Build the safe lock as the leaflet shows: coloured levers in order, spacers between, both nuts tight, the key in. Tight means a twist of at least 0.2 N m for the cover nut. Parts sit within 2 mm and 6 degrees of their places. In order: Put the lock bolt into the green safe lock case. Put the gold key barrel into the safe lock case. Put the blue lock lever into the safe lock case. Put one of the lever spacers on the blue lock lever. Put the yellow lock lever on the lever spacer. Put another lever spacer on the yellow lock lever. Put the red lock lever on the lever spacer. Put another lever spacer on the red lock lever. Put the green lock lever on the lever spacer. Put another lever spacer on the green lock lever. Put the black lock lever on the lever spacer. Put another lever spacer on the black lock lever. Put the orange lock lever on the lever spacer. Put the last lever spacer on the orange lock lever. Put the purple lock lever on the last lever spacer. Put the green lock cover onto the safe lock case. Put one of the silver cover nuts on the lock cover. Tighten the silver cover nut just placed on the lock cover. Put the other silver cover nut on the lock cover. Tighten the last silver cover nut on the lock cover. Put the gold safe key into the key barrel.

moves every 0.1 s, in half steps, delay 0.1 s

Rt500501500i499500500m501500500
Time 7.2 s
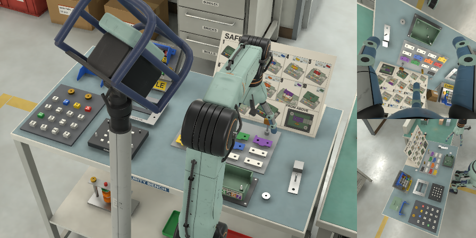C544 R540764519500600500414500551142t500418647i571541647m429541647e507691439

R506508502500498500500t500512500i490494500m510494500
R517518505500492500500
R536536512500486500500t500510499i491495499m509495499
R553554519500478500500t500507499i491495499m509495499
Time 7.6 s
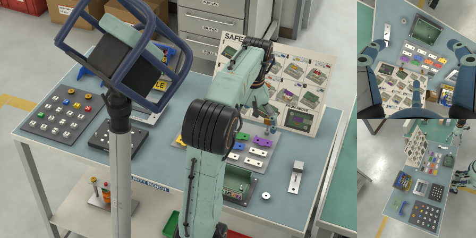C544 R543768520500600500411500546123t500430647i560535647m440535647e508691442

R565568522500472500500t500506500i490495500m510495500
R569570522501472498500t500505500i490494500m510494500
R569570522501472498500t500506500i489494500m511494500
R568570523501470498500t500507500i490494500m510494500
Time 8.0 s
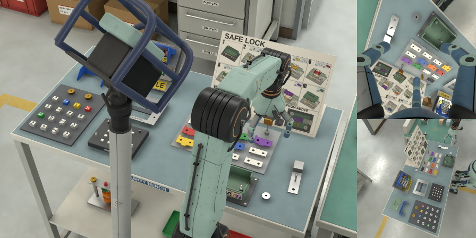C544 R558783525499600499404500526099t500438646i548528647m452528647e515694455

R568572523501470498500t500508500i490494500m510494500
R568572523503472499500t500509500i490494500m510494500
R571570522503472499500t500509500i490494500m510494500
R571570522502470496500t500509500i490494500m510494500
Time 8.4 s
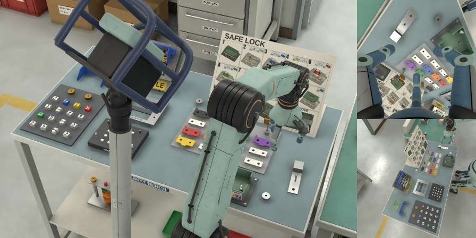C544 R573799530499600500400499505073t500449646i536521647m464521647e526700467

R568572523502470496500t500511500i496497500m504497500
R566572523501472498500t500512500i496498500m504498500
R555570518501476498500t500508500i499500500m501500500
R538566513501484498500t500506499i489494497m511494497
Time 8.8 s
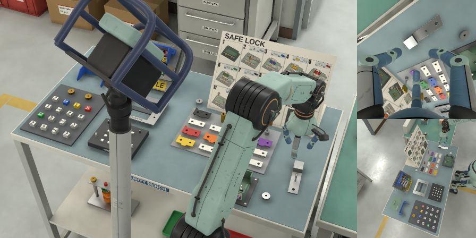C544 R587815535499600499401499484056t500462647i530517647m470518647e537710477

R519552508503492499500t500504500i499500500m501499500
R507536503t500509498i490494497m510494497
R502518501501500498500t500501500i504502501m496502501
R500506500t500499501
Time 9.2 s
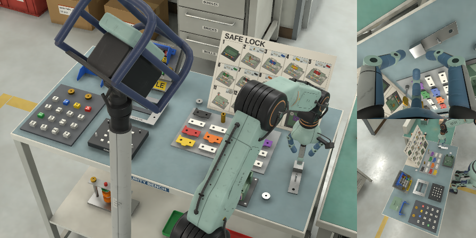C544 R589823536500600500402500480040t500469645i523514645m477513645e541713480

hold
hold
R500502500
R498512499
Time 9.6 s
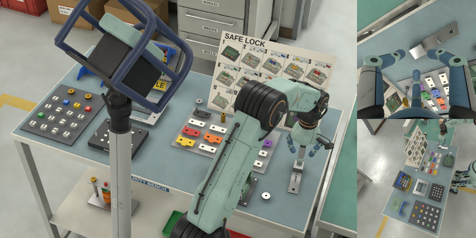C544 R589823536500600500402500480051t500466647i529517646m471517646e540713480

R498526499
R496538498
R497542497
R499536497
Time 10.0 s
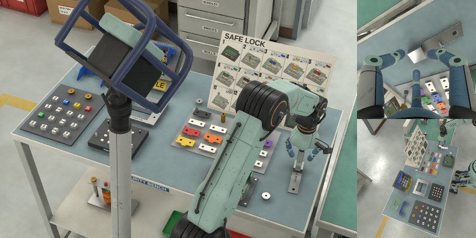C544 R588830535500600500402500480051t500466647i529517646m471517646e542716482

R498526499
R498518499
R500516500
Ri502501501
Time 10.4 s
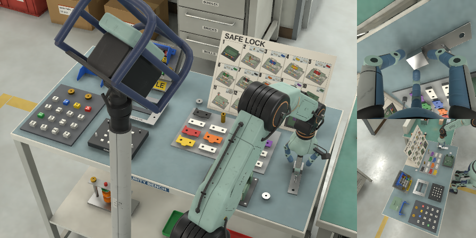C544 R588835535500600500402500480050t500466647i528516646m471517646e543718484

hold
Rt500506499i497498500m504498500
Rt500506500i495498500
Rt500505500i495497500m504498500
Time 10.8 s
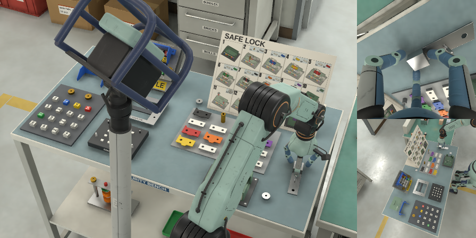C544 R588835535500600500402500480044t500471646i527515647m474515646e543718484

Rt500505500i496498500m504498500
Rt500505500i498499500m504498500
Rt500505500i500500499m504498500
Rt500501500i498499500m500499500
Rt500510496i486491494m512493495
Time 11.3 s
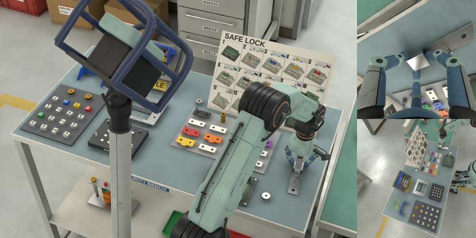C544 R588835535500600500402500480038t500475647i525515647m477514647e543718484

Rt500519491i474485487m523486488
Rt500519491m523486487
R500500500i479488488
R500496500
R500482500i479488489m521486488
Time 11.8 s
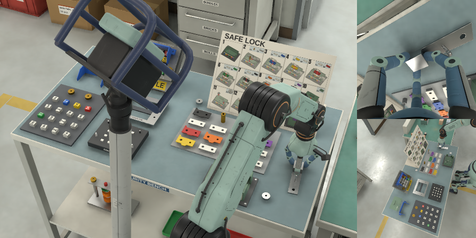C544 R588835535500600500402500480032t500477646i521512646m479513646e543718484

R500462500
R500436500t500519491i478487488m522485487
R496416498500502500500t500522489i475485485m525483484
R484418491500516500500t500524487i472484482m528481481
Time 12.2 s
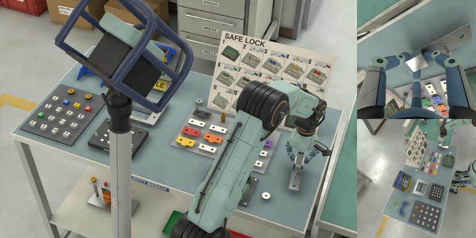C544 R588826535500600500402500481032t500477646i521512646m479513646e540713480

R469434485499532502500t500525487i471483481m529480480
R456460480499546502500
R447484476497556501500
R443496475497560501500
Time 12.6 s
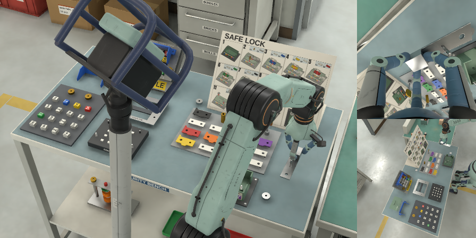C544 R581814531500600500400500508031t500477646i520512646m479513646e532705473

R445498476499560502500
R444498473500560500500
R444498473499560502500
R443498475499562502500
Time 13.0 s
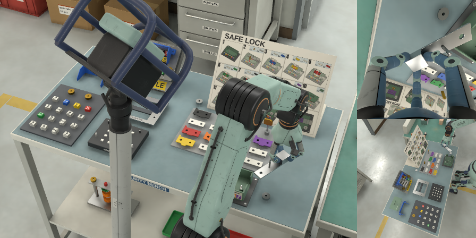C544 R569814526501600500414501551031t500477646i520512646m479513646e525700467

R446498474499562502500
R446498474499560502500m528479480
R444498473499560502500
R443498475499560502500
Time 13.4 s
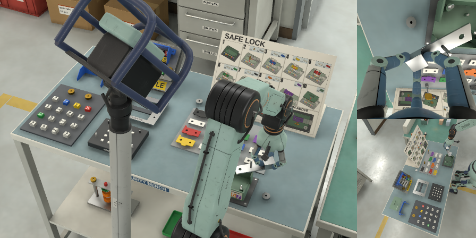C544 R557814520501600500446501584031t500477646i520512646m479513646e519697461

R447500476499556502500
R456512480499548502500
R466522484500538500500
R480524490499522502500
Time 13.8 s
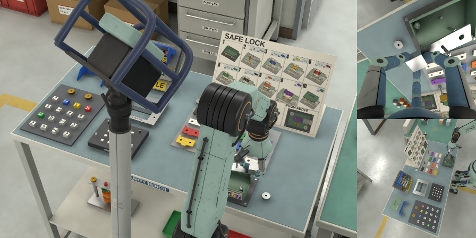C544 R546816515501600499483501599031t500477646i520512646m479513646e516695458

R493520497501508503500
R498514499
R500504500500500500500
Ri472484482m528478479
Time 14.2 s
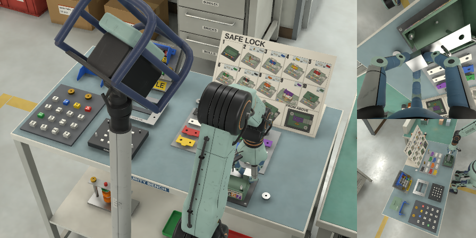C544 R544820514500600500489500599031t500477646i520512646m479513646e517695459

hold
R501498498
R502502496502502501500
R500506494504502500500
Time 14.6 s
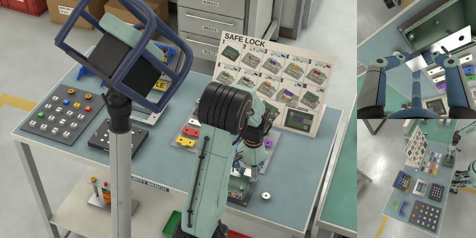C544 R544820514500600499490501599031t500477646i519512646m478512646e517695459

R500504494503502499500
Ri474483482
hold
hold
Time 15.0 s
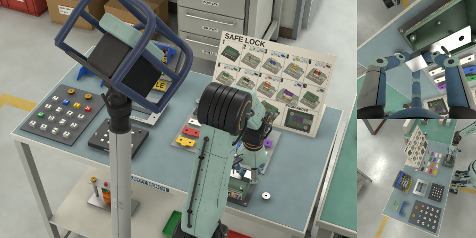C544 R544821513501600501491499600031t500477646i519512646m478512646e517695459

R500500500500498500500
R499504502500496500500
R499506502500496500500
R502508501
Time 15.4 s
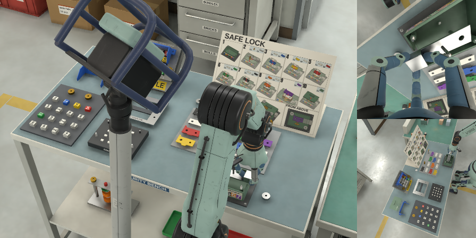C544 R544822513501600501489500599031t500477646i519512646m478512646e517696460

R500508500
R500508500t499526486i474483483
R500510500
R500510500
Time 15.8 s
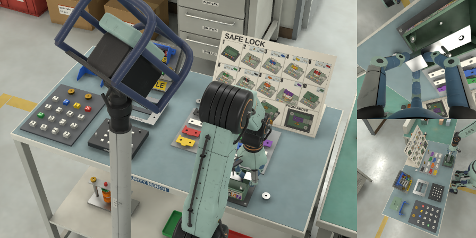C544 R544824513501600501489500599031t500477646i519512646m478512646e518696461

R500508500
R498508499
R499510497
R500510500t499526486i475484483m529478478
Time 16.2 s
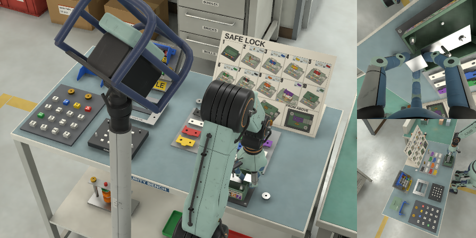C544 R544826513501600501489500599031t500477646i519512646m478512646e519697463

R500508500
R500508500
R499510497
R500510500t499525486i476484484
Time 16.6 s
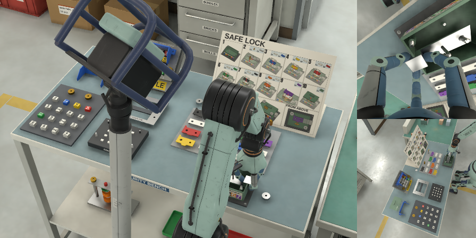C544 R544829513501600501489500599031t500477646i519512646m479512646e520698465

R500508500
R500508500
R498508499t499526486
R498508499
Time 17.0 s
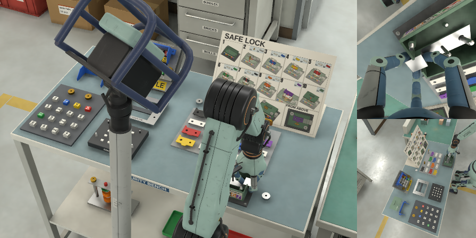C544 R544831513501600501489500599031t500477646i519512646m479512645e521699466

hold
R501500498
R501500498
Rt499526486i477484485
hold
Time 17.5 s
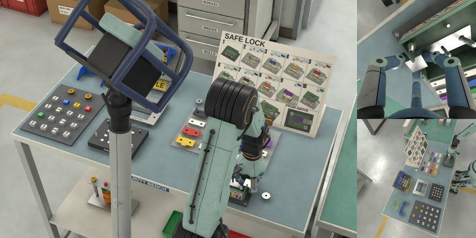C544 R544832513501600501489500599031t500477646i519512645m479512646e521699467

R498500499t499514494i488492494m516488491
Rt500499500i499500500m501500500
Rt500498500i502501500m498501500
Rt500496500i503502500m497501500
Rt500495500i506503500m496502500
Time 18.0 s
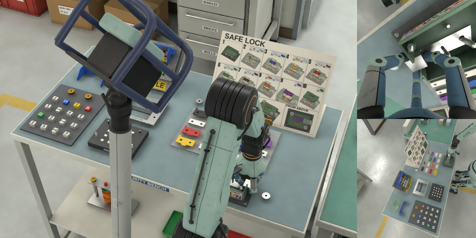C544 R544833513501600501489499599036t500474646i521513646m476514646e521699467

Rt500494500i506503500m496502500
hold
Ri506503501m499501500
hold
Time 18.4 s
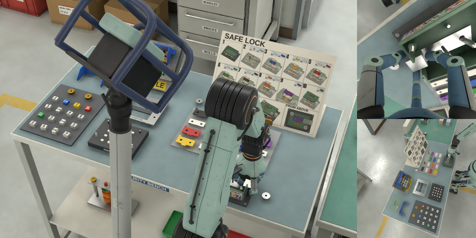C544 R544832513501600501489499599046t500468646i525514646m472516646e521699467

Rt500500501i507503502
Ri507504502
R499500502
Ri507504501
R497490501i507504501
R497472501
R498448506i506504501
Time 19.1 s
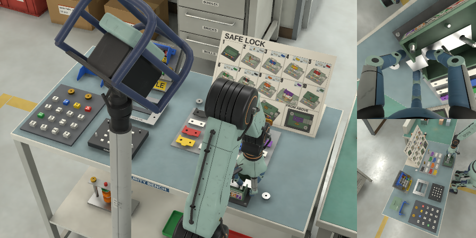C544 R544831513501600501488499599048t500468647i528515647m472516646e520698465

R496428509500498500500i503503500
R494430532500492500500t500506500i495498500m504498501
R487454570500486500500i491495499m504498500
R482480598500484500500t500505500i494497499m504497500
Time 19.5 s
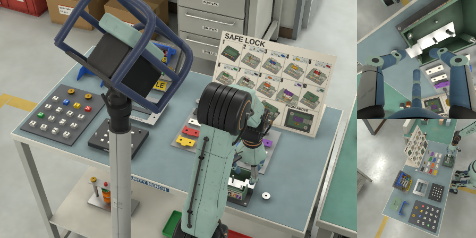C544 R543817518501600501485499599046t500471647i530517647m474515647e516696460

R480494608497482501500i494497500m504498500
R479500606499480502500t500503499i496498499m503498499
R477500609502480501500t500509497i489494496m510494496
R478500608502480501500t500501500i498499500m501499500
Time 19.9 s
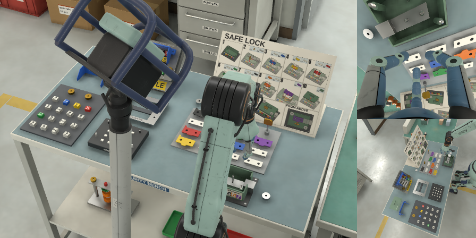C544 R539816541501600500471500596034t500476646i522513646m478513646e519703476

R477502609500480500500t500497501m498501501
R480502608500480500500
R480500608502480501500
R479500610502480501500i501500500
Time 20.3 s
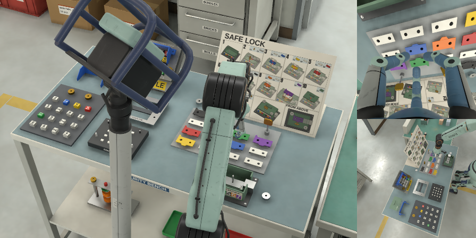C544 R534816565501600499457501590033t500475647i521512647m479512646e519714492

R477500609502480501500
R478504601502482501500
R484512586502484501500
R488518562502488501500
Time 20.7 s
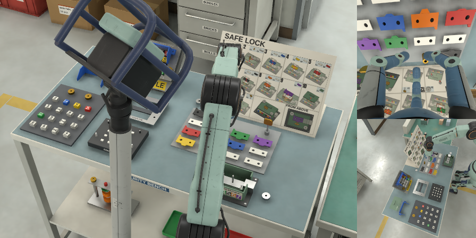C544 R529816588500600499445501583034t500475647i522512647m478513646e517730507

R494524532
R498518510
R502508501
hold
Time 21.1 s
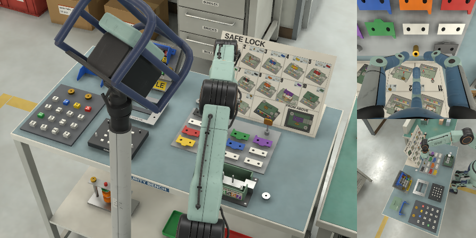C544 R528820594500600499441500581034t500475647i522512647m478513646e517735511

hold
hold
R500514500
R500526500
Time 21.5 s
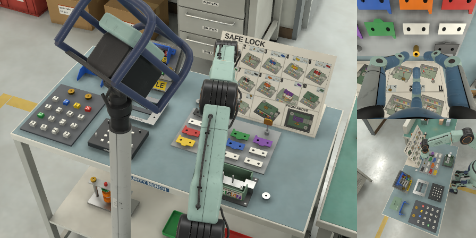C544 R528821594500600500441500581034t500475647i522512647m478513646e517735511

R501530498
R501526498
R500522500
R500516500
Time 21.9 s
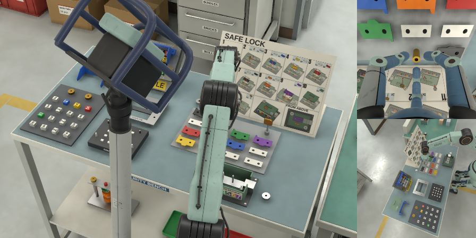C544 R528827594500600500441500581034t500475647i522512647m478513646e517737512

R500510500
hold
hold
Rt500505500i496498500m504498500
hold
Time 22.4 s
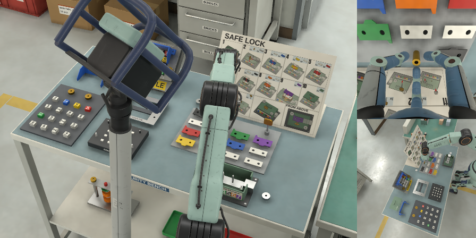C544 R528829594500600500441500581034t500475647i521512647m478513646e517737512

Rt500505500i496497500m504498500
Rt500505500i496497500m504498500
Rt500505500i496497500m504498500
Rt500505500i495498500m504498500
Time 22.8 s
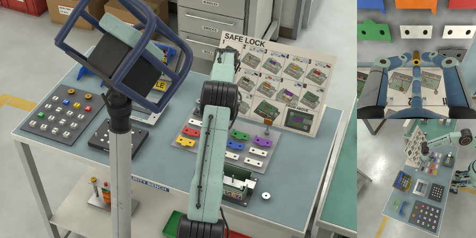C544 R528829594500600500441500581021t500482647i516509647m483510646e517737512

Rt500505500i495498500m504497500
Rt500505500i495498500m504497500
Rt500500499i498498500m500499500
Rt500506497i492495496m508495496
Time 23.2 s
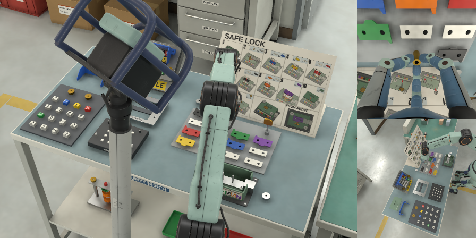C544 R528828594500600500441500581013t500486647i513508648m486508647e517737512

Rt500512493i485491490m515491490
Rt500515492i483490488m518490489
Rt500512494i487492491m513493492
R500496500i487492492
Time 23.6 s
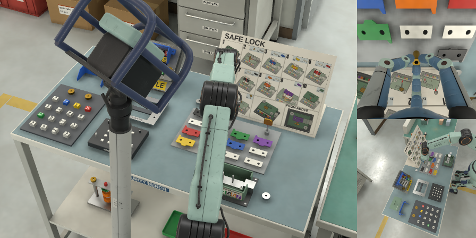C544 R528829594500600500441500581011t500487646i511507646m488507646e517737512

R500482500
R500464500m513492493
R500440496
R499428487
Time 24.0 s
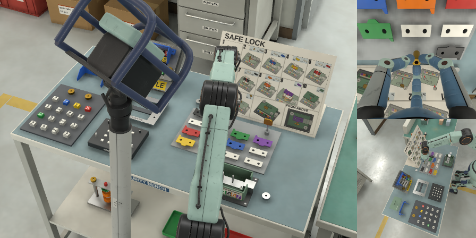C544 R528823594500600500441500581011t500487646i511507646m488507646e517734510

R497440455
R494462424
R496480403i486491491m514492491
R495494396t500513493i484490490m516490490
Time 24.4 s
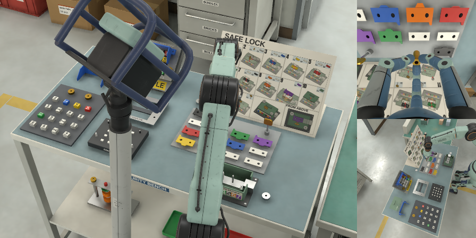C544 R527812582500600500441500581011t500487646i511507646m488507646e517719498

R495500396t500515492i483489488m518489489
R495500396t500516492i482488488m518489489
R495500396
R495498396
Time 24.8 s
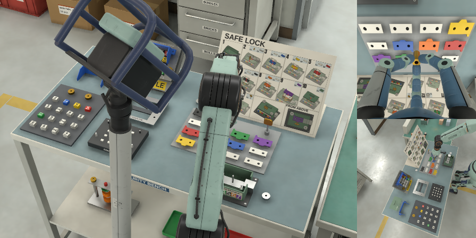C544 R526812559500600501441499581010t500487646i511506646m488507646e516705481

R495498396496500500500
R493500394
R493500394
R495500396
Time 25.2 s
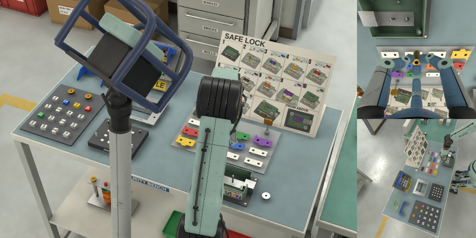C544 R525812536500600500441500581010t500487646i511506646m488507646e514697464

R495502405
R497506417
R497522443
R498536469
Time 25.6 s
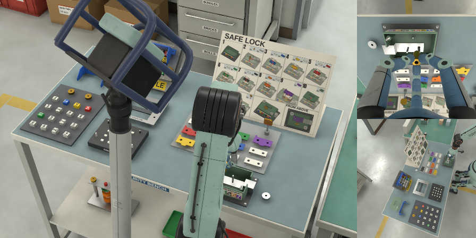C544 R524813516500600500441500581010t500487646i511506646m488507646e512693452

R498536488t500511494i488492492m512492493
R499526497t500512494i487491492m513491492
R500512500t500511494i488492492m512492493
hold
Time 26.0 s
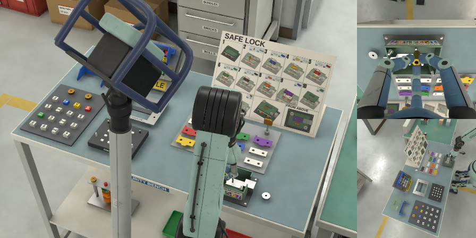C544 R524820514500600499441501581011t500487646i511507646m488507646e512694456

hold
hold
R500504500
R502508501
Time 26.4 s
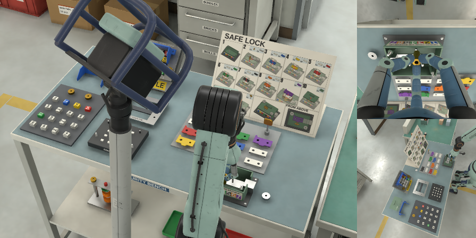C544 R524820514500600499441501581011t500487646i512507646m488507646e512694456

R502510501
R501508498
R501508498
R500510500
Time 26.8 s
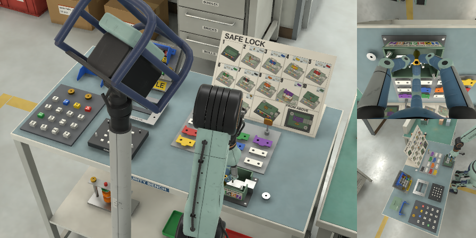C544 R524822514500600499441501581011t500487646i512507646m488507646e513694457

R500510500
R501510498
R501510498
R500510500
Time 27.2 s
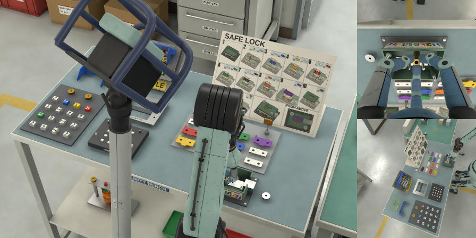C544 R524824514500600499441501581011t500487646i511507646m488507646e513695459

R500510500
R500510500
R500510500
R500508500
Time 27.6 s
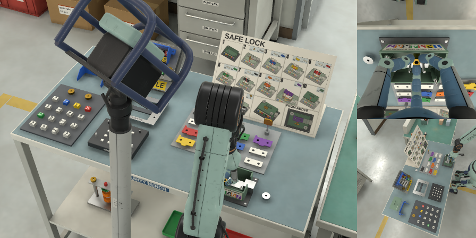C544 R524826514500600499441501581011t500487646i511507646m488507646e514696461

hold
hold
hold
Rt500506497i494495497m506496497
Rt500501500i499500500m501500500
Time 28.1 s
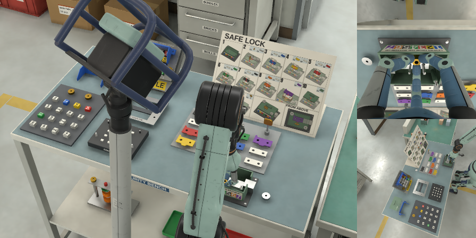C544 R524827514500600499441501581011t500487646i512507646m488507646e514696462

Rt500498500i502501500m498501500
Rt500498500
hold
Ri501500500
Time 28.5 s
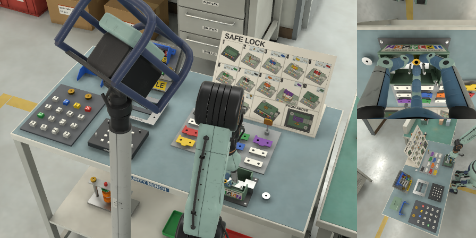C544 R524827514500600499441501581016t500484647i513508646m486508646e514696462

hold
hold
R500482500i501500500
R500462504t500494500i506503500m495503500
R507448525500502500500t500482500i516509500m484509500
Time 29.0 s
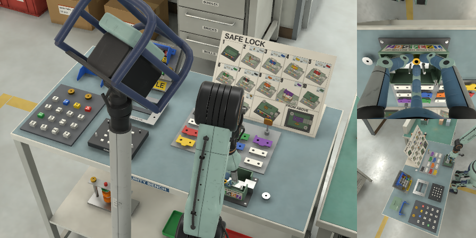C544 R524825514500600499441501581016t500484647i514508646m486509646e513695458

R515446549500506500500t500477500i520512501m481511501
R523466576500508500500
R529490598500510500500m492505500
R531500605500512500500
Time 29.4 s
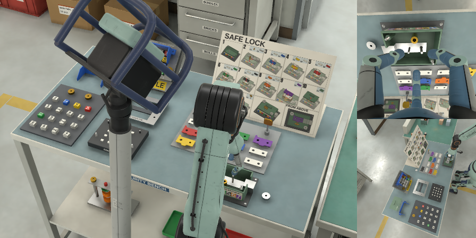C544 R528816526500600499445501584060t500461647i533519647m468519647e515697465

R531502603503512499500m498501500
R532506602503512499500
R530516596503512499500
R520538573503510499500
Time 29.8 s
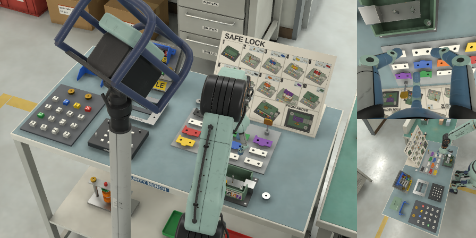C544 R535817549500600499453501588064t500460647i535520647m465520647e519706481

R512556544
R505550519
R502532505
R500516500
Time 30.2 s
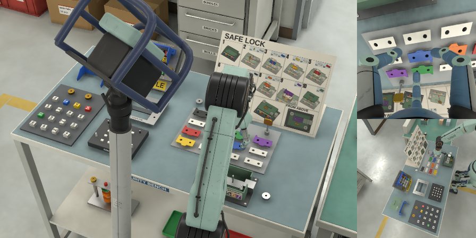C544 R537826557500600499456501590064t500460647i535520647m465520647e521712489

hold
hold
R500506500500496500500t500505500i495497500m504497500
R504514502500492500500
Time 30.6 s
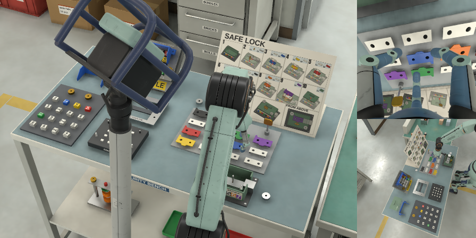C544 R537828557500600500455500590064t500460647i534520647m465520647e521713490

R506520502500490500500t500505500m504497500
R506522502500488500500i497498499m504498499
R504520502500490500500t500504499i495497499m505497499
R504518502500494500500t500502499i497498499m503499499
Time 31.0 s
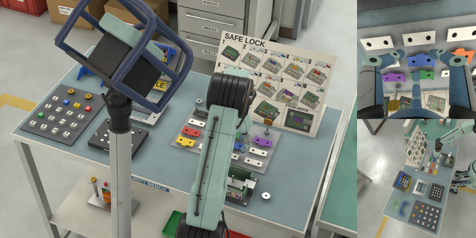C544 R538832558500600500448500586052t500466647i529517646m470517646e522715492

R502516501t500500501i501500500m500500501
R500514500t500499501
R500508500
hold
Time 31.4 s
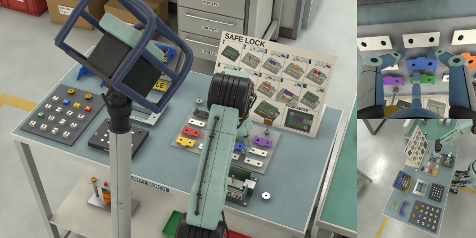C544 R538835558500600500447500585050t500467647i528516646m471516647e523716494

hold
Rt500506500i496498501m505497500
hold
Rt500506499i496498500m505497499
Rt500506500i495497500m506497500
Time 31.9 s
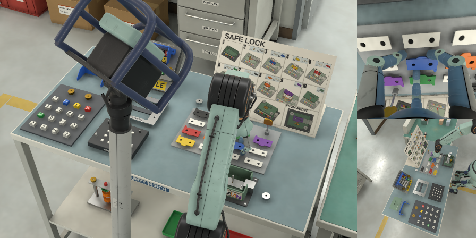C544 R538835558500600500447500585043t500472647i527515647m474515647e523716493

Rt500501500i494497500m501500500
Rt500501499i496498498m504498498
Rt500503498i495498497m506497497
Ri496499498
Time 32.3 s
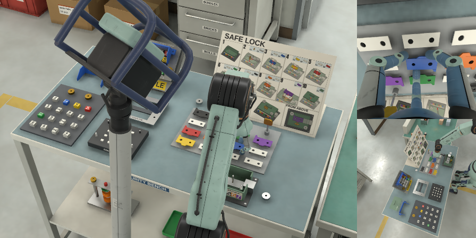C544 R538835558500600500447500585040t500473646i525513647m474514647e523716493

hold
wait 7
Rt500502500i495501499
hold
hold
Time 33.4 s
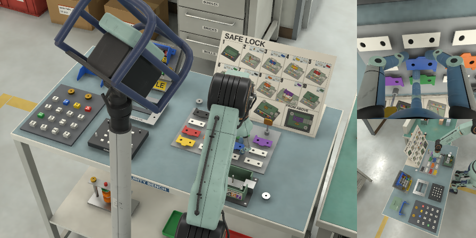C544 R538835558500600500447500585039t500474646i525514646m475514647e523716494

R501482498
R501462498
R499438497
R498422495
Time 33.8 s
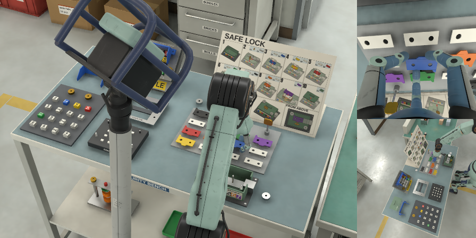C544 R538830558500600500447500585039t500474646i524514646m474514647e522713490

R490428470503498499500
R484446439
R479470414505498498500
R475490401505496498500
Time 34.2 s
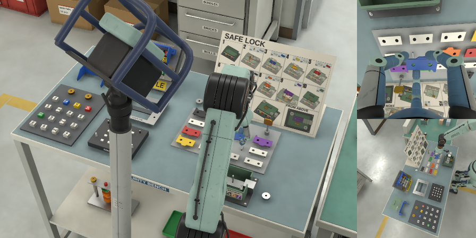C544 R536816549501600502446499584039t500474646i524514646m474514647e518702476

R473500396505496498500
R474502399505498498500
R477506409503498497500
R481514423503498499500
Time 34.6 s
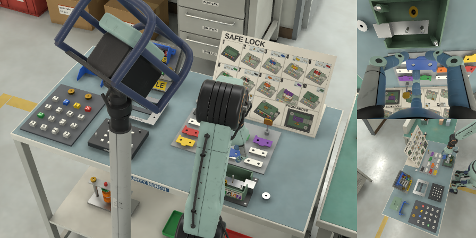C544 R531816527503600508444496583039t500474646i524514646m474514647e513694458

R486530454500498500500
R495540481
R500538496500500500500
R502530501
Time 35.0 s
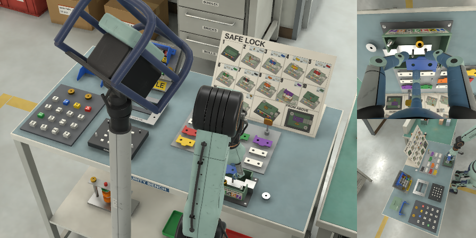C544 R528823518504600508443495582039t500474646i524514646m474514647e513695458

R500514500
R500504500
hold
hold
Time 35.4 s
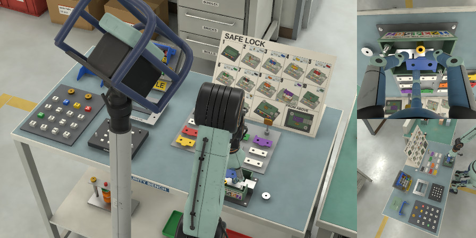C544 R528826518504600509443495582039t500474646i524514646m474514647e514695460

R502500501
R502504501
R502506501500502500500
R502508501
R500508500
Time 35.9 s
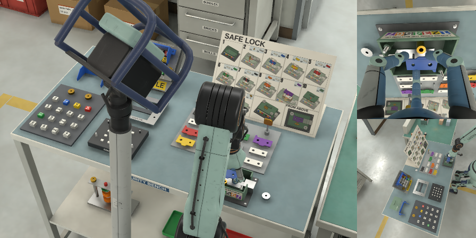C544 R529827518504600509444495583039t500475646i524514646m474514647e514696461

R500506500
R500504500
R500502500
hold
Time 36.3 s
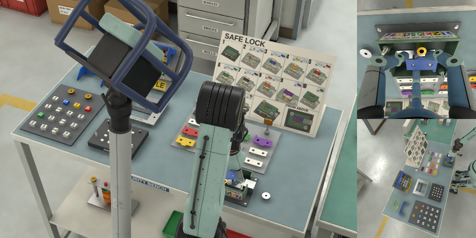C544 R529828518504600509444495583039t500474646i524514646m475514647e514696462

hold
Rt500501500i497500500m505498499
Ri499500500m502499500
Rt500499500i501501500m499501500
Rt500497500i503502500m497501500
R500500500t500495500i504503500m496502500
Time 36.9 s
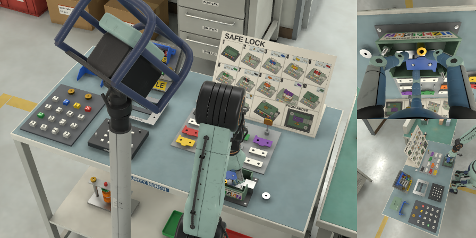C544 R529828518504600509444495583041t500474647i525515647m473515647e514696462

hold
Rt500496500i501501500m499501500
hold
hold
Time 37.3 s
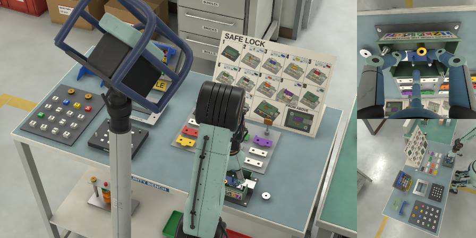C544 R529828518504600509444495583050t500468647i528517647m471516647e514696462

hold
R500484500m500501499
R499466502t500504500i496497500m504498499
R500448517497498501500t500507498i491494497m510495497
R503442540496498500500t500503500i497498500m503498500
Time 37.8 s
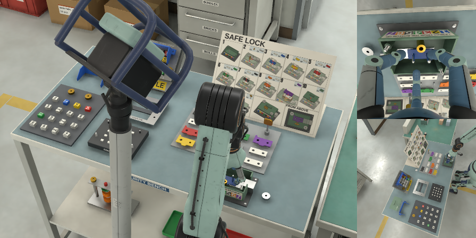C544 R529823519504600509444495583045t500470647i526516647m473516646e513694457

R506462569495498502500t500508497i490494496m509495497
R505488593492498503500t500499501i502501501m498501501
R506506602491496505500
R507520594492496503500
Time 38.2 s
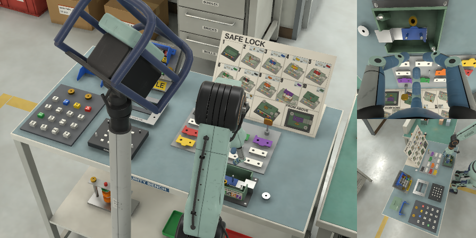C544 R530816535502600503442498582034t500474646i521512645m478513645e516699469

R507538568495498502500m498501501
R503552540
R500546517
R500530504
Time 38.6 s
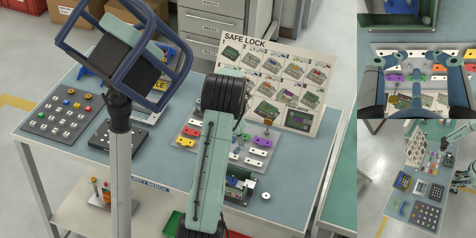C544 R531825548500600499441500581040t500472647i524514646m475514647e518707483

R501514498
hold
hold
hold
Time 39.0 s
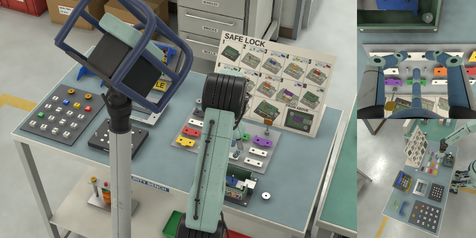C544 R531827548500600500441500581040t500472647i524514646m475514647e518707483

R500514500
R498526499
R498530499
R500526500
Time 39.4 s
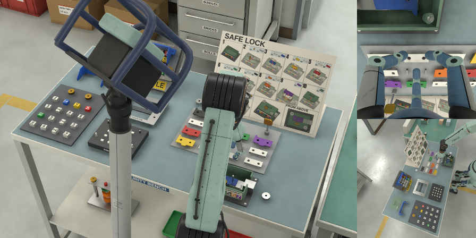C544 R531831548500600500441500581040t500472647i524514646m475514647e519709486

R500520500
R500516500
R500510500
hold
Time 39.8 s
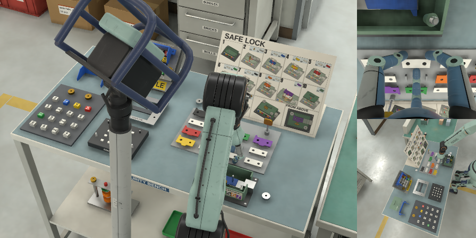C544 R530835548500600500441500581040t500472647i524514646m475514647e519710488

hold
Rt500505500i496498500m504498500
hold
Rt500505500i496498500m504497500
Rt500505500i496498500m500499500
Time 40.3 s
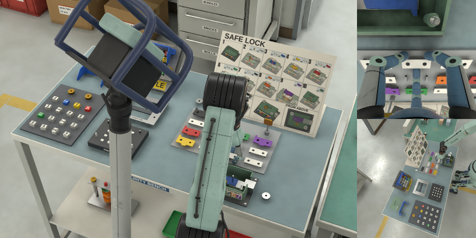C544 R531835548500600500441500581035t500475647i522513647m478513647e519710487

Rt500501500i496497500
Rt500502499i499499499m503499499
Rt500504498i496498498m507497498
Ri497499498
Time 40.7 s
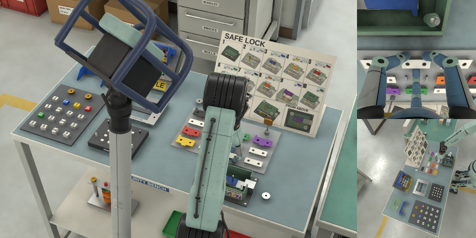C544 R531835548500600500441500581032t500477647i520511646m477513647e519710488

Rm506497498
Ri497499499
hold
Ri497500499
hold
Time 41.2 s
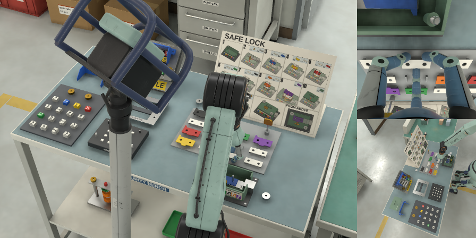C544 R531835548500600500441500581030t500478646i519510646m478513647e519710487

hold
R500482500
R500462500
R500440500
R498426495
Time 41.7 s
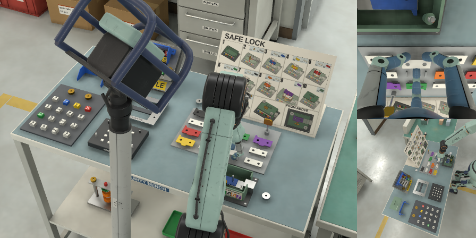C544 R531828548500600500441500581030t500478646i519510646m478513647e518707483

R495430470500500500500
R492446441503500499500
R486470417503502497500
R485492403503502497500
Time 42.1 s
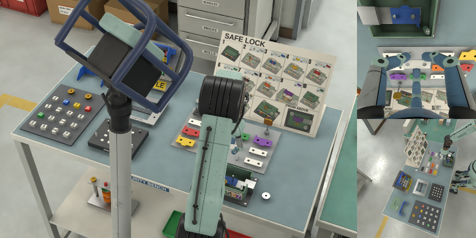C544 R529816536501600503442499581030t500478646i519510646m478513647e515698468

R487506410503500499500
R489516426503500499500i497501500m506496498
R493530454
R496540477
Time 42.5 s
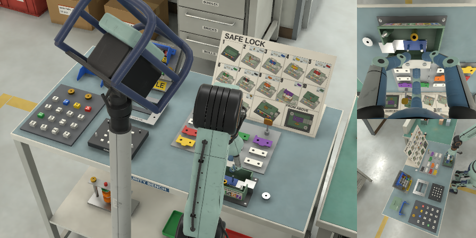C544 R526819520503600505442497581030t500478646i519510646m478513647e513694457

R500538494500500500500
R502528501
R500514500
hold
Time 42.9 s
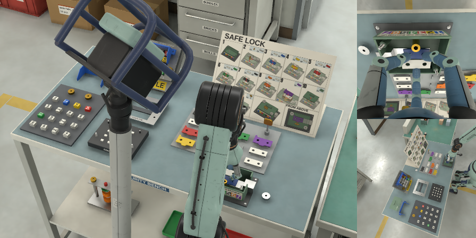C544 R527825520503600505442497581030t500478646i519510646m478513647e514696462

hold
hold
R500502500500502500500
R500506500
R499508502500502500500
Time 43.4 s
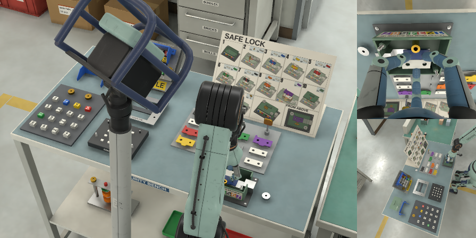C544 R526826520503600505443497582030t500478646i519510646m478513647e514696462

R501508503500502500500i496501499
R502508501
R500508500
R500506500
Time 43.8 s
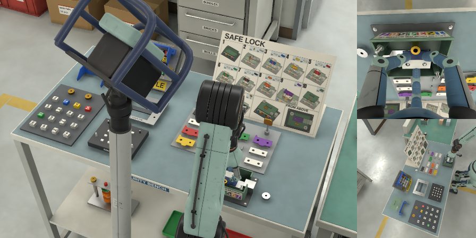C544 R527828520503600505443497582030t500478646i519510646m478513647e514697464

hold
hold
hold
R498502499503500499500
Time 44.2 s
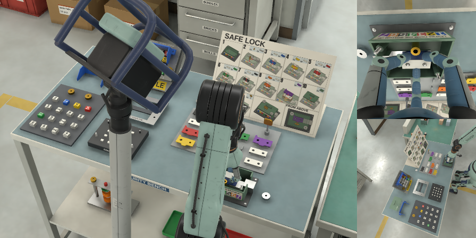C544 R527828520503600505443497582030t500478646i519511646m478513647e514697464

R498504499508500497500
R501508498513500494500
R501508498516500493500
R499506497512500496500
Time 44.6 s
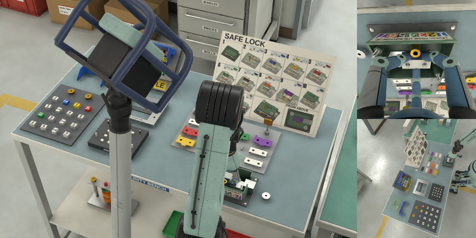C544 R527830520506599514443492582030t500478646i519510646m478513647e514696462

R498504499507500499500t500501500i497500499m505497498
R500502500i499500500m502499500
R501502498501500498500t500499500i501501500m499501500
Rt500497500i503502500m497502500
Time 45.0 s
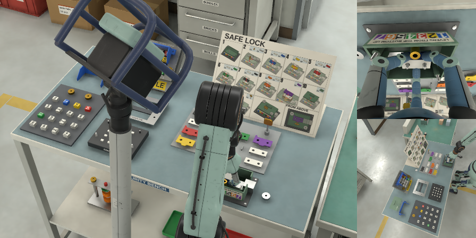C544 R526830520507598517443490582031t500478646i519510646m477513647e514696461

Rt500495500i504503500m496502500
hold
Rt500497500i503502500m498501500
hold
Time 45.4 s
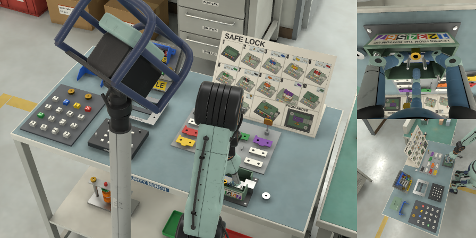C544 R526830519507598517443490582040t500472646i524513646m475514647e514696461

Rm498501500
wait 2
R500480500m497501500
R497460501t500495500i505503500m493504500
R492442510499500502500m496502500
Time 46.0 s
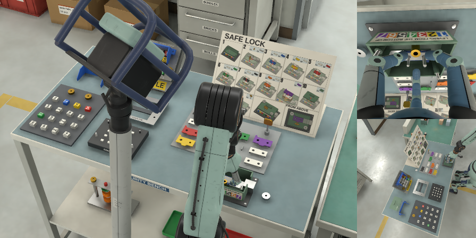C544 R526826520507598517443490582044t500471646i525514646m472516647e513694457

R481434525497500503500t500496500m499501500
R461452553494502504500t500498500
R444478579492502503500
R438496589490502504500
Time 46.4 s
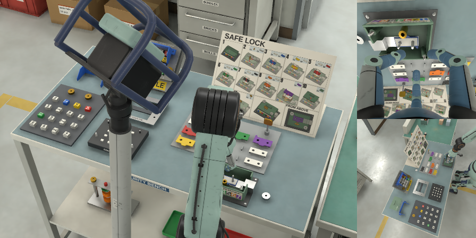C544 R519816530506599513444492583051t500467646i529516646m470517647e511694458

R435500592490502504500
R435502590491502505500
R435502590491502505500
R436506588491502507500
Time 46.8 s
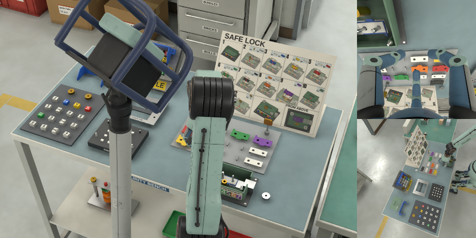C544 R504816549503600505446498584051t500467646i529516646m471517647e508701476

R440514584493502506500
R455536564496502505500
R473552539497500503500
R489548517
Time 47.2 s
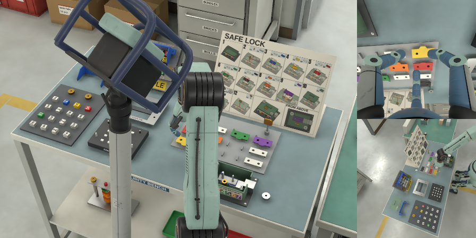C544 R494823563500600499447501585051t500467646i529517646m471517647e505712492

R496532505
R500516500
hold
hold
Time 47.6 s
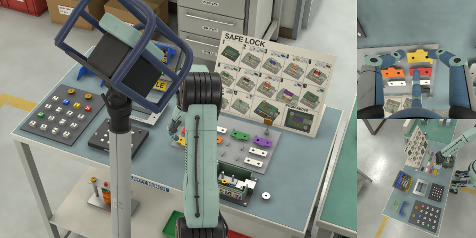C544 R494827564500600500447500584051t500467646i529517646m471517647e504713494

hold
R501514498
R501526498
R502530501
R502526501
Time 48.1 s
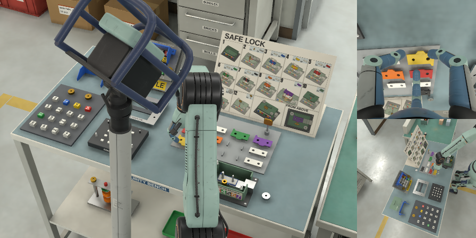C544 R494831564500600500446500584051t500467646i529517646m471517647e504715496

R500520500
R500516500
R500510500
hold
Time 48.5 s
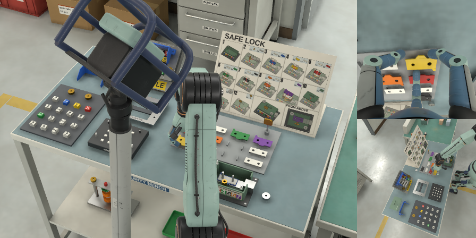C544 R494835564500600500446500584051t500467646i529517646m471517647e504717497

hold
Rt500505500i496498500m505497500
hold
Rt500505500i496498500m505497500
Rt500505500i496498500m505497499
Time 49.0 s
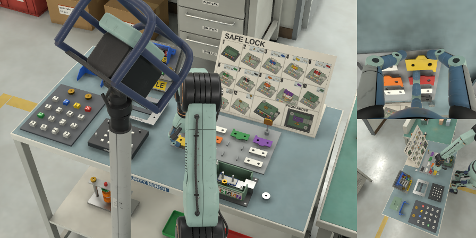C544 R494835564500600500446500584044t500471646i526515646m474515647e504717497

Ri496498500m501500499
Rt500501500i499500500m502499499
Rt500502499i495498498m507496498
hold
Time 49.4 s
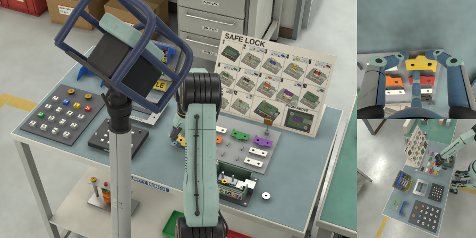C544 R494835564500600500446500584041t500474647i525514647m474515647e504717497

Rt500503499
Rm506497498
hold
Ri495500499
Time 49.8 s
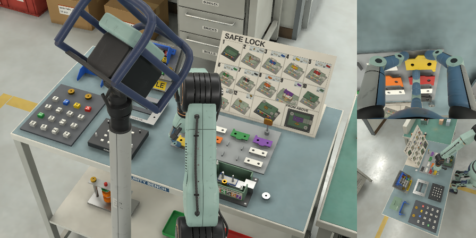C544 R494835564500600500446500584039t500475646i524513646m475514647e504717497

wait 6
R500482500
R500460500
R501434498
R505420493
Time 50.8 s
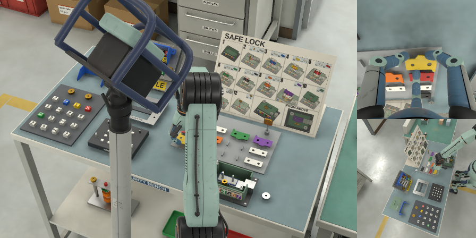C544 R494830564500600500447500584039t500475646i524513646m475514647e504713494

R522430468501500498500
R541452441503500499500
R555474423503500499500
R562492415503498497500
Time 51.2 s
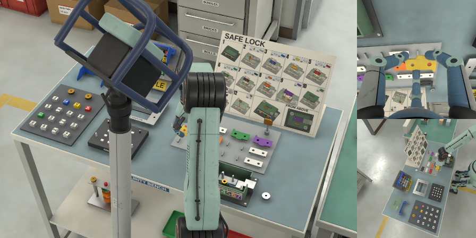C544 R501816555501600502446499584039t500475646i524513646m475514647e508703480

R564500412503498497500
R565500410503500497500
R565500410503500497500
R563500413503498497500
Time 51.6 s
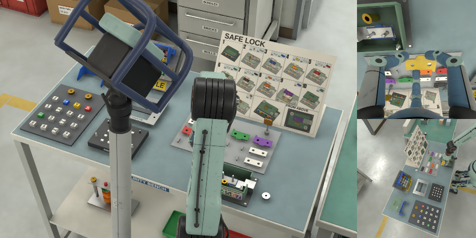C544 R515816535502600506446496584039t500475646i524513646m475514647e512696464

R558504420503498497500
R549512432502500496500
R533528457502500496500
R518540482t500501499i496500499m507498498
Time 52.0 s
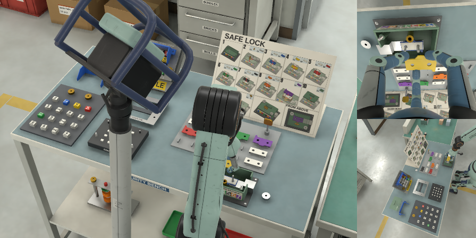C544 R526818519503600509445495583039t500475646i524513646m475514647e512693455

R509540495
R504530502
R502514501
R500504500
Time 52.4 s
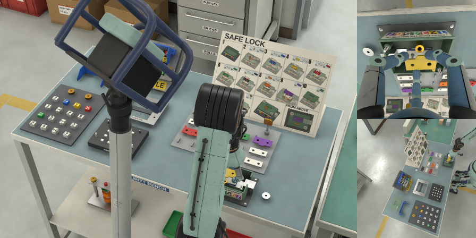C544 R528826518504600509445495583039t500474646i524513646m475515647e514695460

hold
hold
hold
R502502501500502500500
R504504502
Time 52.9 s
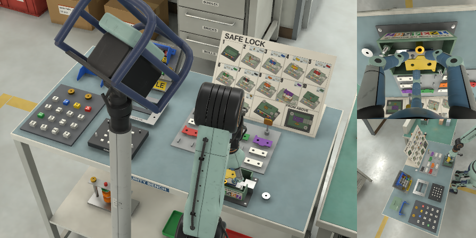C544 R528826518504600509445495583039t500474646i524513646m475515647e514695460

R502506501500502500500
R500508500
R500508500
R500506500
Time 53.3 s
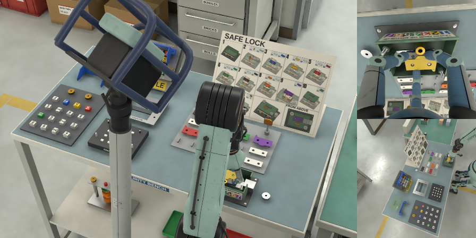C544 R528827518504600509446495584039t500474646i524513646m475515647e514696461

hold
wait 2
Rt500501500i498500499m503498499
R498500499t500501500i499500500m501500500
Rt500498500i502501500m498501500
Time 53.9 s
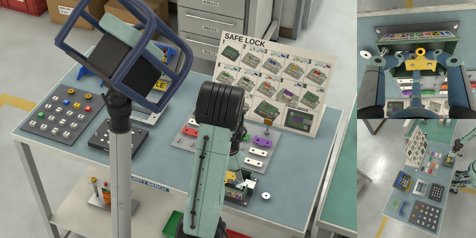C544 R528828518504600509446495584040t500474646i525513646m474515647e514696462

Rt500495500i504502500m497502500
Rm497502500
Rt500496500i502502500
R501498498t500497500i501501500
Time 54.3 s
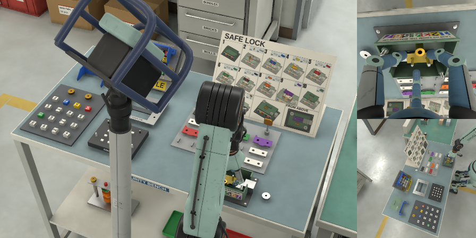C544 R528828518504600509446495584048t500469646i528515646m471517647e514696462

R501484498m500500499
R504466502t500503500i497499500m505497499
R514448514497498501500t500506499i492496498m510494497
R531442530497498503500t500503501i497499500m503498500
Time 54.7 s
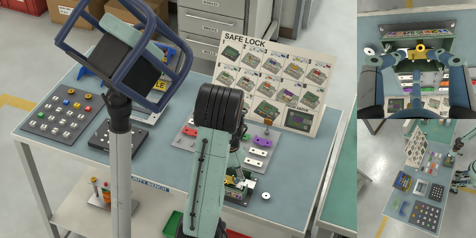C544 R530821519504600508445495584042t500471646i525515646m475514646e513694457

R552460552494496504500t500506498i491495497m509495497
R568488566492494503500t500515495i482489492m518490492
R575508571490494503500t500498501i502501501m497502501
R569518565493496501500t500493503
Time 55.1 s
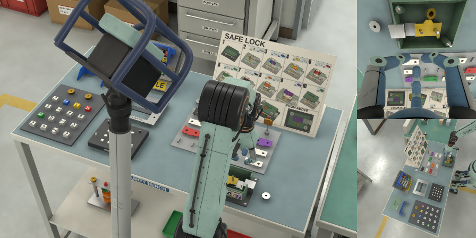C544 R543817532501600503442498582017t500481643i513508642m487508642e518699467

R551538549496496500500
R531552530497498501500
R513546512
R503532503
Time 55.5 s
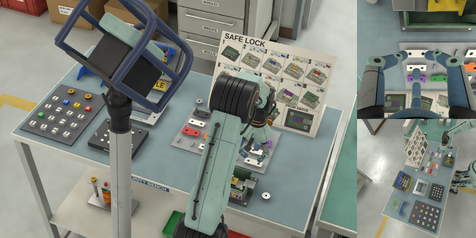C544 R551826539499600499441500581040t500471647i524514646m475514646e525706479

hold
R498504499
hold
hold
R500514500
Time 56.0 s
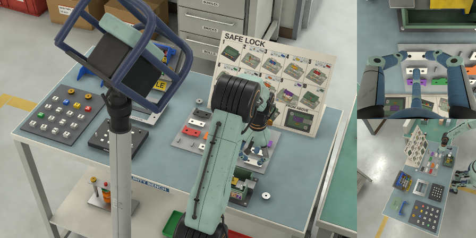C544 R550828539500600500441500581041t500471647i524514646m475514646e525706480

R498526499
R498530499
R498526499
R499522497
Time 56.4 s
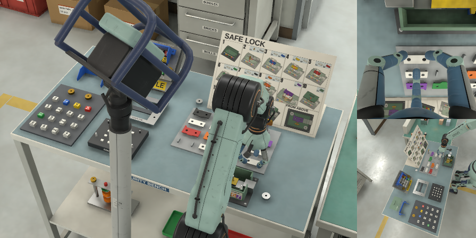C544 R550833539500600500441500581041t500471647i524514646m475514646e526709483

R498516499
R500508500
hold
Rt500505500i496498500m504498500
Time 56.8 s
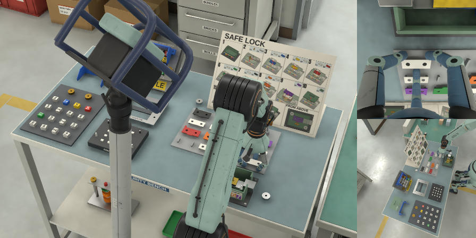C544 R550835539500600500441500581041t500472647i524514646m475514646e527710484

hold
Rt500505500m504498500
Rt500506499i496498500m501499500
Ri501500500m499500500
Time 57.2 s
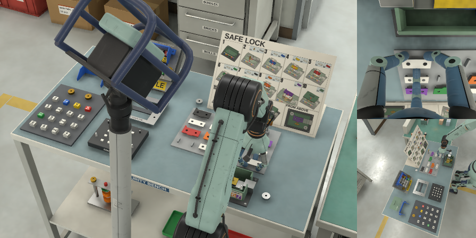C544 R550835539500600500441500581034t500475647i521512646m478513647e527709483

Rt500506500i501501500
Rt500502499i496498498m505497498
Rm507496498
Rt500502499i495497499m508496498
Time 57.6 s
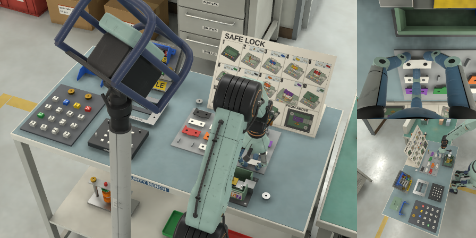C544 R550835539500600500441500581031t500478647i520511646m478513646e527710483

Rt500503499i496499500m506497499
hold
Ri496501499m505497498
hold
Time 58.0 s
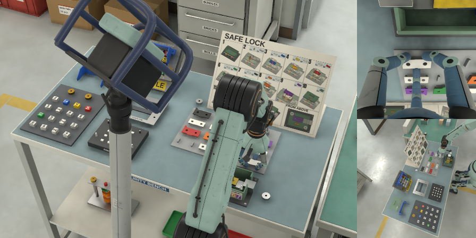C544 R550835539500600500441500581030t500478646i520510646m478513647e527709483

hold
R500482500
R500460500
R500438500
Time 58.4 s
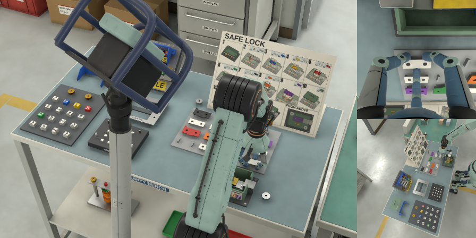C544 R550833539500600500441500581030t500479646i519510646m478513647e526708481

R493424495
R472430478501502498500
R450448458503502499500
R431474442504502500500
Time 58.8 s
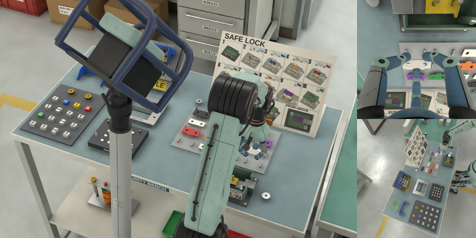C544 R546818536501600501442499581030t500479646i519510646m478513647e520700470

R423492434505502498500
R426504438
R437514448503500499500
R459530468
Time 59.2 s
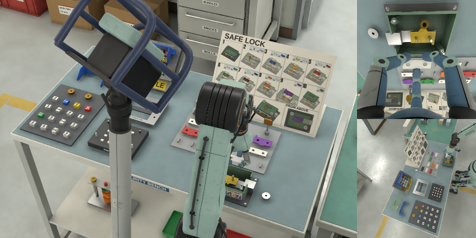C544 R531817523503600505443498582029t500479646i519510646m478513647e513694457

R479542483
R493538495
R500528500
R502516501
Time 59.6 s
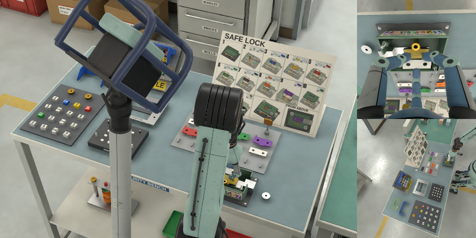C544 R526824519503600505443497582029t500479646i519510646m478513647e514696461

hold
hold
hold
R500500500500502500500
R500504500500504500500
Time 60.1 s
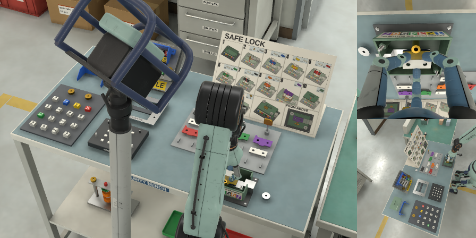C544 R526826519502600505443497582029t500479646i519510646m478513647e514696462

R500506500500504500500
R502508501
R502508501500502500500t500502499i496501499m505496498
R500508500
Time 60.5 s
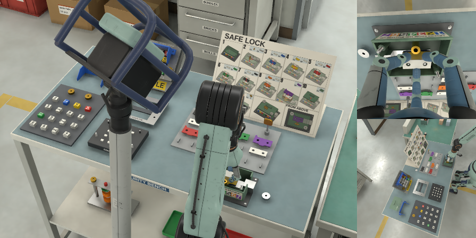C544 R527827519503600505445497583029t500479646i519510646m478513647e514696463

hold
hold
hold
R500502500505500498500i497498499m506497498
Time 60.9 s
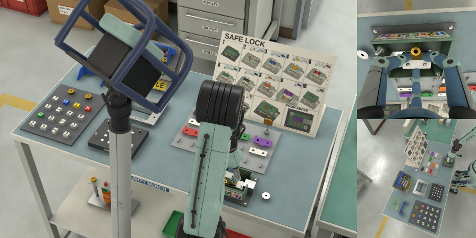C544 R527828519503600505445497584029t500479646i519511646m477512647e514696464

R500506500510498497500
R499508497512496496500
R499508497513496494500
R499506497512498496500
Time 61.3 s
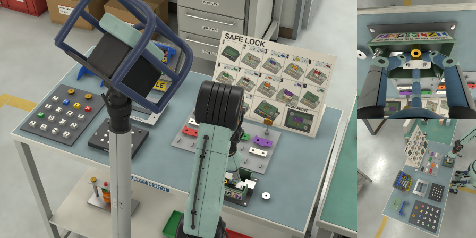C544 R527829519505599513443492582029t500479646i519509646m478513647e514696462

R500504500i498501500m504497499
R500502500503500499500t500501500i499500500m501499500
Rt500499500i501501500m499501500
Rt500496500i503501500m497502500
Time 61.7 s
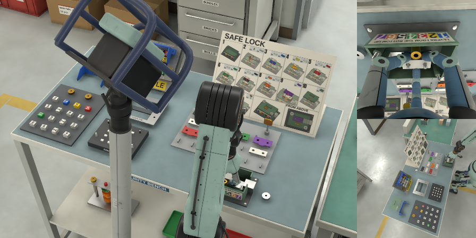C544 R526830519506598517443490581030t500479646i519510646m477513647e514696461

Rt500495500i504502500m496502500
hold
Rt500497500i503503500m501500499
Ri502502500
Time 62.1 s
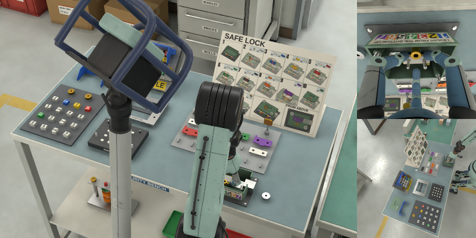C544 R526830519506598517443490581038t500474646i523512646m474515647e514696461

hold
Rt500499500
hold
Ri500501500
hold
R500498500
R500482500
R499464502t500495500i504502500m496502500
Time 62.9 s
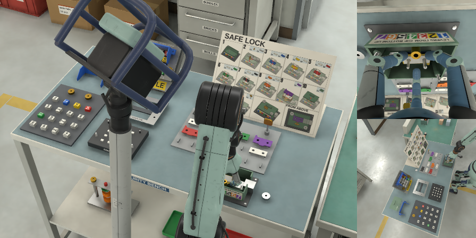C544 R526828519506598516443490582040t500472646i524514646m475515646e513695460

R494442510
R487434527499500502500
R473454556495498502500
R458480582492498503500
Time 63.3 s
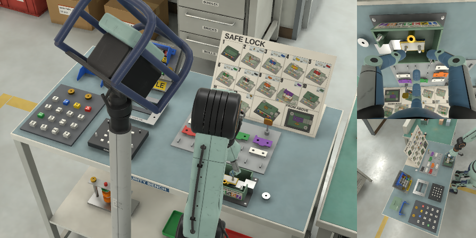C544 R523816525506599515443490581049t500467646i528516646m472516646e512693455

R452496597492498503500
R451500599492498503500
R453500595492500503500
R453500595492500503500
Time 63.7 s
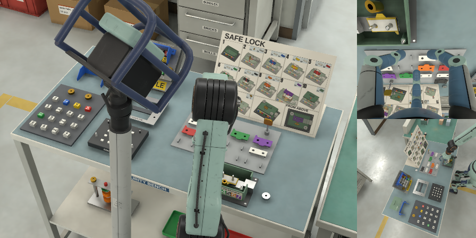C544 R513816546504600508442495581049t500467646i528516646m472517646e511700472

R453500595494498504500
R450502596494498504500
R451508594494498504500
R456516586494500504500
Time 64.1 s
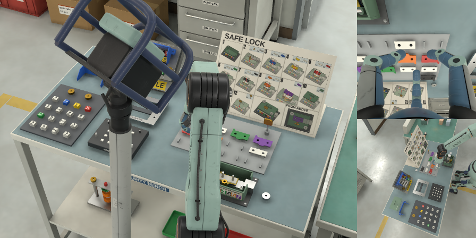C544 R502817567501600502441499581049t500467646i528516646m472517646e507711490

R468536563497500503500
R482552540
R492546519500500500500
R498530504
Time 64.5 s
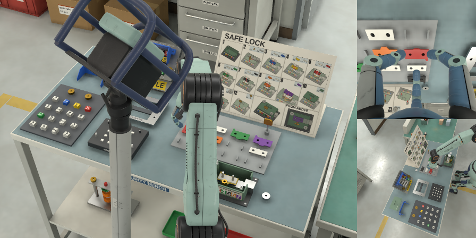C544 R497826577500600499441501581049t500467646i528516646m471517646e505721501

R501514498
R501504498
R500500500
hold
R500502500
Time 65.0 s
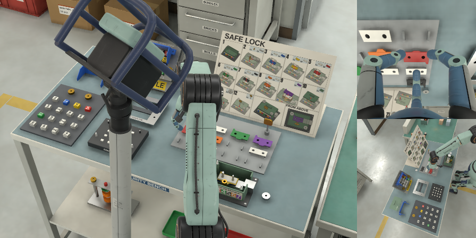C544 R497827577500600500441500581049t500467646i528516646m471517646e505721502

R500514500
R500526500
R502528501
R502526501
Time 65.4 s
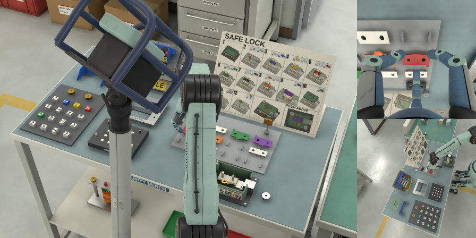C544 R497832577500600500441500581049t500467646i528516646m471517646e505723503

R500522500
R500516500
R500508500
R500504500
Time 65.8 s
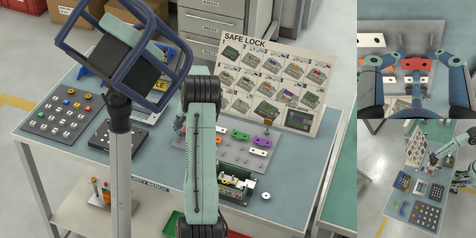C544 R497835577500600500441500581049t500467646i528516646m471517646e505725505

hold
Rt500504500i496498500m504498500
hold
Rt500504500i496498500m504498500
Rt500504500i496498500m504498500
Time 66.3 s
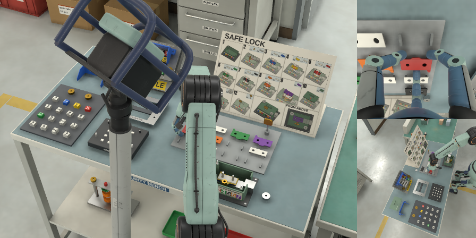C544 R497835577500600500441500581043t500471646i526515647m474515646e505725505

Rt500504500i496498500m499500500
Rt500499500i495497500m499500500
hold
Ri494497499
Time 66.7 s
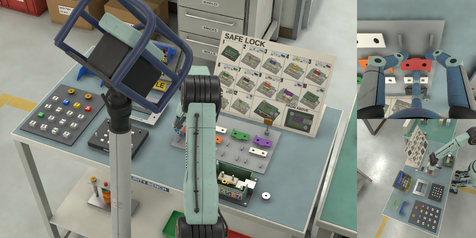C544 R497835577500600500441500581042t500472646i524514647m473515647e505724505

Ri494497499
Rt500502500i497498499m503498499
Rt500504499i496498498m505497498
Ri496498498m506497498
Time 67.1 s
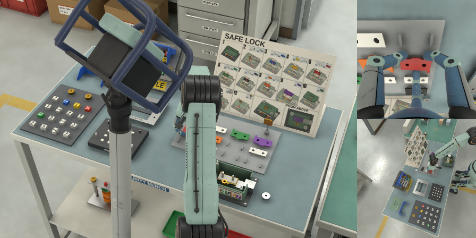C544 R497835577500600500441500581039t500472646i521511647m473515647e505725505

hold
hold
hold
hold
R500482500
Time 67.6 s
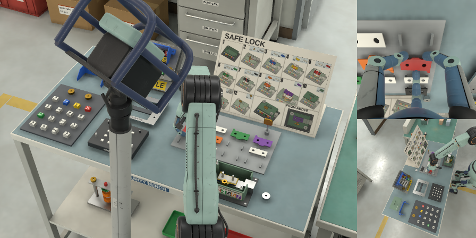C544 R497835577500600500441500581037t500473646i520511646m474515646e505725505

R500460500
R500436500
R503424493
R514430471502500501500
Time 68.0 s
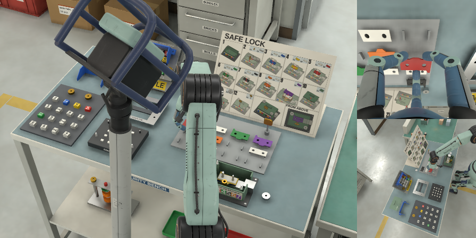C544 R497823576500600500441500581037t500473646i520510646m474515646e505719500

R526446446503500499500
R539470421503500499500
R544490408503500499500
R545500404503502497500
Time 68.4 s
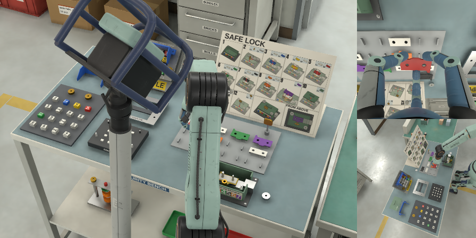C544 R505816561501600503441498581037t500473646i520510646m474515646e509707485

R548500403
R547500405502502496500
R547500405503502497500
R545500404
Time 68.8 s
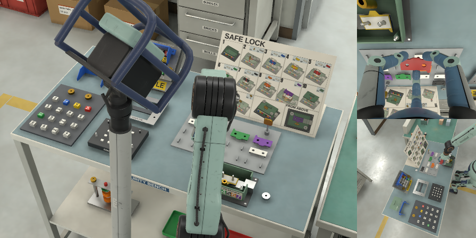C544 R516816540503600506443496582037t500473646i520510646m474515646e512698468

R545500406501500498500
R541506415502500496500
R534514432502502496500
R524528458501502498500
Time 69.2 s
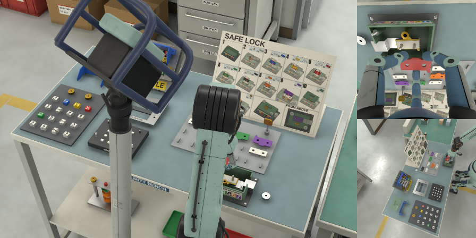C544 R524817522504600509443495582037t500473646i520510646m474515646e512694455

R515540480
R506536496
R502528501
R501514503
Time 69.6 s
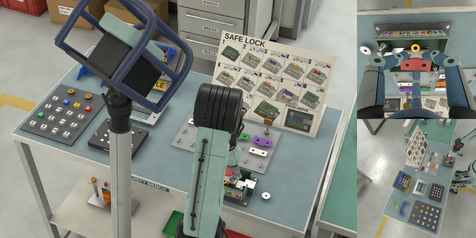C544 R526825519504600508443495582037t500473646i520510646m474515646e513695460

hold
R500500500
hold
hold
R500502500500498500500
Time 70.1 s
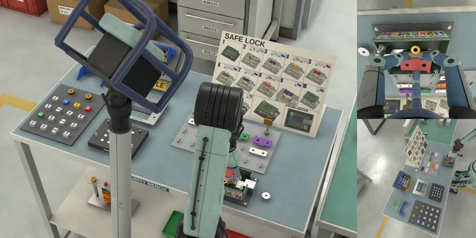C544 R526826519504600508443496582037t500473646i520510646m474515646e513695460

R499504502
R497506501500498500500
R498508499
R500506500
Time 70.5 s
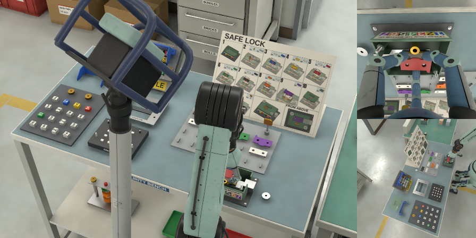C544 R526827519504600508442496581037t500473646i520510646m474515646e514696461

R500504500
R500504500
hold
hold
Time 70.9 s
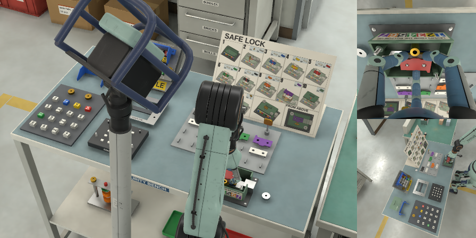C544 R526828519504600508442496581037t500473646i520510646m474515646e514696462

hold
R500502500505500498500
R501504498509500495500
R499506497509500495500
R498506499506500496500
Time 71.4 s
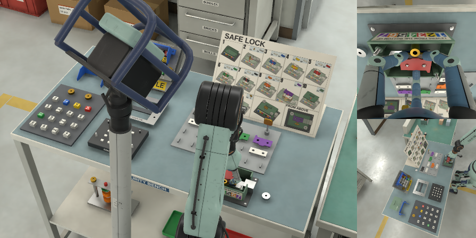C544 R526828519506599512442494581037t500473646i520510646m474515646e514696461

Rt500499500i499501500m503499499
R500500500t500496500i504504500m500501500
Rt500495501i508506501m498501501
Rt500495501i507506501
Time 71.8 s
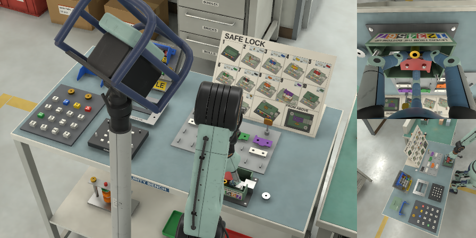C544 R526829519508599514442493581041t500471646i523512646m474515646e513696461

Rm498501500
Rt500499500
hold
hold
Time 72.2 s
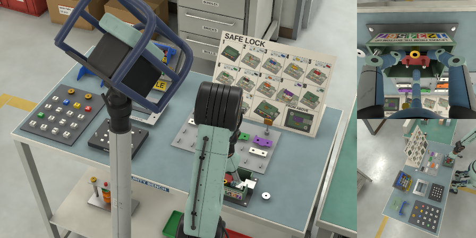C544 R526829519508599514442493581049t500467647i528516647m472516647e513696461

hold
R500482500
R502462501t500504500i496498500m504498500
R513442512t500507498i491495497m509495497
R527438528497500503500t500503500i497498500m503498500
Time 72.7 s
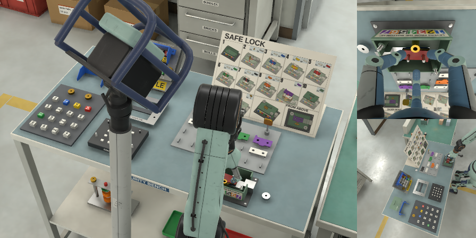C544 R527821520508599515442493581041t500471646i525514646m475514646e512694455

R548458552492500503500t500508498i490494496m509495497
R568484573490498504500t500499501i502501501m498501501
R576498583489498506500
R575502580490500504500
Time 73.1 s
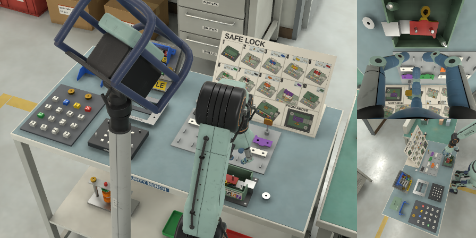C544 R540816535503600507441496581036t500473646i522513646m477513646e517698466

R573506575490500503500
R569516574492500503500
R551538555494500504500
R531554534
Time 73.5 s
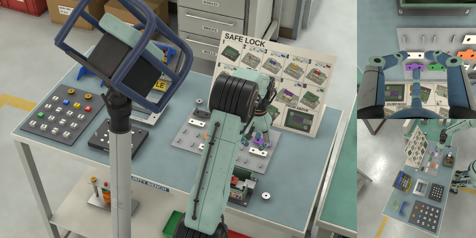C544 R554820549500600500441500581040t500472647i524514646m476514646e526708482

R516548515
R503530503501500498500
R499516497
hold
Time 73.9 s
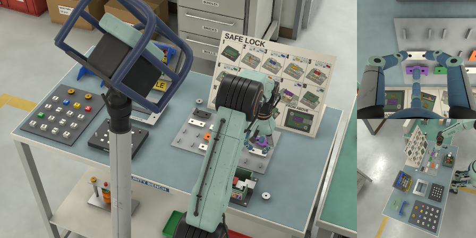C544 R556828551500600500441500581040t500472647i524514646m476514646e528713487

R500500500
hold
R500502500
R498512499
R496520498
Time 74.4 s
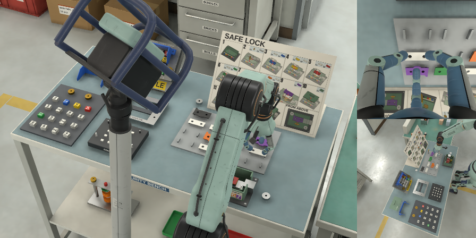C544 R556829551500600500441500581040t500472647i524514646m476514646e528713487

R496524498
R498522499
R498520499
R498516499
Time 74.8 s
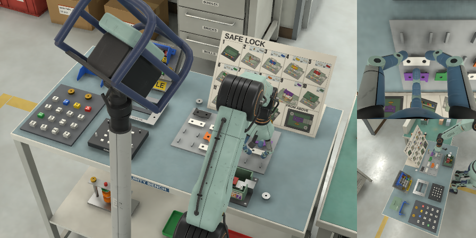C544 R555834551500600500441500581040t500472647i524514646m476514646e529715489

hold
R501504498
R499504497
R497504497
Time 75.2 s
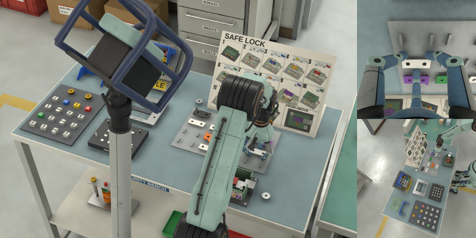C544 R555835550500600500441500581040t500472647i524514646m476514646e529715490

R497502497
R499502497
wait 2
Rt500505500i496497500m503498500
hold
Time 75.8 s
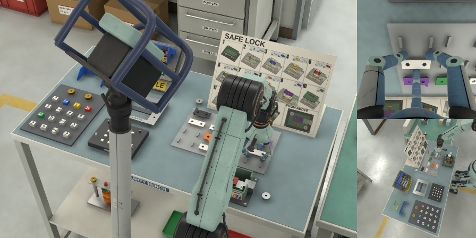C544 R555835550500600500441500581040t500472647i524514646m476514646e529715490

Rt500505500m503498500
Rt500505500i495497500m499500500
Rt500501500
Rt500499500i495497500
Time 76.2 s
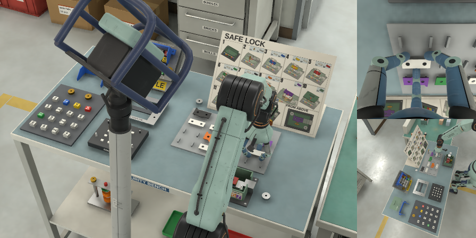C544 R554835550500600500441500581034t500478647i522513647m477513647e529715489

Ri494496499
Ri494496499
Ri493496499m500501500
Ri494497499
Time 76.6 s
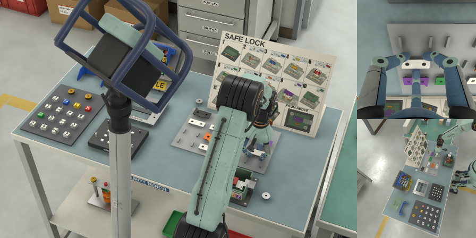C544 R554835550500600500441500581033t500476647i520511647m476513646e529715489

Ri493496499
hold
Rt500503499i496498498m502499499
Rt500505499i494497497m505498499
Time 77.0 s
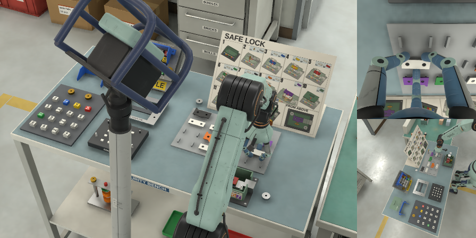C544 R554835550500600500441500581032t500476647i517510648m475514646e529715489

hold
Rt500503499
R500500500
hold
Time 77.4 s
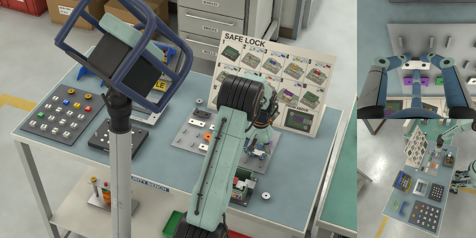C544 R555835550500600500441500581027t500480646i515508646m476514646e529715490

hold
R500482500
R500462500
R498438499
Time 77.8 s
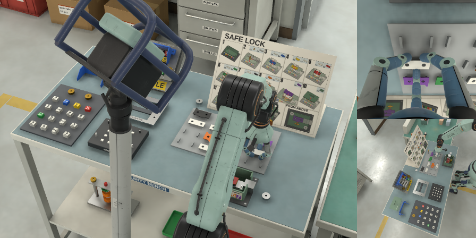C544 R555833550500600500441500581027t500480646i515507646m476514647e528713488

R495424496
R477430476502500501500
R457448452503500499500
R440474435503502497500
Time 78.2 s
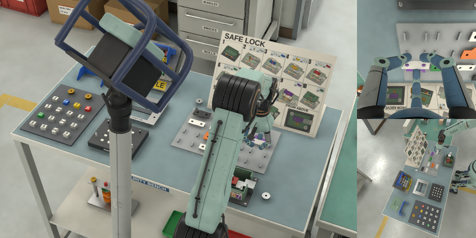C544 R551818546500600501441499581026t500480646i515507646m476514647e523704477

R432492427505502498500
R428500421505502498500
R426502421505502498500
R434506428505502498500
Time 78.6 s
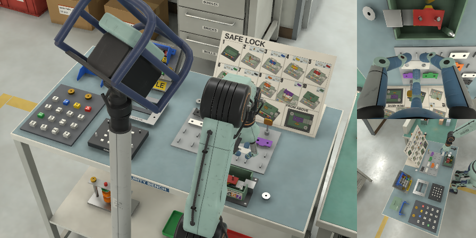C544 R537816530503600506443497582026t500480646i514507646m476514647e515696461

R446512441
R467528465502500501500
R484540485
R495540496
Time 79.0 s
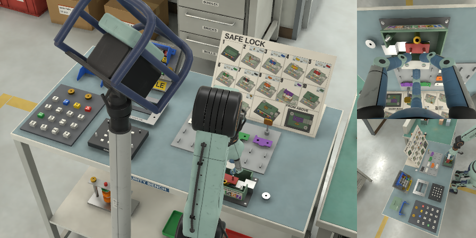C544 R527820519504600509443495582026t500480646i514507646m476514647e513694457

R499528502
R499514502
R500504500
hold
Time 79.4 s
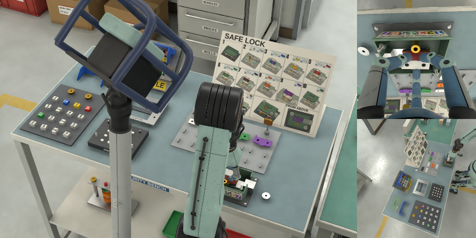C544 R526826519504600508443495582026t500480646i514507646m476514647e514695460

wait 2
R498502499
R498506499500498500500
R498508499
R498510499
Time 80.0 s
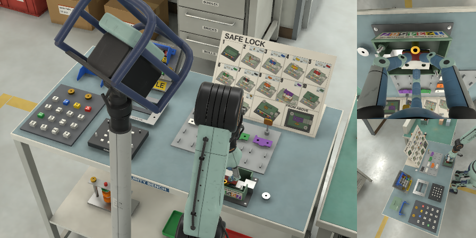C544 R526826519504600509442495582026t500480646i514507646m476514647e514695461

R498510499
R500508500
hold
hold
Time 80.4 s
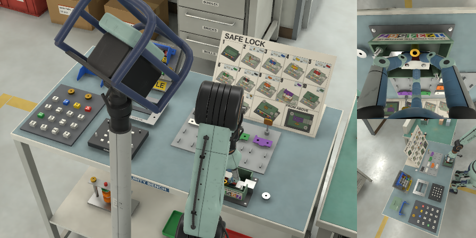C544 R526828519504600509442495582026t500480646i514507646m476514647e514696462

hold
R500502500503500499500
R498504499506500496500
R499506497509500495500
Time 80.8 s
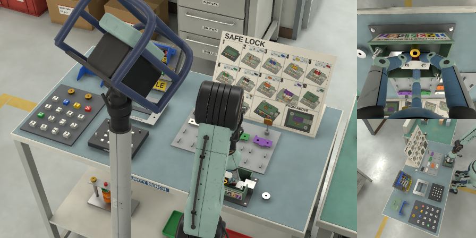C544 R526829519505599511442494581026t500480646i514507646m476514647e514696462

R499508497511500494500
R498506499510500496500
hold
R502502501t500498500i500501500m503498499
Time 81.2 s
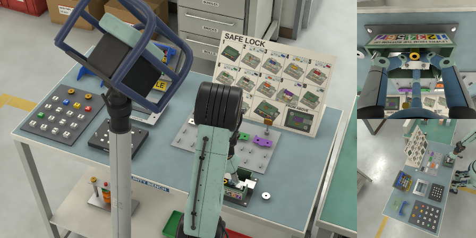C544 R526830519508598517442491581026t500480646i514507646m476514647e513695461

R501502503t500494500i506505500m501499499
Rt500491501i510507501m499500500
Rt500492501i510508501m499501500
Rt500494501i509506501
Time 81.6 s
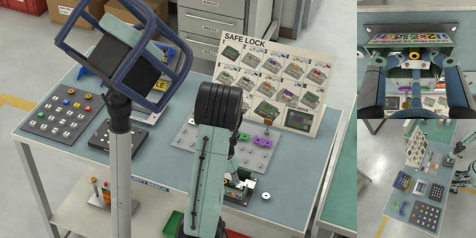C544 R526830520508598517442491581037t500473646i520512646m476514646e513695461

Rt500498500i508505501
Ri504502501
R500492500t500501500i499500500
R500476500i498499500
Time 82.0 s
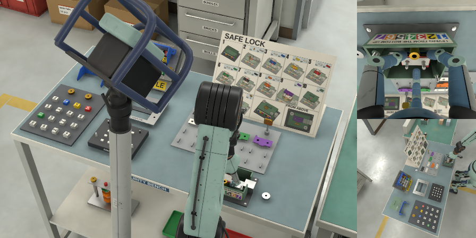C544 R526829520508598517442491581043t500471646i527516647m475514647e513695461

R502458505t500497500i501501500m497502500
R506438517i502501500
R512438539497500501500
R521462571492498503500
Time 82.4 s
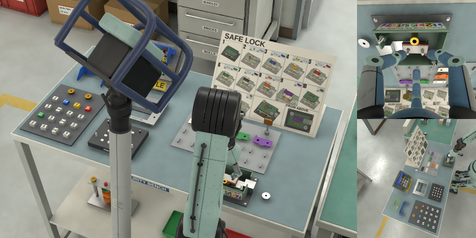C544 R527818524508598517442491581048t500468646i528516647m472516647e512693454

R529486598490498504500
R533498606490500504500
R531500603491500505500
R531500603491498505500
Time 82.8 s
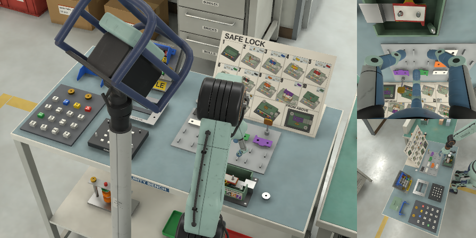C544 R533816545504600508442496581048t500468646i528516647m472516647e516700472

R531504603492498503500
R531510603492500503500
R528520591492500503500
R519542564495500502500
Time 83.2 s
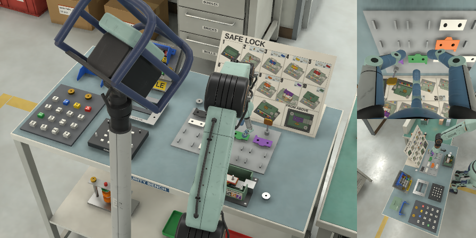C544 R540818566501600501441500581048t500468646i528516647m472516647e521714491

R511552537
R505544515
R501526503
R500510500
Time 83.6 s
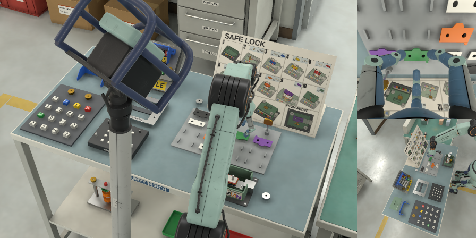C544 R541827571500600500441500581048t500468646i528516647m472516647e523721498

R500502500
hold
hold
R500514500
R500526500
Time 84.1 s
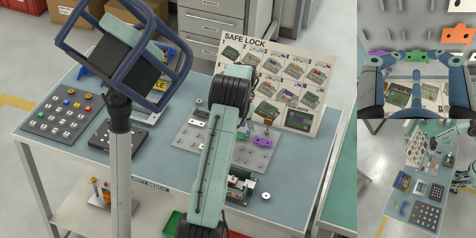C544 R541828571500600500441500581048t500468646i528516647m472516647e523721498

R500530500
R498526499
R498522499
R500516500
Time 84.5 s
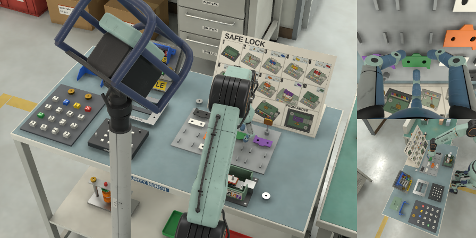C544 R541834571500600500441500581048t500468646i528516647m472516647e524723500

R500510500
hold
Rt500505500i496497500m504497500
hold
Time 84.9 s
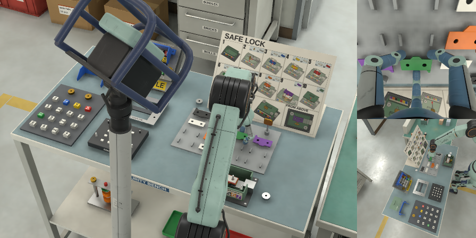C544 R541835571500600500441500581048t500468646i528516646m472516647e524724501

Rt500504500m504497500
Ri495497500m501500500
Rt500499500
Ri494497500
hold
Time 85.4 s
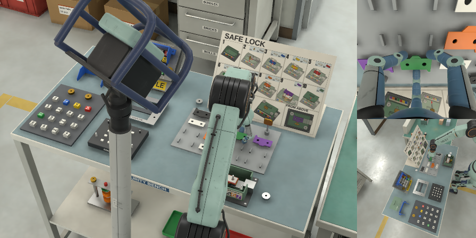C544 R541835571500600500441500581043t500471647i526515648m474515647e524724501

Ri493496499
hold
Ri493496499
Ri493496499
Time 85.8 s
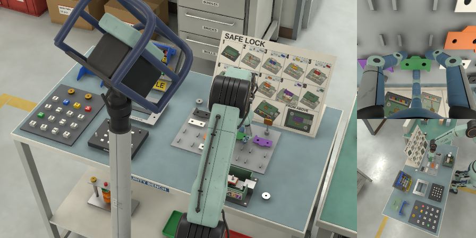C544 R541835571500600500441500581042t500471647i524514648m474515647e524724501

Ri493496499
Ri492496499
Rt500503499i494497497m504498498
Rt500504499i493496497m506497498
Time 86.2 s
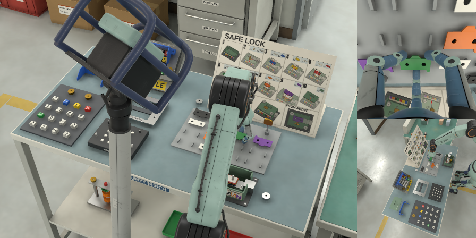C544 R541835571500600500441500581040t500471646i522512648m474515647e524724501

hold
hold
R500482500
R500462500
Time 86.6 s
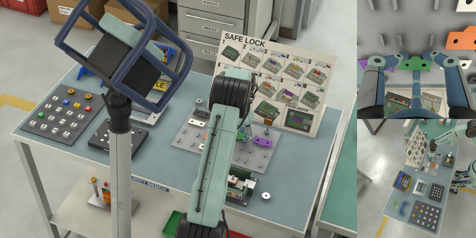C544 R541834571500600500441500581037t500473646i521510647m474515647e524723500

R501436498
R499420493
R489428468
R482450439503500499500
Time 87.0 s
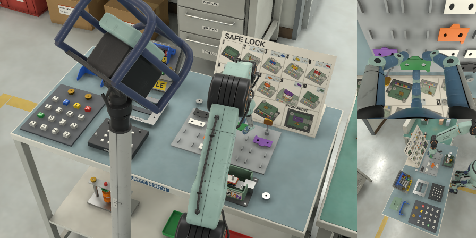C544 R540820568500600501441500581037t500473646i520510646m474515647e522716493

R474472414
R472490400503502499500
R469498395505502498500
R469500395505502498500
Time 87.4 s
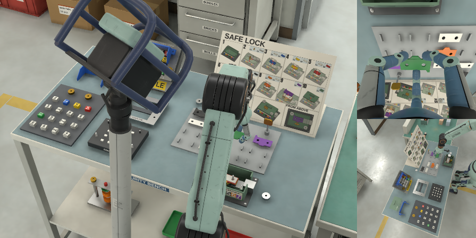C544 R535816548502600505442497581036t500473646i520510646m474515647e517703476

R469500395503502499500
R469502397503502499500
R472506409503502499500
R478512422501500498500
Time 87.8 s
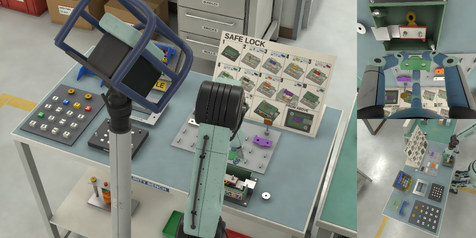C544 R528817526504600508443495582036t500473646i520509646m474515647e513695459

R486526449501500498500
R495540476
R499540493
R500528500
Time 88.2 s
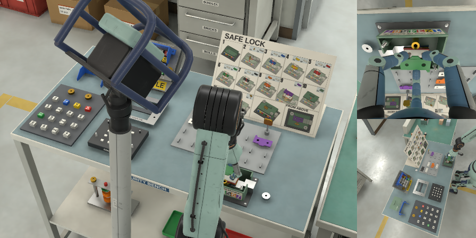C544 R526824519504600509443495582036t500473646i520509646m474515647e513695458

R502514501
hold
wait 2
R499500502
R497502503
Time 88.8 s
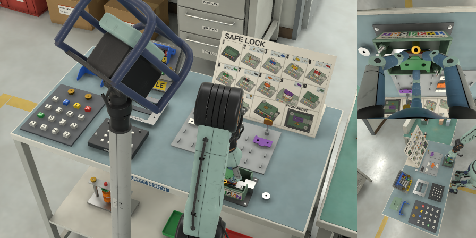C544 R526826519504600509443495582036t500473646i520509646m474515647e513695460

R497506503
R497508501
R500508500
R500508500
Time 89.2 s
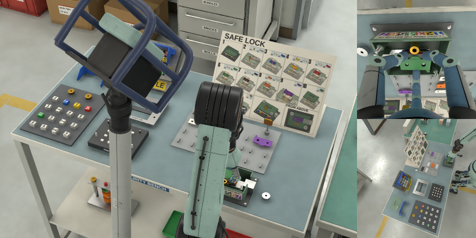C544 R526827520504600509443495582036t500473646i520509646m474515647e514696462

hold
hold
R500500500
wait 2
R501504498506502496500
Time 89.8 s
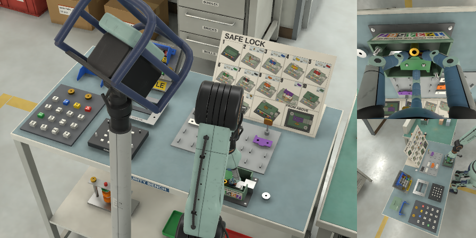C544 R526828520504600509443495582036t500473646i520509646m474515647e514696462

R499508497509502493500
R497508497509500493500
R498506499509500495500t500501500i497500499m504498499
Rt500501500i499500500m501499500
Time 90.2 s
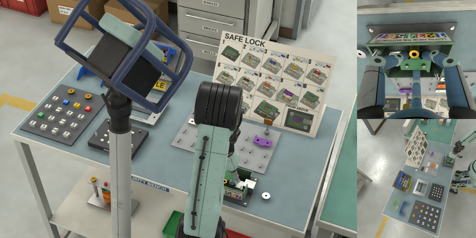C544 R526829519509599515443493582036t500474646i520509646m474515647e513696461

Rt500499500i501501500m499501500
R500500500t500496500i503502500m497502500
Rt500495500i504503500m497502500
hold
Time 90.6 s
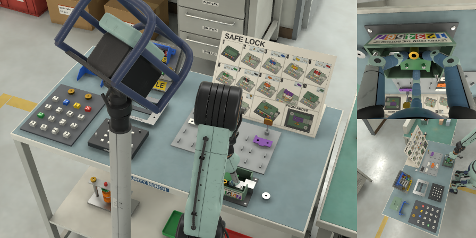C544 R526829519509598516444492582041t500471646i522510646m472516647e513696461

Rt500499500i505503500m499501500
hold
Ri503502500
hold
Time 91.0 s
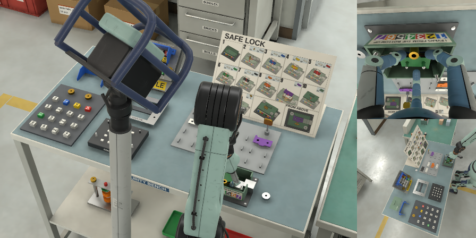C544 R526829519509598516444492582047t500469646i527514647m472516647e513695461

hold
R500484500
R499466502i499501500m501500499
R500446511t500506498i490496497m510494497
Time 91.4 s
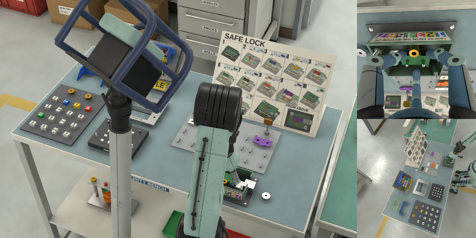C544 R526826520509598516444492582047t500469646i528514647m472517647e512694458

R499436528497500501500t500503500i497500500m504498500
R496454559495498502500t500508498i489495496m510494497
R494480588494498504500t500498501i501501501m498501501
R495496602491498505500t500498501i503502501
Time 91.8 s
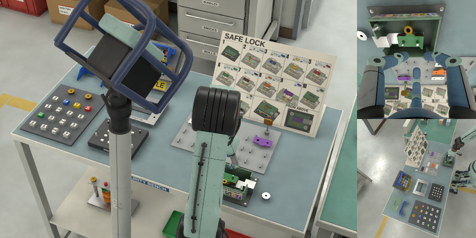C544 R525816532508599513443494582031t500475645i519511644m480512645e512695460

R495500604491498505500
R493500603494498504500i503502501m498501501
R495500604494498504500
R497500604494498504500
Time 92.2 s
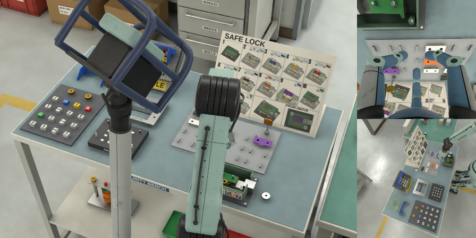C544 R524816554504600506442497581041t500472646i524514646m475514647e514704479

R495502604494498504500
R494508601494498504500
R495520591494498504500
R498538564497500503500
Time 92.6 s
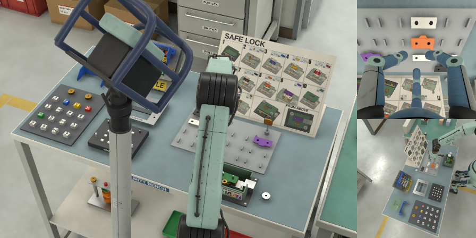C544 R522818575501600500441500581041t500472646i524514646m475515647e515717497

R498552538499500502500
R500546515
R500528504
R500514500
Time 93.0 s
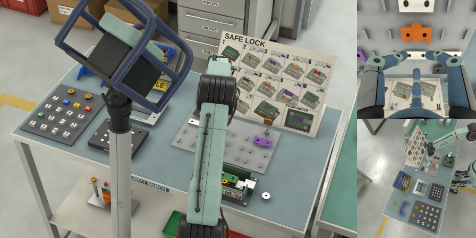C544 R522827580500600499441500581041t500472646i524514646m475515647e515724503

hold
hold
hold
R502512501
R502524501
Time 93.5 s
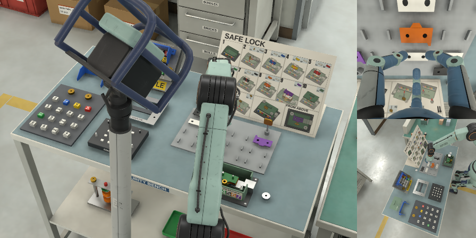C544 R522828580500600500441500581041t500472646i524514646m475515647e515725504

R502528501
R500524500
R500520500
R500516500
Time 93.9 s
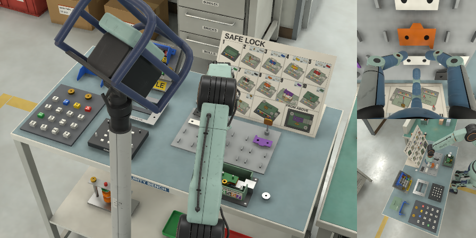C544 R522833580500600500441500581041t500472646i524514646m475515647e515727506

R502510501
R501506503
hold
hold
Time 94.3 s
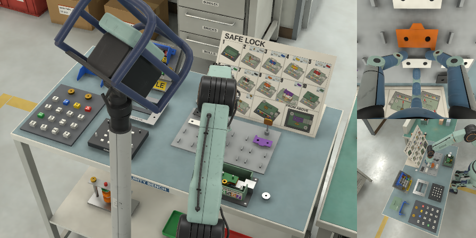C544 R522835581500600500441500581041t500472646i524514646m475514647e516728506

Rt500504500i496498500m504497500
hold
Rt500504500i496498500m504497500
Rt500504500i496497500m501500500
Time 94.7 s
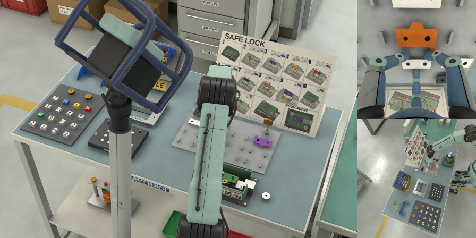C544 R522835581500600500441500581034t500475646i522513647m477513647e516728506

Rt500499500i496497500
Rt500501499i497498498m505498498
Rt500502499i497499498m506497498
hold
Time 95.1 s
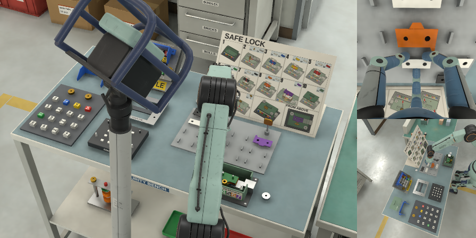C544 R522835581500600500441500581031t500477646i519510646m478513647e516728506

Rm506497498
hold
hold
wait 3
R500484500
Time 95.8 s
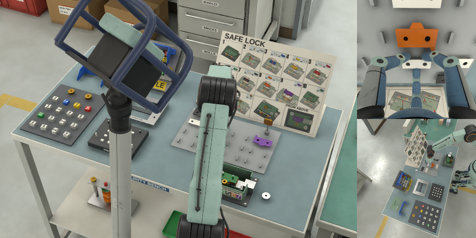C544 R522835581500600500441500581030t500477646i519510646m478513647e516728506

R500464500
R501440498
R500426494
R501430472
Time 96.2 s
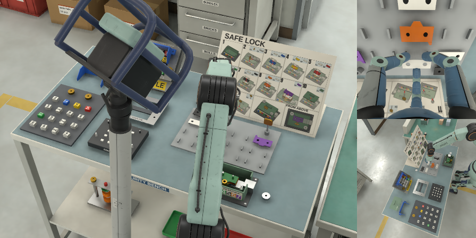C544 R522824580500600500441500581030t500477646i519510646m478513647e515723502

R502442447500502500500
R504468420503502499500
R507490403
R505498396501500498500
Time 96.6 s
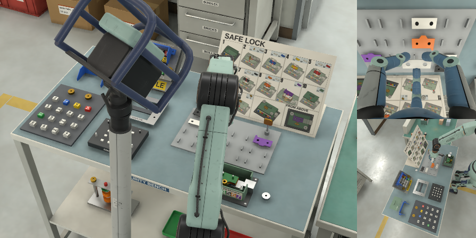C544 R523816564501600502442499581030t500477646i519510646m478513647e515710488

R505500396501502498500
R506500395
R506500395500502500500
R505500396503502499500
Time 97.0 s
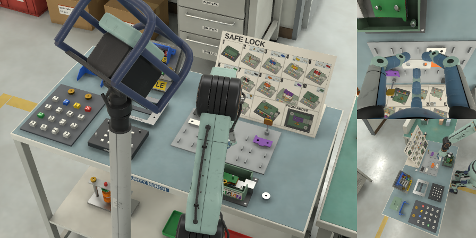C544 R525816542502600504443498582030t500477646i519510645m478513647e514700471

R506502399
R506506410
R505514429500500500500
R503528456
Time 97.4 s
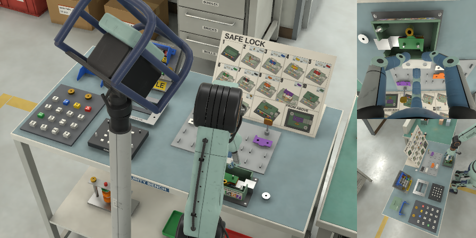C544 R526817522502600506443496582030t500477646i519509645m478513647e513694457

R503540477i497501499m505496498
R502538494
R500528500
R499514502
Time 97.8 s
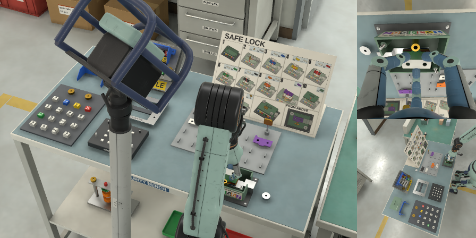C544 R526825520502600505443497582030t500477646i519510645m478512647e514696461

hold
hold
R500500500501500498500
R502502501499502497500
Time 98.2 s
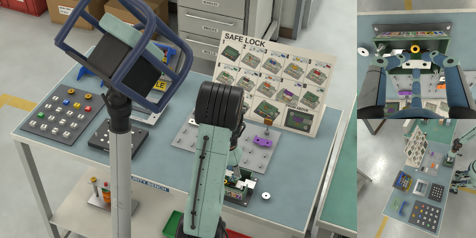C544 R526826520503600506443497582030t500477646i519510645m478512647e514696462

R502506501
R500508500
R500508500
R500508500
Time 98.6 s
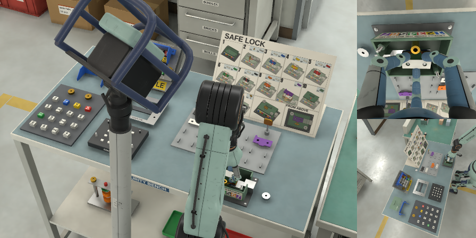C544 R526827520503600505444498583030t500477646i519510645m478512647e514696463

R500506500
hold
R500502500
hold
hold
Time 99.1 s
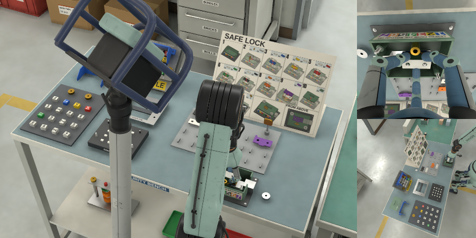C544 R526828520503600505444498583030t500477646i519510645m478512647e514697464

Ri498501500m504498499
Rt500501500i499500500m501499500
Rt500499500i501501500m499500500
Rt500496500i503502500m497501500
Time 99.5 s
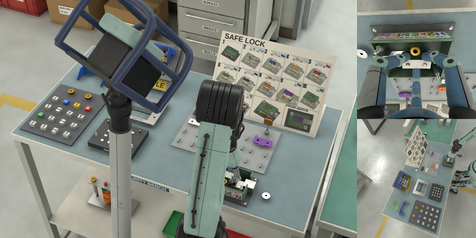C544 R526828520503600505444498583031t500477646i519510645m477513647e514697464

hold
hold
Rt500498500i502502500
Ri502502501m500501500
Ri502502501
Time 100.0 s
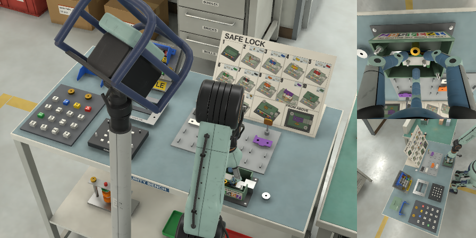C544 R526828520503600505444498583040t500472646i523513646m475514647e514697464

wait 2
R500480500i501501500
R498460504t500495500i504503500m497502499
R495446524
R489444549i503502500
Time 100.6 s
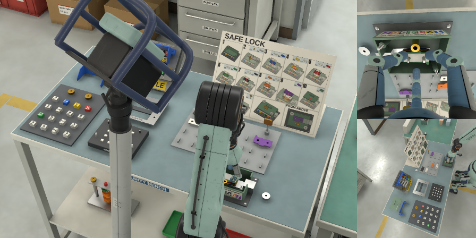C544 R526822521503600505444498583044t500470646i526515646m474515647e513695460

R480462580497498501500
R477490599
R476500611
R475500611499498502500
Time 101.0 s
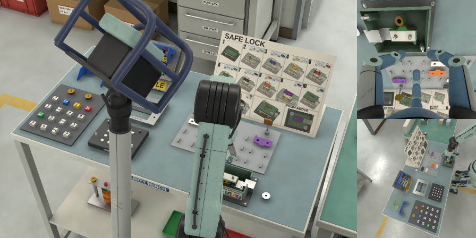C544 R522816539503600503443499582049t500467646i528516646m472516646e513699471

R476500607499498502500
R476502607499500502500
R476502607499500502500
R476500607499498502500
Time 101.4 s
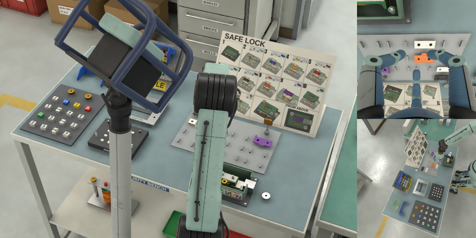C544 R517816562502600501443500582049t500467646i528516646m472516646e512710489

R475500609
R476502607501498503500
R477506609
R478514603
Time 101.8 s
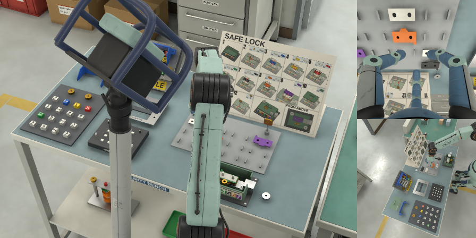C544 R511816586501600500441500581049t500467646i528516646m472516646e510726506

R482536577500500500500
R490554546
R497550523502500501500
R499532508
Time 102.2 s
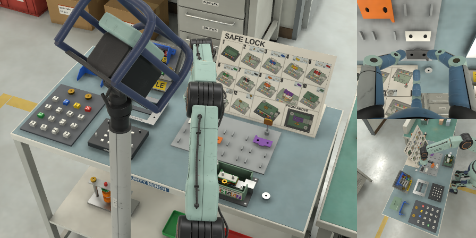C544 R508825600500600499441501581049t500467646i528516646m472516646e507743516

R501514503
R500504500
hold
hold
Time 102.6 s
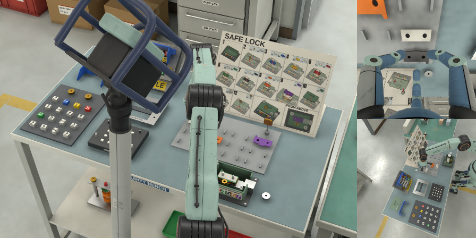C544 R508828601500600500441500581049t500467646i528516646m472516646e508743516

R500514500
R500528500
R503530499
R503526499
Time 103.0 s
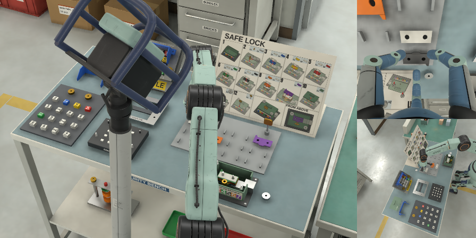C544 R508831601500600500441500581049t500467646i528516646m472516646e508745517

R500520500
R499516502
R500510500
hold
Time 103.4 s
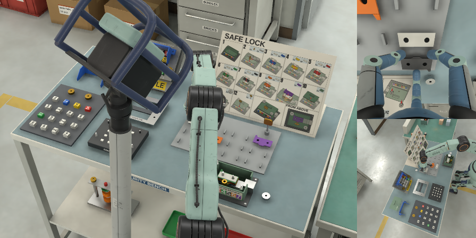C544 R508836601500600500441500581049t500467646i528516646m472516646e508746518

hold
Rt500504500i496497500m503498500
hold
Rm503498500
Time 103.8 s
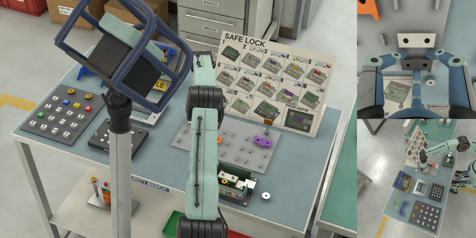C544 R508836601500600500441500581044t500470646i526515646m474515646e508746518

Rt500504500i496497500m504498500
Rm499500500
Rt500499500i496497500
Ri495497500
Ri495497500
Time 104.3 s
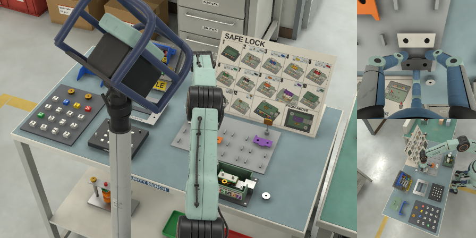C544 R508835601500600500441500581042t500472646i524514647m473515647e508746518

Ri494497499
Ri494497499
Ri497499499m501500500
Rt500503500i495497498m505498499
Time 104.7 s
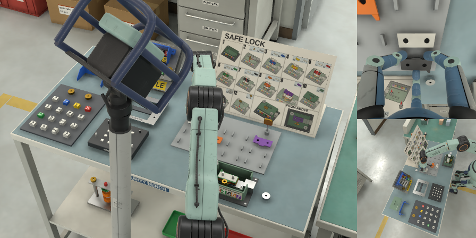C544 R508835601500600500441500581041t500470646i521512647m472515647e508746518

hold
Rt500503499i495497498
hold
hold
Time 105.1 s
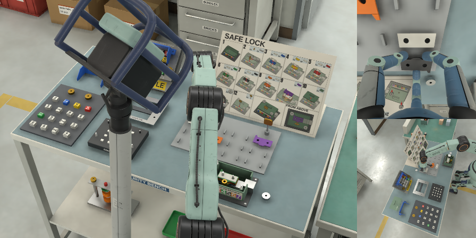C544 R508836601500600500441500581037t500473646i519510646m474515646e508746518

R500480500
R500458500
R499432497
R501418492
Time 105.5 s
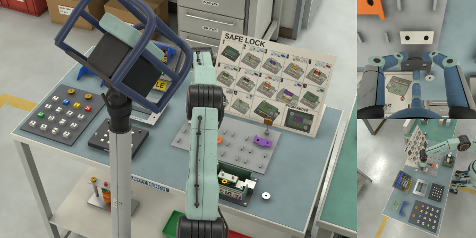C544 R508827600500600500441500581036t500473646i519509646m473515647e508742516

R507430462
R515452431503500499500
R521474405
R523490391503502499500
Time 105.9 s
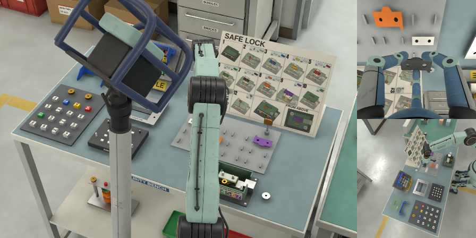C544 R511816587501600502441499581036t500473646i519509646m473515647e510724504

R524500389503502499500
R523500391501500498500
R524500389501500498500
R523500391501502498500
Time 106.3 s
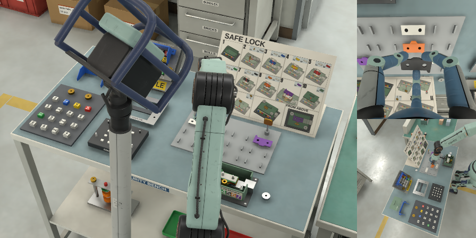C544 R516816563502600505442497581036t500473646i519509646m473515647e512708486

R523500391501502498500
R524500389501502498500
R524500389501500498500
R524500389501500498500
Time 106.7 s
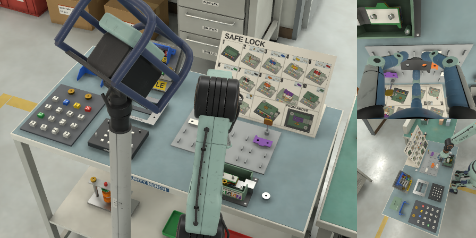C544 R521816539503600507443496582036t500473646i519509646m473515647e513698468

R522504397501502498500
R519510411501502498500
R514526443
R509540471
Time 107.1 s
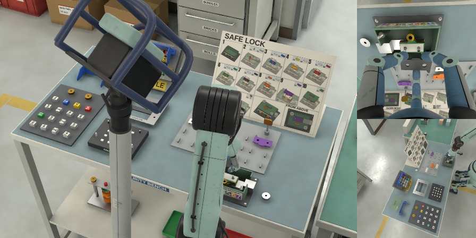C544 R526819520504600509443495582036t500473645i519509646m473515647e512694456

R505540493
R502530501500500500500
R500514500
hold
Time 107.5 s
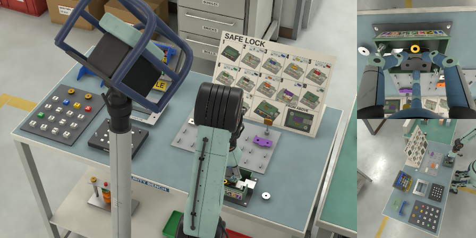C544 R526826519504600508443495582036t500473645i519509646m473515647e513695460

hold
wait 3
R500502500
R500506500501498498500
R500508500501496498500
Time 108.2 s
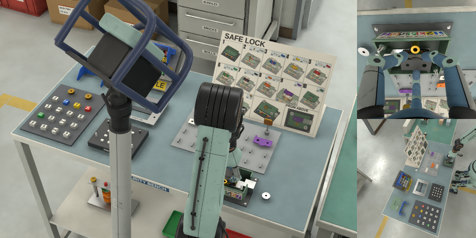C544 R526826519504600509443495582036t500473645i519509646m473515647e513695460

R500508500
R500508500
R500508500
R500506500
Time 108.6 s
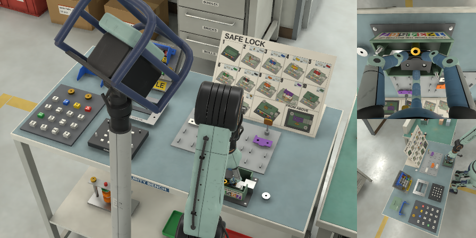C544 R526828519505600509442495581036t500473645i519509646m473515647e514696462

hold
hold
hold
Rt500500501i498501499
Rt500498500i502504500m502499499
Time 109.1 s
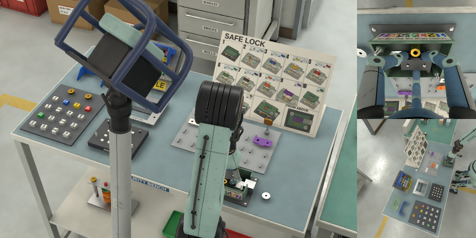C544 R526828519505600509442495581036t500473646i519509646m473515647e514696462

Rt500495501i508507501m499501500
Rt500495501i509507501m498501500
Rt500496501i508506501m498501500
Rt500498500i504502500m499501500
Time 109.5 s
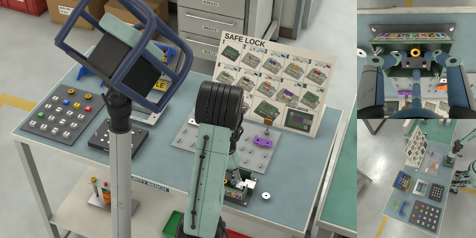C544 R526828519505600509442495581047t500468647i526515647m472516647e514696462

Ri501501500
hold
hold
R500484500
R498466504t500504500i496498500m504498500
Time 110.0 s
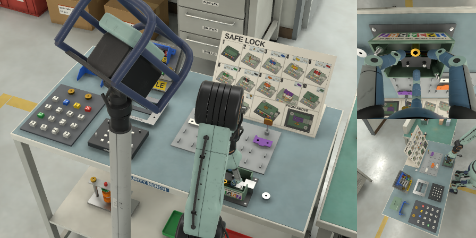C544 R526827519505600509442495581050t500467647i529517647m472516647e514696461

R495448517t500507498i491495497m508495497
R488442536499500502500t500504500i497498500m503498500
R478460565497500503500t500508498i490494497m510494497
R472486586t500499501i501501501m498501501
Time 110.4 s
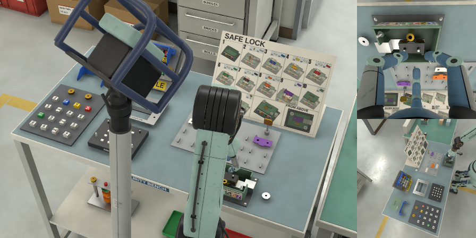C544 R524816527504600508442496581035t500474646i522513646m478513645e512695459

R469498598496498500500i503501501
R468500599495498502500m495503502
R466502599
R467502597499500502500
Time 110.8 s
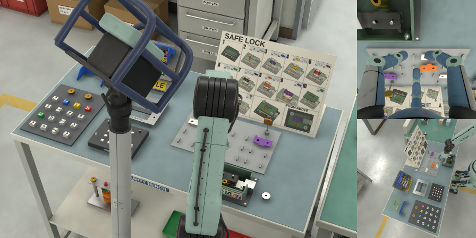C544 R516816549503600504442498581040t500472647i524514646m476514647e512702476

R468500595499500502500
R469500598498500504500
R468500599497500503500
R468502595
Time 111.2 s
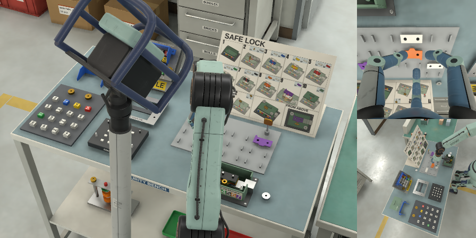C544 R509816570501600501442500581041t500472647i525514646m475514647e510712492

R469510591499500502500
R471520588499500502500
R481540562499500502500
R490554535
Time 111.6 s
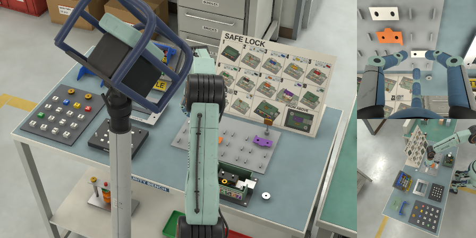C544 R503821587500600499442501581041t500472647i525514646m475514647e507727506

R497544514
R498528504
R500514500
hold
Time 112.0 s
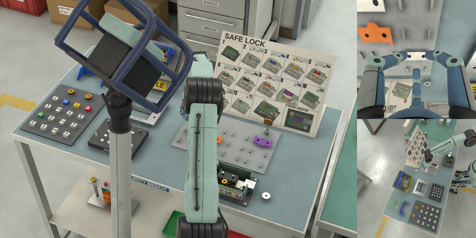C544 R503828589500600500442500581041t500472647i525514646m475514647e506731509

hold
R500514500
R498526499
R500528500
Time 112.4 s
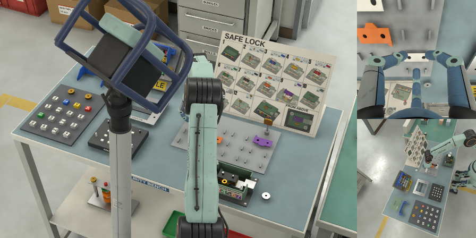C544 R503831589500600500442500581041t500472647i525514646m475514647e506732510

R501526498500498500500
R501522498
R500516500
R500508500
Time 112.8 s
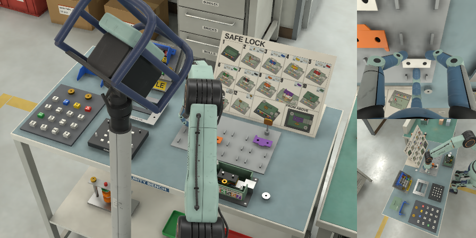C544 R503835589500600500441500581041t500472647i525514646m475514647e506733511

R500502500
hold
Rt500505500i496498500m504497500
hold
Rt500505500i496498500m505497500
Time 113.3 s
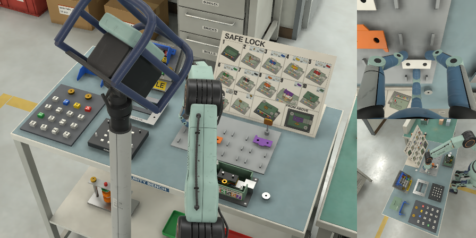C544 R503835589500600500441500581036t500475647i522513647m477514647e506733511

Rt500505500i496498500m505497500
Rt500505500i496498500m501499499
Rt500500499i495498500
Rt500498500i495498500
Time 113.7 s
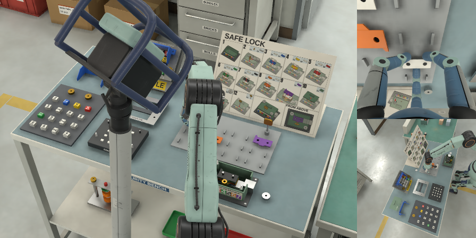C544 R503835589500600500441500581030t500479647i519510647m477513647e506733511

Ri495498500m501500500
Rt500501500i498499499m502499499
Rt500504498i496497497m506498498
Rt500504499
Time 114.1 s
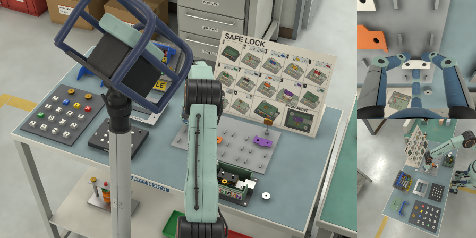C544 R503836589500600500441500581029t500478646i517509646m476513647e506733511

Ri496498498
hold
hold
Rm503498499
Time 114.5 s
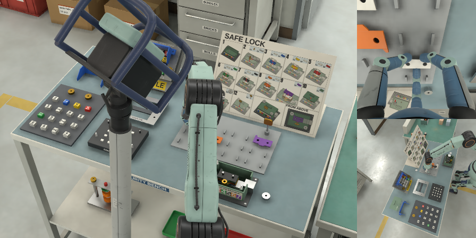C544 R503836589500600500441500581024t500481646i515507645m479513646e506733511

R500498500i498500500
R500484500m504498499
R500464500
R500440500
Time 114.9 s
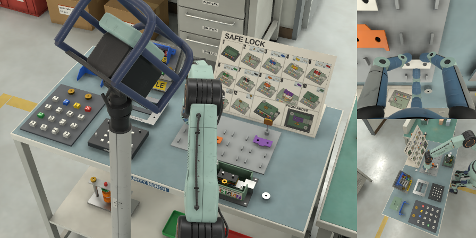C544 R503832589500600500441500581025t500481646i515507646m478513646e506732510

R500426494i497500499
R509428473
R517446448i497501499
R526468424500502500500m505497498
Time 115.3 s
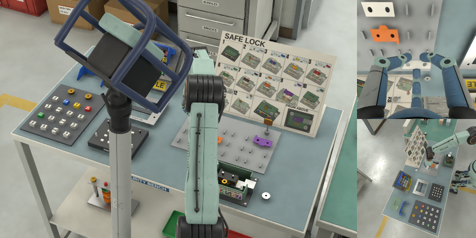C544 R505818583500600500441500581026t500481646i515507646m477513647e507722502

R531488407
R533500403
R534500401501502498500
R534500401
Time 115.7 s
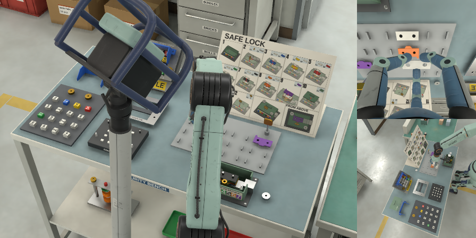C544 R512816562500600502442499582026t500481646i515507645m477513647e511708487

R531500402
R533500403
R534500401498502499500
R533500403i497502500m505496498
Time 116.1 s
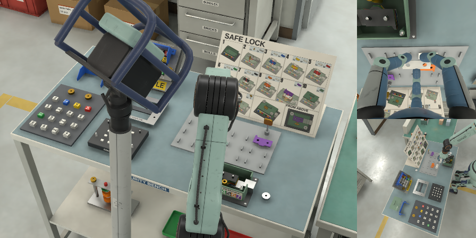C544 R519816541501600502443499582026t500481646i515507645m477513647e513699471

R533502403
R529506412
R523512432501502498500i497500499m506497498
R515528457
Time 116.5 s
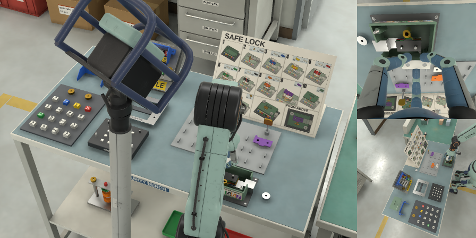C544 R525818522501600503444498582026t500481646i515507646m477513647e513695459

R509540478498500499500
R505536493
R502526501
R500514500
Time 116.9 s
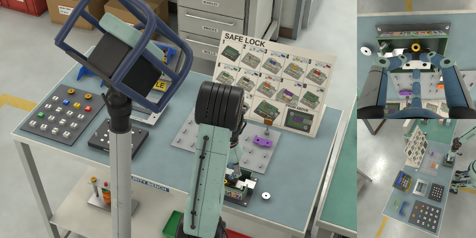C544 R527825520501600502444499583026t500481646i515507646m477513647e514696462

hold
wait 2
R499502502
R499506502500502500500
R500508500
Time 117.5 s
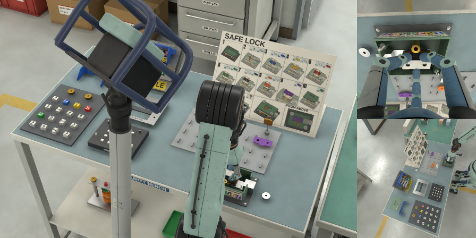C544 R526826520501600502444499583026t500481646i515507646m477513647e514696464

R500510500
hold
R500504500
hold
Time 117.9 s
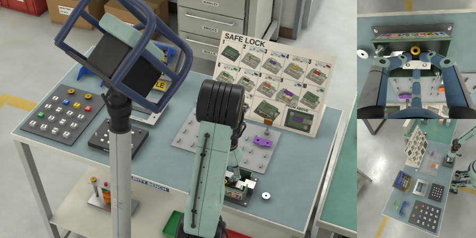C544 R526827520501600502444499583026t500480646i515506646m477513647e515697465

hold
R500498500
R500494500500502500500
R500492500i497502499m505496498
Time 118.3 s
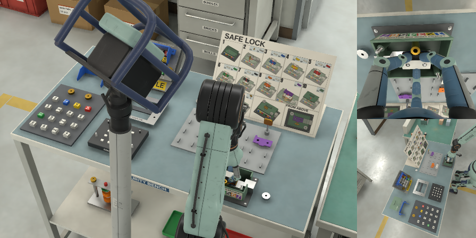C544 R526827520501600502444499583026t500481646i515506646m477513647e515697464

R500494500500502500500
R500496500
hold
hold
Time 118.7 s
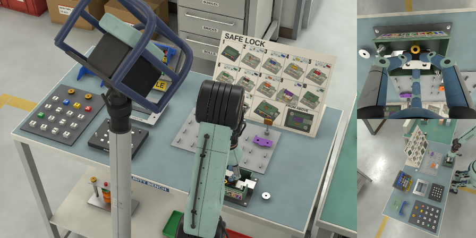C544 R526826520501600502445499584026t500480646i515507645m477513647e514696463

hold
R498502499
R498504499500496500500
R500506500500494500500
R500508500
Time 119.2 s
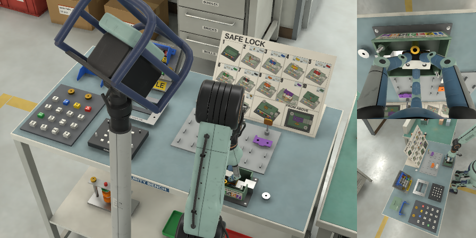C544 R526827520501600502443499582026t500480646i515507645m476513647e514697464

R500508500
hold
hold
hold
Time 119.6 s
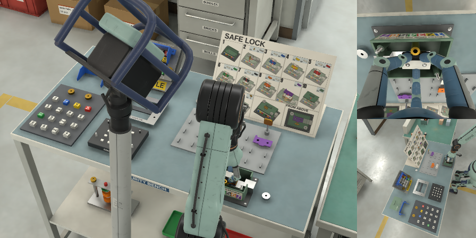C544 R526827519501600502443499582026t500481646i515507645m476513647e515697465

Ri498500499m506498498
R501502503t500498500i501503500m504499499
Rt500494500i507506501m501500499
Rt500491501i509507502m499501500
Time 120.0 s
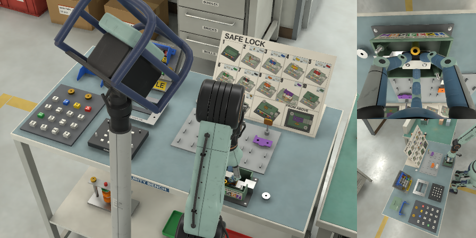C544 R526828520501600502443499582028t500479645i517508645m477514647e515697465

Rt500492501i508507501m498501500
Ri507506501
Ri507505501m499500500
Ri506504502
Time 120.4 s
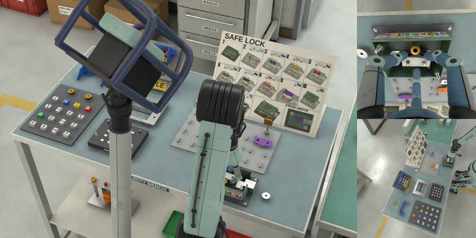C544 R526828520501600502443499582040t500471646i524514646m475514647e515697465

R500492500
R500476500i500500501
R497458507t500496500i501500500m497502500
R495442524
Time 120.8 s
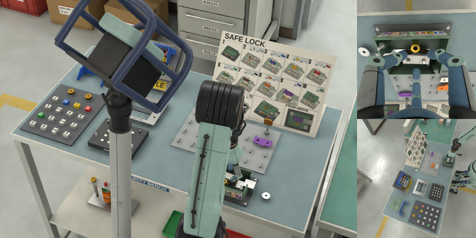C544 R526823521501600502443499582044t500470647i527516647m475514647e514696461

R491450548i501500499
R486474576
R481494594497498501500
R481500600
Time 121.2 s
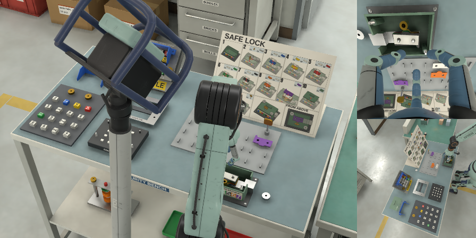C544 R523816535501600501443500582049t500467647i528516646m472516647e514698468

R482500598499498502500
R482500598
R482506596
R481516594502498501500
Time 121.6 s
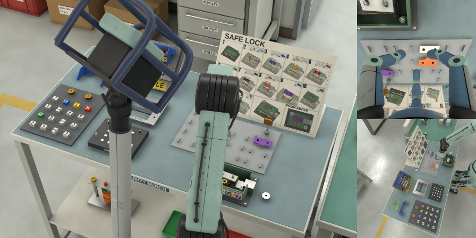C544 R519816557501600500442500582049t500467647i528516646m472516647e513706484

R484530576
R492548546
R498550521500500500500
R500536506
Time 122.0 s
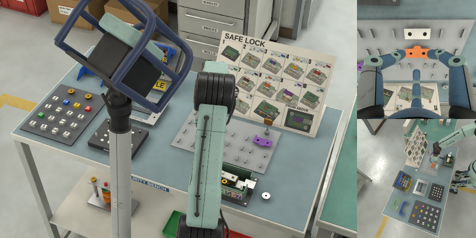C544 R517825568500600499441501581049t500467647i528516646m472516647e513715495

R499520502502500501500
hold
hold
R501500498
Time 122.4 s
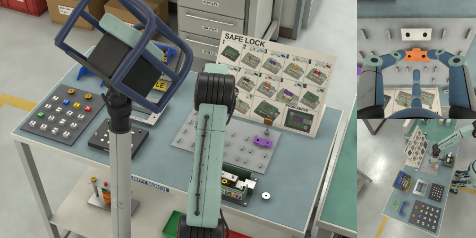C544 R517827569500600500441500581049t500467647i528516646m472516647e513716496

hold
R498506499
R499520497
R499528497
R498528499
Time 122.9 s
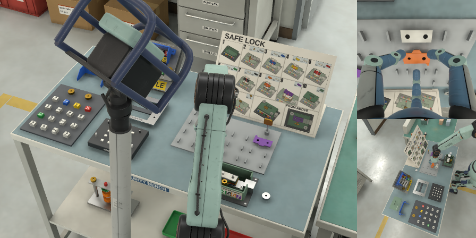C544 R517831568500600500441500581049t500467647i528516646m472516647e513717497

R498524499
R500518500
R500512500
R500506500
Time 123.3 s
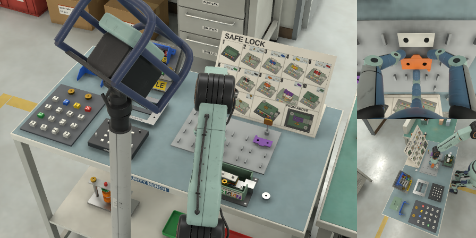C544 R517835568500600500441500581049t500467647i528516646m472516647e513719499

R500502500
Rt500505500i496498500m504497500
hold
Rt500505500i496498500m505497500
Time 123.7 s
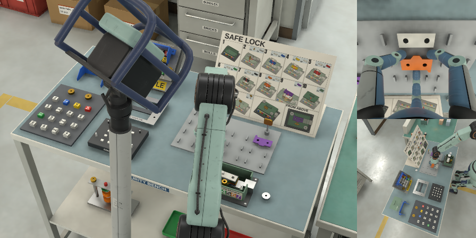C544 R517835568500600500441500581043t500471647i526515646m474515647e513719499

Rt500501500i496498500m501500500
Rt500499500i496498500
Rt500499500i495498500
Ri498499500
Rt500504499i496498498m506497498
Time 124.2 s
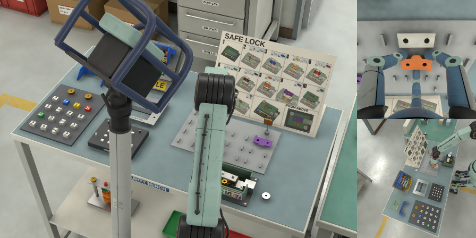C544 R517835568500600500441500581041t500470647i523513647m474515647e513719499

Rt500505499i496498498
hold
hold
hold
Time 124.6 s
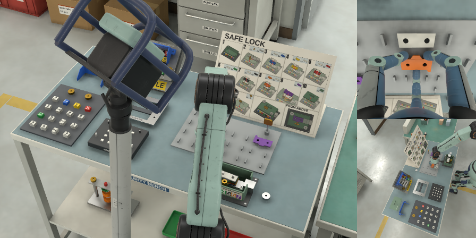C544 R517835568500600500441500581038t500473646i522511646m475515647e513719499

hold
hold
R500484500
R500464500
R501440498
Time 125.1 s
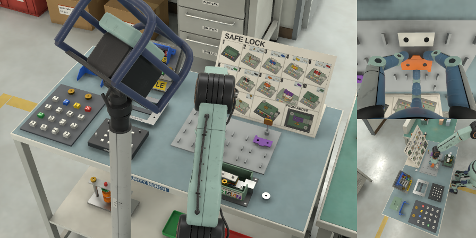C544 R517832568500600500441500581038t500473646i522511646m475515647e513718498

R500424494
R504426474
R508442447503500499500
R515470422503502497500
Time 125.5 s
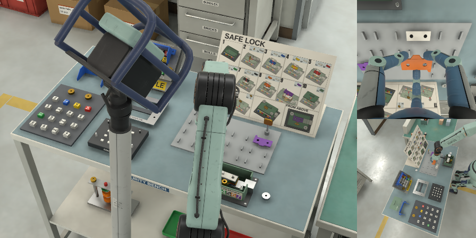C544 R518817562500600501441499581038t500474646i522511646m475515647e513709487

R518488404503502497500
R519498395503502497500
R521500396503502497500
R519500400503502497500
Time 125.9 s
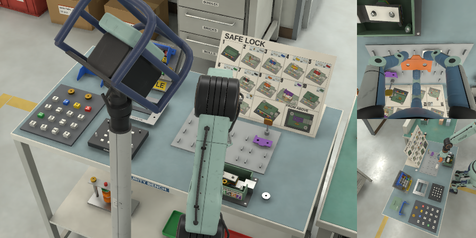C544 R522816541503600505443497582038t500474646i522511646m475515647e513699470

R516502401503502497500
R515506411503500499500i496501499m505496498
R514514428503500499500
R510530459
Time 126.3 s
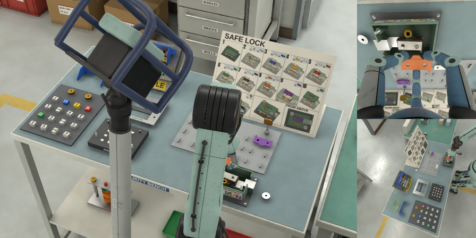C544 R525817522504600509443495582038t500474646i522512646m474514647e512694455

R507540483i497499499m506497498
R503538497
R502528501
hold
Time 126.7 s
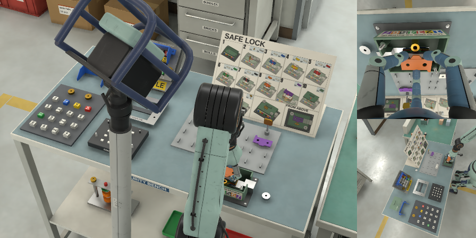C544 R526825520504600508443495582037t500474646i522511646m475515647e513695460

R500502500
hold
R500500500
hold
R500502500500502500500
R500506500500504500500
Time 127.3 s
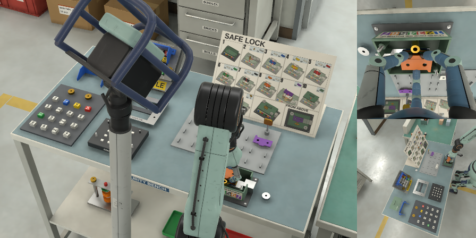C544 R526825519504600508443495582037t500474646i522511646m475515647e513695460

R500508500
R500508500
R500508500
R500506500i496501499m505496498
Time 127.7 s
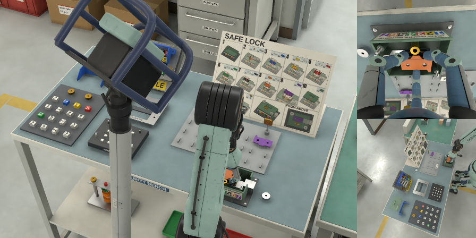C544 R526827519504600508445495583037t500474646i522511646m475515647e514696462

hold
hold
hold
Rt500501499i498500499m505498498
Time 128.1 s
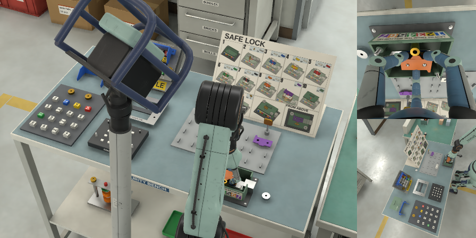C544 R526828519504600508445495583038t500473646i522511646m474514647e514696462

R500500500t500498500i501502500m502500499
Rt500495500i505504501m499501500
Rt500494500i506505501m497502500
Ri506505501
Ri503502500
hold
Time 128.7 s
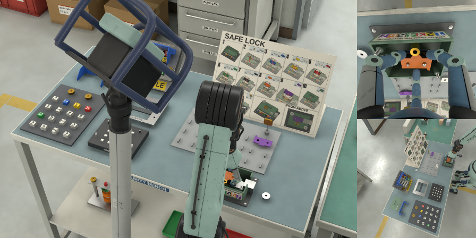C544 R526828519504600508445495583049t500467646i528516647m472516647e514696462

hold
R500486500
R500470500
R498456499
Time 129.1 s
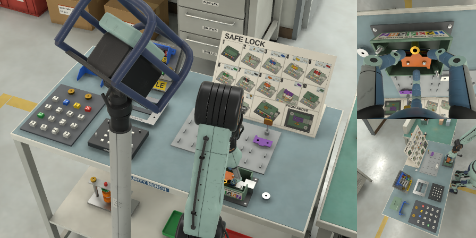C544 R526825520504600508445495583050t500467646i528516646m471517647e513695460

R500450500
R500460500
R500476500
R500488500
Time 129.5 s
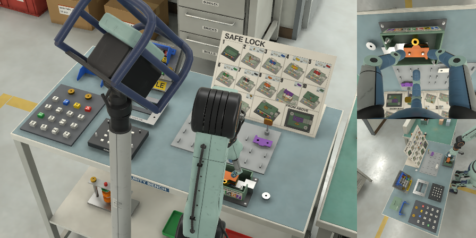C544 R526816519504600508445495583050t500467646i528516646m471517647e512693453

R500496500
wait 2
Rt500498501i502501501m498501501
Rt500486504i512507503m488507503
Rt500473505i527516504m473516504
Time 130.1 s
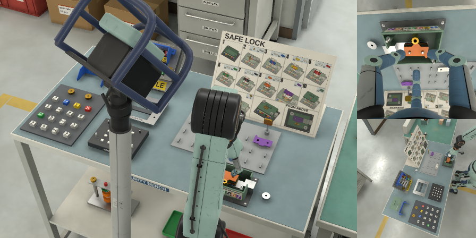C544 R526816519504600508445495583053t500465647i530517647m470517647e512693452

Rt500461500i536521500m465520500
Rt500468497i530517496m470517496
Rt500480496
Rt500490497
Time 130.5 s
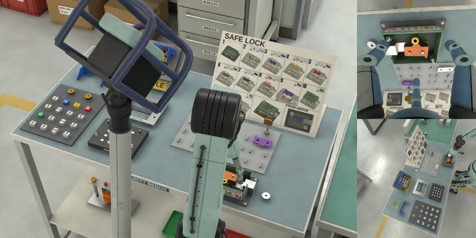C544 R526816519504600508445495583137t500424648i566538648m434538648e512693452

Ri503502499
hold
Rt500500501
R496500509t500513500i489494500m511494500
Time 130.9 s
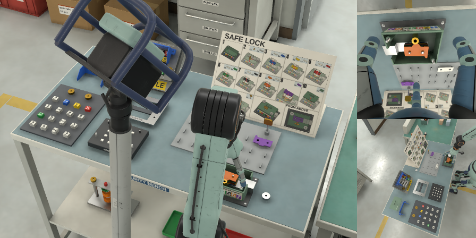C544 R526816519504600508445495583142t500417646i571541646m429541646e512693452

R490500524t500513500
R480500550497498501500t500510499i490494500m510495500
R468500578495498502500t500506500i491494500m509495500
R462500595492496503500t500506500i490494500m510494500
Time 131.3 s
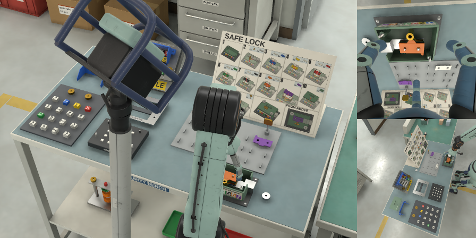C544 R523816527504600507444496583121t500431647i559534647m441534647e512695461

R460500598494496504500t500506500i490494500m510494500
R461508596494496504500t500506500i490495500m509494500
R463520591496498505500t500507500i490494500m510494500
R470538574497498503500t500508500i490494500m510494500
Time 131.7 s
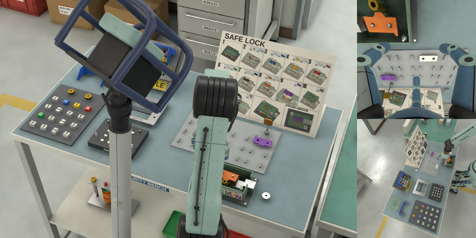C544 R514817548501600501442500581097t500439647i547527647m453527647e512704480

R483556543t500509500i490494496m510494496
R495556517t500509500i490494491m510494491
R500542504t500509500i489494487m511494487
R501522498t500510496i496498494m504498494
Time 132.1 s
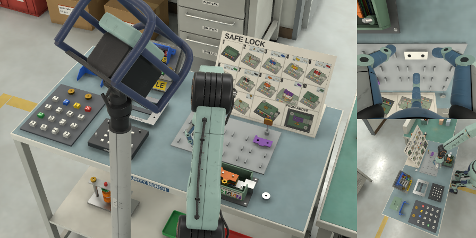C544 R511828556501600499441501581068t500450647i533519640m467519641e511710489

R501508498t500512491i497498495m503499495
Rt500512489
Rt500510494i496498497m504498497
Rt500509499i490494494m511494494
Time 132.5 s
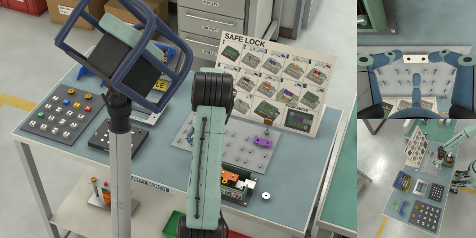C544 R511830556500600500441500581050t500465637i528516634m472516634e511710490

Rt500499500i501500500m499500500
Rt500500497i501501500m499500500
Rt500497497i505503502m494503502
Rt500499498i503502501
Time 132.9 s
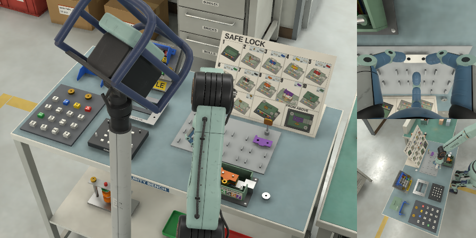C544 R511829556500600500442500581044t500468635i526515632m474515632e511710490

Rt500499499
Rt500500499
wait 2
R498508499
R498520499
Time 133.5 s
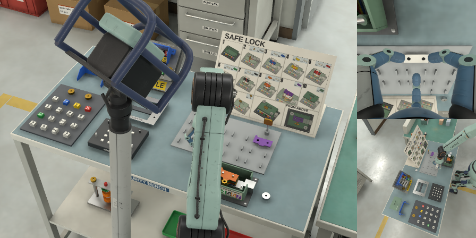C544 R511830556500600500442500581049t500468633i528516633m472516633e511711490

R498528499
R498528499
R498522499
R501518498
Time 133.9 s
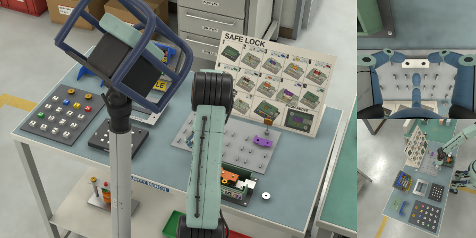C544 R511835556500600500441500581049t500468633i528516633m472516633e511713493

R500512500
R500506500
hold
hold
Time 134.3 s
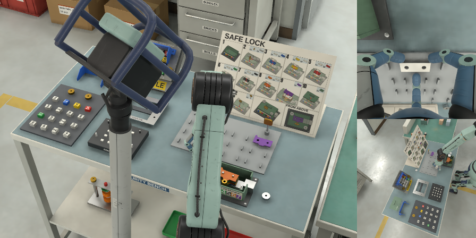C544 R511837556500600500441500581049t500468633i528516633m472516633e511714493

Rt500505500i495497500m505497500
hold
hold
Rt500506499i495497500m504498500
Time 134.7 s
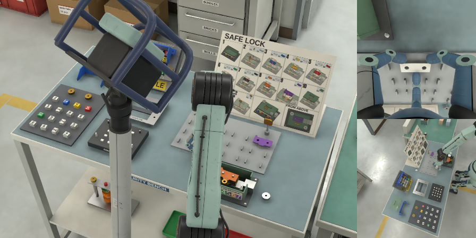C544 R511837556500600500441500581039t500472633i524514633m476514633e511714493

Rt500507499i495498500m504498500
Rt500505500i495497500m504498500
Rt500503500i495497500m504497500
Rt500497500i495497500m501500500
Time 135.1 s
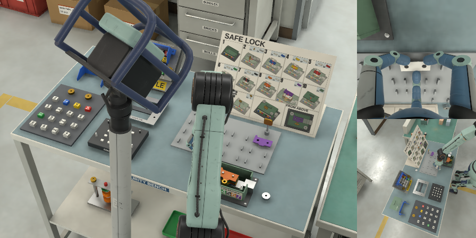C544 R511837556500600500441500581029t500478633i519511633m479512633e511714493

Ri495497500
Ri494498499m500500499
Ri494498499
Ri494498499
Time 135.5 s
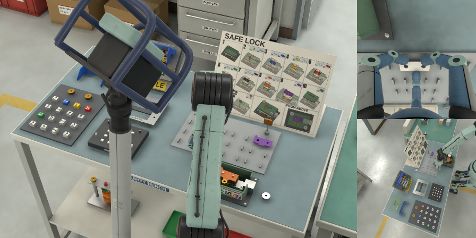C544 R511837556500600500441500581029t500475633i515508633m478512633e511713493

Ri494498499m501500500
Ri494498499
Ri494498499m501500500
Ri494498499
Ri494498499
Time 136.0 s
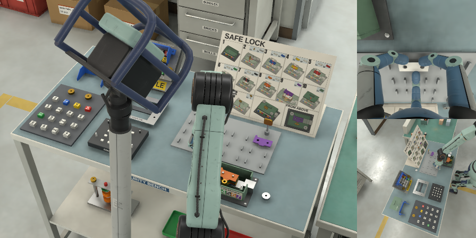C544 R511837556500600500441500581027t500475633i512505634m476512633e511713493

Ri493498498m502501499
Ri493498498
Rt500503499i496499497m504499498
Rt500505498i494498495m507497497
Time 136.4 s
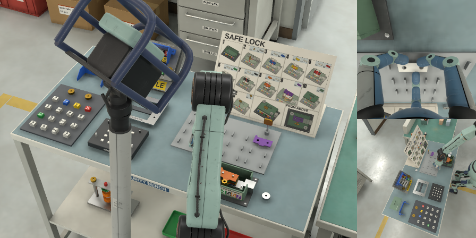C544 R511837556500600500441500581025t500475632i509503634m475513633e511713493

Rm508497497
hold
Rt500501500
hold
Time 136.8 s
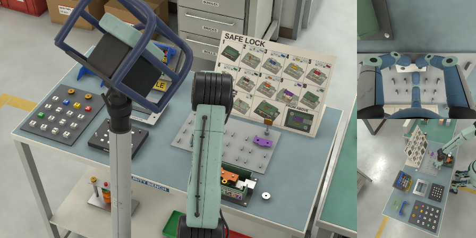C544 R511837556500600500441500581021t500480631i509501632m476512633e511714493

hold
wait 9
R500480500
R500458500
R500432500
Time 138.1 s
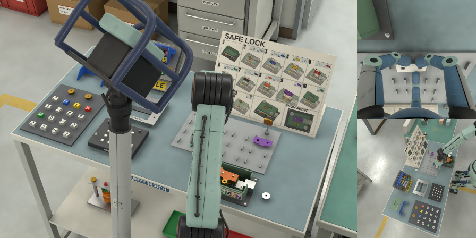C544 R511834556500600500442500581021t500480631i509501632m476512633e511712491

R502418494
R511424472
R522440446
R532466420500502500500
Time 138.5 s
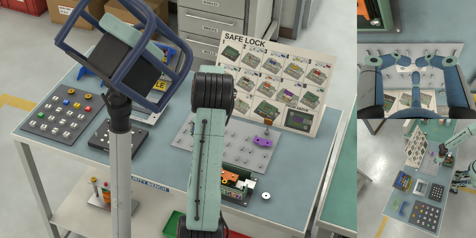C544 R512818552500600500441500581021t500480631i509501632m476512633e512703479

R539488404
R541500398501502498500
R541504400501502498500
R533510412501502498500
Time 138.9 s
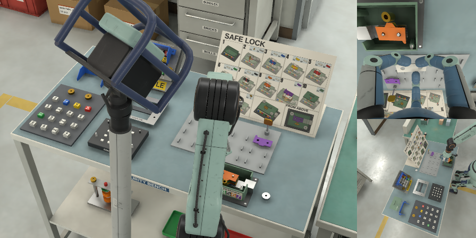C544 R521816531501600502443499582021t500480631i509501632m476512633e513696462

R526520435
R517536464498502499500
R508546486
R502542496
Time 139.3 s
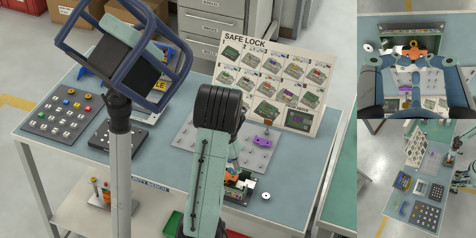C544 R526822519501600502444499583021t500480631i509501632m476512633e514695461

R500530500
R500518500
hold
hold
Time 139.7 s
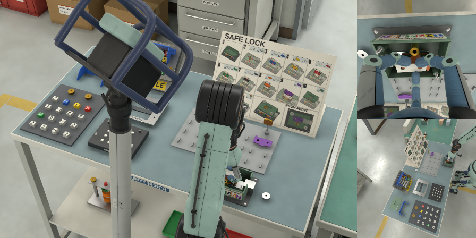C544 R526827519501600502444499583021t500480631i509501632m476512633e514697464

hold
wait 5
R497500503502502501500
R494502504504504500500
R492504503504506500500
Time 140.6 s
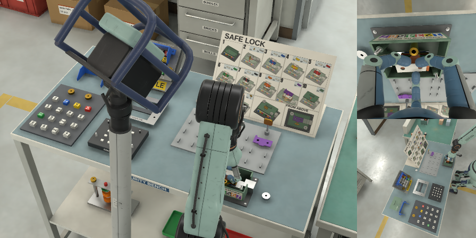C544 R525827520501600503445498583021t500480631i509501632m476512633e514697464

R492504503504506500500
R495504502
R497506501502502501500
R497506501
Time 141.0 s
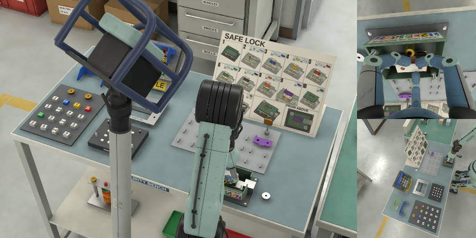C544 R524828520501600505448496585021t500480631i509501632m476512633e514697464

R499506502500502500500
R500504500
hold
hold
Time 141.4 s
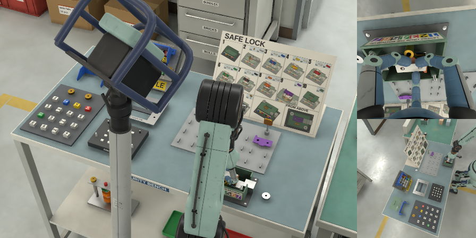C544 R524829520502600505448496586020t500480631i509501632m476513633e514697465

hold
R500498500504498500500
R500498500506496500500
R500496500508496501500
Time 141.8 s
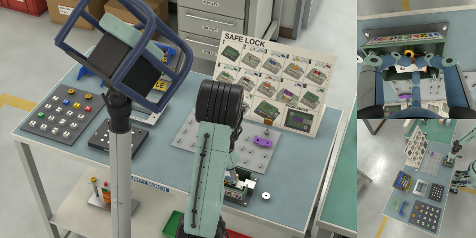C544 R524829520501600508447494585020t500480631i509501632m477512633e514697464

R500494500512496503500
R501494498510496502500
R501496498506498500500
hold
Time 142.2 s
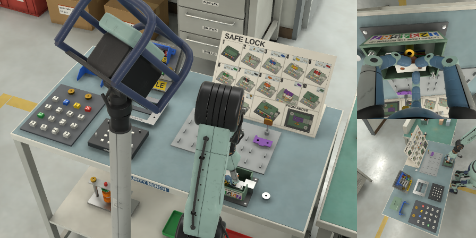C544 R524828520500599515445488583020t500480631i509501632m477512633e514695461

hold
hold
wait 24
R500502500498498504500
R500504500496498505500
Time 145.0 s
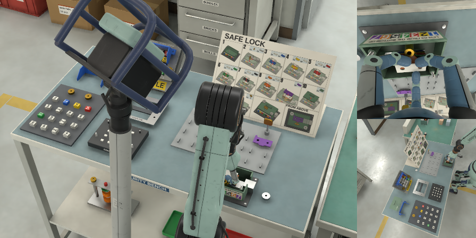C544 R524828520499599514445487582020t500480631i509501632m477512633e514696461

R502508501496498505500
R502508501
hold
hold
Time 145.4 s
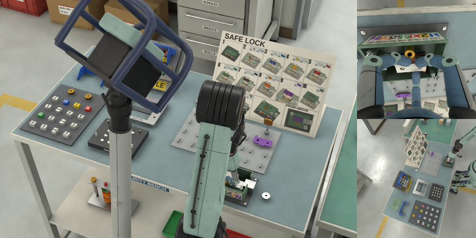C544 R524829520497599513444488582020t500480631i509501632m477512633e515696463

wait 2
Ri495500498
R501500503t500498501i500503499m505498498
Rt500494502i510509501m501500499
Rt500492502i516512501m498502500
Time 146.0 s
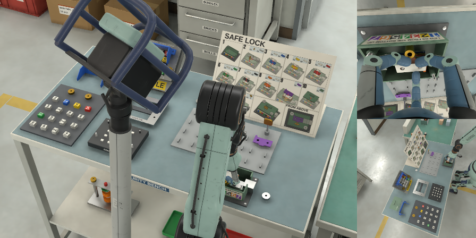C544 R524829521497599513444488582022t500479631i510501632m477512633e515696463

Rt500493501i515512501
Ri509507500m498502500
Rt500497500
R500494500t500498501i500501500
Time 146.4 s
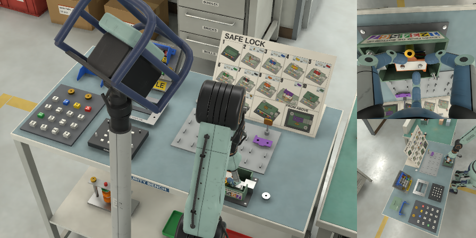C544 R524829521497599513444488582041t500472632i525514632m475514633e515696463

R500480500
R500460500t500501500
R498446499
R500444500
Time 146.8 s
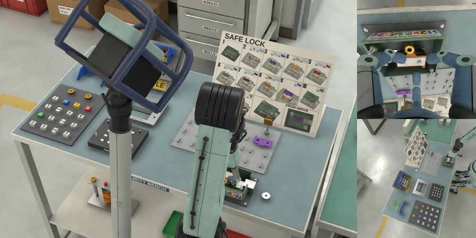C544 R524823521497599513444488582041t500471633i525514632m475514633e513694456

R500460500
R500480500500500500500
R500492500
hold
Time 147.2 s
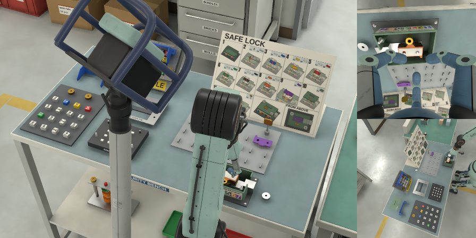C544 R524816521497599513444487582041t500471633i525514632m475514633e512693452

hold
hold
Rt500495505i505503505m495503505
Rt500480513i518511513m482510513
Rt500464515i534520515m466520515
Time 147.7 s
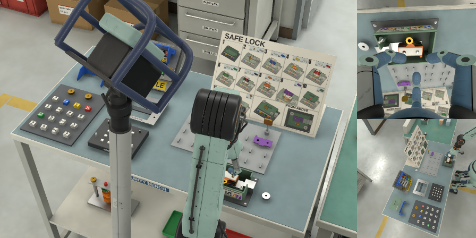C544 R524816521497599513444487582056t500464639i531518639m469518639e512693452

Rt500457508i539522508m461522508
hold
Rt500483498i514508498m486508498
Rt500493498
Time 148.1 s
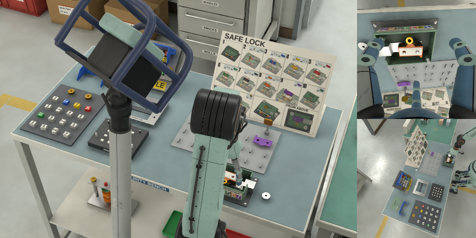C544 R524816521497599513444487582142t500421648i569540647m431540647e512693452

hold
R501500503t500503500i496498500m504498500
R507494509500504500500t500514500i490494500m511494500
R515486521497512501500t500512500i490494500
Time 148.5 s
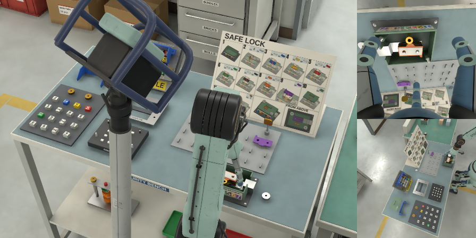C544 R525815521497599513445487583136t500424647i566538647m434538648e512693452

R534488544497524503500t500509499i491495499m508495499
R554496569495534502500t500505499i491495499m509495499
R563500584494540504500t500505500i491495500m509495500
R565500585494542504500t500505500i490494500m510494500
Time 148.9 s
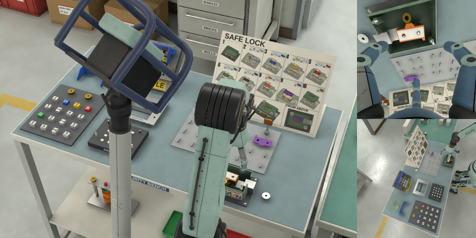C544 R535814535497600510466490594110t500435647i554531647m446531647e516697464

R565500585495544502500t500507500i489494500m510494500
R565500585494544500500t500508500i490494500m510494500
R563500584494542500500t500508500i490494500m510494500
R564500586496544500500t500508500i490494500m510494500
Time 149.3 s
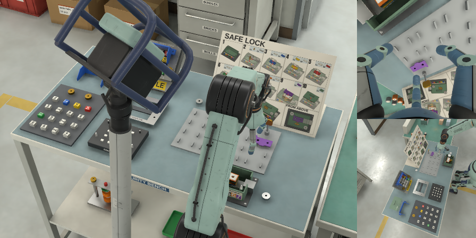C544 R549813553498600505499495600085t500444647i541524647m458524647e523706480

R563502584496542498500t500508500i490494500m510494500
R562500581496540498500t500508500i490494500m511494500
R555500572496538498500t500512500i489494500m511494500
R548500563498532499500t500512500i489494500m511494500
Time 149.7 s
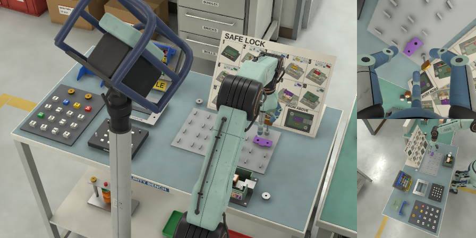C544 R562814571499600501530500596059t500455647i529517647m471517647e531721495

R534500544499522497500t500512500i489494500m511494500
R520500525501514498500t500512500i495497500m505497500
R508500512t500512500i495497500m505497500
R502500505t500512500
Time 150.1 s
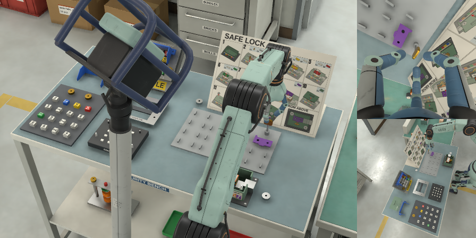C544 R567814577500600500541500591034t500471647i520512647m480512647e534728500

Rt500505498i491495497m509495497
R500500500t500503500i499499500m502499500
Rt500506498i493496497m507496497
R500512500500498500500t500501501i502501501m498501501
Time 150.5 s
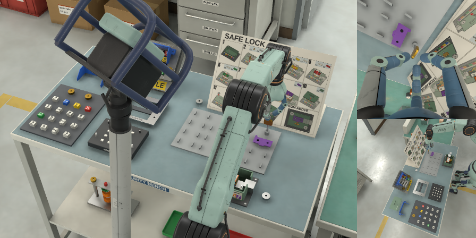C544 R567814578500600500541500591021t500479646i515509646m485509646e534728500

R500526500500496500500t500502499i497498498m503498498
R500532500t500499501i504502501m496502501
R500528500500498500500t500500501i503502501m497502501
R499524497
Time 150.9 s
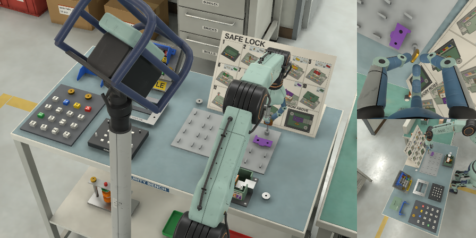C544 R567820578500600500539500592021t500480646i516509646m484509646e534730501

R500518500
R500510500
hold
hold
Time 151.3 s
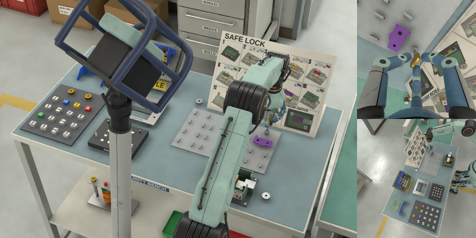C544 R567822577500600500539500592023t500480647i517510646m483510646e534730502

Rt500505500i497498501m503498501
hold
Rt500506500i496497500m504497500
Rt500505500i495497500m505497500
Rt500505500i495497500m505497500
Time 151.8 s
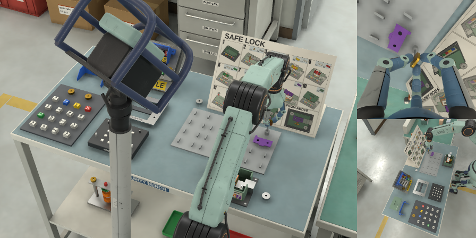C544 R567822577500600500539500592014t500486647i514508647m486508647e534730502

Rt500501500i495497500m505497500
Ri494496499m501499499
Ri494496499
Rt500503498i497498498m503498498
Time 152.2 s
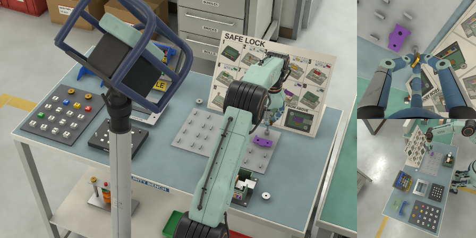C544 R567822577500600500539500592008t500486648i509505648m490506647e534730502

Rt500507497i495497497m508495497
Rt500511495i492494494m511493494
R500500500500496500500t500512495i491492493m510493494
R499500502500468500500t500511495
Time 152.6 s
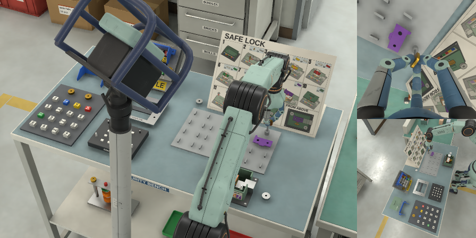C544 R567822577500600500538500592003t500488647i507505647m493505646e534730502

R497500501500438500500t500510495m508493495
R497500501500424500500i492492494m508492495
R498498499501420498500
R498500499501418498500
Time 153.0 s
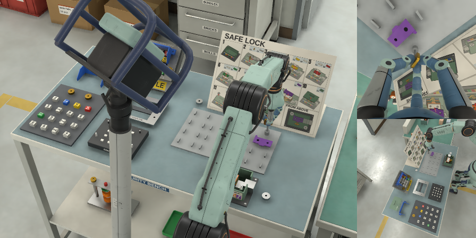C544 R567822578500600500493500600003t500488647i506505646m494505646e534730502

R496500498498418499500
R496500498498416499500
R498500499500418500500i490493494m510493494
R498500499500418500500
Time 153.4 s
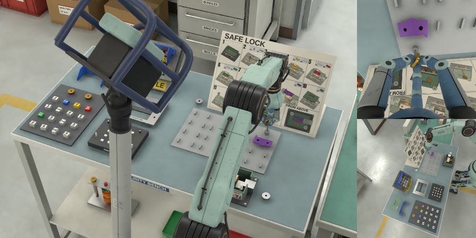C544 R566822577500600500436500577003t500488647i506505646m494505646e534730502

R499500497500422500500
R499500497500450500500
R500500500500480500500t500508496i492494495m507494495
Rt500503498i497498498m503498498
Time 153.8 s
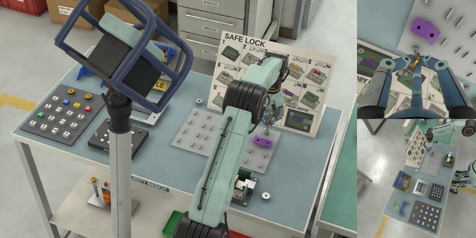C544 R566822577500600500409500541003t500488647i506505646m494505646e534730502

R500500500t500499500i501500500m499500500
Rt500497500i503502500m497501500
Rt500496500i504502500m496502500
Rt500492499i509504500m490505500
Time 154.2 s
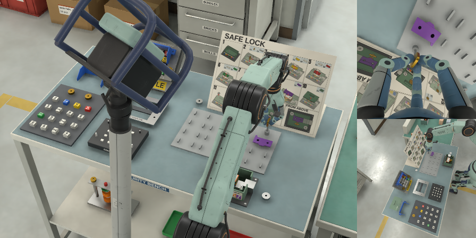C544 R566822577500600500409500541008t500485647i508506647m492506646e534730502

Rt500494499
Rt500498500m494503501
Ri503501500
Rm499500500
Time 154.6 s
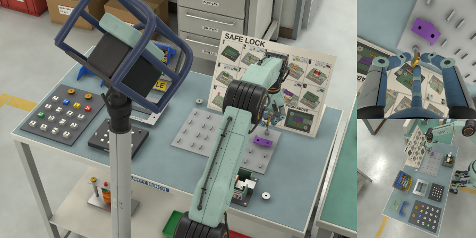C544 R566822577500600500409500541023t500479647i516510647m484511647e534730502

hold
hold
R500482500
R499464497500502500500t500494500i505503500m494502500
R496446488500512500500t500486500i512507500m488506500
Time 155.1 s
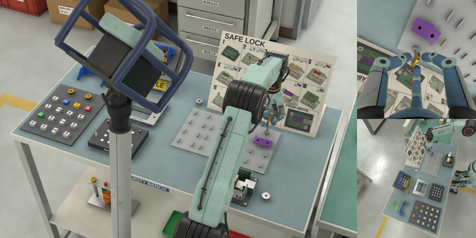C544 R566820577500600500409500541024t500480647i517510646m483510646e533728501

R495440474500528500500t500488500
R492458449500554500500
R490490433500574500500
R492528441499566502500
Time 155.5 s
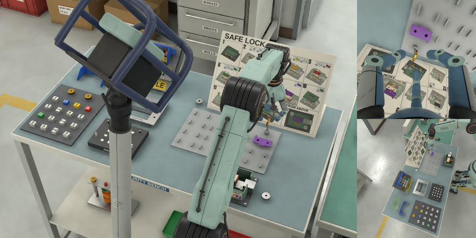C544 R565810569500600501425500566049t500467647i528517647m472516646e531718492

R493556458499546502500
R497570481498522499500
R500566496
R500548500500500500500
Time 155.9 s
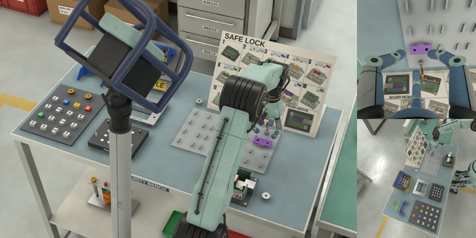C544 R564822561500600500447500585051t500467647i529517647m471516646e532718492

R500530500
R500514500
hold
hold
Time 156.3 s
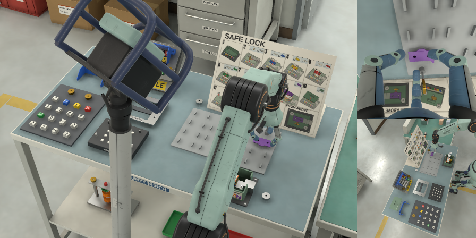C544 R564828561500600500447500585051t500467647i529517647m471516646e532720494

hold
R498512499
R496526500
R496530500
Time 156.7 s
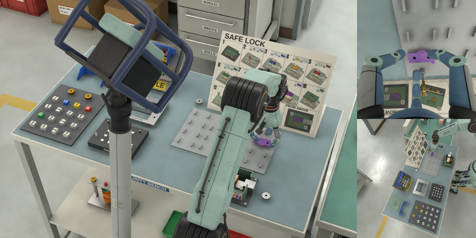C544 R563830561500600500447500585051t500467647i529517647m471516646e532721494

R497526501
R498520499
R501516498
R500510500
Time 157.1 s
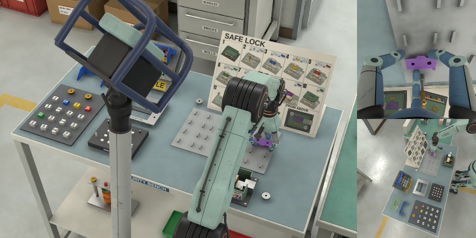C544 R563835561500600500447500585051t500467647i529517647m471516646e533723496

hold
hold
Rt500506500i496498500m504498500
hold
Rt500506500i496498500m504498500
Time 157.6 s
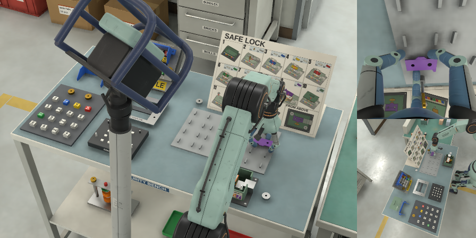C544 R563835561500600500447500585046t500469647i527516646m473516646e533723496

Rt500506500i496498500m504498500
Rt500506500i496498500m500501500
Rt500501499i495497500
Ri495497500
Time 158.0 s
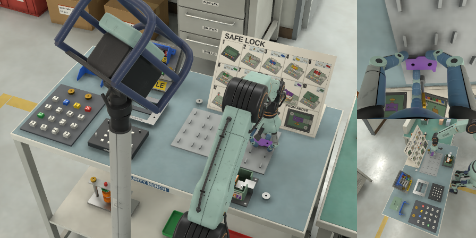C544 R563835561500600500447500585040t500475647i524514647m473515647e533723496

Ri495497500m501499500
Ri494497499
Ri493497499
Ri493497499
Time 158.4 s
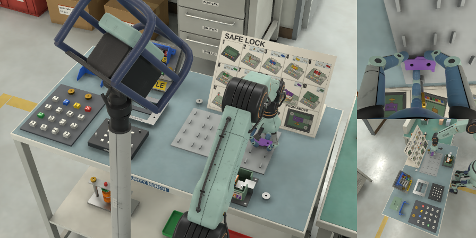C544 R563835561500600500447500585039t500473646i522512647m473515647e533723496

Rt500502499i495498498m505497498
Rt500503499i494497497m506497498
Rm507497498
hold
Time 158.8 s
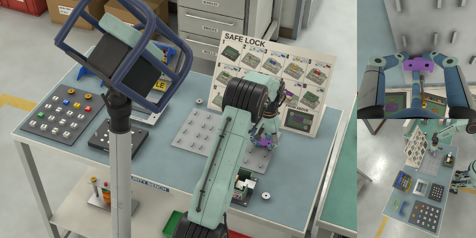C544 R563835561500600500447500585036t500475646i520510646m473514647e533723496

R500490500
R500472500i495500499
R500448500
R499426497
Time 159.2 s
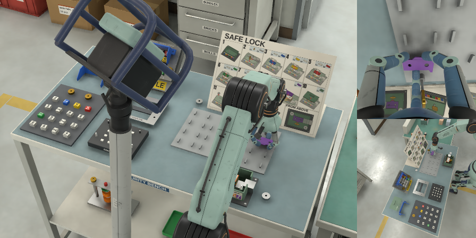C544 R563831561500600500447500585035t500475646i520509646m473514647e532720494

R487422484
R468438461
R449460438
R438482423500498500500
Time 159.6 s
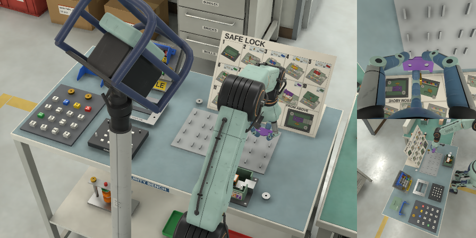C544 R558817556501600500447500585035t500475646i520509647m473514647e527710484

R432496416i494501498
R431500414500500500500
R431500414
R431500416500500500500
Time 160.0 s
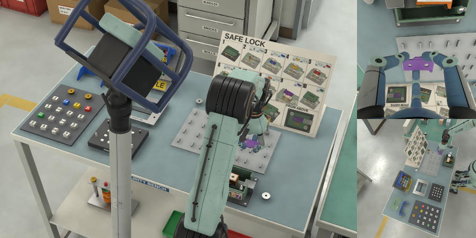C544 R544816537501600502446499584035t500475646i519510646m473514647e518699469

R435504420i496499498
R442508429
R456520448499498502500
R475536471
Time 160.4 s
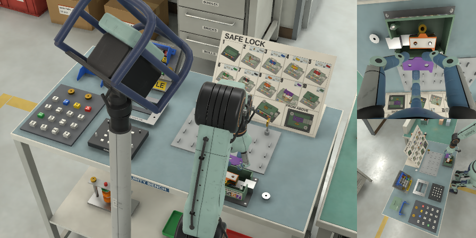C544 R530817521502600502446499584035t500475646i519509646m473514647e513694458

R490540487
R497534497
R500522500
hold
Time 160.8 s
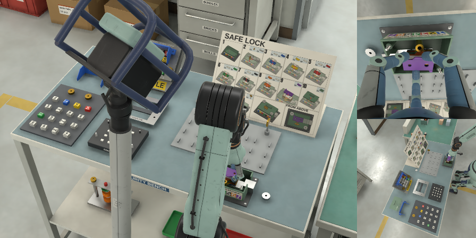C544 R528825518501600502446499584035t500475646i519509646m473514647e514696462

R500502500
hold
Ri495500499
hold
R497502501503500499500
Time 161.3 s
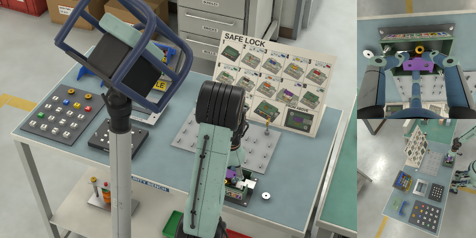C544 R528825518501600502446499584035t500475646i519509646m473514647e515696462

R497504503
R495504502501498498500
R497506503m506498498
R497506501
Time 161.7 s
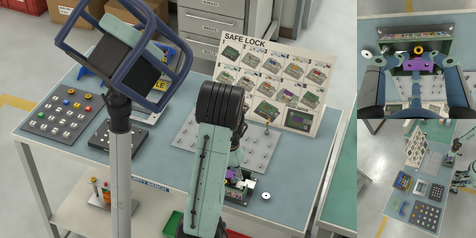C544 R527826519502600503445499583035t500475646i519509646m473514647e514696463

R499504502
R500502500
hold
Ri495501499
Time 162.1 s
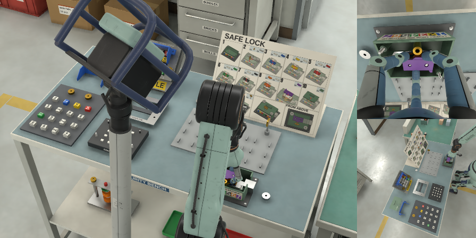C544 R527827519502600503445499583035t500475646i519509646m473514647e515696463

hold
Ri497500499m503499499
Rt500499500i500499500m501500500
Rt500498500i502501500m498501500
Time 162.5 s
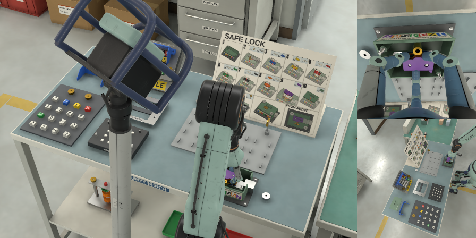C544 R527827519502600503445499583036t500475646i520509646m472515647e515696463

R501500503t500495500i504502500m497502500
Rt500494501i509506500m496503500
R500500500i508506500m498502500
Rt500497501i505505500m500501500
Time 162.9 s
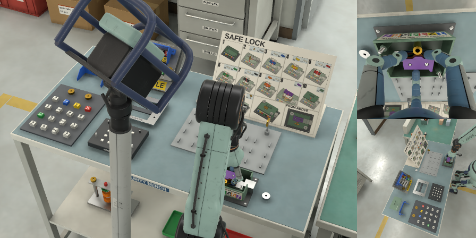C544 R527827519502600503445499583047t500469646i527514647m470516647e515696464

Rt500498500m500501500
Ri500501500
Rm500501500
hold
Rm500501500
hold
R500490500m500501500
R500474500
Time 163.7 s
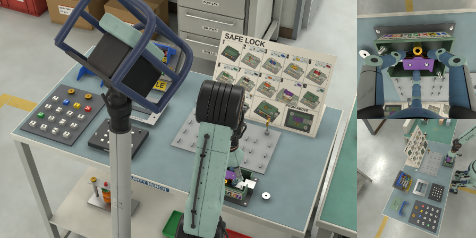C544 R527827519502600503445499583050t500467646i529516647m471517647e514696463

R500466500m501499500
R498468499
R500478500
R500490500
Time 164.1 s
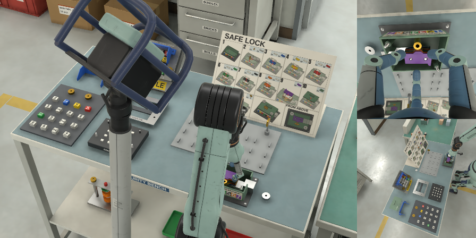C544 R527820519502600503445499583050t500467646i529516647m471517647e513694458

R500498500
hold
hold
R502494501
R501482503501500498500e500482500
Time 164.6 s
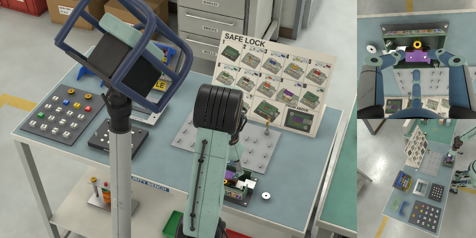C544 R527819519502600503445499583050t500467646i529516647m471517646e513694457

R501464503e499464502
R501452503e500452500
R503446503e499450497
R501448503e498450499
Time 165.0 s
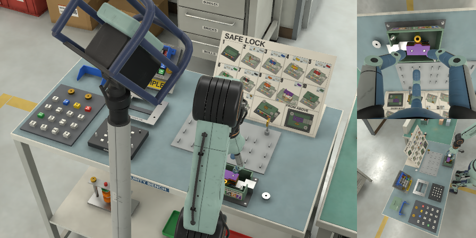C544 R528809520503600503445499583050t500467646i529516647m472517646e513685457

R500460500e500454506
R498470499e502456512
R499480497e503458519
R498498495
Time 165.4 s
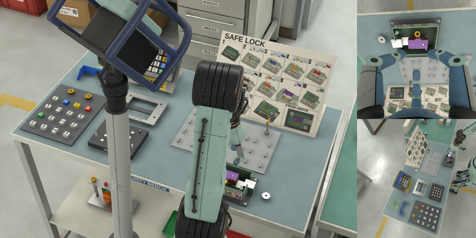C544 R527802519503600503445499583050t500467646i529516647m472517646e513675459

hold
hold
hold
hold
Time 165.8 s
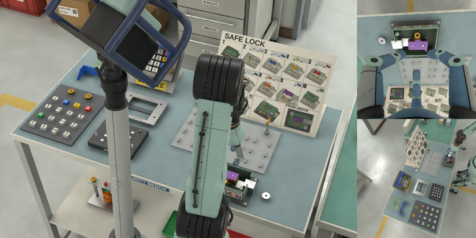C544 R527802518503600503445499583050t500467646i529516647m472517646e513675459

hold
B501502500
B501505501
B501508501
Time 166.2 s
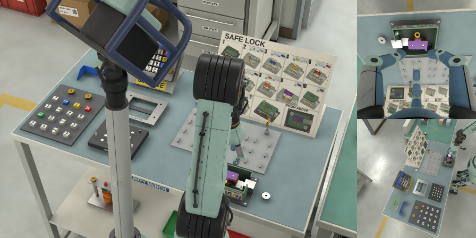C544 R527802519503600503445499583050t500467646i529516647m472517646e512675460

B502510501
B503513502
B503516502
B504518502
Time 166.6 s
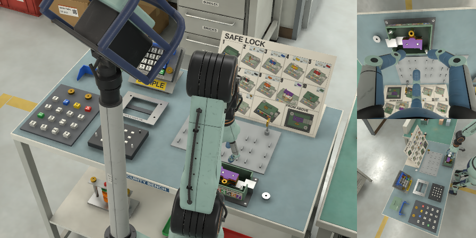C544 R522802523503600503444499583050t500467646i529516647m472517646e508675464

B504520503
B504523503
B505525503
B506527503
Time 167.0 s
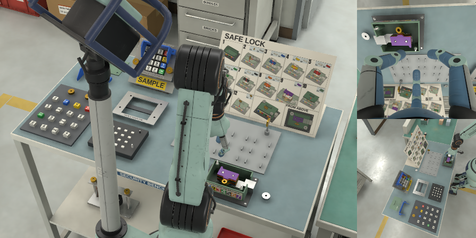C544 R514802530503600503444499583050t500467646i529516647m472517646e500675471

B506529504
B506531504
B506532505
B506534505
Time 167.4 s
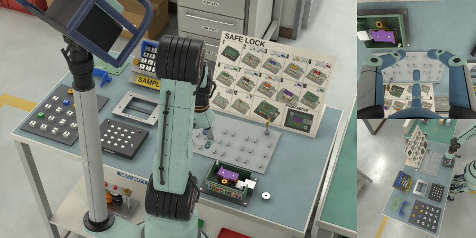C544 R503802539503600503443499582050t500467646i529516647m472517646e490675480

B507536505
B508537504
B508537505
B507538505
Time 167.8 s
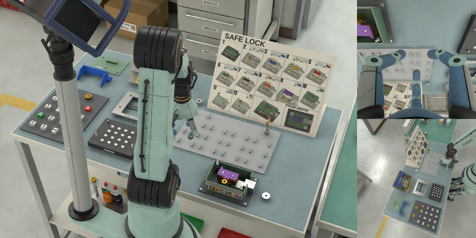C544 R489802550503600503441499581050t500467646i529516647m472517646e477675490

B507539505
B508540505
B508540505
B508540505
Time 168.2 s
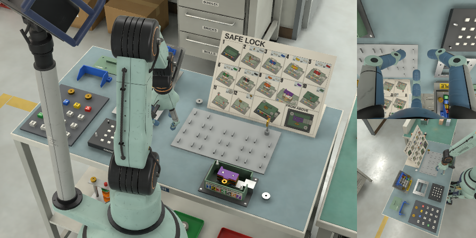C544 R474802562503600503440499580050t500467646i529516647m472517646e463675502

B508539505
B508539505
B507539505
B507538505
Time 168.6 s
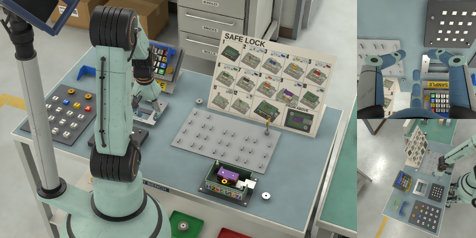C544 R459802573503600503439499579050t500467646i529516647m472517646e449675513

B507537505
B507536505
B507535505
B507533505
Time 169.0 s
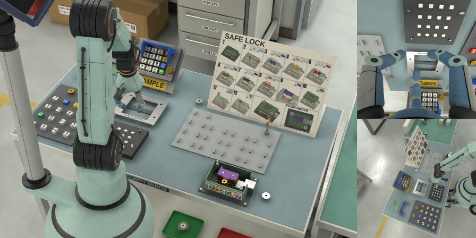C544 R445802583503600503438499578050t500467646i529516647m472517646e436675523

B506532504
B506530504
B506528504
B505526503
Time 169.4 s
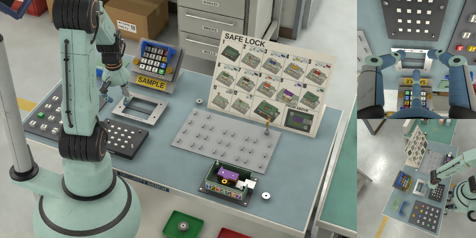C544 R433802592503600504437499577050t500467646i529516647m472517646e425675531

B504523503
B504522503
B504519502
B504516502
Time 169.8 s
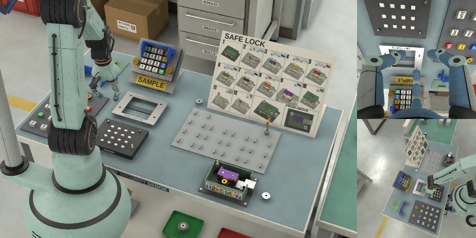C544 R424802597503600504436499577050t500467646i529516647m472517646e417675537

B503514502
B502512502
B501509501
B501506501
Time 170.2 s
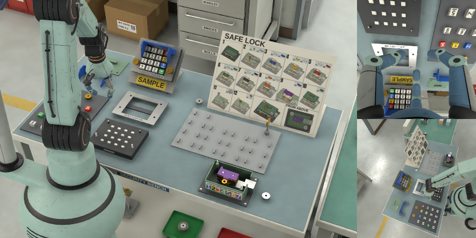C544 R420802601503600504436499577050t500467646i529516647m472517646e412675540

hold
hold
hold
hold
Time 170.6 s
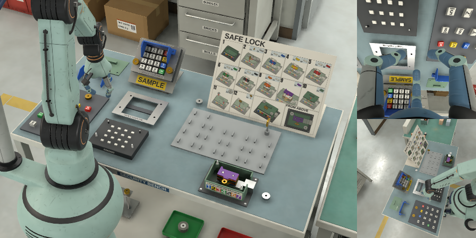C544 R419802601503600504436499577050t500467646i529516647m472517646e412675540

hold
hold
R500502517t500504500i496498500m504498500
R498506538
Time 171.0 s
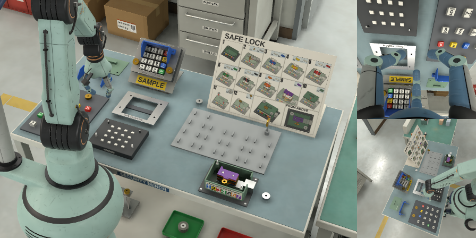C544 R419802602503600504436499577048t500468646i528516647m472516647e412675541

R495512565499502502500t500504500i496498500m504498500
R494514588t500504500i496498500m504497500
R494516599500502500500t500503499i495497498m504497498
R495516602500502500500t500512496i485491494m515491494
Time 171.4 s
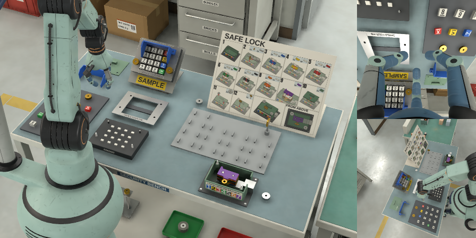C544 R418805620502600503437499577036t500474646i523513646m477513646e413681556

R495516604499502502500t500504499i495497498m505497498
R495516604499502502500t500510497i488493495m512493495
R494516601500502500500t500495503i507504504m493504504
R494516601502504501500
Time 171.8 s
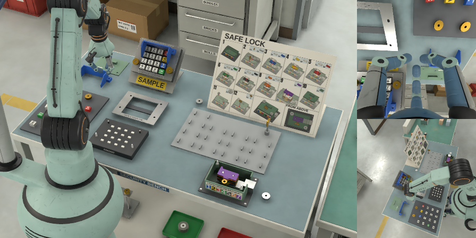C544 R417809642501600501438500578016t500482644i513507643m487507643e413691573

R495516604i509505504
R495516604500502500500
R495516604500502500500t500499500
R493516603502502501500
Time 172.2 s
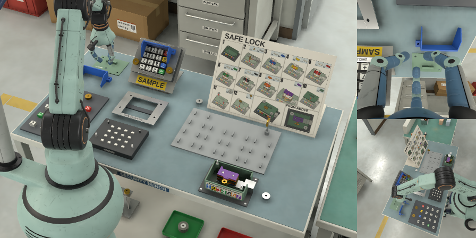C544 R415812665501600500440501580033t500475647i521512647m479512647e412707589

R494518601502502501500
R495524597502502501500
R495540576502502501500
R498550549
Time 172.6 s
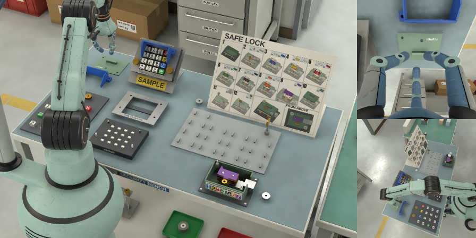C544 R414818684500600499441501581034t500475647i522512647m478512647e411728602

R499542523502500501500
R501528507
R500514500
R500504500
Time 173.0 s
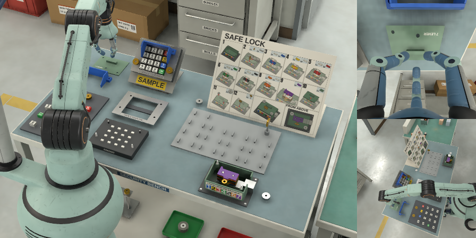C544 R414825687500600500441500581034t500475647i522512647m478512647e411735605

hold
hold
R500512500
R503526499
R503536499
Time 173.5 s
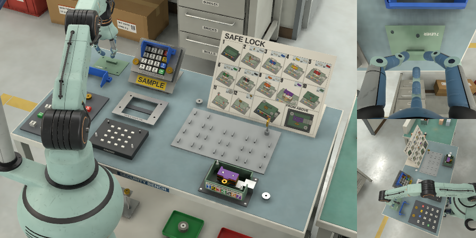C544 R414827687500600500441500581034t500475647i522512647m478512647e411736605

R503540499
R503534499
R501522498
R500516500
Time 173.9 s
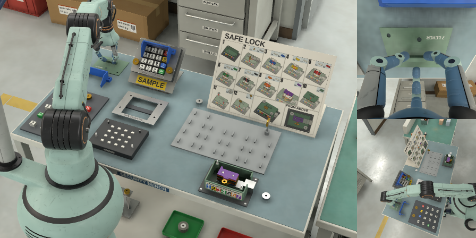C544 R415834687500600500441500581034t500475647i522512647m478512647e412739606

R500514500
R500508500
hold
Rt500505500i495498500m505497500
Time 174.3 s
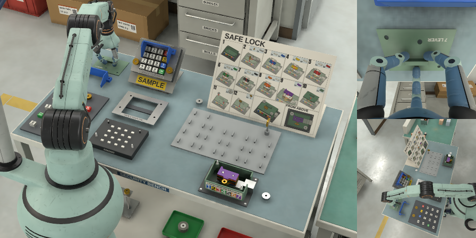C544 R415836687500600500441500581033t500475647i522512647m479512647e412740606

hold
Rt500505500i495497500m505497500
Rt500505500i496497500m505497500
Rt500505500i496497500m505497500
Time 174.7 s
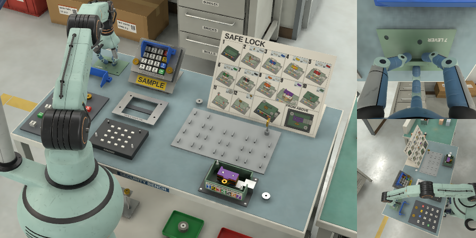C544 R415836687500600500441500581021t500481647i516510647m484509647e412740606

Rt500505500i495497500m505497500
Rt500506500i495497500m501500500
Rt500506499i500500499
Rt500507499
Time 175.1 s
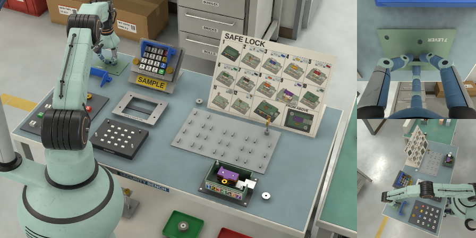C544 R415836687500600500441500581016t500485648i513507647m485509648e412740606

R499504502t500507499m501499499
Rt500507499
Rt500504497i495498498m507495496
Rt500509494i488494494m515489492
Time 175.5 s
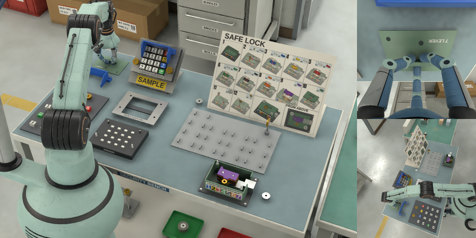C544 R415836687500600500441500581014t500489647i514507646m485511647e412740606

Rt500514491i482490489m522485486
R500500500t500516491i484492490m523485486
R500484500i488497494m521486487
R499462502i491500497
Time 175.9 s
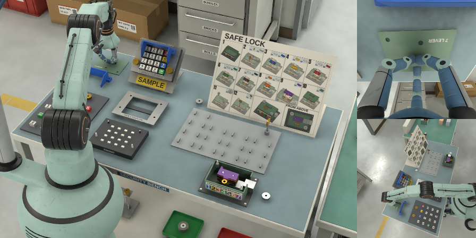C544 R415835687500600500441500581006t500491646i507500642m487511647e412740606

R499436502i490501496m519483487
R499418497
R497410497i489502495m518481486
R491412494
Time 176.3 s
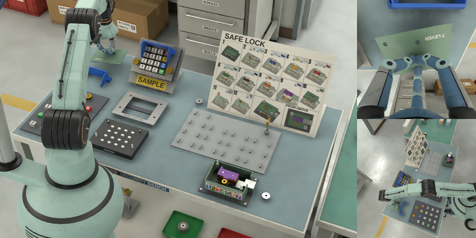C544 R414819687500600501441500581006t500491645i507500642m487511647e412731603

R480408485i489503496m518481486
R472410473
R483420452t499514492i489504496m518480486
R502436432
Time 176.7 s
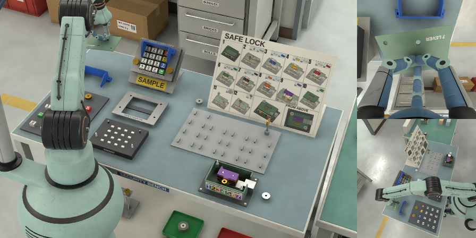C544 R410800681500600501441500581006t500491645i507501642m486510647e410716596

R530462420t499514492i489505496
R552486413
R562498411
R562498411t499513492i489506497m520480484
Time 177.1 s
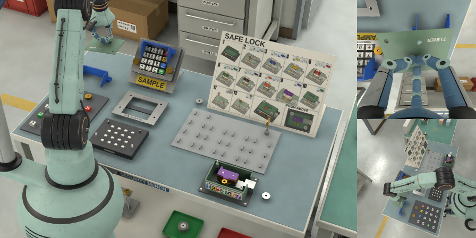C544 R420795663500600501441499581006t500492645i506501642m485510647e414699582

R559498412
R563500409
R561500413
R561498413i489495492m523487486
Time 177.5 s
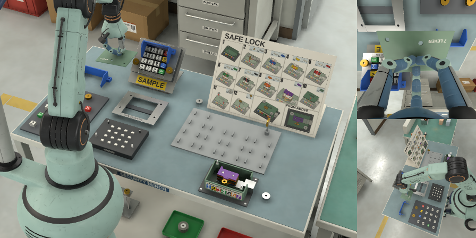C544 R433795643500600501441499581006t500492645i506502642m484509647e419689568

R559498412
R559500412496502498500
R562500411
R561498413498500499500t500514492i488497493m520484486
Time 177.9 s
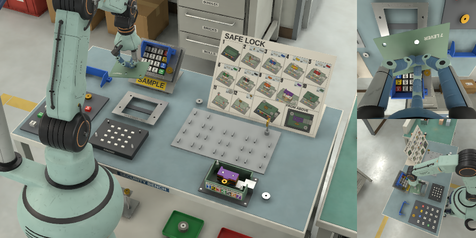C544 R446795624500600500442500581005t500491645i507500642m487511647e422682557

R562498411
R561498413m519483487
R561500413
R562500411
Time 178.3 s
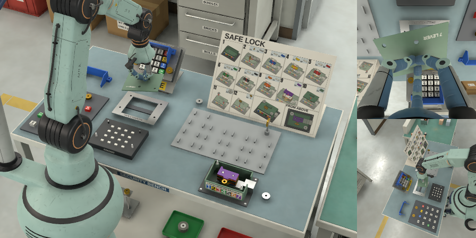C544 R460795604499600500441499581005t500491645i507500642m487511647e423678546

R561498413
R562500411
R566504412m518482487
R567508415
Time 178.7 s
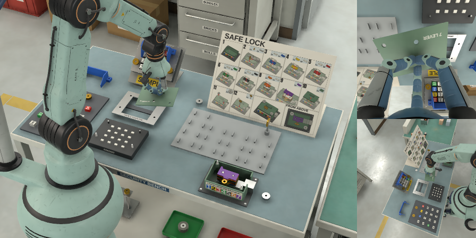C544 R473796585499600501441499581005t500491645i507500642m487510647e425677540

R567512419
R569516420
R570520423496500498500
R573522422
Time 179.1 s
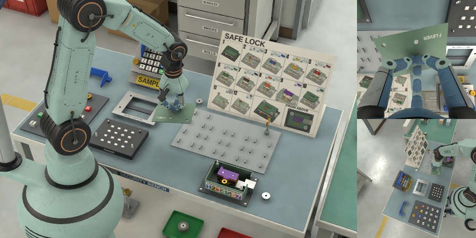C544 R488799567499600500441499581005t500491646i507500642m486510647e432678537

R572520423
R573520422t501514492m518482487
R572520423
R573522422
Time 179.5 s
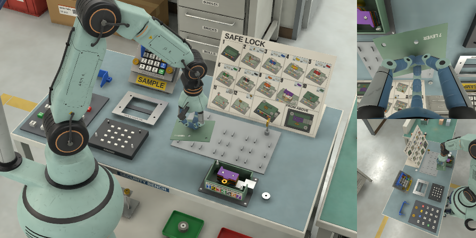C544 R503804551499600500441500581005t500491646i506500642m486510647e443681535

R574522420
R573520422t501514492m517481487
R570520423
R569522425
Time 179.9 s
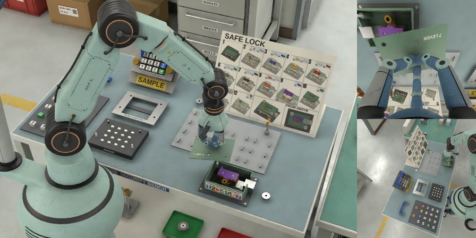C544 R519809533499600500441500581005t500491646i506500641m486509647e455687530

R560524438
R546526452
R527524472
R511522489
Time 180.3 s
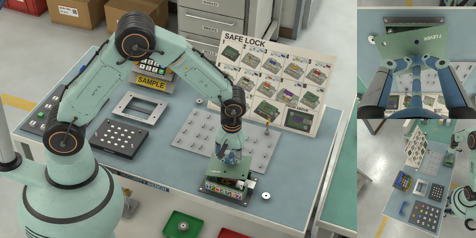C544 R529814522499600500442500581005t500491646i506500641m486509647e465693525

R503514499
R500504500
hold
hold
R500500500499502502500
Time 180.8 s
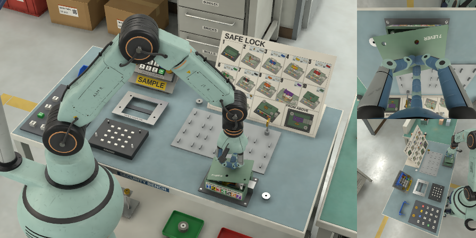C544 R529816522500600499441500581005t500491646i506500641m486509647e466694525

R500502500500506506500
R502506501501510513500
R503508499503512519500t501515491
R503508497503514519500
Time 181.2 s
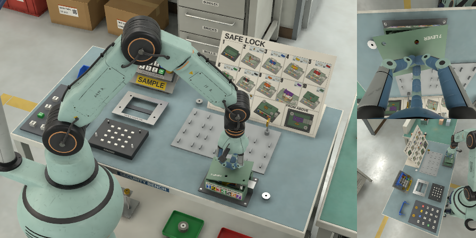C544 R529817522493600500446496584005t500491646i506500641m486509647e470697525

R502508496500512515500
R500508500500508511500
R500508500
R500510500
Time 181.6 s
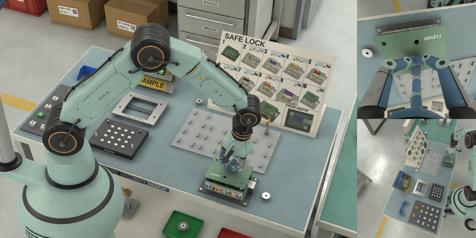C544 R529819522483598502453490588005t500491646i506500641m485509647e474701524

R500510500
R500510500
R500510500
R500510500t501515491m517481487
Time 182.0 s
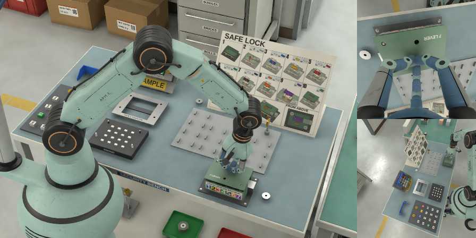C544 R529821522483598502453490588005t500491646i506500641m485509647e475702524

R500510500t501515491
R500506500t501515491
Rt501515491
Rt501515491
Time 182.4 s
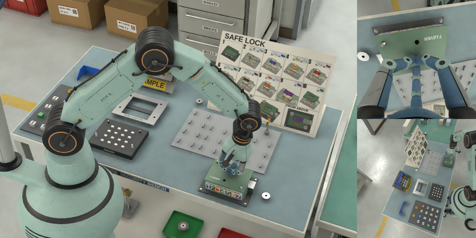C544 R529823522483599502453490588006t500490646i506500642m485508647e475703524

Rt501515491
Rt501515491
Rt501508496i494499497m509491495
Rt500501500i499500500m501500500
Rt500498500i502501500m498501500
Rt500496499i504502500m497502499
R500500500t500487499i510506501m492504499
Rt500486500i510508503m492504499
Rt500491501i509508504m497502500
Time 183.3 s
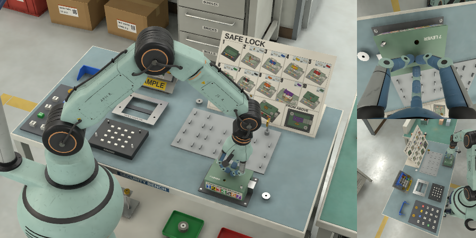C544 R529823522483599502453490588021t500481646i513503642m480512647e475703524

Ri506506503m501500500
R499488502
R498472506t500499500i504503501m499500500
R488462530i503503501m499500500
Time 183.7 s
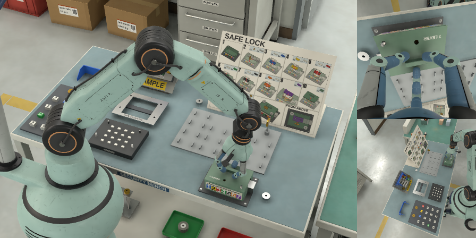C544 R529821522483599502453490588032t500475647i520510646m479513646e474701524

R477462562501500498500
R467468588500500496500
R463478597500500496500
R462484599500500496500
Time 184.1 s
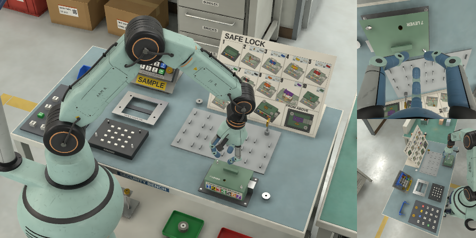C544 R524813536485599501453492588035t500474647i522513646m478513647e465695532

R463486597500500496500
R463484602502500496500
R462484599502500496500
R462484599500500496500
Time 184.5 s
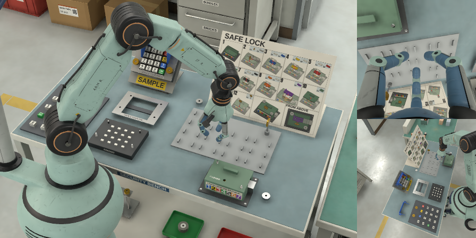C544 R516810558489599501453494588035t500474647i522513646m478513647e457691541

R463486597500500496500
R465488598502500494500
R468490599502498494500
R474496602502498496500
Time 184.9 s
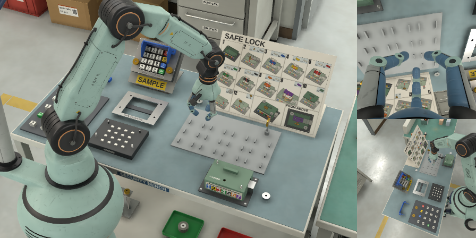C544 R508807580494600500452497588035t500474647i522513646m478513647e451690549

R484506604502500496500
R495518602502500496500
R504526601500500496500
R508536598500500496500
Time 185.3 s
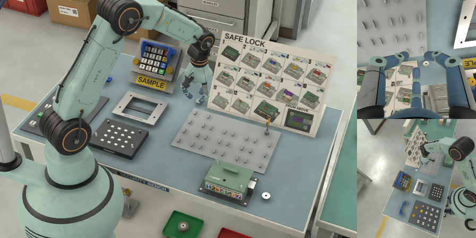C544 R505809602497600500452499587035t500474647i522513646m478513647e452697560

R508544596502500494500
R507552574
R503560545
R502554520501500498500
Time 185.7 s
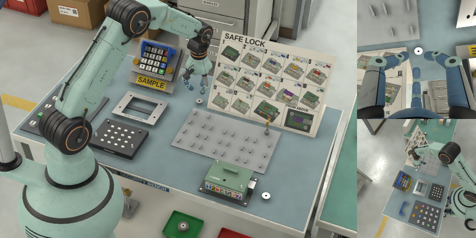C544 R506819620499600499452500588035t500474647i522513646m478513647e456708571

R501538507
R502518501
hold
hold
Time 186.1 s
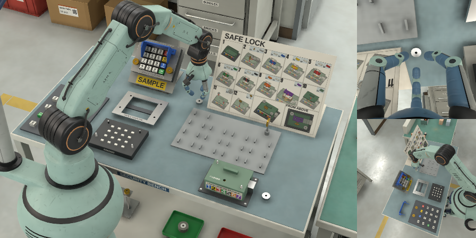C544 R506826622500600500452500587035t500474647i522513646m478513647e457711573

R500500500
hold
R500512500
R500530500
R500538500
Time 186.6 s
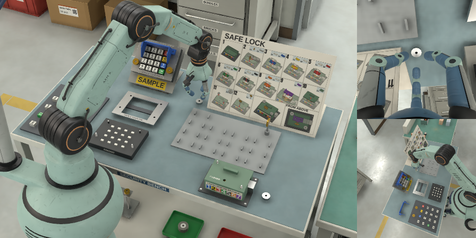C544 R507828622500600500452500588035t500474647i522513646m478513647e458713573

R500536500
R500528500
R498524499
R500514500
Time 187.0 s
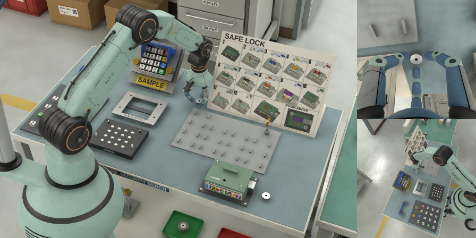C544 R506836622500600500452500587035t500474647i522513646m478513647e460716575

hold
hold
Rt500505500i496498500m504498500
hold
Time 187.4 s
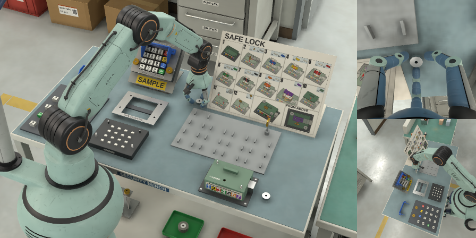C544 R506837622500600500452500588034t500476647i522513647m478512647e460717575

Rt500505500i496497500m504498500
Rt500505500i496497500m504498500
Rt500505500i496497500m504498500
Rt500501500i496498500m504498500
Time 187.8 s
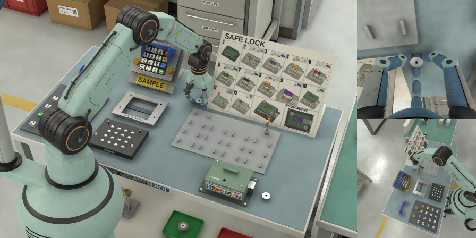C544 R506837621500600500452500588023t500481647i517510647m483510647e460717575

Rt500503498i495497497m505497497
Rt500509496i489494494m511494494
Rt500514493i484491490m516491490
hold
Ri485491492m515491492
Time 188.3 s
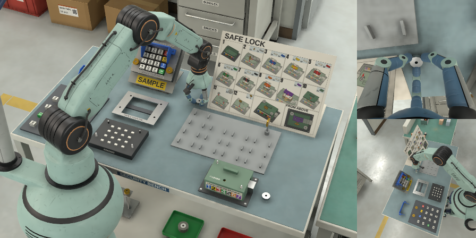C544 R506837622500600500452500588020t500482646i516509646m484509646e460717575

hold
hold
R500480500
R500458500
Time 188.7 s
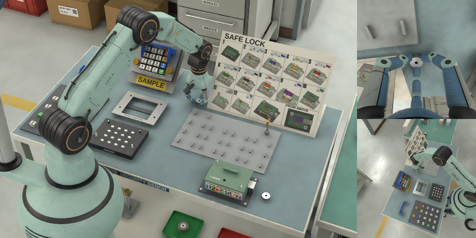C544 R506836621500600500452500588020t500483646i516509646m484509646e459716575

R499434497
R499420493
R502424473
R507440445
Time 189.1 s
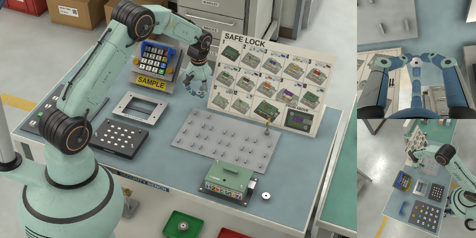C544 R506821620500600500452500588020t500483646i516509646m484509646e455706569

R512466416
R516488396499498502500
R516498392
R515500388498498499500
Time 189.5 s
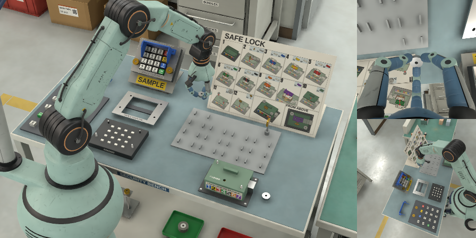C544 R509815601500600500451500587020t500483646i516509646m484509646e455698558

R515500389
R517500390
R517500390497498501500
R514500391
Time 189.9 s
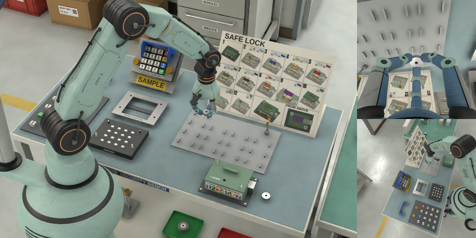C544 R513815577500600500450500587020t500483646i516509646m484510646e456693548

R515500388498498499500
R517500390
R517500388m514490492
R516500392497498501500
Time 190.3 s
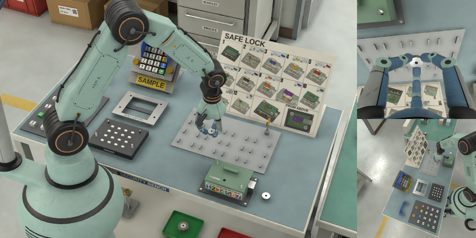C544 R516815553500600500449500586020t500483646i516509646m484510646e457690537

R513502404
R512506418
R508516449498500499500
R501520481
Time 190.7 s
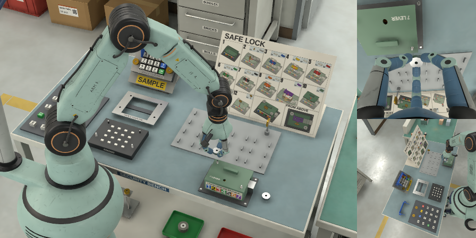C544 R519816533499600500448500586020t500483646i516509646m484509646e460690530

R500514496
hold
hold
hold
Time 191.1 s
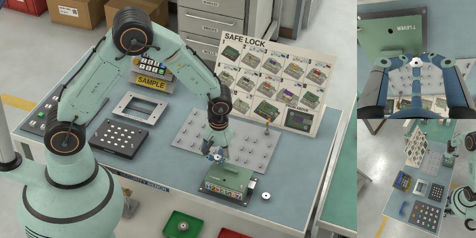C544 R519819532500600499448501585020t500483646i516509646m484509646e461691530

R499502502
R498504504
R498508504
R499510502
R500510500
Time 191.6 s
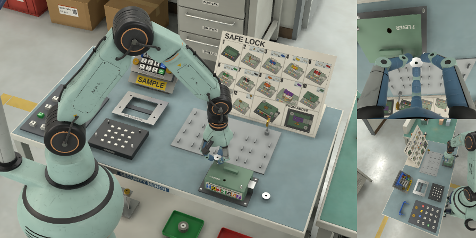C544 R519820533499600499448501585020t500483646i516509646m484509646e462692531

R502508501
R500510500
R500508500
R500506500
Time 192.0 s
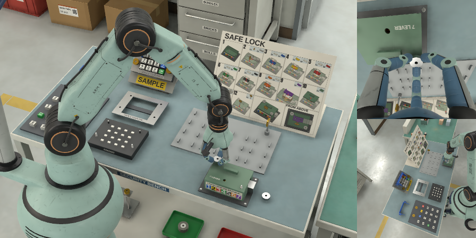C544 R519822533500600499448501585020t500482646i516509646m484509646e463693531

hold
hold
R500502500500546500500
R500502500500592500500
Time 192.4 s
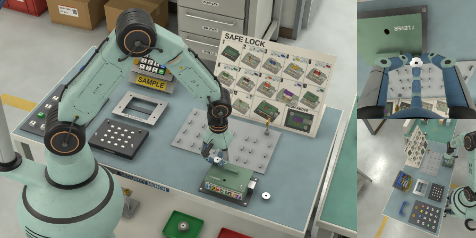C544 R519822533500600499460501592020t500482646i516509646m484509646e463693531

R500502500501610498500i486492492m514489491
R500502500501612498500
R500502500500612500500
R500502500500612500500
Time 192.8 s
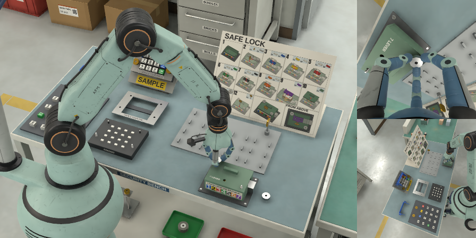C544 R519822533500600499540501592020t500482646i516509646m484509646e463693531

R500502500500612500500
R501502498501612498500
R501502498501610498500
R499502497501612498500
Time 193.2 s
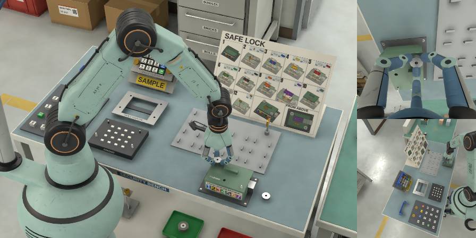C544 R519822533500600499595500532020t500483646i516509646m484509646e463693531

R499502497500612500500
R498502499500612500500m513488492
R498502499501612498500
R499502497501612498500
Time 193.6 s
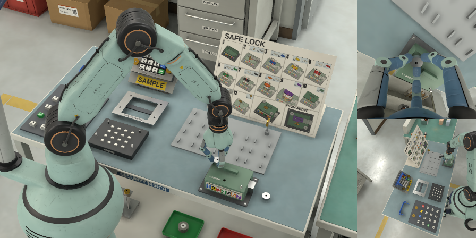C544 R519823533500600499587500450020t500483646i516509646m484510646e463693531

R499502497500610500500
R498502499500610500500
R498502499501610498500
R498502499501610498500
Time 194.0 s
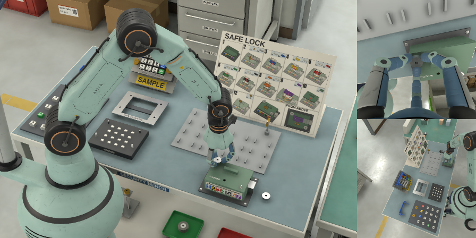C544 R519823533500600499522499402020t500482646i516509646m484509646e463693531

R498502499500610500500
R498502499500610500500
R498502499500612500500
R497502501500612500500
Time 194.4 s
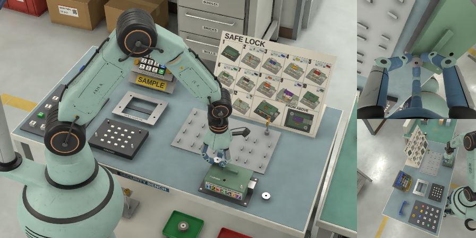C544 R519823533500600499442499419020t500482646i516509646m484509646e463693531

R497502501500610500500
R497502501500602500500
R497502501500562500500
R497502501500524500500
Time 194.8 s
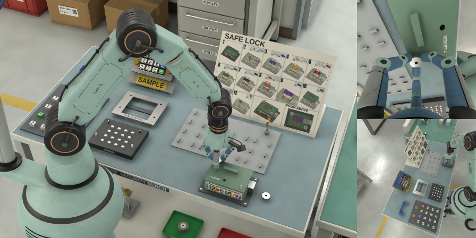C544 R519823533500600499403499474020t500482646i516508646m484509646e463693531

hold
hold
R500500500500500500500
hold
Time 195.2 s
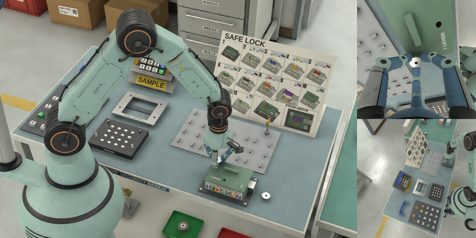C544 R519823533500600499403500477020t500482646i516508646m484509646e463693531

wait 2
Rt500511495i488494494m511490494
Rt500505498i495497498m505496498
Rt500499500i501500500m499500500
Rt500497500i502501500m498501500
Ri502501500
Rm499501500
R500500500500496500500
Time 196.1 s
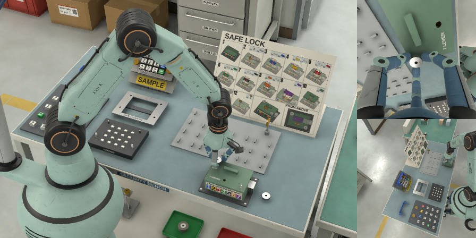C544 R519823533500600499403500476026t500479646i518510646m482510646e463693531

R500500500500462500500t500499500i501501500m499501500
R500498500500418500500t500498500
R500498500499394502500i501501500m499501500
R500496500499388502500
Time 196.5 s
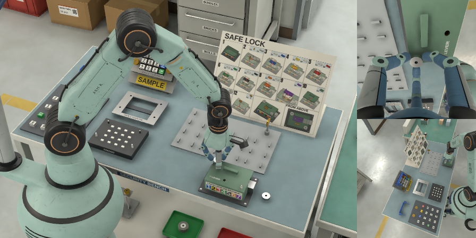C544 R519822533499600499427499432029t500477646i519511646m481511646e463693531

R499498502500390500500
R500498500500388500500i501501501
R500500500500390500500
R500500500500392500500
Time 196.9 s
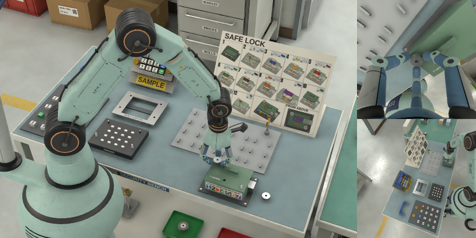C544 R519822533500600499502499400030t500477646i520512647m480511646e463692531

R500500500499390502500
R500500500499390502500
R500500500499388502500
R500500500500388500500
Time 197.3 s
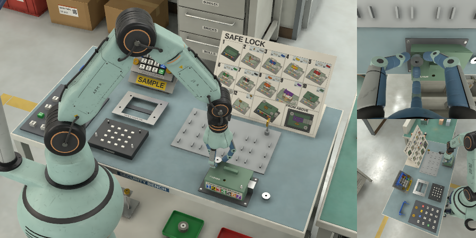C544 R519822533500600499575499434030t500477646i521512647m480511646e463692531

R500500500500390500500
R500500500499390502500
R500500500499388502500
R500500500499390502500
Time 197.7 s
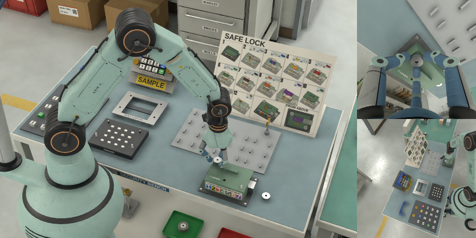C544 R519822533500600499599500512030t500477646i521512647m480511646e463692531

R500500500499390502500
R500500500499390502500
R500500500500388500500
R500500500500390500500
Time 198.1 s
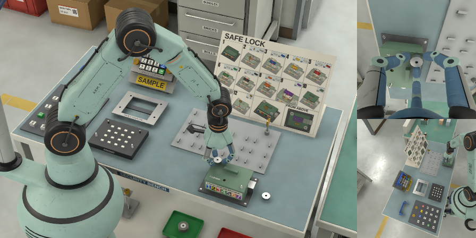C544 R519822533500600499558501581030t500477646i521512647m480511646e463692531

R498500499499388502500
R500500500499390502500
R500502500499392502500
R500502500499388502500
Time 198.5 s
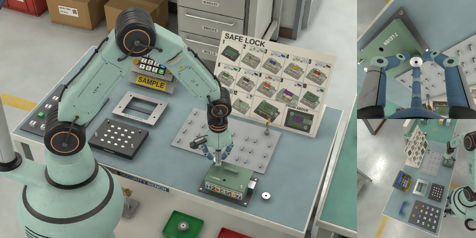C544 R519822533500600499478501598030t500477646i521512647m480511646e463692531

R500502500500390500500
R500502500500392500500
R500502500499390502500
R500502500499394502500
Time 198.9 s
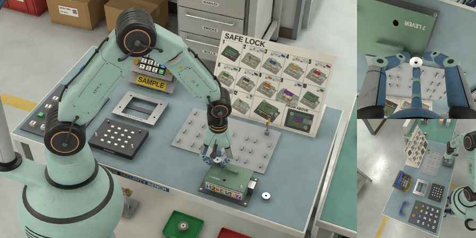C544 R519822533499600499413500549030t500477646i521512647m480511646e463693531

R500502500500428500500
R500500500500472500500
R500500500
Rt500502501i496498500m502499501
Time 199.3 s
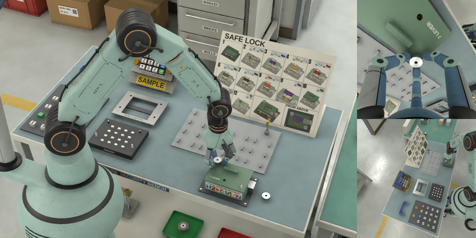C544 R519823533499600499402500519030t500477646i521512647m480511646e463693531

Rt500504501i495497500m503498501
Rt500504500i495497499m504498500
Rt500501500i495497500m505497500
R498500499500502500500i499499500m505497500
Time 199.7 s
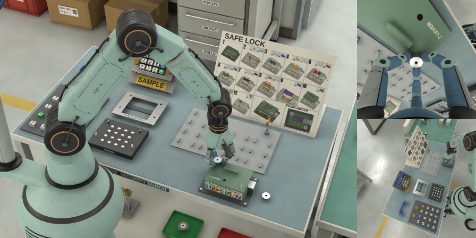C544 R519823533500600499402500519023t500479647i516509647m483510647e463693531

R498500499500538500500t500506498i494497497m505497497
R500500500501582498500t500511495i488494493m511494493
R500502500501604498500t500513495i487494493m512493493
R500500500500610500500t500513494i486493492m513491492
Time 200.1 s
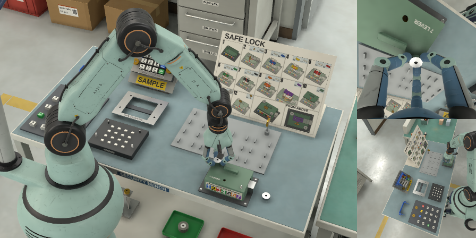C544 R519823533500600499424501565021t500481647i515508646m485510646e463693531

R500500500500610500500t500513494i485493491m514490491
R500500500501612498500t500513494i484493491m515489491
R500498500501610498500
R500498500500612500500i484493492
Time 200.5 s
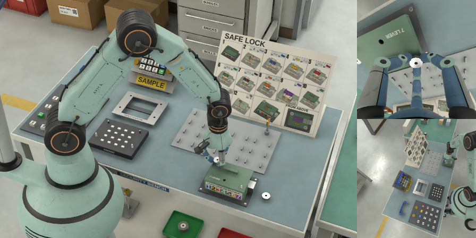C544 R519823533500600499496501600020t500481646i515508646m485510646e463693531

R500500500500610500500
R498500499501612498500
R498498499501612498500
R498498499500612500500
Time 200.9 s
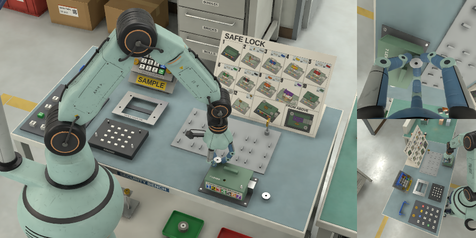C544 R519823533500600499572501569020t500482646i515508646m484510646e463693531

R498500499500610500500m515487490
R498500499501610498500
R498500499501610498500
R498500499500610500500
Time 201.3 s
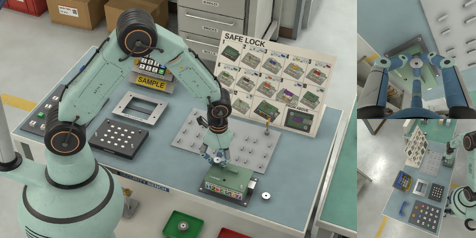C544 R519823533500600499600500495020t500482646i515508646m484510646e463693531

R498500499500612500500i483493491
R498500499501610498500
R496500498501612498500
R496500498500610500500
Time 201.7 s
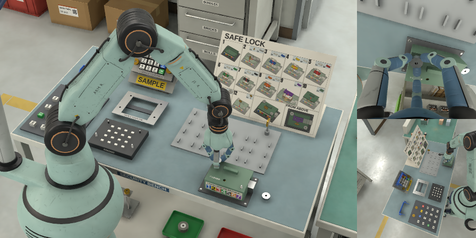C544 R519823533500600499563499422020t500482646i515508646m485510646e464693531

R498500499500612500500
R496500498501610498500
R496500498501610498500
R497500501500612500500i482494491
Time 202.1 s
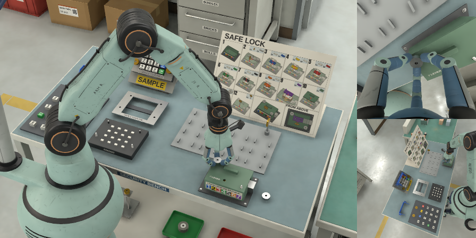C544 R519823533500600499484499401020t500482646i516508646m485510646e464693531

R497500501500612500500
R497500501500610500500m514486491
R497500501500612500500
R497500501500608500500
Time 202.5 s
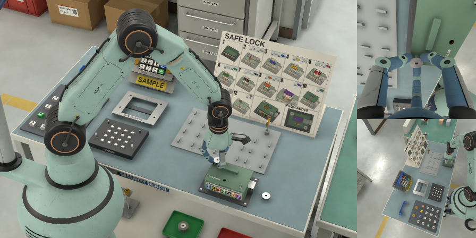C544 R519823533500600499416499446020t500481646i515508646m484509646e464693531

R497500501500574500500
R497500501500532500500
hold
hold
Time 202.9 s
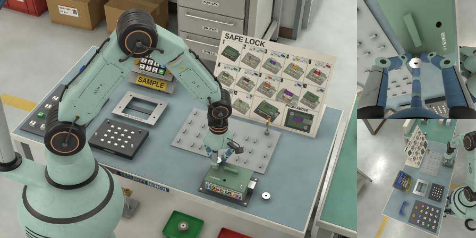C544 R519823532500600499403499477020t500481646i515508646m484509646e464693531

R499500502500498500500t500511495i486495493m513490492
Rt500505498i494498497m506495497
Rt500499500i501500500m499500500
Rt500497500i502501500m498501500
R499500502t500497500i502502500m497501500
hold
Ri501501500
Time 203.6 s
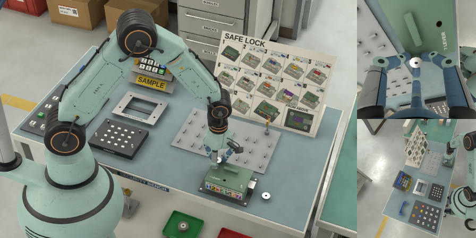C544 R519823533500600499403499476027t500477647i518510646m481510646e464693531

hold
R500500500500496500500
R500498500500464500500i502501500m499501500
R500496500500424500500
R500496500500404500500
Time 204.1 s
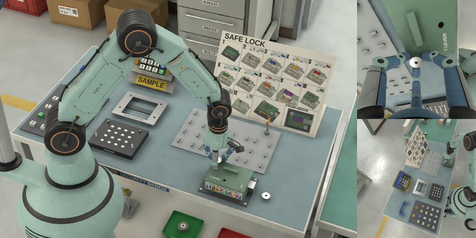C544 R519823533500600499409499458029t500477647i519511646m480511646e463693531

R500496500499398502500i501501500
R500498500499396502500
R500500500500398500500
R500500500500396500500
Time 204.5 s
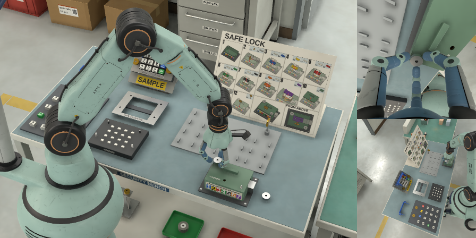C544 R519822533500600499464499407030t500477647i520512646m480511647e463693531

R500500500499396502500
R500500500499396502500
R500500500502394501500
R500500500502396501500
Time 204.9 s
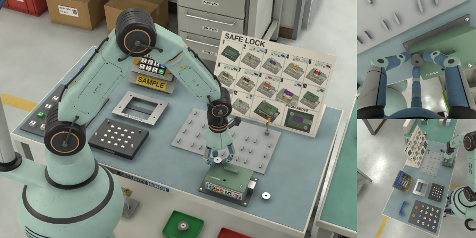C544 R519822533500600499540499408030t500477647i520512646m480511647e463692531

R501500498499396502500
R500500500499396502500
R500500500500398500500
R500500500500396500500
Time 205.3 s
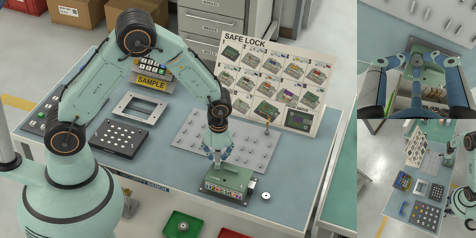C544 R519822533499600499593500463030t500477647i520512646m480511647e463692531

R500500500499396502500
R500500500499398502500
R500500500500396500500
R500500500500396500500
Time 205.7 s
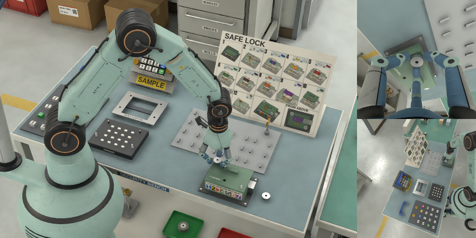C544 R519822533500600499592501540030t500477647i520512646m480511646e463692531

R500500500499398502500
R500500500499396502500
R500500500500396500500
R500500500500396500500
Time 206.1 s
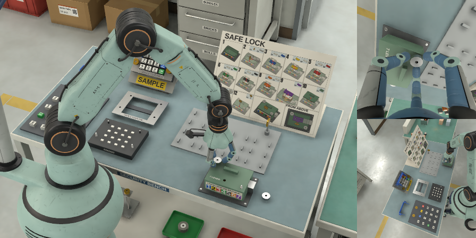C544 R519822533500600499538501593030t500477647i520512646m480511646e463692531

R500500500499396502500
R500500500499396502500
R500502500500398500500
R500502500500396500500
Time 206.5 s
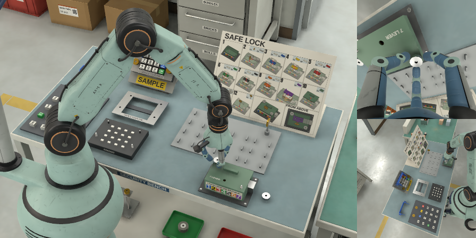C544 R519822533499600499461501592030t500477647i520512646m480511646e463693531

R500502500500398500500
R500502500500396500500
R498502499499400502500
R500500500499434502500
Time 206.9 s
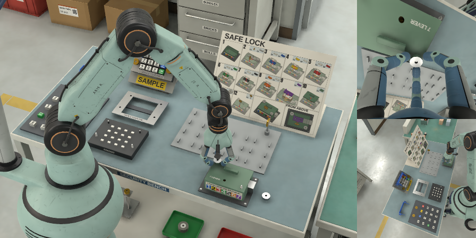C544 R519823533500600499408500539030t500477647i520512646m480511646e463693531

R500500500500472500500
hold
R500500500t500504500i497498500m503499500
Rt500505500i496498500m504498500
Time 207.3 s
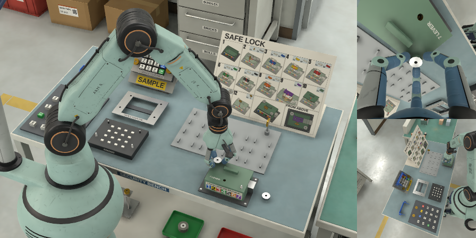C544 R519823533500600499402500518030t500477647i520512646m480511646e463693531

Rt500505500i496498500m504498500
Rt500500499i496498500m504498500
R500500500500504500500t500499500i496498500m500499500
R500500500500538500500t500504499i498498499m503498499
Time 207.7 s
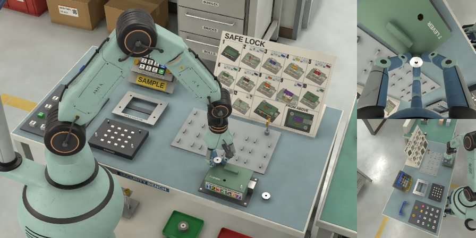C544 R519823533500600499402500518023t500480647i516510647m483510647e463693531

R500500500500582500500t500510497i492495496m509495496
R500502500501604498500t500514494i487493492m515491492
R498500499501610498500t500515493i484492491m516489490
R498500499500610500500
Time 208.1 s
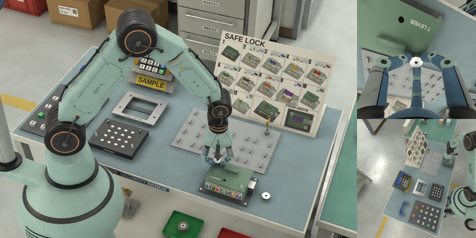C544 R519823533500600499430501571020t500481647i515509646m484510647e463693531

R500500500500610500500i486491492
R500500500500610500500
R498500499500612500500
R498500499500612500500
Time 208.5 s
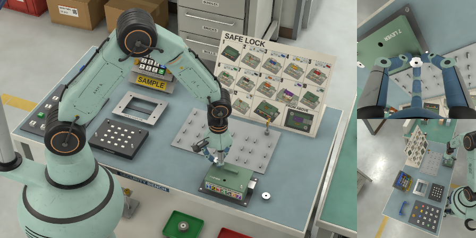C544 R519823533500600499506501600020t500482646i515509646m484510646e464693531

R498500499500610500500
R498500499501610498500
R498500499501612498500
R498500499500610500500
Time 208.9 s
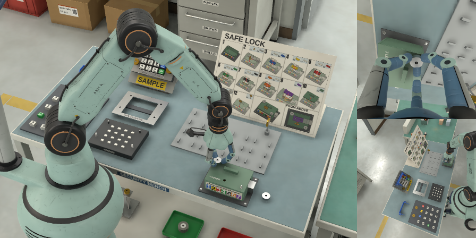C544 R519823533500600499578501563020t500482646i515509646m484510646e463693531

R498500499500612500500t500513494m515488491
R498500499501610498500
R498500499501612498500
R498500499500612500500
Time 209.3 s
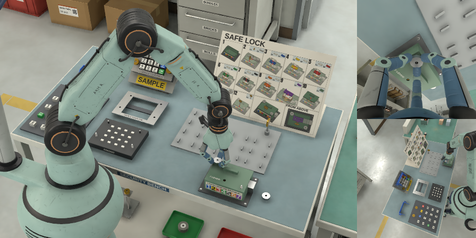C544 R519823533500600499599500485020t500482646i515509646m484510646e463693531

R497500501500612500500
R497500501501610498500
R498500499501612498500
R498500499500610500500
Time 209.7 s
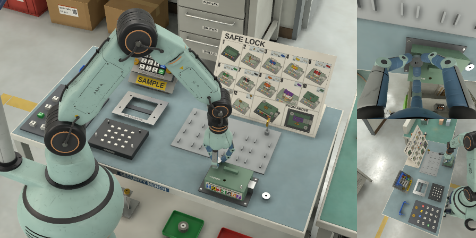C544 R519823533500600499554499416020t500482646i516509646m484510646e463693531

R498500499500612500500
R500500500501612498500i484491491m514487491
R499500502501610498500
R497500501500610500500
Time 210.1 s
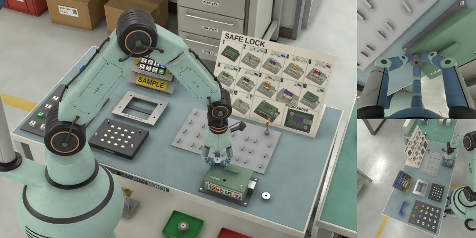C544 R519823533500600499475499403020t500482646i516509646m484509646e464693531

R498500499500612500500
R500500500500612500500
R500500500500608500500
R500500500500574500500
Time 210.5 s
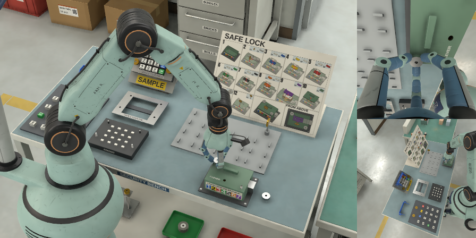C544 R519823533499600499411499454020t500482646i515509646m484509646e464693531

R500500500498530499500
hold
hold
Rt500511495i487493493m513491493
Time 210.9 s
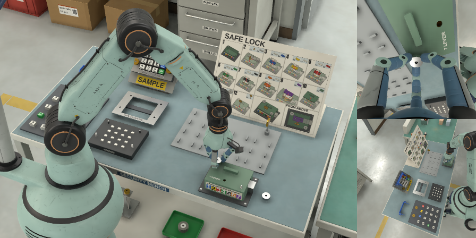C544 R519823533500600499403499476020t500482646i515509646m484509646e464693531

Rt500505498i494497497m505496497
Rt500499500i501500500m499500500
Rt500497500i502501500m498501500
Rt500497500i503502500m497501500
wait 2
Rt500499500i501501500m499501500
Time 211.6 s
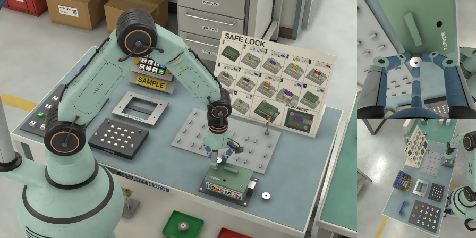C544 R519823533500600499403499476028t500478647i519511646m480510646e464693531

R500500500500496500500i501500500
R500498500500464500500i501500500
R500496500500424500500
R498496499500402500500
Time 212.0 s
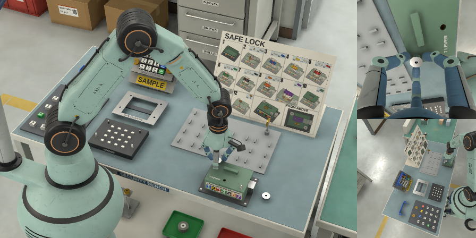C544 R519823533500600499414499450030t500477647i520511646m480511647e463693531

R498496499499396502500
R500498500499398502500
R502500501501398503500
R500500500501398503500
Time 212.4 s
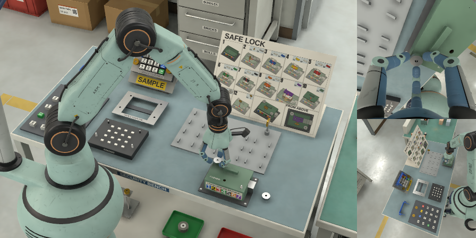C544 R519822533500600499474499403030t500477647i520511646m480511647e463693531

R500500500500398500500
R500500500500396500500
R500500500499398502500
R500500500499398502500
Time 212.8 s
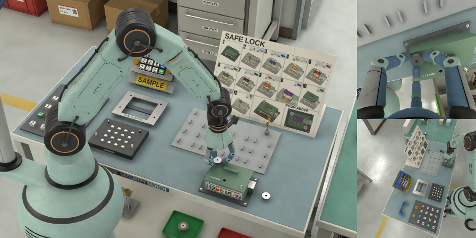C544 R519822533500600499549499413030t500477647i520511646m480511647e463693531

R500500500500396500500
R500500500502396501500
R500500500499396502500
R500500500499396502500
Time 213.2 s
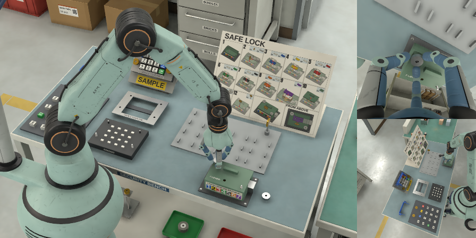C544 R519822533500600499596500473030t500477647i520511646m480511647e463693531

R500500500500396500500
R500500500500396500500
R500500500499398502500
R500500500499396502500
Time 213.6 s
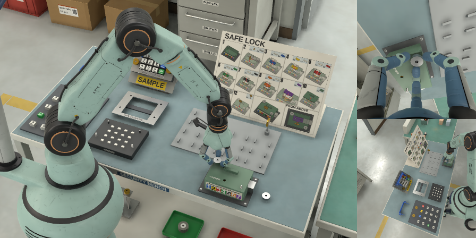C544 R519822533500600499587501549030t500477647i520511646m480511646e463692531

R500500500499398502500
R500500500500398500500
R500500500500396500500
R500500500499396502500
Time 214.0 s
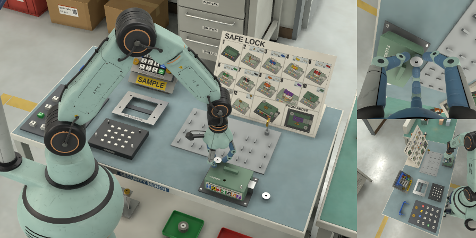C544 R519822533500600499527501596030t500477647i520511646m480511646e463692531

R500500500499398502500
R500502500500394500500
R500502500500396500500
R500502500499396502500
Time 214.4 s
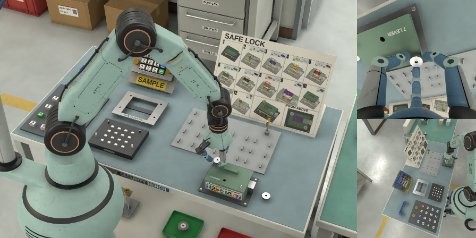C544 R519822533500600499452501588030t500477647i520511646m480511646e463693531

R500502500499396502500
R500502500500398500500
R500502500500398500500
R500500500500432500500
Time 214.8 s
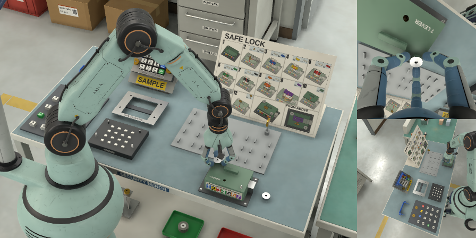C544 R519823533500600499405500530030t500477647i520511646m480511646e463693531

R500500500500472500500
hold
Rt500504500i498499500m503499500
Rt500505500i496498500m504498500
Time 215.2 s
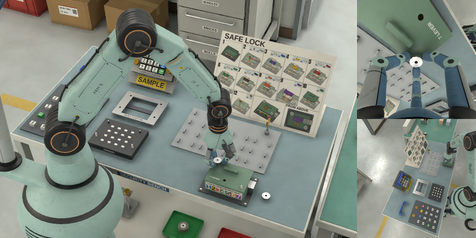C544 R519823533500600499402500518029t500478647i519511646m480511647e463693531

Rt500505500m504498500
Rt500500499i496498500m504498500
R497500501500502500500t500502499i499499500m501499500
R499500502500538500500t500508497i493496497m507496496
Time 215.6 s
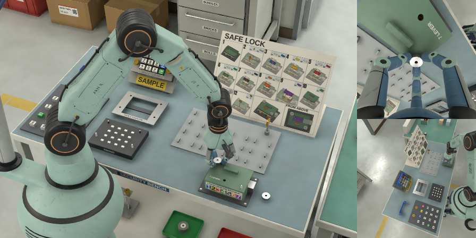C544 R519823533500600499402500518023t500479647i517510647m483509647e463693531

R500500500500582500500t500513495i487493493m513493493
R500500500500604500500t500515494i483492491m515491491
R498500499501610498500i484492491m514490492
R498500499501612498500
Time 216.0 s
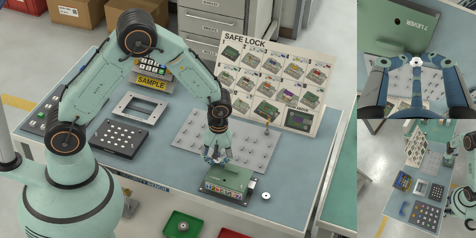C544 R519823533500600499438501578020t500482647i516509646m485510646e463693531

R500500500500610500500t500513494
R500500500500612500500
R498500499500612500500
R498500499501610498500
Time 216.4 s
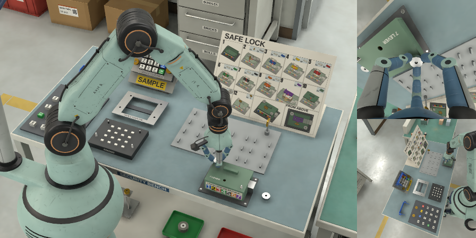C544 R519823533500600499515501599020t500482647i515509646m485510646e463693531

R498500499501612498500
R498500499500612500500m514489491
R498500499500612500500
R498500499501610498500
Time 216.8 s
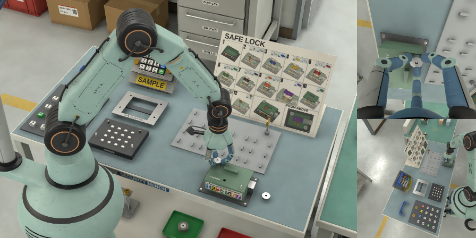C544 R519823533500600499584501554020t500482646i515510646m485510646e463693531

R498500499501610498500
R498500499500612500500
R498500499500612500500
R498500499501610498500
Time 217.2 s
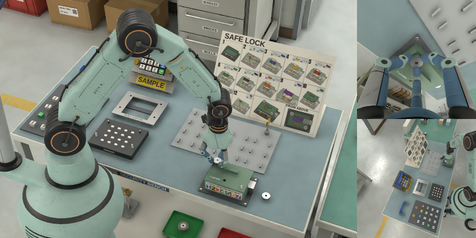C544 R519823533499600498597500475020t500483646i516510646m485510646e464693531

R498500499501610498500
R498500499501612498500
R498500499501614498500
R498500499500612500500
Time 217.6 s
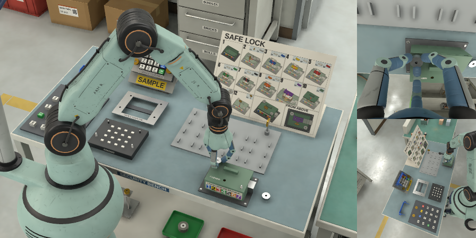C544 R519823533500600499545499411020t500482646i516510646m485510646e464693531

R498500499500610500500
R498500499501612498500i485490491m513488492
R497500501501612498500
R497500501500610500500
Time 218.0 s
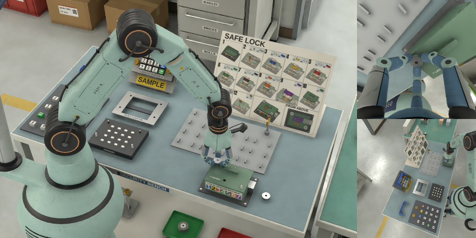C544 R519823533500600499465499406020t500482646i516509646m486510646e464693531

R497500501500610500500
R500500500500614500500
R500500500500608500500i484492491m511488492
R500500500500574500500
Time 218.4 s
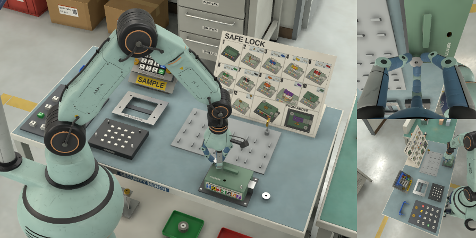C544 R519823533499600499407499462020t500482647i516509646m485509646e464693531

R499500502500530500500
Rt500510496i489494495m508490495
hold
Rt500509496i490494495m508492495
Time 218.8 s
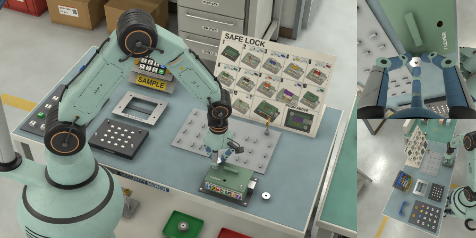C544 R519823533499600499403499475021t500481647i517509646m485509646e464693531

Rt500504498i495497498m504496498
Rt500499500i500501500m500501500
Rt500498500i502502500m498501500
R500500500t500497500i502502500m497502500
hold
Rm498501500
Rt500499500
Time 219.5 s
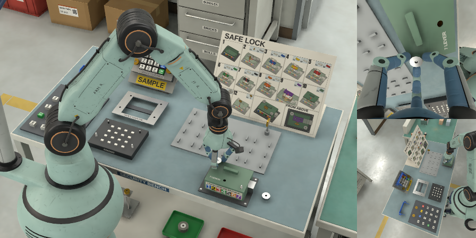C544 R519823533499600499403499475028t500477647i519511646m482511646e464693531

R500500500500498500500i501500500m498500500
R500498500500462500500
R500498500500418500500
R500496500500396500500
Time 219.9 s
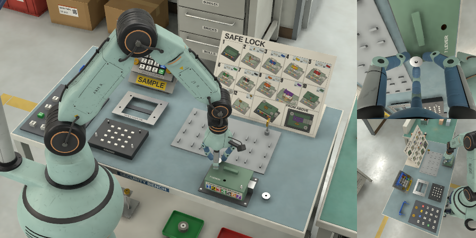C544 R519823533500600499415499447030t500477647i520511646m480511646e463693531

R500496500500392500500
R500498500500392500500
R500500500499390502500
R500500500499390502500
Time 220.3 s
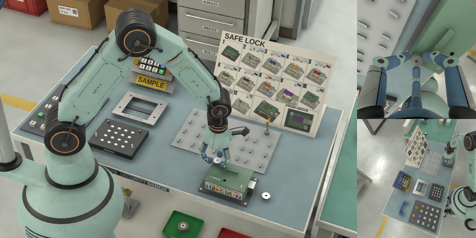C544 R519822533500600499482499402030t500477647i520511646m480511646e463693531

R500500500500390500500
R500500500500388500500
R500500500499390502500
R500500500499388502500
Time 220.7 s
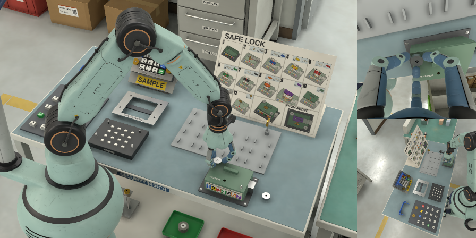C544 R519822533500600499561499421030t500477647i520511646m480511646e463693531

R500500500500390500500
R500500500500390500500
R500500500499390502500
R500500500499390502500
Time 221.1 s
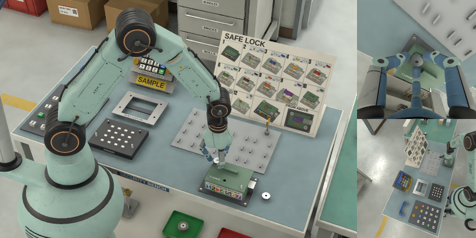C544 R519822533500600499600500492030t500477647i520511646m480511646e463692531

R500500500499390502500
R500500500499388502500
R500500500499388502500
R500500500500388500500
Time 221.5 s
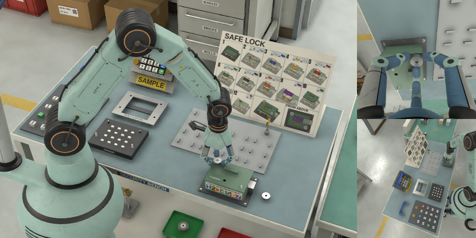C544 R519822533500600499573501568030t500477647i520511646m480511646e463693531

R500500500500390500500
R500500500499388502500
R500502500499388502500
R500504500499390502500
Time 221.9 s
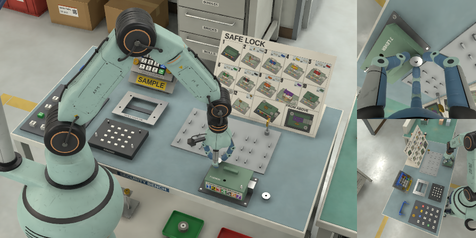C544 R519822533500600499498501600030t500477647i520511646m480511646e463693531

R500504500499390502500
R500502500500390500500
R500502500500394500500
R500500500500428500500
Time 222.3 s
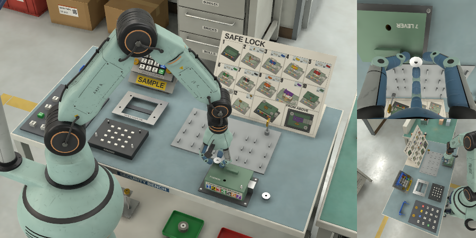C544 R519823533500600499425501566030t500477647i520511646m480511646e464693531

R500500500500470500500
hold
hold
Rt500506500i496498501m504498501
hold
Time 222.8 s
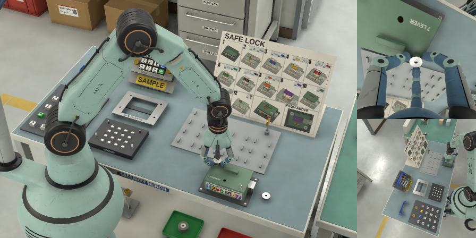C544 R519823533500600499417500556030t500477647i520511646m480511646e463693531

Rt500506500i496497500m504498500
Rt500500499i494497499m505497499
R500500500500516500500t500505498i495497498m505497498
R500502500500554500500t500512495i487492493m513493494
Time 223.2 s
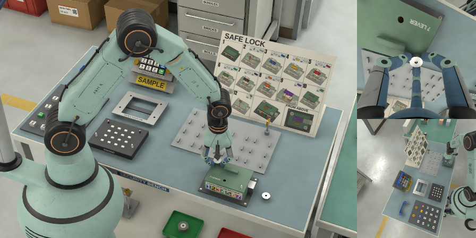C544 R519823533500600499418501557023t500480647i516509648m483509647e463693531

R500502500500586500500t500519491i479488487m520488488
R500500500500600500500t500520490i477487485m522486485
R498500499501600498500
R498500499501602498500m521485486
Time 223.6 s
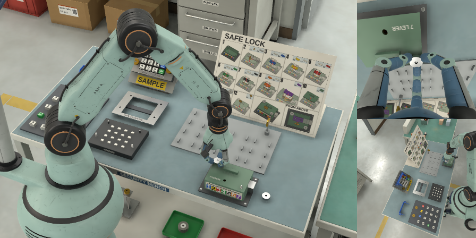C544 R519823533500600499468501595019t500482647i515509646m485510646e464693531

R498500499500602500500
R498500499500602500500
R498500499500602500500
R498500499501602498500
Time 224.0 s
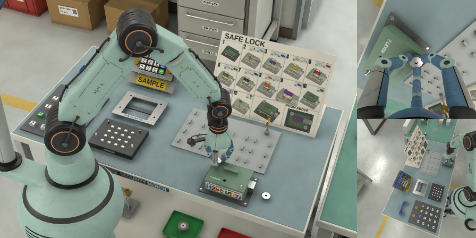C544 R519823533500600499542501591019t500482647i514509646m485510646e464693531

R498500499501600498500
R498500499500600500500
R498500499502600501500i479486486m520484486
R498500499501602498500
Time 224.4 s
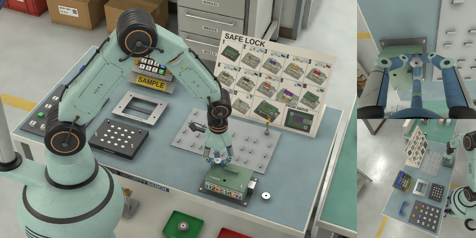C544 R519823533500600499593501537019t500482647i514509646m485510646e464693531

R498500499501602498500
R498500499500602500500
R498500499500590500500
R498500499500566500500m520483486
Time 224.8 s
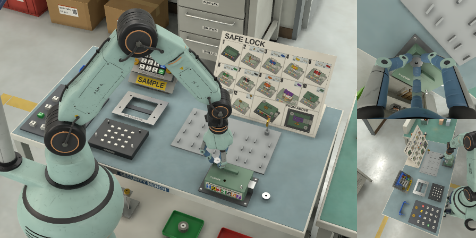C544 R519823533500600499593500464019t500482647i515509646m485510646e464693531

R497500501500546500500
R497500501500538500500
R497500501500536500500m519482486
R497500501500536500500
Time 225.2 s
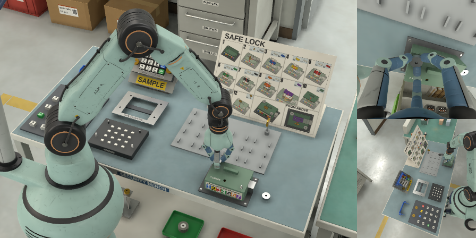C544 R519823533499600499574500433019t500482647i515509646m485510646e464693531

R497500501500534500500
R497500501500534500500
R497500501500534500500
R497500501500536500500i478487486m518481486
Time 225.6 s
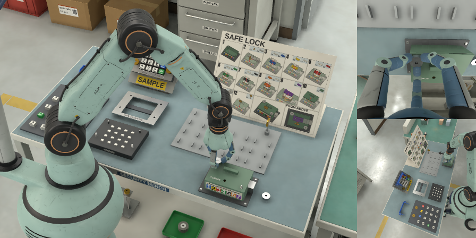C544 R519823533499600499555500416019t500482647i515509646m485510646e464693531

R497500501500536500500
R497500501500536500500
R497500501500534500500
R497500501500536500500i477488486m517480486
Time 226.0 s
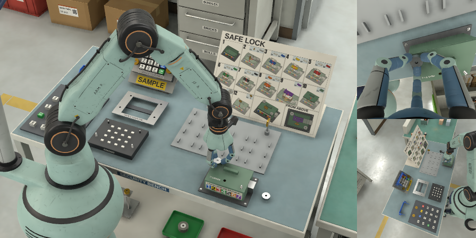C544 R519823533500600499531499405019t500482647i516508646m486510646e464693531

R497500501500532500500
R497500501500524500500
R499500502500516500500i475491486m516478486
R499500502500512500500
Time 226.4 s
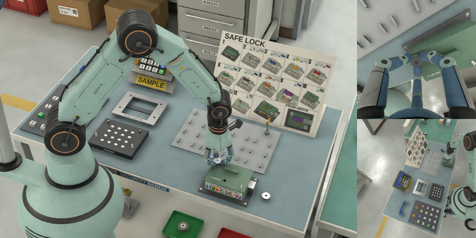C544 R519823533500600499511499401020t500482647i517506647m487511646e464693531

R499500502500512500500
R500500500500514500500i473491485m518488488
R501500498500514500500m519491489
R501500498500512500500
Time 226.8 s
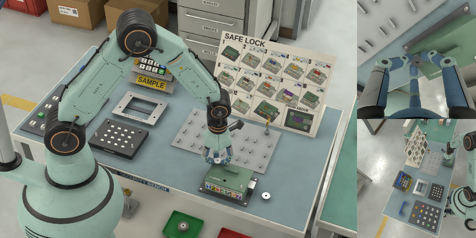C544 R519823533500600499502499400019t500483646i518507647m484502645e464693531

R501500498500512500500m520492489
R503500499500514500500
R503500499500514500500
R501500498500514500500i472492485m520492489
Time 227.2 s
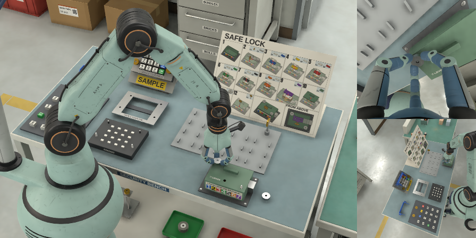C544 R518823533500600499493499400019t500483646i519507647m484504645e464693531

R501500498500512500500
R500500500500500500500
Rt501517491i470493484m520492489
hold
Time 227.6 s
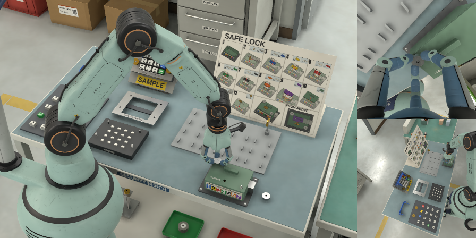C544 R518823533500600499490499401019t500484646i519507647m485505645e463693531

hold
hold
R501500498500518500500t501516491m520493488
R501500498500532500500
R501500498500524500500t501516491i469494483m520493488
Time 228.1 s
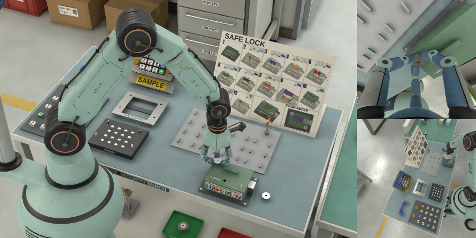C544 R518823533500600499482499402019t500484646i520507647m486506646e463693531

hold
R502500496t501516492i468495483
Rt501515492i467496483m519490488
R502500496502504501500t501515492
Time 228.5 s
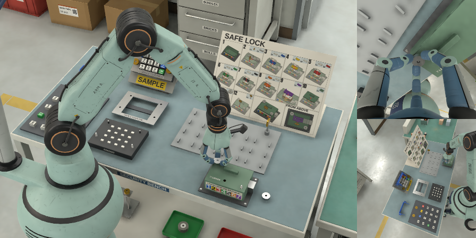C544 R518823534500600499476499403019t500484646i520507647m486507645e463693531

R502500496502518501500t501515492
R502500496500530500500t502515492
R502500496500524500500t502515492
R500500496t502515492i466497482m520489488
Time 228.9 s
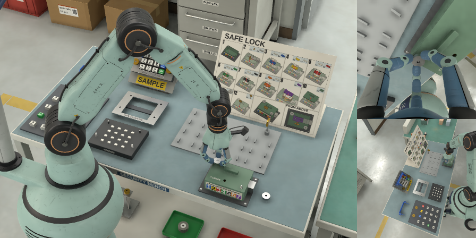C544 R519823534500600499463499407019t500485646i519506647m486509646e463693531

R498500495500504500500t502514492
Rt502514493i467498483
Rt502514493i467498482m521488487
R497500497500504500500t502514493
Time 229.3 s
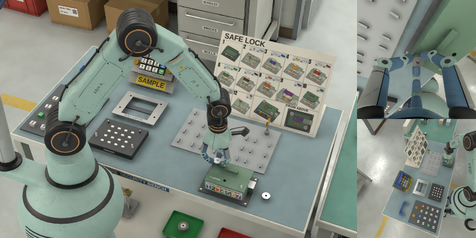C544 R519823533500600499462499408019t500484646i518507647m485508646e463693531

R497500497500518500500t502514493
R497500497500530500500t502514493i467497482
R497500497500522500500t502514493
R497500497499510502500t502514493
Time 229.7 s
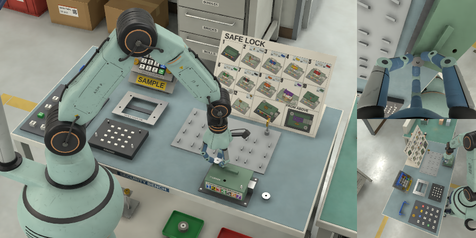C544 R519823533500600499449499414019t500484646i518508647m485508646e463693531

Rt502514493
Rt502514493
R495500496500504500500t502513493
R495500496500518500500t502513493m522489487
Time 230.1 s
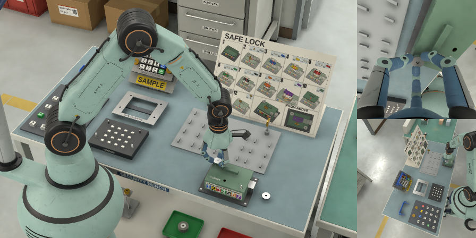C544 R519823533500600499447499415019t500484646i518508647m484508646e464693531

R495500496500530500500t502513493
R496500498500522500500t502514493
Rt502514493
Rt502513494
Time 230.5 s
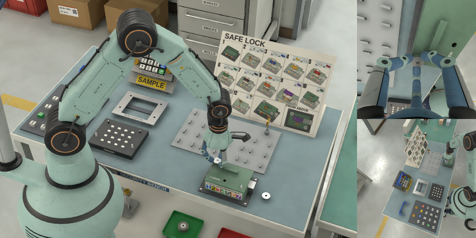C544 R519823533500600499436499423019t500484646i518507647m485509646e464693531

Rt502513494
R494500498500504500500t502513494
R494500498500518500500t502513494
R494500498500530500500t502513493m521487487
R494500498499524502500t502513493
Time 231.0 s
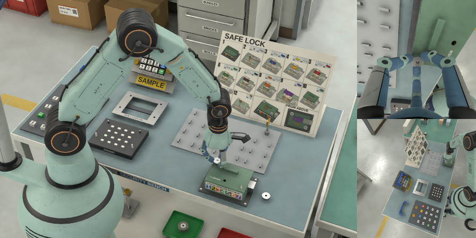C544 R519823533501600499428500431019t500484646i518507647m485510646e463693531

Rt502513493
Rt502513494
R494500498500502500500t502513494
Rt502513494
R494500498500504500500t502513493
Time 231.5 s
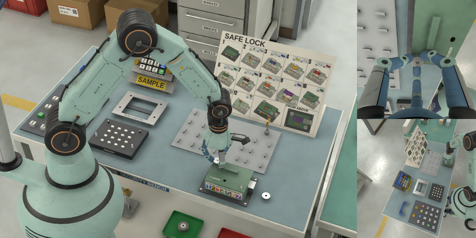C544 R519823533500600499425499433019t500484646i518506647m485510646e463693531

R494500498500518500500t502514493
R494500498500532500500t502514493
R494500500499524502500t502514494
Rt502514494i467500483m520485487
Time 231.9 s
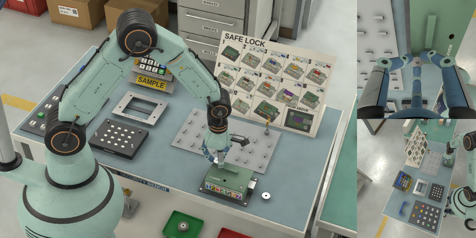C544 R519823533501600499417500444019t500484646i518505647m485511646e463693531

Rt502514494
Rt502514493
R494502498500506500500t502514493
R494502498500520500500t502514493m519484487
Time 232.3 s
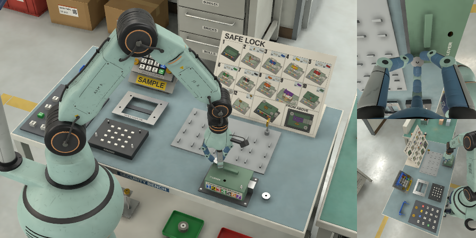C544 R519823533500600499416500446019t500484646i518505647m485511646e464693531

R494500500502530501500t502514493
R494500500501522503500t502514493m519483487
R494502500499510502500t502514493
Rt502514493
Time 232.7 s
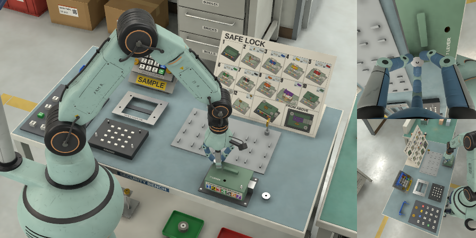C544 R519823533500600499409500458019t500484646i518504646m485511646e464693531

Rt502514493m519482487
R498500499500500500500t502514493
Rt502514493
Rt502514493
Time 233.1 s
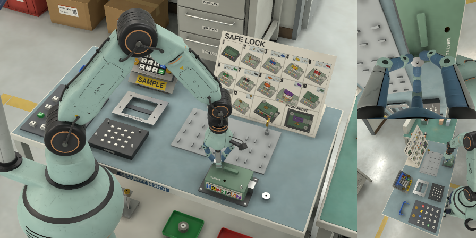C544 R519823533500600499410500457019t500484646i518505646m485511646e464693531

Rt502514493m519481486
R500500500500500500500t502514493
Rt502514493
Rt502514493
Rt502514493
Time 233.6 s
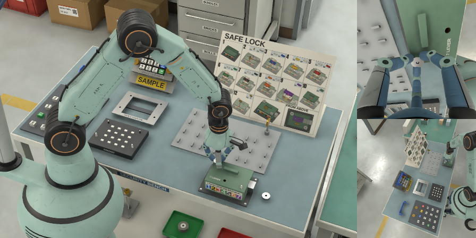C544 R520823533500600499410500457019t500485646i518505646m483508646e464693531

Rt502512494m524489486
Rt502511494m525492486
Rt502509495i473494485m521492489
R492500499500504500500t501504498i488500495m509497496
R489500500499506502500t500499500i500501500m499500500
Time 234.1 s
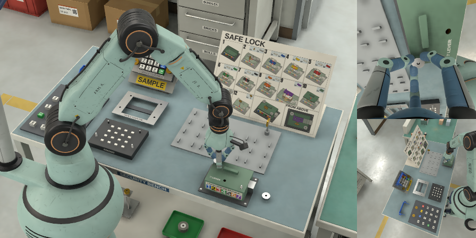C544 R520823533501600499410500457018t500486645i517506646m482503646e464693531

R489500500t500498500i502503500m497501500
Rt500497499i502504500m495503500
Rt500493500i503506500m495506501
Rt500493500i502506500m498507501
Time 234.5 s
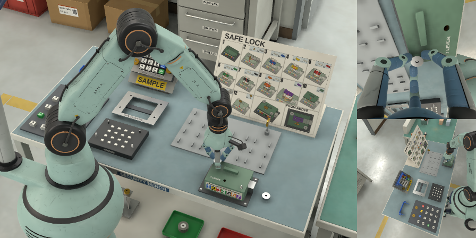C544 R519823533500600499409499459027t500480646i521508647m479504646e463693531

Rt500494500i501504500m500506501
Rt500498500
Ri499500500m500502500
hold
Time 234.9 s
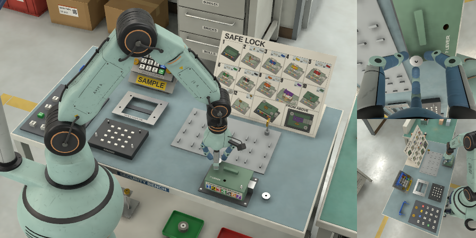C544 R518823533500600499409499459034t500474646i522512647m478512647e463693531

Rm500501500
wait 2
R503486499500496500500
R506470496500488500500i501501500m499501500
R516466487500460500500
R528470479500428500500
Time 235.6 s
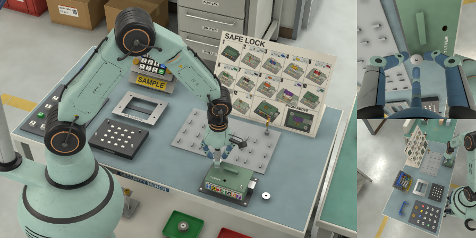C544 R519819532500600499412499452035t500474646i522513647m478513647e461691530

R536482476500412500500
R537492474499408502500
R537498474499408502500
R537500474500406500500
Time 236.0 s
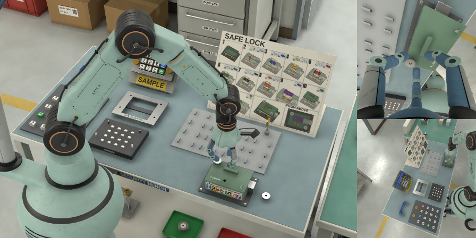C544 R527816527499600499460499408036t500474646i523513647m477513647e465693527

R537502474500406500500
R537502474500406500500
R537500474500406500500
R537500474500406500500
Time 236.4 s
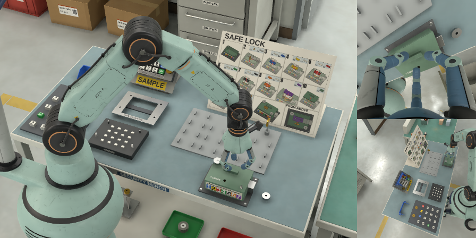C544 R535816521500600499529500404036t500474646i523513647m477513647e470697524

R537500474500404500500
R537500474500406500500
R538500475500406500500
R537502474500406500500
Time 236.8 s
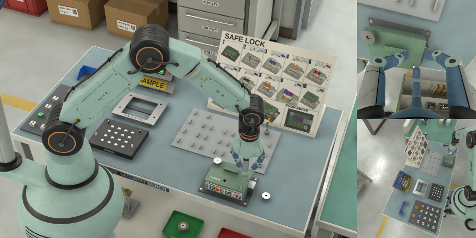C544 R543816516500600500584500446036t500474646i523513647m477513647e474701521

R537502474500406500500
R537500474500406500500
R537506474501406498500
R537516474501410498500
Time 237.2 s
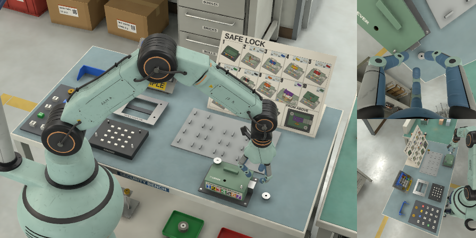C544 R551816510499600500599501515036t500474646i523513647m477513647e479707517

R531532478500422500500
R524544484498438499500
R515542491499462497500
R504530495501486498500
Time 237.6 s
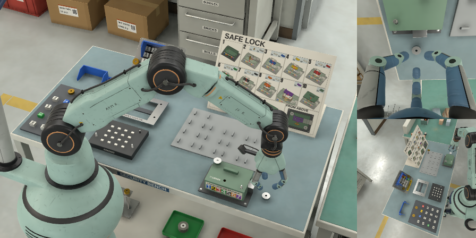C544 R557824506499600500577500563036t500474646i523513647m477513647e485715515

R501516498
R500506500
hold
hold
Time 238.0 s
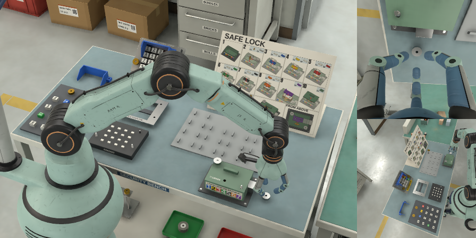C544 R558827505500600501576500565036t500474646i523513647m477513647e486716515

R497516501
R497534503
R496538505
R497532503
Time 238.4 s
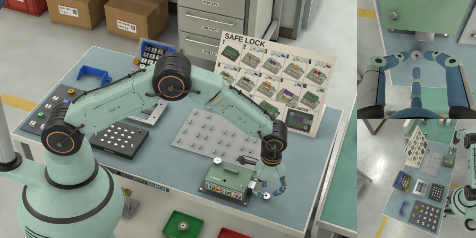C544 R557832506500600501576500565036t500474646i523513647m477513647e487718515

R497526501
R500520500
R500512500
hold
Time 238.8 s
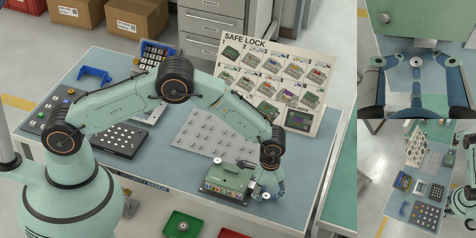C544 R557837506500600501576500565036t500474646i523513647m477513647e488721515

hold
Rt500504501i495497500m505497500
hold
Rt500505500i495497500
Rt500506500i495497500m505497500
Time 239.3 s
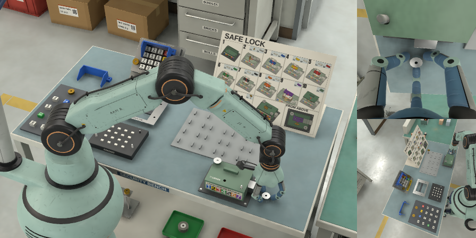C544 R557837506500600501576500565028t500478647i519511647m481511647e488721515

Rt500506500i495497500m505497500
Rt500501500i495497500m501500500
Rt500505497i493496496m506496496
Rt500510495i488493493m513493493
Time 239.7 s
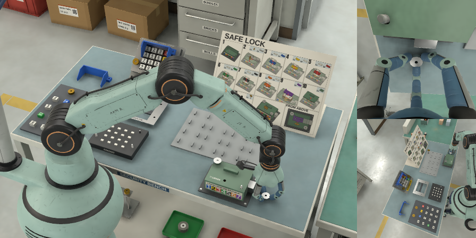C544 R557836506500600501576500565023t500481648i516509648m482510648e488720515

Rm513493493
hold
hold
R500484500
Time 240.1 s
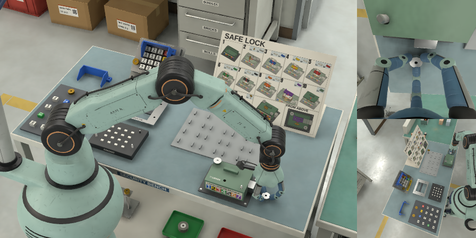C544 R557837506500600501576500565020t500482647i515508647m483509646e488721515

R500464500
R500442500
R498428499500496500500
R489428500499482502500
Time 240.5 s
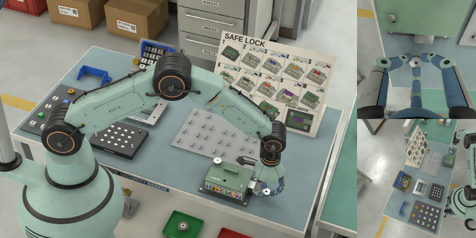C544 R557827506500600501575500566020t500482647i515508647m483509646e485714515

R481438499499468502500
R472462499500456500500t500510496i488494494m513492494
R468480500500446500500
R468492500500444500500t500510495i487494493m514492493
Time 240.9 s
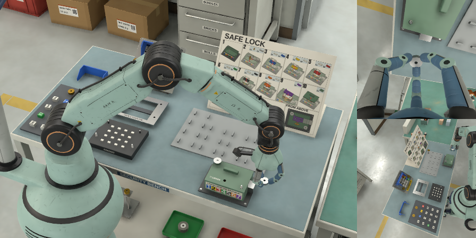C544 R552816506500600500555500583020t500482647i515509647m483509647e478706516

R468498500500442500500t500511495i486493492m516491492
R468500500499444502500t500513494i484492491m517490490
R468500500499444502500
R468500500500442500500i485492491
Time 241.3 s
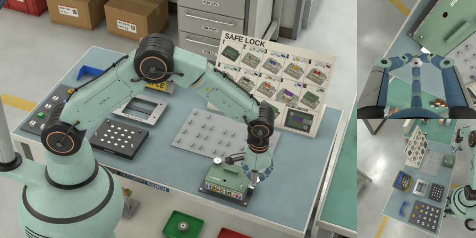C544 R545816506500600500515500599020t500482646i514509646m483509647e475701516

R468500500500444500500m517490491
R470504499500452500500
R477510499500462500500
R486516498500476500500
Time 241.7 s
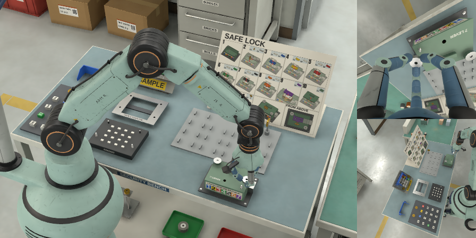C544 R538816506500600501477499597020t500482646i514509646m483509647e472698517

R494518500499488502500
hold
R500504500
R500500500501500498500
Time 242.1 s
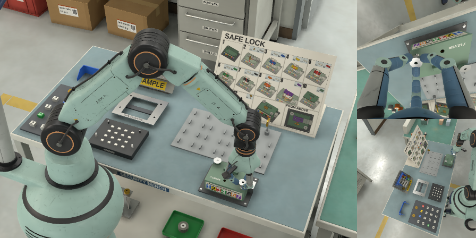C544 R537819506499600500468499595020t500482646i514509646m483509647e472699517

hold
R500500500
hold
R498504504i486492492
R497508503
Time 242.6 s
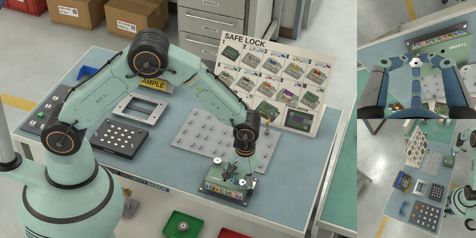C544 R537819506500600501468499595020t500482646i514509646m483509647e472699517

hold
R499502502
hold
hold
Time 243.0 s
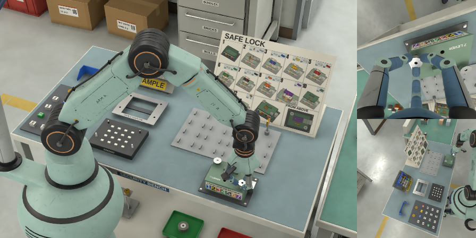C544 R537820506500600501468499595020t500482646i514508646m483509647e472699517

hold
R500504500
R498508499
R498508499
R500508500t499513494i486493493m518491490
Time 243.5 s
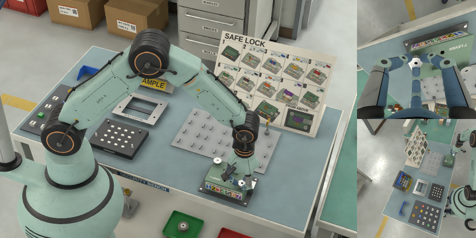C544 R536821506500600501468499595020t500482646i514508646m483509647e473700517

R500510500
R500508500
R500500500
hold
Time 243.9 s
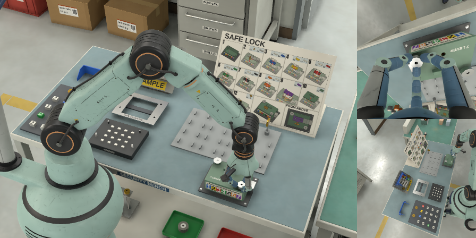C544 R536822506500600501468499595020t500483646i515509646m483510646e473700517

hold
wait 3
R500500500500542500500
R500500500500586500500
R500500500499602502500
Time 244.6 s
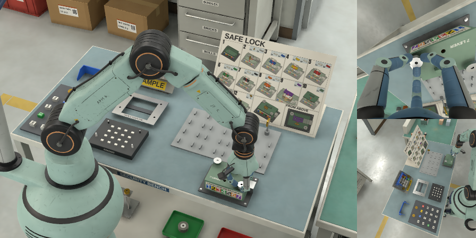C544 R536822506500600500500500600020t500483646i515508646m484510646e473700517

R500500500501600503500
R500502500502602501500t499512494i484494492m516488490
R500502500500602500500
R500500500500602500500
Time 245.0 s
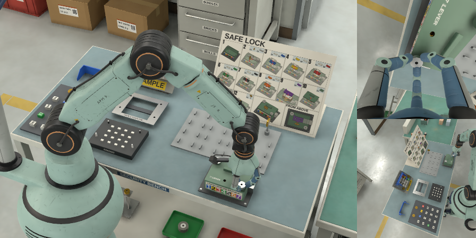C544 R536822506500600501569500573020t500483646i515509647m484510646e473700517

R500500500500604500500
R501500498500604500500
R501500498501602503500
R501502498502602501500
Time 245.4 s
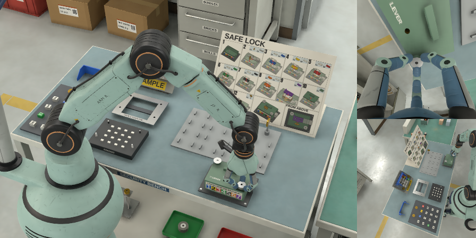C544 R536822506500600501600500505020t500483646i515509647m484510646e474700517

R499502497500604500500
R499500497499600502500
R499500497499602502500
R499502497500604500500
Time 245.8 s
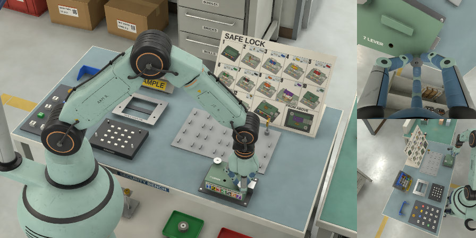C544 R537822506499600500574501433020t500483646i516508647m484510646e474700517

R497502497500602500500t499511495i483495492m516487491
R497500497502602501500
R496502498502602501500
R496502498499600502500
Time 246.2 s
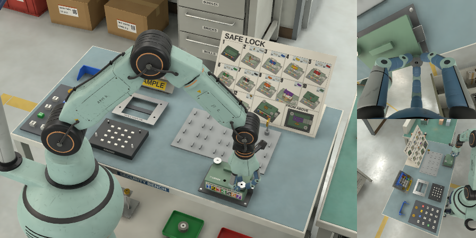C544 R537822506500600501506501400020t500482646i516508647m484509646e474700517

R496502498499602502500
R496502498501604503500
R496502500502604501500
R496502500499604502500
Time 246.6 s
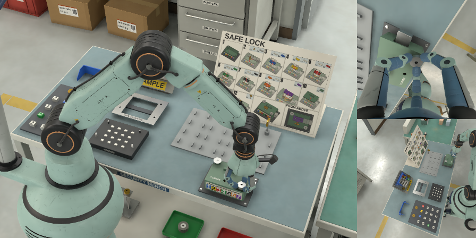C544 R537822506500600501434501425020t500482646i516508646m484509646e474700517

R496502500499602502500
R497502501499604502500
R497502501500594500500t499513494i483497492m515489491
R497502501500558500500
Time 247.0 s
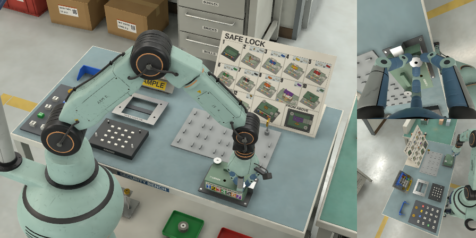C544 R537822506500600500400500490020t500482646i515508646m484509646e474700517

R497502501502520501500
hold
hold
R500500500500500500500
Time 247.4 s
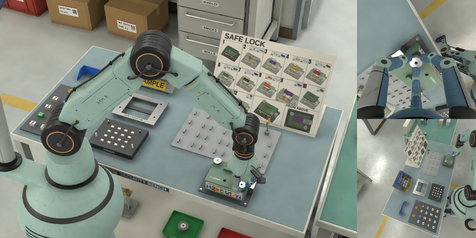C544 R537822506500600501400500499020t500482646i514509646m483508646e474700516

hold
hold
Rt499512494i485495493m517490490
R500500500
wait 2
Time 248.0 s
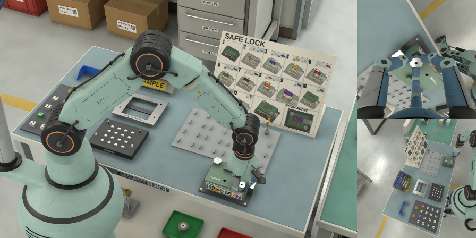C544 R537822506500600501400500499023t500481646i515510646m481510647e474700516

hold
Rt499511495i486494493m517490491
Rt500505498i493497497m508495496
Rt500499500i500501500m500500501
Rt500498500i502501500m498501500
Rt500496500i504502500m497502500
Rt500495500i506503500m496503499
Rt500495500
Rt500497500m499501500
hold
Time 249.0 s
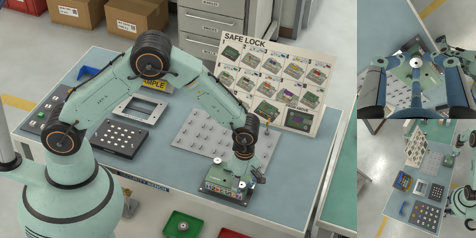C544 R537822506500600501400500499033t500475646i521513646m478512646e474700516

R499500502500470500500i501500500
R498498504500424500500
R497496501498398499500
R500496500498390499500
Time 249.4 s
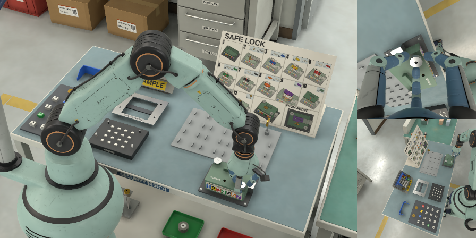C544 R536822506500600501407500464034t500475646i522513647m478512647e473700517

R500498500500388500500
R500498500500390500500
R500500500501388498500
R500500500501388498500
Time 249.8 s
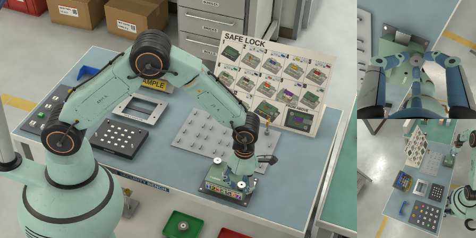C544 R536822506500600500464500407034t500475646i522513647m478512647e473700517

R500500500500388500500
R500500500500388500500
R502500501500388500500
R502500501501388498500
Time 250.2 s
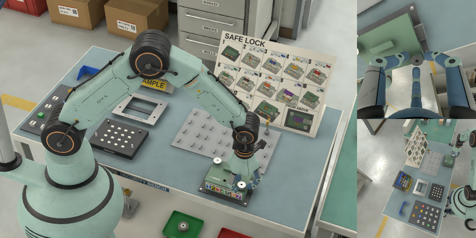C544 R536822506499600501546501411034t500475646i522513647m478512647e473700517

R500500500501390498500
R500500500498388499500
R500500500498390499500
R500500500500390500500
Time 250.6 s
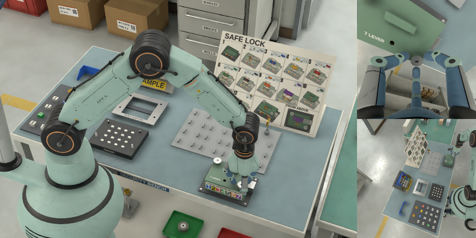C544 R537822506500600500597500474034t500475646i522513647m478512647e473700517

R500500500500390500500
R500500500500388500500
R500500500500390500500
R500500500501388498500
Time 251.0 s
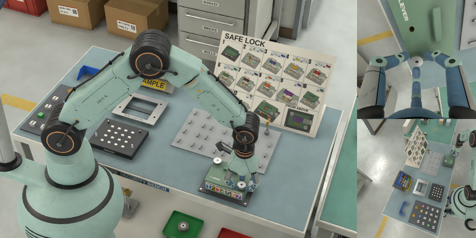C544 R536822506499600501584500555034t500475646i522513647m478512647e473700517

R502500501501390498500
R500500500500388500500
R500500500498388499500
R502502501499390497500
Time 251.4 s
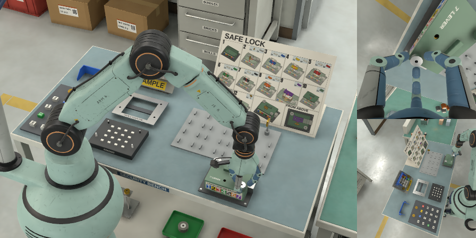C544 R536822506499600501516499599034t500475646i522513647m478512647e473700517

R500502500500390500500
R500504500500392500500
R500504500501390498500
R500504500499388497500
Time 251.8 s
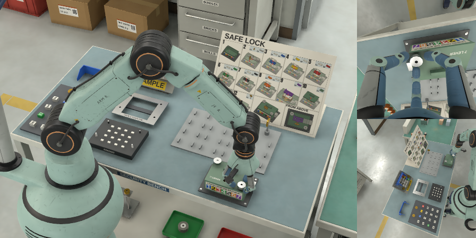C544 R537822506500600501438499578034t500475646i522513647m478512647e474701517

R500502500498418499500
R499500502500462500500
R500500500500492500500
Rt500501500i499499500m501500500
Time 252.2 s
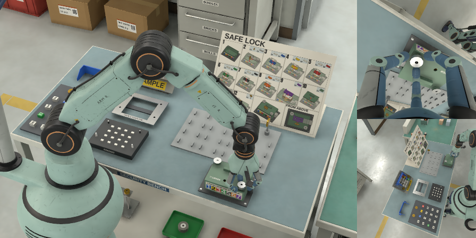C544 R537823506500600501409499541034t500475646i522513647m478512647e474701517

Rt500505500i496497500m505498500
hold
Rt500505500i496498500m504498500
Rt500505500i496498500m504497500
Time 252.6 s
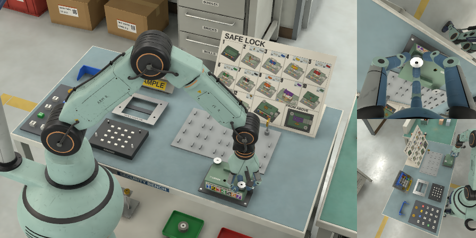C544 R537823506500600500409500541026t500479646i519511647m482511647e474701517

Rt500505500i496498500m501500500
Rt500501499i499499499m502499499
Rt500505497i492496496m508495496
Rt500510495i487492493m514492493
R500500500500528500500t500509496i489493494m512493494
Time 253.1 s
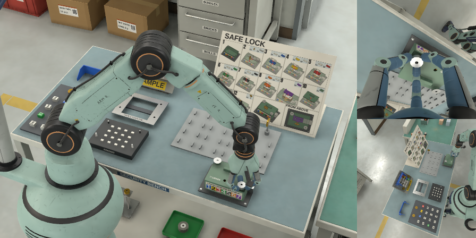C544 R537823506500600500409500541021t500482646i516509646m484509646e474701517

R500500500500574500500
R500500500502602501500
R500500500502608501500t500509496i488494494m512493494
R498500499499612502500t500511495i486494493m513492493
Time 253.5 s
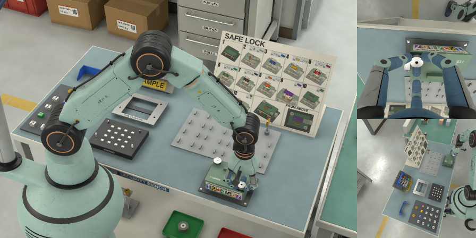C544 R537823506500600501454499589021t500482646i517509646m484509646e474701517

R498500499499612502500t500512495i484493492m514491492
R499500502500612500500t500512494i484492491m515491491
R499498502502610501500
R499498502502612501500
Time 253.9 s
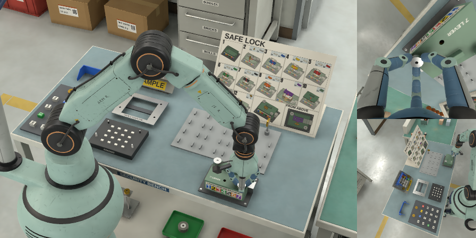C544 R537823506500600501535499594020t500482646i516509646m484508646e474701517

R500500500499612502500
R499498502499612502500
R499498502500610500500
R499500502500612500500
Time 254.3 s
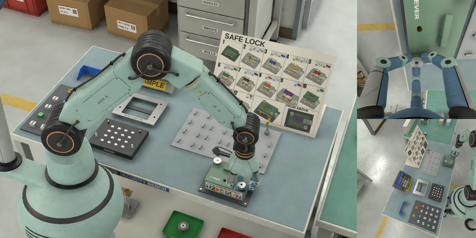C544 R537823506499600500593501536020t500482646i516509646m484508646e474701517

R499498502502610501500
R500498500502612501500
R502500501500612500500
R501500503500610500500
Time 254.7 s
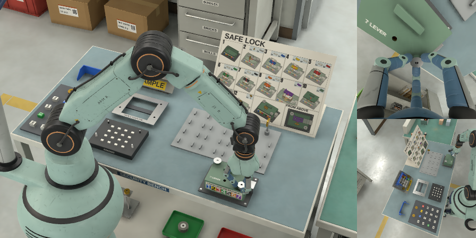C544 R537823506499600500590501456020t500482646i516509646m484508646e474701517

R500498500500612500500
R500498500500612500500
R502500501500612500500i485491492m516493492
R502500501500612500500
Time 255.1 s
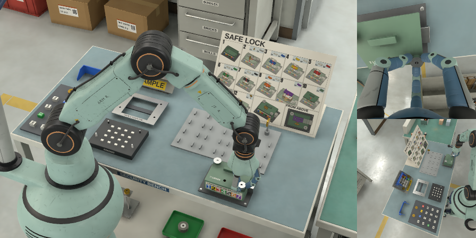C544 R537823506500600500528501404020t500482646i516509646m484509646e474701517

R500498500500612500500
R500500500500610500500
R502500501500610500500
R500500500500610500500
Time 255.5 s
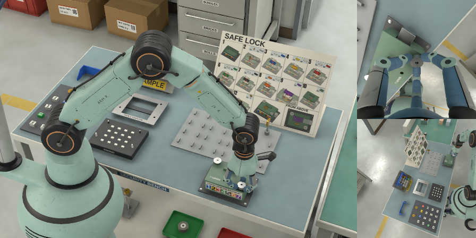C544 R537823506500600500447500415020t500482646i516509646m485509646e474701517

R501500498502610501500
R501500498502610501500
R500500500499612502500i483492491m514491492
R500500500499582502500
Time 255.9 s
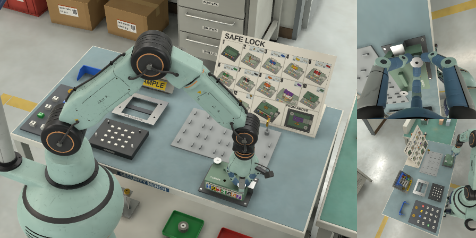C544 R537823506500600501402500482020t500482646i516509646m485509646e474701517

R500500500500538500500
Rt500510496i486493493m512493494
Rt500508497i489494495m510495496
hold
Rt500504498i495497498m505498498
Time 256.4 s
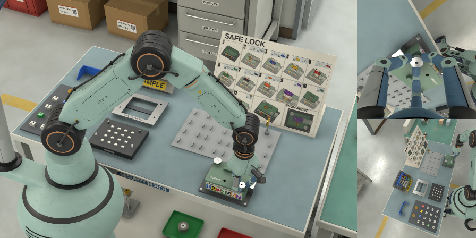C544 R537823506500600501400500499023t500481646i518510646m483510646e474701517

Rt500500499i500500499m500500499
Rt500498500i502501500m498501500
Rt500496500i503502500m497502500
Ri503502500m497502500
Rt500497500
Rt500498500m498501500
Rt500498500i501501500
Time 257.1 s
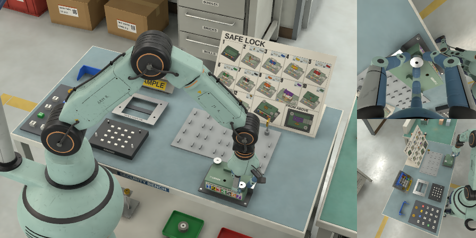C544 R537823506500600501400500499031t500477646i521512646m480511646e474701517

R500498500500472500500m499501500
R500496500500430500500
R500496500500406500500
R500496500500400500500
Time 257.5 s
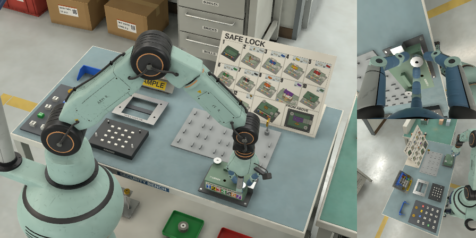C544 R537823506499600501410500456033t500475646i521512646m479512646e474701517

R500496500501398498500
R501498498501396498500
R501500498500394500500
R500500500500396500500
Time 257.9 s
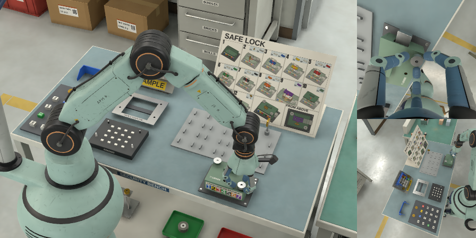C544 R537822506499600501466500406033t500475646i521512646m479512646e474700517

R500500500501396498500
R500500500501396498500
R500500500498398499500
R500500500498398499500
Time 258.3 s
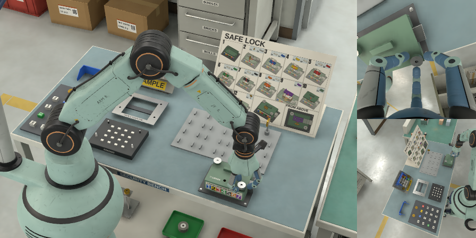C544 R537822506500600500542501409033t500475646i521512646m479512646e474700517

R500500500500396500500
R500500500500396500500
R500500500500398500500
R500500500500396500500
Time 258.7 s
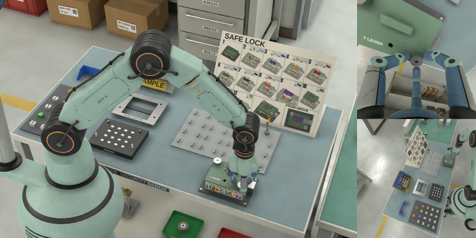C544 R537822506500600500594501466033t500475646i521512646m479512646e474700517

R500500500500398500500
R500500500500396500500
R500500500501396498500
R500500500501396498500
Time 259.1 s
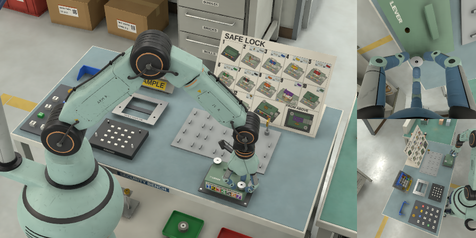C544 R537822506500600501591500541033t500475646i521512646m479512646e473700517

R500500500500396500500
R500500500498398499500
R500500500498398499500
R500500500500398500500
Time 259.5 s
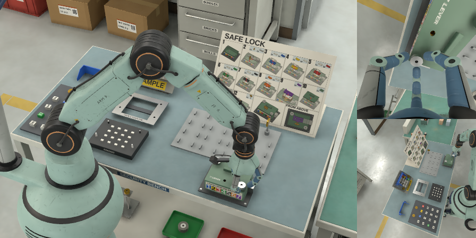C544 R537822506500600500536500593033t500475646i521512646m479512646e473700517

R500500500500396500500
R500500500500398500500
R499502502500396500500
R500502500501396498500
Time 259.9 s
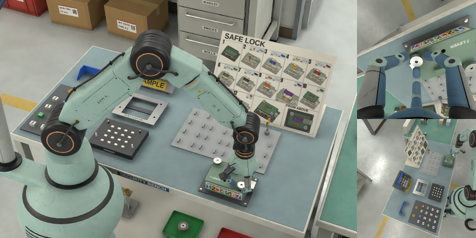C544 R537822506499600501459499591033t500475646i521512646m479512646e474701517

R500502500501398498500
R500502500498400499500
R500502500498422499500
R500500500500464500500
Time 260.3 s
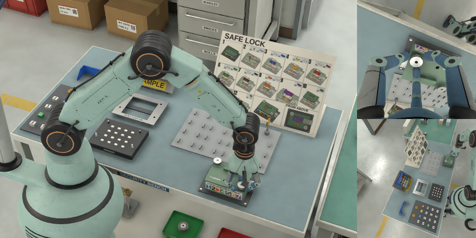C544 R537823506500600500410499543033t500475646i521512646m479512646e474701517

R500500500
hold
Rt500504500i496498500m504498500
hold
Rt500504500i496498500
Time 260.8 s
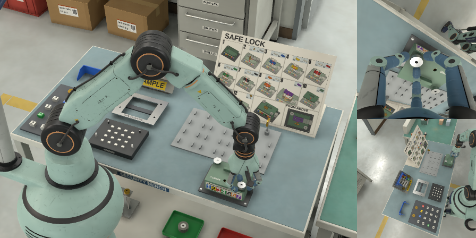C544 R537823506499600500408499540029t500477646i520511646m480512646e474701517

Rt500504500i496498500m504498500
Rt500504500i499499500m504498500
Rt500499500i501500500m504498500
R500500500500530500500t500503499i495497498m504497498
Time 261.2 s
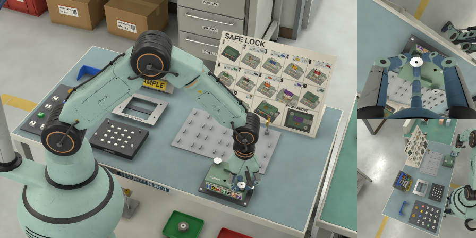C544 R537823506499600500408499540024t500480647i518510647m484510647e474701517

R500500500500574500500t500508497i489493495m509494495
R500500500500602500500t500508497i489494495m507494495
R500500500500608500500t500508496i489494495m508493495
R500500500500610500500t500509496i488494494m510492494
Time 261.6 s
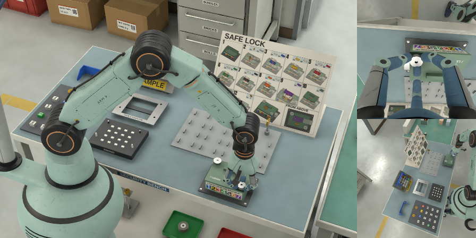C544 R537823506500600500453500588021t500481646i516509646m485510646e474701517

R500500500502610501500t500510495i487493493m511491493
R500500500502610501500t500511495i486492492m513490492
R500500500499612502500t500512494i485491492m513489492
R500500500499612502500
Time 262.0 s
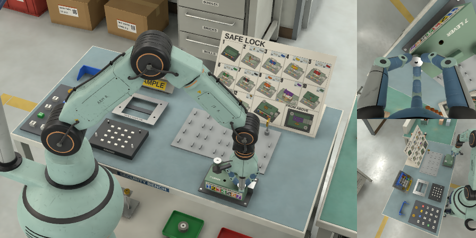C544 R537823506500600500535500594020t500482646i515509646m485510646e474701517

R500500500502610501500
R498500499502610501500
R498500499500610500500
R498500499499614502500
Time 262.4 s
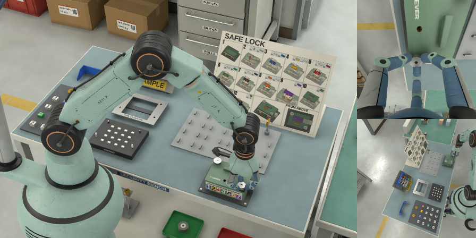C544 R537823506500600501592500538020t500482646i515509646m485510646e474701517

R498500499499612502500
R498500499500612500500
R499500502500610500500
R499500502502610501500
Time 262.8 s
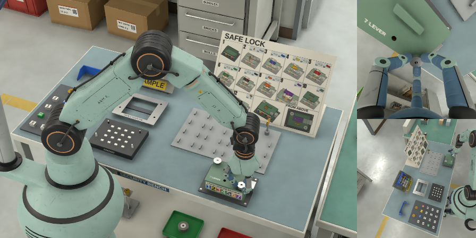C544 R537823506500600500590500456020t500482646i515509646m485510646e474701517

R499500502502610501500
R499500502500612500500
R499500502500612500500i487490493m513488492
R499500502500612500500
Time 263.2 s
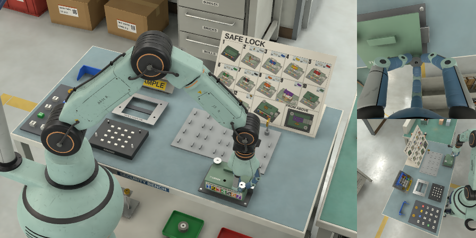C544 R537823506500600500529500404020t500482646i515509646m485510646e474701517

R499500502502612501500
R499500502502612501500
R501500503499610502500
R501500503499610502500
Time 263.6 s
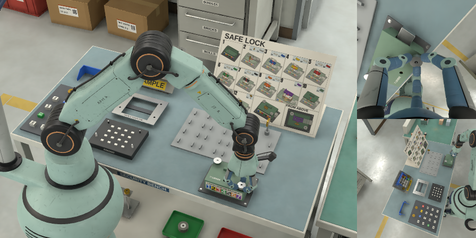C544 R537823506499600501448500415020t500482646i516509646m485510646e474701517

R501500503500612500500
R502500501500612500500
R502500501500608500500i486491492m512487492
R502500501500582500500
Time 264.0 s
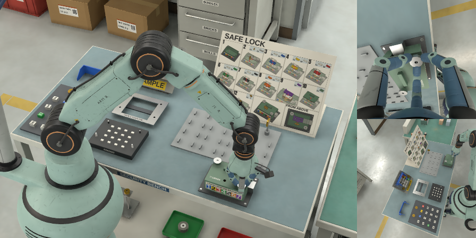C544 R536823506500600501402500481020t500481646i515509646m485509646e474701517

R502500501500538500500
hold
R502500501500500500500
Rt500512495i487491493m512489492
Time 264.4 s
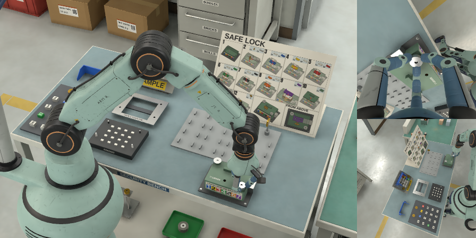C544 R536823506499600501400499498022t500481646i516510646m484510646e474701517

Rt500506498i494496497m506494497
Rt500499500i501500500m499500500
Rt500498500i502501500m498501500
Rt500496500i503502500m496502500
hold
Ri502501500
Ri502501500m498501500
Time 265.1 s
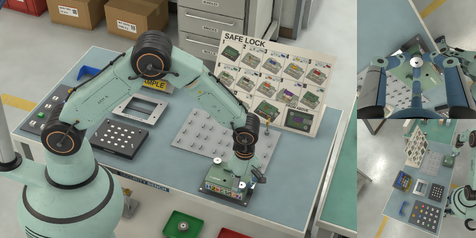C544 R537823506500600501400500498030t500477646i519512646m481512646e474701517

Rt500499500i502501500m498501500
R500498500500472500500
R500496500500426500500t500499500i502500500
R500496500500398500500
R500496500501390498500
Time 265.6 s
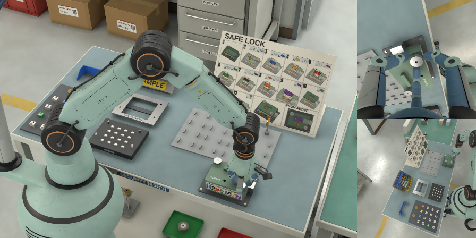C544 R537822506499600500411499454033t500476646i521512646m479512646e474701517

R500496500501388498500m499500500
R500498500500390500500
R500500500500388500500
R500500500501388498500
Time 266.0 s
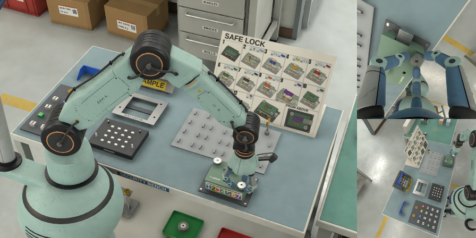C544 R537822506499600501476500403033t500476646i522512646m478512646e474700517

R500500500501392498500
R500500500500392500500
R500500500500388500500
R500500500501388498500
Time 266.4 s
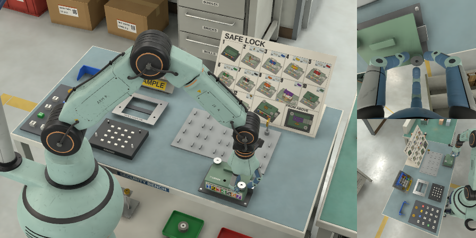C544 R537822506499600501555501417034t500476646i522512646m478512646e474700517

R500500500501390498500
R500500500498390499500
R500500500498390499500
R500500500500390500500
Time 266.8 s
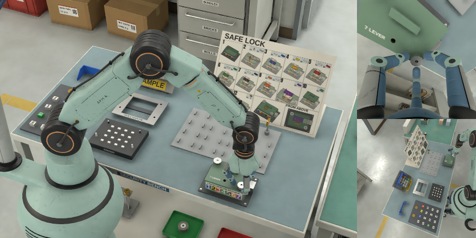C544 R537822506500600500599500485034t500476646i522512646m478512646e473700517

R500500500500390500500
R500500500500390500500
R500500500500390500500
R500500500500390500500
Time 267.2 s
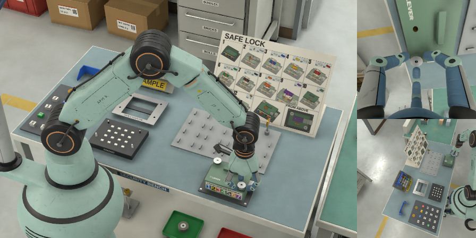C544 R537822506499600501578500563034t500476646i522512646m478512646e474700517

R500500500501390498500
R500500500501388498500
R500500500498390499500
R500502500498390499500
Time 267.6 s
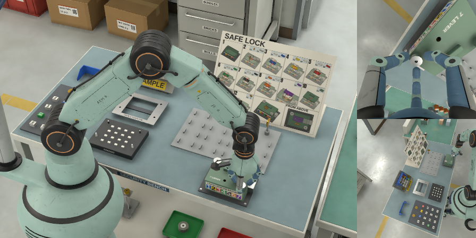C544 R537822506500600501505499600034t500476646i522512646m478512646e473700517

R502504501500390500500
R500504500500388500500
R500502500501388498500
R500502500501388498500
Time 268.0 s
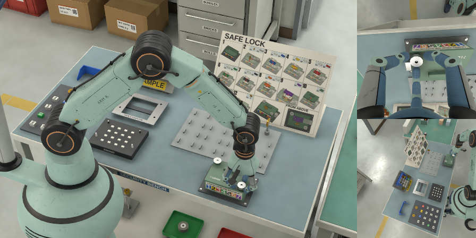C544 R537823506500600501430499571034t500476646i522512646m478512646e474701517

R500502500500418500500
R500502500500464500500
hold
hold
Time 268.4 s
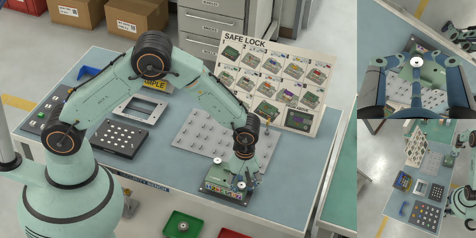C544 R537823506499600501408499540034t500476646i522512646m478512646e474701517

Rt500504500i496498500m504498500
hold
Rt500504500
Rt500504500i496498500m504498500
Rt500502500i496498500m504498500
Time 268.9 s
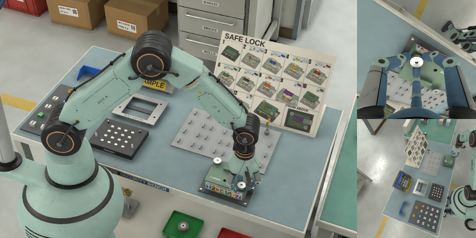C544 R537823506500600501409499540026t500479646i518510646m482511646e474701517

Rt500499500i499499500m504498500
R500500500500528500500t500502499i498499499m501499499
R500500500500574500500t500507497i492496496m507496496
R500500500500604500500t500512495i486493493m512492493
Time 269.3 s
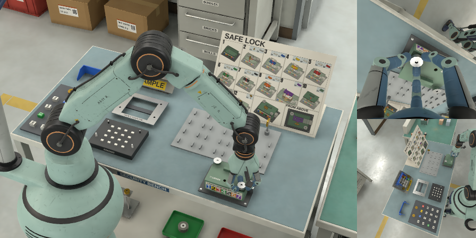C544 R537823506500600501416499555023t500480646i518509647m484510646e474701517

R500500500499608502500t500513494i483492491m515490491
R500500500499612502500
R499500502500610500500
R499498502500610500500i483494492
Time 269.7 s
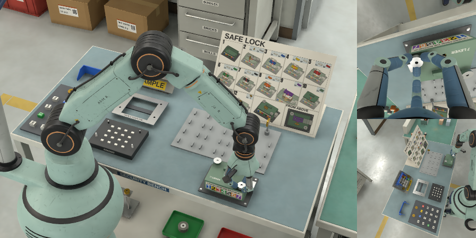C544 R537823506500600500483500599020t500482646i517508646m485510646e474701517

R500498500502612501500
R500500500502610501500
R500500500499610502500
R502500501499610502500
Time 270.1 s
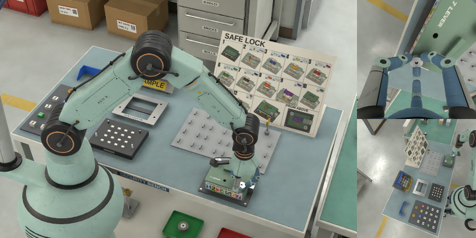C544 R537823506500600501562500578020t500482646i516508646m485509646e474701517

R502500501500610500500
R500498500500610500500
R500500500502612501500
R500500500502612501500
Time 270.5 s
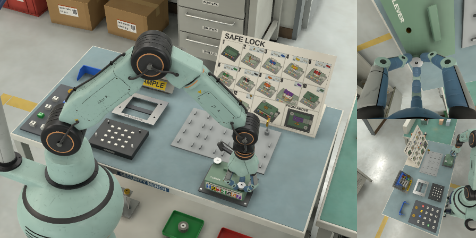C544 R537823506499600500600501506020t500482646i516508646m484509646e474701517

R500498500500608500500
R500500500500610500500i483495492m515490492
R500500500500612500500
R500500500500612500500
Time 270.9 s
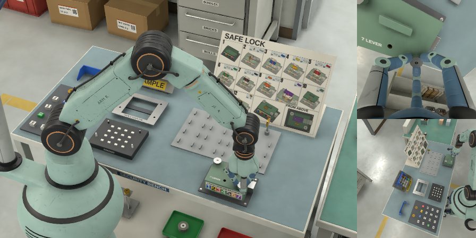C544 R537823506500600501572501431020t500482646i516508646m484509646e474701517

R500500500500610500500
R500500500502612501500
R500500500502612501500
R498500499499610502500
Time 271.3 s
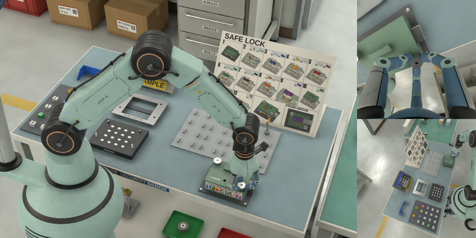C544 R537823506500600501497501400020t500482646i516509646m484509646e474701517

R498500499499612502500
R500500500500610500500
R497500501500610500500
R497500501500612500500
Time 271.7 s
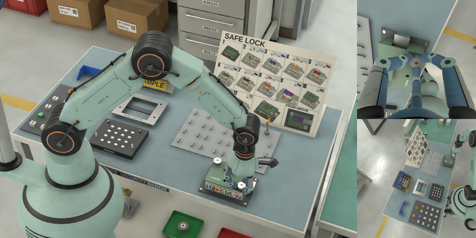C544 R537823506500600500424500435020t500482646i516509646m484509646e474701517

R499500502502612501500
R499500502500582500500
R499500502500538500500
hold
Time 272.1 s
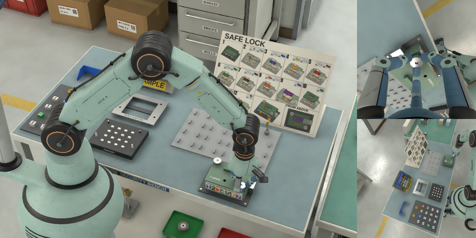C544 R537823506500600500400500497020t500482646i516509646m484509646e474701517

hold
Rt500508497i488496494m511492494
Rt500502499i496499498m503498498
Rt500499500i501501500m499501500
Rt500497500i503502500m497502500
Rt500496500i503502500m496502500
hold
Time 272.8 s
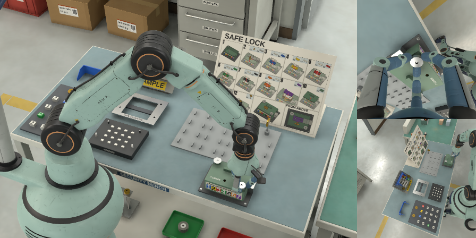C544 R537823506500600501400500498026t500479646i519510646m482511646e474701517

Rt500499500
Rt500499500i501501500
R501500498500490500500t500498500i501501500m499501500
R500498500500450500500i501501500
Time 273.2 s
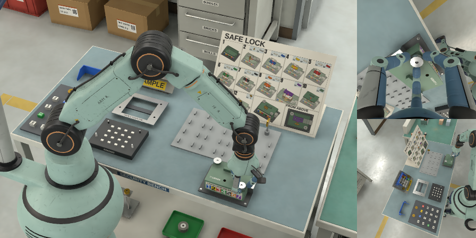C544 R537823506500600501400500495031t500477646i521511646m479512646e474701517

R500496500500410500500i501501500
R500494500500392500500
R500496500498390499500
R500498500499388497500
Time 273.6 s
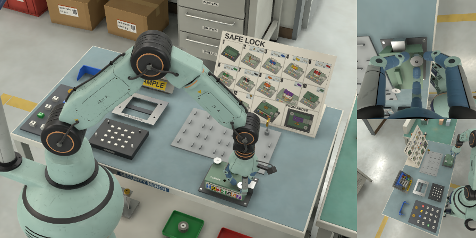C544 R537822506499600500430500429033t500475646i521512646m479513646e474701517

R500500500501390498500
R500500500500392500500
R500500500500390500500
R500500500500390500500
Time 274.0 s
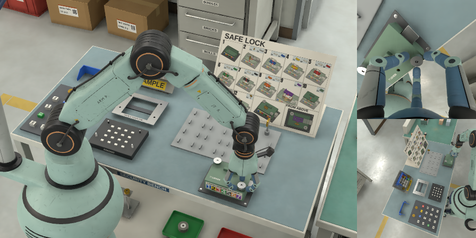C544 R537822506500600501505501400033t500475646i521512646m479513646e474700517

R500500500500388500500
R500500500500388500500
R500500500500388500500
R500500500501392498500
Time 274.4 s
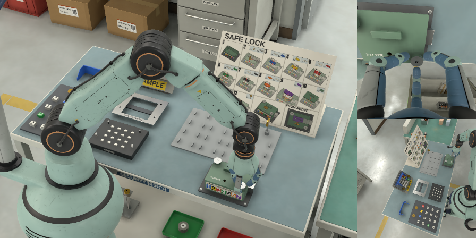C544 R537822506499600500578501437033t500475646i521512646m479513646e474701517

R500500500501390498500
R500500500500390500500
R500500500500390500500
R500500500500390500500
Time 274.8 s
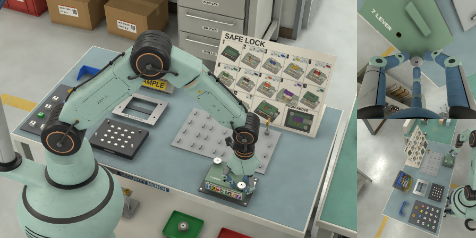C544 R537822506499600501599500514033t500475646i521512646m479513646e474701517

R500500500499388497500
R500500500499390497500
R500500500500392500500
R500500500500388500500
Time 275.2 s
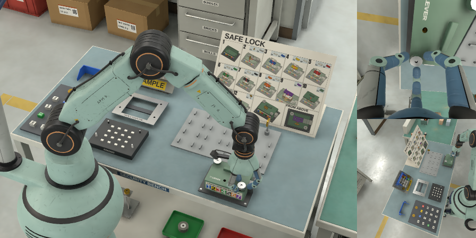C544 R537822506500600501556499583033t500475646i521512646m479513646e474700517

R500500500500390500500
R500500500498388499500
R500502500499392497500
R500502500501390498500
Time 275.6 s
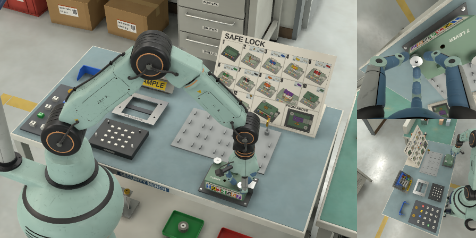C544 R537823506500600501476499597033t500475646i521512646m479513646e474701517

R500502500500390500500
R500504500498388499500
R500504500498400499500
R500502500500440500500
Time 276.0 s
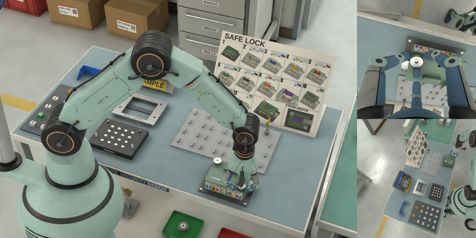C544 R537823506500600500413500550033t500475646i521512646m479513646e474701517

hold
R500500500500498500500
hold
Rt500504500i496498500m503498500
hold
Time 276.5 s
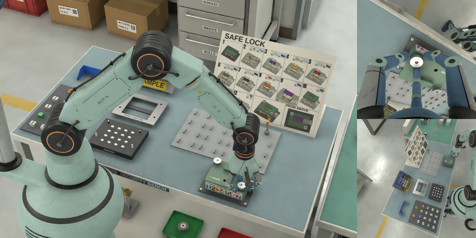C544 R537823506499600500410499543032t500476646i521512646m479512646e474701517

hold
Rt500504500i496498500m503498500
Ri496498500m503498500
Rt500501500i496498500m503498500
R500500500500510500500i498499499m501499500
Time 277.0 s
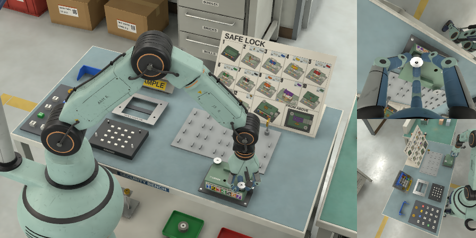C544 R537823506500600500410499543023t500480647i517510647m483510647e474701517

R500500500500546500500t500508496i490494494m509494495
R500500500500582500500t500515493i482489489m517490490
R500500500500596500500t500518491i477488486m521488487
R500500500502600501500
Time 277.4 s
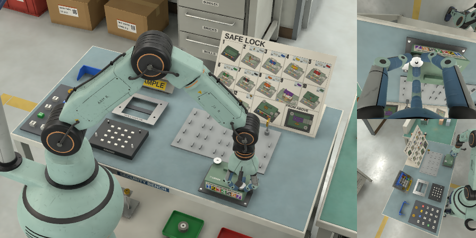C544 R537823506500600500442500581020t500482646i516509646m485509645e474701517

R500500500502602501500
R500500500499602502500
R499500502499600502500
R499500502500600500500
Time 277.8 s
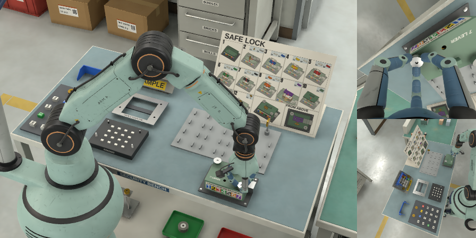C544 R537824506499600500514500599019t500482646i516509646m485508645e474701517

R500500500500600500500
R500500500500600500500
R499500502502600501500
R499500502502600501500
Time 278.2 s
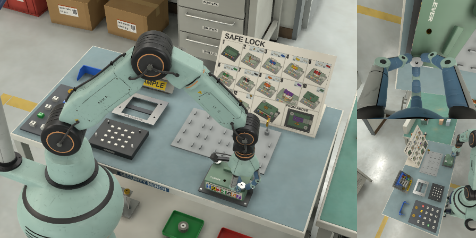C544 R537824506500600501578500563019t500482646i515509646m484508645e474701517

R500500500500602500500
R499500502500600500500
R499500502500600500500
R500500500502594501500i479487487m521491488
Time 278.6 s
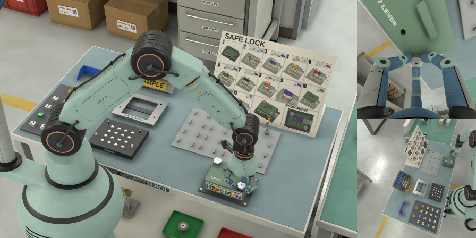C544 R537824506500600500600500492019t500482645i515509646m484508645e474701517

R500500500502572501500
R500500500500548500500
R501500503500540500500
R501500503500536500500
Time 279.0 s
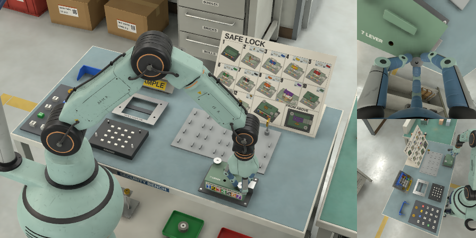C544 R537824506500600501587500451020t500482646i516508646m485510645e474701517

R502500501500536500500
R502500501500538500500i477489486m519488488
R502500501500536500500
R500500500499536502500i476492487m518485488
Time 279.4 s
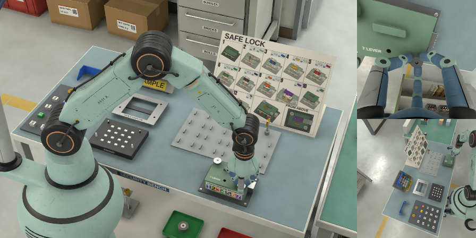C544 R537824506500600501570501429019t500482645i517505646m486512645e474701517

R500498500500536500500
R500498500500536500500i476494487m517484488
R500500500500536500500t500513494i479497490m514485490
R500500500500536500500m513484490
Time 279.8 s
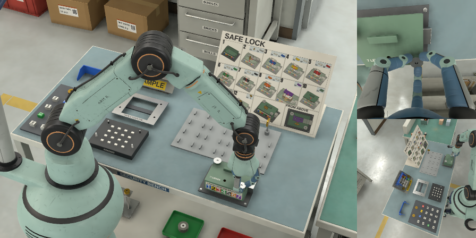C544 R537824506500600500548500412019t500482645i516505646m486512645e474701517

R500498500500536500500i479497490
R498500499500538500500
R498500499500538500500
R498498499500536500500t500515493i477496488m517483488
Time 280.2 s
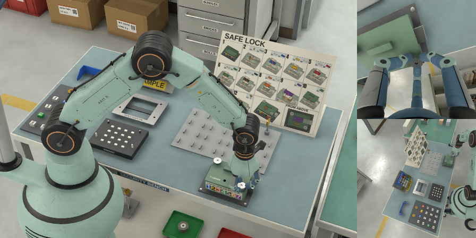C544 R537824506500600500522500402019t500482646i516506646m485511646e474701517

R498500499502538501500t500516492i476496487m517482487
R498500499502538501500
R498498499500536500500i475497487
R497498501500534500500
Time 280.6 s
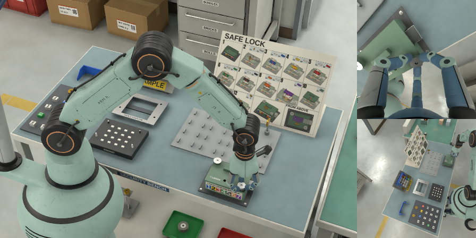C544 R537824506500600501494501400019t500483646i516506646m485511646e474701517

R497500501500526500500
R498500499500518500500i475498487m516480487
R498498499499514502500
R497498501499512502500
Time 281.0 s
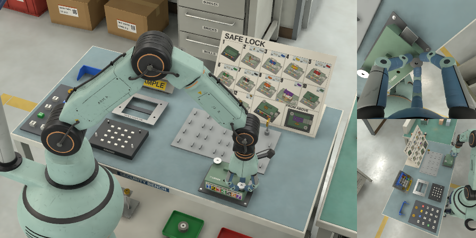C544 R537824506500600501479501402019t500483645i516506646m485511646e474701517

R497500501500512500500i474499487m516479487
R498500499500512500500
R498498499500514500500
R497500501500514500500t501515492i473500487m516479487
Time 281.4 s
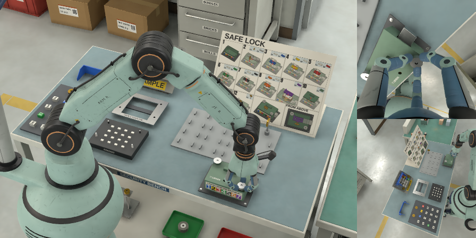C544 R537824506500600501470500405019t500483645i516506646m485511646e474701517

R500500500500498500500
hold
hold
hold
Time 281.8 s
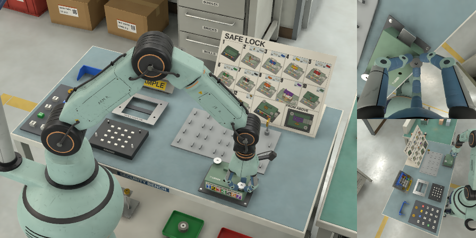C544 R537824506499600500471500404019t500483645i514507646m483510646e474701517

Rt501515492i475500487m517479486
R497500501500502500500
R497500501500516500500
R498500499500530500500
R498500499500524500500
R497500501500512500500i474501487
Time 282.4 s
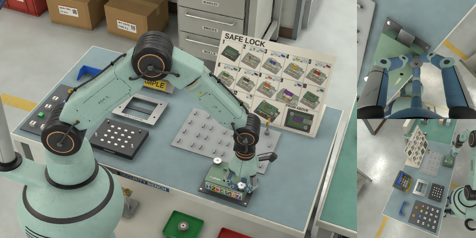C544 R537824506500600500459500409019t500483645i515507645m483510646e474701517

hold
hold
R500500500500500500500
hold
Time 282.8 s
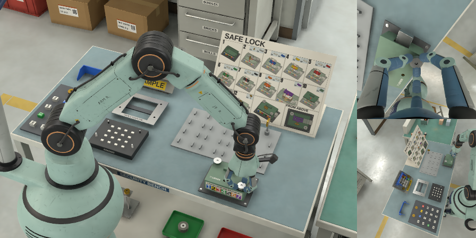C544 R537824506500600500458500409019t500483645i515507646m483510646e475701517

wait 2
Rt500510495i481501492m514485490
R497500501t500503499i494500498m504495498
R497500501500504500500t500499500i501501500m499500500
Rt500497500i502502500m497501500
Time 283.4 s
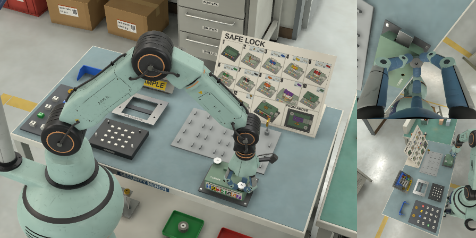C544 R537824506499600500458500409021t500482646i517506646m483511646e474701517

Rt500495500i504504500m495502500
Rt500493500i506507500m494502500
Ri506507500m494502500
Rt500497501i503503501m495502501
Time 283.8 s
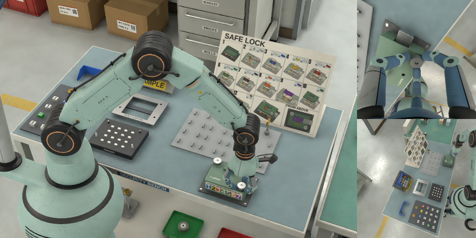C544 R537824506499600500457500410035t500475646i522512646m477513646e474701517

Rm496502501
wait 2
R500498500
R500484500
R502466505500496500500t500504500i496498500m503498500
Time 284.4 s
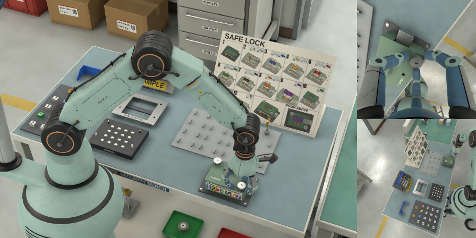C544 R537822506499600500457500410039t500474647i523513647m474515647e474701517

R512454529500482500500m505497500
R523454555500466500500
R534474576500450500500m502499500
R543490591500440500500t500504499i494497498m505497498
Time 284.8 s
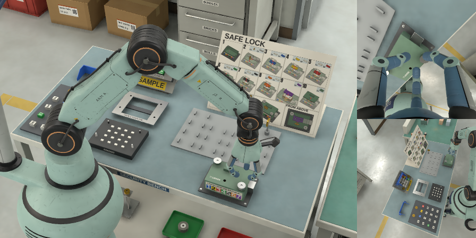C544 R542814517500600500480500402030t500478647i520511647m478512647e472699522

R543500595500438500500t500501500i499500500m503499500
R544502598501436498500t500499500m502499500
R543500595503436499500
R543500595503436499500
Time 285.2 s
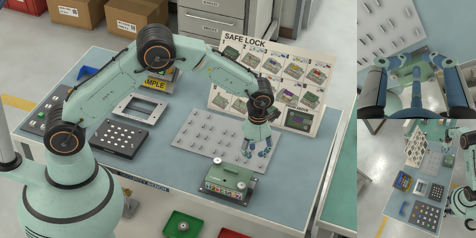C544 R551813538500600500527500404027t500478646i518511647m481511646e477706531

R543500597501436498500i501500500
R544500598500436500500
R543500595500438500500
R542502593501440498500
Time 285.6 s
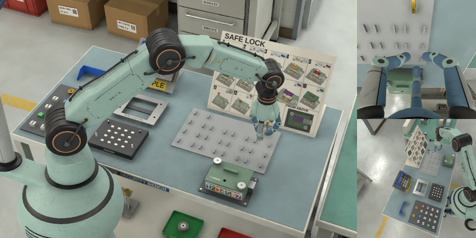C544 R560813559499600499569500427028t500478646i519511647m481511646e483717541

R537500584501444498500
R530500568501454498500
R522500548503468499500
R513502527503482499500
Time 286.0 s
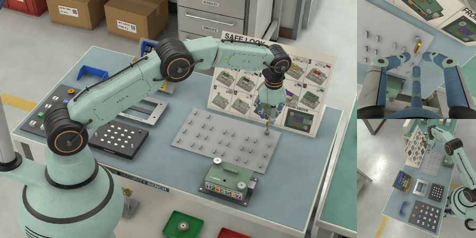C544 R567814574500600500590500456028t500478646i519511647m481511646e487730547

R507500514500492500500
hold
hold
hold
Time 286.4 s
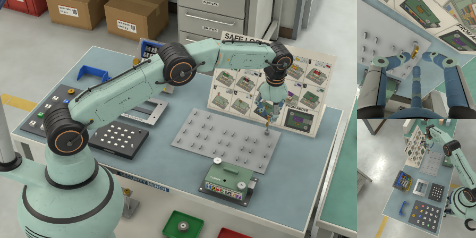C544 R568814576500600500591500459028t500478646i519511647m481511646e488733548

R498514499
R498530499
R500534500
R499528502
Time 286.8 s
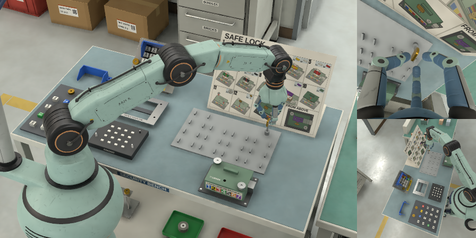C544 R568818576500600500591500459028t500478646i519511647m481511646e488734548

R497522501
R500518500
hold
hold
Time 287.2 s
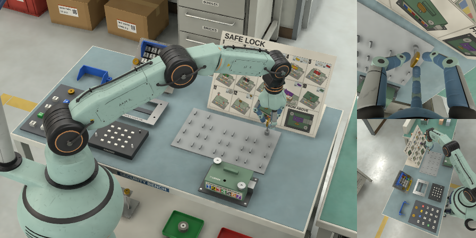C544 R568822576500600500591500459028t500478646i519511647m481511646e489736549

Rt500505500i495497500m504498500
hold
Rt500505500i495497500m504498500
Rt500505500i495497500m504497500
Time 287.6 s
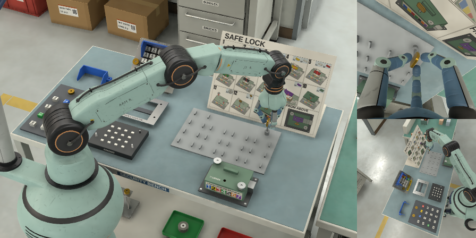C544 R568822576500600500591500459019t500483646i515508647m485509647e489736549

Rt500505500i495497500m504497500
Rt500505500i495497500m504497500
Rt500505500i495497499m505498500
Rt500499500i499499499m505497500
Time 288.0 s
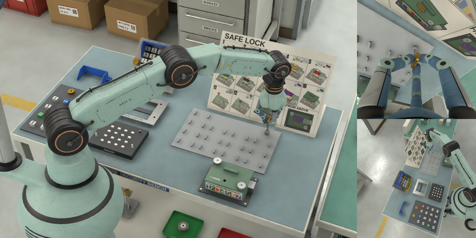C544 R568822576500600500591500459009t500487647i510506648m489507647e489736549

Rm505497499
Rt500499499m506496499
Rt500502499i499499499m502498499
Rt500508497i493496496m506495496
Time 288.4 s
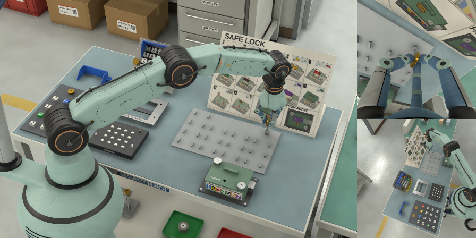C544 R568822576500600500591500459007t500485647i510506646m493505647e489736549

Rt500512494i487492492m512492491
R500498500t500514493i485491490m515490489
R500482500i487491491
R498460499i488492492
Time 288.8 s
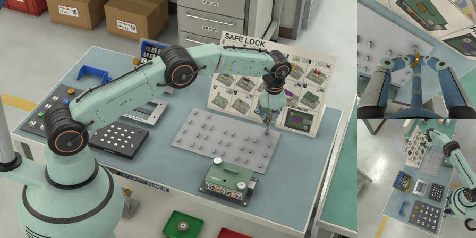C544 R568821576500600500591500459002t500487646i506504645m495504646e489735549

R497434497i487492491
R493422491500506500500
R477434467500524500500
R459456440500544500500
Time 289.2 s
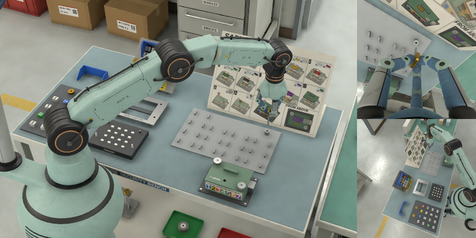C544 R566807573500600500588500452002t500487646i506505645m495504646e485724546

R447478422502556501500
R441492416502560501500
R439498411499562502500
R439500411499562502500
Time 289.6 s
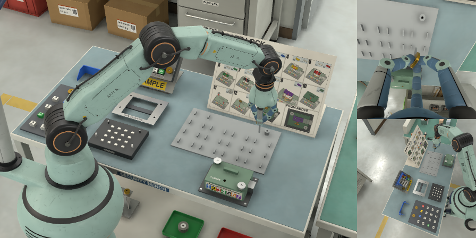C544 R554804555501600501559500419002t500487646i506505645m495504646e475706538

R441500411499564502500
R440500413499562502500
R440500415499562502500
R441500416499562502500
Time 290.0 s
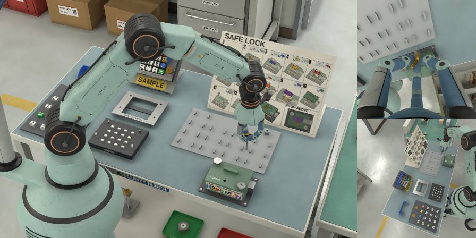C544 R540804536501600501515501401002t500487646i506505645m495504646e466695530

R440500413501562503500
R442500414501560503500
R449502423499554502500
R458508438497546501500m513491491
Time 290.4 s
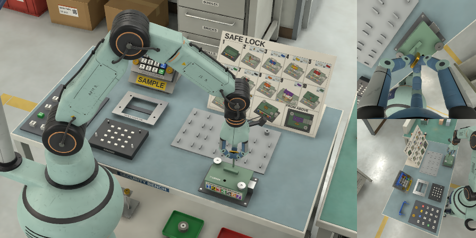C544 R528804518500600502470502405002t500487646i506505645m495504646e459688523

R476516464499526502500
R490520487499510502500
R499514497
R500506500
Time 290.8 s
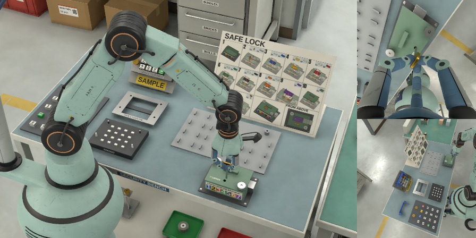C544 R525807513500600501458501409002t500487646i506505645m495504646e459688521

hold
hold
R498500499
R498504499503498499500
R496508498506496500500
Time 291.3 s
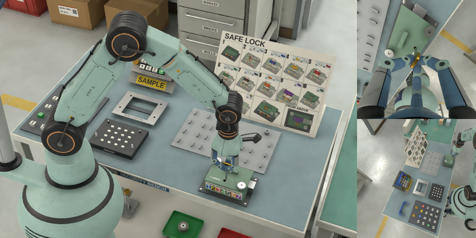C544 R524808513500600502459502409002t500487646i506505645m495504646e459688521

R494508498506496500500
R496508498504496500500
R498508499
R498510499502500501500
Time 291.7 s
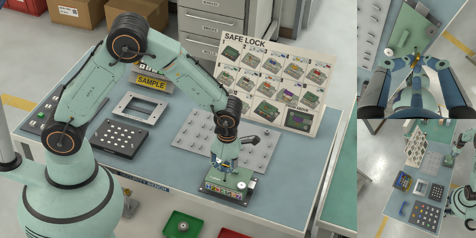C544 R524810513500600505461504408002t500487646i506505645m495504646e460689520

R500510500
R500510500
R500510500
R500512500
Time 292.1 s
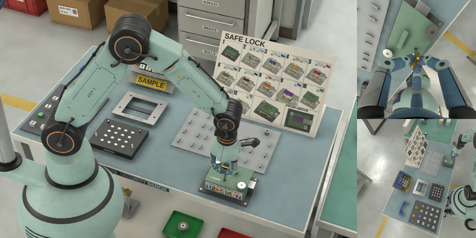C544 R523812513499600506461505408002t500487646i506505645m495504646e461690519

R500512500
R500510500
R500510500
R500510500
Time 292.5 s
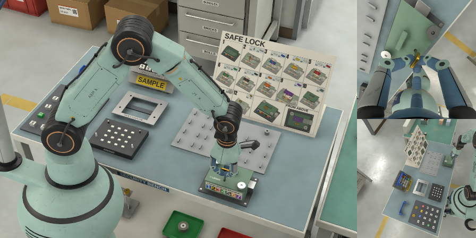C544 R523815513499600506461505408002t500487646i506505645m495504646e463691519

R500510500
R500510500
R500512500
R500510500t500514493m513492492
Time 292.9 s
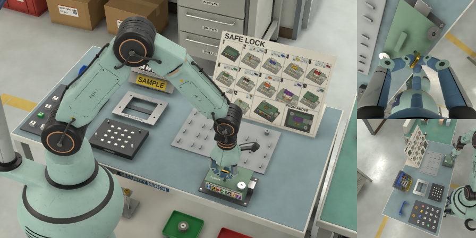C544 R523817513499600506461505408002t500487646i506505645m495504646e464692519

R500508500
R500506500
hold
R500500500m514490490
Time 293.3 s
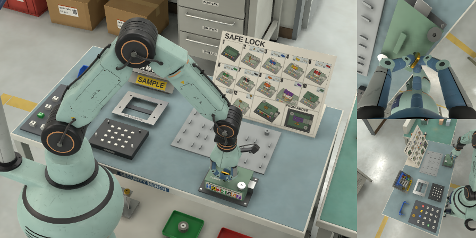C544 R523818513499600506461505408002t500488646i506505645m495505646e465692519

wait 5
Rt500512493i488491492m514491490
Rt500506497i494496497m507495496
Rt500499500i500501500m499500500
Rt500498500i502501500m498501500
Rt500496500i504502500m496502500
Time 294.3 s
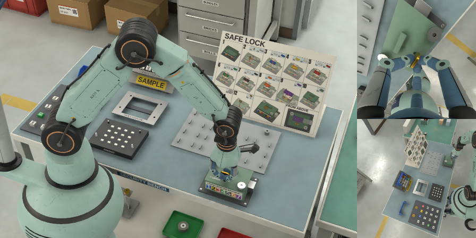C544 R523818513499600506461505408006t500486647i507506645m493506646e465692519

Rt500492500i508504500m490505500
Rt500492500i508504501m489505500
Rt500497500i507503501
hold
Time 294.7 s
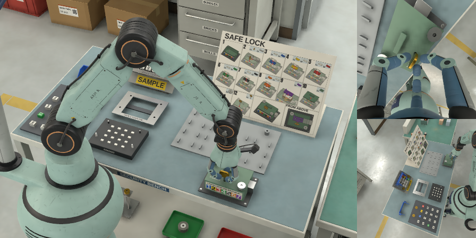C544 R523818513499600506461505408024t500478646i515510646m483510646e465692519

Ri503501501
hold
hold
R500488500
R500472500
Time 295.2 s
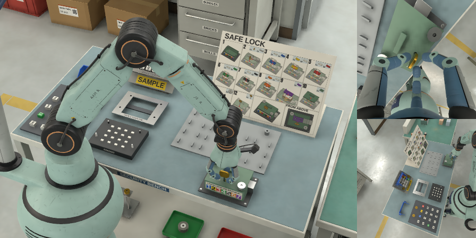C544 R524817513499600506461505408026t500479647i518511647m482511646e464692519

R498452499
R497438501
R499438502
R500446500
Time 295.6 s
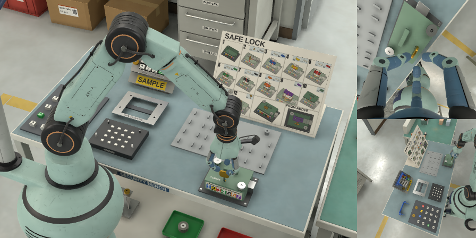C544 R523805513500600506461505408026t500479647i518511647m482511646e457687520

R500462500
R500476500
hold
hold
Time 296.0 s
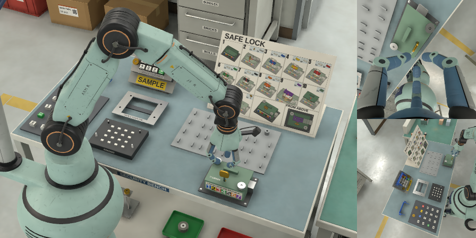C544 R523799513499600506461505408026t500479647i518511647m482511646e454685520

R500500500
hold
hold
hold
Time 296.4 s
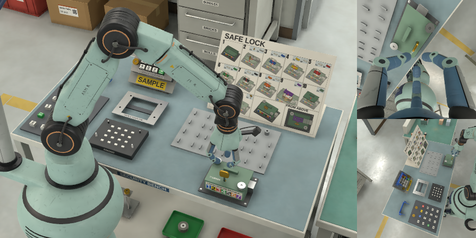C544 R523799513499600506461505408026t500479647i518511647m482511646e454685520

hold
hold
hold
hold
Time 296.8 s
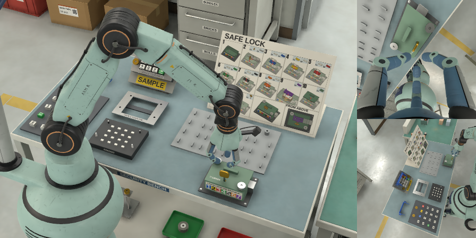C544 R523799513499600506461505408026t500479647i518511647m482511646e454685520

done
